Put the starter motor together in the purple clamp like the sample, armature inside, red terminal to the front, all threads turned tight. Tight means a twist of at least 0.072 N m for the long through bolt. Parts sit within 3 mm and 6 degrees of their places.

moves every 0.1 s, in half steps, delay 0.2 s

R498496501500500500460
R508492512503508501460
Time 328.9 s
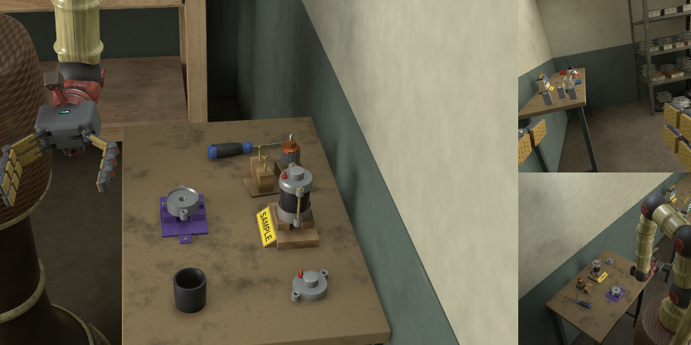C537 R429670463504514401401513498132e424556532

R521486532507522501460
R540480554513540499500
R551478567518556496460
R556476573523572494460
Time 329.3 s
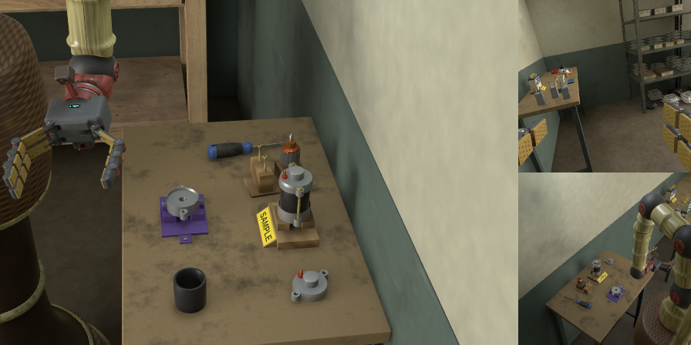C537 R433668468491518402401512512126e427552539

R557476575526582490460
R554478574525588488460
R550482572522590486460
R547484569519590485500
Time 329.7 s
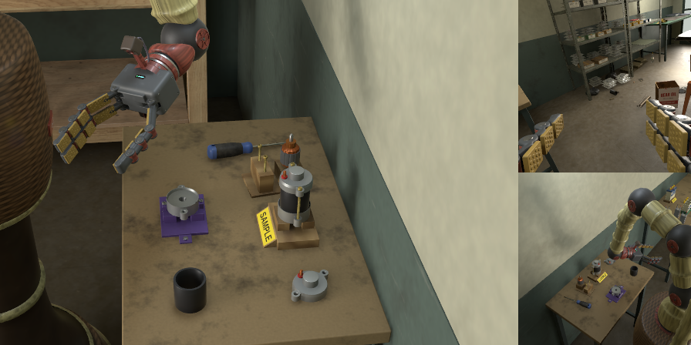C537 R444664483445534424422512561091e434548544

R546484567514592483500
R546484567510592484500
R545484565508592483500
R545486565506592484500
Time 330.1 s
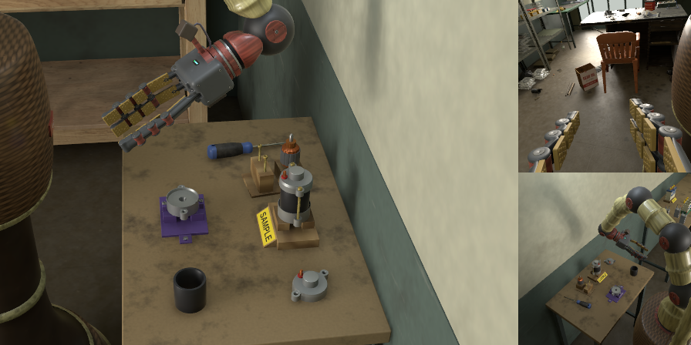C537 R454662497416547472473509596060e441553535

R544484563502592486500
R544484563501594488500
R547484564499594489500
R549484563500594491500
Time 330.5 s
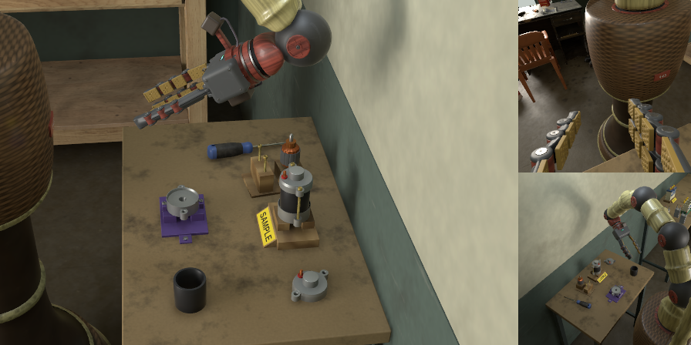C537 R464659510421555525535507594060e441556523

R551484563498594492500
R551482563498596492500
R553482562497596495500
R553482564497596495500
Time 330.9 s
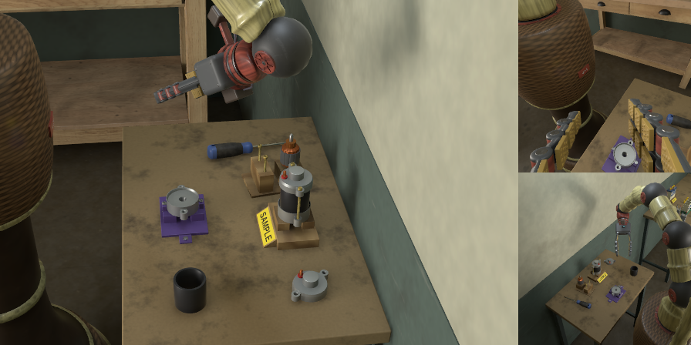C537 R474657522453560565583505555060e433551516

R558482564498594496500
R559482566500594496500
R562486568500594496500
R566492571498594496500
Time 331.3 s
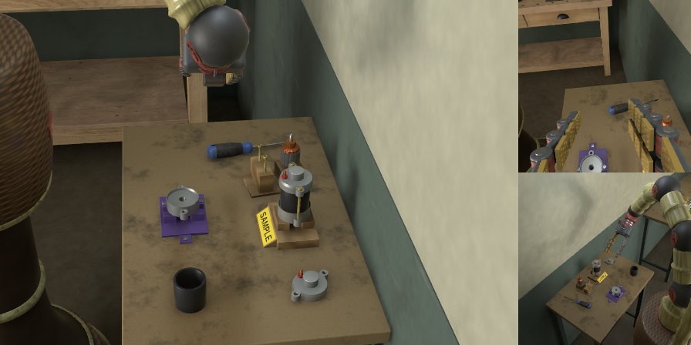C537 R486654535502561579600503495060e419539519

R568500572498592496500
R566508571498584496500
R561518566499574498500
R550522556499558498500
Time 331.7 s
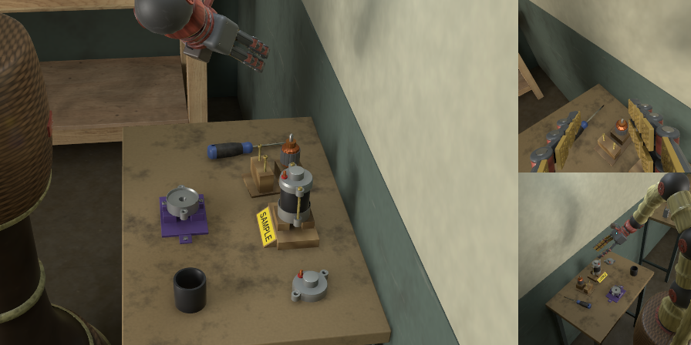C537 R499655549548561562579501439060e408529533

R538522544500542500500
R521512528500526500500
R508504512
hold
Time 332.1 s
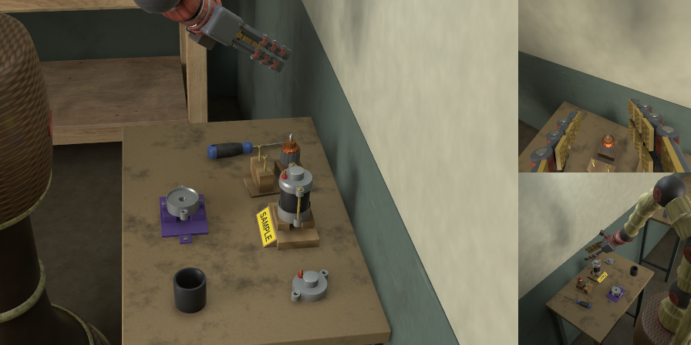C537 R508659558565562545556500417060e406529543

hold
R497496499
hold
hold
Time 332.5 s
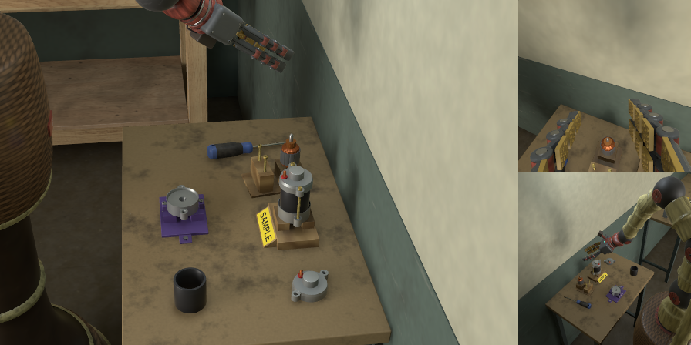C537 R508659558566562544555500417060e406530544

R496496502
R496494502
hold
hold
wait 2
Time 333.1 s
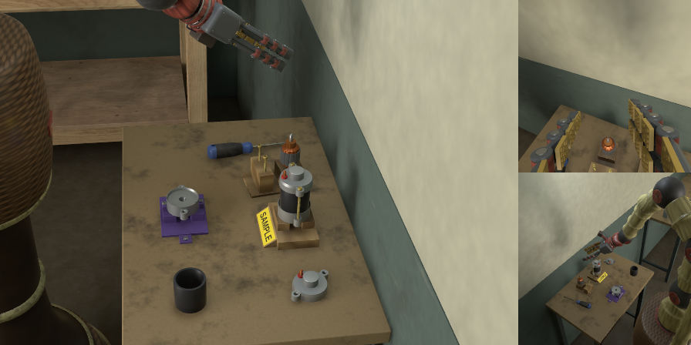C537 R508659559565562544555500417060e406529544

R496506502e501514502
R496522502e501530502
R496540500e503548501
R497550499e504556500
R498558501e510560498
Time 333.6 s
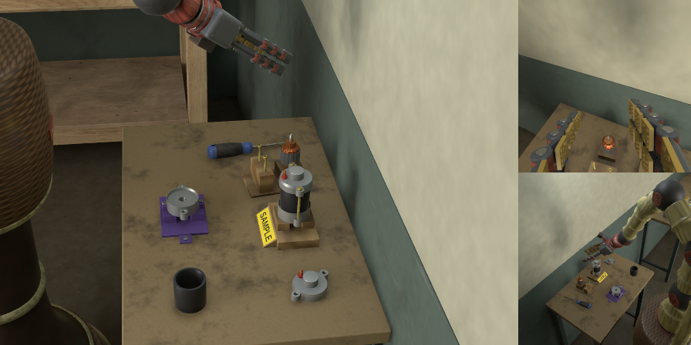C537 R508664559565562544555500417060e405534544

R498556501e511558499
R500550500e508554498
R497544499e504552500
R496540500e503548501
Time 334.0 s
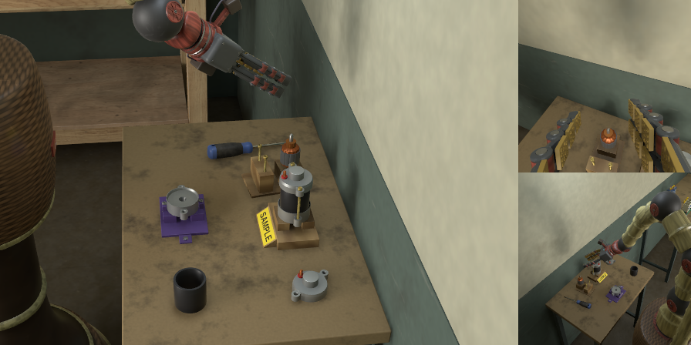C537 R508675559565562544555501417060e406545544

R498530501e497540503
R498514501
hold
hold
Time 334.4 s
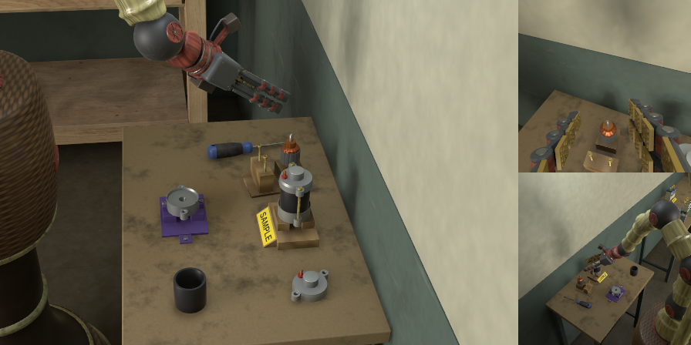C537 R508682559565562544555500417060e405553544

hold
hold
hold
R503518503498502501500
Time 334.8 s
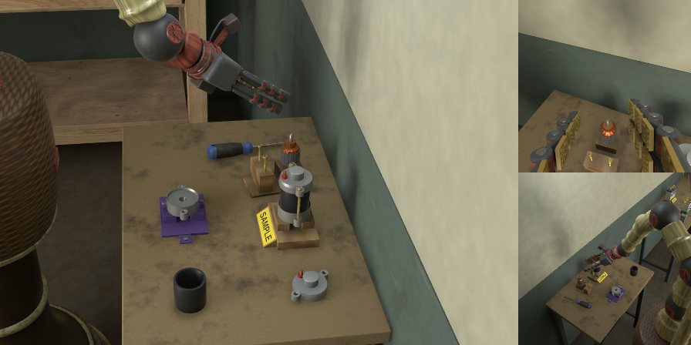C537 R508682559565562544555500417060e405553544

R508540507496504502500
R514562511495506504500
R517566512496508506500
R517568512495508509500
R514562511494508507500
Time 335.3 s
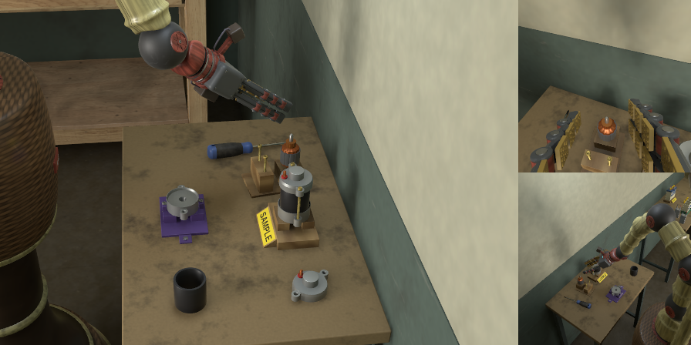C537 R510691560565564540553500415060e412559545

R510552508495506504500
R505540506
R502520504498502501500
hold
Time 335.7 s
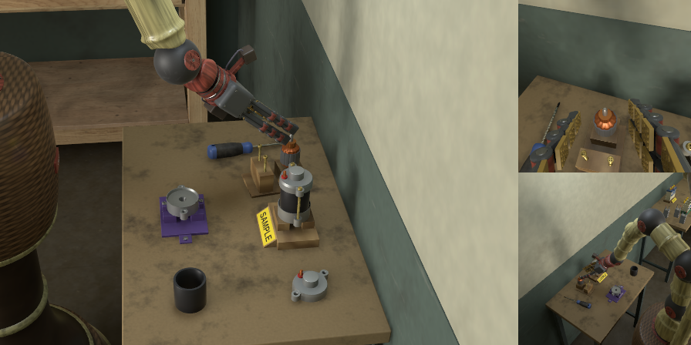C537 R513703562564568536549499413060e418566547

R500496500
hold
hold
hold
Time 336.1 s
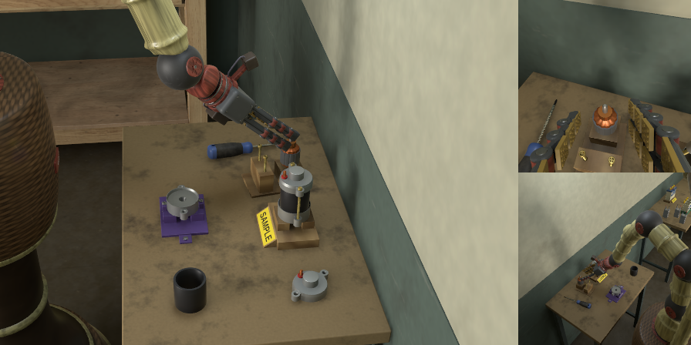C537 R514705563564568535549499413060e418567547

R507514506502500499500
R516532510
R521550512503500501500
R521554512
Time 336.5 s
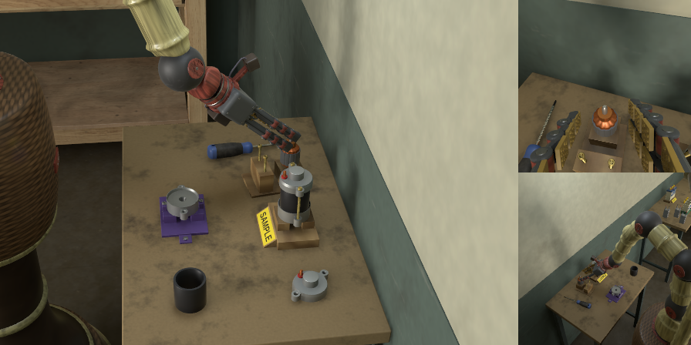C537 R515709563564568535549500413060e421570547

R513548509
R507536506500500500468
R503516501
R498504501500502500500
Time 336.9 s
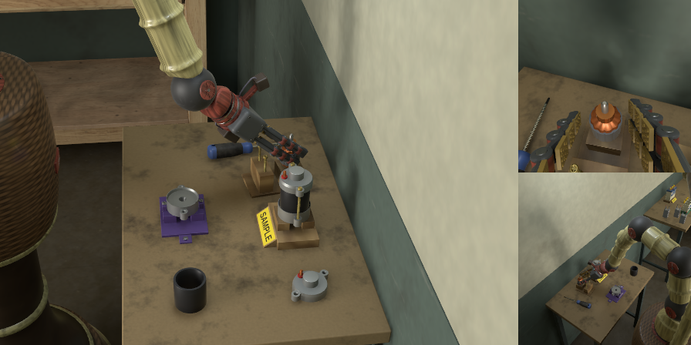C537 R519719565563568536549501413060e427578547

hold
hold
hold
hold
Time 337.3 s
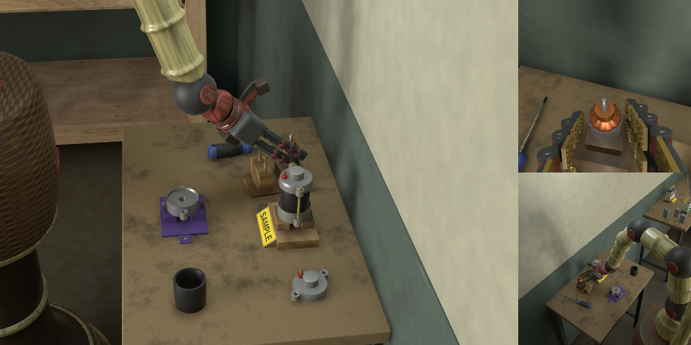C537 R519720566564568536548501412043e428579547

hold
hold
hold
R498484501
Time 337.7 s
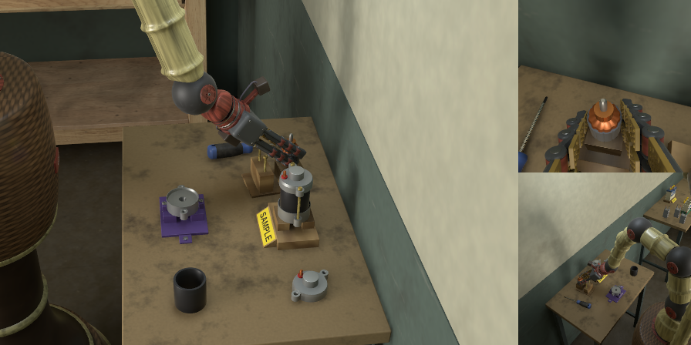C537 R519720566564568536548501412040e428579547

R498470501
R500456500
R497452499
R497452499
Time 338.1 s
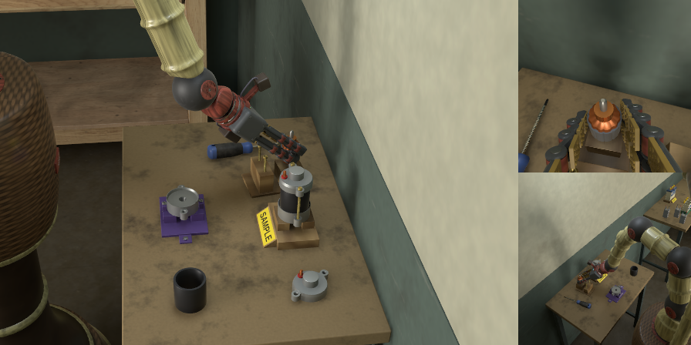C537 R519716566564569535548501412040e426575548

R497456499
R497472499
hold
hold
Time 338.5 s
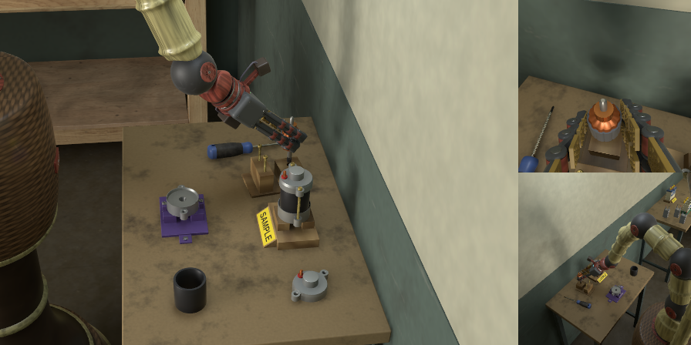C537 R519708565564568535548501412040e423570548

hold
hold
R484474494
R471452485
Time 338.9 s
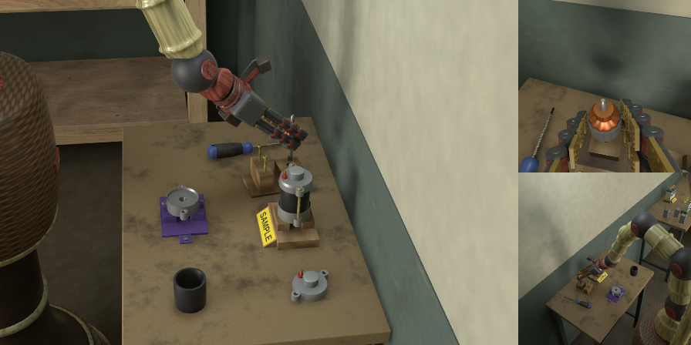C537 R519708565564569536548501412040e423570548

R458426475499504498500
R446418470
R435418464500506500500
R425428455500506500500
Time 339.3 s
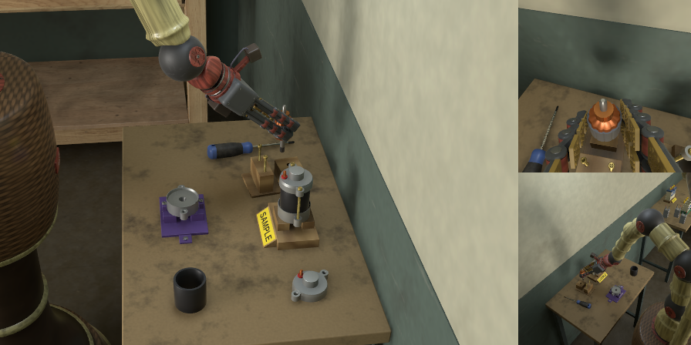C537 R512697561565568534546500411040e413560547

R413448450500508500500
R404464445502508499500
R398482441501508502500
R398492441500508500500
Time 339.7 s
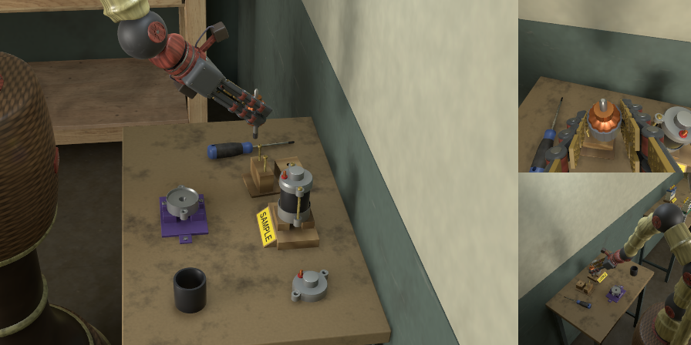C537 R496686551567568531542500409040e397550546

R398500441500508500500
R399508443500510500500
R408532448501508502500
R424558458498508501500
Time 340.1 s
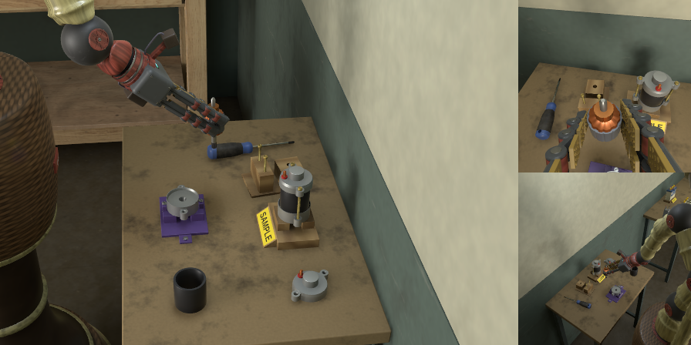C537 R476686540568568527536501407040e385547543

R452578472
R475582485498506501500
R489572496
R494554501
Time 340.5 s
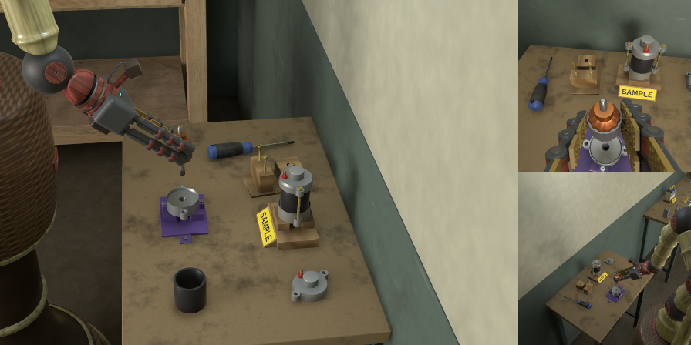C537 R466700533569568524533500406040e388555537

R495526503
R496506502
hold
hold
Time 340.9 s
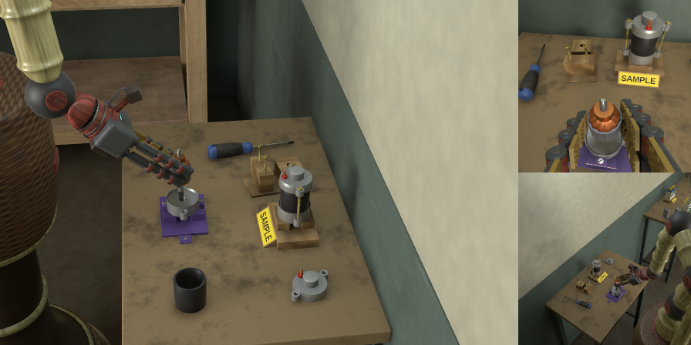C537 R465708533569568523532500405040e391561534

hold
R499498503
R500502504
R501506506
R500506504
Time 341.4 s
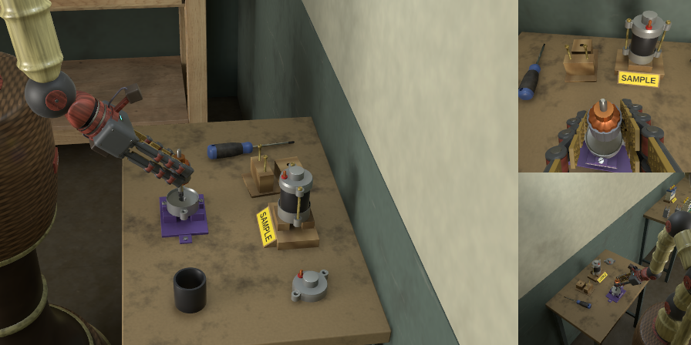C537 R466708533569568523532500405040e392561534

R499506503
R496506502
R496506502
R498506501
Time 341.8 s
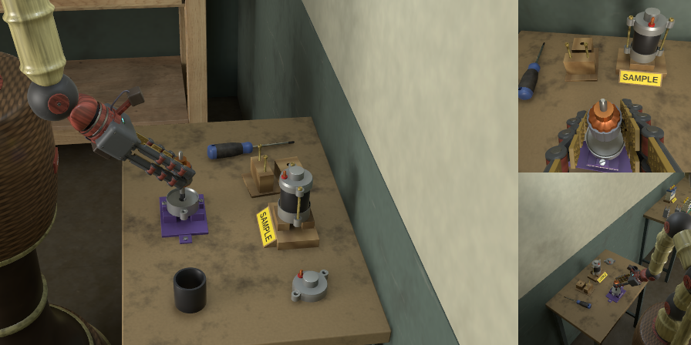C537 R466710534569568523532500405040e393563534

R498506501
R498508501
R497508499
R498508501
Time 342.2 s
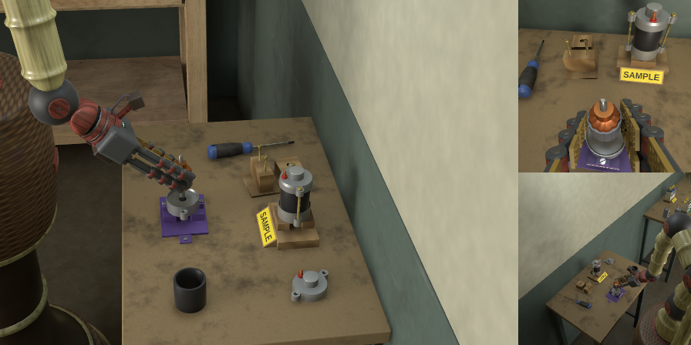C537 R466713534569568523532500405040e394565533

R498506501
R496506502
R496506502
R496508502
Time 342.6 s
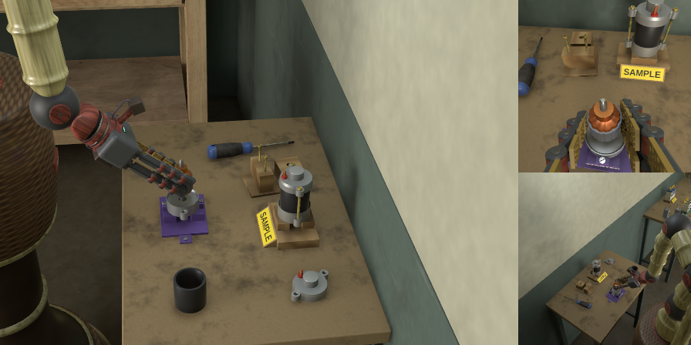C537 R466715534569568523532500405040e396567532

R498508501
R498508501
R498506501
R498506501
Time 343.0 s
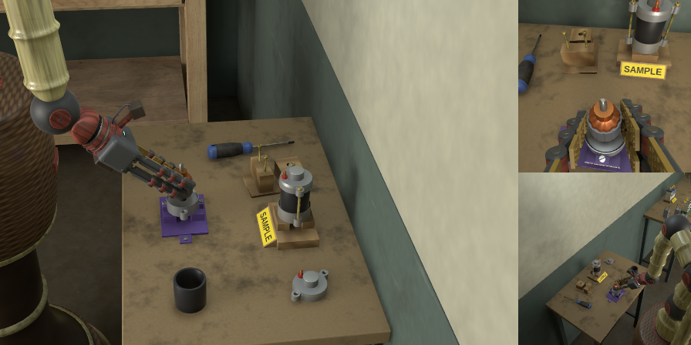C537 R466717534569568523532500405040e397569532

R498506501
R496506502
R498496501
hold
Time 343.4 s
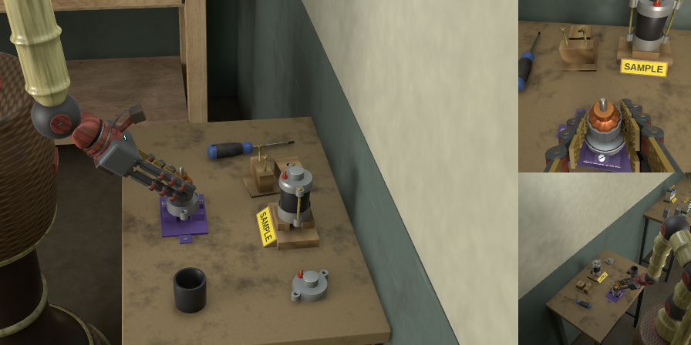C537 R466719534569568524532500405040e398571531

hold
hold
R496496502
hold
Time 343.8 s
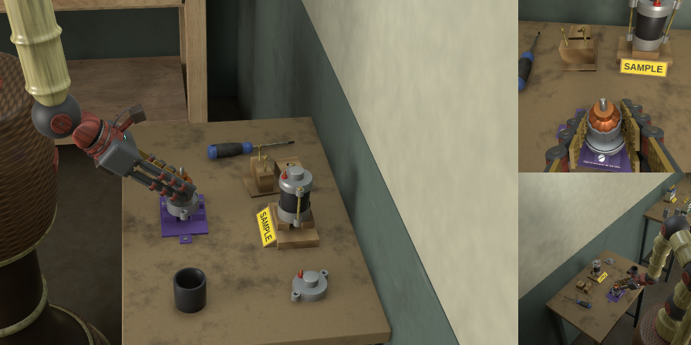C537 R466719534569568523532500405040e398570531

R496496502500500500520
hold
hold
R498496501502500499500
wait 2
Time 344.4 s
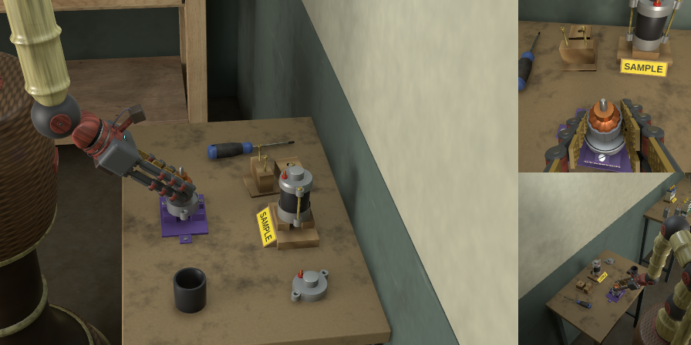C537 R466719534569568523532500405045e397570531

R498498501
hold
hold
hold
R498470501500500500520
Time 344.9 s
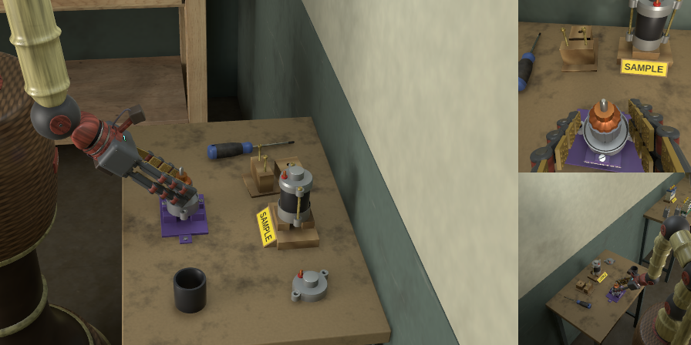C537 R466719534569568524532501405060e398570531

R497442499500502500500
R499412494
R497402484499504498500
R501404449500508496500
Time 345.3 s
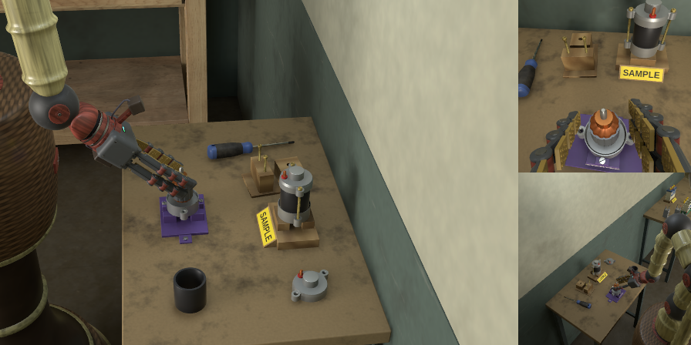C537 R466710534569568523531501405066e393563534

R500422414502510495500
R503452382504512494500
R502480365503512492500
R502498360501514493500
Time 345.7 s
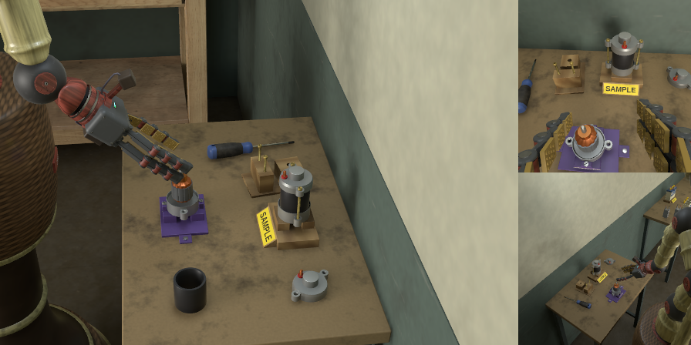C537 R466694519573566519525501403080e385553533

R501506363499514494500
R499524373499514494500
R498546386499514494500
R498566413499512494500
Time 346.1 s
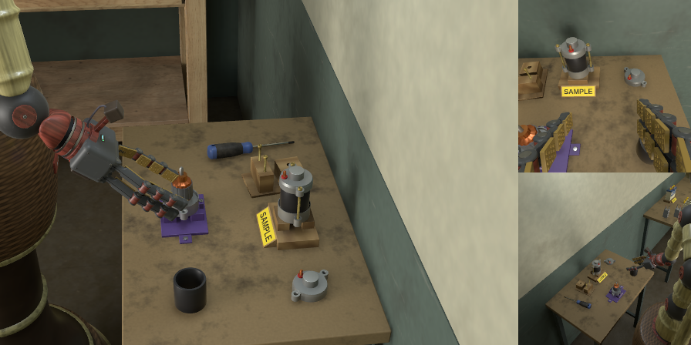C537 R468696492577562514516501401080e387559518

R500570438498510496500
R499566463
R498550477497504499500
R498528490
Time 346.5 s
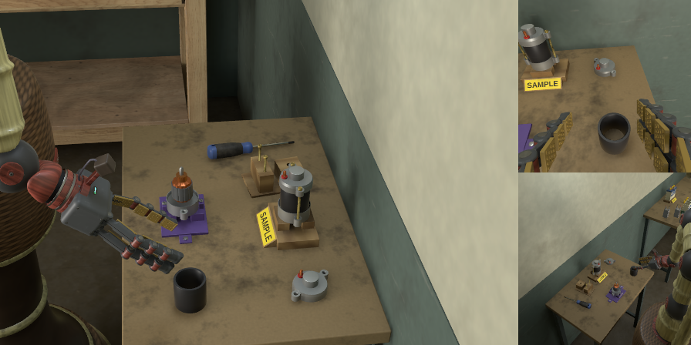C537 R468710478580560509511501401080e391572505

R497508499499502498500
hold
R497498503
hold
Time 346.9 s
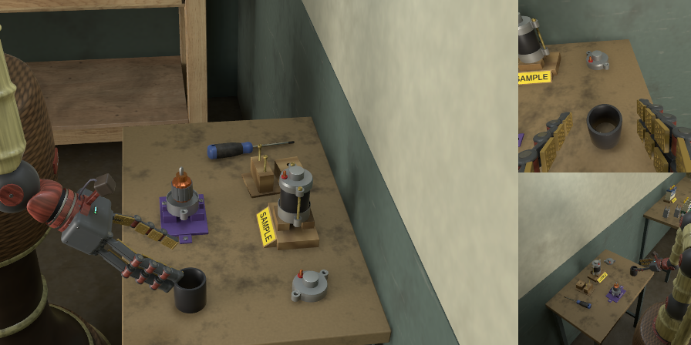C537 R468714476580559508510501400080e392575502

R505508502
R517524503498502501500
R527542505
R528554505
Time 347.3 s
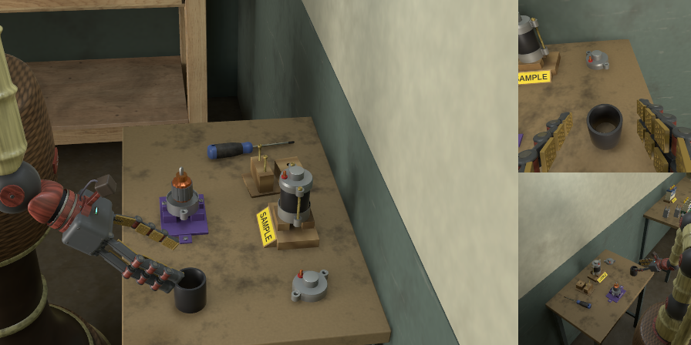C537 R469716476580559508509500400080e393577502

R524554504
R514546502
R508528503499500498464
hold
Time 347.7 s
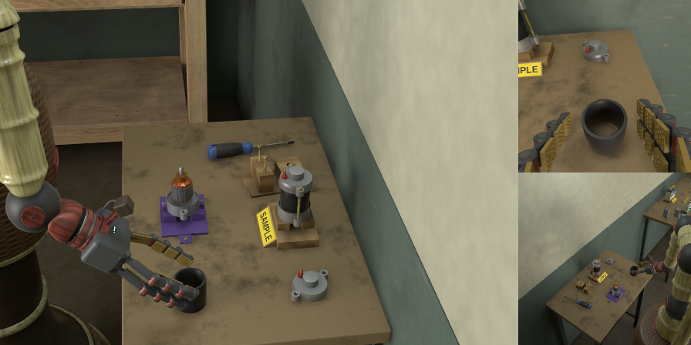C537 R475727477580560507509500400080e399587499

hold
R498496501
hold
hold
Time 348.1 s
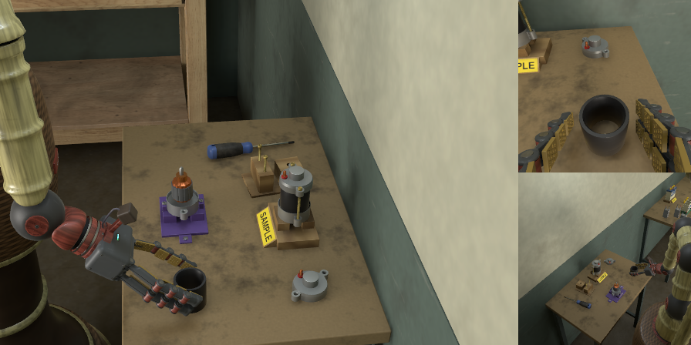C537 R475729477580559507509500400071e400589498

hold
hold
hold
R496470506
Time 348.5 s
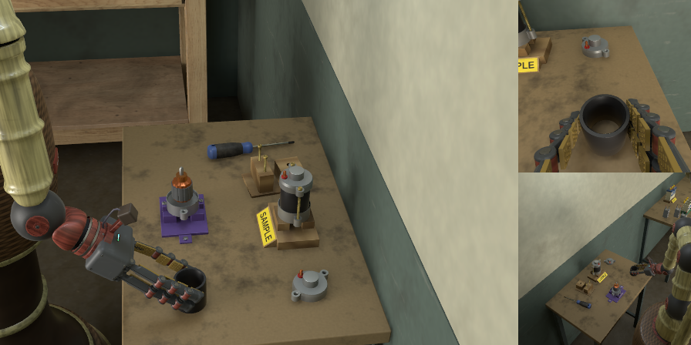C537 R475729477580559507509500400055e400589498

R496442515500498500500
R494418536498496501500
R491412561500492500500
R488416585500490500500
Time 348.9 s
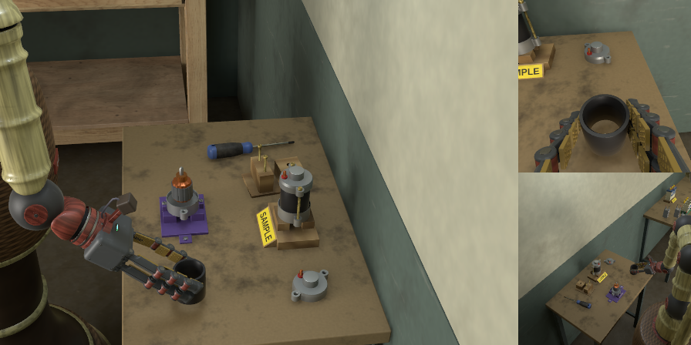C537 R475721480580560508510500401054e398581503

R487422596499488498500
R487426601499486498500
R486426603501484497500
R486426603502484499500
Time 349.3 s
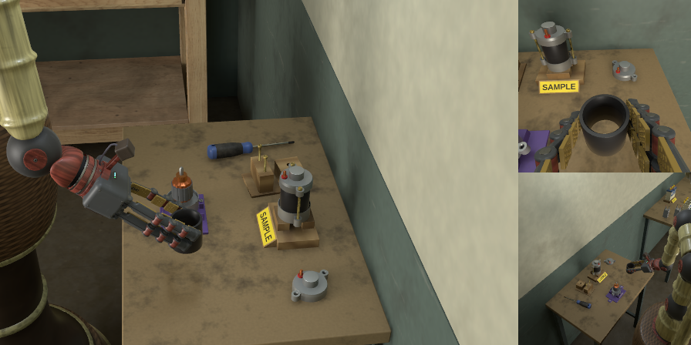C537 R472706498579560512517498401054e393566517

R486428603502484499500
R488426604499484498500
R488434604501486497500
R486462599501488497500
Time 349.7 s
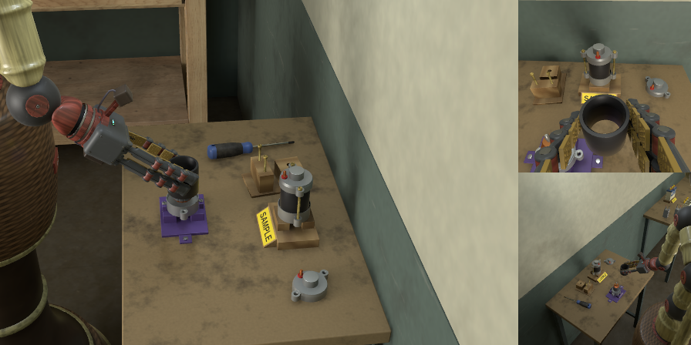C537 R469692518578560520526498403054e386554532

R487502587502490499500
R492546554
R498574521
R497576499
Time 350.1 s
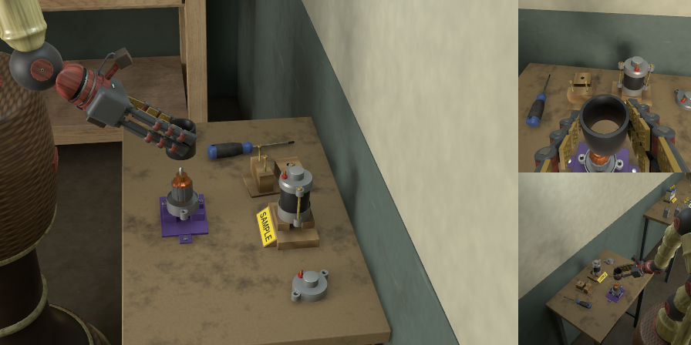C537 R467691535576560525532498405054e383553539

R496560495
R495530498
R496508502
hold
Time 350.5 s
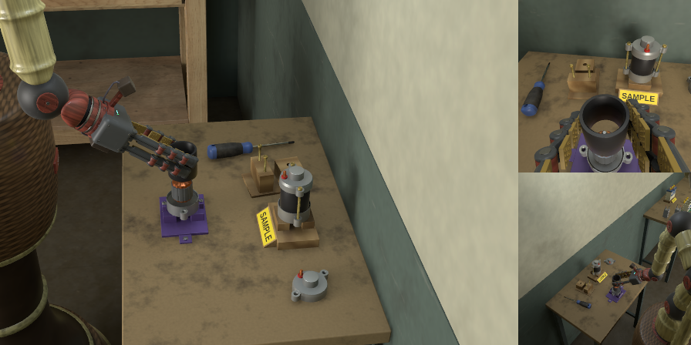C537 R467704534576559525532499405054e391562533

hold
hold
hold
hold
R497496499
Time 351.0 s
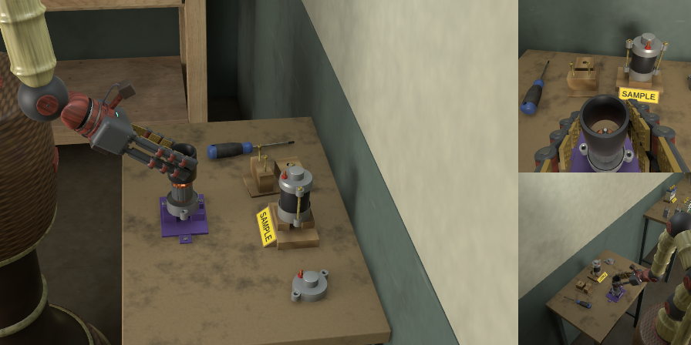C537 R467704535576560525532499405054e391562533

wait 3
R498498501
R496502502
R494506501
R494508501501500497500
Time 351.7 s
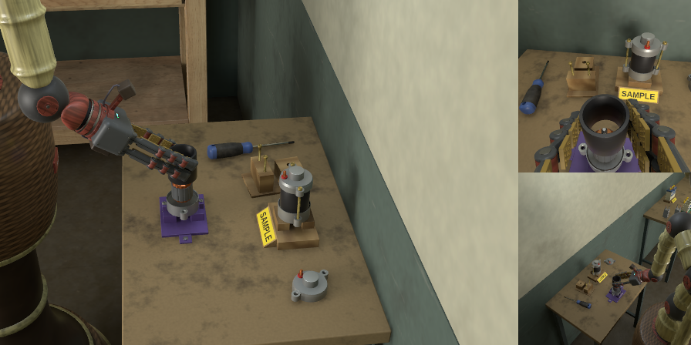C537 R467704534576560525532499405054e391563533

R496508500
R498508501
R498508501
R498508501
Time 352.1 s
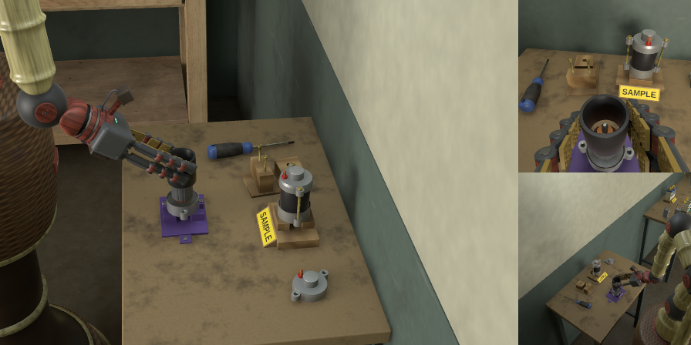C537 R467707534577559525532499405054e393565532

R496506502
R498506501
R498508501
R498508501
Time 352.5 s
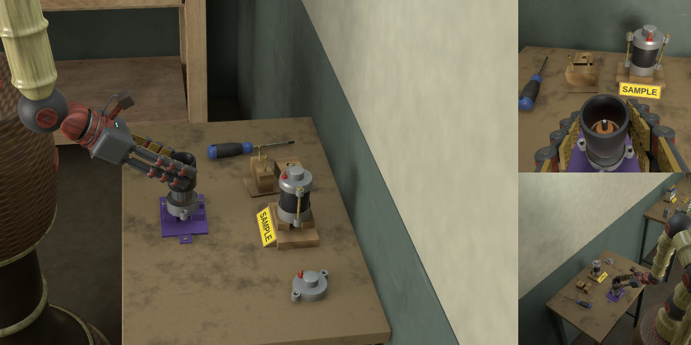C537 R467709534577559525532499405054e394567531

R496508502
R496506500
R497508499
R497506499
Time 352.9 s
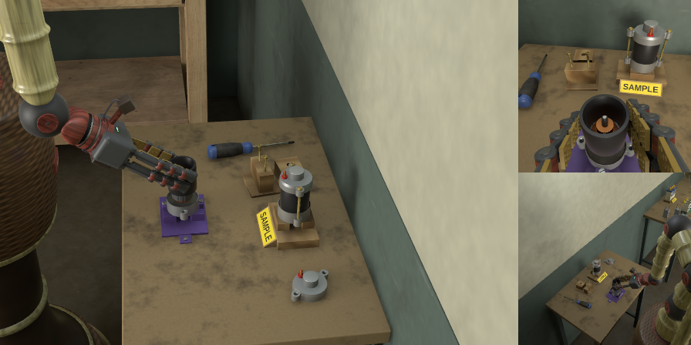C537 R467712534577559526532499405054e395569530

R498508501
R496508502
R496508502
R498508501
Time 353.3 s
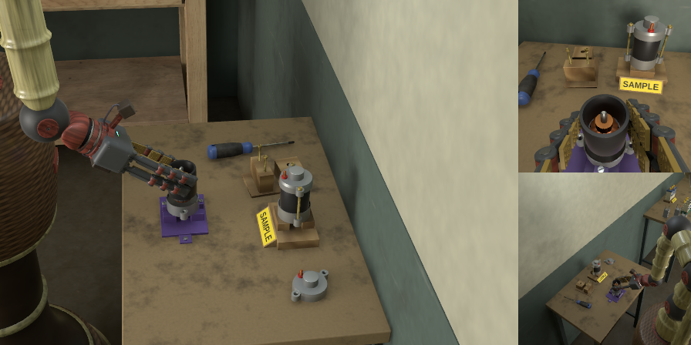C537 R467714534577559525532499405054e396571529

R498506501
R498508501
R498506501
R498508501
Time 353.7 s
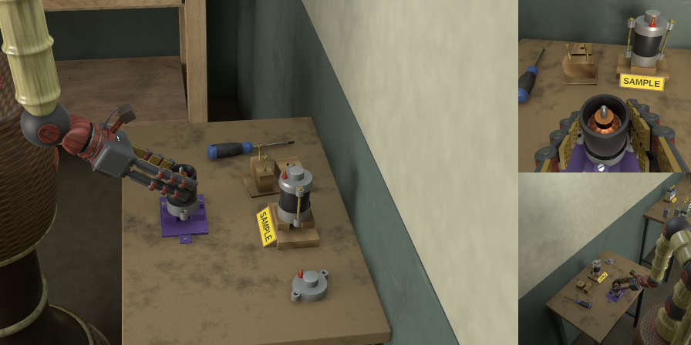C537 R467716534577559525532499405054e398573528

R498508501
R496508502
R498506501
R498496501
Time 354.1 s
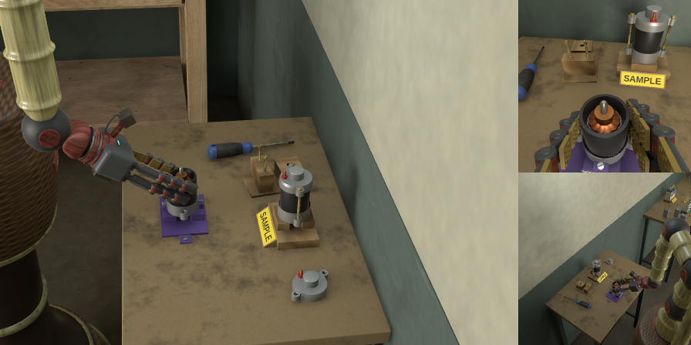C537 R467718534577558526532499405054e399575527

hold
hold
hold
hold
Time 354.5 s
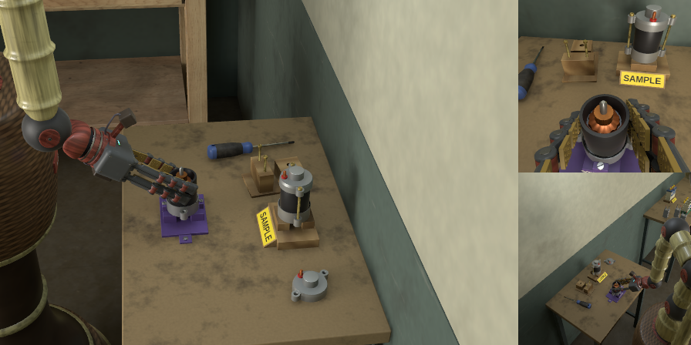C537 R467718534577559525532499405054e398575527

hold
R496496502500500500522
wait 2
R498496501
R498498501
hold
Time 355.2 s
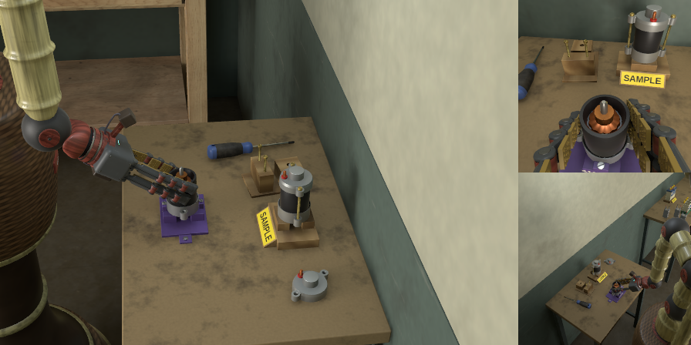C537 R467718534577559525532499405061e398575527

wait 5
R496496502
hold
hold
hold
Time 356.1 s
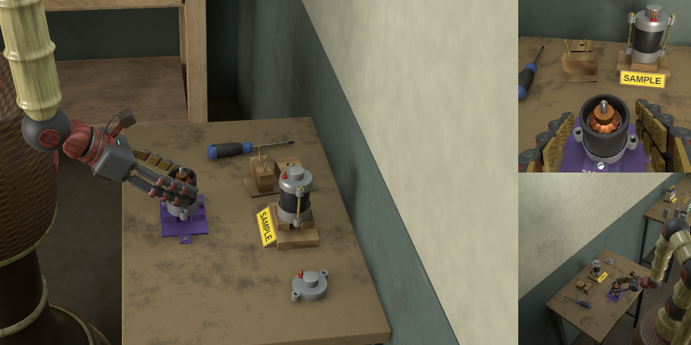C537 R467718534577559525532499405077e398575527

R498472501500500500506
R498444501
R504414498496500506500
R510406493495498513500
R538406472494498520500
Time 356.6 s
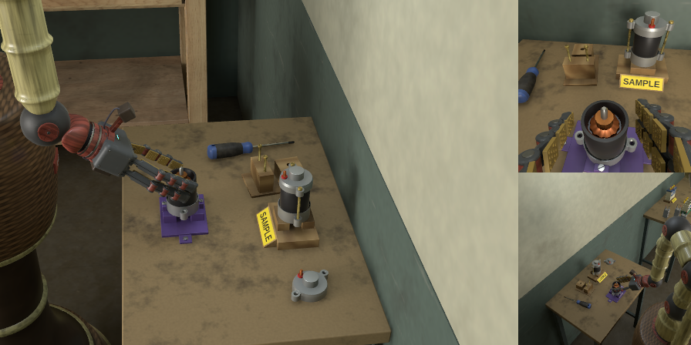C537 R467711534577559525532499405078e394566531

R564424448493496528500
R593454429489496534500
R600482421488496536500e567482478
R593496424489496534500
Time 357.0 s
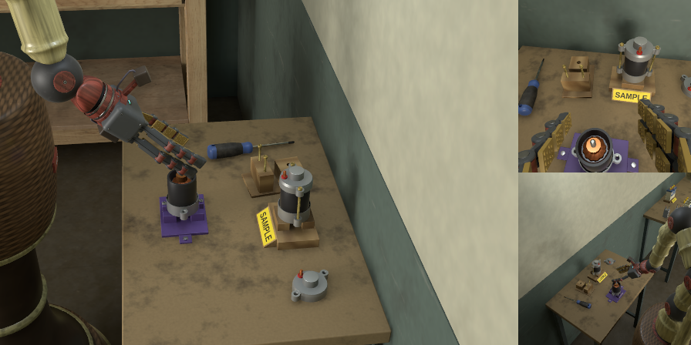C537 R475695528566571523534499406083e394551535

R579494433487496530500e569504477
R568494442488498527500
R569494444487498528500e572518480
R569496444489498529500
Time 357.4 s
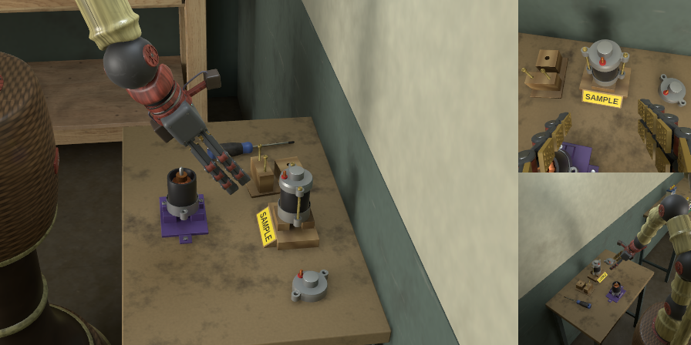C537 R494695513547586519537500407083e408551530

R577504438487498530500
R583518431485498533500
R584538429483498534500
R575564437484498532500
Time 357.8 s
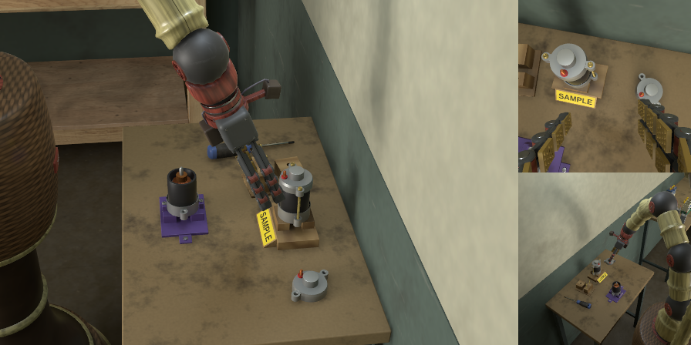C537 R509695502528595513539501408083e425558525

R555582453487498528500
R538584467489498520500
R525572478491498515500
R513558485493498510500
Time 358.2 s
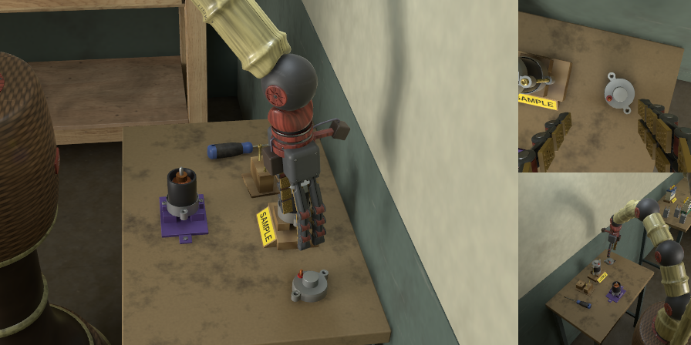C537 R524709490506600504540501408083e444578520

R507540492
R503518497
hold
hold
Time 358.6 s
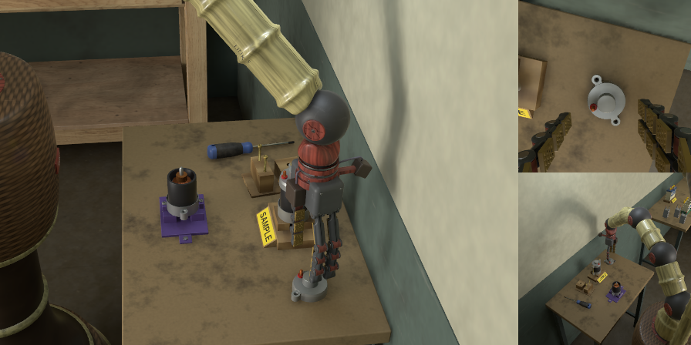C537 R528720487499600500541500409083e449588519

hold
R502514504
R506534504
R503550503
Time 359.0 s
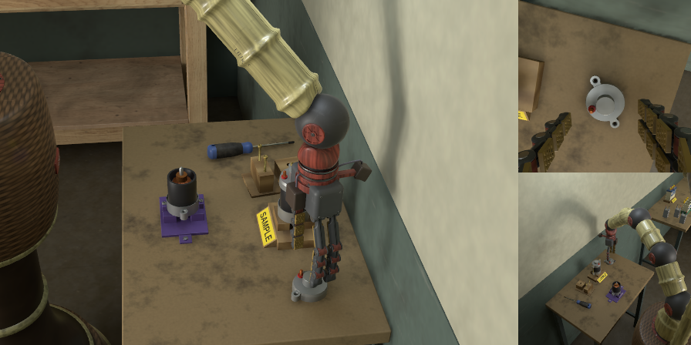C537 R528720487500600500541500409083e449589519

R501552502
R499544503
R497532503500500500468
R496514502
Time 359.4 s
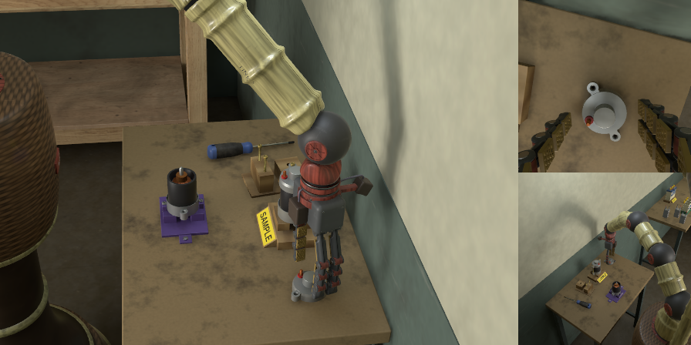C537 R529731487500600500541500409083e452596518

R496504502
R498496501
hold
hold
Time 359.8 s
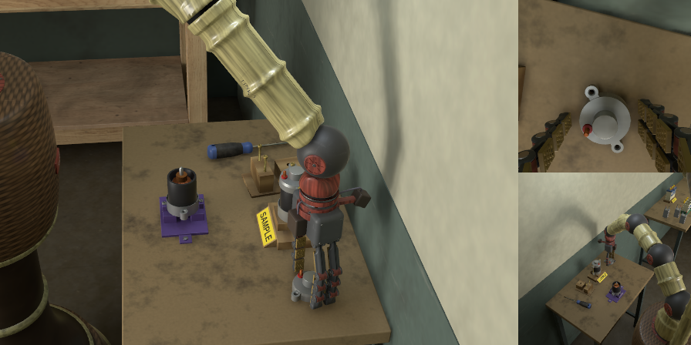C537 R529734487500600500541500409081e453598518

hold
hold
hold
hold
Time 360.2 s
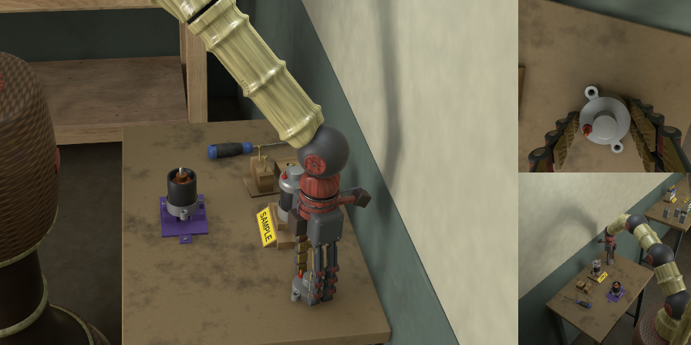C537 R529734487500600500541500409062e453598518

R495472504499498498500
R492448506499494498500
R480424518498488501500
R458424533499482503500
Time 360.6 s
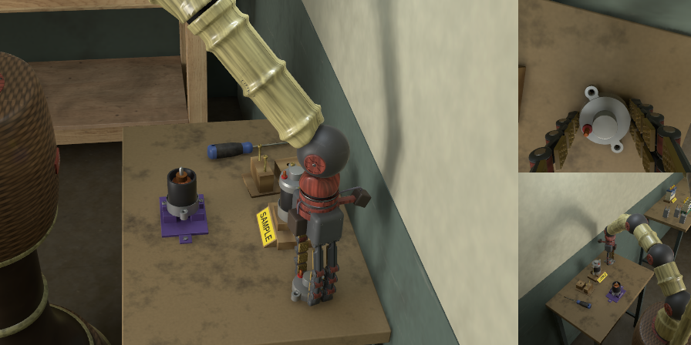C537 R529732487500600500542500409061e452594518

R441430549501476502500
R428440559501470502500
R420452565501466502500
R418456566499464503500
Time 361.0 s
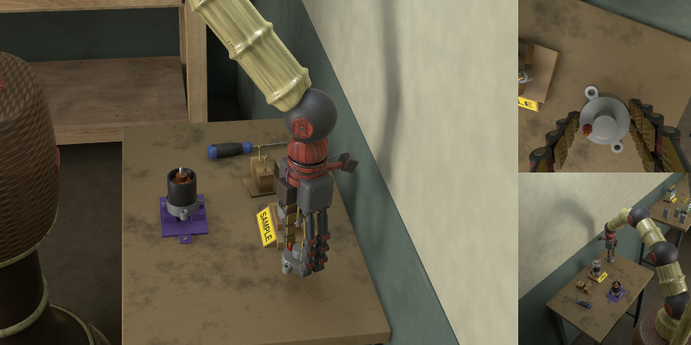C537 R521718494500600499554499416061e444578524

R416458567501462502500
R416458567501460502500
R416458567501460502500
R416458567500460504500
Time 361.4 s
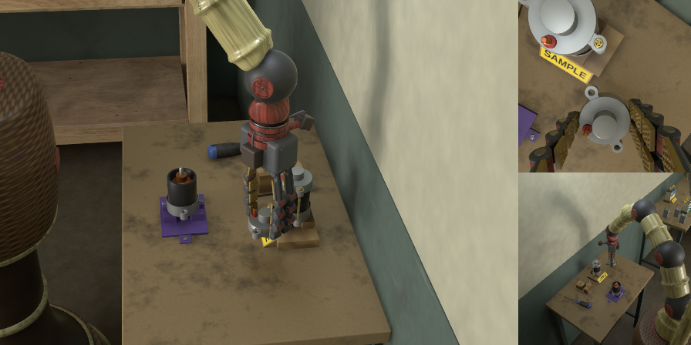C537 R504710507501600499573499432061e433563532

R417458569500462504500
R416460567501462502500
R416460567501466502500
R418462566501468502500
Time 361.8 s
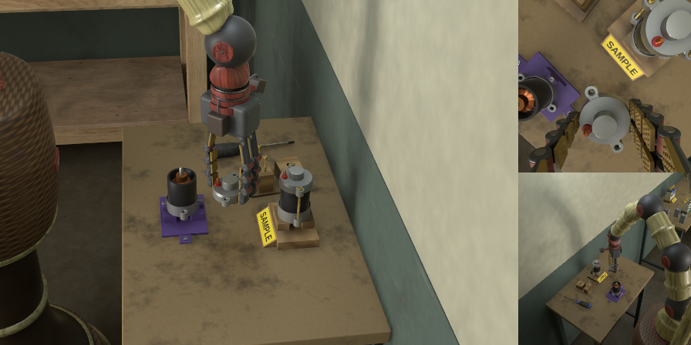C537 R488702520500600498589499454061e421551540

R425476563501474502500
R436494553501480502500
R457516535501488502500
R477530517501492502500
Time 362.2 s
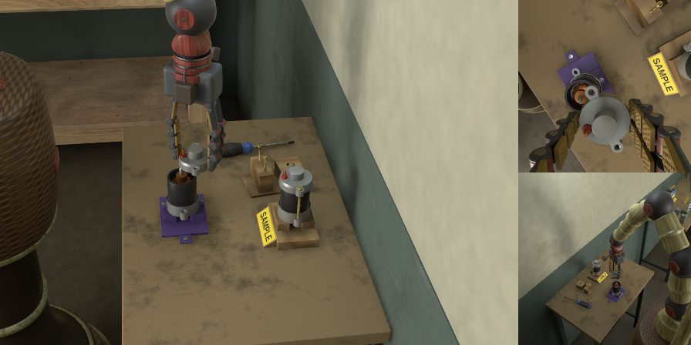C537 R472697532501600498596499473061e410543547

R492524506
hold
R497496499
hold
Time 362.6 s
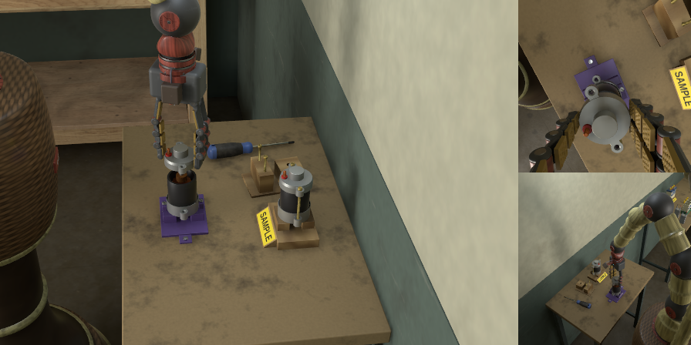C537 R468702535500600498598500478061e412545547

hold
R498500501
R497504499
R495506498
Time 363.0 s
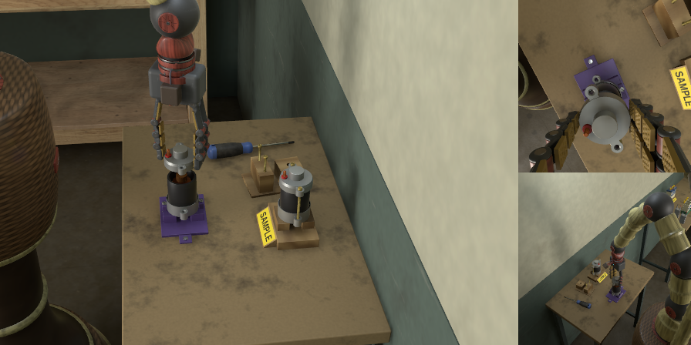C537 R468701535500600498598500478061e412545547

R495506498
R496508500
R498508501
R498508501
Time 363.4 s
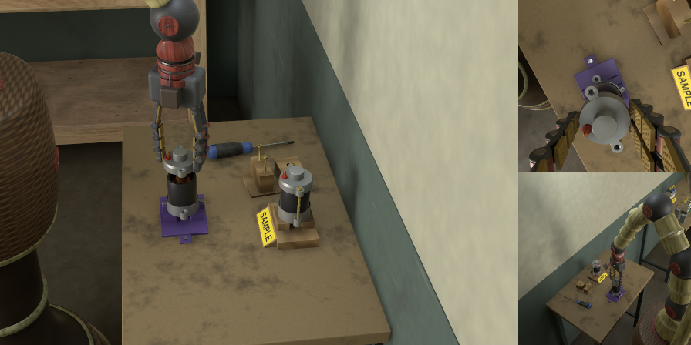C537 R468703535500600498598500478061e413546547

R498508501
R498508501
R498508501
R497508499
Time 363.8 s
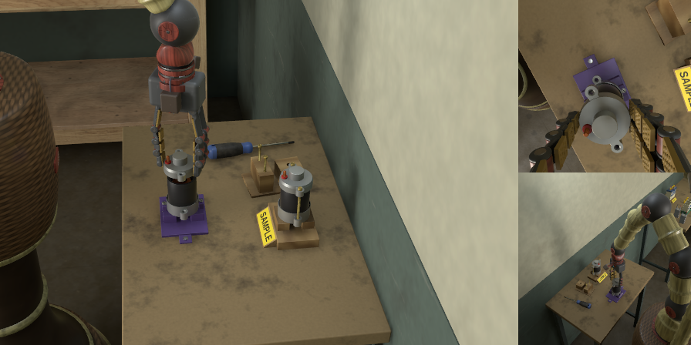C537 R468706535500600498598500478061e414547546

R497508499
R498508501
R498508501
R498508501
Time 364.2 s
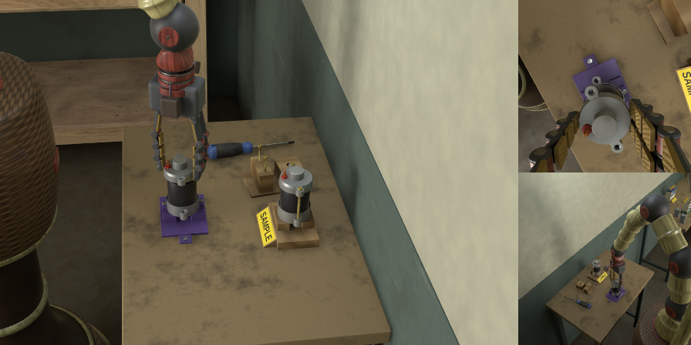C537 R468708535500600498598500478061e416548546

R498508501
R498508501
R496508500
R498496501
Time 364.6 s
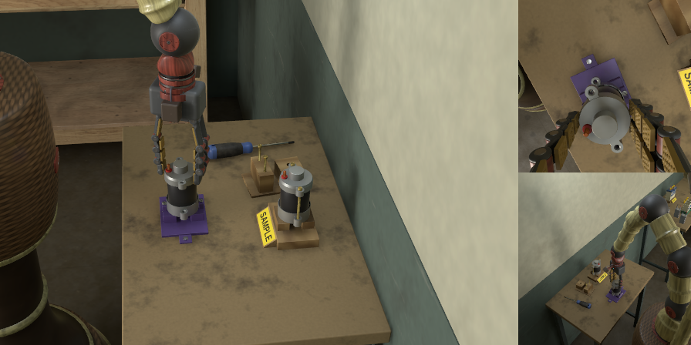C537 R468710535500600498598500478061e418550546

hold
hold
R496498500
hold
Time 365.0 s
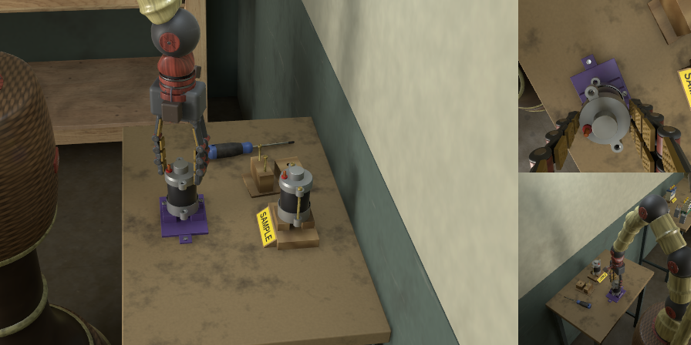C537 R468710535500600498598500478061e417550546

hold
R497496499500500500519
hold
hold
hold
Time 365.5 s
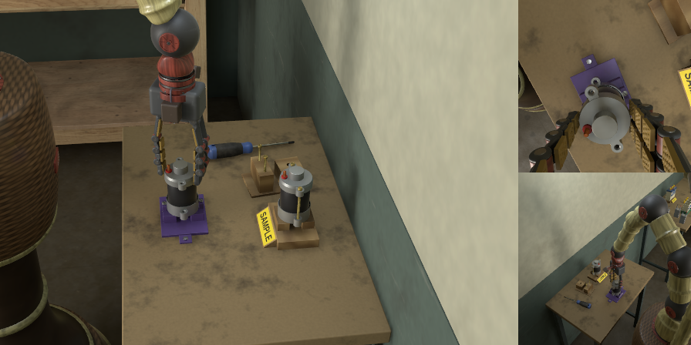C537 R468710535500600498598500478061e417549546

hold
R498498501
hold
hold
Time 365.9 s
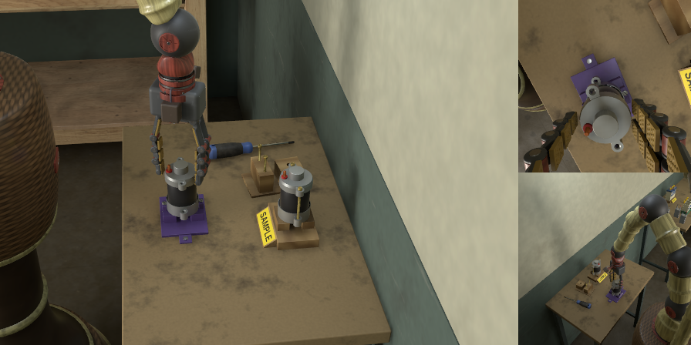C537 R468710535500600498598500478076e417549546

hold
hold
R496470502
R498440501500498500460
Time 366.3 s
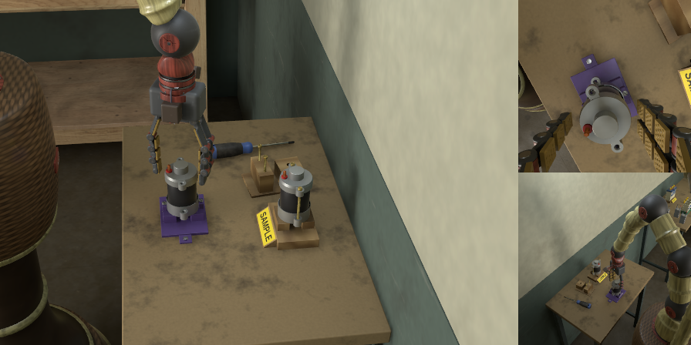C537 R468710535500600498598500478080e417550546

R506408504502488499460
R516400510500476500460
R552408527500456500500
R589430545501438502500
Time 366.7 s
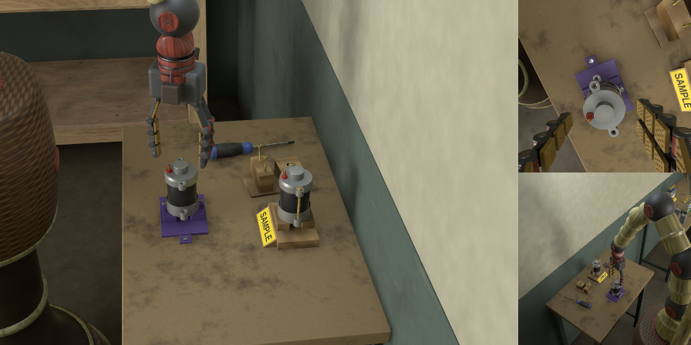C537 R469696536500600499599500485080e408542548

R614462558502426504500
R623492562503420501460
R615522559502420499460
R604542554504424498460
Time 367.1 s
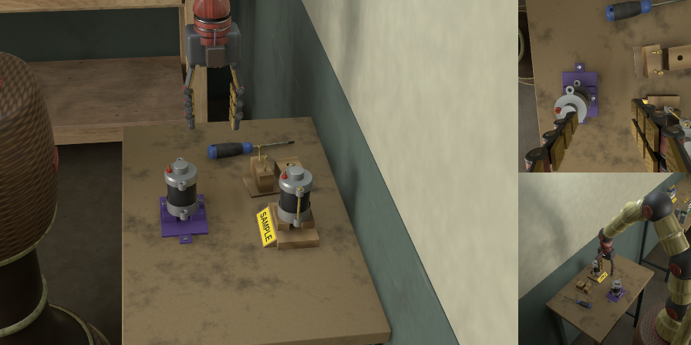C537 R489687546499600499595501532058e415544553

R578564541502438499466
R555574528501452497500
R530572517501466497500
R518554510503478497500
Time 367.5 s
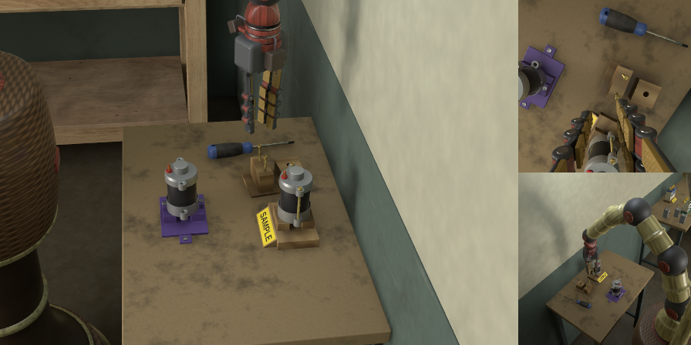C537 R506698555499600499572501569022e431556556

R507530506501490497500
R501510502
hold
hold
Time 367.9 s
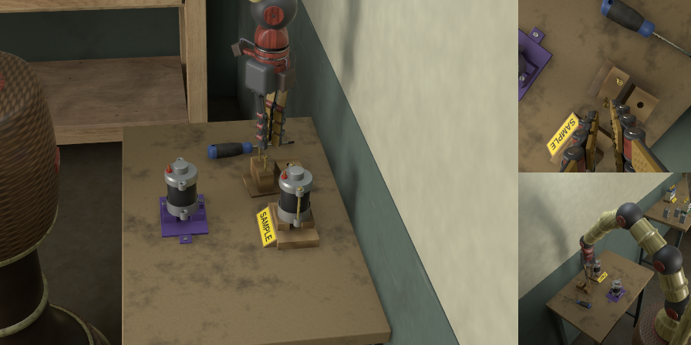C537 R509706557499600500565500576015e436561557

hold
R499498498
R501498497
hold
hold
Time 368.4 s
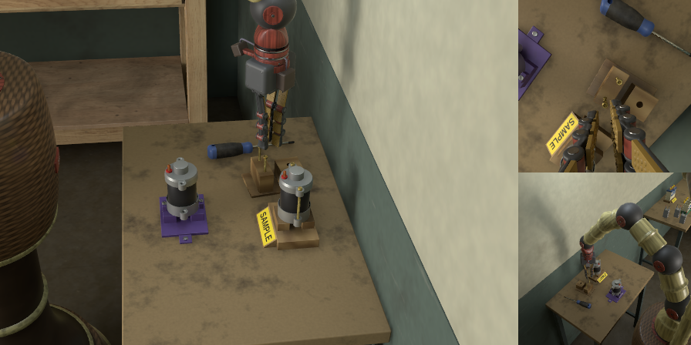C537 R509706556500600500565500576015e436561557

hold
R498518501
R498536501502498499500
R496546502
R498536501500500500485
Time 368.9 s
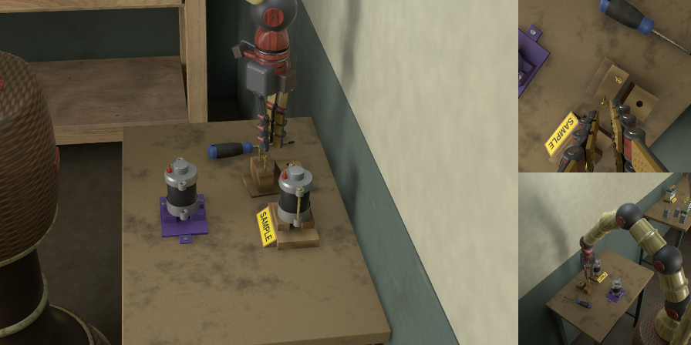C537 R509710556500600500565500576015e438563556

R497520499
hold
hold
hold
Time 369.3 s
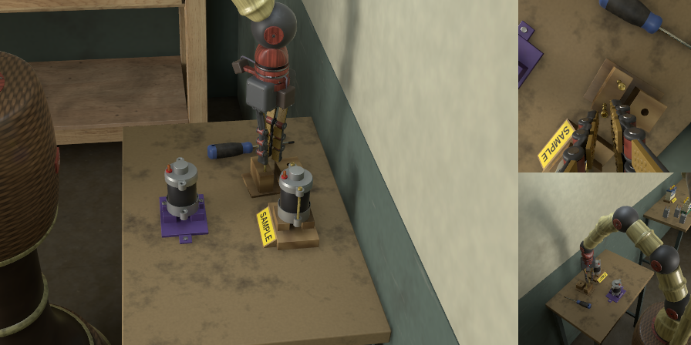C537 R509715556499600500564500576014e440566556

R498496501
hold
hold
hold
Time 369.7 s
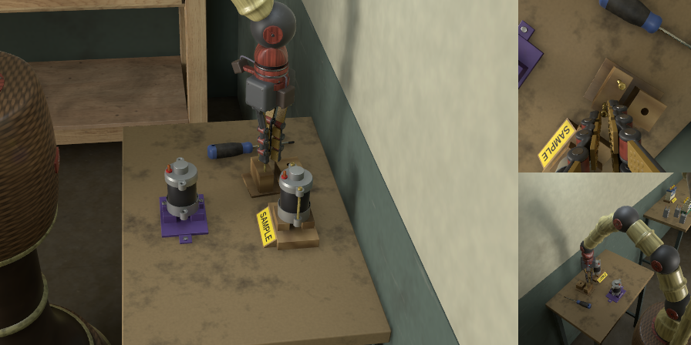C537 R509715557500600500565500576008e440566557

hold
hold
hold
R497496499
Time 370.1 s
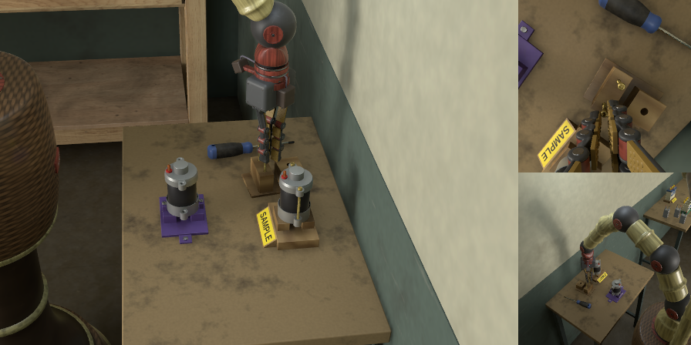C537 R509715557500600500565500576008e440566557

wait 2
R497476499
R497454499
R498438501
R494440501500500500500
R496440500500496500500
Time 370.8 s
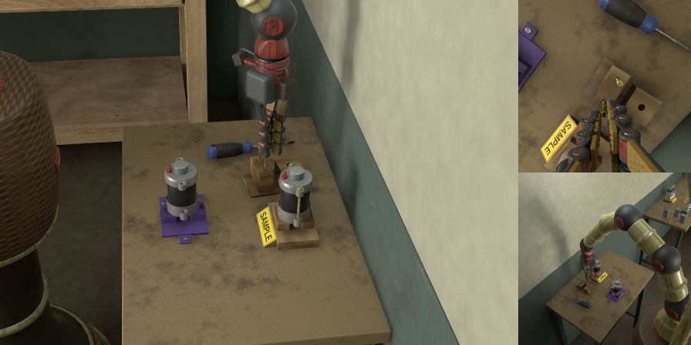C537 R509708556500600500565500576008e436562557

R493438494500492500500
R478436481500480500500
R458436466500466500500
R433442449500448500500
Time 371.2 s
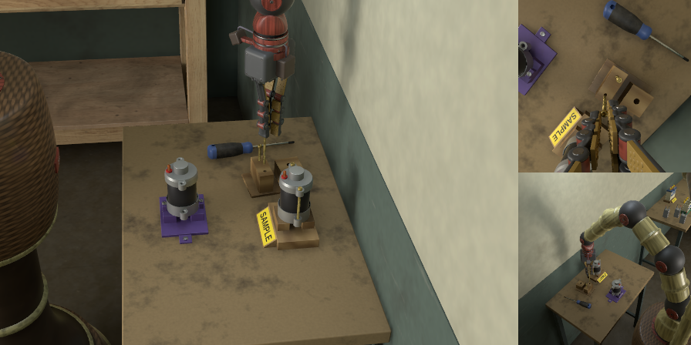C537 R508696555500600500560500580008e430555556

R419450438499434503500
R413458434499424503500
R415462434498422501500
R414466432498422501500
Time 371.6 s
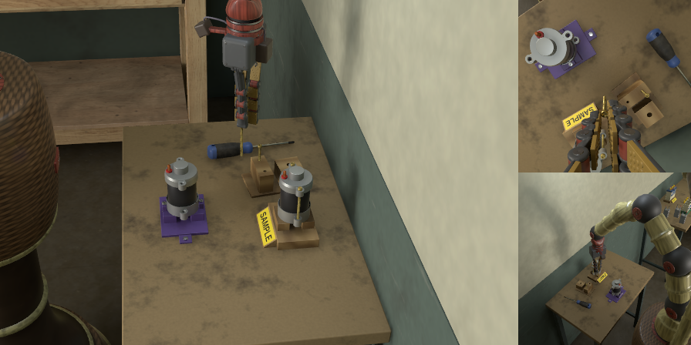C537 R493686544501600501521499598008e416545551

R414468432498426501500
R419480438499438503500
R429496447499452503500
R453520464497468503500
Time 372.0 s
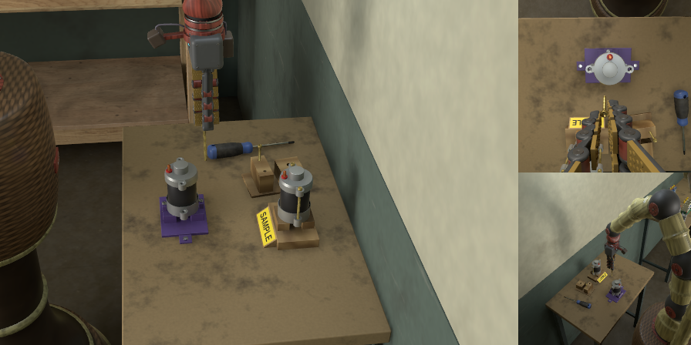C537 R477680531501600501472499596008e402538547

R476532480498480501500
R491528495
R496510500
hold
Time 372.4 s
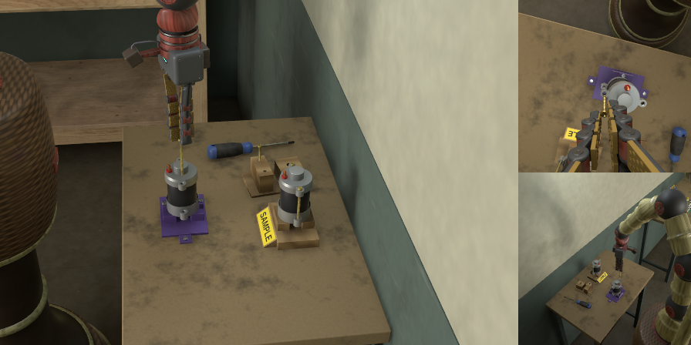C537 R471686526500600501457499590008e402539545

hold
hold
hold
R499502503498500501500
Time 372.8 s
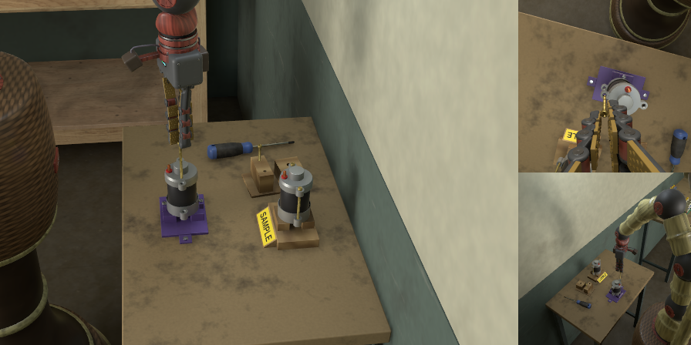C537 R470686526500600501457500590008e402539545

R499506503496500502500
R499510503
R499510503
R496508502
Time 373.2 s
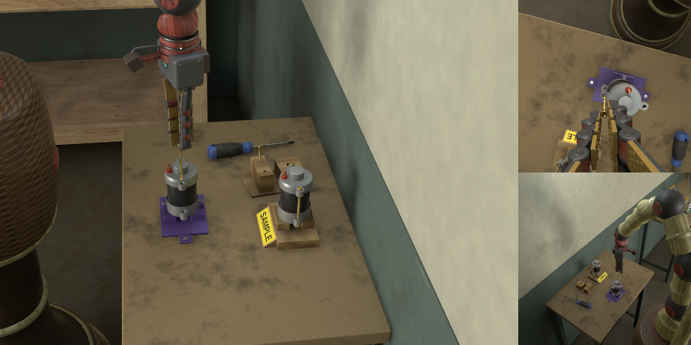C537 R471687526499600499457501590008e403540545

R496508502
R496510500
R498510501
R498510501
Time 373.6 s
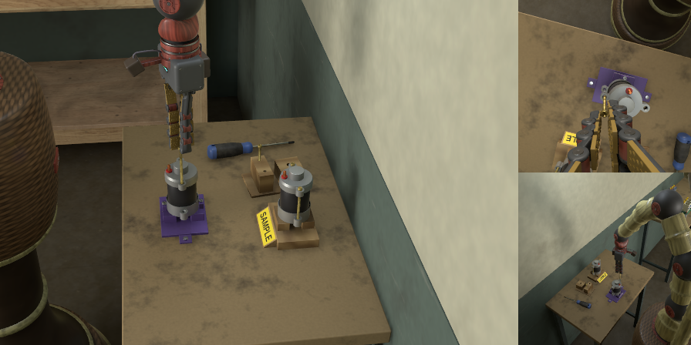C537 R470690526499600499457501590008e405541545

R498508501
R498510501
R498508501
R498508501
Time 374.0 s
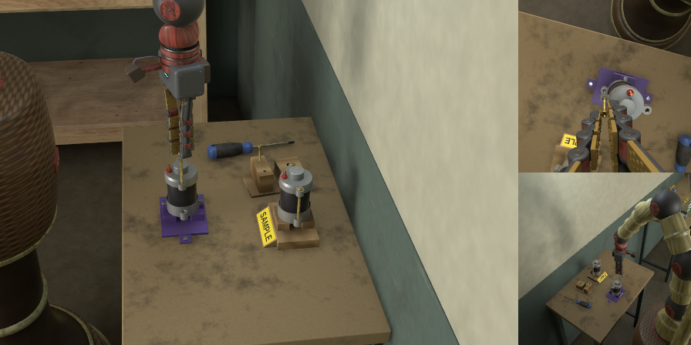C537 R471692526499600499457501590008e407542544

R498508501
R498510501
R498510501
R498508501
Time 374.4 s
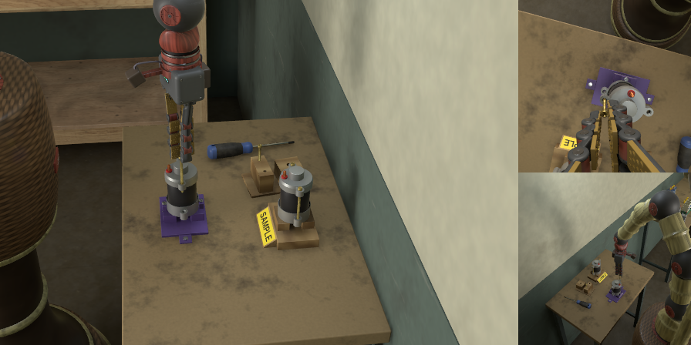C537 R471695526499600499457501590008e408543544

R497508499
R497508499
R498510501
R498510501
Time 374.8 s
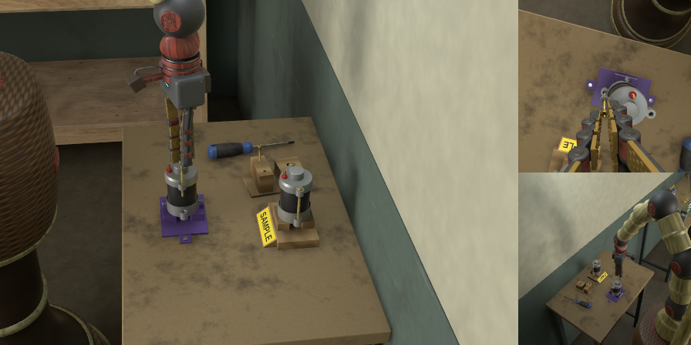C537 R471697526499600499457500590008e410544543

R496510502
R496508502
R496508502
R498508501
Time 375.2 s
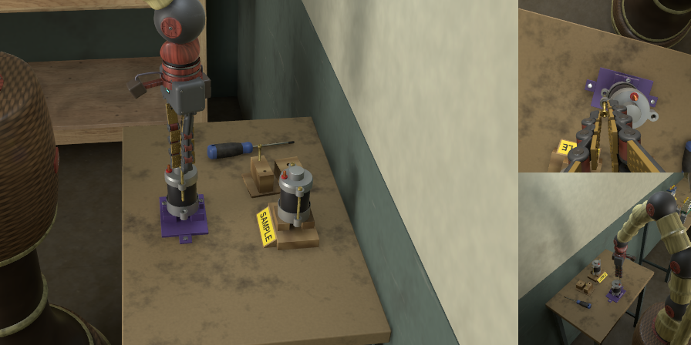C537 R471699526499600499457501590008e411545543

R498510501
R498510501
R498510501
R498508501
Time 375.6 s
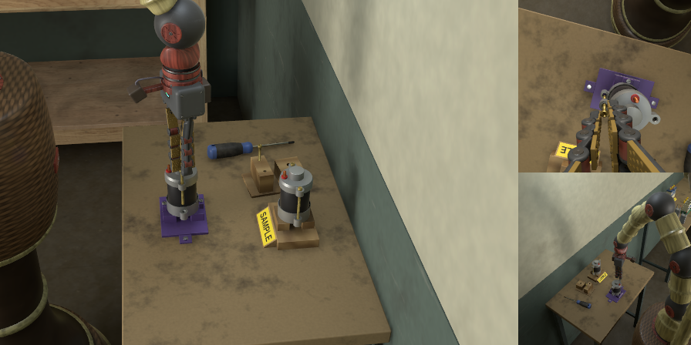C537 R471702526499600499457500590008e413547542

R498508501
R498508501
R498508501
R498510501
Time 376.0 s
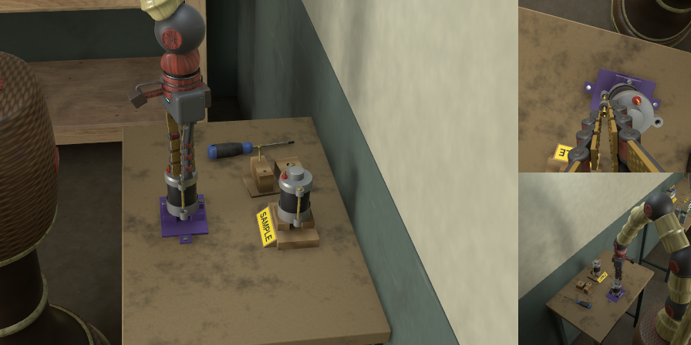C537 R471704526499600499457501590008e415548542

R497510499
R497510499
R498508501
hold
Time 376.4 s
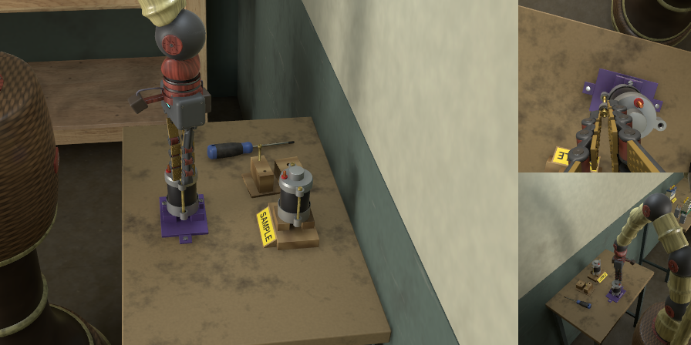C537 R471707526500600499457501590008e416549541

R496496502
hold
hold
hold
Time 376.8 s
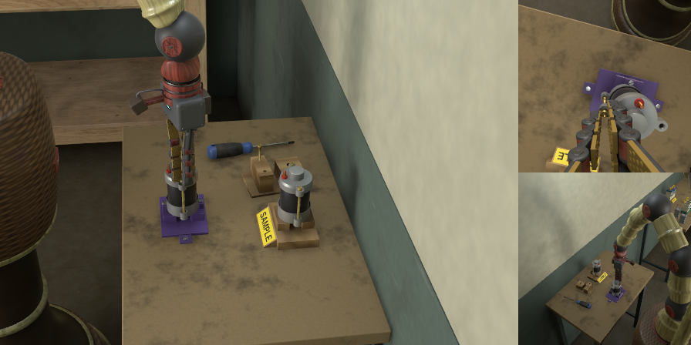C537 R471707526500600499457501590008e416550541

hold
hold
R496496502500500500510
R496496502500500500506
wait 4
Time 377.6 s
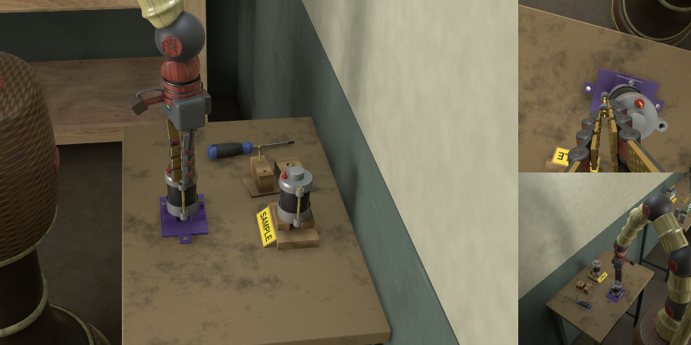C537 R471707526500600499457501590009e416549541

hold
hold
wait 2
R498496501499496498500
R498496501499494498486
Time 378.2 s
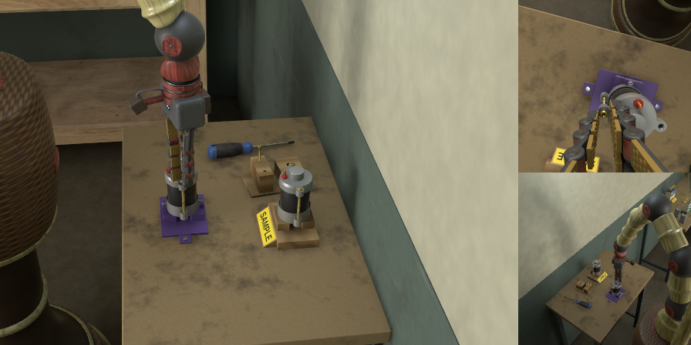C537 R471707526500600499457501590014e416549541

hold
R498498501502498499500
hold
hold
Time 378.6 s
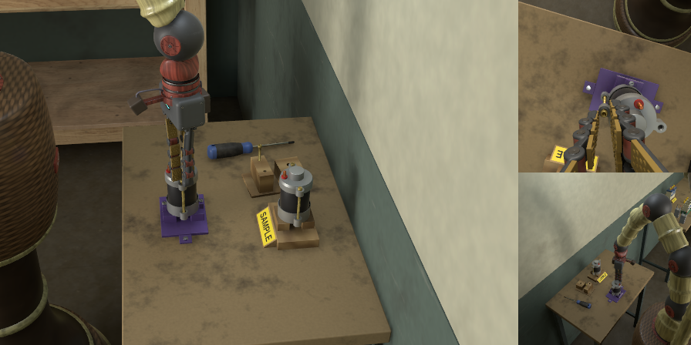C537 R471707526500600499455501589014e416549541

R498496501
hold
hold
hold
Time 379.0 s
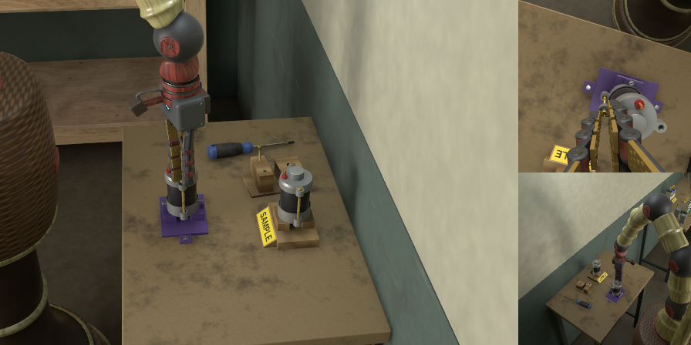C537 R471707526500600500454500589008e416549541

hold
hold
hold
R497494503
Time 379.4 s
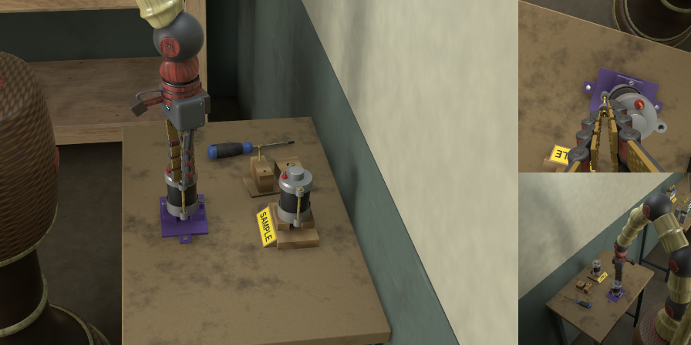C537 R471707526500600500454500589008e416549541

hold
hold
R498494501500548500500
R499494498500596500500
R498496496500622500500
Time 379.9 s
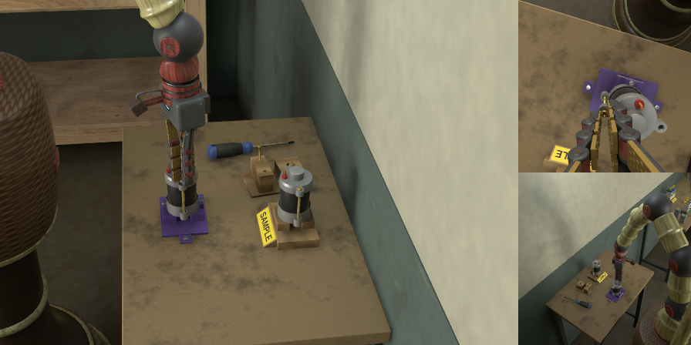C537 R471707526501600500463501593008e416549541

R496498495502624499500
R494498496502626499500
R494498496501626497500
R492496497500626500500
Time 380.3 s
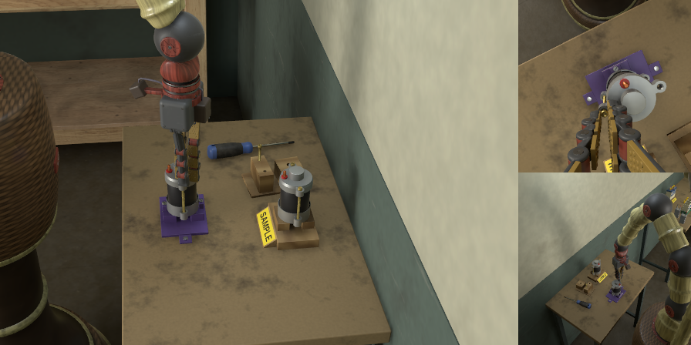C537 R471707525500600500545500589008e415549541

R491496500500624500500
R491494500502624499500
R490494502501624497500
R490494502502626499500
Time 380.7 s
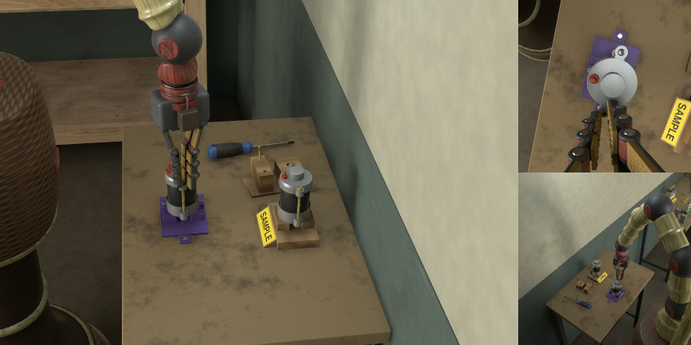C537 R470707524500600499597500524008e415549540

R489494505500626500500
R490494507502624499500
R490494507502624499500
R493494508502624499500
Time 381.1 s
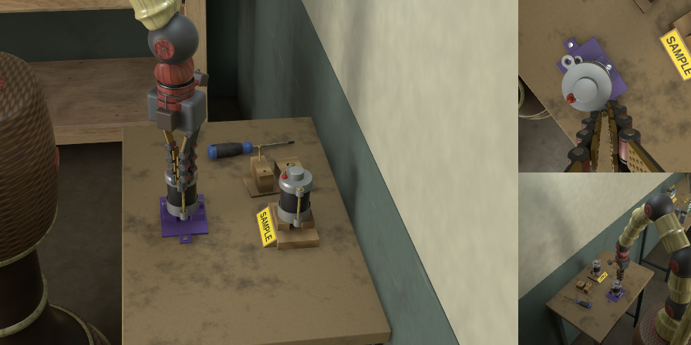C537 R469707524501600499582499442008e414549541

R493494510500618500510
R494494507500580500506
R495494504502532499500
R496492502500464500500
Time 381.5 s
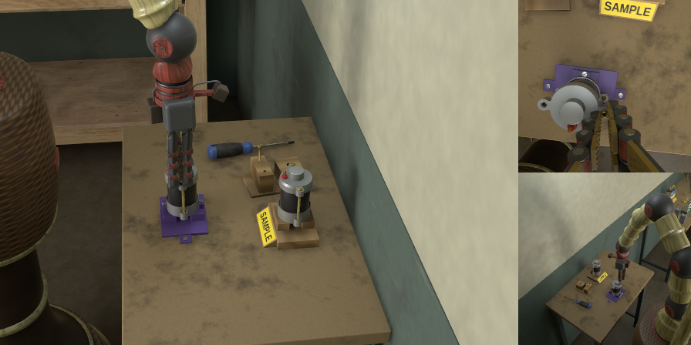C537 R468707525500600499520499402008e414549541

R497490499501410502500
R502490495498380501500
R504494494500374500500
R505498497498374501500
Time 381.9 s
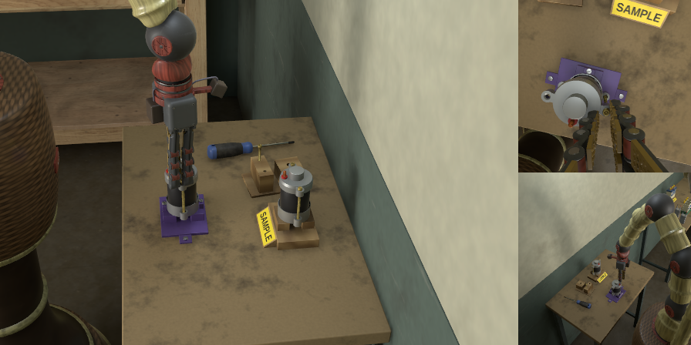C537 R468706525500600499561499421014e413549541

R504498498499374503500
R504498500498376501500
R504496500500376500500
R503496503500376500500
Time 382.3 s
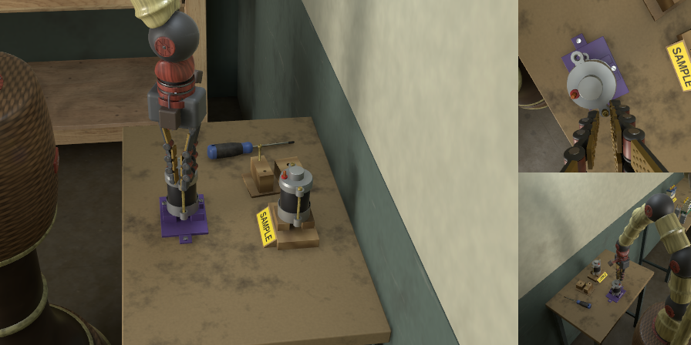C537 R469706524500600499600500495014e414549541

R503496503498374501500
R503496505498374501500
R503496507498374501500
R502498508499376503500
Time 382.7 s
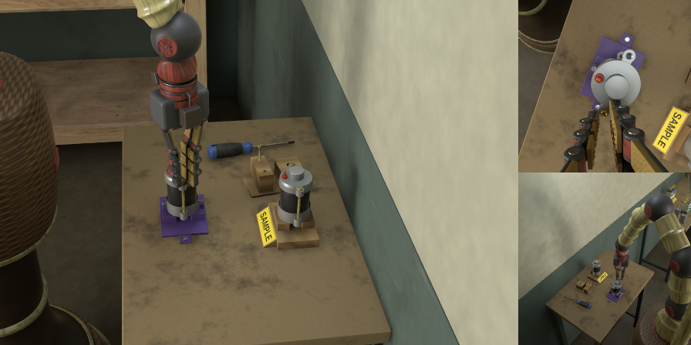C537 R470706524501600499569500573014e414549541

R497500508499376503500
R495500509500376500500
R497498508500382500486
R496498506500418500500
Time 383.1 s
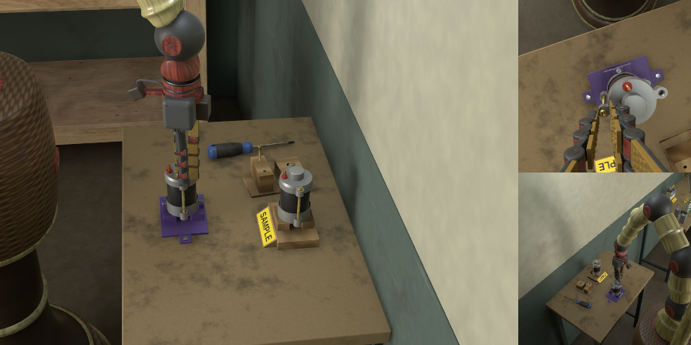C537 R471706526500600499490501600014e415549541

R499498503500460500500
hold
R497496499500498500500
hold
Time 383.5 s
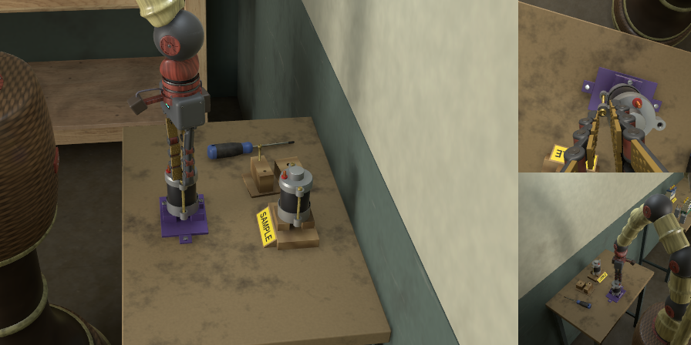C537 R471707526500600500454500589012e415550542

R495496503
hold
hold
hold
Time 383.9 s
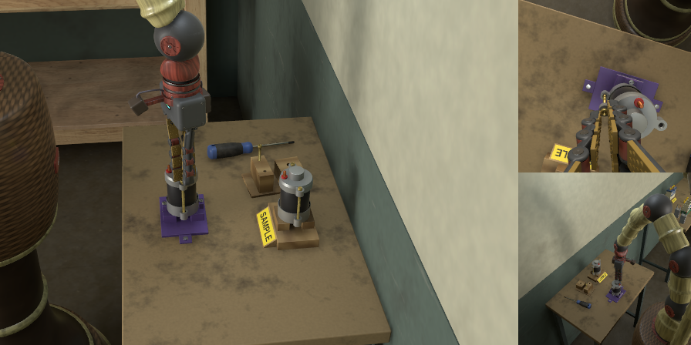C537 R471707526501600500454501589008e415550542

R496496500500548500500
R495496498500596500500
R494496496500624500500
R493496494502626499500
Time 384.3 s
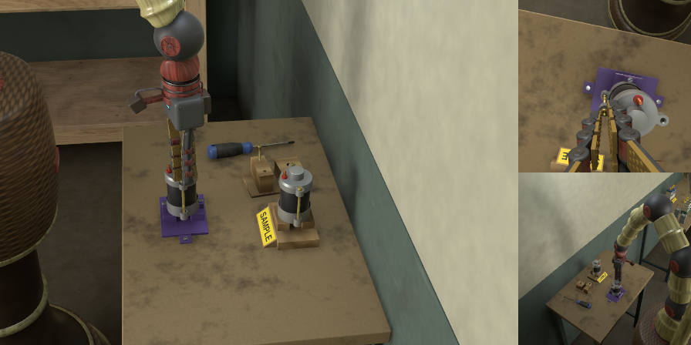C537 R471707526501600499482501598007e415550541

R491496495502628499500
R490496498502628499500
R488496499500626500500
R489496501502626499500
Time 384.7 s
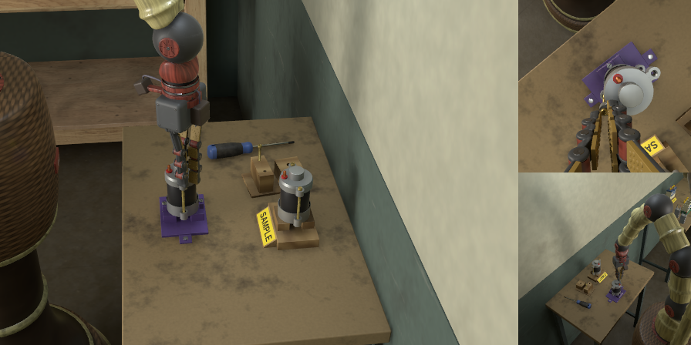C537 R471707524501600499563500578007e414550541

R487496501502626499500
R488496503503628501500
R487496506503628501500
R487496506502626499500
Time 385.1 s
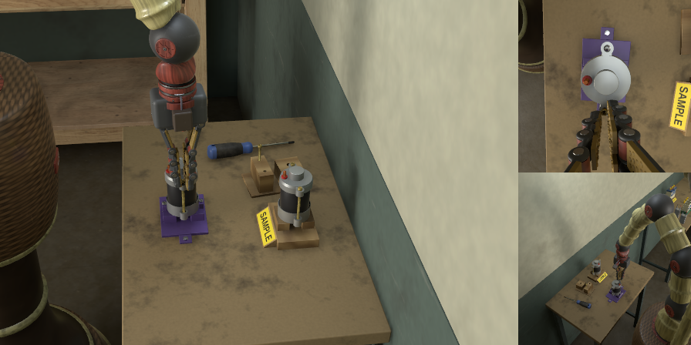C537 R470707524501600499600499504007e414549541

R490496507502626499500
R491496509502626499500
R492496510502626499500
R493496510502620499510
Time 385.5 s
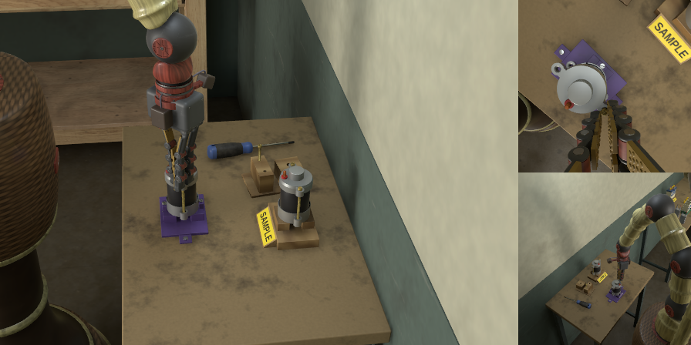C537 R468707524501600499568499427007e413549541

R495496509502584499507
R496496506502534499500
R498496501500466500500
R500496496500412500500
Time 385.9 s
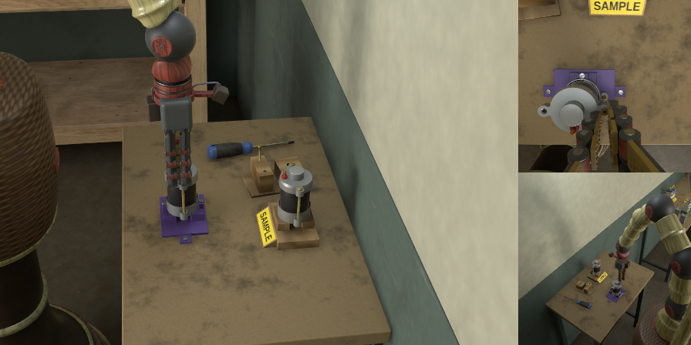C537 R467707525501600499518499402013e413549542

R504496494501382502500
R504496494499374503500
R503496497498374501500
R502496499500374500500
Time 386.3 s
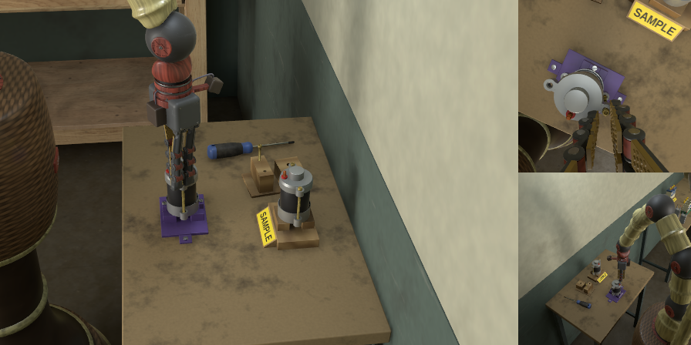C537 R468706524500600499577500436014e413549541

R503496501500376500500
R505496502498376501500
R505498502498376501500
R504498505498374501500
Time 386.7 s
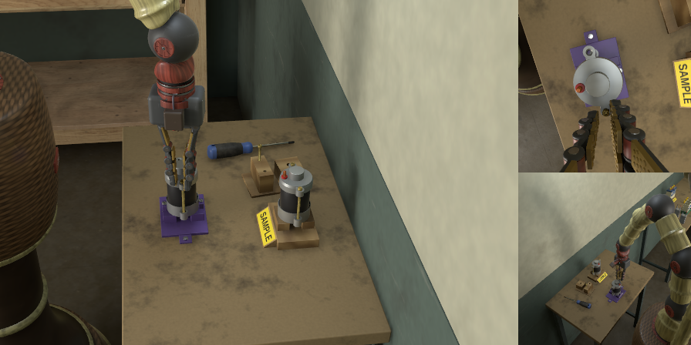C537 R469706524501600499599500516014e414550541

R504498505500374500500
R503496505498374501500
R501496506498376501500
R497498508499376503500
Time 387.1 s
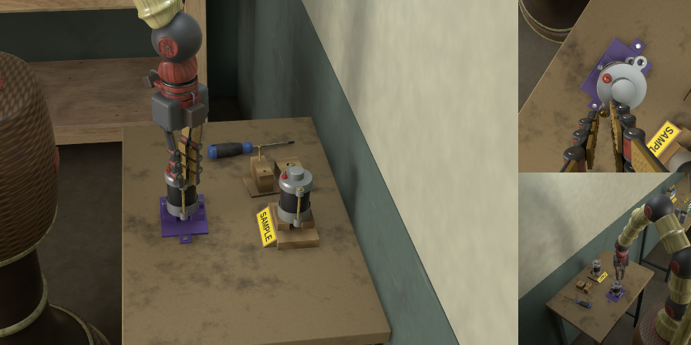C537 R471706525501600499552500585014e414550541

R497498508499376503500
R499500507500382500486
R498500505500418500500
R497498503500460500500
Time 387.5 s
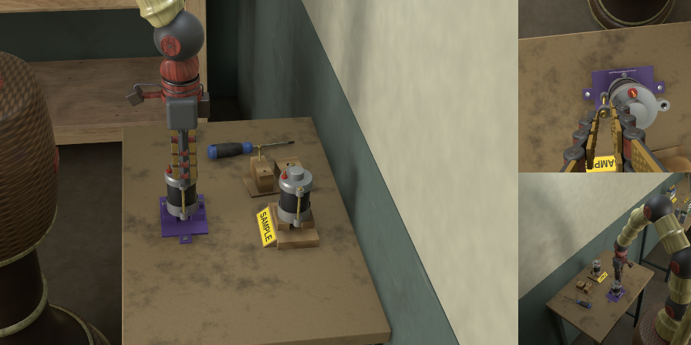C537 R471707526500600499471501596014e415550542

hold
R496496502500498500500
hold
hold
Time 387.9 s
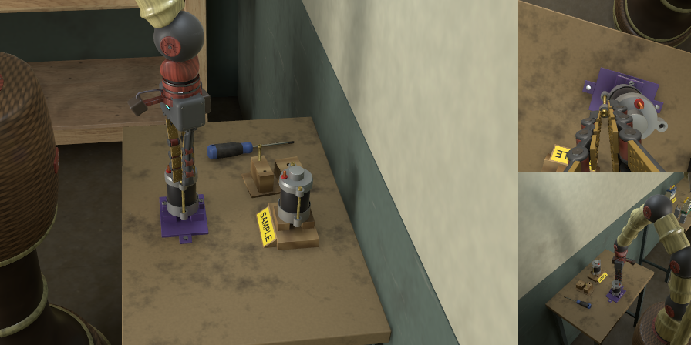C537 R471707526500600499454501589008e415550542

hold
hold
R496496500500548500500
R497496497502596499500
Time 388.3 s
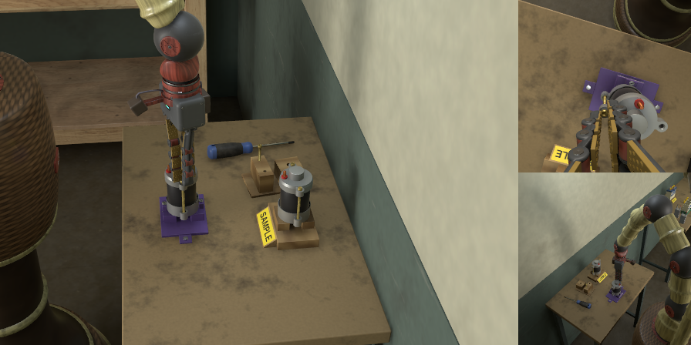C537 R471707526500600499454501589007e415550542

R496496495502624499500
R494496496502626499500
R494496496500628500500
R492496497500628500500
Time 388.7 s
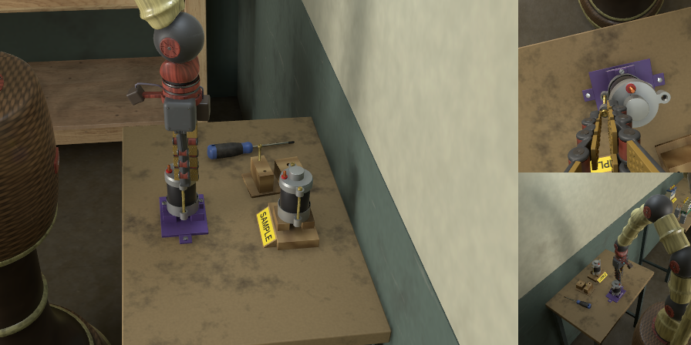C537 R471707525501600500524500597007e414550541

R490496498500626500500
R488496499502626499500
R489496501502628499500
R487496501502628499500
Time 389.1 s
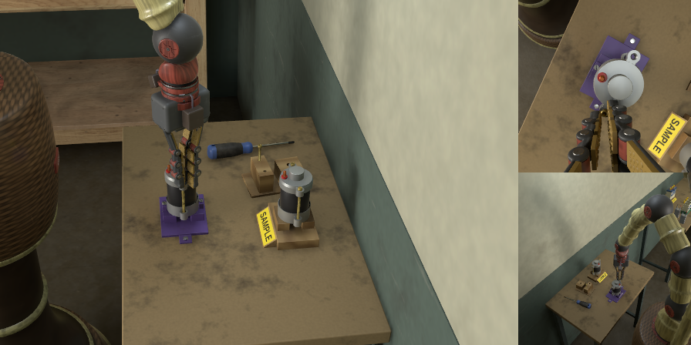C537 R470707524500600499589500545007e414550541

R488496503500626500500
R489496505500626500500
R489496505502626499500
R490496507502628499500
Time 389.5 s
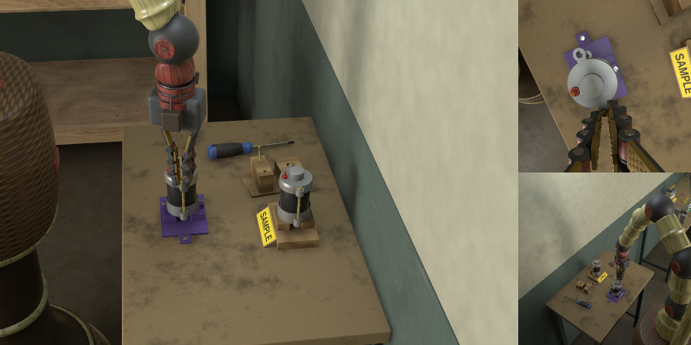C537 R469707524500600499592499462007e413550541

R491496509502628499500
R491496509500620500510
R493496508500582500507
R494496505500534500500
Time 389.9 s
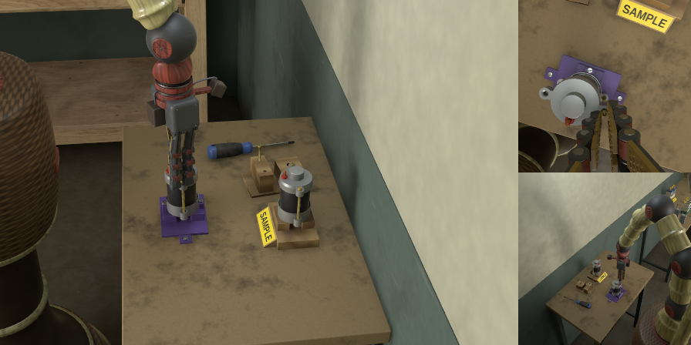C537 R468707525501600499533499405007e413550541

R496494500501466502500
R497494497501412502500
R501496497500382500500
R503498497500376500500
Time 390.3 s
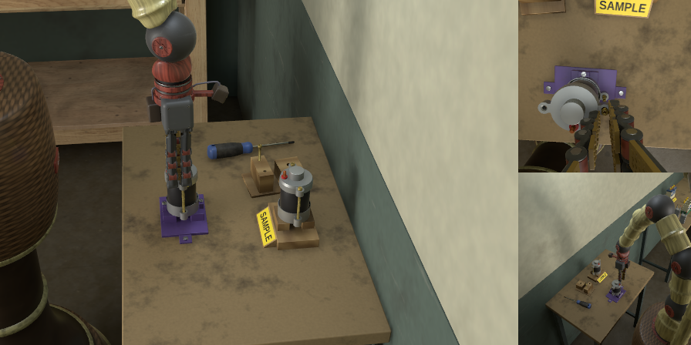C537 R468707525500600499543499410015e413549541

R505496497498374501500
R505496497498374501500
R504496500498376501500
R503496501501376502500
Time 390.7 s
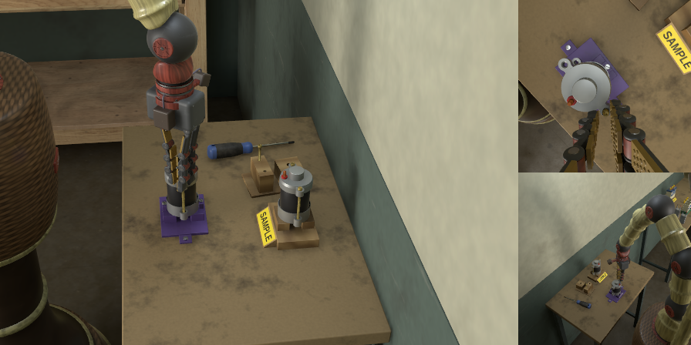C537 R469707524501600499597499474014e413550541

R503496503500376500500
R505496502500374500500
R504498505498374501500
R503496505498374501500
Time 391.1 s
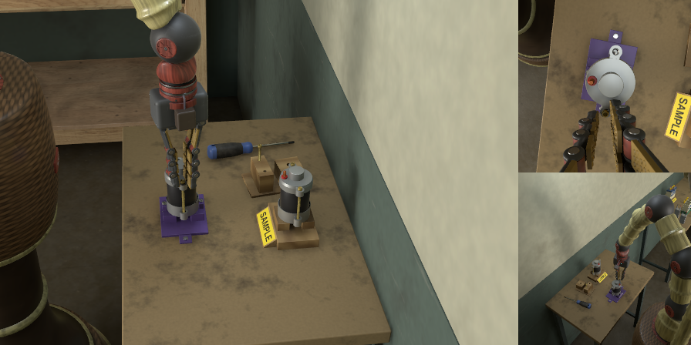C537 R470707524501600500583500556014e414550541

R500498509498376501500
R497498508498376501500
R497498508498376501500
R497498508500382500486
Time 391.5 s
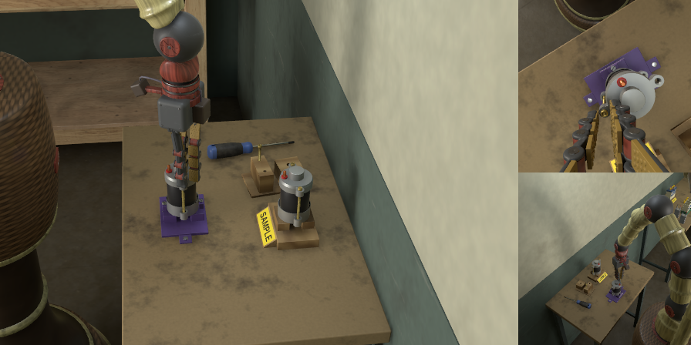C537 R471707525500600499512501599014e414550542

R498500505500418500500
R496498502500460500500
R498498501
R498498501500498500500
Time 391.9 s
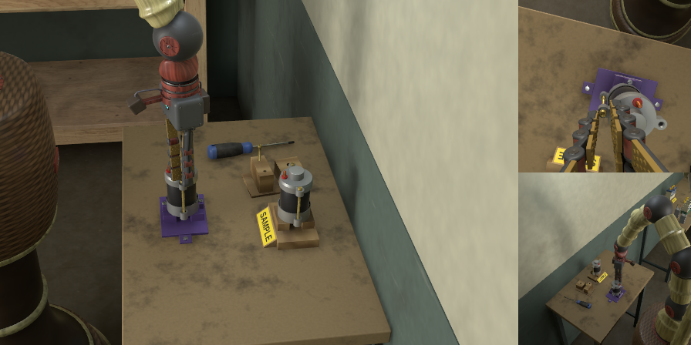C537 R471707526501600499455501589014e414550542

hold
hold
hold
hold
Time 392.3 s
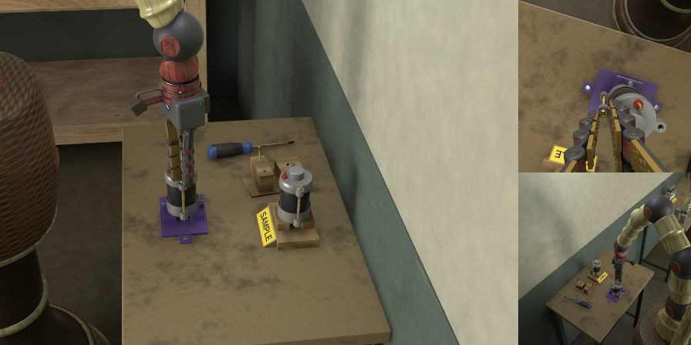C537 R471707526501600499454501589010e414550542

hold
R496496500500548500500
R497496497500596500500
R496496495502624499500
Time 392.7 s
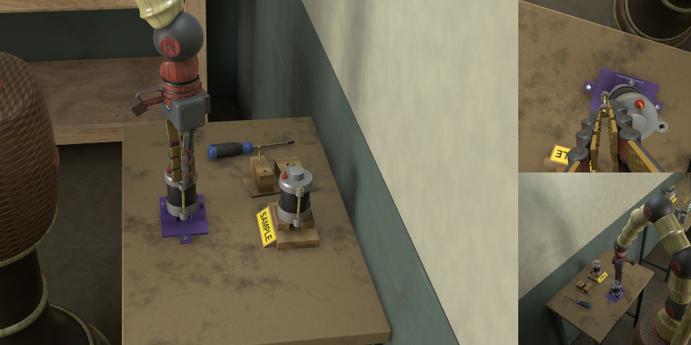C537 R471707526501600499463501593008e414550542

R494496496502626499500
R492496497502626499500
R492496497500626500500
R490496498500626500500
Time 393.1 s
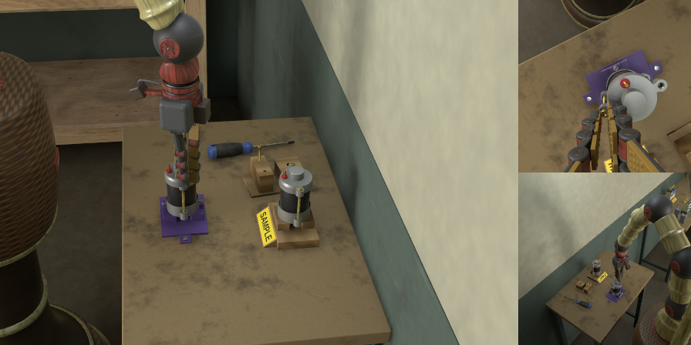C537 R471707525501600500545500590008e414551541

R488496499502626499500
R489496501502626499500
R487496501502626499500
R488496503500628500500
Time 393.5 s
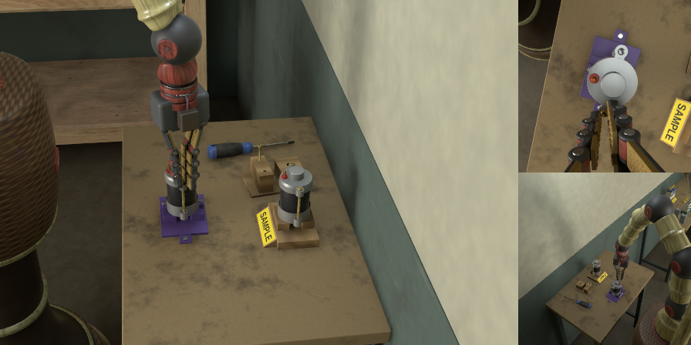C537 R470707524501600500597499525008e413550541

R489496505502628499500
R489496505502626499500
R490496507502626499500
R491496509500626500500
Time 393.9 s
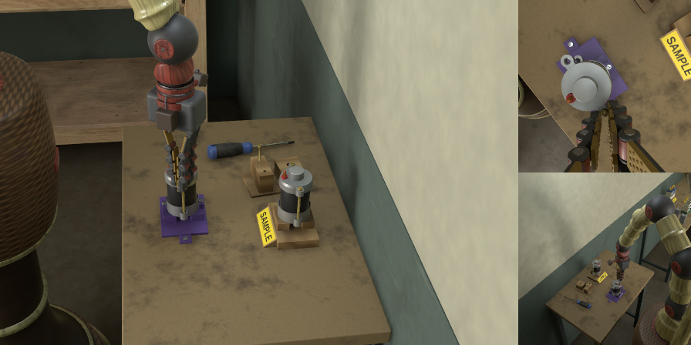C537 R469707524501600500582499443007e413550541

R491496509500620500510
R493496508502582499507
R494496505502534499500
R496494500500466500500
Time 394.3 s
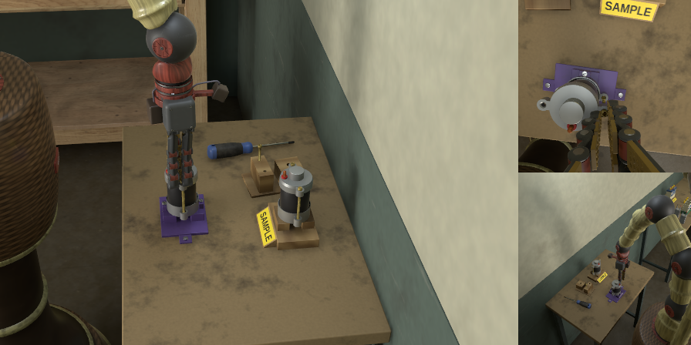C537 R468707525501600499520499402007e412550542

R497494497499412503500
R501494497498382501500
R505496496498376501500
R505496496500374500500
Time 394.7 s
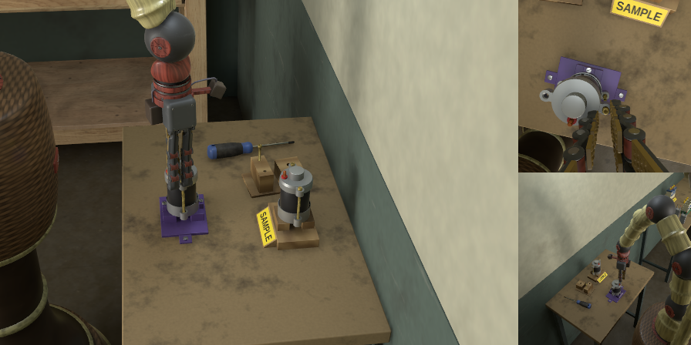C537 R468707525500600499561499421015e412550541

R505498497501374502500
R504496500499374503500
R505496502498376501500
R503496503500376500500
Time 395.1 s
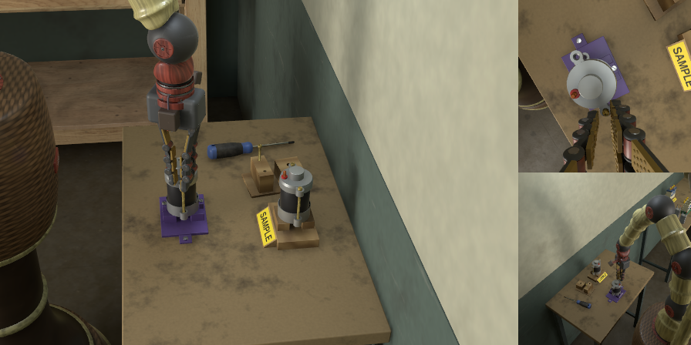C537 R469707524500600500600500495015e413550541

R503498503500376500500
R503498503498374501500
R503496505498374501500
R502496508500376500500
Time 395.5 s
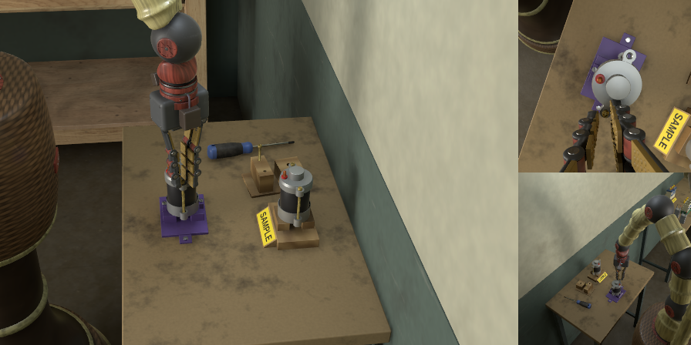C537 R470707524500600499569500572015e414551541

R498498510500376500500
R497498508498376501500
R497498508498382501486
R498500505500418500500
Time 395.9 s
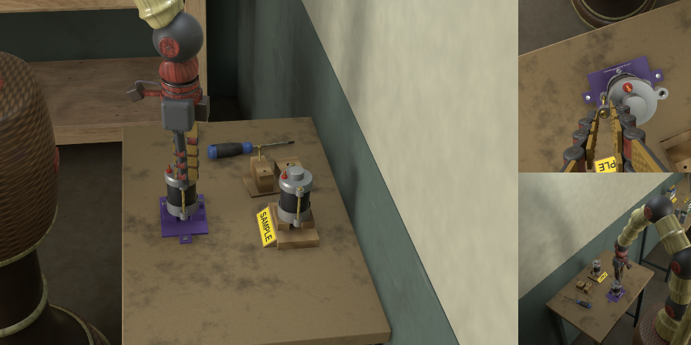C537 R471707526500600499491501600015e414550542

R499500503500460500500
R497498499500488500500
hold
hold
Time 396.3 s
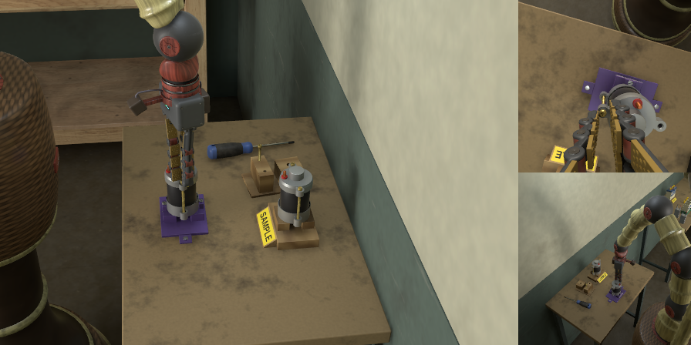C537 R471707526500600499454501589010e414551542

hold
hold
hold
R496496500500548500500
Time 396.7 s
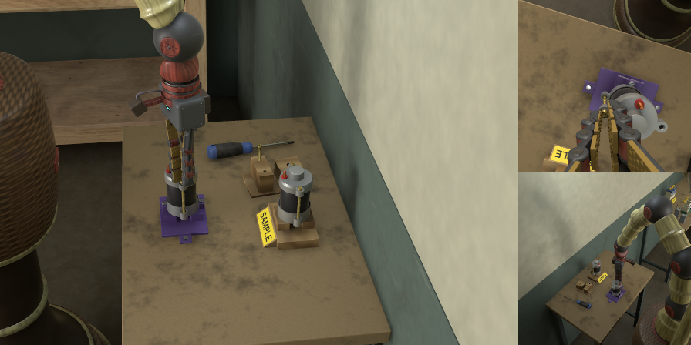C537 R471707526501600499454501589008e414551542

R497496497500596500500
R496496495502624499500
R494496496502626499500
R494496496502628499500
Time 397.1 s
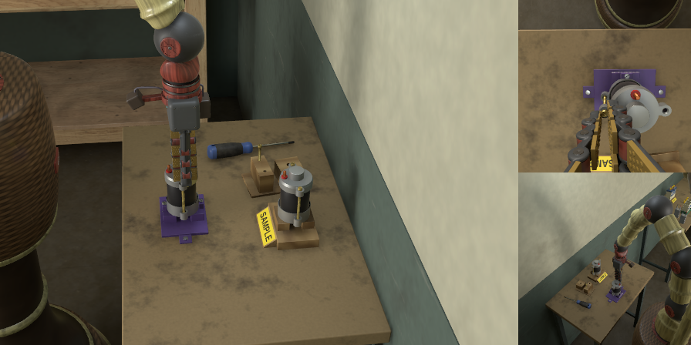C537 R471707525500600499503501600007e414551542

R492496497500628500500
R490496498500628500500
R488496499500628500500
R488496499500626500500
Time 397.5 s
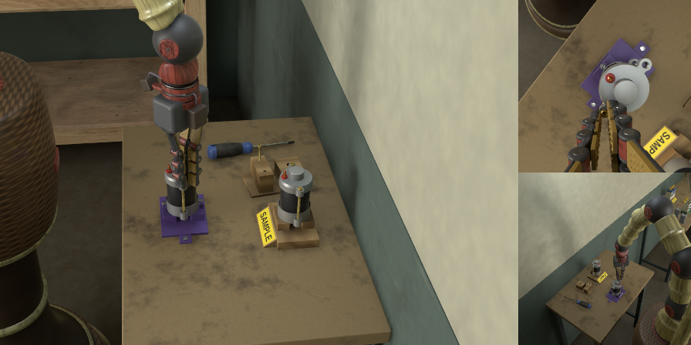C537 R470707524500600500578500563008e414551541

R487496501500626500500
R488496503500628500500
R488496503502628499500
R489496505502626499500
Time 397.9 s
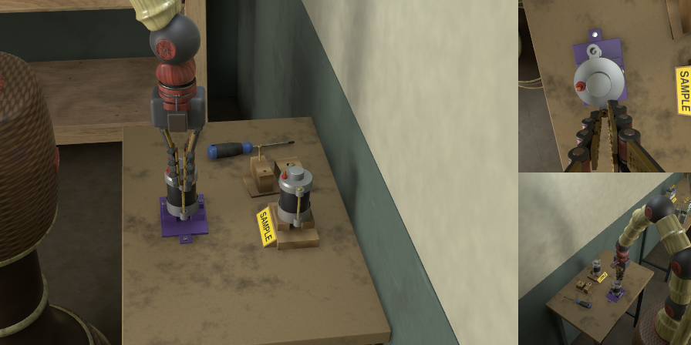C537 R469707524500600499598500482008e413551541

R490496507502626499500
R490496507500626500500
R491496509500620500510
R493496508500584500507
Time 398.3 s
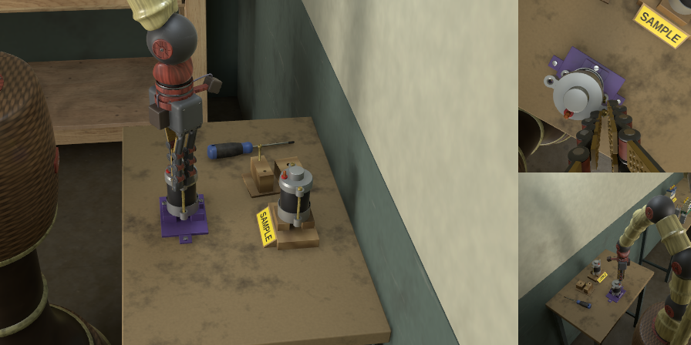C537 R468707525501600500551499414008e412550541

R494496505500534500500
R494496501500466500500
R495494498500412500500
R500496496498384501500
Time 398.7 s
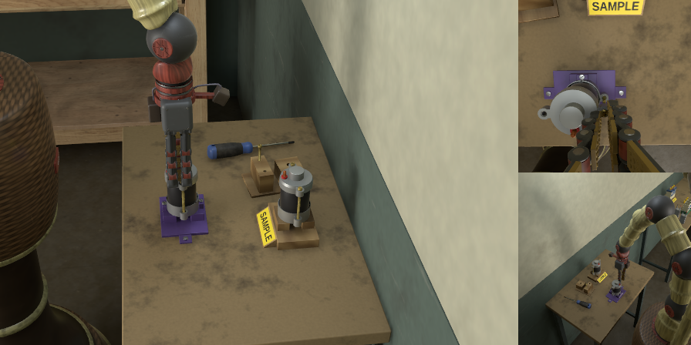C537 R468707525500600500526500404011e412550541

R505496496498376501500
R505498497498374501500
R504496498500374500500
R504496498498376501500
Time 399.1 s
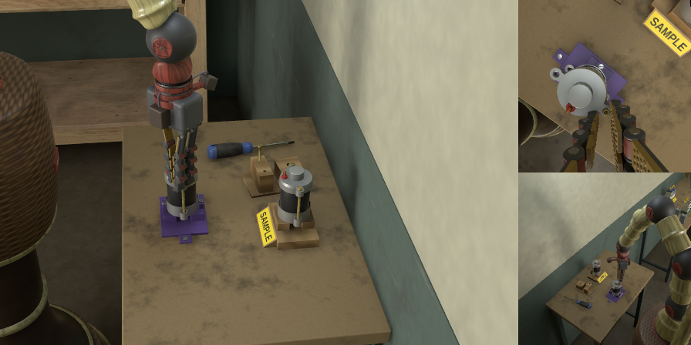C537 R468707524500600499589499454015e412550541

R504496500498376501500
R505498502498376501500
R504498505501374502500
R504496505501374502500
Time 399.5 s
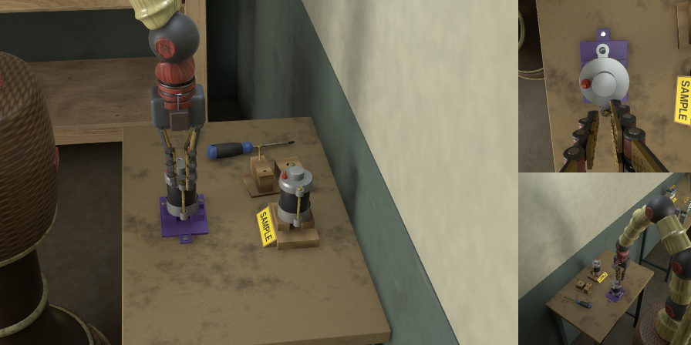C537 R470707524501600499593500537015e413551541

R503496505498374501500
R501496506498376501500
R498498510498376501500
R497500508500376500500
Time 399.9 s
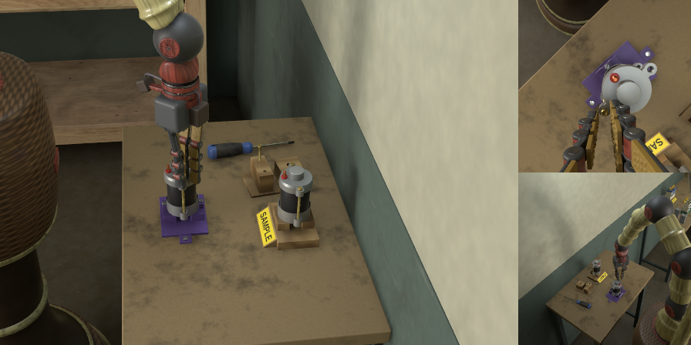C537 R471707525500600499533501595015e414551542

R497500508500382500486
R497500503500418500500
R497500503500460500500
hold
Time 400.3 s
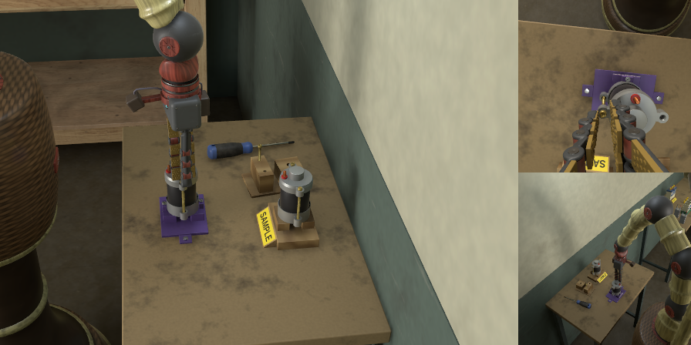C537 R471707526500600500459500591015e414551542

hold
R496498502500500500500
hold
hold
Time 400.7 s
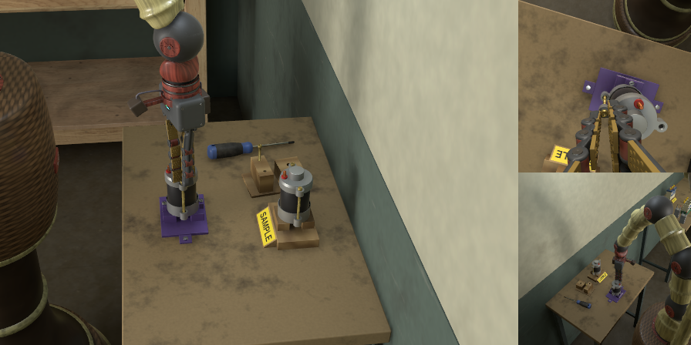C537 R471707526500600500454501589008e414551542

hold
hold
R496498500500548500500
R497498497500596500500
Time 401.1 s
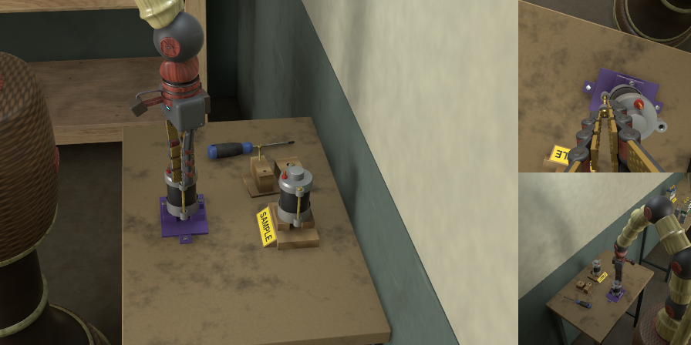C537 R471707526500600499454501589008e414551542

R496498495502624499500
R494498496502626499500
R492498497501628497500
R492498497500628500500
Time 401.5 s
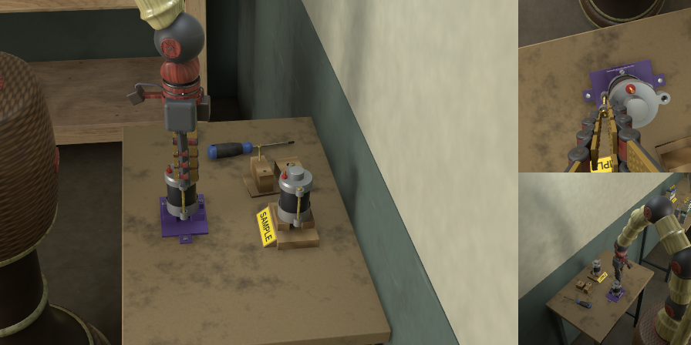C537 R471707525500600500524500597007e414551541

R490498498500628500500
R488498499500628500500
R488498499500628500500
R487498501500628500500
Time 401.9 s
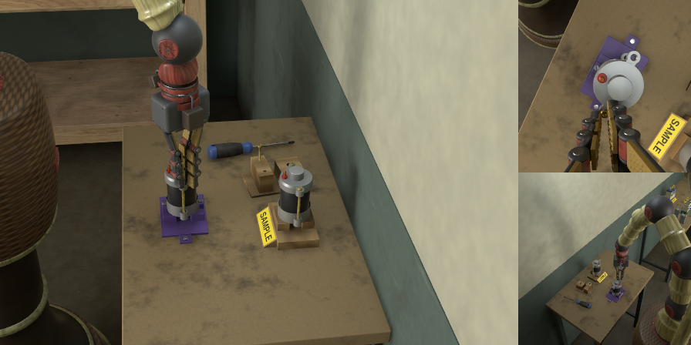C537 R470707524501600500589500545007e413551541

R488498503502626499500
R486498504502626499500
R487498506502626499500
R488498508500628500500
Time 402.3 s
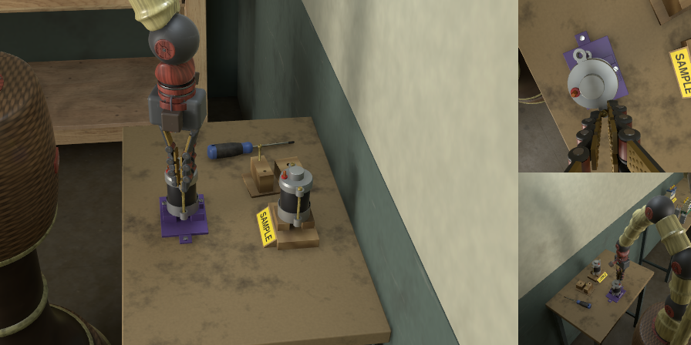C537 R469707524501600500593499462007e412551541

R490498507500628500500
R491498509500620500510
R492498506502584499507
R494498505500534500500
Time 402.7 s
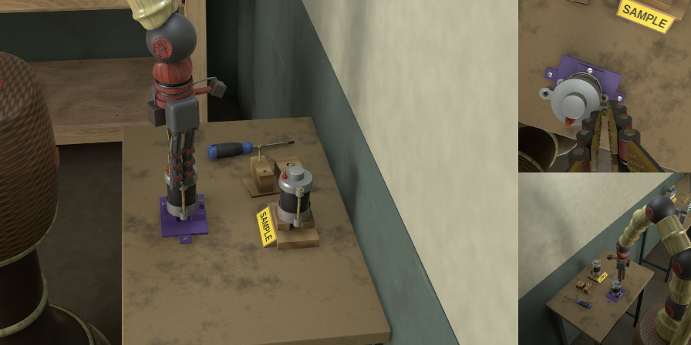C537 R468707525501600499533499406007e412550541

R494496501500466500500
R497498499498412501500
R500498496499382503500
R505498496499376503500
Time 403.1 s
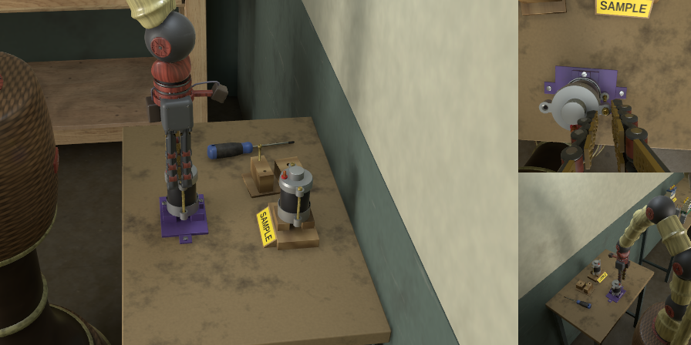C537 R467707525501600499543499410017e412550541

R505498496500376500500
R505498497500376500500
R504498498498374501500
R504498500498374501500
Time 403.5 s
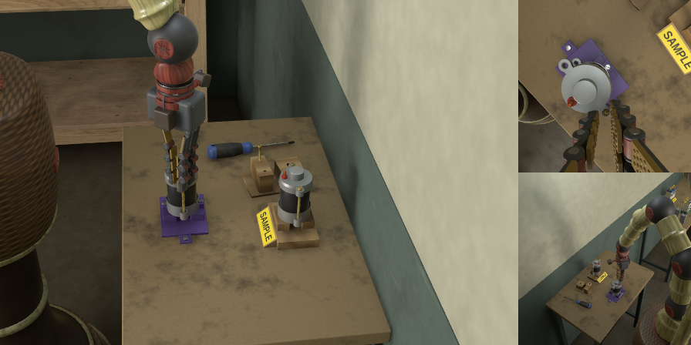C537 R469707524500600500596500473015e412551541

R503498503500374500500
R503498505500376500500
R503498505498376501500
R501498506498374501500
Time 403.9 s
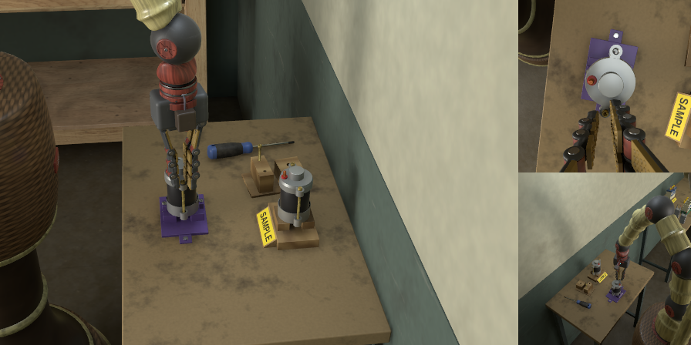C537 R470707524500600500583500556015e413551541

R501498506498374501500
R497500508498374501500
R495500509498376501500
R495500509498382501486
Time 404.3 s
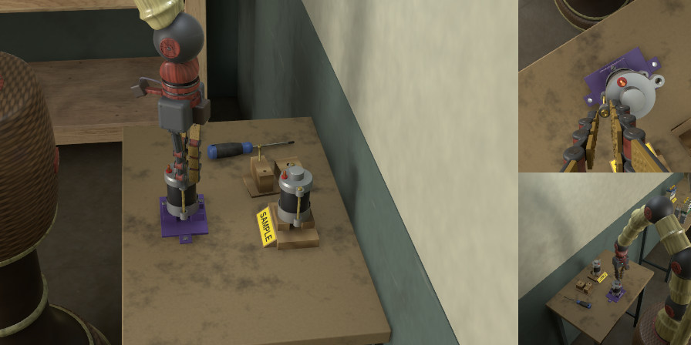C537 R471707525500600499512501599014e414551542

R496502506500418500500
R498502501500460500500
hold
R497500499500498500500
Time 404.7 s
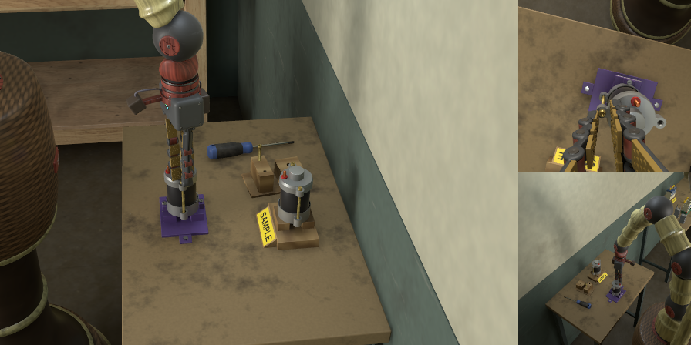C537 R471707526500600500455501589014e414551542

hold
hold
hold
hold
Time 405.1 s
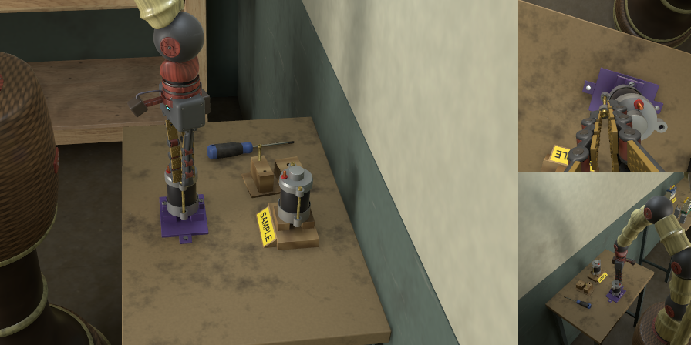C537 R471707526500600499454501589008e414551542

R496500502500550500500
R497500499500596500500
R497500497502624499500
R496500495501628497500
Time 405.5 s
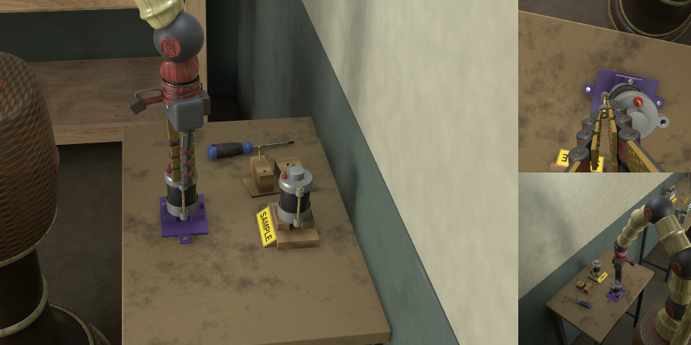C537 R471707526500600499482501598007e414551542

R494500496501628497500
R492500497500628500500
R492500497500628500500
R490500498500628500500
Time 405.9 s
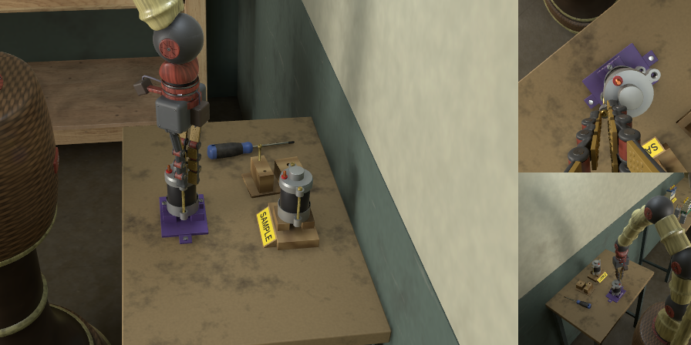C537 R471707524500600500562500579008e414551541

R488500499501628497500
R489500501501628497500
R487500501500628500500
R488500503500628500500
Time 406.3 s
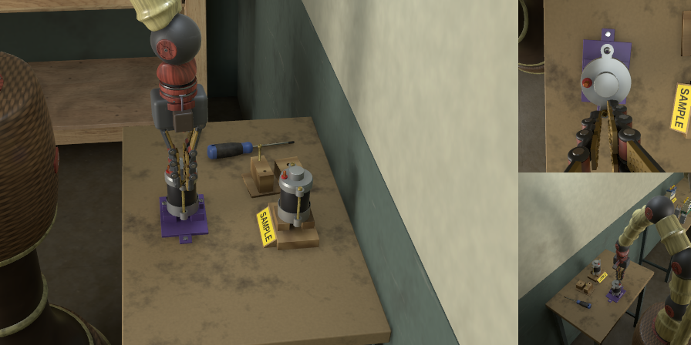C537 R470707524501600500600499504008e413551541

R489500505502628499500
R489500505502628499500
R490500507502628499500
R491500509501620502510
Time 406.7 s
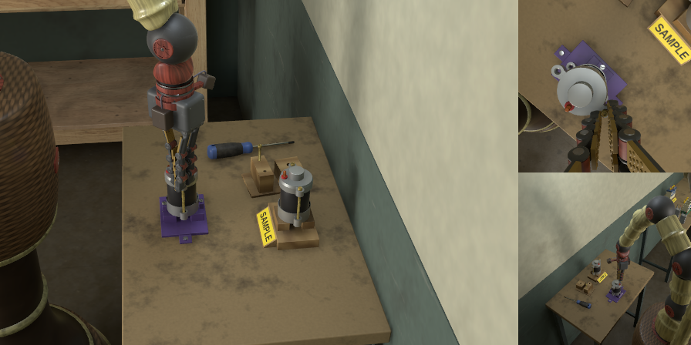C537 R468707524501600500568499427008e412551541

R492500506500584500507
R494500505500534500500
R494498501500466500500
R495496498501414502500
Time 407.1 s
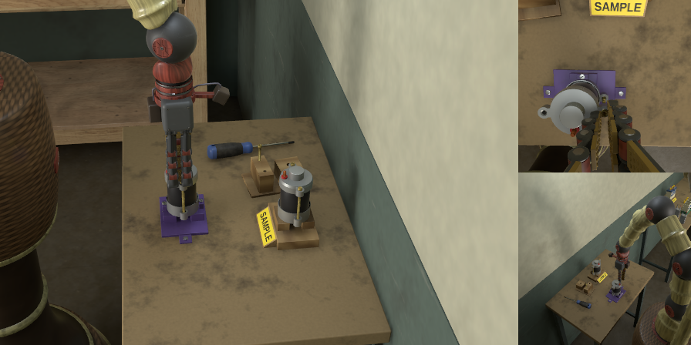C537 R468707525501600499518499402007e412550542

R498496496499384503500
R503498497498376501500
R505498497500374500500
R505498497500374500500
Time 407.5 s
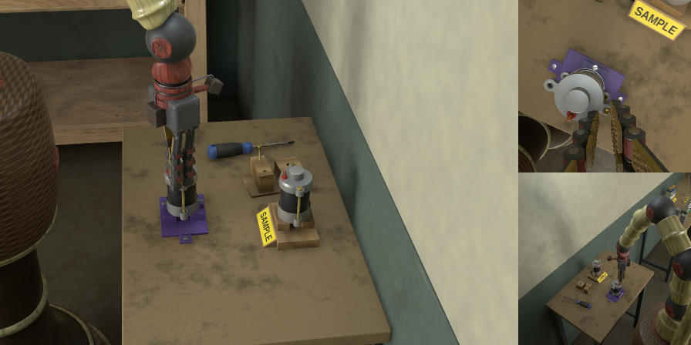C537 R468707525500600499577500436015e412551541

R505498497498376501500
R506498499498376501500
R503498503498374501500
R504498505500374500500
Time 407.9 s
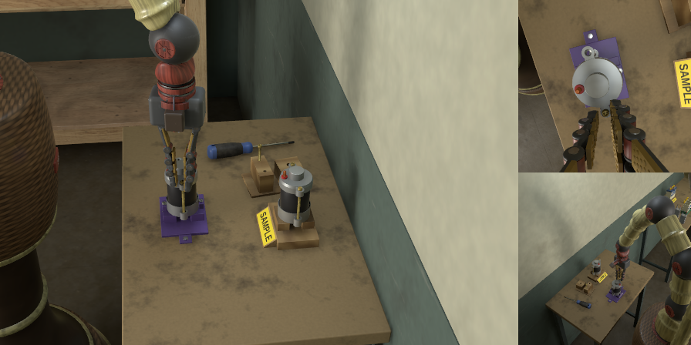C537 R469707524500600499599500516015e413551541

R501498506500374500500
R501498506498376501500
R501498506498376501500
R497500508499376503500
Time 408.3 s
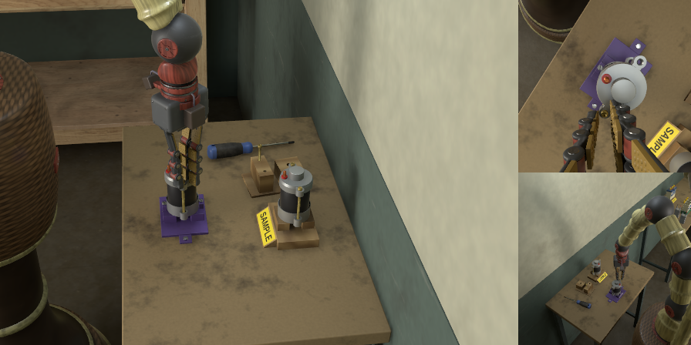C537 R471707525501600499552500585015e413551541

R495500509498374501500
R497500508498382501486
R496500506500418500500
R498500501500460500500
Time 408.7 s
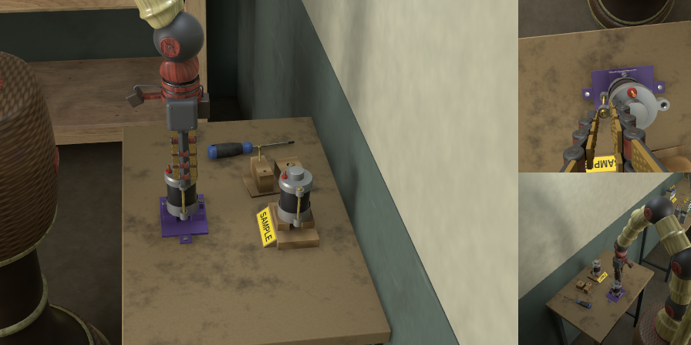C537 R471707526500600499471501596015e413551542

R497500499
hold
R496500502500500500500
hold
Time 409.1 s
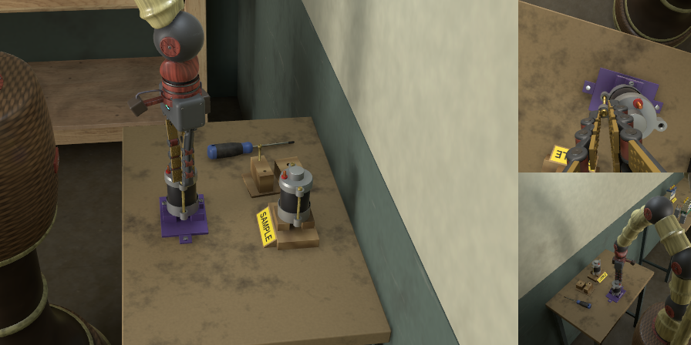C537 R471707526500600499454501589008e414551542

hold
hold
hold
R496498502500548500500
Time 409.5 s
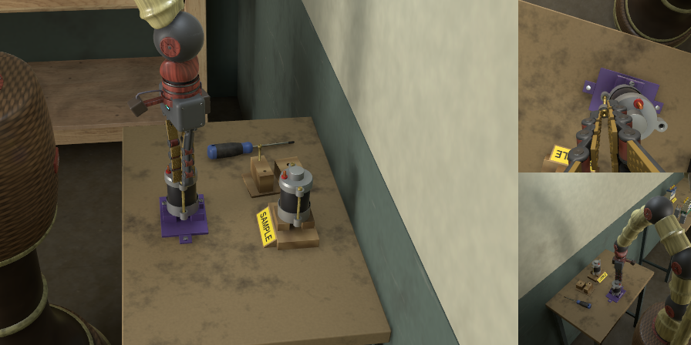C537 R471707526500600499454501589007e414551542

R497498497502596499500
R496498495502624499500
R494498496501628497500
R494498496499628498500
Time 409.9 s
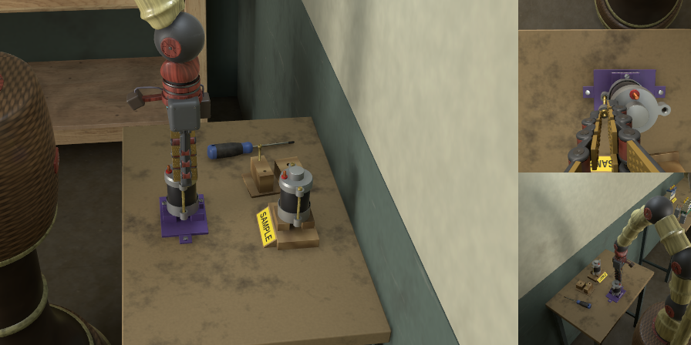C537 R471707525500600500502500600007e414551542

R492498497500628500500
R490498498500628500500
R488498499500628500500
R488498499500628500500
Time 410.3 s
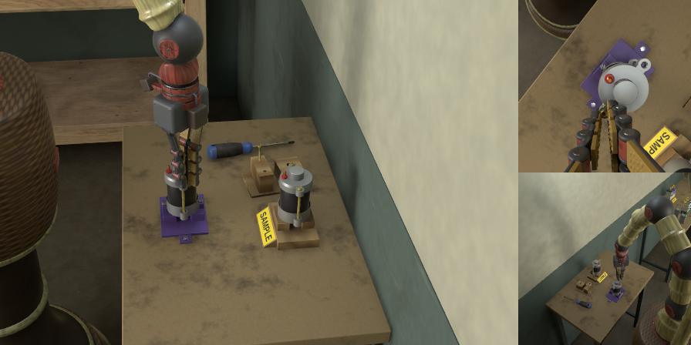C537 R470707524500600500577500563007e413551541

R487498501500628500500
R488498503500626500500
R488498503500626500500
R487498506502628499500
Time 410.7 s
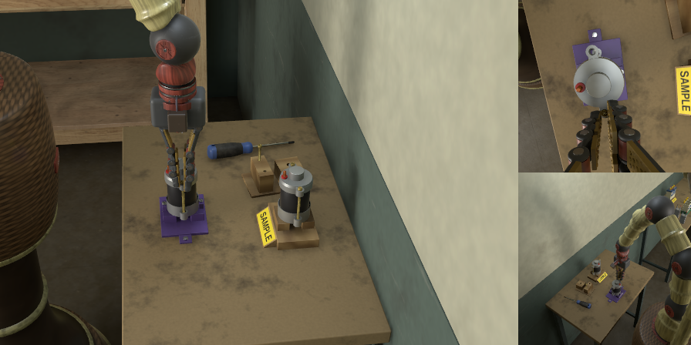C537 R469707524500600499598500482007e412551541

R488498508502628499500
R490498507500628500500
R491498509500620500510
R493498508500584500507
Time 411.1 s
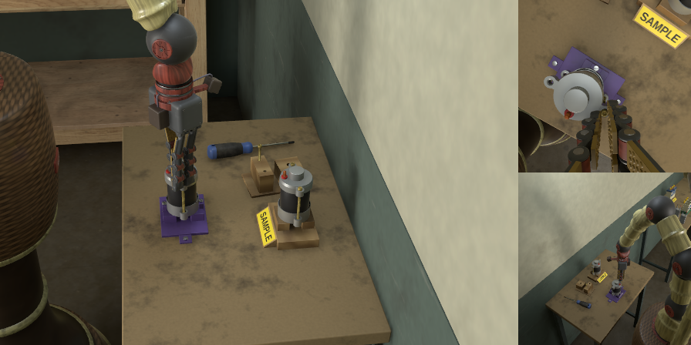C537 R468707525501600500551499414007e412551541

R494498505500534500500
R494496501500466500500
R495496498501412502500
R498496496499382503500
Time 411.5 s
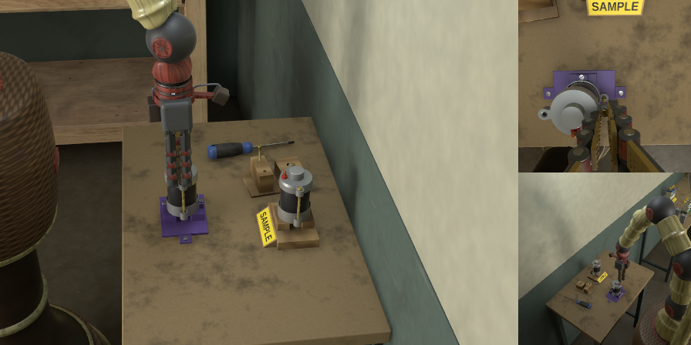C537 R468707525501600499526499403009e411550542

R503496497498376501500
R505496497500374500500
R506496499500374500500
R506496499498376501500
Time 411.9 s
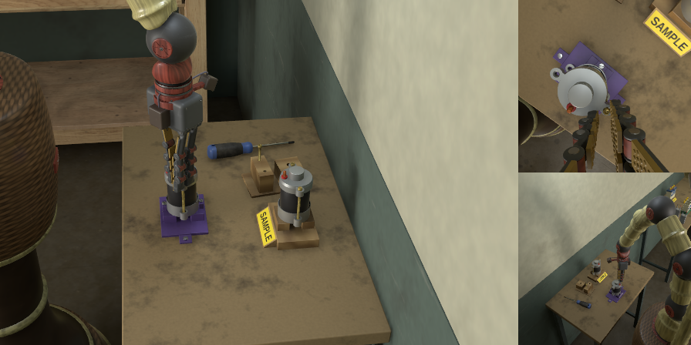C537 R468707524500600500589500454015e412551541

R505496502498376501500
R503496503498376501500
R503496503500374500500
R504496505500374500500
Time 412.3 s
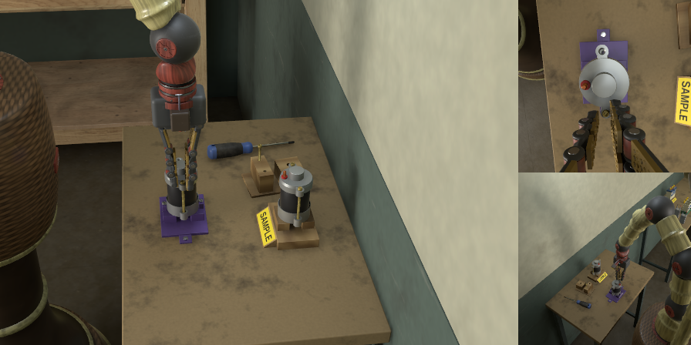C537 R470707524500600499593500537014e413551541

R503496505500376500500
R501498506498376501500
R495500509499376503500
R498498510498374501500
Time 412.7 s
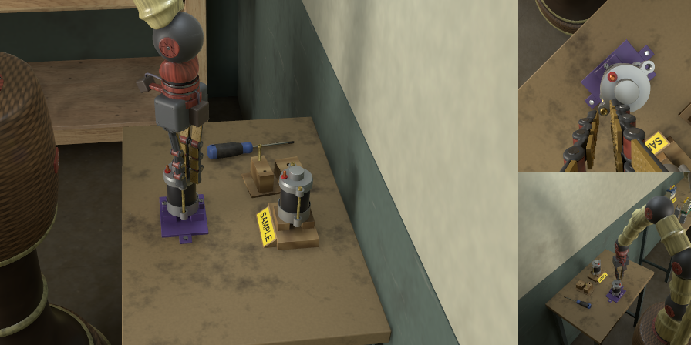C537 R471707525500600500533500594014e413551542

R497500508500382500486
R495500504500418500500
R496498502500460500500
hold
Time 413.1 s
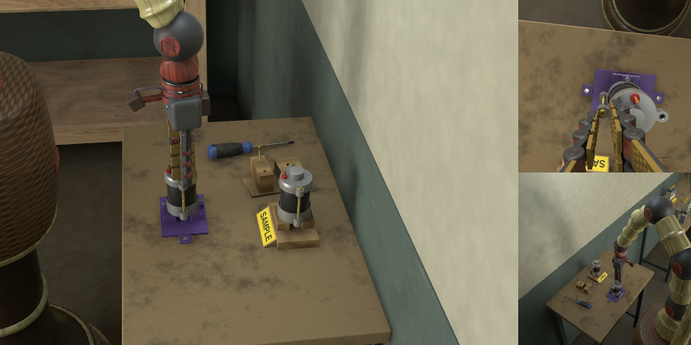C537 R471707526500600500459500591014e413551542

hold
hold
hold
hold
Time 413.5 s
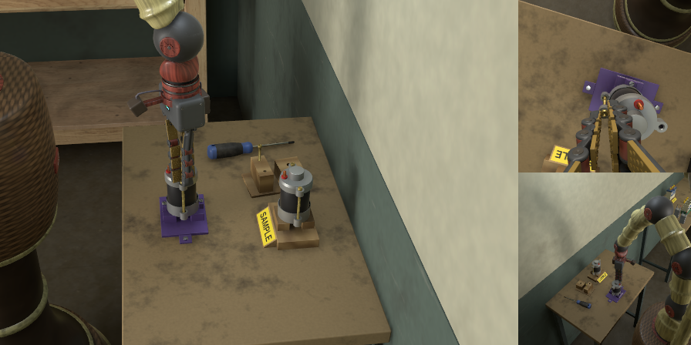C537 R471707526500600499454501589008e413551542

R496498502500548500500
R497498499500596500500
R497498497502624499500
R496498495502626499500
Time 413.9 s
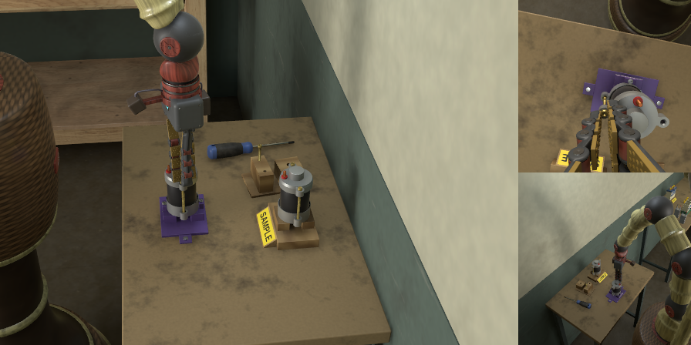C537 R471707526500600499482501598007e413551542

R494498496501628497500
R492498497502628499500
R492498497502626499500
R490498498500626500500
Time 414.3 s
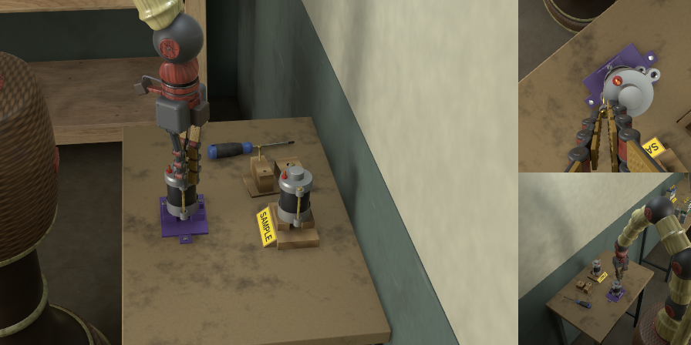C537 R471707524501600500563500578007e413551541

R489498501500626500500
R489498501500626500500
R488498503502626499500
R488498503502626499500
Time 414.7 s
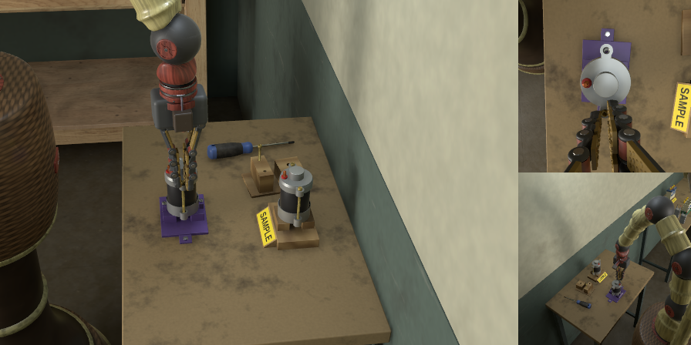C537 R470707524500600499600500503007e413551541

R489496505502626499500
R489496505500626500500
R490498507500626500500
R491498509500618500510
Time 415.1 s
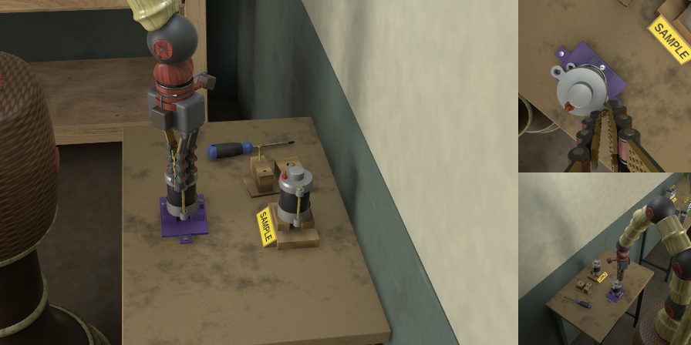C537 R469707524501600500568499426007e412551541

R492498506500582500507
R494498505500540500500
R493498503500512500500
hold
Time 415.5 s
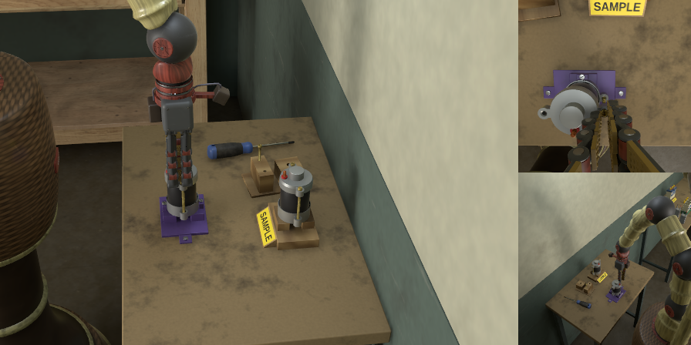C537 R468707525500600499516499401009e411550542

hold
hold
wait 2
R499472503500492500500
R503446505500482500500
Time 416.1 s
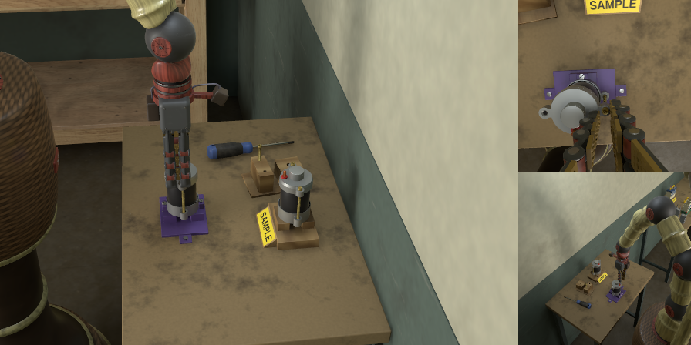C537 R467707525500600499515499401014e411550542

R517426518499462498500
R530428537500442500500
R548446553500424500500
R559470561499414503500
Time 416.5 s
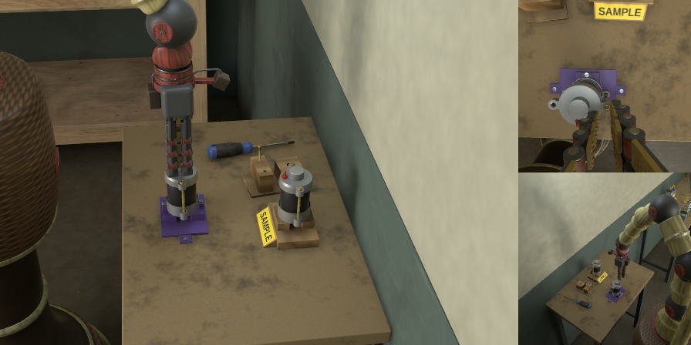C537 R469697528501600499532499405014e406545546

R559490561499410503500
R558494559500408500500
R553496557502410499500
R550496556502410499500
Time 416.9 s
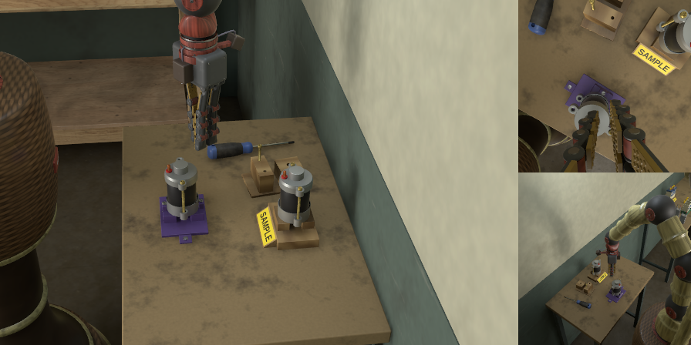C537 R481692539500600498579499439014e411546551

R550500556500410500500
R554504556500408500500
R557514557500410500500
R554524556502414499500
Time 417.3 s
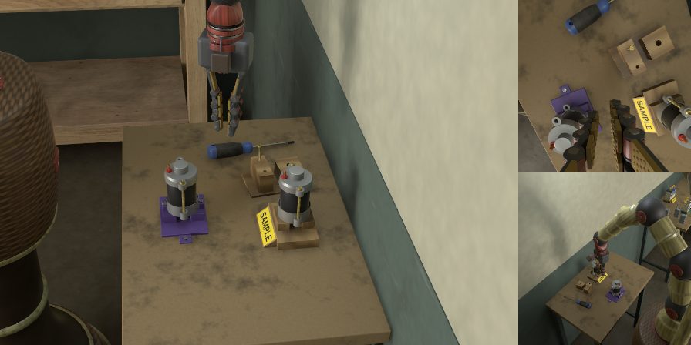C537 R491692551500600499600500497014e418550556

R548538551502424499500
R542544543502434499500
R531546534500450500500
R524540524500466500500
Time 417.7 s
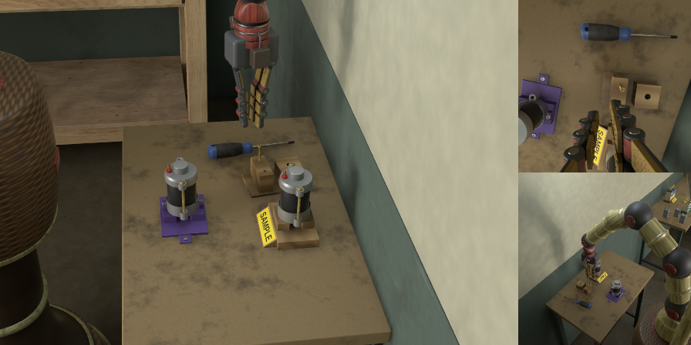C537 R502698562500600499586501551014e427557560

R510524513501482497500
hold
R497496497
R497496497500500500500
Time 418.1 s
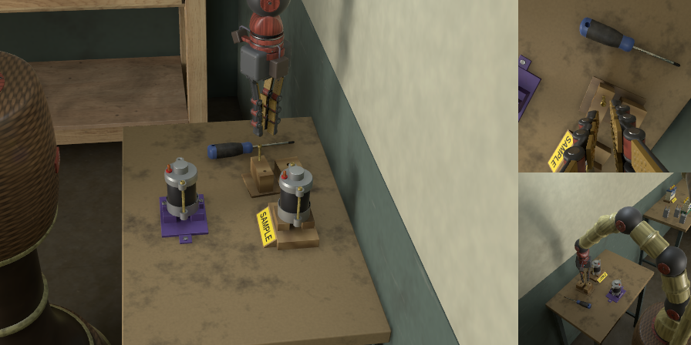C537 R507706567500600499573501569014e432561562

hold
hold
R499510498
R498522496
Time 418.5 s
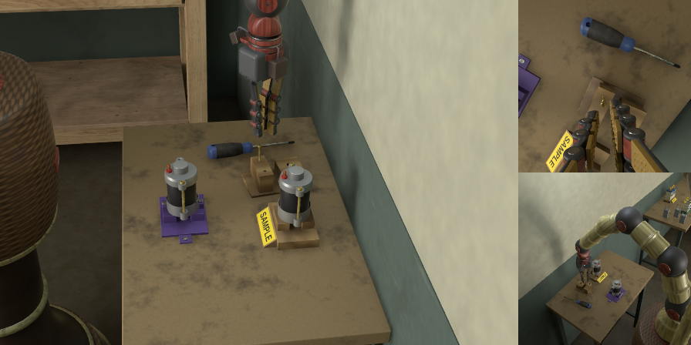C537 R506706566500600499573500569014e432562562

R497534495503500501500
R500534496
R498530496
R498520501500500500486
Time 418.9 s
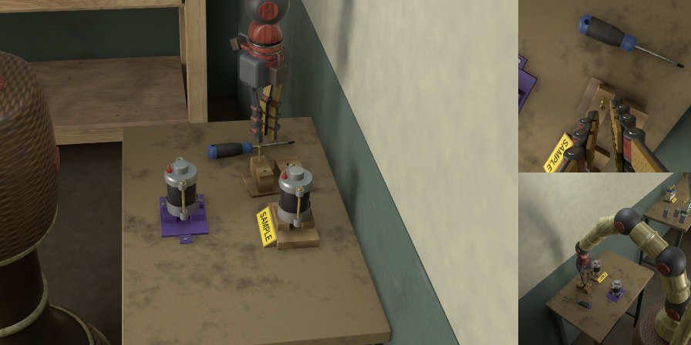C537 R507711566500600500573500569014e435565561

R498510501
hold
hold
hold
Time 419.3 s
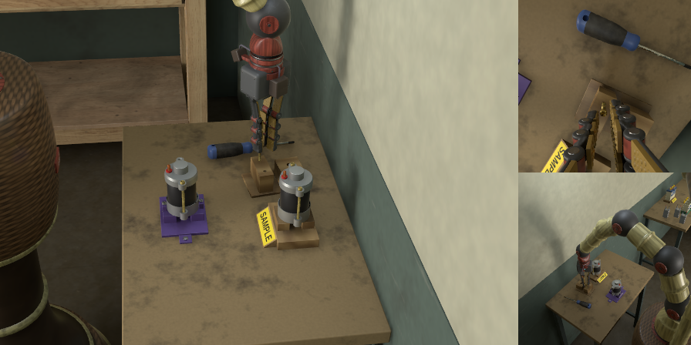C537 R507715566499600500573501569014e437567562

hold
R497496499
hold
hold
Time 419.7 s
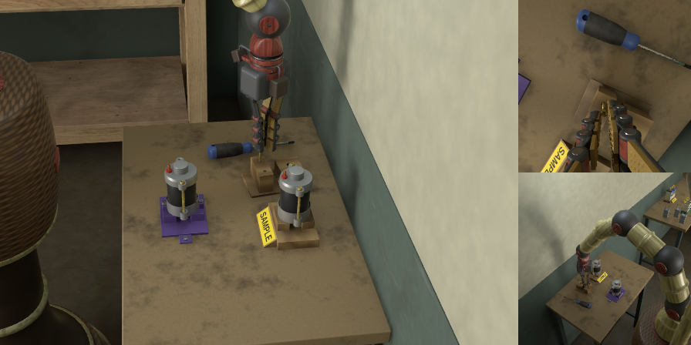C537 R507715566499600500573500569008e437567562

hold
hold
hold
R498498496
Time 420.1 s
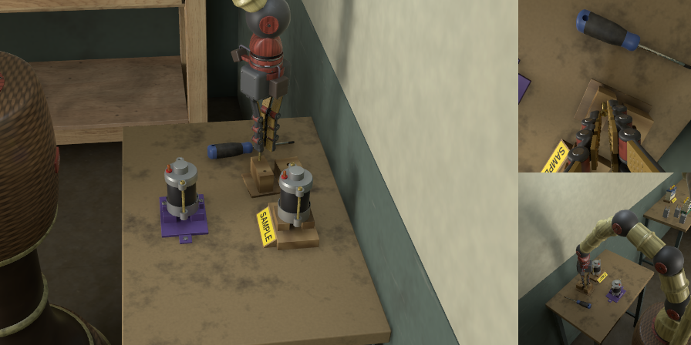C537 R507715566499600500573500569008e437567562

hold
hold
hold
R497476499
R497454499
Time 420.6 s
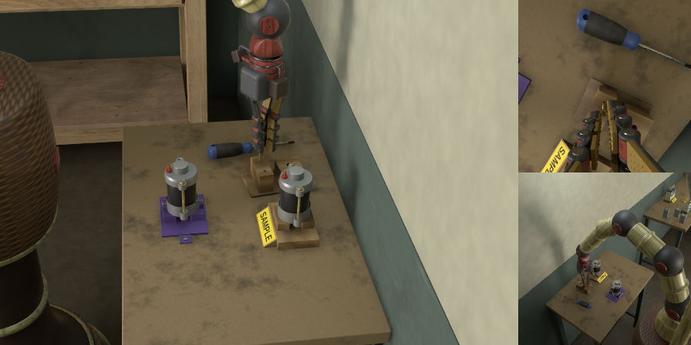C537 R507715566499600500573500569008e437567561

R499436498
R497438499
R497438497500494500500
R491438495500482500500
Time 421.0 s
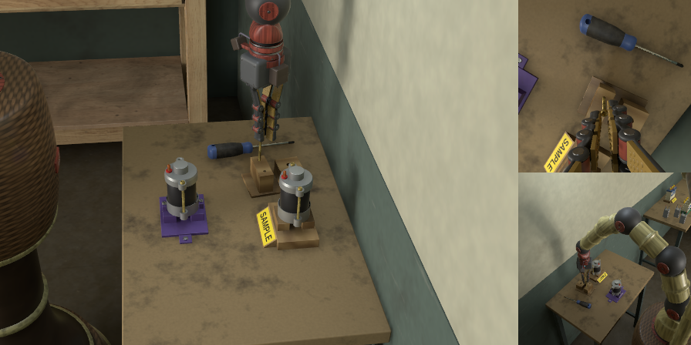C537 R507705566500600500573500569008e432561561

R477438488500460500500
R462442480500440500500
R448450473500424500500
R445460470498416501500
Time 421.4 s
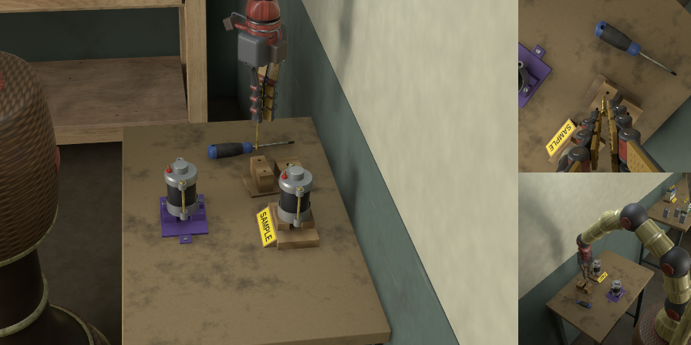C537 R503694564500600500554500584008e424554560

R444470473499412503500
R446474474499412503500
R448476473499412503500
R448476473498410501500
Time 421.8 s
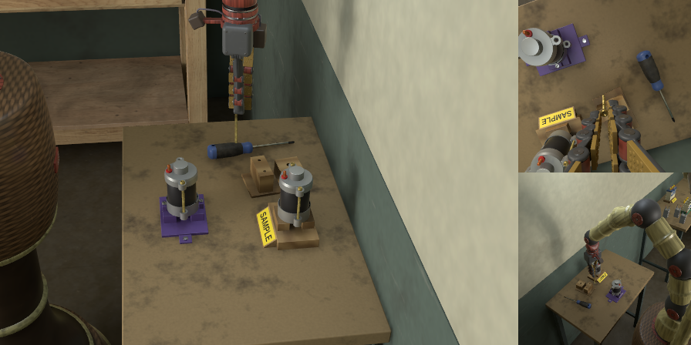C537 R492687558500600500497500600008e414547558

R446478474500410500500
R444476475500410500500
R443476471499412503500
R441478472498412501500
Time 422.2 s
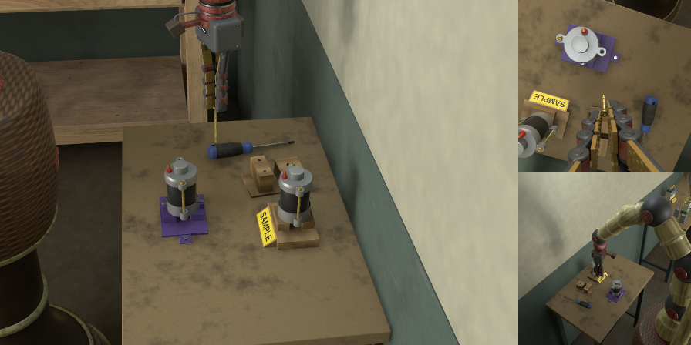C537 R482683553500600500440500580008e405542556

R440488470498420501500
R440500470500428500500
R455518479501446502500
R472530487499464503500
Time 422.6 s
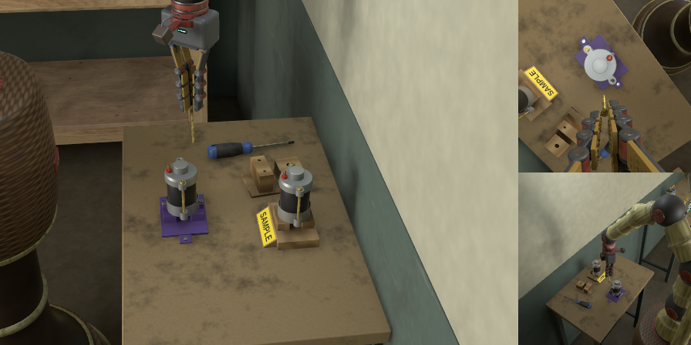C537 R471681547501600500407500536008e396538554

R489526496498482501500
R497510499
hold
R496494500500500500500
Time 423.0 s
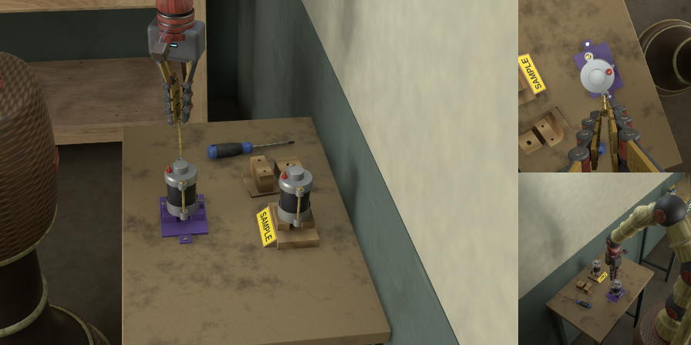C537 R467686546500600500402500520008e397540553

hold
hold
R499500498
R497504499501500497500
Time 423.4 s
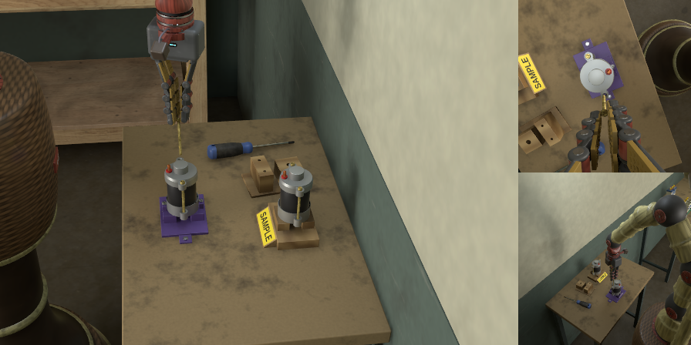C537 R467686546500600500402500520008e397539553

R493508499
R493508499
R496508500
R498510501
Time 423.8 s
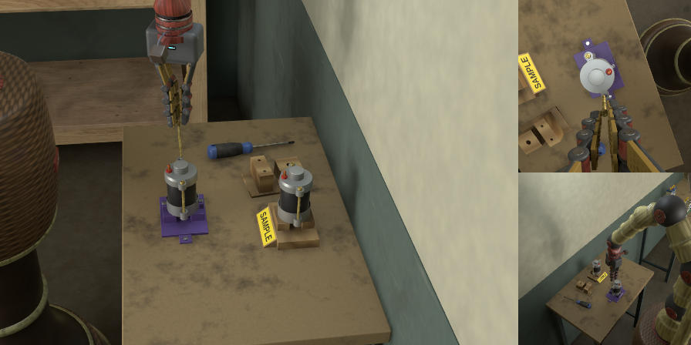C537 R466687545501600500402501520008e397540553

R500510500
R499510498
R497508499
R496510500
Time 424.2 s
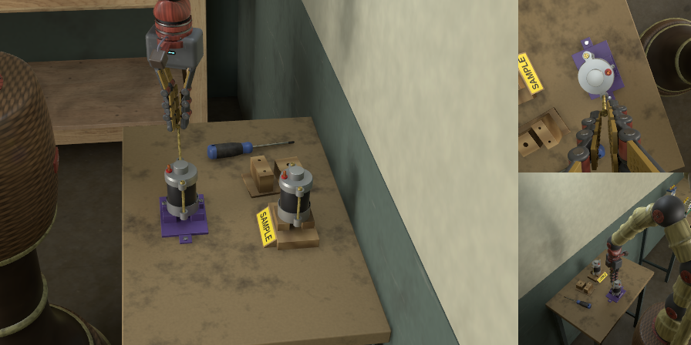C537 R467690545501600500402500520008e399541553

R497508499
R498510501
R500508500
R498510501
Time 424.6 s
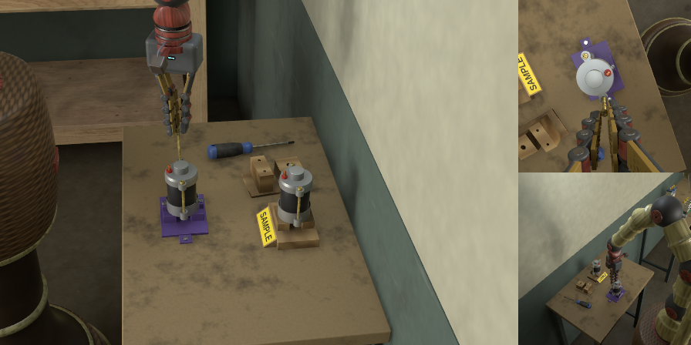C537 R467692545501600500402500520008e400542553

R497508499
R496510500
R497510499
R497510499
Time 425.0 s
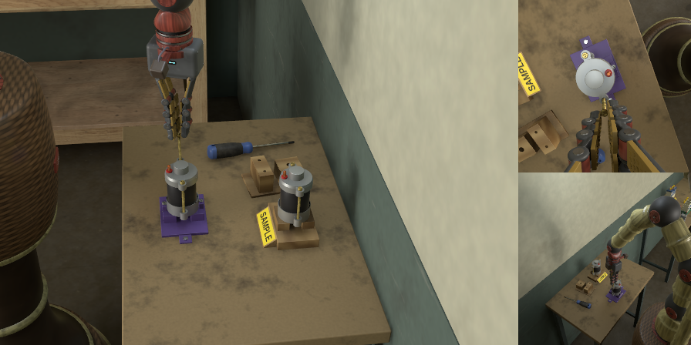C537 R467695546501600500402501520008e402543553

R497510499
R497508499
R498508501
R498508501
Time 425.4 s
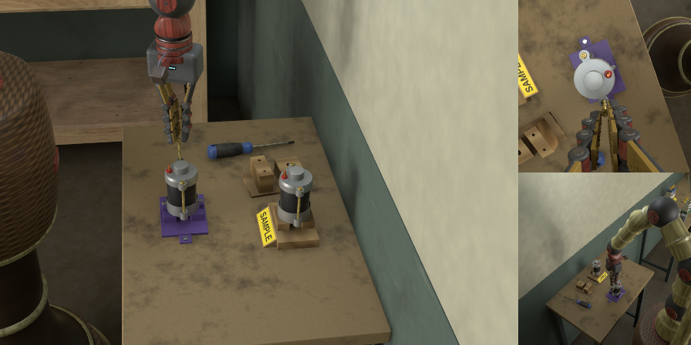C537 R466697545501600500402500520008e404544552

R498510501
R497510499
R497510499
R497508499
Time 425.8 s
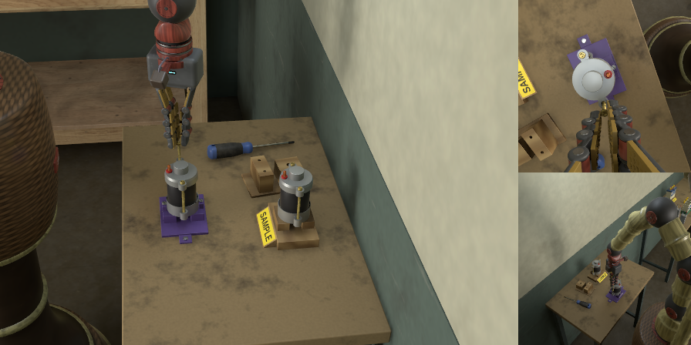C537 R466700546500600500402500520008e405545552

R497508499
R497510499
R498510501
R500510500
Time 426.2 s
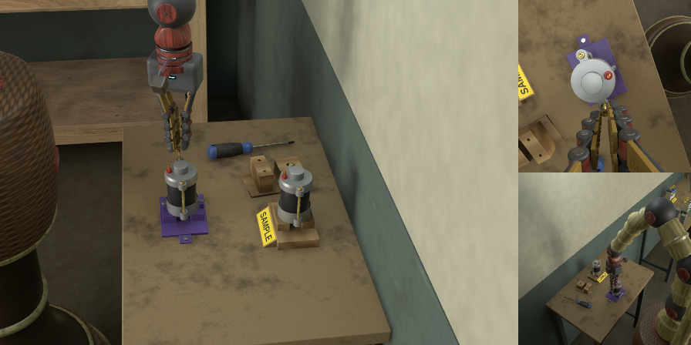C537 R466702545501600500402500520008e407546552

R500508500
R497508499
R497508499
R497510499
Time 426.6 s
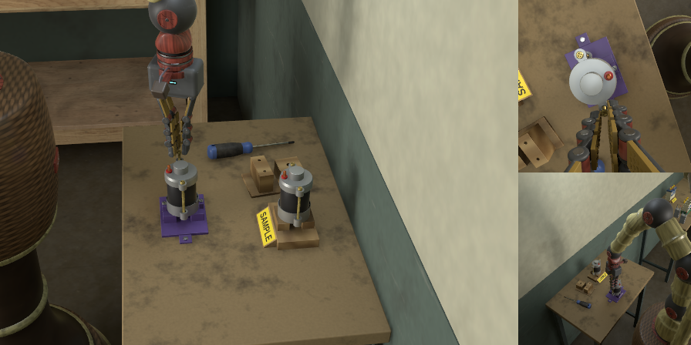C537 R467704546501600500402500520008e409548552

R498510501
R498510501
R498506501
hold
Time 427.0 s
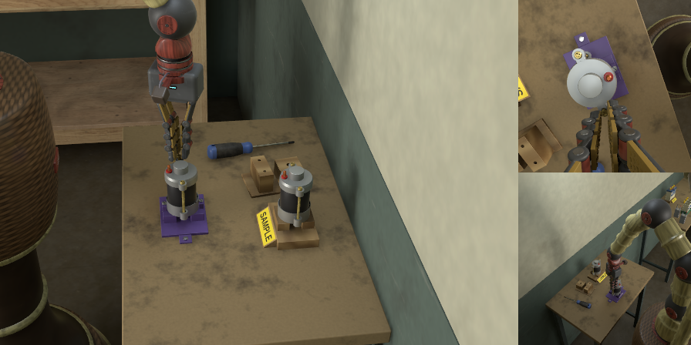C537 R467707546500600500402500520008e411549552

R497496499
R496496500
hold
hold
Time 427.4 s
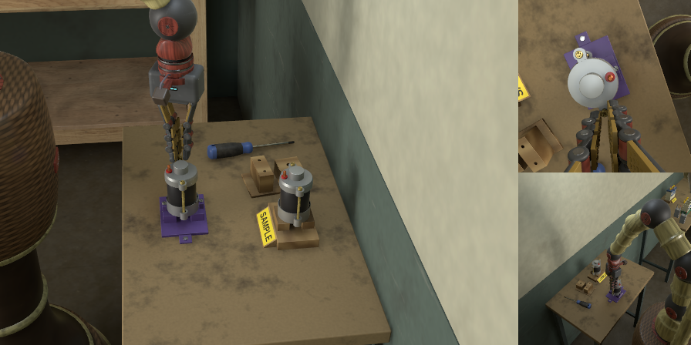C537 R467707546501600500402501520008e411549551

hold
hold
R496496500500500500510
R496496500500500500506
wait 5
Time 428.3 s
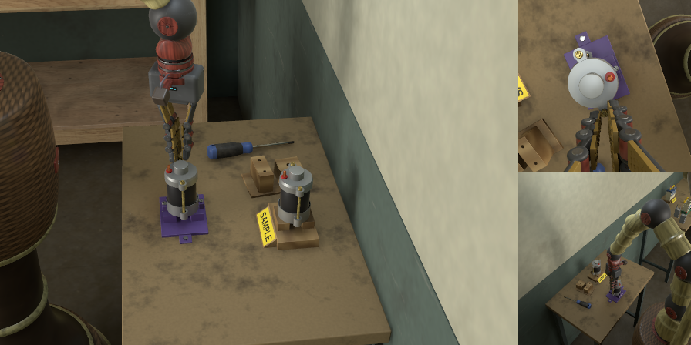C537 R467707546501600500402501520013e410549552

hold
hold
hold
R496496486
R494496477500500500486
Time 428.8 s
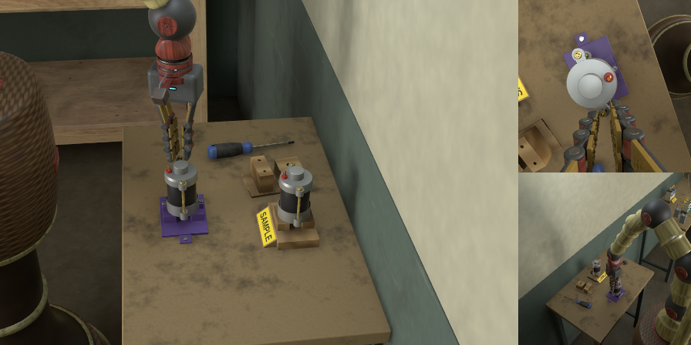C537 R466707546501600500402501520014e410549552

R494496478
hold
R499498498498500501500
R498498501
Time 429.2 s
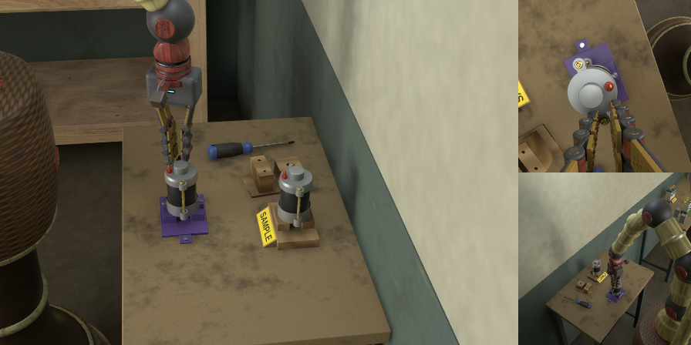C537 R466707542501600500402501520014e410549550

hold
hold
hold
hold
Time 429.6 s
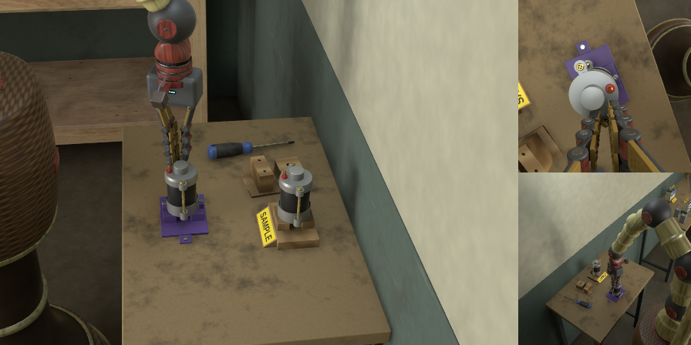C537 R466707542500600500402500520008e410549550

R495496503502548499500
R493496503502596499500
R492496506502624499500
R493496508500624500500
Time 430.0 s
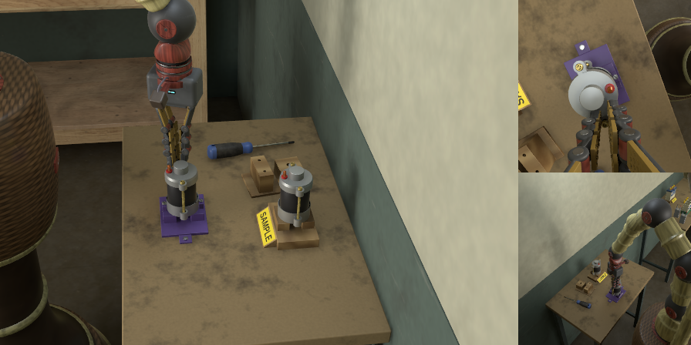C537 R466707542500600500408500539008e410549550

R494496507502624499500
R497496508502624499500
R499496507502626499500
R499496507502626499500
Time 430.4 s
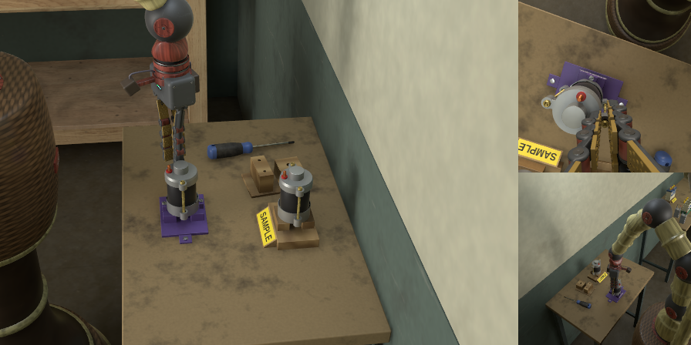C537 R465707543500600499469501595008e410549551

R501496506502626499500
R503496505502626499500
R504496505502626499500
R503496503501626497500
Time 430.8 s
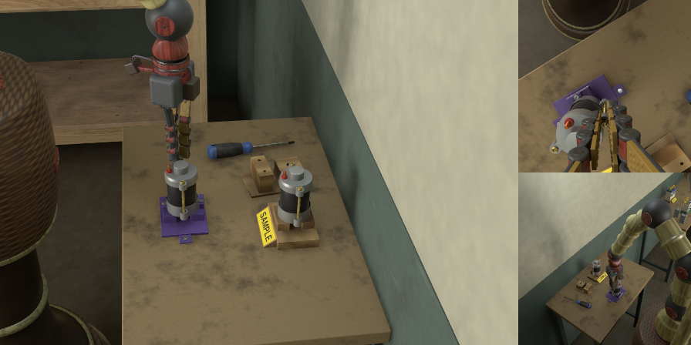C537 R465707545500600499552501585008e410549552

R504496500501626497500
R504494500501624497500
R504494498502624499500
R503494497500626500500
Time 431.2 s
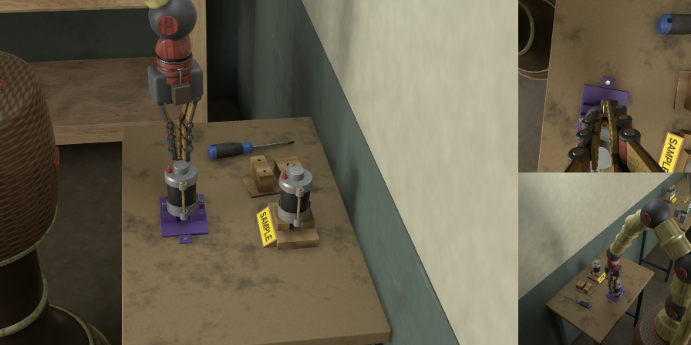C537 R466707546500600500599500516008e411549552

R502494495500626500500
R501494493499626498500
R498494492499626498500
R498494492500618500510
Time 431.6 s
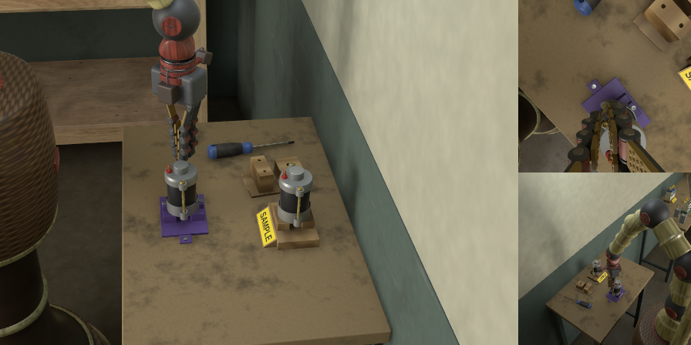C537 R468707545500600500576500435008e411550551

R497494495500582500506
R495494498500532500500
R494492501500464500500
R493490503501410502500
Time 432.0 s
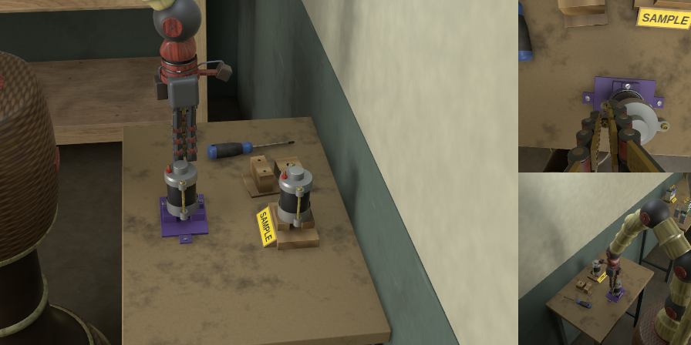C537 R468707544500600500519500402008e411550551

R492490506500380500500
R494496505500374500500
R494498505500374500500
R493498503498374501500
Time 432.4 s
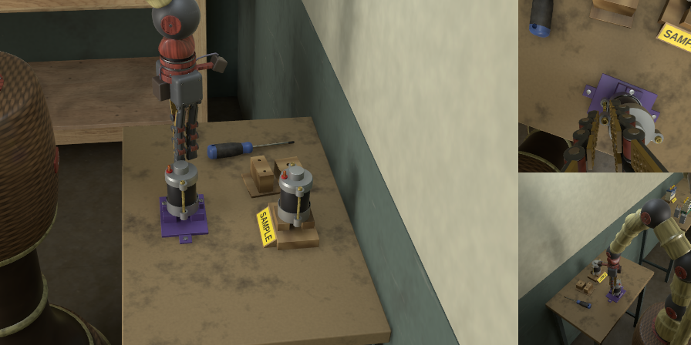C537 R467706545501600500571500429014e410549552

R492498502500374500500
R491498500500374500500
R490498498500376500500
R491498495498374501500
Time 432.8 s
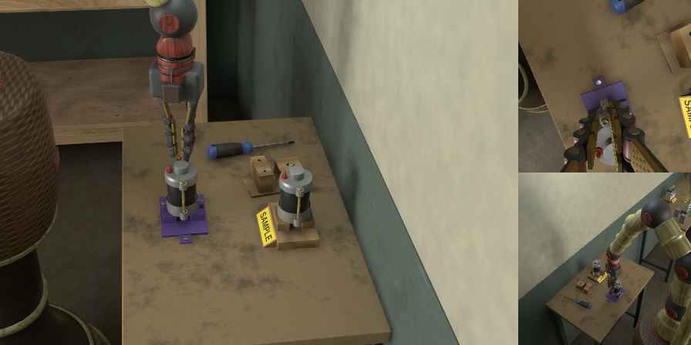C537 R466706546500600500600500508014e410549552

R493498494498374501500
R495496494500374500500
R495496494500376500500
R497496493500376500500
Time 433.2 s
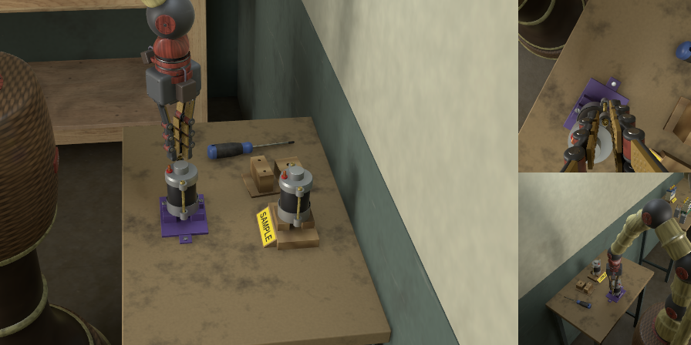C537 R465706545500600500559500581014e409549551

R497498493498374501500
R499498494498374501500
R502498495500374500500
R502498495500374500500
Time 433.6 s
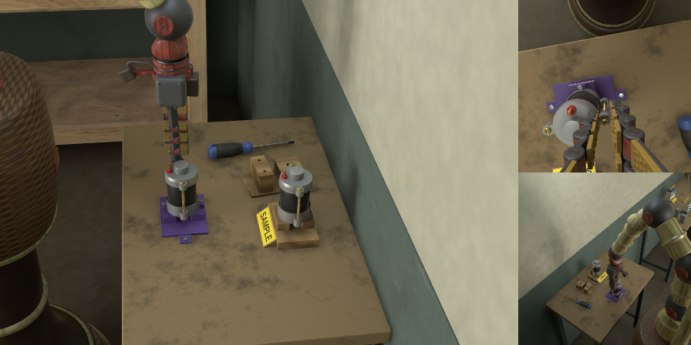C537 R465706544500600500477500597014e409549551

R502498495500374500500
R503500497499382498486
R504498498499418498500
R499498498500460500500
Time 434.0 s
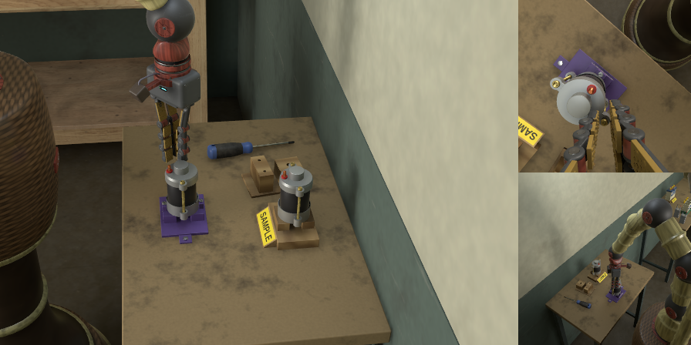C537 R466707543500600500411500546014e410549550

hold
R497498499500498500500
hold
hold
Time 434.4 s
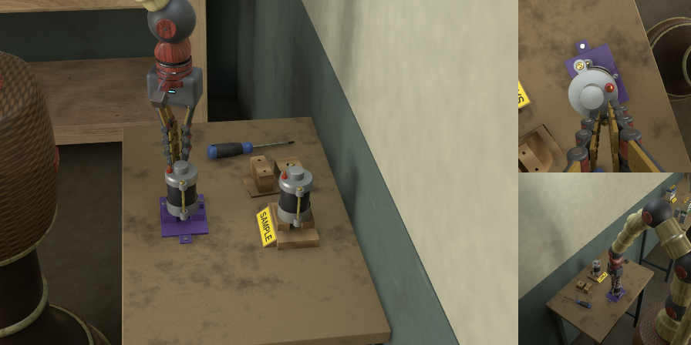C537 R466707542500600500402500520009e410549550

hold
hold
R494498501500548500500
R492498502500596500500
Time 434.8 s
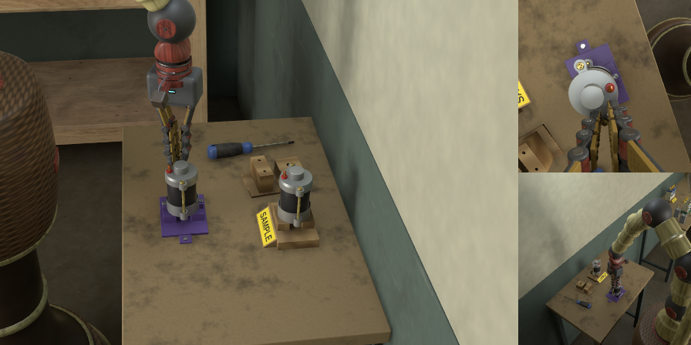C537 R466707542500600500402500520008e410549550

R491498504500624500500
R492498506500626500500
R494498505502626499500
R494498507502624499500
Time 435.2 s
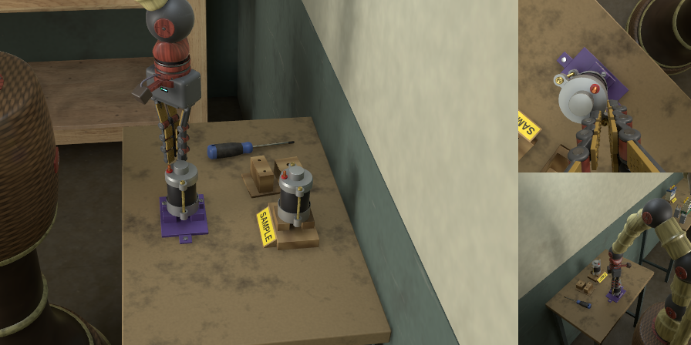C537 R465707543500600500432501574008e409549551

R496498506503624501500
R499498507503626501500
R501498506502626499500
R501498506502626499500
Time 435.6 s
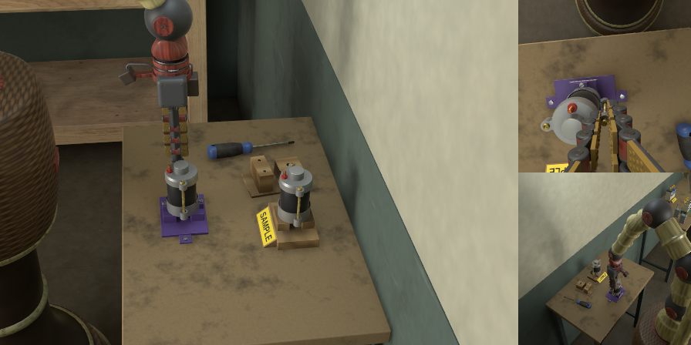C537 R465707544500600500512500599008e409549551

R502496504502626499500
R503496503502626499500
R503496503502626499500
R504496500502626499500
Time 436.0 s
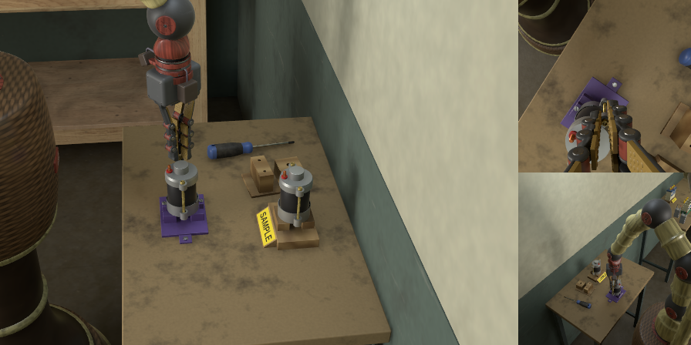C537 R466707545500600500583500555008e410549552

R504496498502626499500
R503496497500624500500
R503496497500624500500
R502496495500626500500
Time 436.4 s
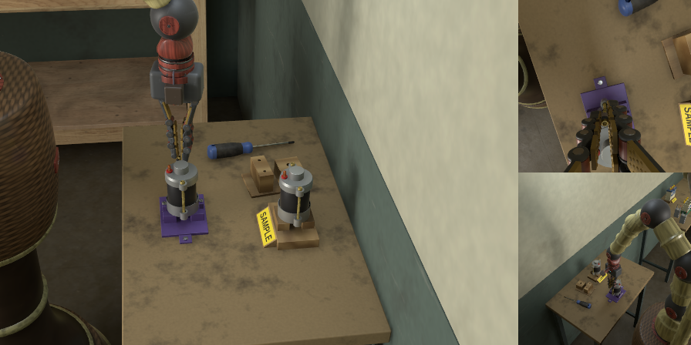C537 R467707546500600500596500473008e411549551

R501496493500626500500
R499496494500618500510
R497496495500582500506
R497496497500532500500
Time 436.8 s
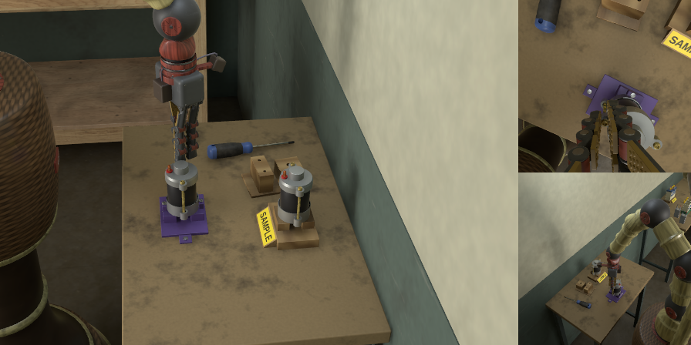C537 R468707545500600500542500409008e411549551

R496496502498464501500
R498496505497410499500
R496496506499380498500
R494496505500374500500
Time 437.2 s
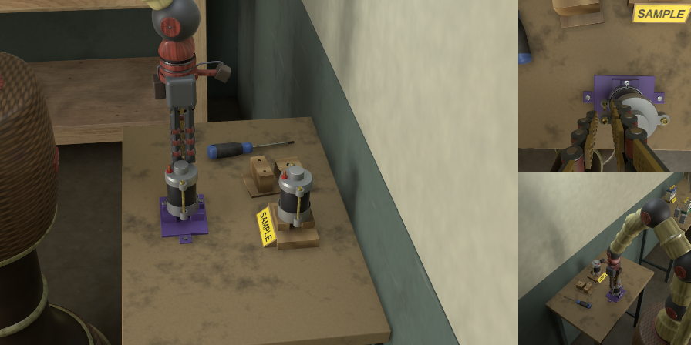C537 R468707544500600500535500406016e411549551

R493496503500374500500
R492496502500376500500
R491498500500376500500
R491498500498374501500
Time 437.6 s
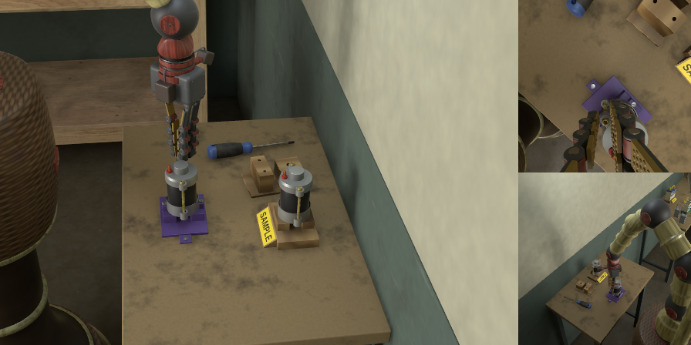C537 R467706546500600500594500466014e410549552

R493498499498374501500
R492496497500374500500
R493496494500374500500
R495496494500374500500
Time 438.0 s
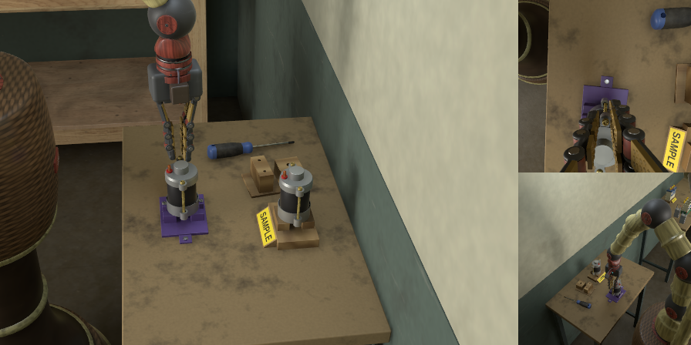C537 R466707545500600500587500549014e410549552

R495498494500376500500
R497498493500376500500
R497498493498374501500
R499498494498374501500
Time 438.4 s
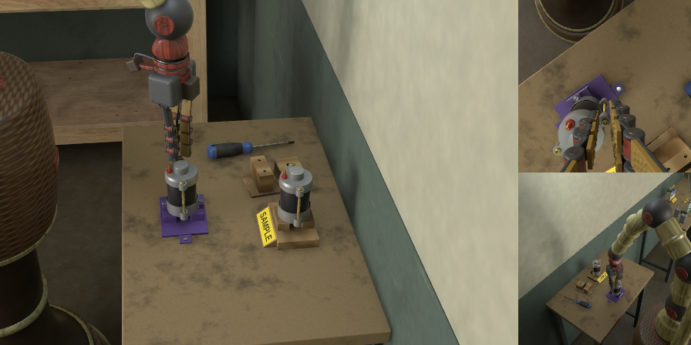C537 R465707544500600500520500598014e409548551

R502498495500374500500
R504496494500374500500
R504498494499374498500
R503500497499382498486
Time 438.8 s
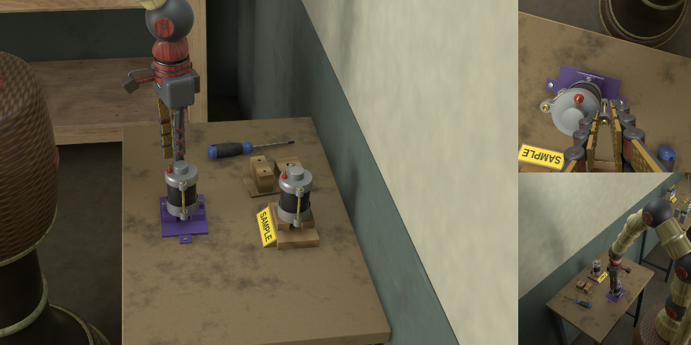C537 R465707543500600500438500579014e410549550

R501500497500420500500
R500498500500460500500
hold
hold
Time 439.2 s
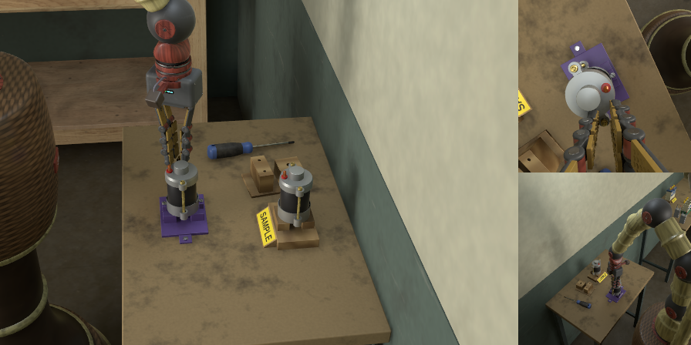C537 R466707542500600500403500523014e411549550

hold
hold
hold
hold
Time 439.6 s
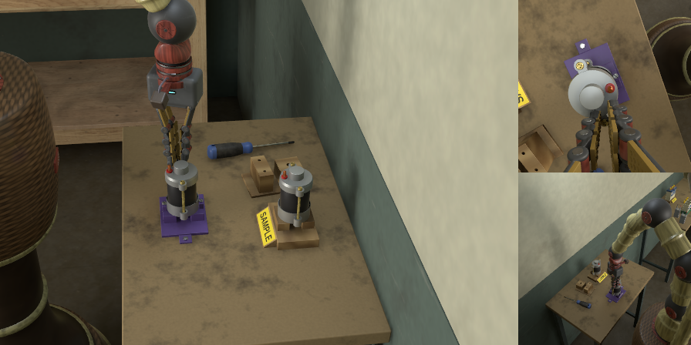C537 R466707542500600500402500520008e410549550

R494496501500548500500
R492496502500596500500
R490496502500622500500
R493496503500624500500
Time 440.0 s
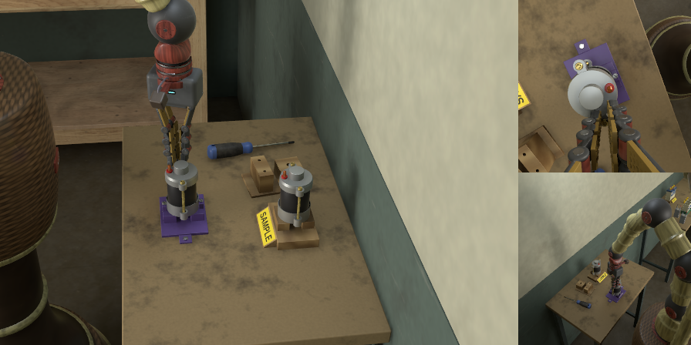C537 R466707542500600500408500539007e410549550

R494496505500626500500
R494496505502626499500
R496496506502626499500
R498496505502626499500
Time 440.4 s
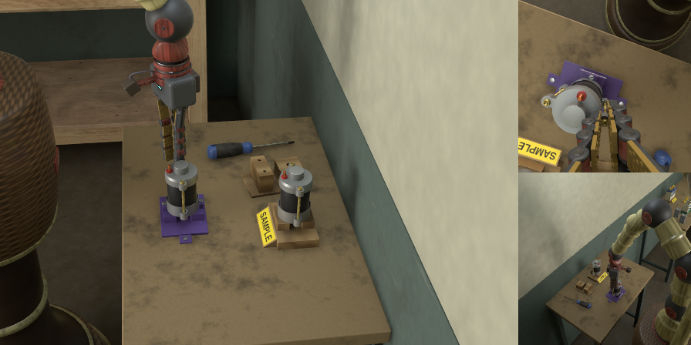C537 R465707543500600499469501595007e410549551

R498496505503626501500
R500496504502626499500
R502496504502626499500
R503496503502626499500
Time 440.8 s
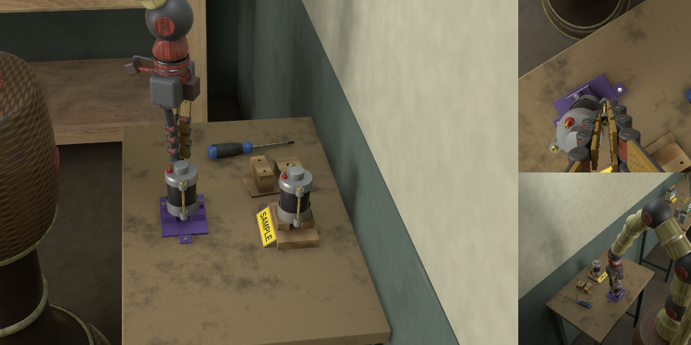C537 R465707545500600500552500585007e410549551

R503496501502626499500
R504496500502626499500
R504496498500626500500
R503496497500626500500
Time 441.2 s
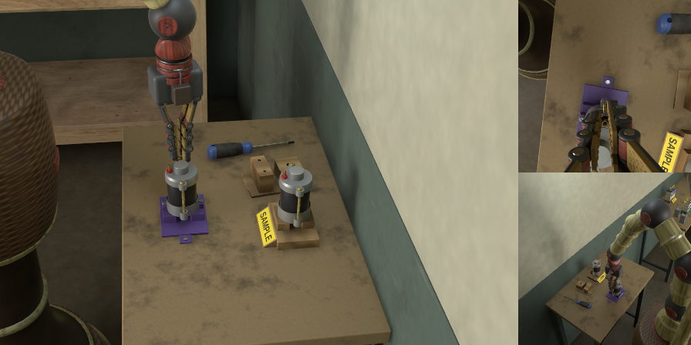C537 R466707546500600500599500516007e411549552

R503496497500626500500
R502496495500626500500
R501496493500626500500
R499496494499618498510
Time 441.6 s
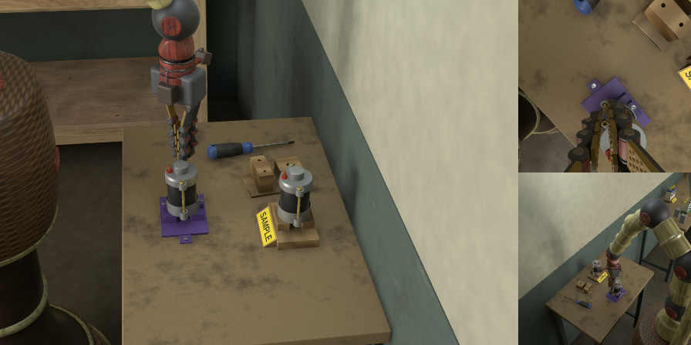C537 R468707545500600500576500435007e411550551

R497496495499582498507
R497496497500532500500
R496494500500464500500
R497494503500410500500
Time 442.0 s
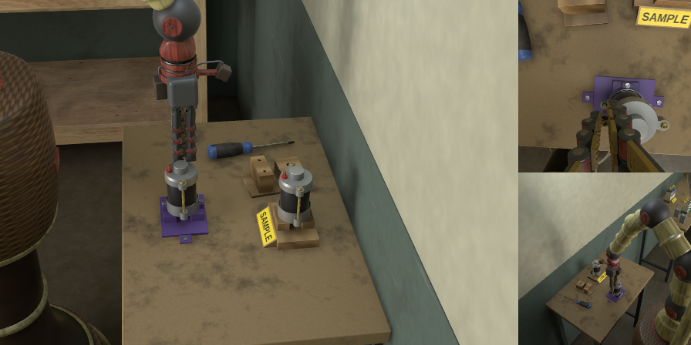C537 R468707544500600500519500402009e411550551

R496494506500380500500
R496496506500376500500
R493498503500376500500
R492498502500374500500
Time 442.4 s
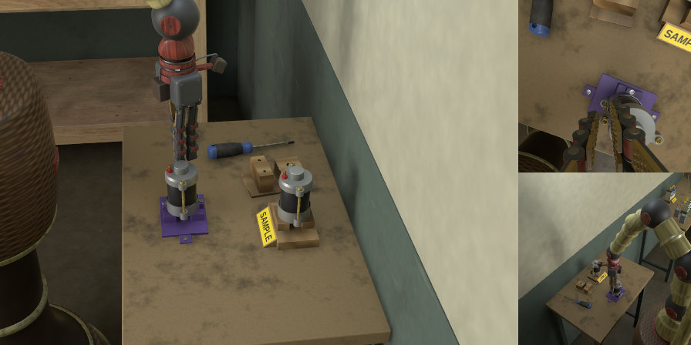C537 R467707545500600500571500430014e411549551

R491498500500374500500
R491496500500374500500
R490496498500374500500
R492496497498374501500
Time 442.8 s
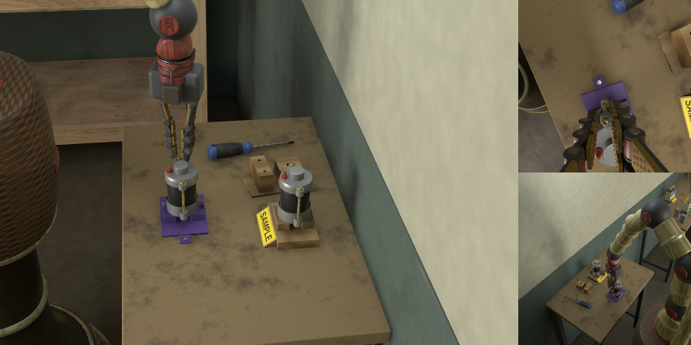C537 R466707545500600500600500508015e410549551

R493498494498376501500
R495498494500376500500
R495498494500374500500
R497496493500374500500
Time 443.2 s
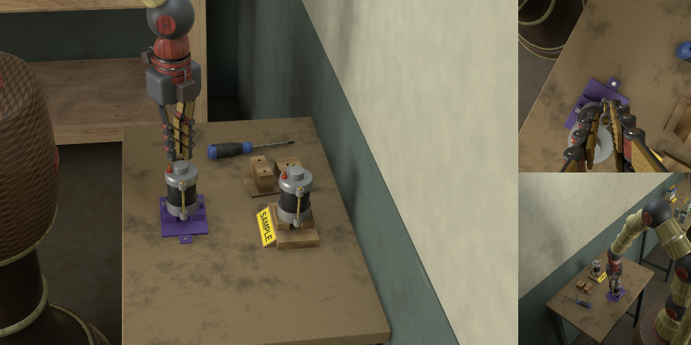C537 R465707545500600500559500581015e410549551

R497496495500374500500
R499498494500374500500
R501498493499374498500
R504498494497374499500
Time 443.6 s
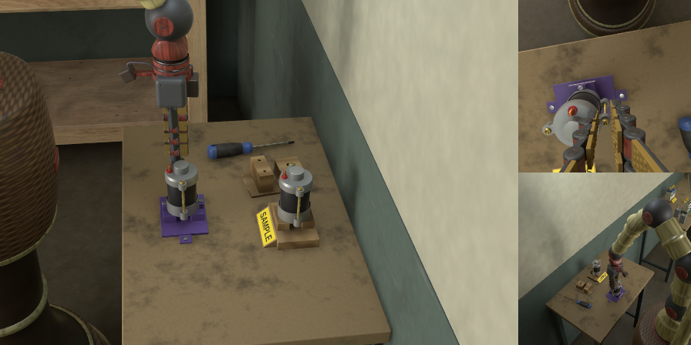C537 R465707544500600500477500597015e410549550

R505498496498376501500
R503500497498382501486
R501500497500418500500
R499498498500460500500
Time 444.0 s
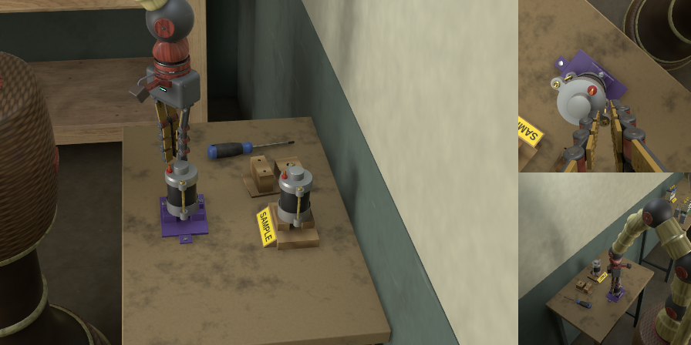C537 R466707543500600500411500546015e410549550

R497498499500488500500
hold
hold
hold
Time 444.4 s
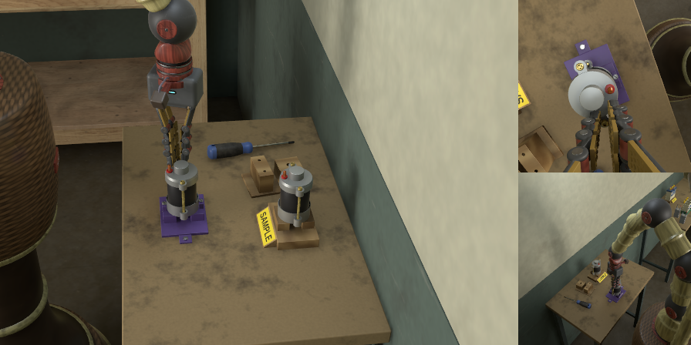C537 R466707542500600500402500520008e411549550

hold
R495496503500548500500
R493496503502596499500
R492496506502624499500
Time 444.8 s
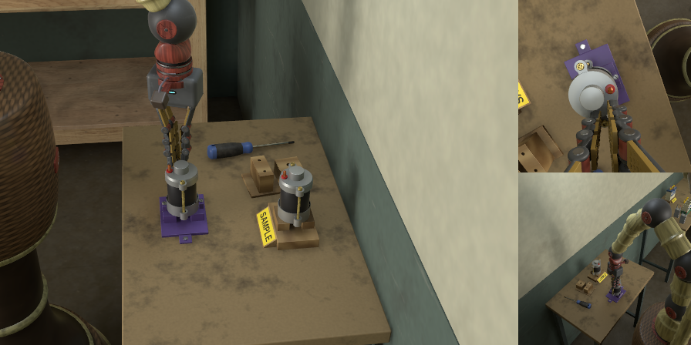C537 R466707542500600500402500521008e410549550

R492496506502626499500
R494496507500626500500
R497496508502626499500
R497496508502624499500
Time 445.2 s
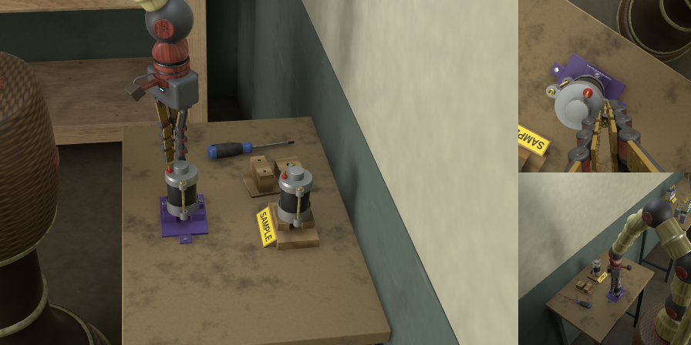C537 R465707543500600500450500586007e410549551

R499496507502624499500
R501496506502626499500
R503496505502626499500
R504496505502626499500
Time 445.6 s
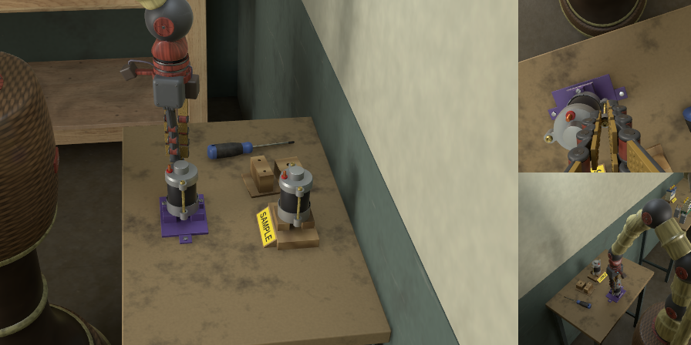C537 R465707545500600499532501595007e410549551

R503496503502626499500
R504496500501626497500
R504496500501626497500
R504496498501626497500
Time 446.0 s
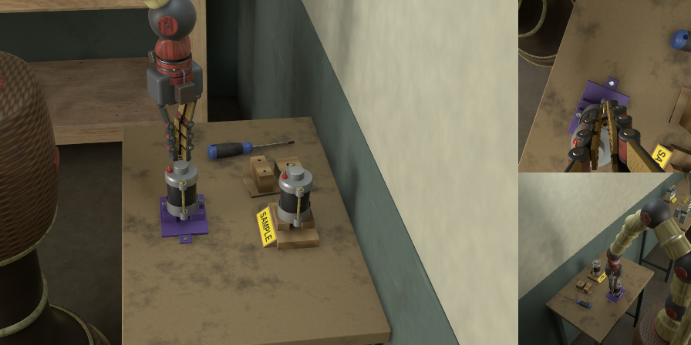C537 R466707546499600500593501536007e411549552

R503496497502626499500
R502496495500624500500
R502496495500624500500
R501496493500626500500
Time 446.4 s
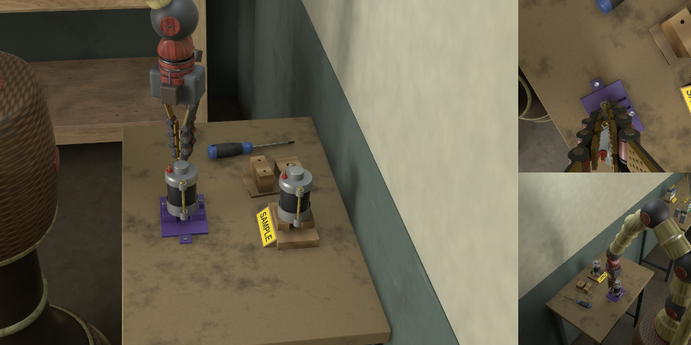C537 R467707546500600500588500453007e411549551

R498496492500620500510
R497496495500582500507
R497496497500532500500
R494494501500464500500
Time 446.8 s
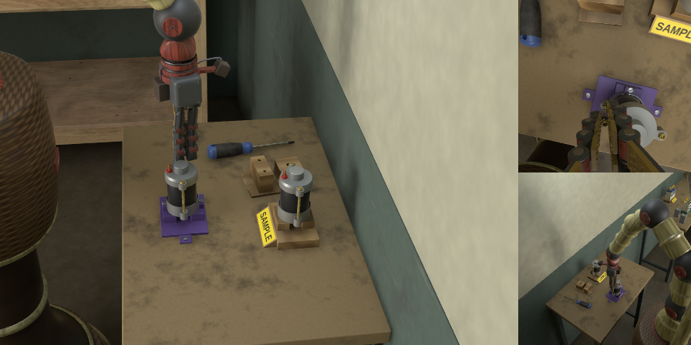C537 R468707544500600500525500403007e412550551

R493494503500410500500
R491494504500380500500
R491494504500372500500
R493496503500374500500
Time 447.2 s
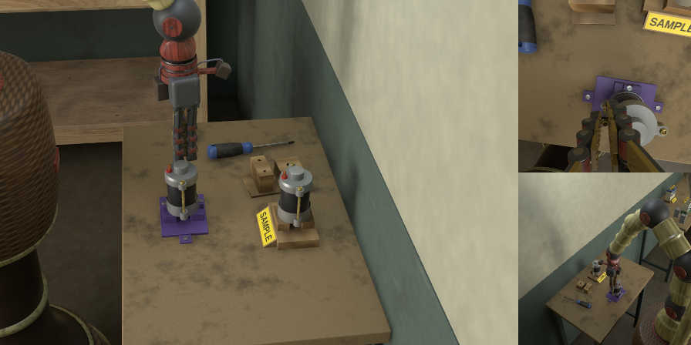C537 R468707545500600500553500415010e411549551

R495498503498374501500
R492498502498374501500
R491498500500374500500
R490496498500374500500
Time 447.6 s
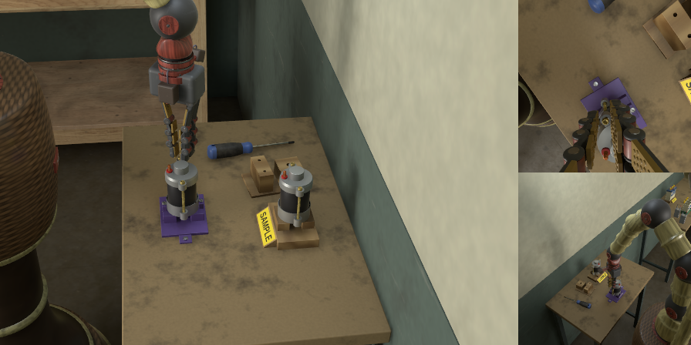C537 R467707545500600500599500486015e410549552

R492498497500376500500
R494498496500376500500
R495498494500374500500
R495496494498374501500
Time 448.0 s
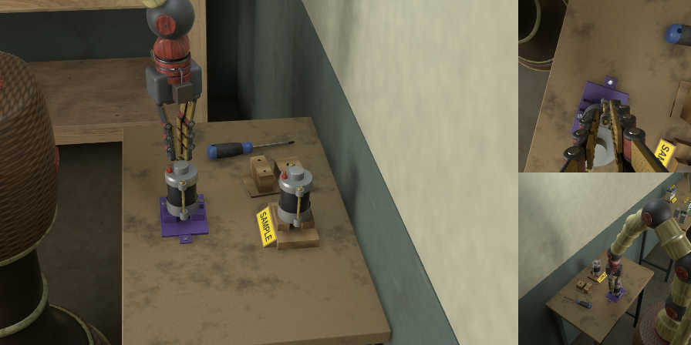C537 R465707545500600500575500566015e410549551

R497496493498374501500
R497498493498374501500
R498498492500374500500
R501498493500374500500
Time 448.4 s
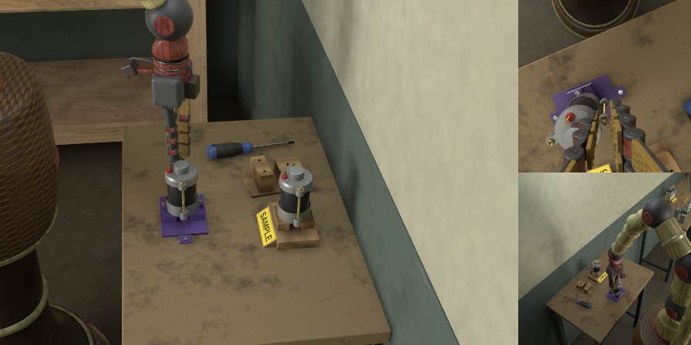C537 R465707544500600500498500600015e410549551

R504496494500376500500
R505498496500376500500
R503500497499382498486
R501500497499418498500
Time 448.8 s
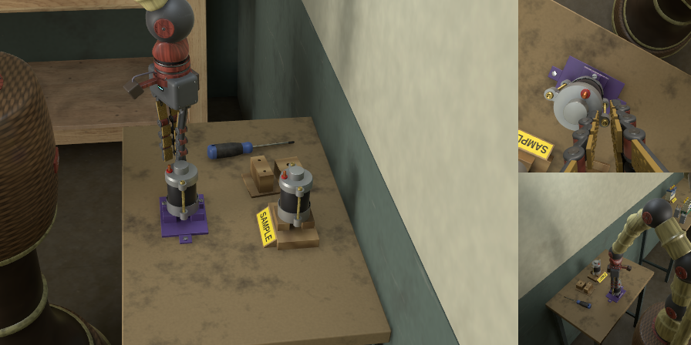C537 R465707543500600500423500564014e410549550

R498498501500460500500
R500498500500488500500
hold
hold
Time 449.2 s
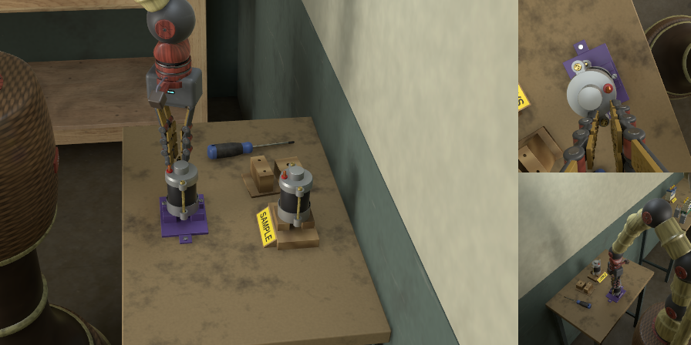C537 R466707542500600500402500521010e411549550

hold
hold
R494498501500548500500
R492498502500596500500
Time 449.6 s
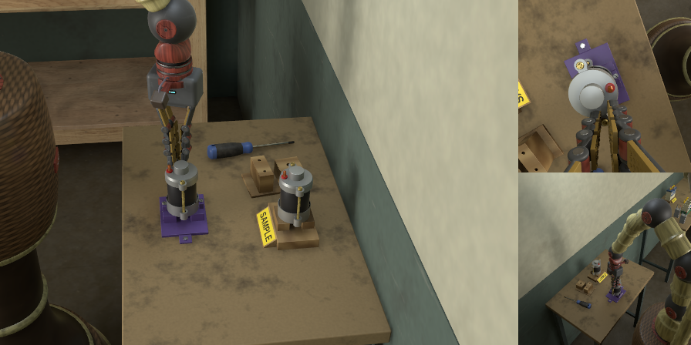C537 R466707542500600500402500520008e410549550

R490498502500624500500
R491498504500624500500
R494498505500624500500
R494498505502626499500
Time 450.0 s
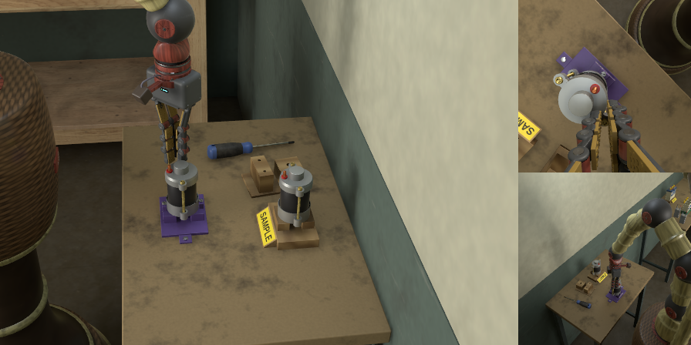C537 R465707543500600500432500574007e410549550

R496498506502626499500
R496498506502626499500
R498498505503626501500
R500498504503626501500
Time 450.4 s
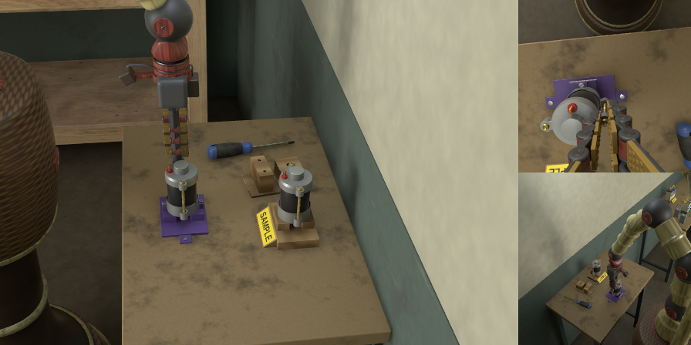C537 R465707544501600499512500599007e410549551

R502498504502626499500
R502498504500626500500
R503498503502626499500
R503498501502626499500
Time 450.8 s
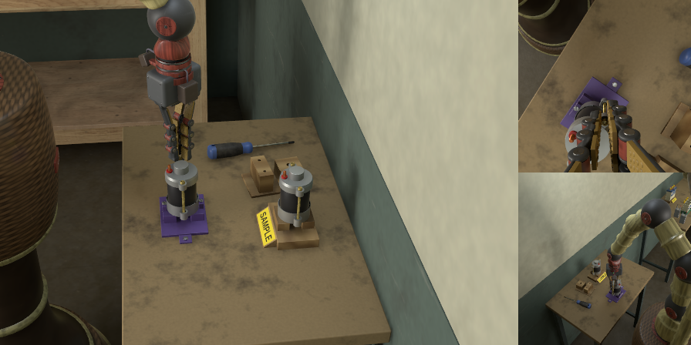C537 R466707545500600500583500556007e410549552

R504498498502626499500
R504498498500624500500
R503498497500624500500
R502498495500626500500
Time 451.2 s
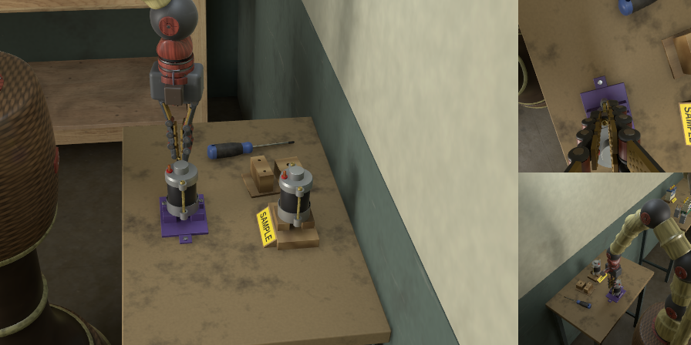C537 R467707545500600500596500473007e411549551

R501498493500626500500
R499498494500618500510
R497498495499582498507
R497498497499532498500
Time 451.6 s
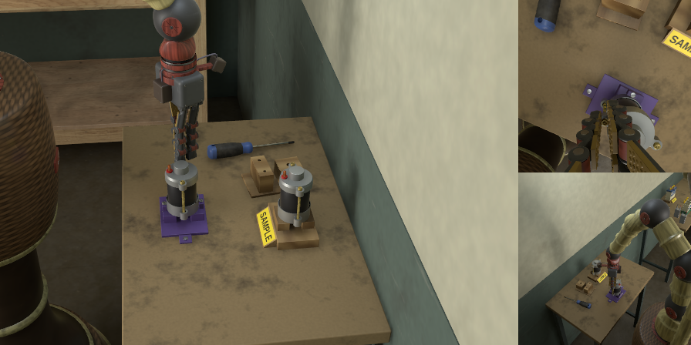C537 R468707545500600500543500410007e412550551

R496498502500464500500
R497498503500410500500
R498498505500380500500
R495498504500374500500
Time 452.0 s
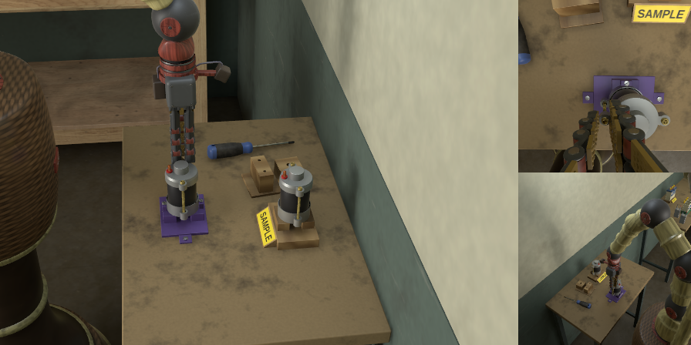C537 R467707545500600500535500406017e411550551

R494498505500374500500
R493498503500374500500
R492498502500374500500
R491498500500374500500
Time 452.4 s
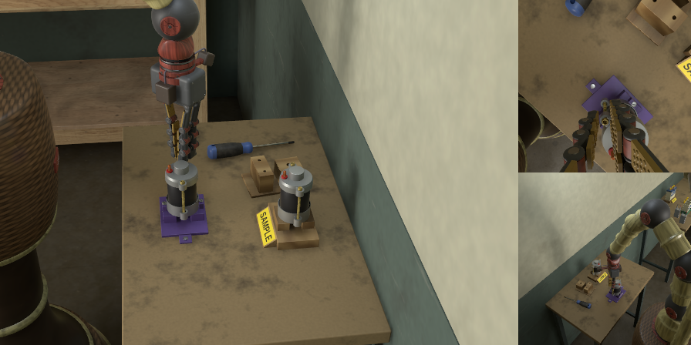C537 R467707545500600500594500465014e411549552

R490498498500374500500
R491498495500374500500
R493498494500374500500
R495498494500374500500
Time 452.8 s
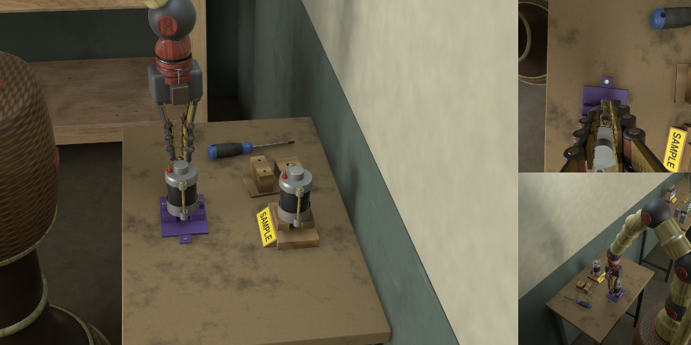C537 R465707545500600500587500549015e410549551

R497498493500374500500
R497498493500376500500
R499498494500376500500
R499498494499374498500
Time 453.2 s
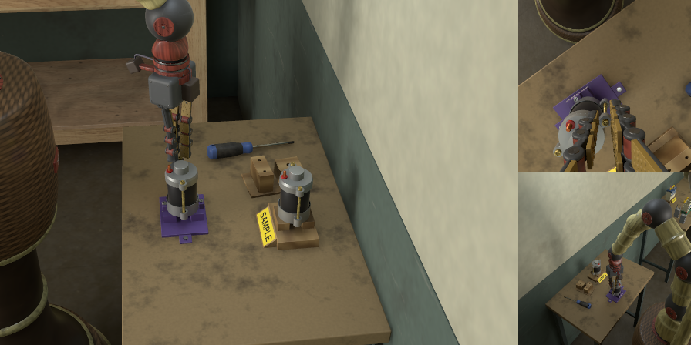C537 R465707544500600500519500598015e410549551

R501498493497374499500
R502498495498374501500
R505500496498374501500
R505502496500382500486
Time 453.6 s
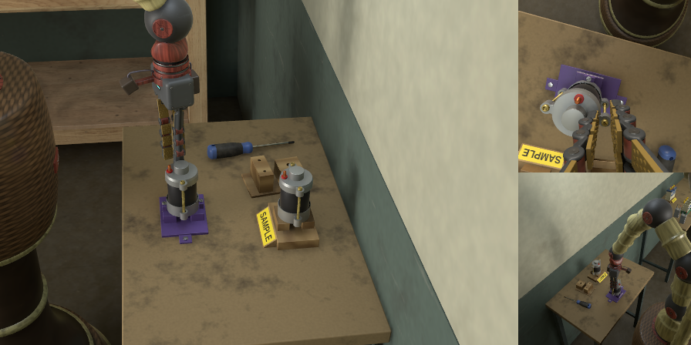C537 R465707543500600500439500579014e410549550

R501502497500418500500
R497502499500460500500
R498502501500488500500
hold
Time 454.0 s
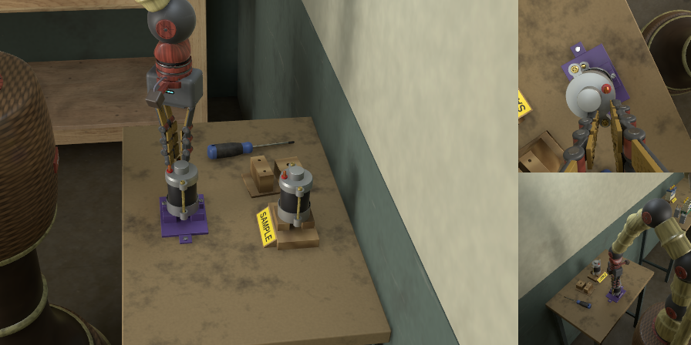C537 R466707542500600500403500523015e411549550

hold
hold
hold
hold
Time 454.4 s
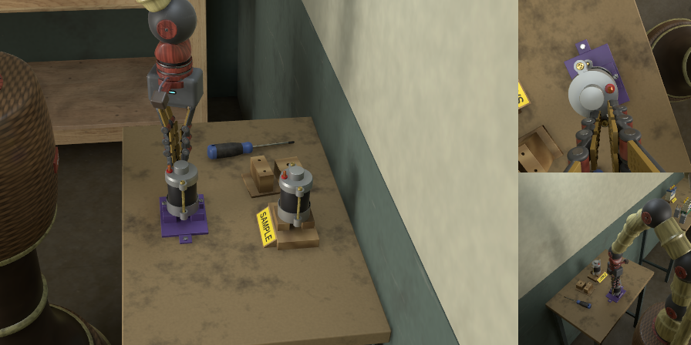C537 R466707542500600500402500520008e411549550

R494500501500548500500
R493500503502596499500
R491500504502624499500
R492500506502628499500
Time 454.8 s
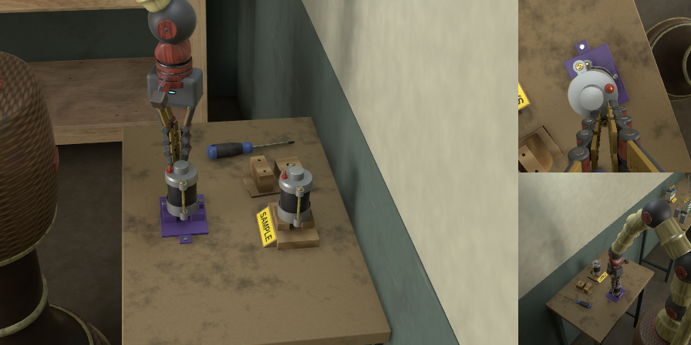C537 R466707542500600500407500538007e410549550

R494500507503628501500
R496500506503628501500
R496500506502628499500
R499500507502628499500
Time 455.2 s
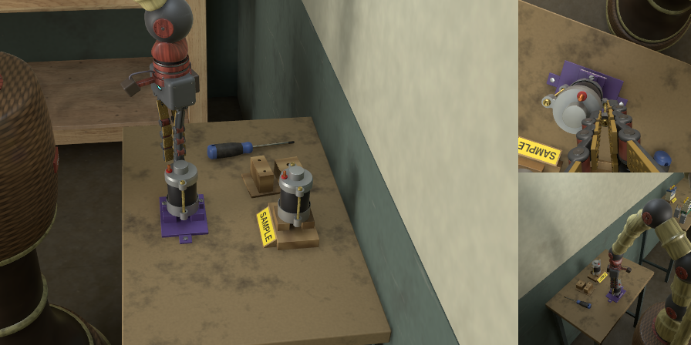C537 R465707543500600500468500595007e410549551

R501500506502628499500
R503500505502628499500
R502500504502628499500
R503500503502628499500
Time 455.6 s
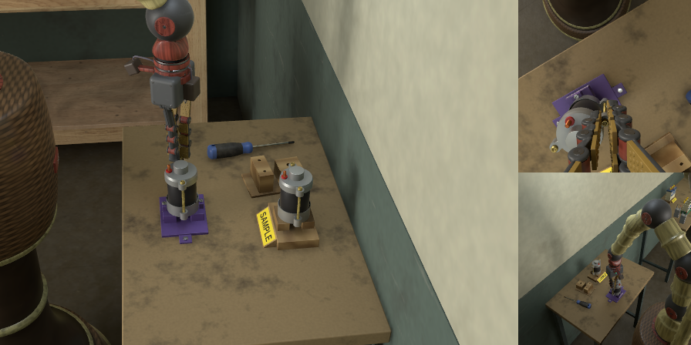C537 R465707545500600499552501586007e410549552

R504500500502628499500
R504500500501628497500
R504500498502628499500
R503500497502628499500
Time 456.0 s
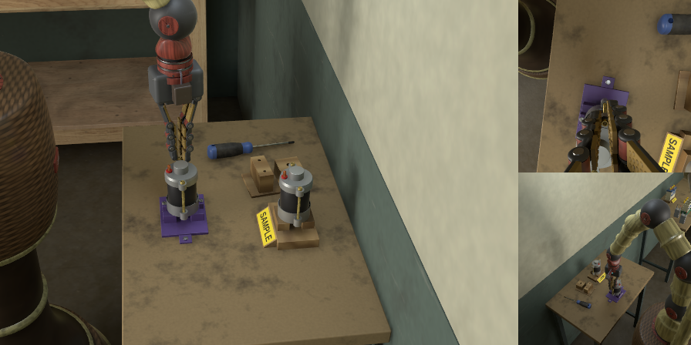C537 R466707546500600500599500517007e411549552

R502500495502628499500
R502500495502628499500
R501500493502628499500
R498500492502620499510
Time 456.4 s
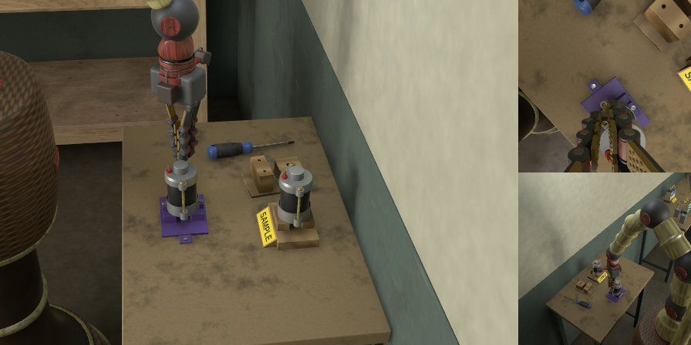C537 R468707545500600500577500436007e411550551

R497500495500584500507
R497500497500534500500
R496498500500466500500
R495496503500412500500
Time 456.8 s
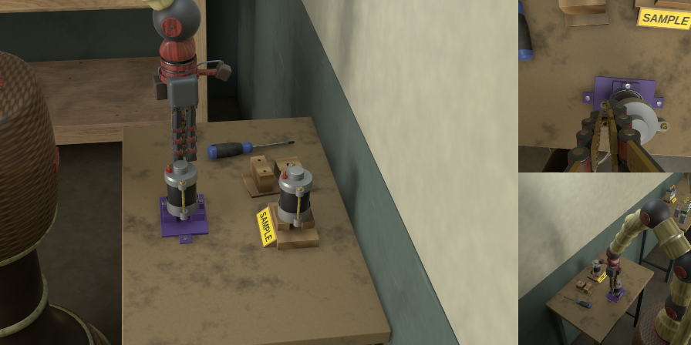C537 R468707544500600499520499402010e412550551

R495496504500382500500
R494496505500376500500
R493496503500374500500
R492496502500374500500
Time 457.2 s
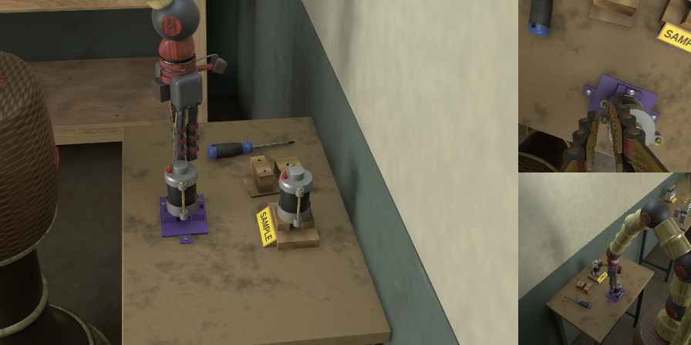C537 R468707545500600500571500429014e411549551

R492498502500374500500
R491498500500376500500
R490498498500374500500
R492496497500374500500
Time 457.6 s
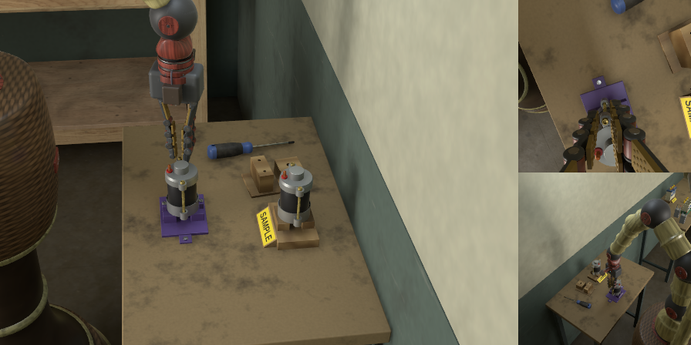C537 R466707546500600500600500508015e410549552

R494496496498374501500
R495496494498376501500
R495498494500374500500
R497498493500374500500
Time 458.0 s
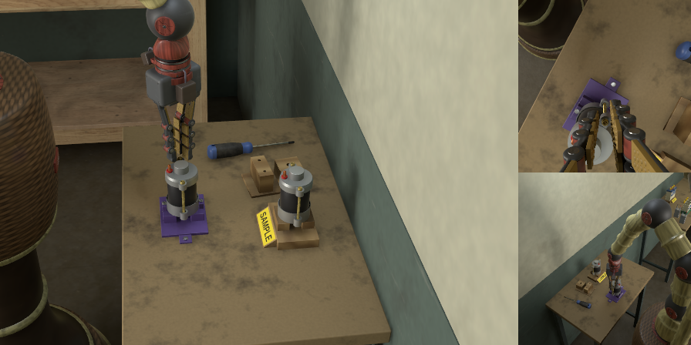C537 R465707545500600500559500581015e410549551

R498498492500374500500
R499498494498374501500
R501496493500376500500
R502498495499374498500
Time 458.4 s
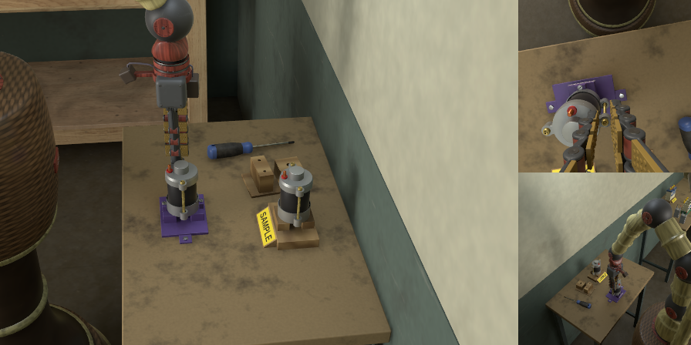C537 R465707543500600500477500597015e410549550

R504498494499374498500
R503500497498382501486
R504500498500420500500
R500500500500460500500
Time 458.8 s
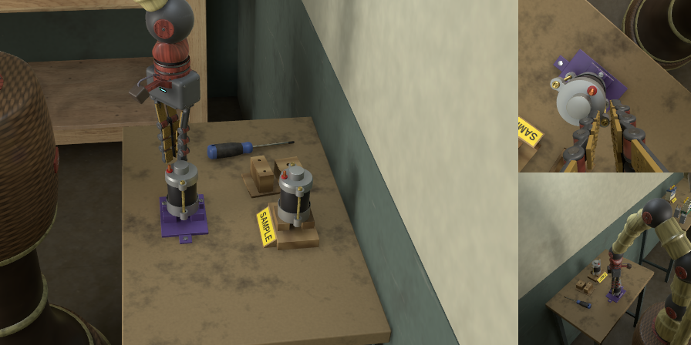C537 R466707542500600500411500546015e410549550

hold
hold
hold
R497498499500500500500
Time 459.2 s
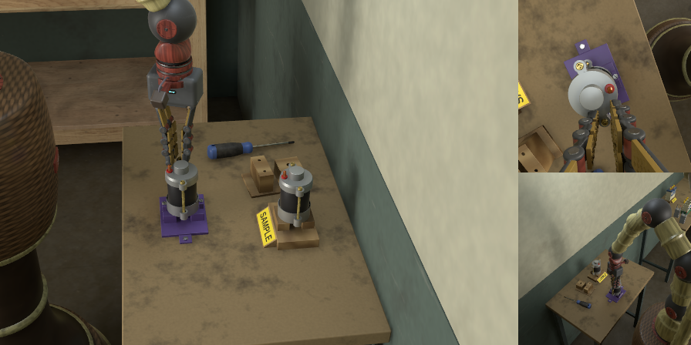C537 R466707542500600500402500520011e411549550

hold
hold
hold
R494498501500548500500
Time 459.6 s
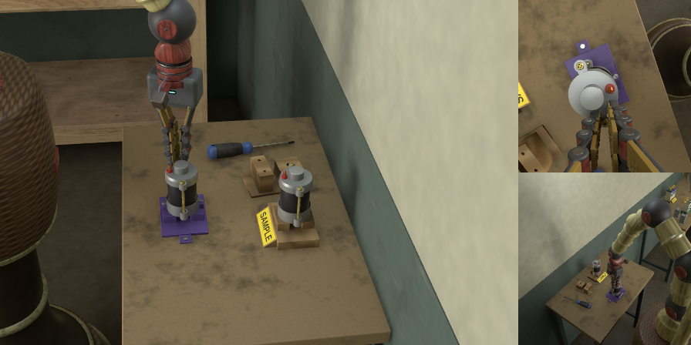C537 R466707542500600500402500520008e411549550

R493498503500596500500
R491498504502624499500
R492498506502624499500
R494498505502626499500
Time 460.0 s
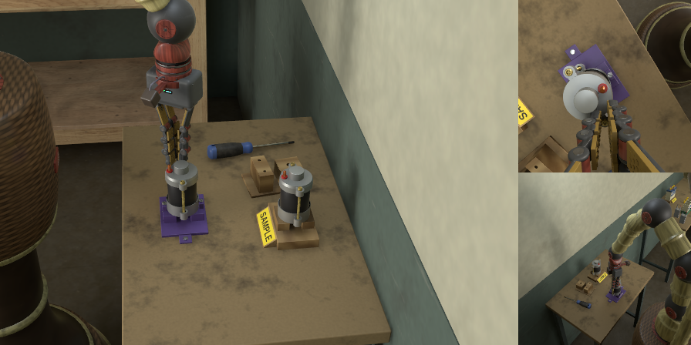C537 R466707543500600500418500557007e410549550

R496498506503626501500
R496498506503626501500
R499498507502624499500
R501498506502626499500
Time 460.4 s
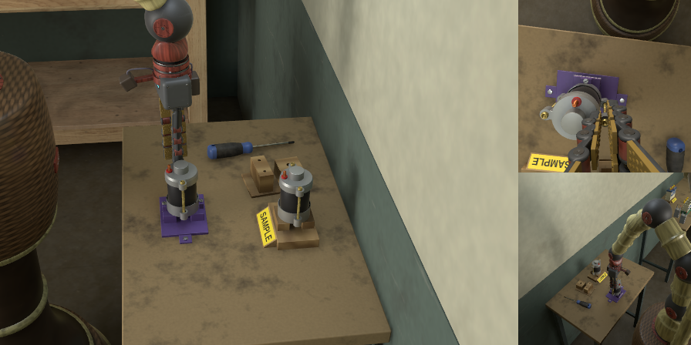C537 R465707544500600500490500600007e410549551

R501498506502626499500
R503498505502626499500
R503498503502626499500
R503498503502626499500
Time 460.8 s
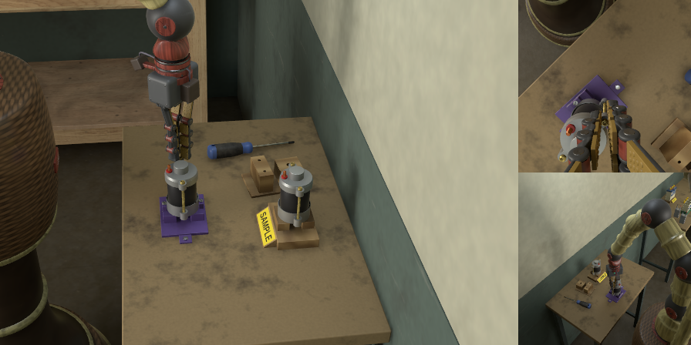C537 R465707545500600499569500572007e410549552

R504498500502626499500
R504498498502624499500
R504498498502626499500
R503498497500626500500
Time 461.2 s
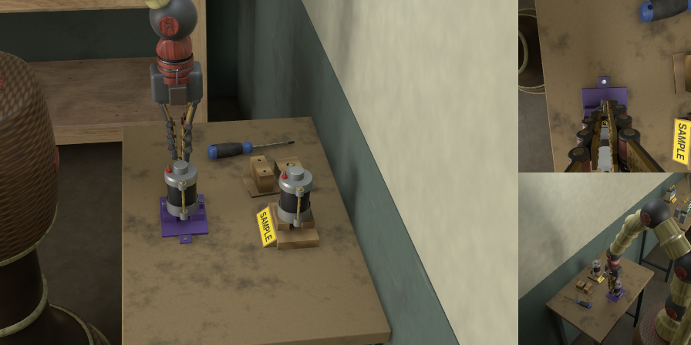C537 R467707546500600500600500494007e411549552

R502498495500626500500
R501498493502626499500
R499498494502618499510
R497498495502582499507
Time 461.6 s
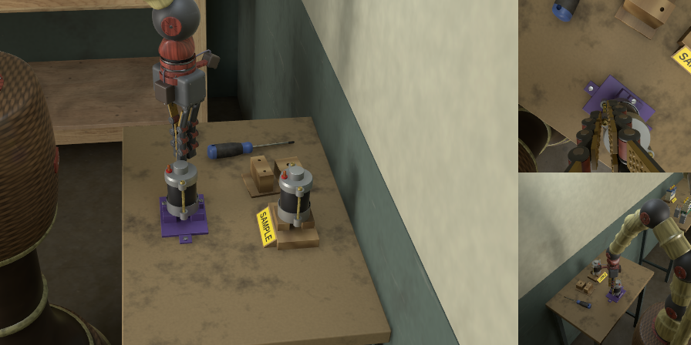C537 R468707545500600500561500420007e412550551

R497498497500540500500
R497498499500512500500
hold
hold
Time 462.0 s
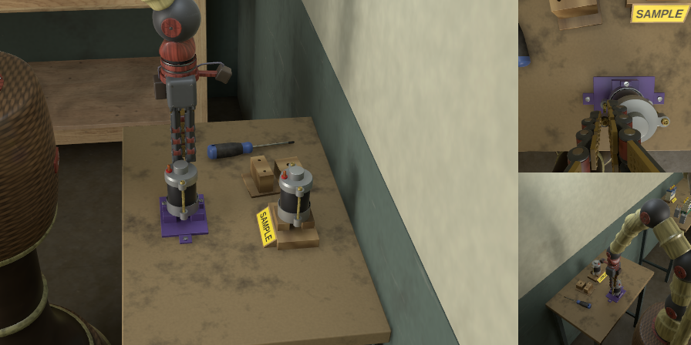C537 R468707544500600500516500401012e412550551

hold
hold
hold
hold
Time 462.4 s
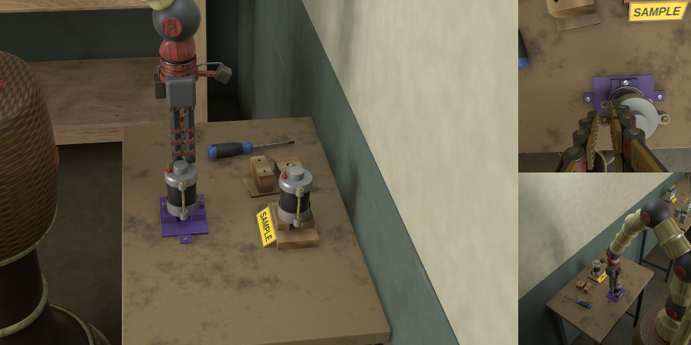C537 R468707544500600500516500401014e412550551

R498476501500494500538
R499454503500486500500
R505448515499466503500
R505464531498444505500
R511484543496426506500
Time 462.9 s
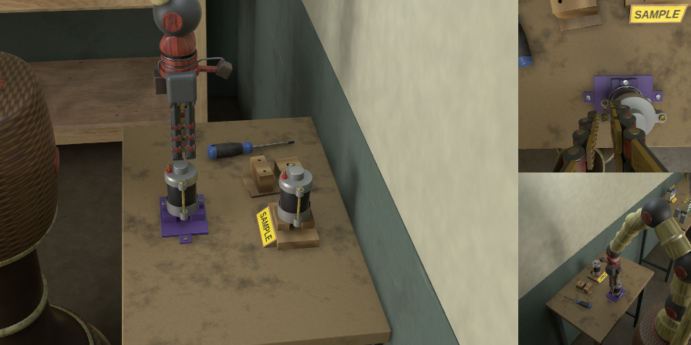C537 R468702545500600500522500402014e408546552

R515500546496418506500
R512508545494416507500
R512510541494414507500
R509512538494414505500
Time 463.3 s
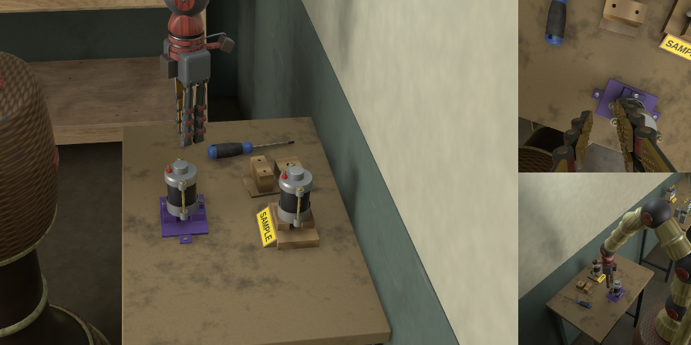C537 R471700553496600496566499425039e410547557

R510514535493414503500
R509512533492414502500
R511512533492414502500
R508512532494416501500
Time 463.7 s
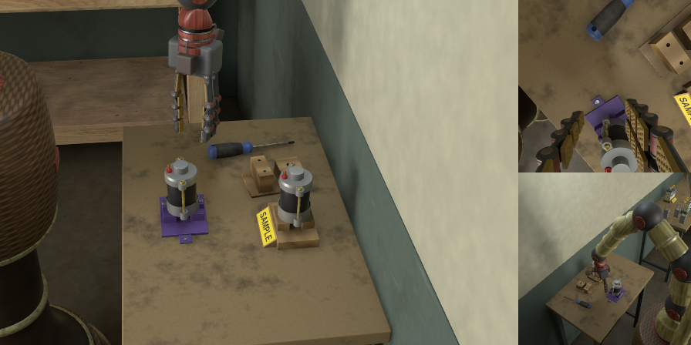C537 R473703561497599489597500476052e413549563

R510514531493416499500
R510512531492414497500
R511512533493414494500
R511512533495414494500
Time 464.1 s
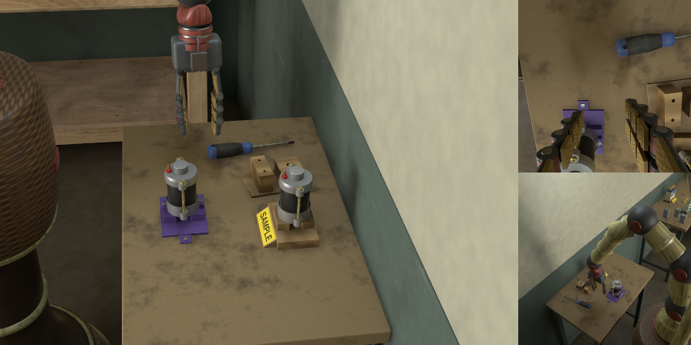C537 R475706567506599484594500534052e414550568

R508516532495416494500
R511516533495414494500
R511518534495414494500
R512520536497416493500
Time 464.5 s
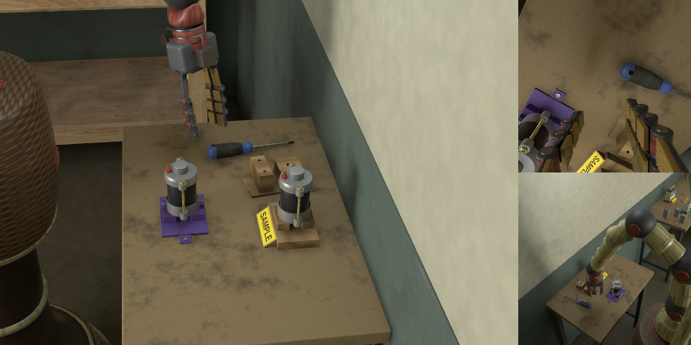C537 R477709574519597487558500581052e413551571

R510524537498420492500
R509524533501430493500
R508524532502440495500
R508522527502452495500
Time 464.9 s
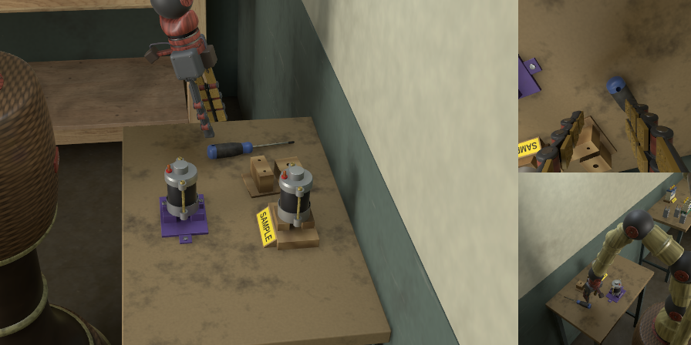C537 R480714582528596498504501600052e416554572

R504522522500464496500
R501510513501480497500
R497502503502492499500
hold
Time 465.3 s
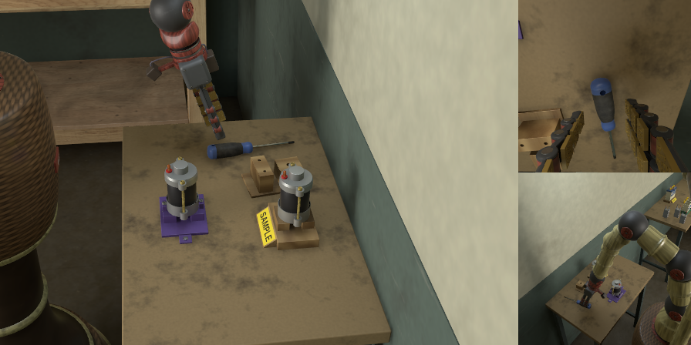C537 R481719588530595507474501596052e420557572

hold
hold
hold
R501516493500496500500
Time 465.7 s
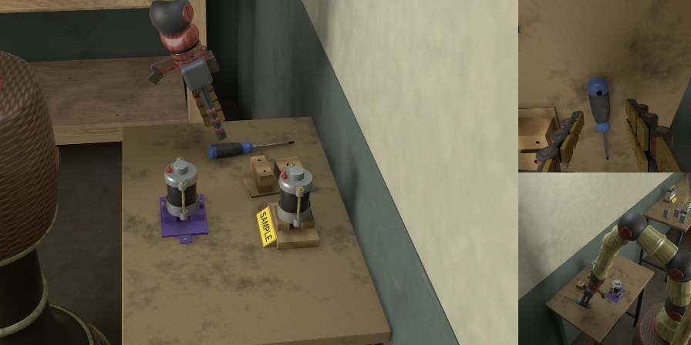C537 R481719588530595509472500596052e420557572

R504536489500492500500
R506552489500492500500
R510552493
R510544498501498497500
R507532501501498497463
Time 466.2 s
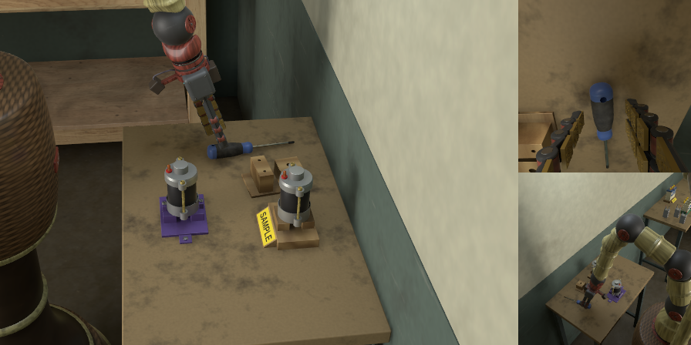C537 R483727586529595510468500595052e424565571

R504516500
R502502499500500500500
hold
R497496499
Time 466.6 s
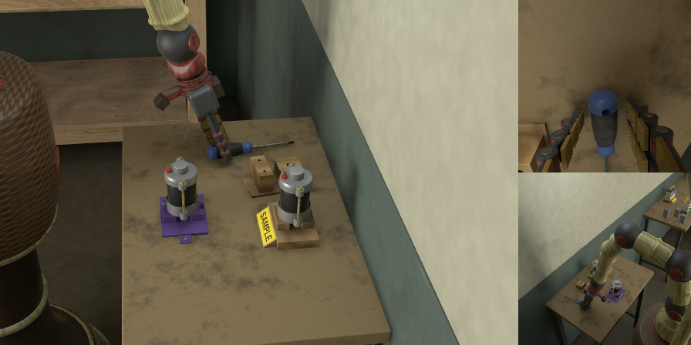C537 R485733587530595510467500594049e425570571

hold
hold
hold
hold
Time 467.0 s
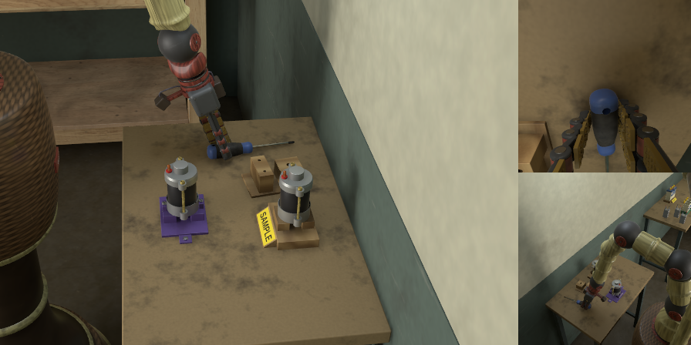C537 R485733587529595510467500595033e425570571

hold
R497472499500504500500
R497444497500508500500
R499422498500514500500
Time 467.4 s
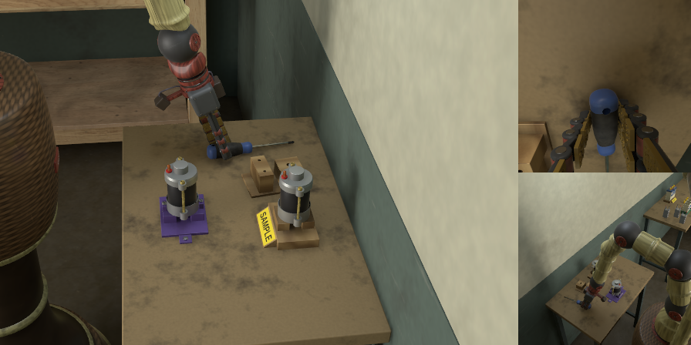C537 R485733587529595510467500595032e425569571

R498420496499518503500
R498424496500520504500
R499444494500516504500
R496466491500512504500
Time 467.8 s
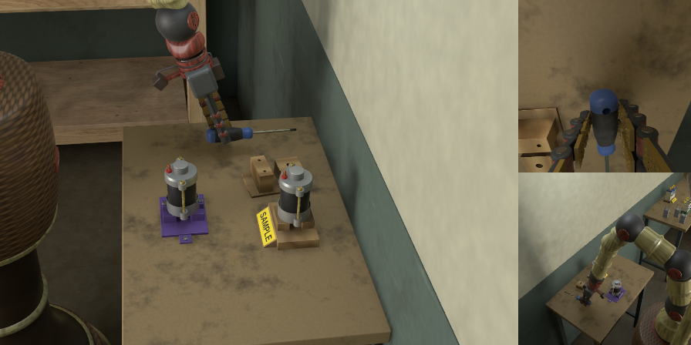C537 R484718586530595507477500597032e423554572

R499474487500510504500
R499472487499510503500
R495476489499510503500
R493478490499510503500
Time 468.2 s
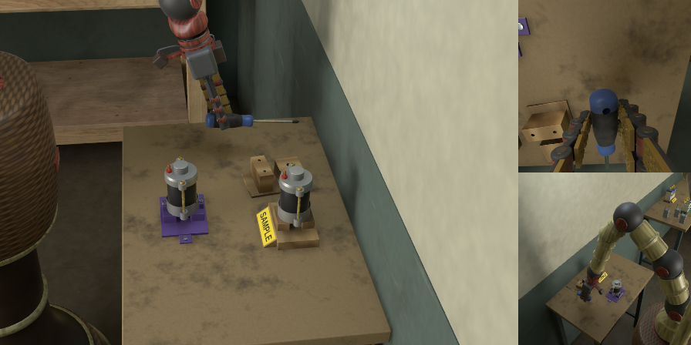C537 R485711585527596504486500599032e425547573

R493478490500508504500
R496476491502508504500
R496476491502510504500
R496470486500512504500
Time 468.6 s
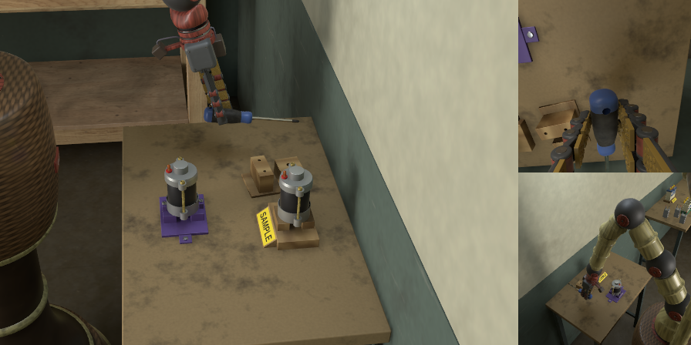C537 R484707583525597502492500600032e423545572

R490452463500524515500
R485434439503540525500
R483430424506548532500
R480438423508546536500
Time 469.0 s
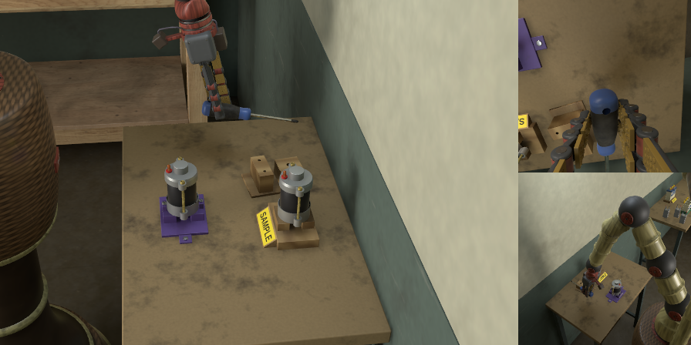C537 R482700579518598499505500600032e417540568

R482446427511544539500
R484448431514542540500
R483450433517540541500
R482450438520538539500
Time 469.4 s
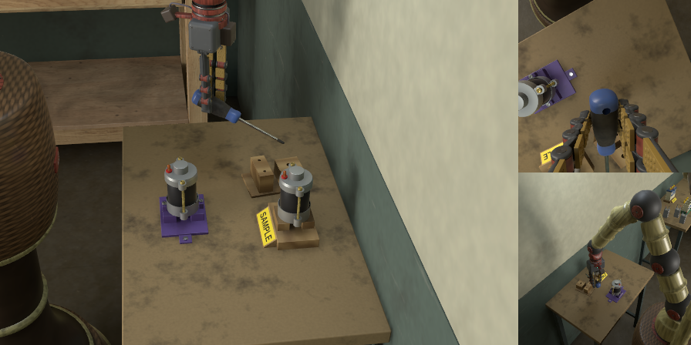C537 R479688564493600504536499593032e417539558

R482452438523538540500
R483454439526538538500
R483454439530536537500
R483454439532534536500
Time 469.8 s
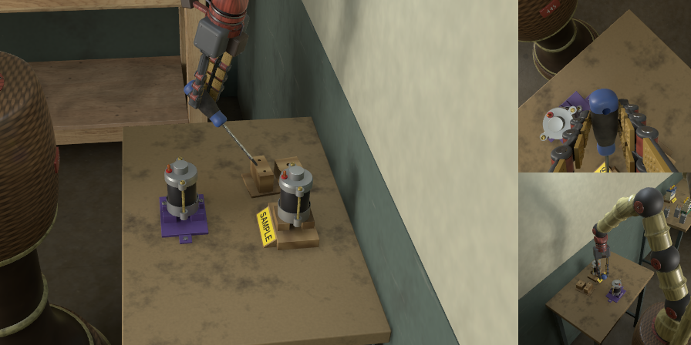C537 R477679553470593523559499581032e422544546

R481452440536532536500
R481452440538532535500
R482450436539532533500
R483450433540530530500
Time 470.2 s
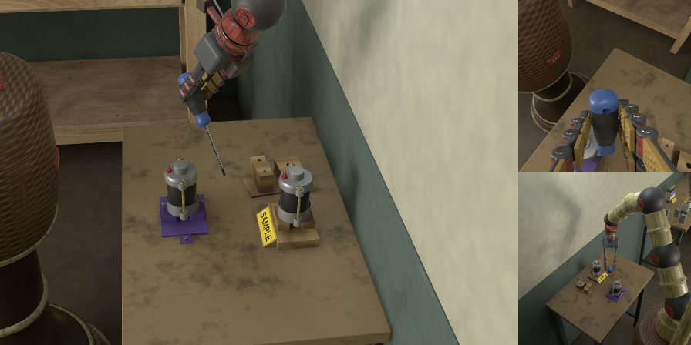C537 R474670541458575551576499565032e428552530

R481456430540526526500
R480468432537522523500
R484498450527518516500
R489524472518512511500
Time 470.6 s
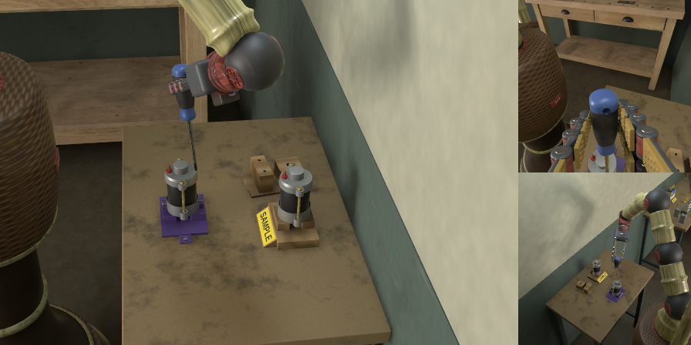C537 R472661528459549577588499548032e430561513

R492526493
R496512500503500503500
hold
hold
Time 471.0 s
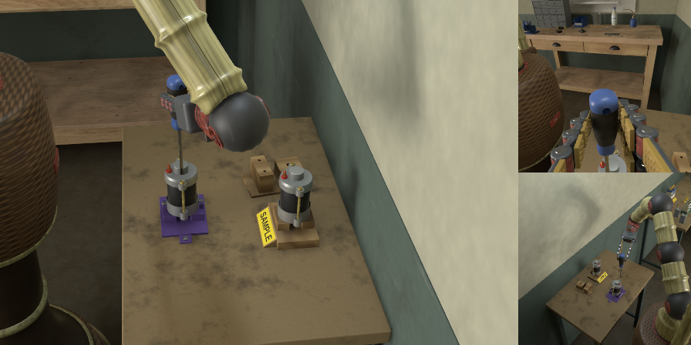C537 R471664522461537585591500542032e432568507

hold
hold
hold
hold
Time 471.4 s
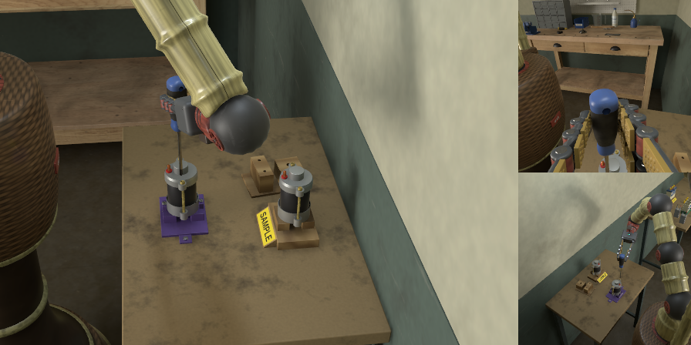C537 R470664522461537584591500542032e432568507

R497496503
hold
hold
hold
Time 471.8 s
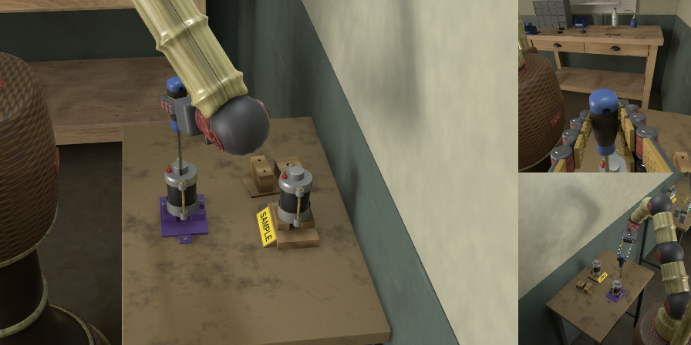C537 R471664522461537584591500542032e432568507

R498498501
R500502500
R502506499
R501508502
R497506503
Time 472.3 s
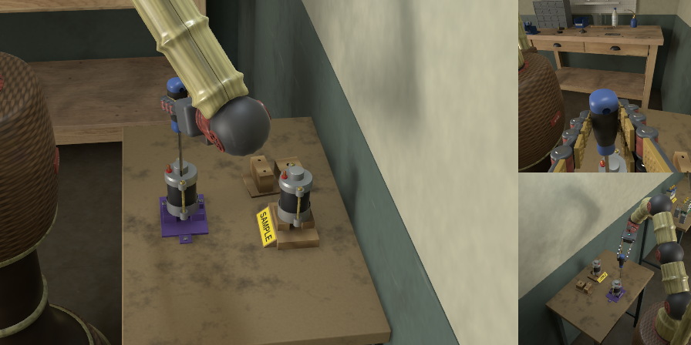C537 R471665522461537584591500542032e433569507

R496506506
R494506507
R496508506
R496508506
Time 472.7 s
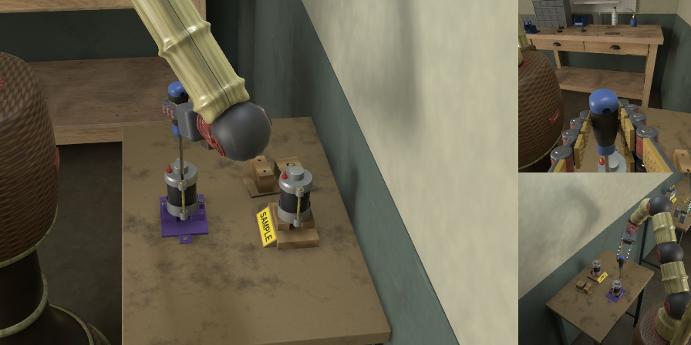C537 R471668522461537584591500542032e433570506

R496508506
R496496502
hold
hold
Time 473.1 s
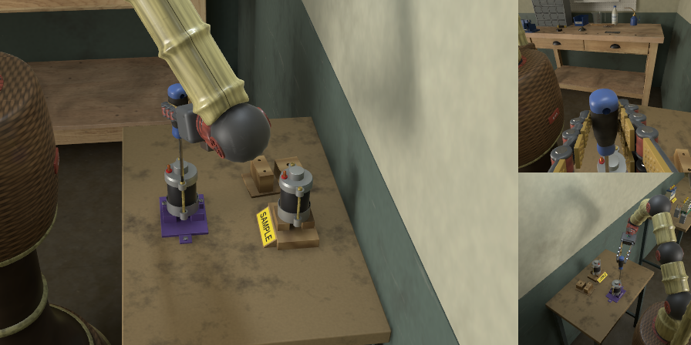C537 R471668523461537584591500542032e434570506

hold
hold
hold
hold
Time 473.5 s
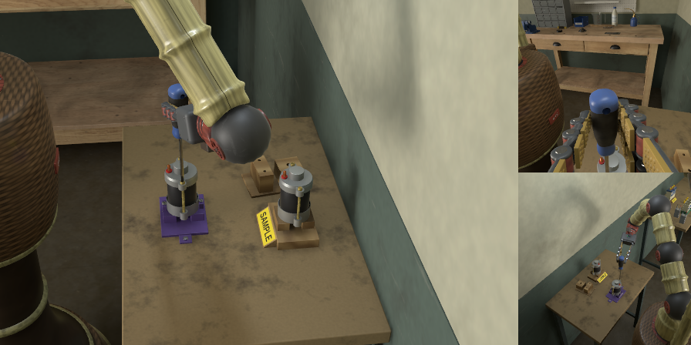C537 R471668523461537584591500542032e434570506

R499498503
R499500503500502500500
R496502502500514500500
R494502501500528500500
R491502500499540498500
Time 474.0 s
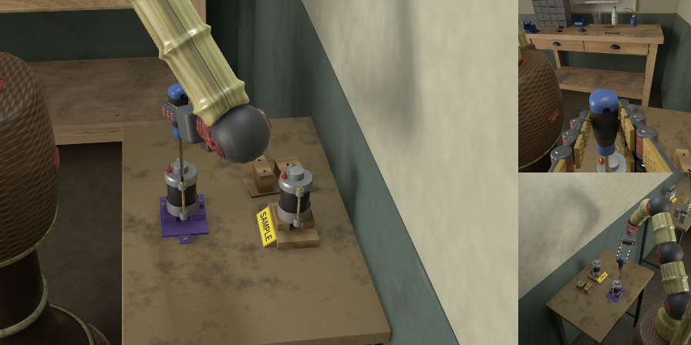C537 R471668523462537585591500541032e433570506

R492502502497542499500
R493502503498542501500
R495502503499542503500
R495502503499542503500
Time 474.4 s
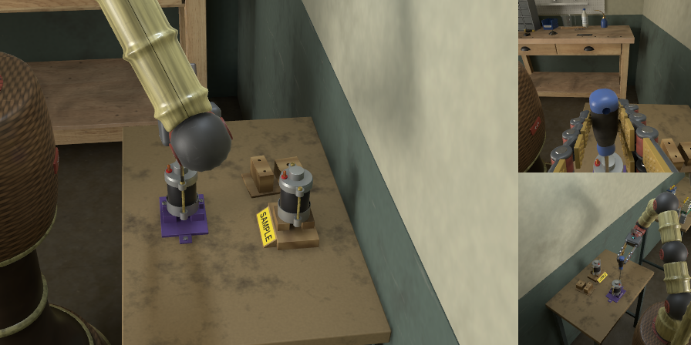C537 R470668522486537592599499516032e424564502

R495502503498542501500
R493502503498540501500
R493502503498540501500
R493502503499542503500
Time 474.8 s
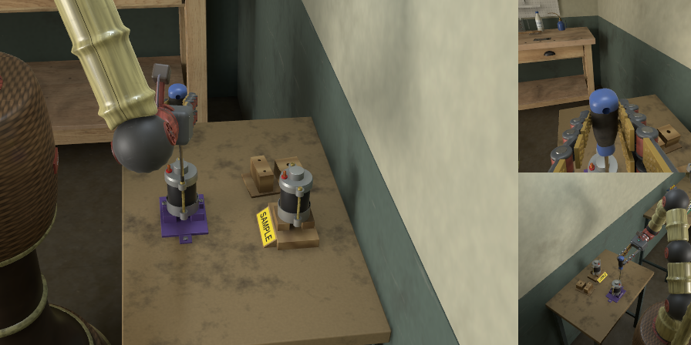C537 R469668523513536592599499487032e415557501

R493502503499542503500
R493502503499542503500
R494500505499540503500
R495500504499540503500
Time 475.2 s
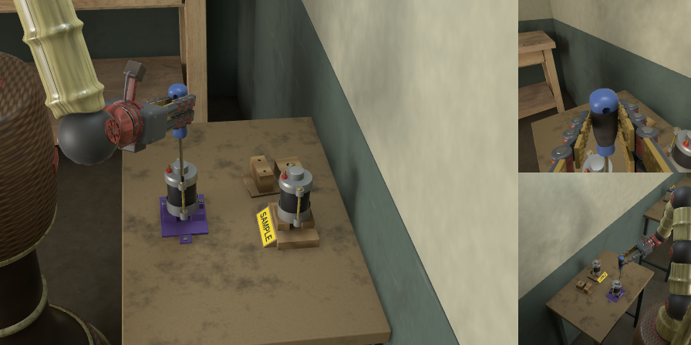C537 R468669523539536585591499459032e406551502

R494502505499540503500
R494502505499542503500
R494500505500542504500
R495500504500540504500
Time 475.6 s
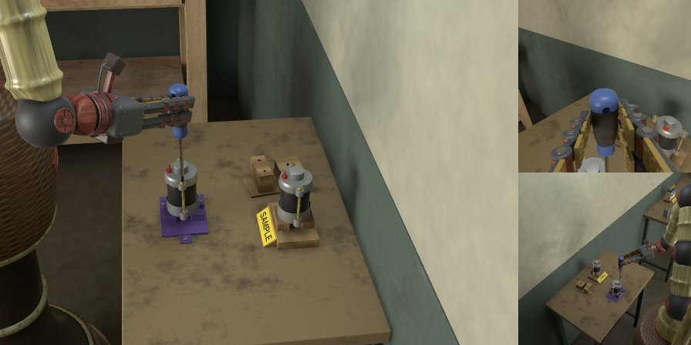C537 R467669523561536571576498435032e400546505

R495502504502540504500
R494502505502540504500
R494500507502540504500
R496500506502540504500
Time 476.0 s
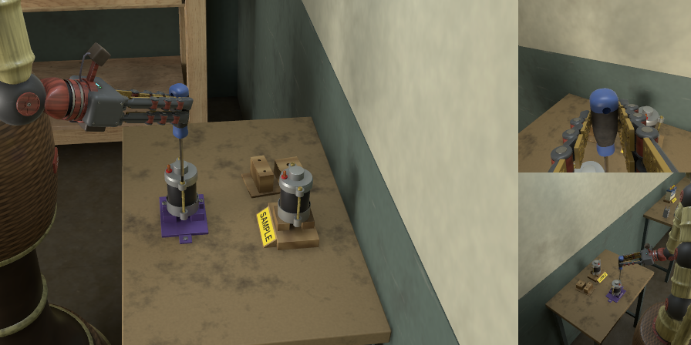C537 R467669524579536550554498416032e396542510

R497500508502542504500
R497502508502540504500
R497500508502540504500
R497502508503540501500
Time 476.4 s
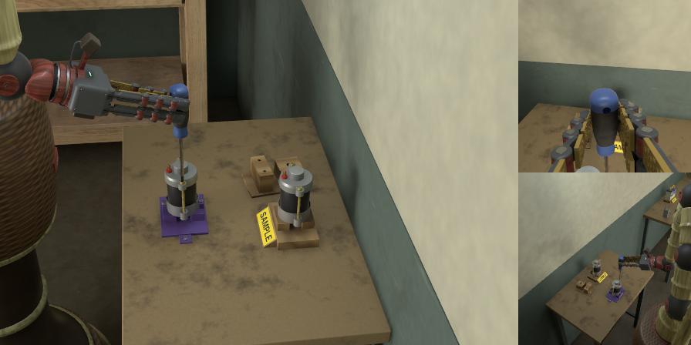C537 R467669525590536525527498404032e396540518

R497502508503540501500
R496500506503528501500
hold
hold
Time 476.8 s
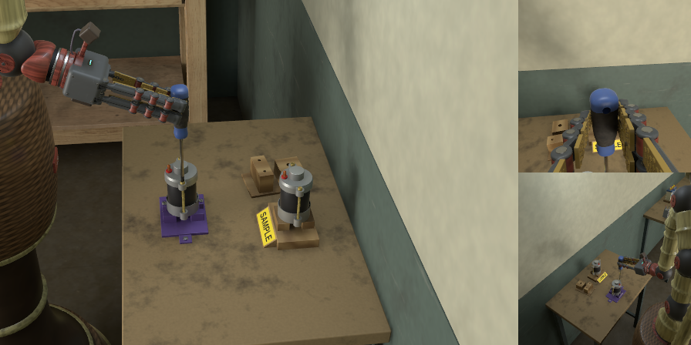C537 R467669526593536499500498400032e397540530

hold
R496490502
R497484503503498501500
R497478503503484501500
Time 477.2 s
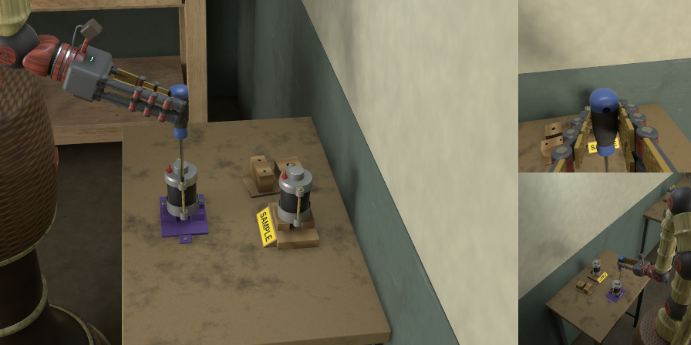C537 R466669526593536497498499400032e396540531

R497480499500466500500
R500486491499452498500
R499494487499442498500
R499498489501434497500
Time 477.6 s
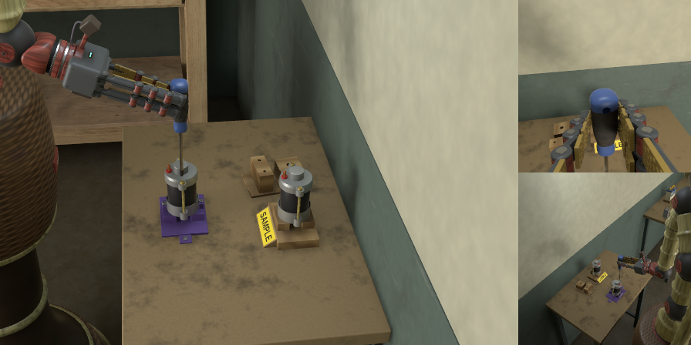C537 R466666526592537511512500401032e390538527

R499498489501426497500
R501498493501420497500
R501498493499418498500
R502498495499416498500
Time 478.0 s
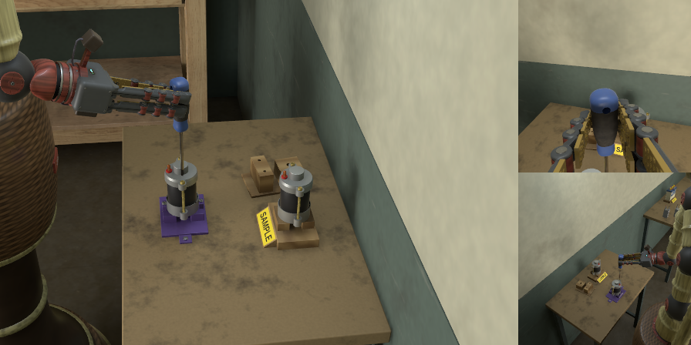C537 R467666524578535552555500417032e394543512

R503496497499416498500
R504496498502420499500
R504496500502424499500
R504498500501430497500
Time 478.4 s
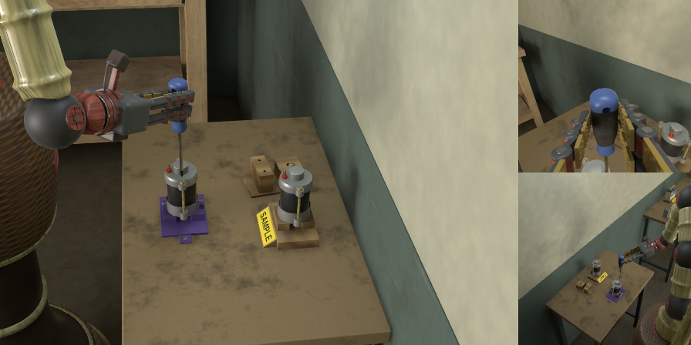C537 R468666523538535586592500460032e407553503

R504498500501436497500
R503496503501446497500
R502496504502456499500
R499496503502474499500
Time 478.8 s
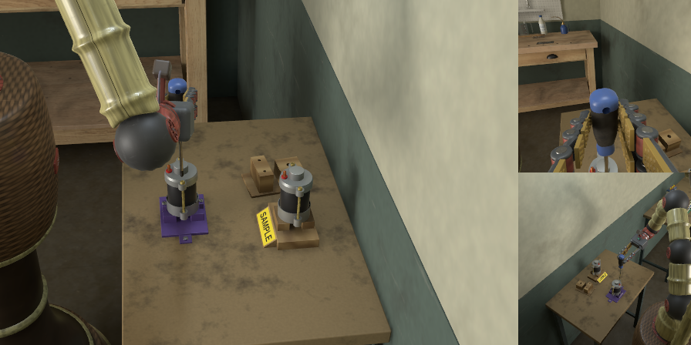C537 R470666522495534594600499506032e422564503

R496496502502488499500
Re497518503
hold
hold
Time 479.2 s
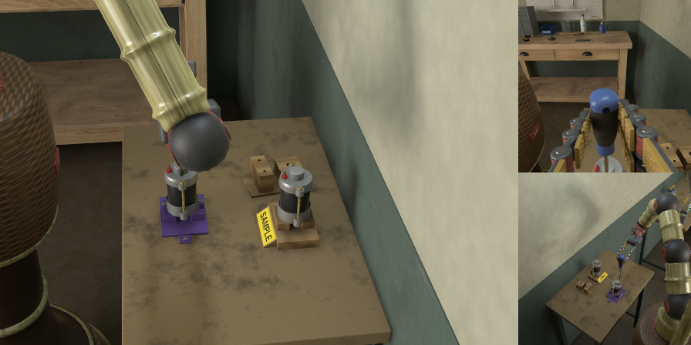C537 R470666522480533592597498522032e426567503

hold
hold
R500496504
Re495514504
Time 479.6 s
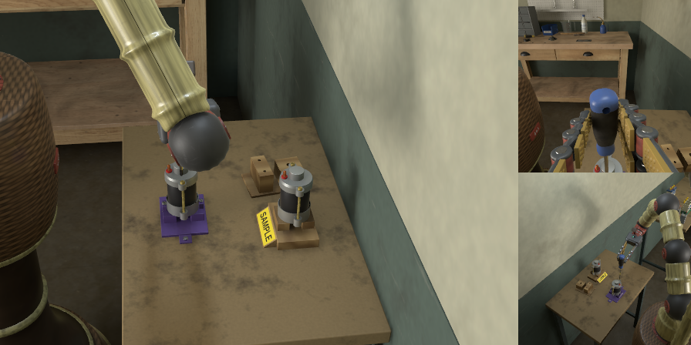C537 R470666522480533592598498522032e426567503

Re495514504
hold
hold
R497498499497500499500
R497502499493500499500
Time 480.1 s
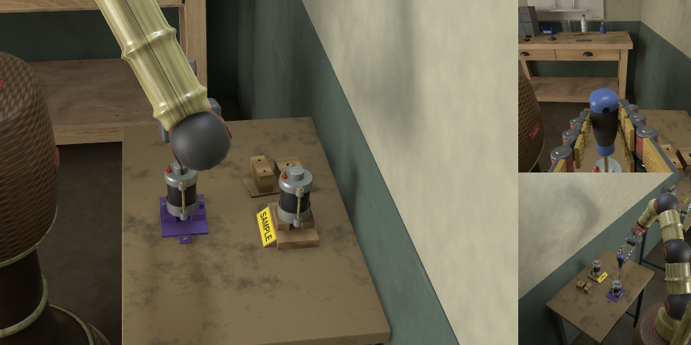C537 R470666523480533592598498522032e426567503

R497504499
R497506503496500500500
R495506504
R496506506
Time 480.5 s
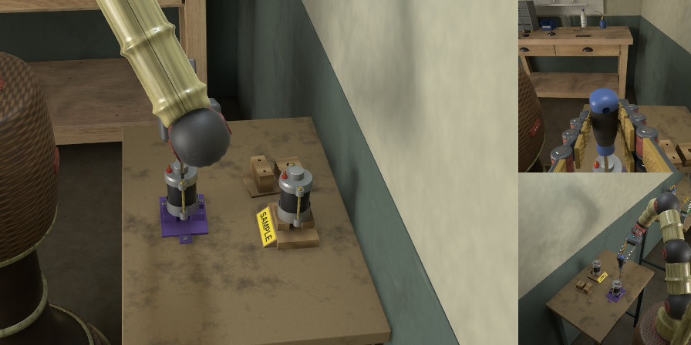C537 R470667522480537591598499522032e426566504

R496506506
R496506506
R496496502
hold
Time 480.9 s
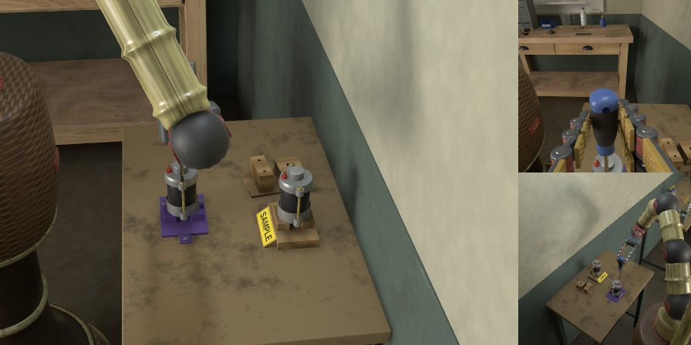C537 R470668523480537591597499522032e426566504

R498496501
hold
hold
hold
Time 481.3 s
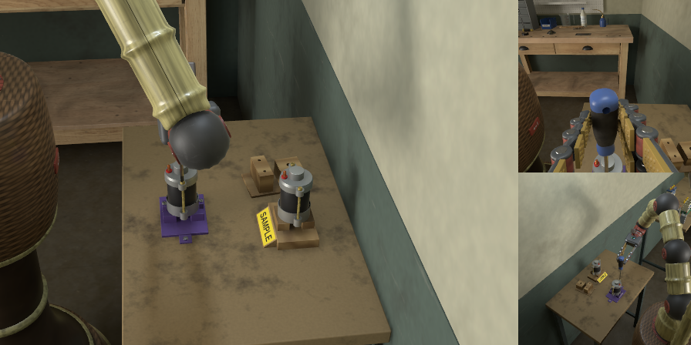C537 R470668523480537591598499522032e426567504

hold
R496498502
R496500502
R496502502500510500500
R495502503500526500500
R492502502500538500500
R492502502498540501500
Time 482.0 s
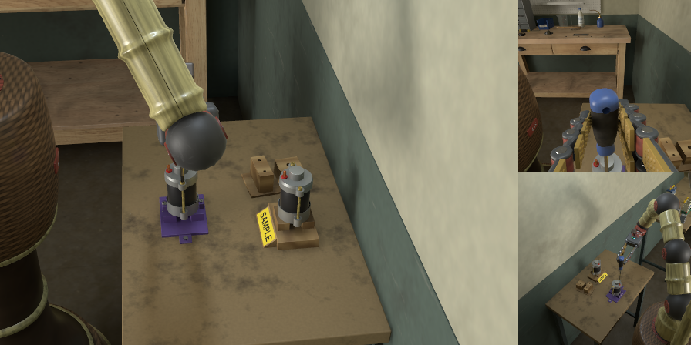C537 R470669523487536592599498515032e424565503

R495500503499540503500
R495500503499540503500
R495502503499540503500
R493502503499540503500
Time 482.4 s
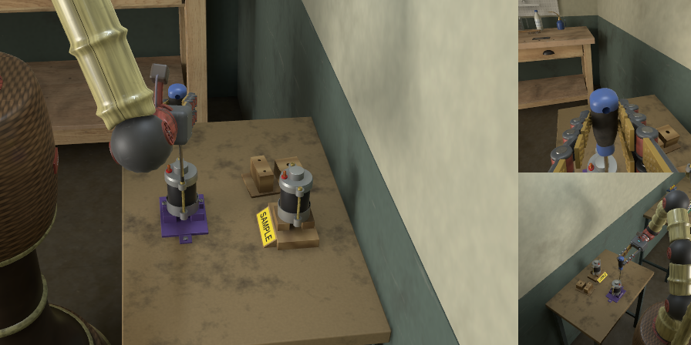C537 R469669523513536592599498487032e415559502

R493502503499540503500
R493500503499540503500
R493500503499538503500
R493502503499538503500
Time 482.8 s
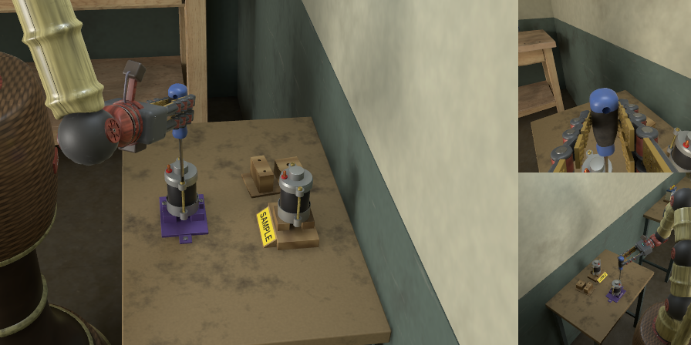C537 R468669523539536585591498460032e406553503

R494502505499540503500
R494500505499540503500
R495500504500540504500
R495500504500540504500
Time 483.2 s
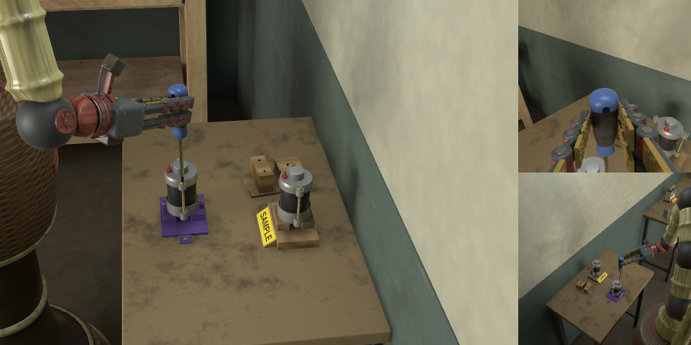C537 R467669524560536571577497436032e399548506

R494502505500540504500
R494502505501538502500
R494500505502538504500
R495500504502538504500
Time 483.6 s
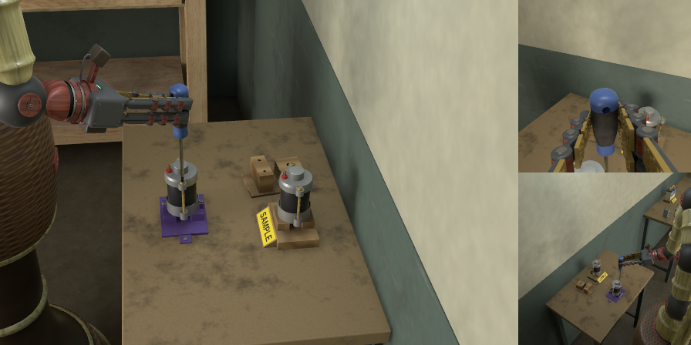C537 R467669524578536552556497417032e394545512

R496500506502540504500
R497500508502540504500
R497500508502540504500
R497502508502538504500
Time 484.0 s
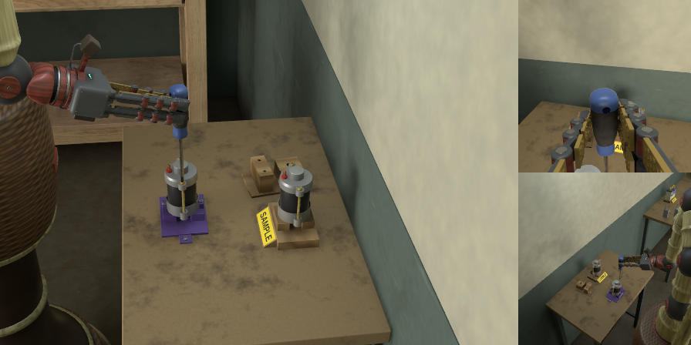C537 R466669525589536528531498405032e391542519

R497500508503540501500
R497500508503540501500
R498502505503530503500
hold
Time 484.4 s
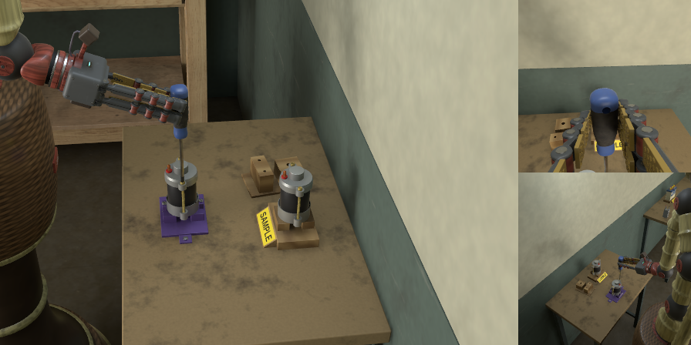C537 R466669526593536503504497400032e393541530

hold
R496502500
R496502502503500501500
hold
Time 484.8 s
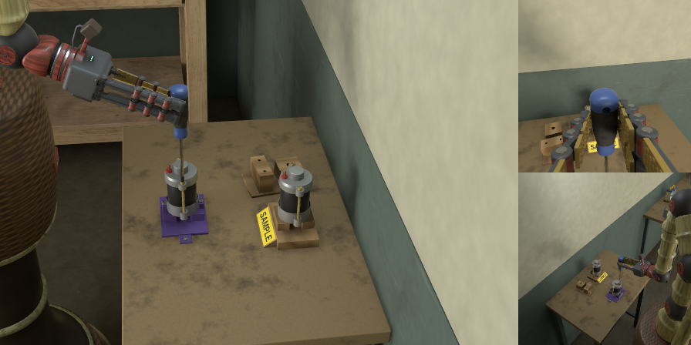C537 R466669526593536497498498400032e394540532

hold
R499490503501500502500
R497486503503498501500e474486516
R498478501503484501500
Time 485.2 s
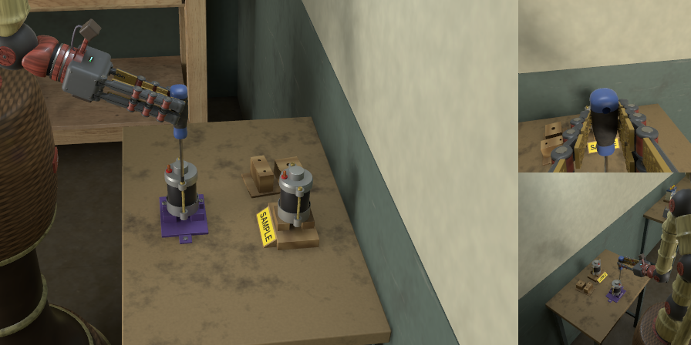C537 R466669526593536497498498400032e394540533

R497480499502466499500
R498484492500452500500
R501494488500442500500
R501498488499434498500
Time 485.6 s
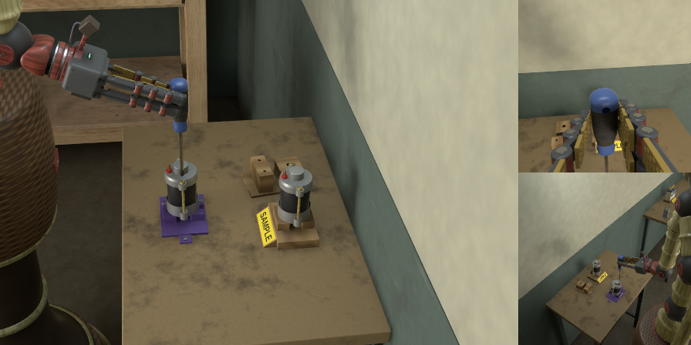C537 R466666526592537515517499401032e388538529

R502498490499426498500
R501498493500420500500
R501498493500418500500
R502498495500416500500
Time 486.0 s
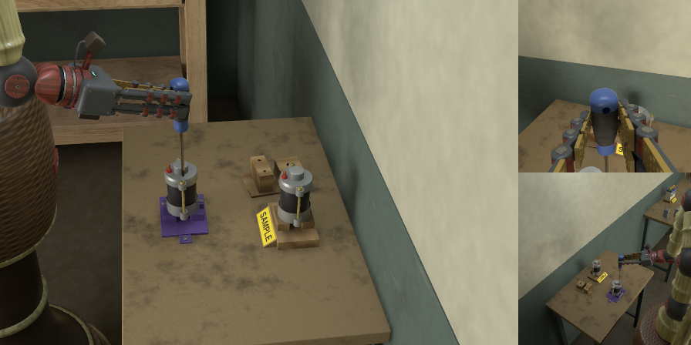C537 R467666524574536557561499421032e392543514

R504498498502416499500
R504498500502418499500
R505498502502424499500
R505496502501430497500
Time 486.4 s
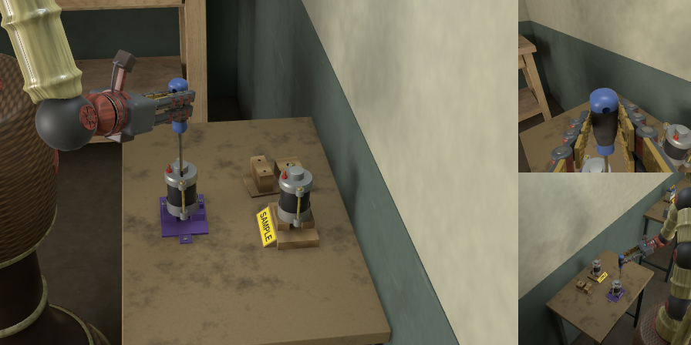C537 R468666523532536588594500466032e407554504

R503496503502436499500
R503496503500446500500
R503496503500456500500
R500496504502474499500
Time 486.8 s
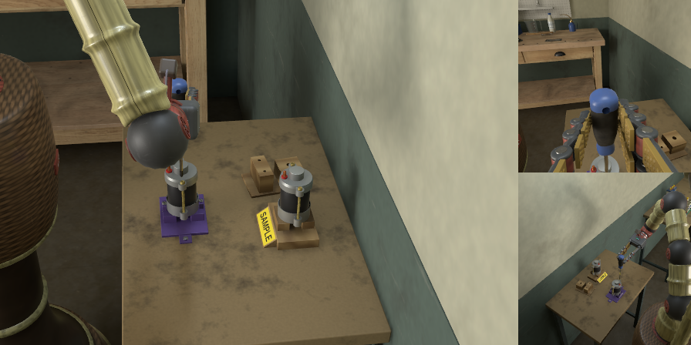C537 R470666523490536593599500510032e421564504

R497496503502490499500
hold
hold
hold
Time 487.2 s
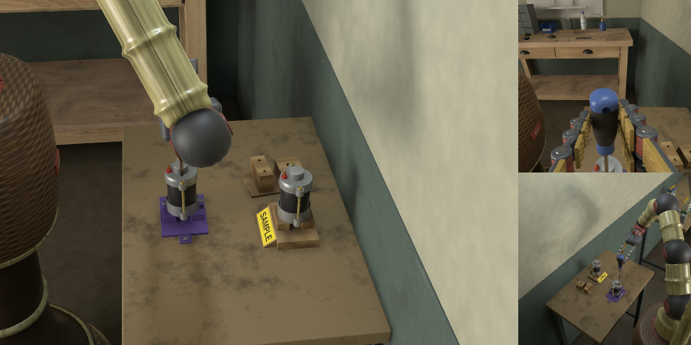C537 R470666523480535591598499522032e425566505

R498498501
R499498498
R499498494
R499500494
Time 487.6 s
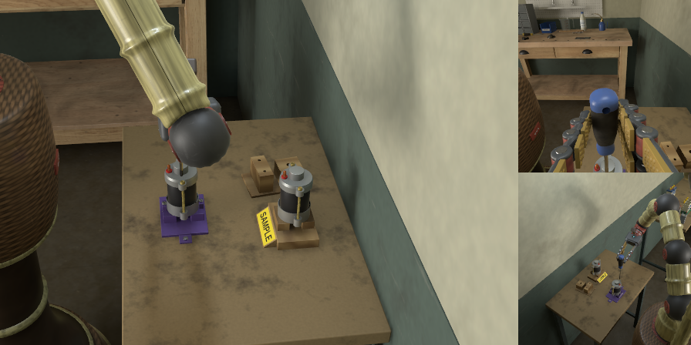C537 R470666523480535591598500522032e425567504

R500504496
R498506501
R498508505
R497508508
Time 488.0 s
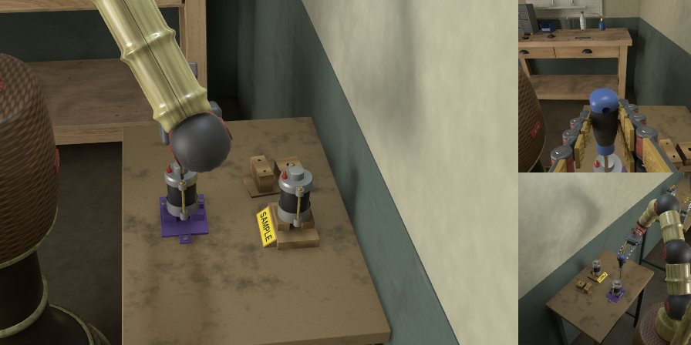C537 R471667521480535592598499521032e426568503

R497508508
R496508506
R496496502
hold
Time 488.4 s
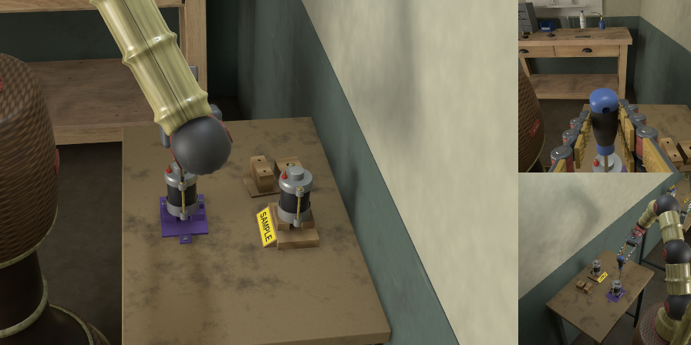C537 R471669522480535591598499521032e426568503

hold
R498496501
hold
hold
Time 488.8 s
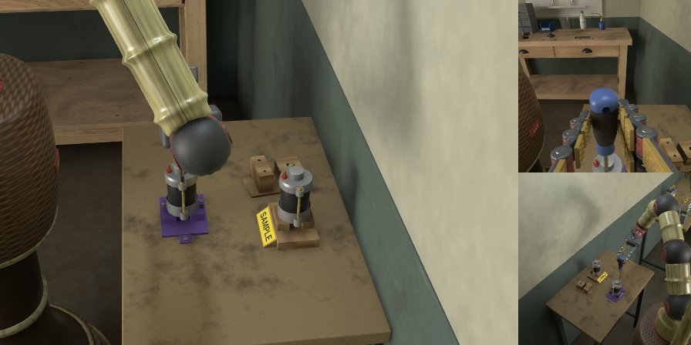C537 R471669522480535592598500522032e426569503

R496498502
hold
R496502502500508500500
R494502501500522500500
R492502502499534498500
R490500502497540499500
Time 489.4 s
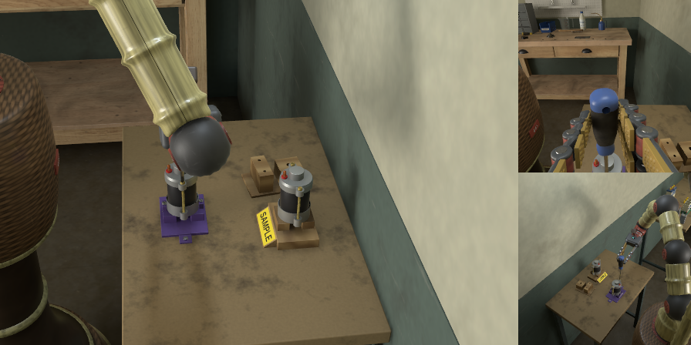C537 R471669522483535592598499518032e424568502

R492500502498540501500
R494500501498540501500
R494500501499540503500
R494502501499540503500
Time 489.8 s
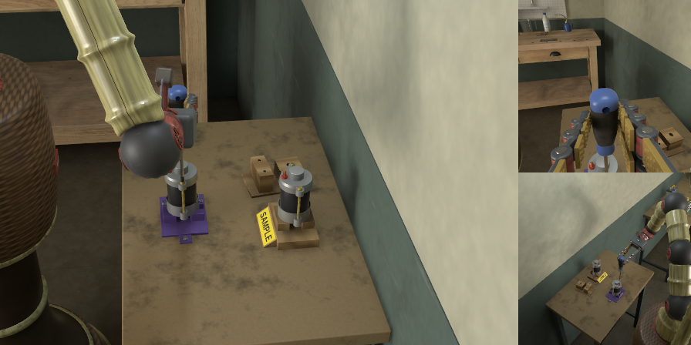C537 R469669522509534593600498491032e415562501

R492502502498540501500
R493500503498542501500
R493500503496542502500
R493502503499542503500
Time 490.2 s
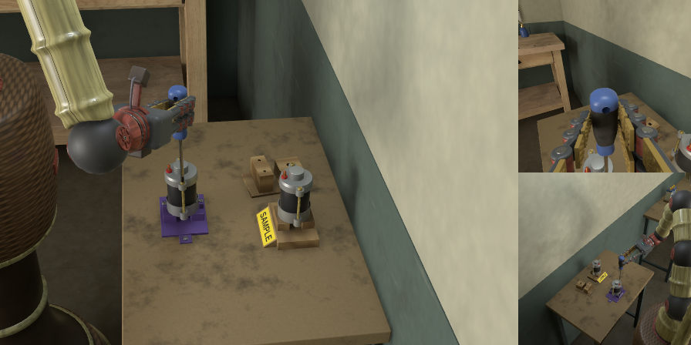C537 R468669522534534588594498465032e406556502

R493500503499540503500
R493500503499540503500
R494500505499540503500
R494502505499542503500
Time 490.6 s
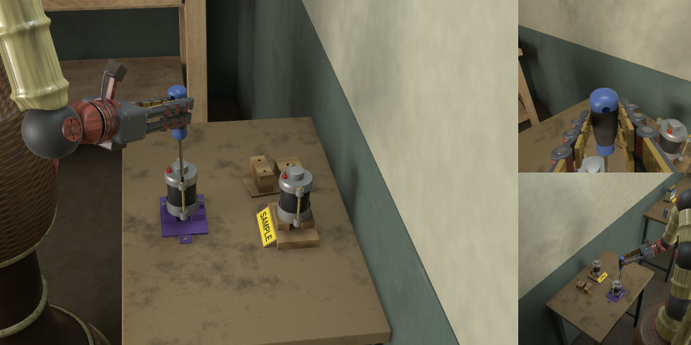C537 R467669522556534575580498441032e399551506

R494500505499542503500
R494500505499542503500
R494500505502542504500
R494500505502542504500
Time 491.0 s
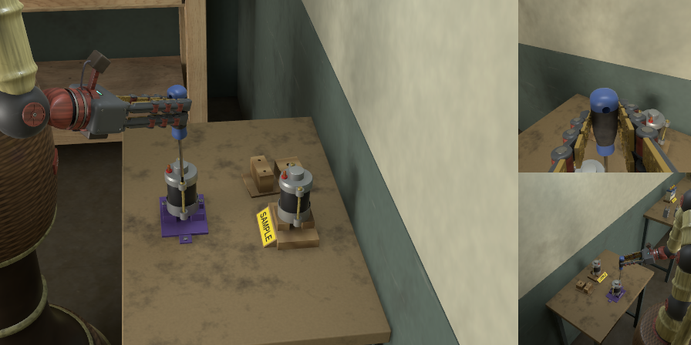C537 R466669523575534557561498421032e393547511

R494500505502542504500
R496500506501542502500
R496496502500500500500
hold
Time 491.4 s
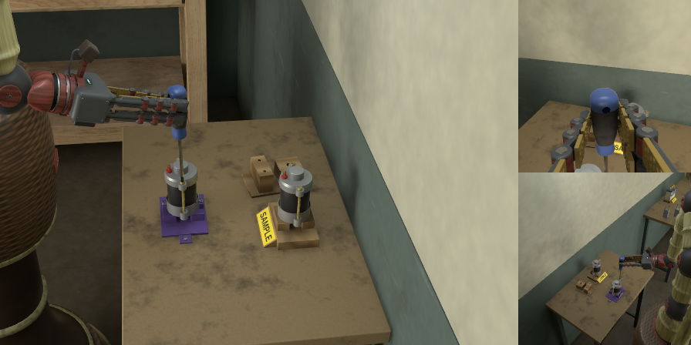C537 R466669524587534535538498408032e390544518

hold
hold
R497496503
hold
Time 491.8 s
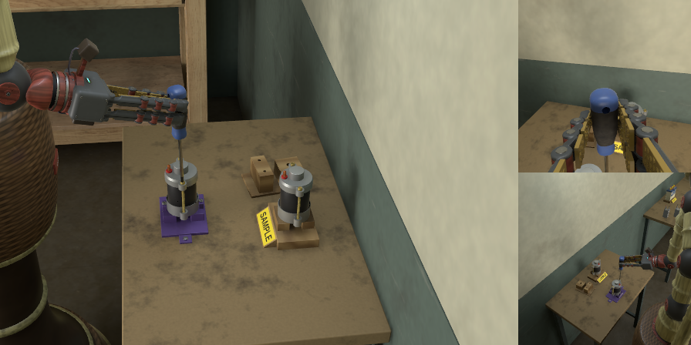C537 R466669524586534539542499409032e390544516

R499498503
R498500501
R498502501499506498500
R497502503499514498500
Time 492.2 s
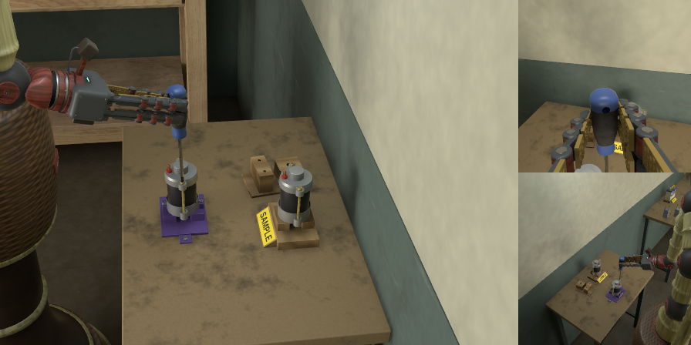C537 R466669524586534538541498409032e390544516

R498502505497520499500
R498500505498522501500
R498500505500522500500
R498498501500498500500
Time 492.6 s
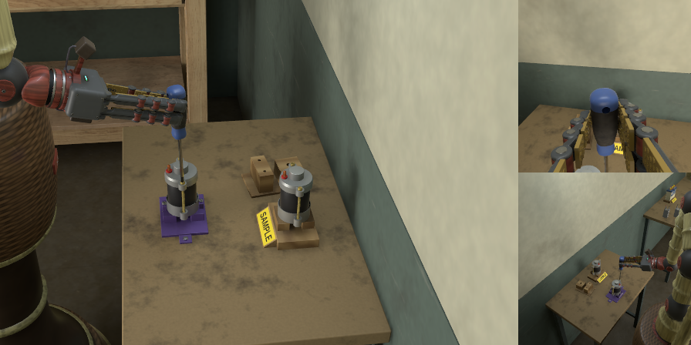C537 R465669525589533530533497406032e390544519

hold
hold
hold
hold
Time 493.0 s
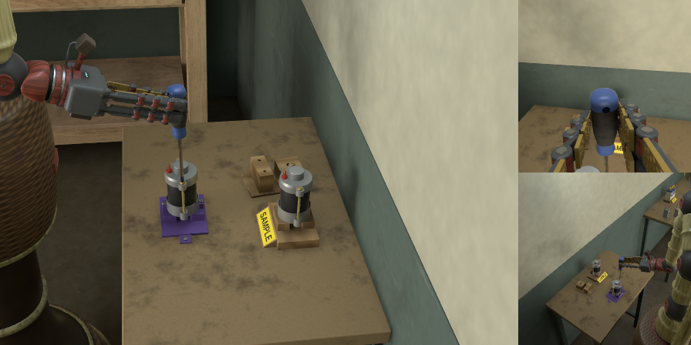C537 R466669525589534530533498406032e390544519

R497484503
R499472503500498500500
R498466505500484500500
R498468510500466500500
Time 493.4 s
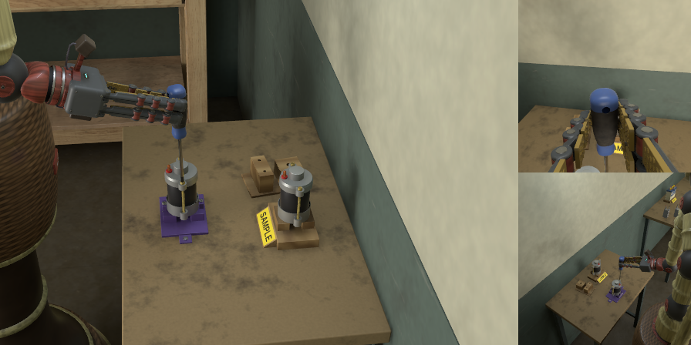C537 R466668525589534530532497405032e388542521

R499476512500450500500
R500480513498438501500
R501486517498430501500
R503486521498424501500
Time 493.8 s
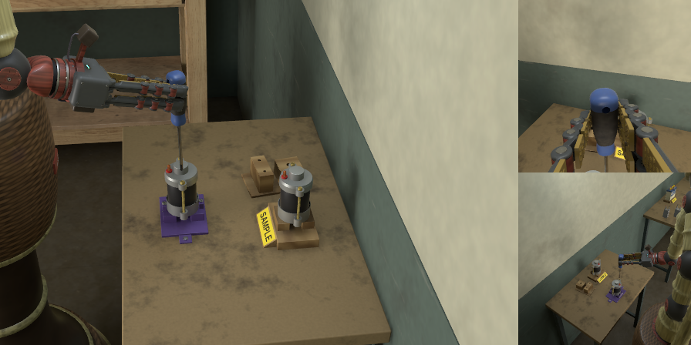C537 R466663527579534551555498416032e389541518

R503490525500418500500
R502492528500414500500
R503498531500412500500
R504500533498414501500
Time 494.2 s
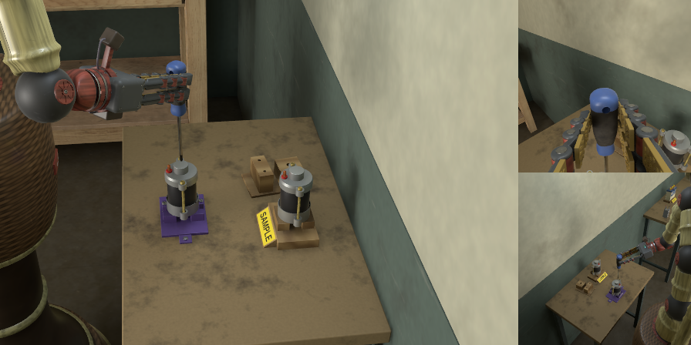C537 R467661530542535583589498455032e402548512

R504504533498416501500
R502504532500420500500
R501508530500428500500
R502510528500436500500
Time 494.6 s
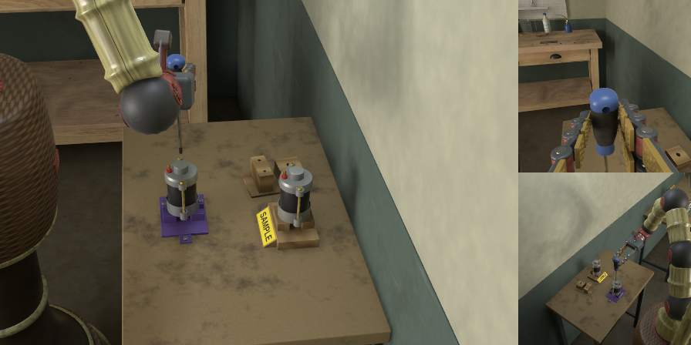C537 R468661536489537592599498513032e422558513

R501514526500444500500
R499514522501454502500
R500510513500472500500
R498502505500490500500
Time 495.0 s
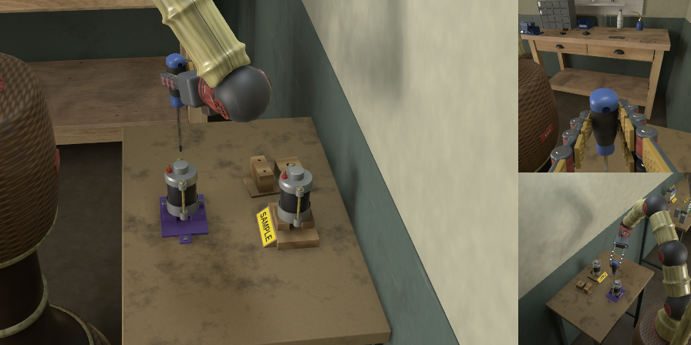C537 R469664541450537579584498554032e435567521

hold
hold
hold
R499500503
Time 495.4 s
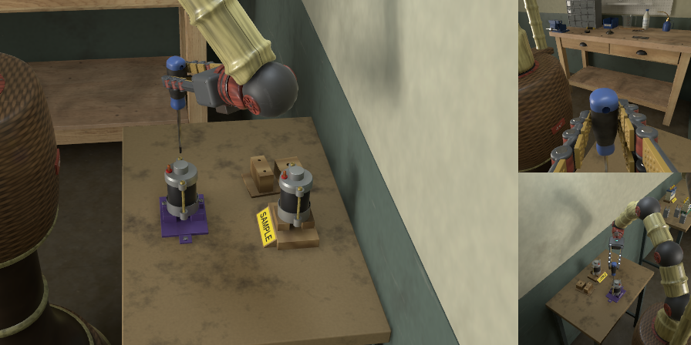C537 R469665542444536575580499560032e437568521

R499502498
R497504497
R495504498
R495506503
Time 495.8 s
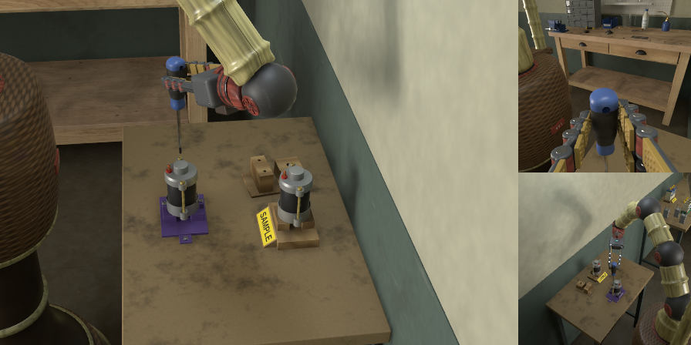C537 R469666542444536575580499560032e437569521

R495506504
R496508506
R496506506
R496506506
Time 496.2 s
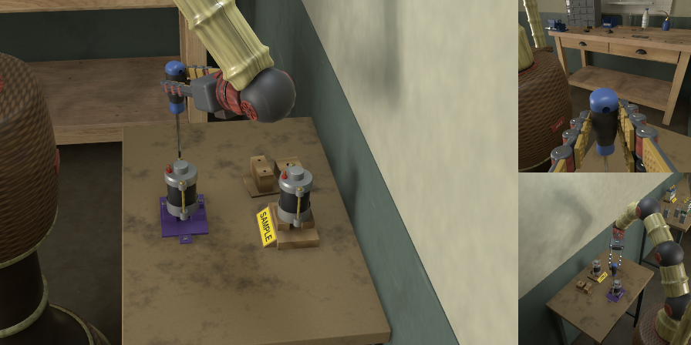C537 R468668542444536575580499560032e438570521

R496496502
hold
hold
hold
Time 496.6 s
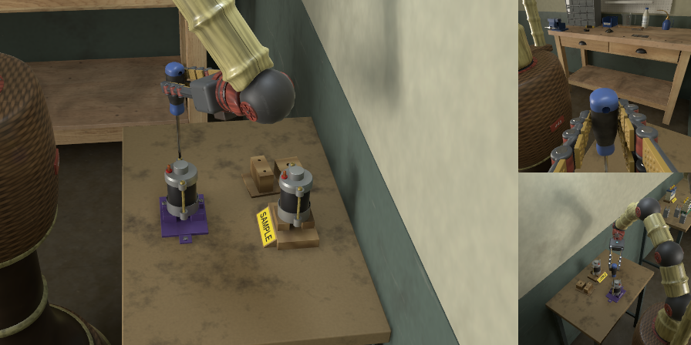C537 R468668542444536575580499560032e438570521

hold
hold
hold
R498498501
R496500502500506500500
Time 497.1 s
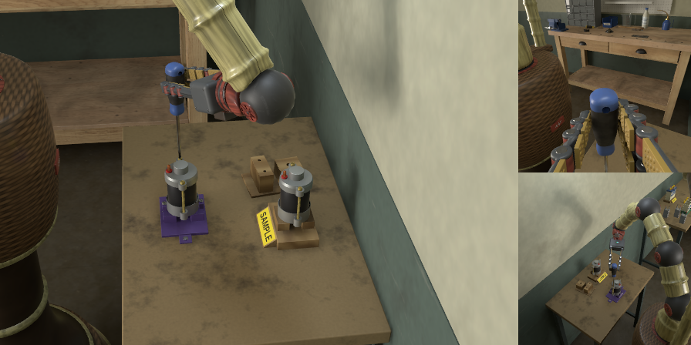C537 R468668542444536575580499560032e438570521

R496502500500522500500
R493504499500534500500
R491502500499540498500
R492502502497540499500
R495502503498540501500
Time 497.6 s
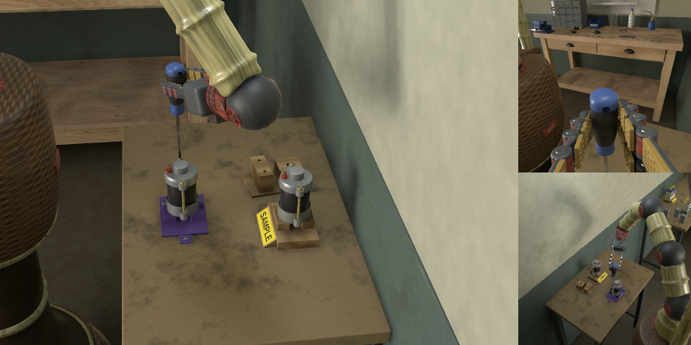C537 R468669541457536583588498547032e432567517

R494502501499540503500
R494504501498540501500
R492502502498540501500
R492502502498540501500
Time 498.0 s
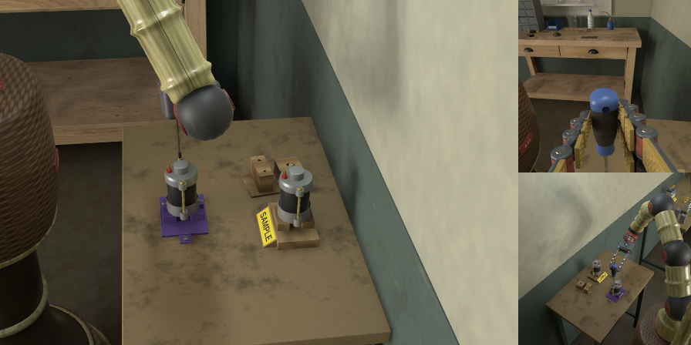C537 R467669541482535592598498521032e424561513

R492502502498540501500
R492502502499540503500
R492502502497540503500
R493502503497540503500
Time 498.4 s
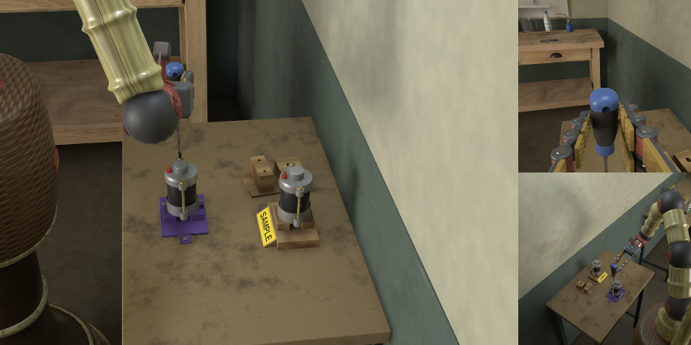C537 R466669541508535593600497493032e414556512

R491502504497540503500
R491502504499540503500
R493502503499538503500
R493502503500538504500
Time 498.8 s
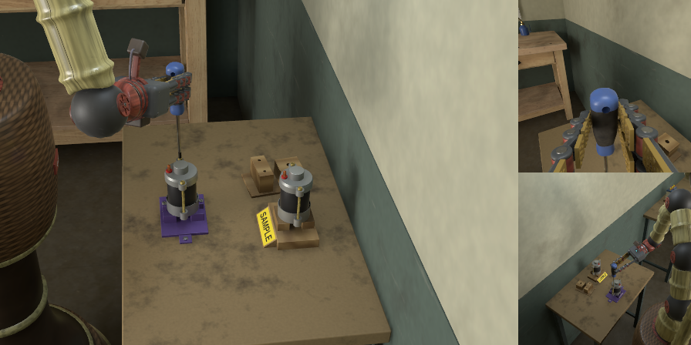C537 R465669542534535587594497465032e405551513

R493502503500538504500
R491500504500540504500
R492500506499540503500
R492502506499540503500
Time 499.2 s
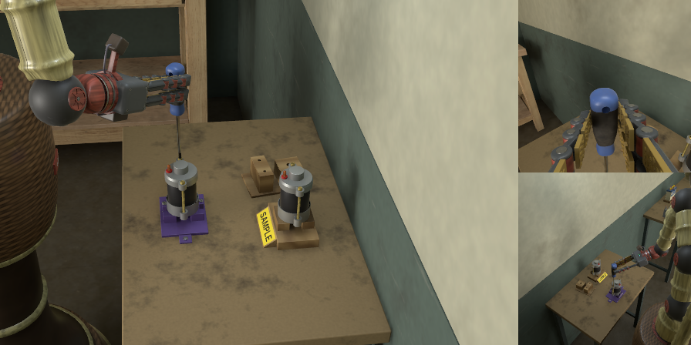C537 R464669542556535575581498441032e398547516

R494502505502540504500
R495502504502540504500
R496502506502538504500
R494502507502538504500
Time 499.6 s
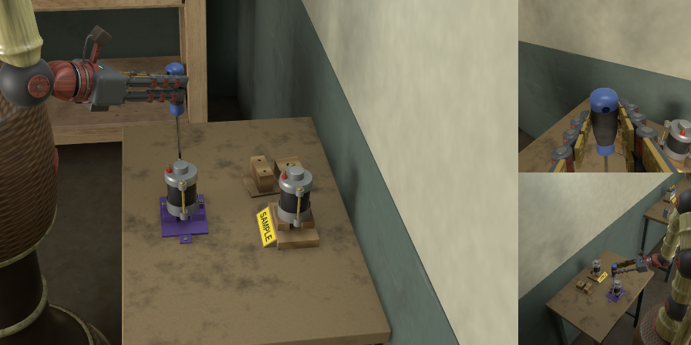C537 R463669543575535557561497421032e393544522

R494502507502540504500
R494502507502540504500
R496502506503540503500
R496500506503540503500
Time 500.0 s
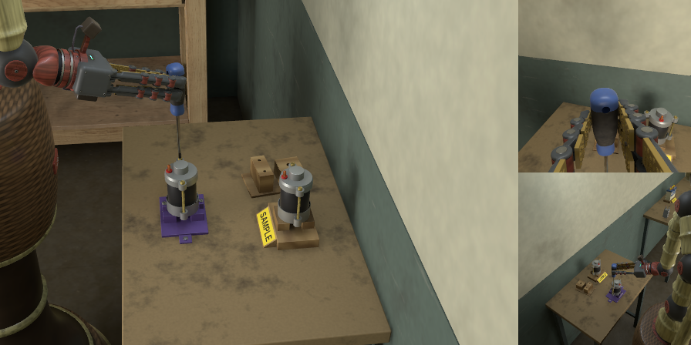C537 R463669544587535535538497408032e390542531

R496502506503534503500
R495502504503520503500
hold
hold
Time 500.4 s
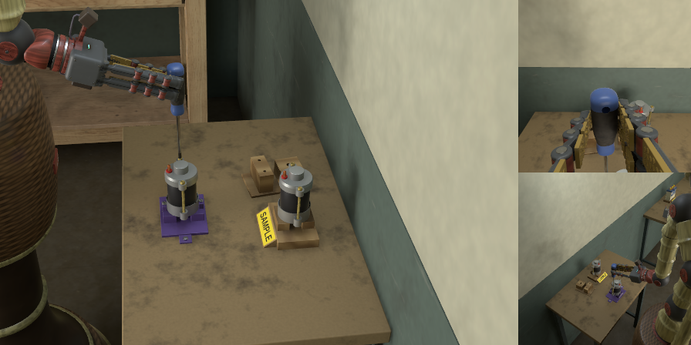C537 R463669545593535512514496401032e390541540

hold
R496492502501500502500
R497486503502496504500e469484514
R498478501503482503500
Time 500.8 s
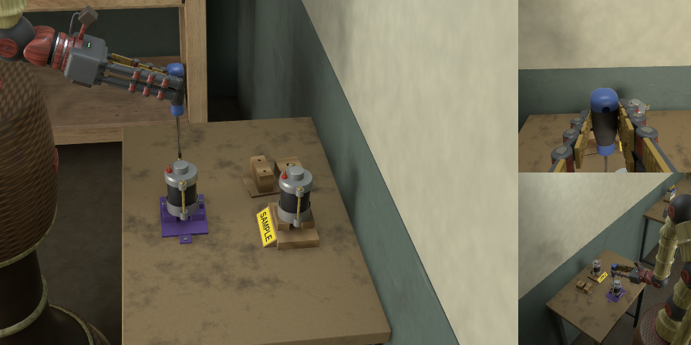C537 R463669544593535511513498401032e390541540

R497478497503466501500
R500486491500452500500
R503494488499442498500
R503498488501434497500
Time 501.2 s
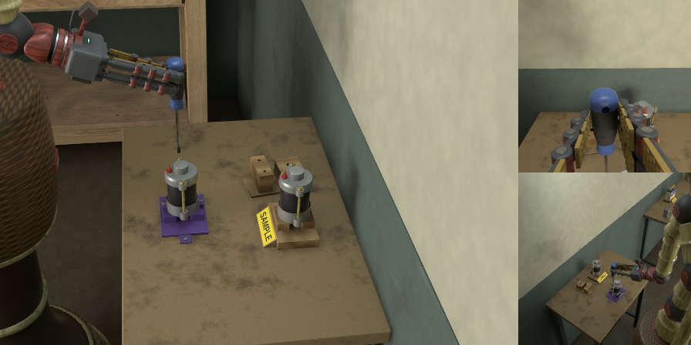C537 R462666545590536525527499404032e385539536

R502500490502426499500
R503498492500422500500
R504498494500418500500
R505498496500416500500
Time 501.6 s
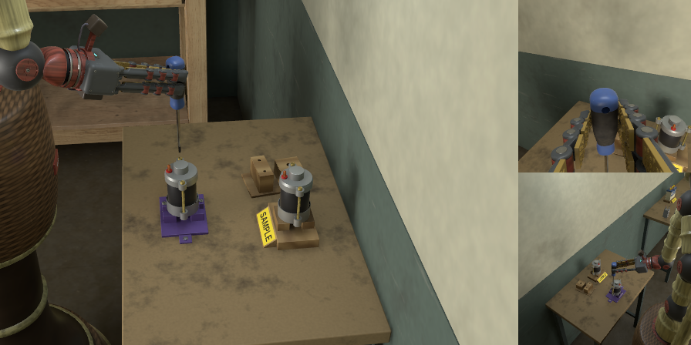C537 R464666543569536563568499426032e393543521

R505500497500416500500
R506498499502420499500
R506498504502424499500
R504496505502430499500
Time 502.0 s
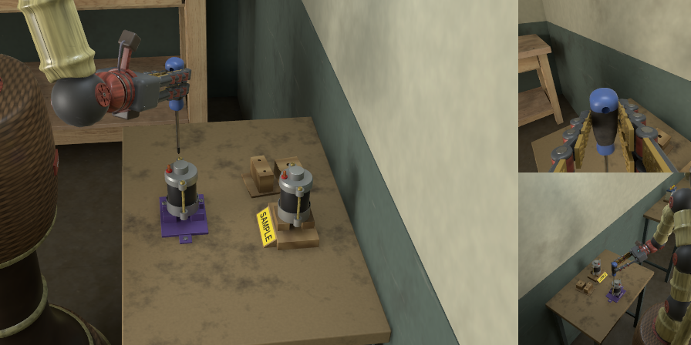C537 R465666541524536590597500474032e410553513

R504496505502436499500
R504496505502446499500
R502496504502456499500
R499496503502474499500
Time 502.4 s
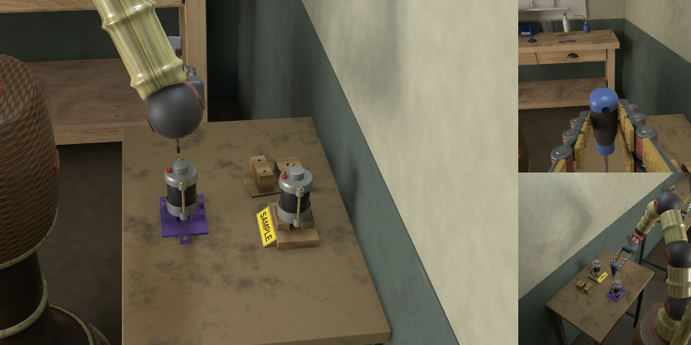C537 R467666541480535592598500521032e425562515

R497496503500490500500
R496498502
hold
hold
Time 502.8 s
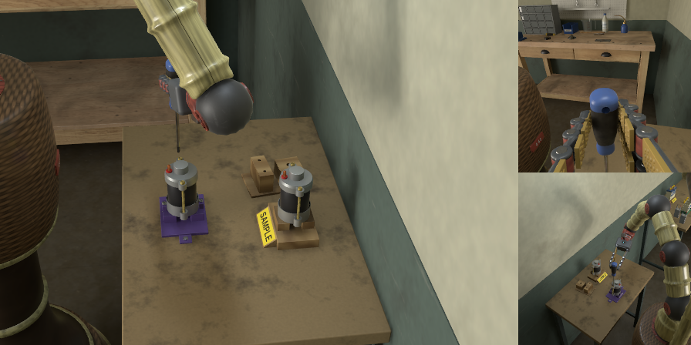C537 R468666541466534587593500537032e429565516

hold
hold
R500498500497500497500
R500500500496500495500
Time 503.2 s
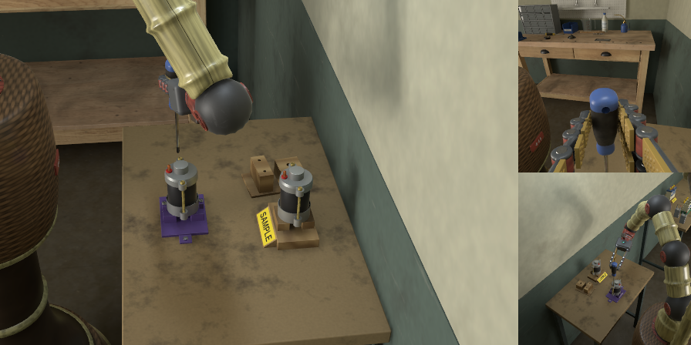C537 R468666541466534587593500536032e429565516

R498502501496500495500
R497506503
R498506505
R496506506
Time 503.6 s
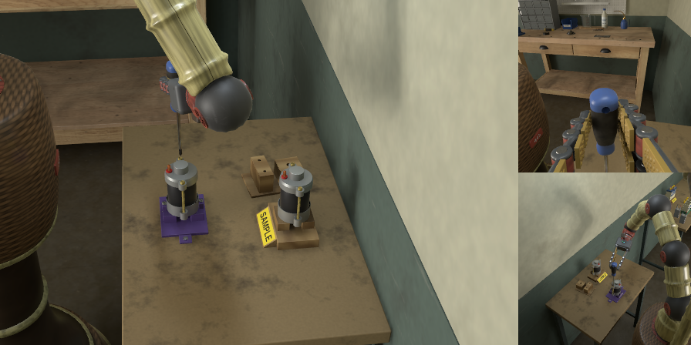C537 R468667541467537587593498536032e428564516

R496506506
R496496502
hold
hold
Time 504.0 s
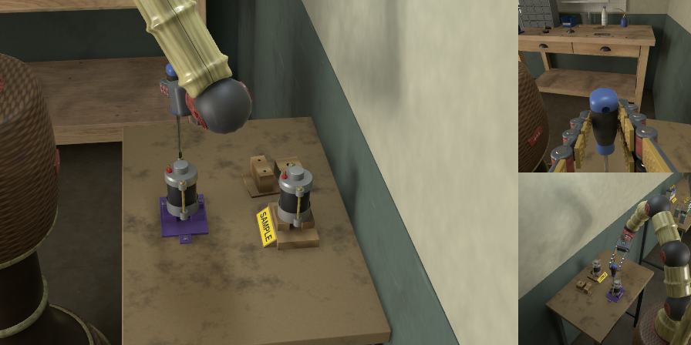C537 R468669542467538586593499536032e429565517

hold
hold
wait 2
R498498501
R498500501
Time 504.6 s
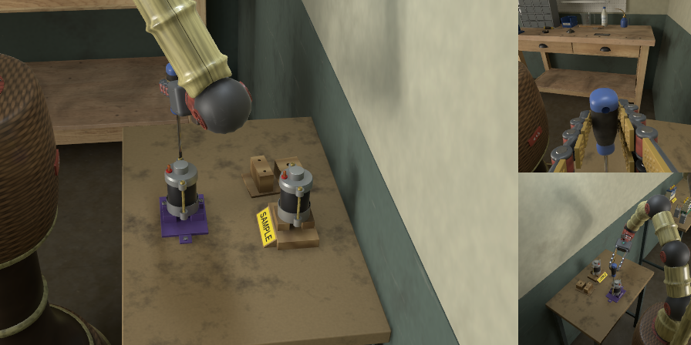C537 R468668542467537587593498536032e429564516

R496502502500510500500
R494502501500526500500
R492502502499538498500
R492500502499540498500
R494498501500540500500
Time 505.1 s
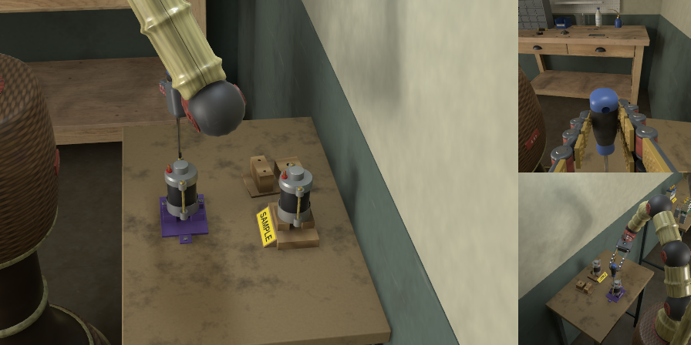C537 R467669541476537590597499526032e424562514

R495500503498540501500
R495500503498540501500
R495500503498540501500
R494502501498540501500
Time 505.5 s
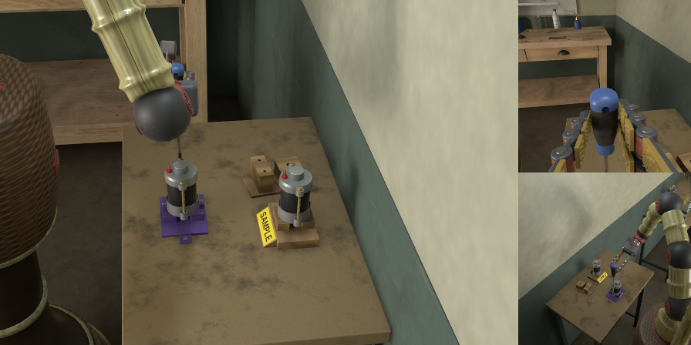C537 R466669541502537593600498498032e415557513

R495502503498542501500
R495500503498534501500
R495500503498524501500
R496500502499514503500
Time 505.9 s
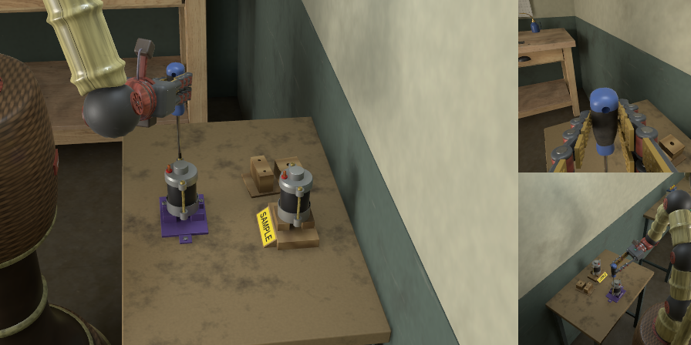C537 R466669542528536589596498471032e407552514

R496502502499514503500
R496502502499514503500
R495500503498514501500
R494500505496522502500
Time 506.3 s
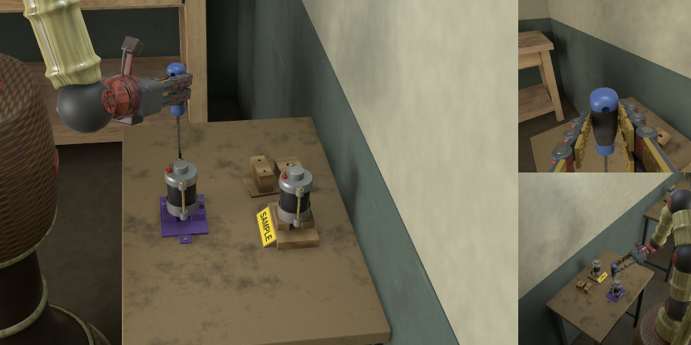C537 R465669541537536585592498461032e404551514

R494500505496530502500
R494500505496532502500
R495500503499522503500
R496500502500516504500
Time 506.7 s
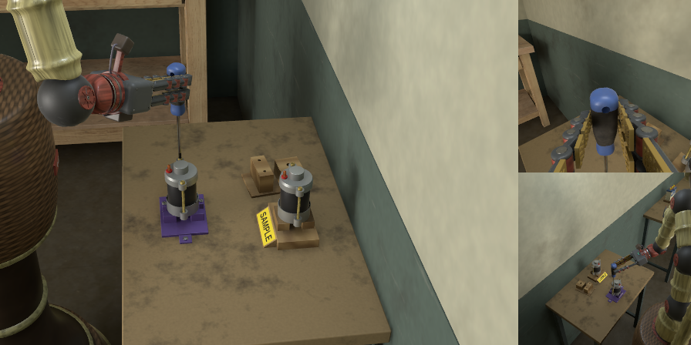C537 R465669542551536578584497446032e399548517

R496500502500514504500
R495500503499514503500
R495502504499514503500
R495500504499514503500
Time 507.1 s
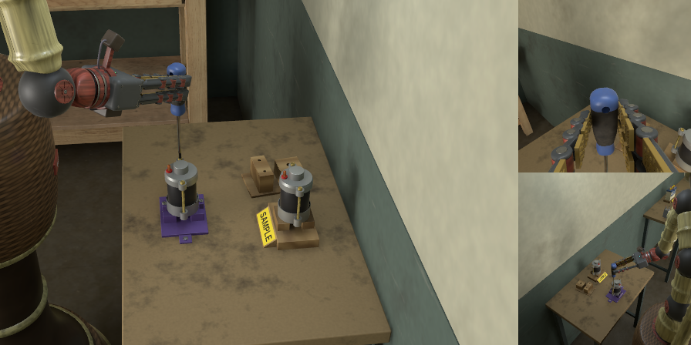C537 R465669542560536572577498437032e396546519

R495500504497514503500
R495500504499514503500
R495500504499512503500
R495502504499512503500
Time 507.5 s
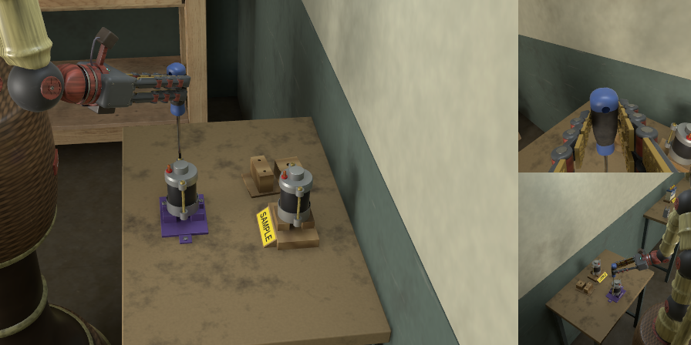C537 R464669542566536566571498430032e394545521

R497500503499514503500
R495500504499522503500
R496500506499532503500
R494500507499538503500
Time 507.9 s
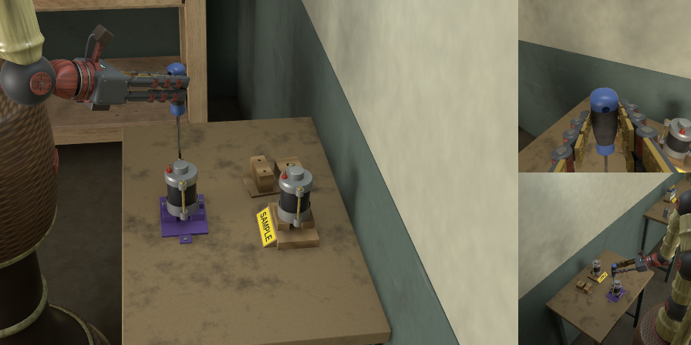C537 R464669542572536559564498424032e392544523

R496500506500542504500
R496500506502540504500
R496500506502540504500
R496500506502540504500
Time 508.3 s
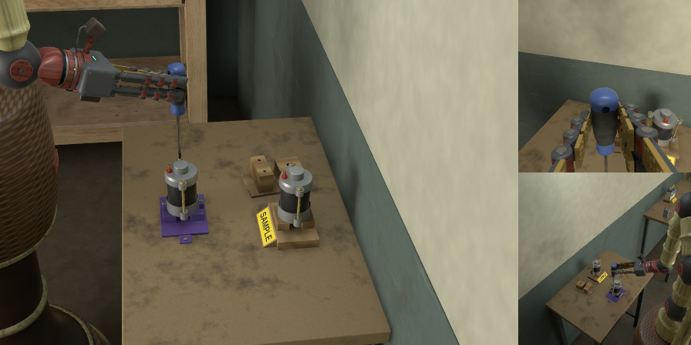C537 R464669543585537539542497409032e388542532

R497500508503542503500
R496500506503532503500
hold
hold
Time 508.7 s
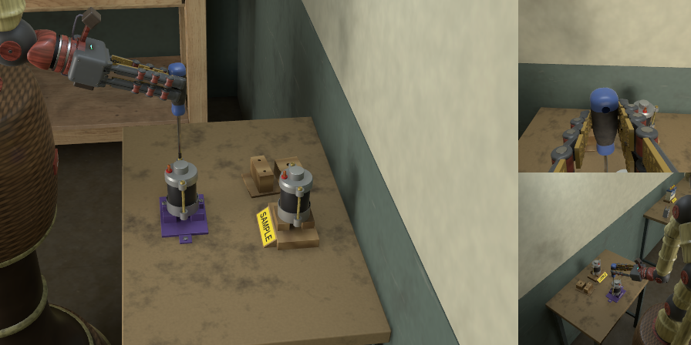C537 R463669544592537514517496401032e386541543

hold
hold
R496490502500500500500
R497484503501498502500e474490514
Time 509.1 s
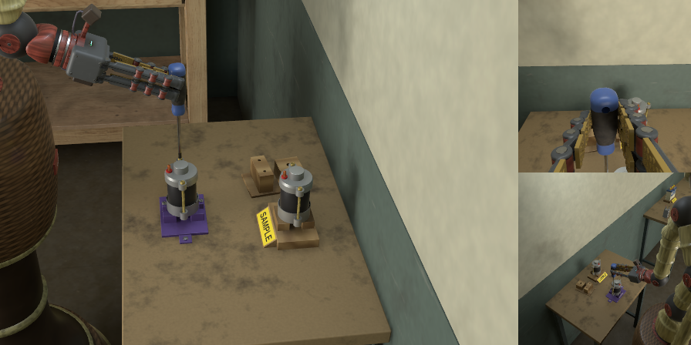C537 R463669544592537512514497401032e386541543

R500478500503486501500
R499474498502468499500
R499486494501452497500
R502494490500442500500
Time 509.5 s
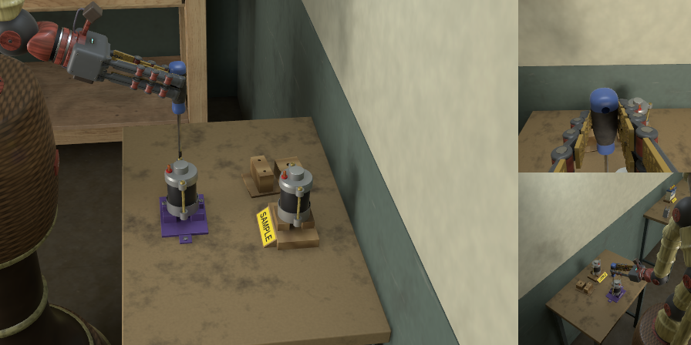C537 R463667545591538518520498402032e382539542

R504498489500432500500
R502498490500426500500
R500498491502420499500
R501498493502418499500
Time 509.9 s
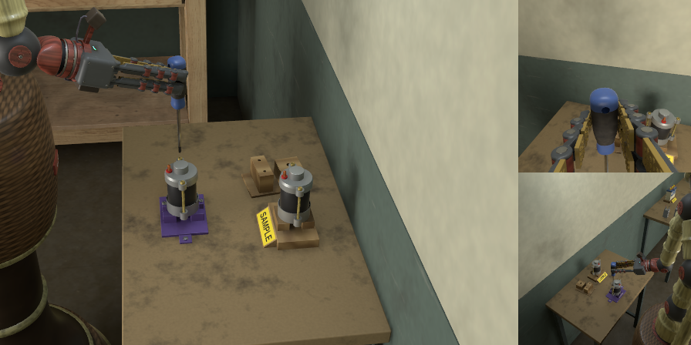C537 R464666543576538552557499418032e389541527

R502498495499416498500
R504498498499416498500
R504498500500418500500
R505498502502422499500
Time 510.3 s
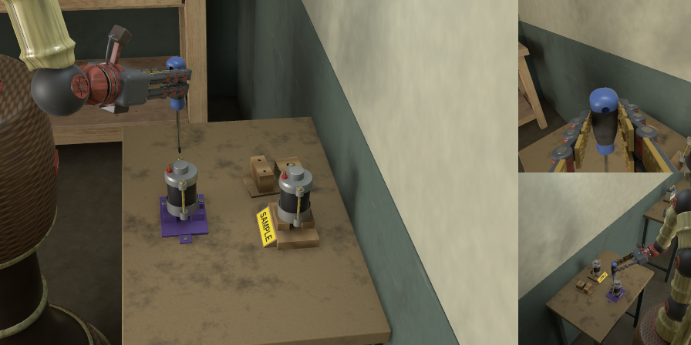C537 R465666541537537585592499461032e404550516

R505496502502430499500
R503496503502436499500
R502496504500446500500
R502498504502456499500
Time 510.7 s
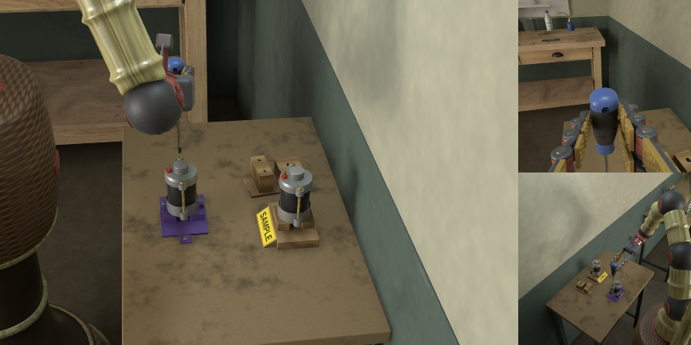C537 R467666541490537592599499511032e421560515

R500496504502474499500
R499496503
hold
hold
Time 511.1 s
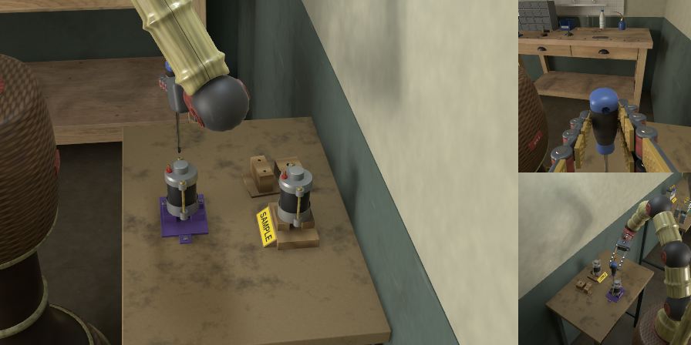C537 R468666541466536587593499537032e428564517

hold
hold
R499498498
R499500494
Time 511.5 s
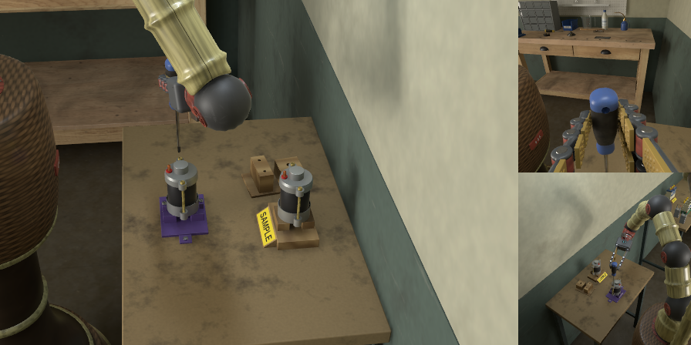C537 R468666541466536587593498537032e428564517

R499502494
R498504496
R496506502
R496508506
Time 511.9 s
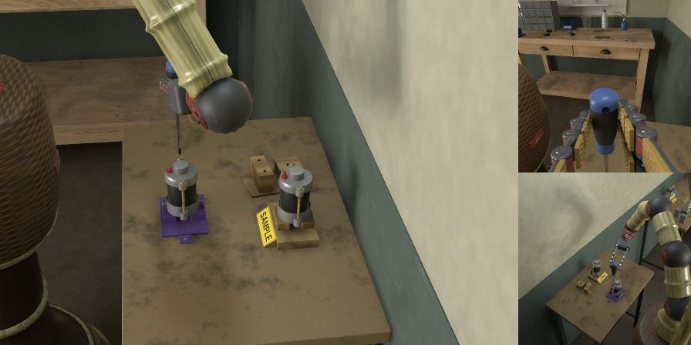C537 R468667540466536587593498537032e428565516

R497508508
R496508506
R496496502
hold
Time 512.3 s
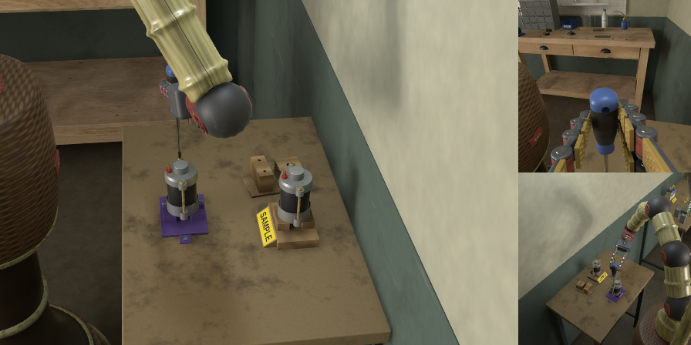C537 R468669541466536587593499537032e429566516

hold
hold
R498496501
hold
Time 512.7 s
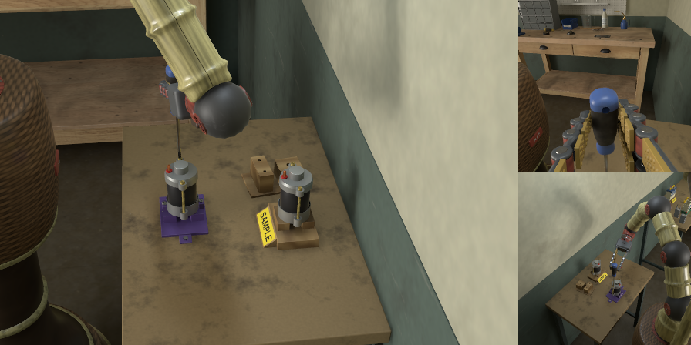C537 R468668541466536587593498537032e429566516

hold
R498498501
R498500501
R496502502500508500500
R494502501500524500500
R490504502499536498500
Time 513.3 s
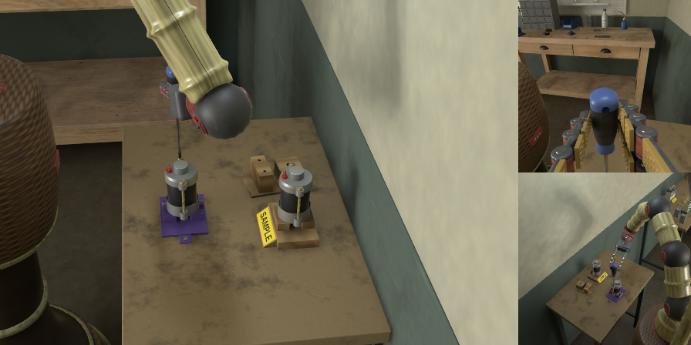C537 R468669540468536588594499535032e429566515

R490502502499540498500
R490500502498540501500
R492500502499540503500
R495502503499542503500
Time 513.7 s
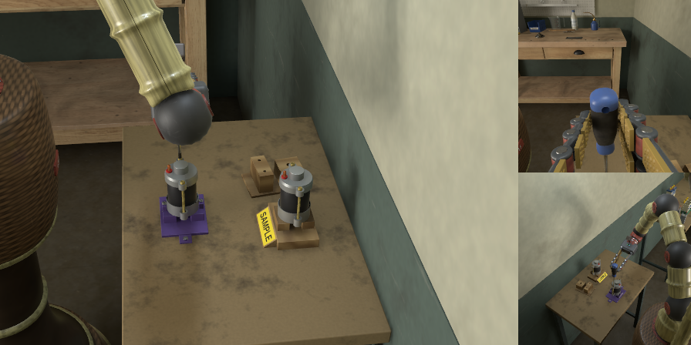C537 R466669540491536593599497510032e420561513

R499498503500494500500
hold
hold
hold
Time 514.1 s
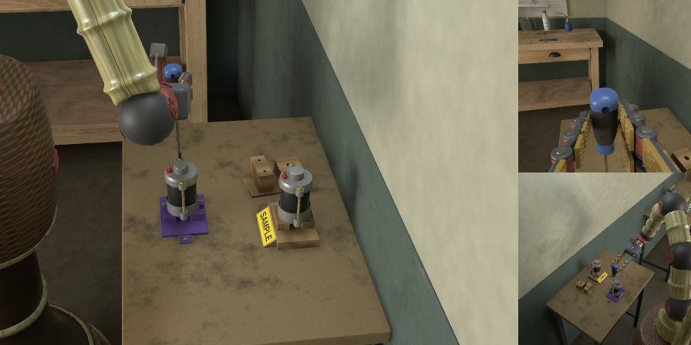C537 R466669540494536593600497507032e419561513

hold
hold
hold
R499498503500502500500
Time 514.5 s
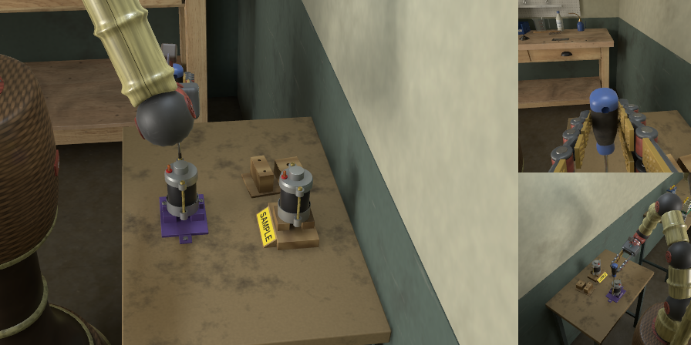C537 R466669540495536593600497507032e419560513

R496500502500508500500
R494500501501516497500
R492502502501522497500
R495500503500524500500
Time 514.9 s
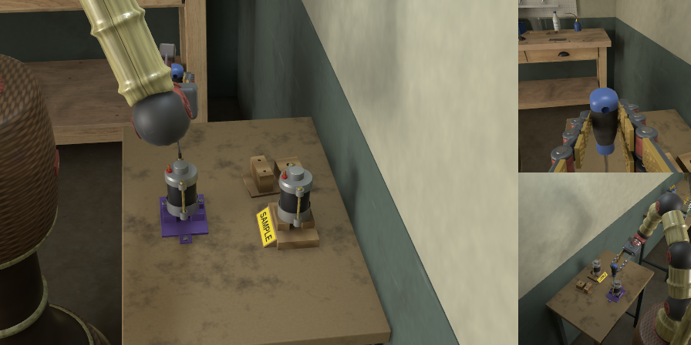C537 R466669540499535594600497502032e417560512

R495500504500524500500
R495500504498524501500
R499498503500498500500
hold
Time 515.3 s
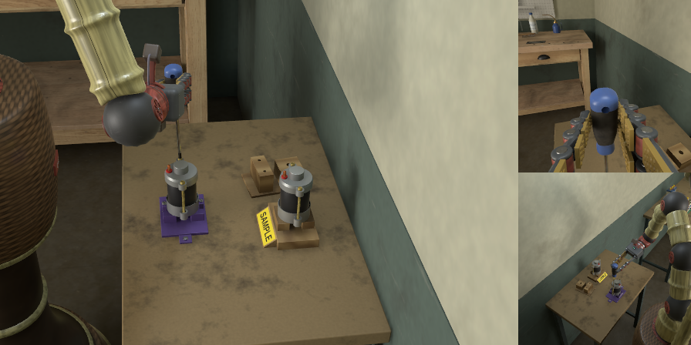C537 R465669540513535593599497487032e412557512

hold
hold
hold
R495472503499498498500
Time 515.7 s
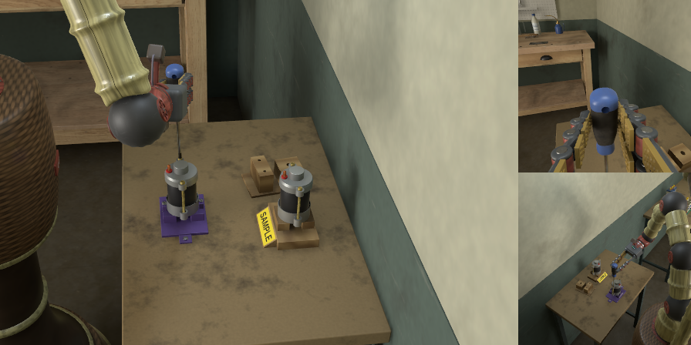C537 R466669540508534594600498492032e414558512

R499444507496494500500
R507428530487484500500
R516432559480474500500
R526454585473464499500
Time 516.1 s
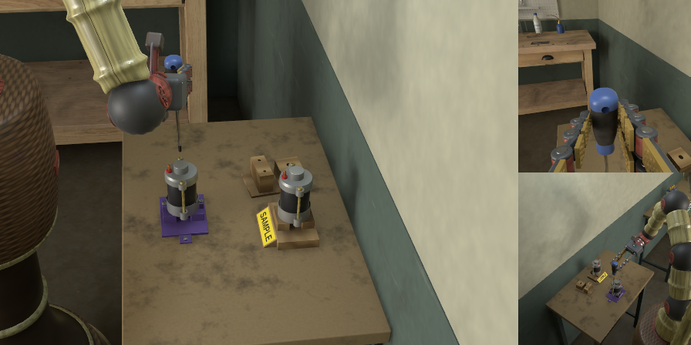C537 R466661542505538592600497496032e411552517

R533478597468458497500
R535494596466456493500
R532496589465456492500
R528496580468458488500
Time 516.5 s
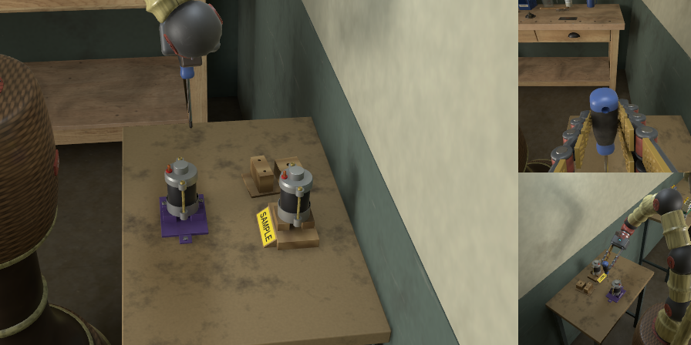C537 R472656560481557580597498525032e413546534

R524496577468456484500
R525502574469456481500
R526510572469456481500
R522526562471456480500
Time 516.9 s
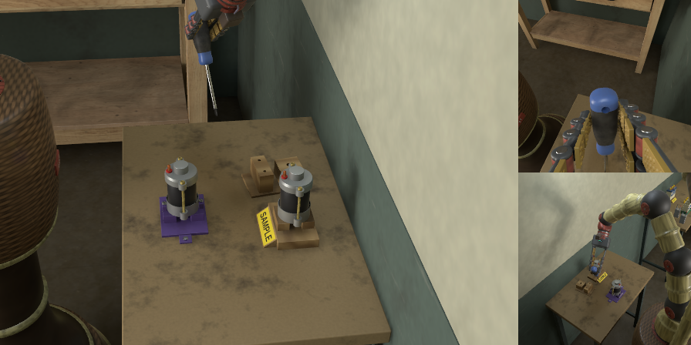C537 R478656575466575556584498554032e415544549

R522542552474456477500
R514556535477456473500
R508566518478456471500
R503570505480456470500
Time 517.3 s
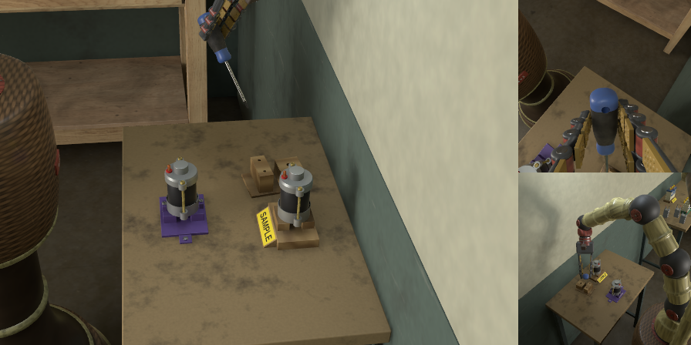C537 R482664586465589530563499578032e418545561

R501574497481454469500
R500574496485454467500
R499578494487454466500
R501578493490456463500
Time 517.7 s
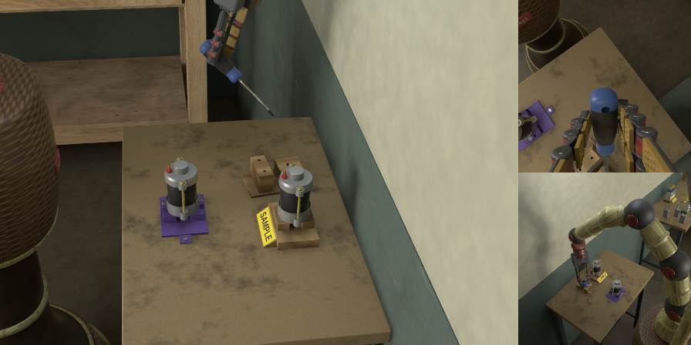C537 R483680587479597509535500594032e417546568

R499582494492456464500
R500586496494456463500
R500590496497454464500
R500598496501454464500
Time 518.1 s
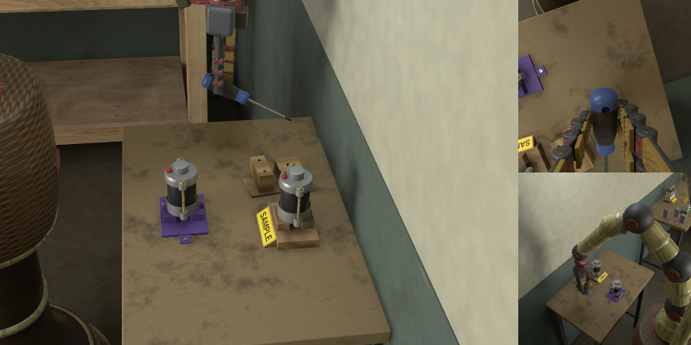C537 R484697587502600500505500600032e416548571

R501600497504456465500
R498584496505468473500
R497558495505480482500
R499542494503488488500
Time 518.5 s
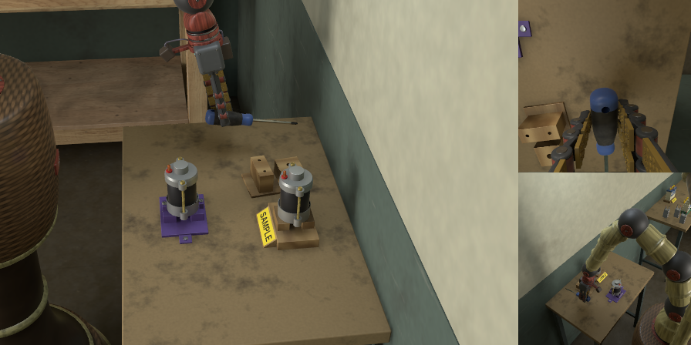C537 R485716588523597505476501597032e421556572

R499540494502488490500
R497542495503490492500
R496544495502492495500
R497532497
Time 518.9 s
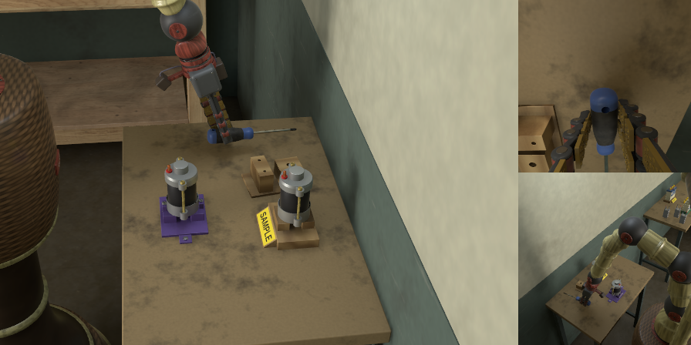C537 R485725587529595509468501595032e417567570

R499514498501500497500
hold
R497496497
hold
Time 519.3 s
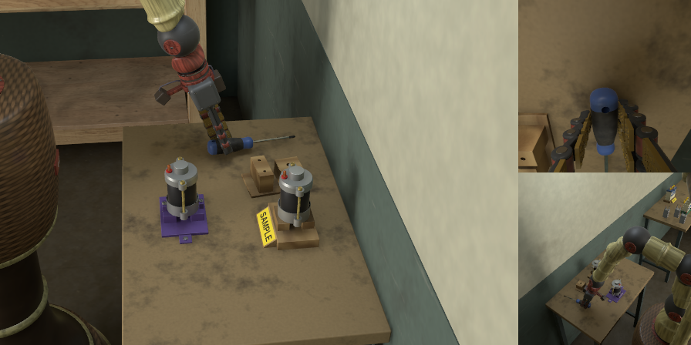C537 R485730587530595510467501594032e414572569

R497498497
R498502496
R498506496
R498506496
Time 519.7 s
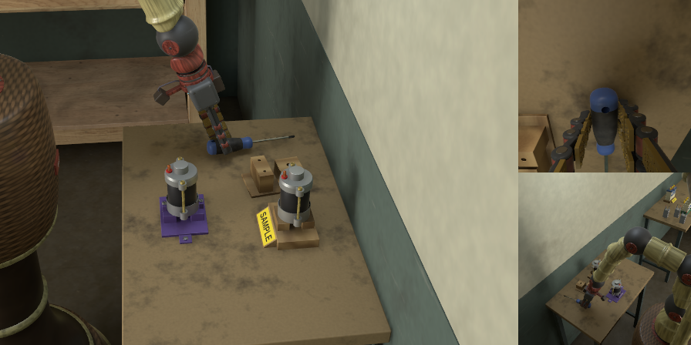C537 R485730587530595510467501594032e414573569

R497506497
R495506498501500502500
R497506497
R498506496
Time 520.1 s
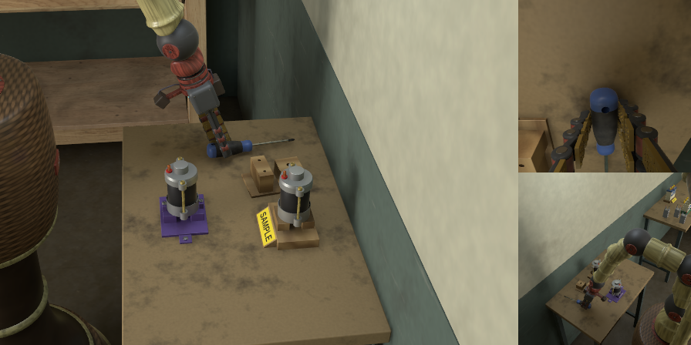C537 R484732587530595510466501594032e414575569

R498506496
R499496498
hold
hold
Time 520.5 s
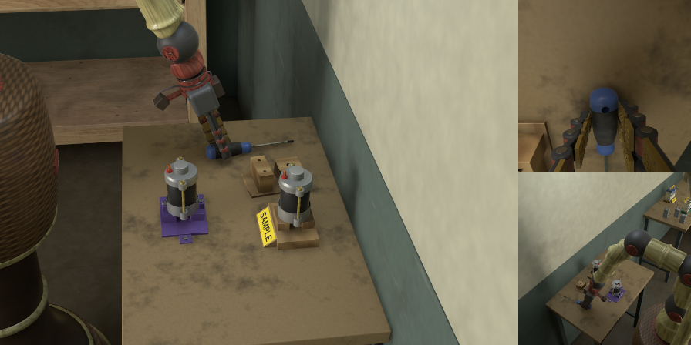C537 R484733587530595510466500594032e414575569

hold
hold
hold
R499496498502500499520
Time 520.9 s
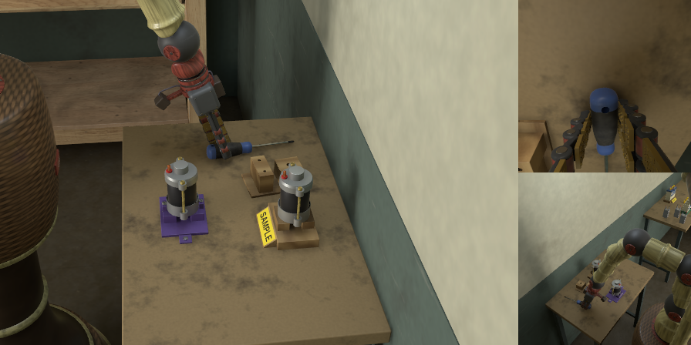C537 R485733587529595510466500594032e415575569

hold
hold
hold
hold
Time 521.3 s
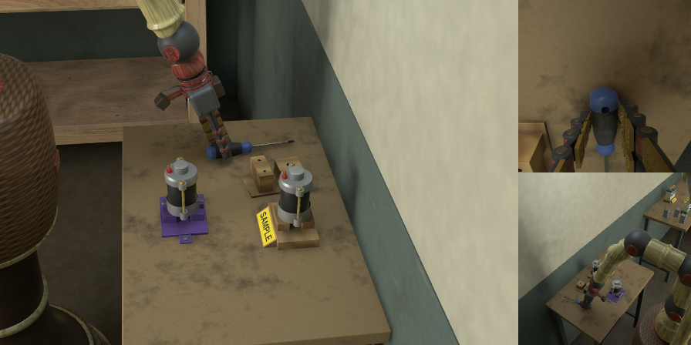C537 R485733587529595511467500594032e414576569

hold
hold
hold
hold
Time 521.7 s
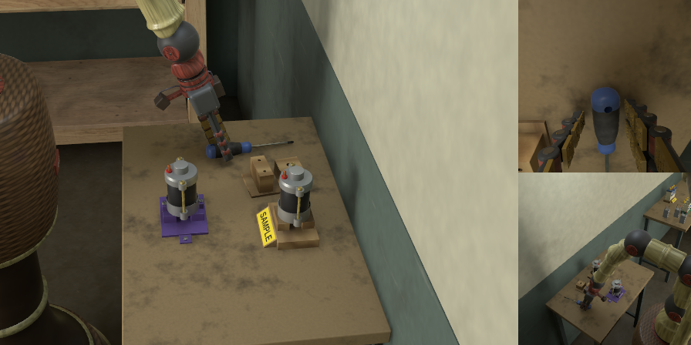C537 R485732587530595511467500594052e414576569

hold
R498498496
R497498495
hold
R497496495
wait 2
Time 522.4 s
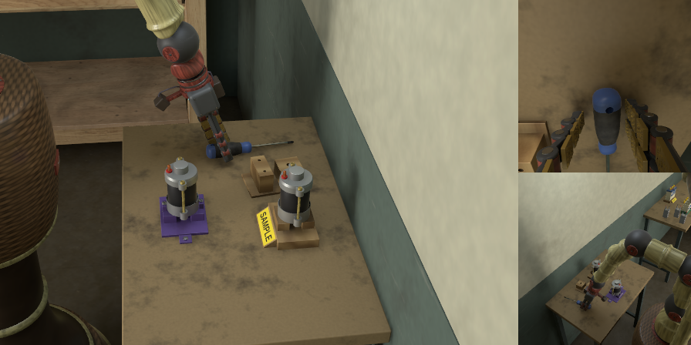C537 R485733586530595511466500594052e413576568

hold
R497474499
R497446497
R496418495
R488408492
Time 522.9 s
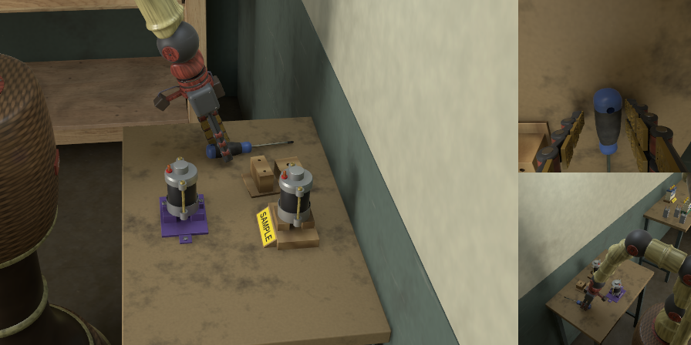C537 R485730586530595511466500594052e412572568

R475400489
R461400487
R445406486
R433414484
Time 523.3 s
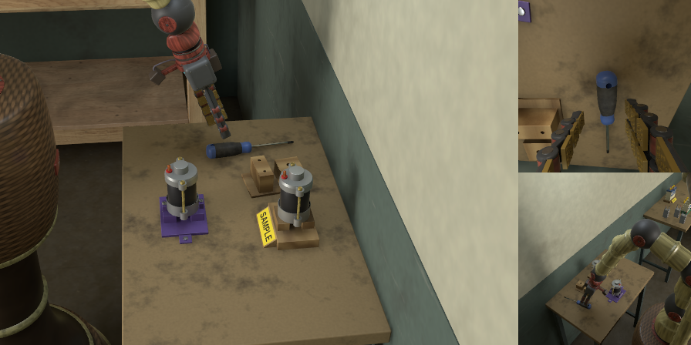C537 R481712585530595511466500594052e403556566

R431428483
R435440484
R446452487
R458462491
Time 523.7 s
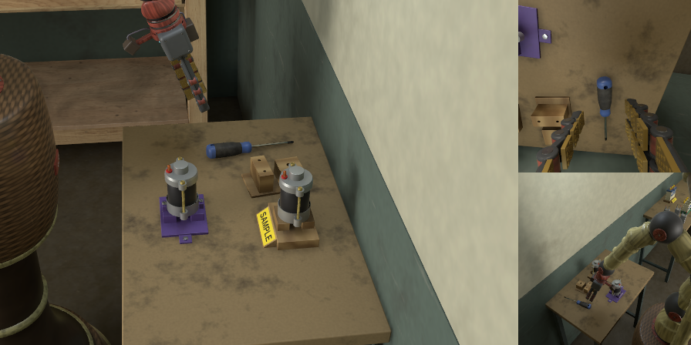C537 R469696582530595511466500594052e385545563

R475478494
hold
hold
hold
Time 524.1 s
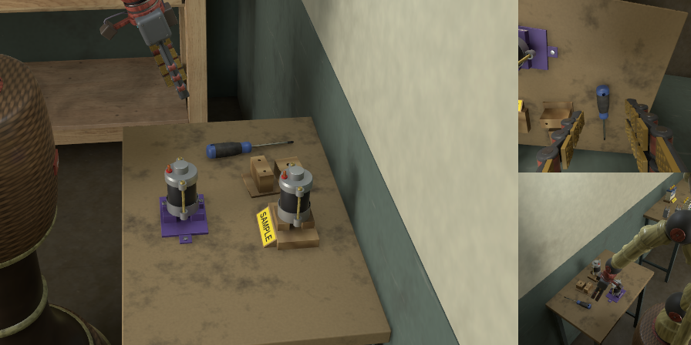C537 R462690581530595511467500594052e378542562

hold
hold
hold
hold
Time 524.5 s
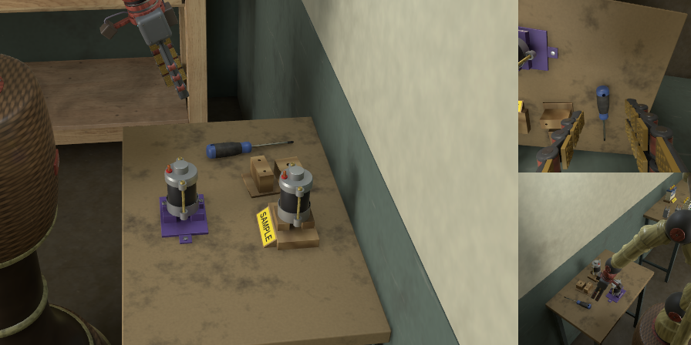C537 R462690581530595511466500594052e378542562

hold
hold
hold
hold
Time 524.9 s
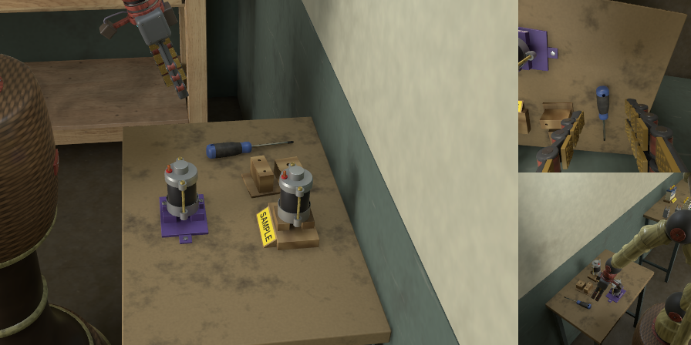C537 R462690581530595511466500594052e378542562

hold
hold
hold
hold
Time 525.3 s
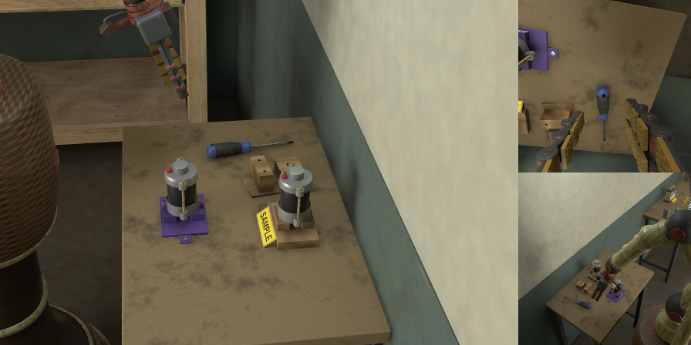C537 R462690581530595511466500594052e378542562

done
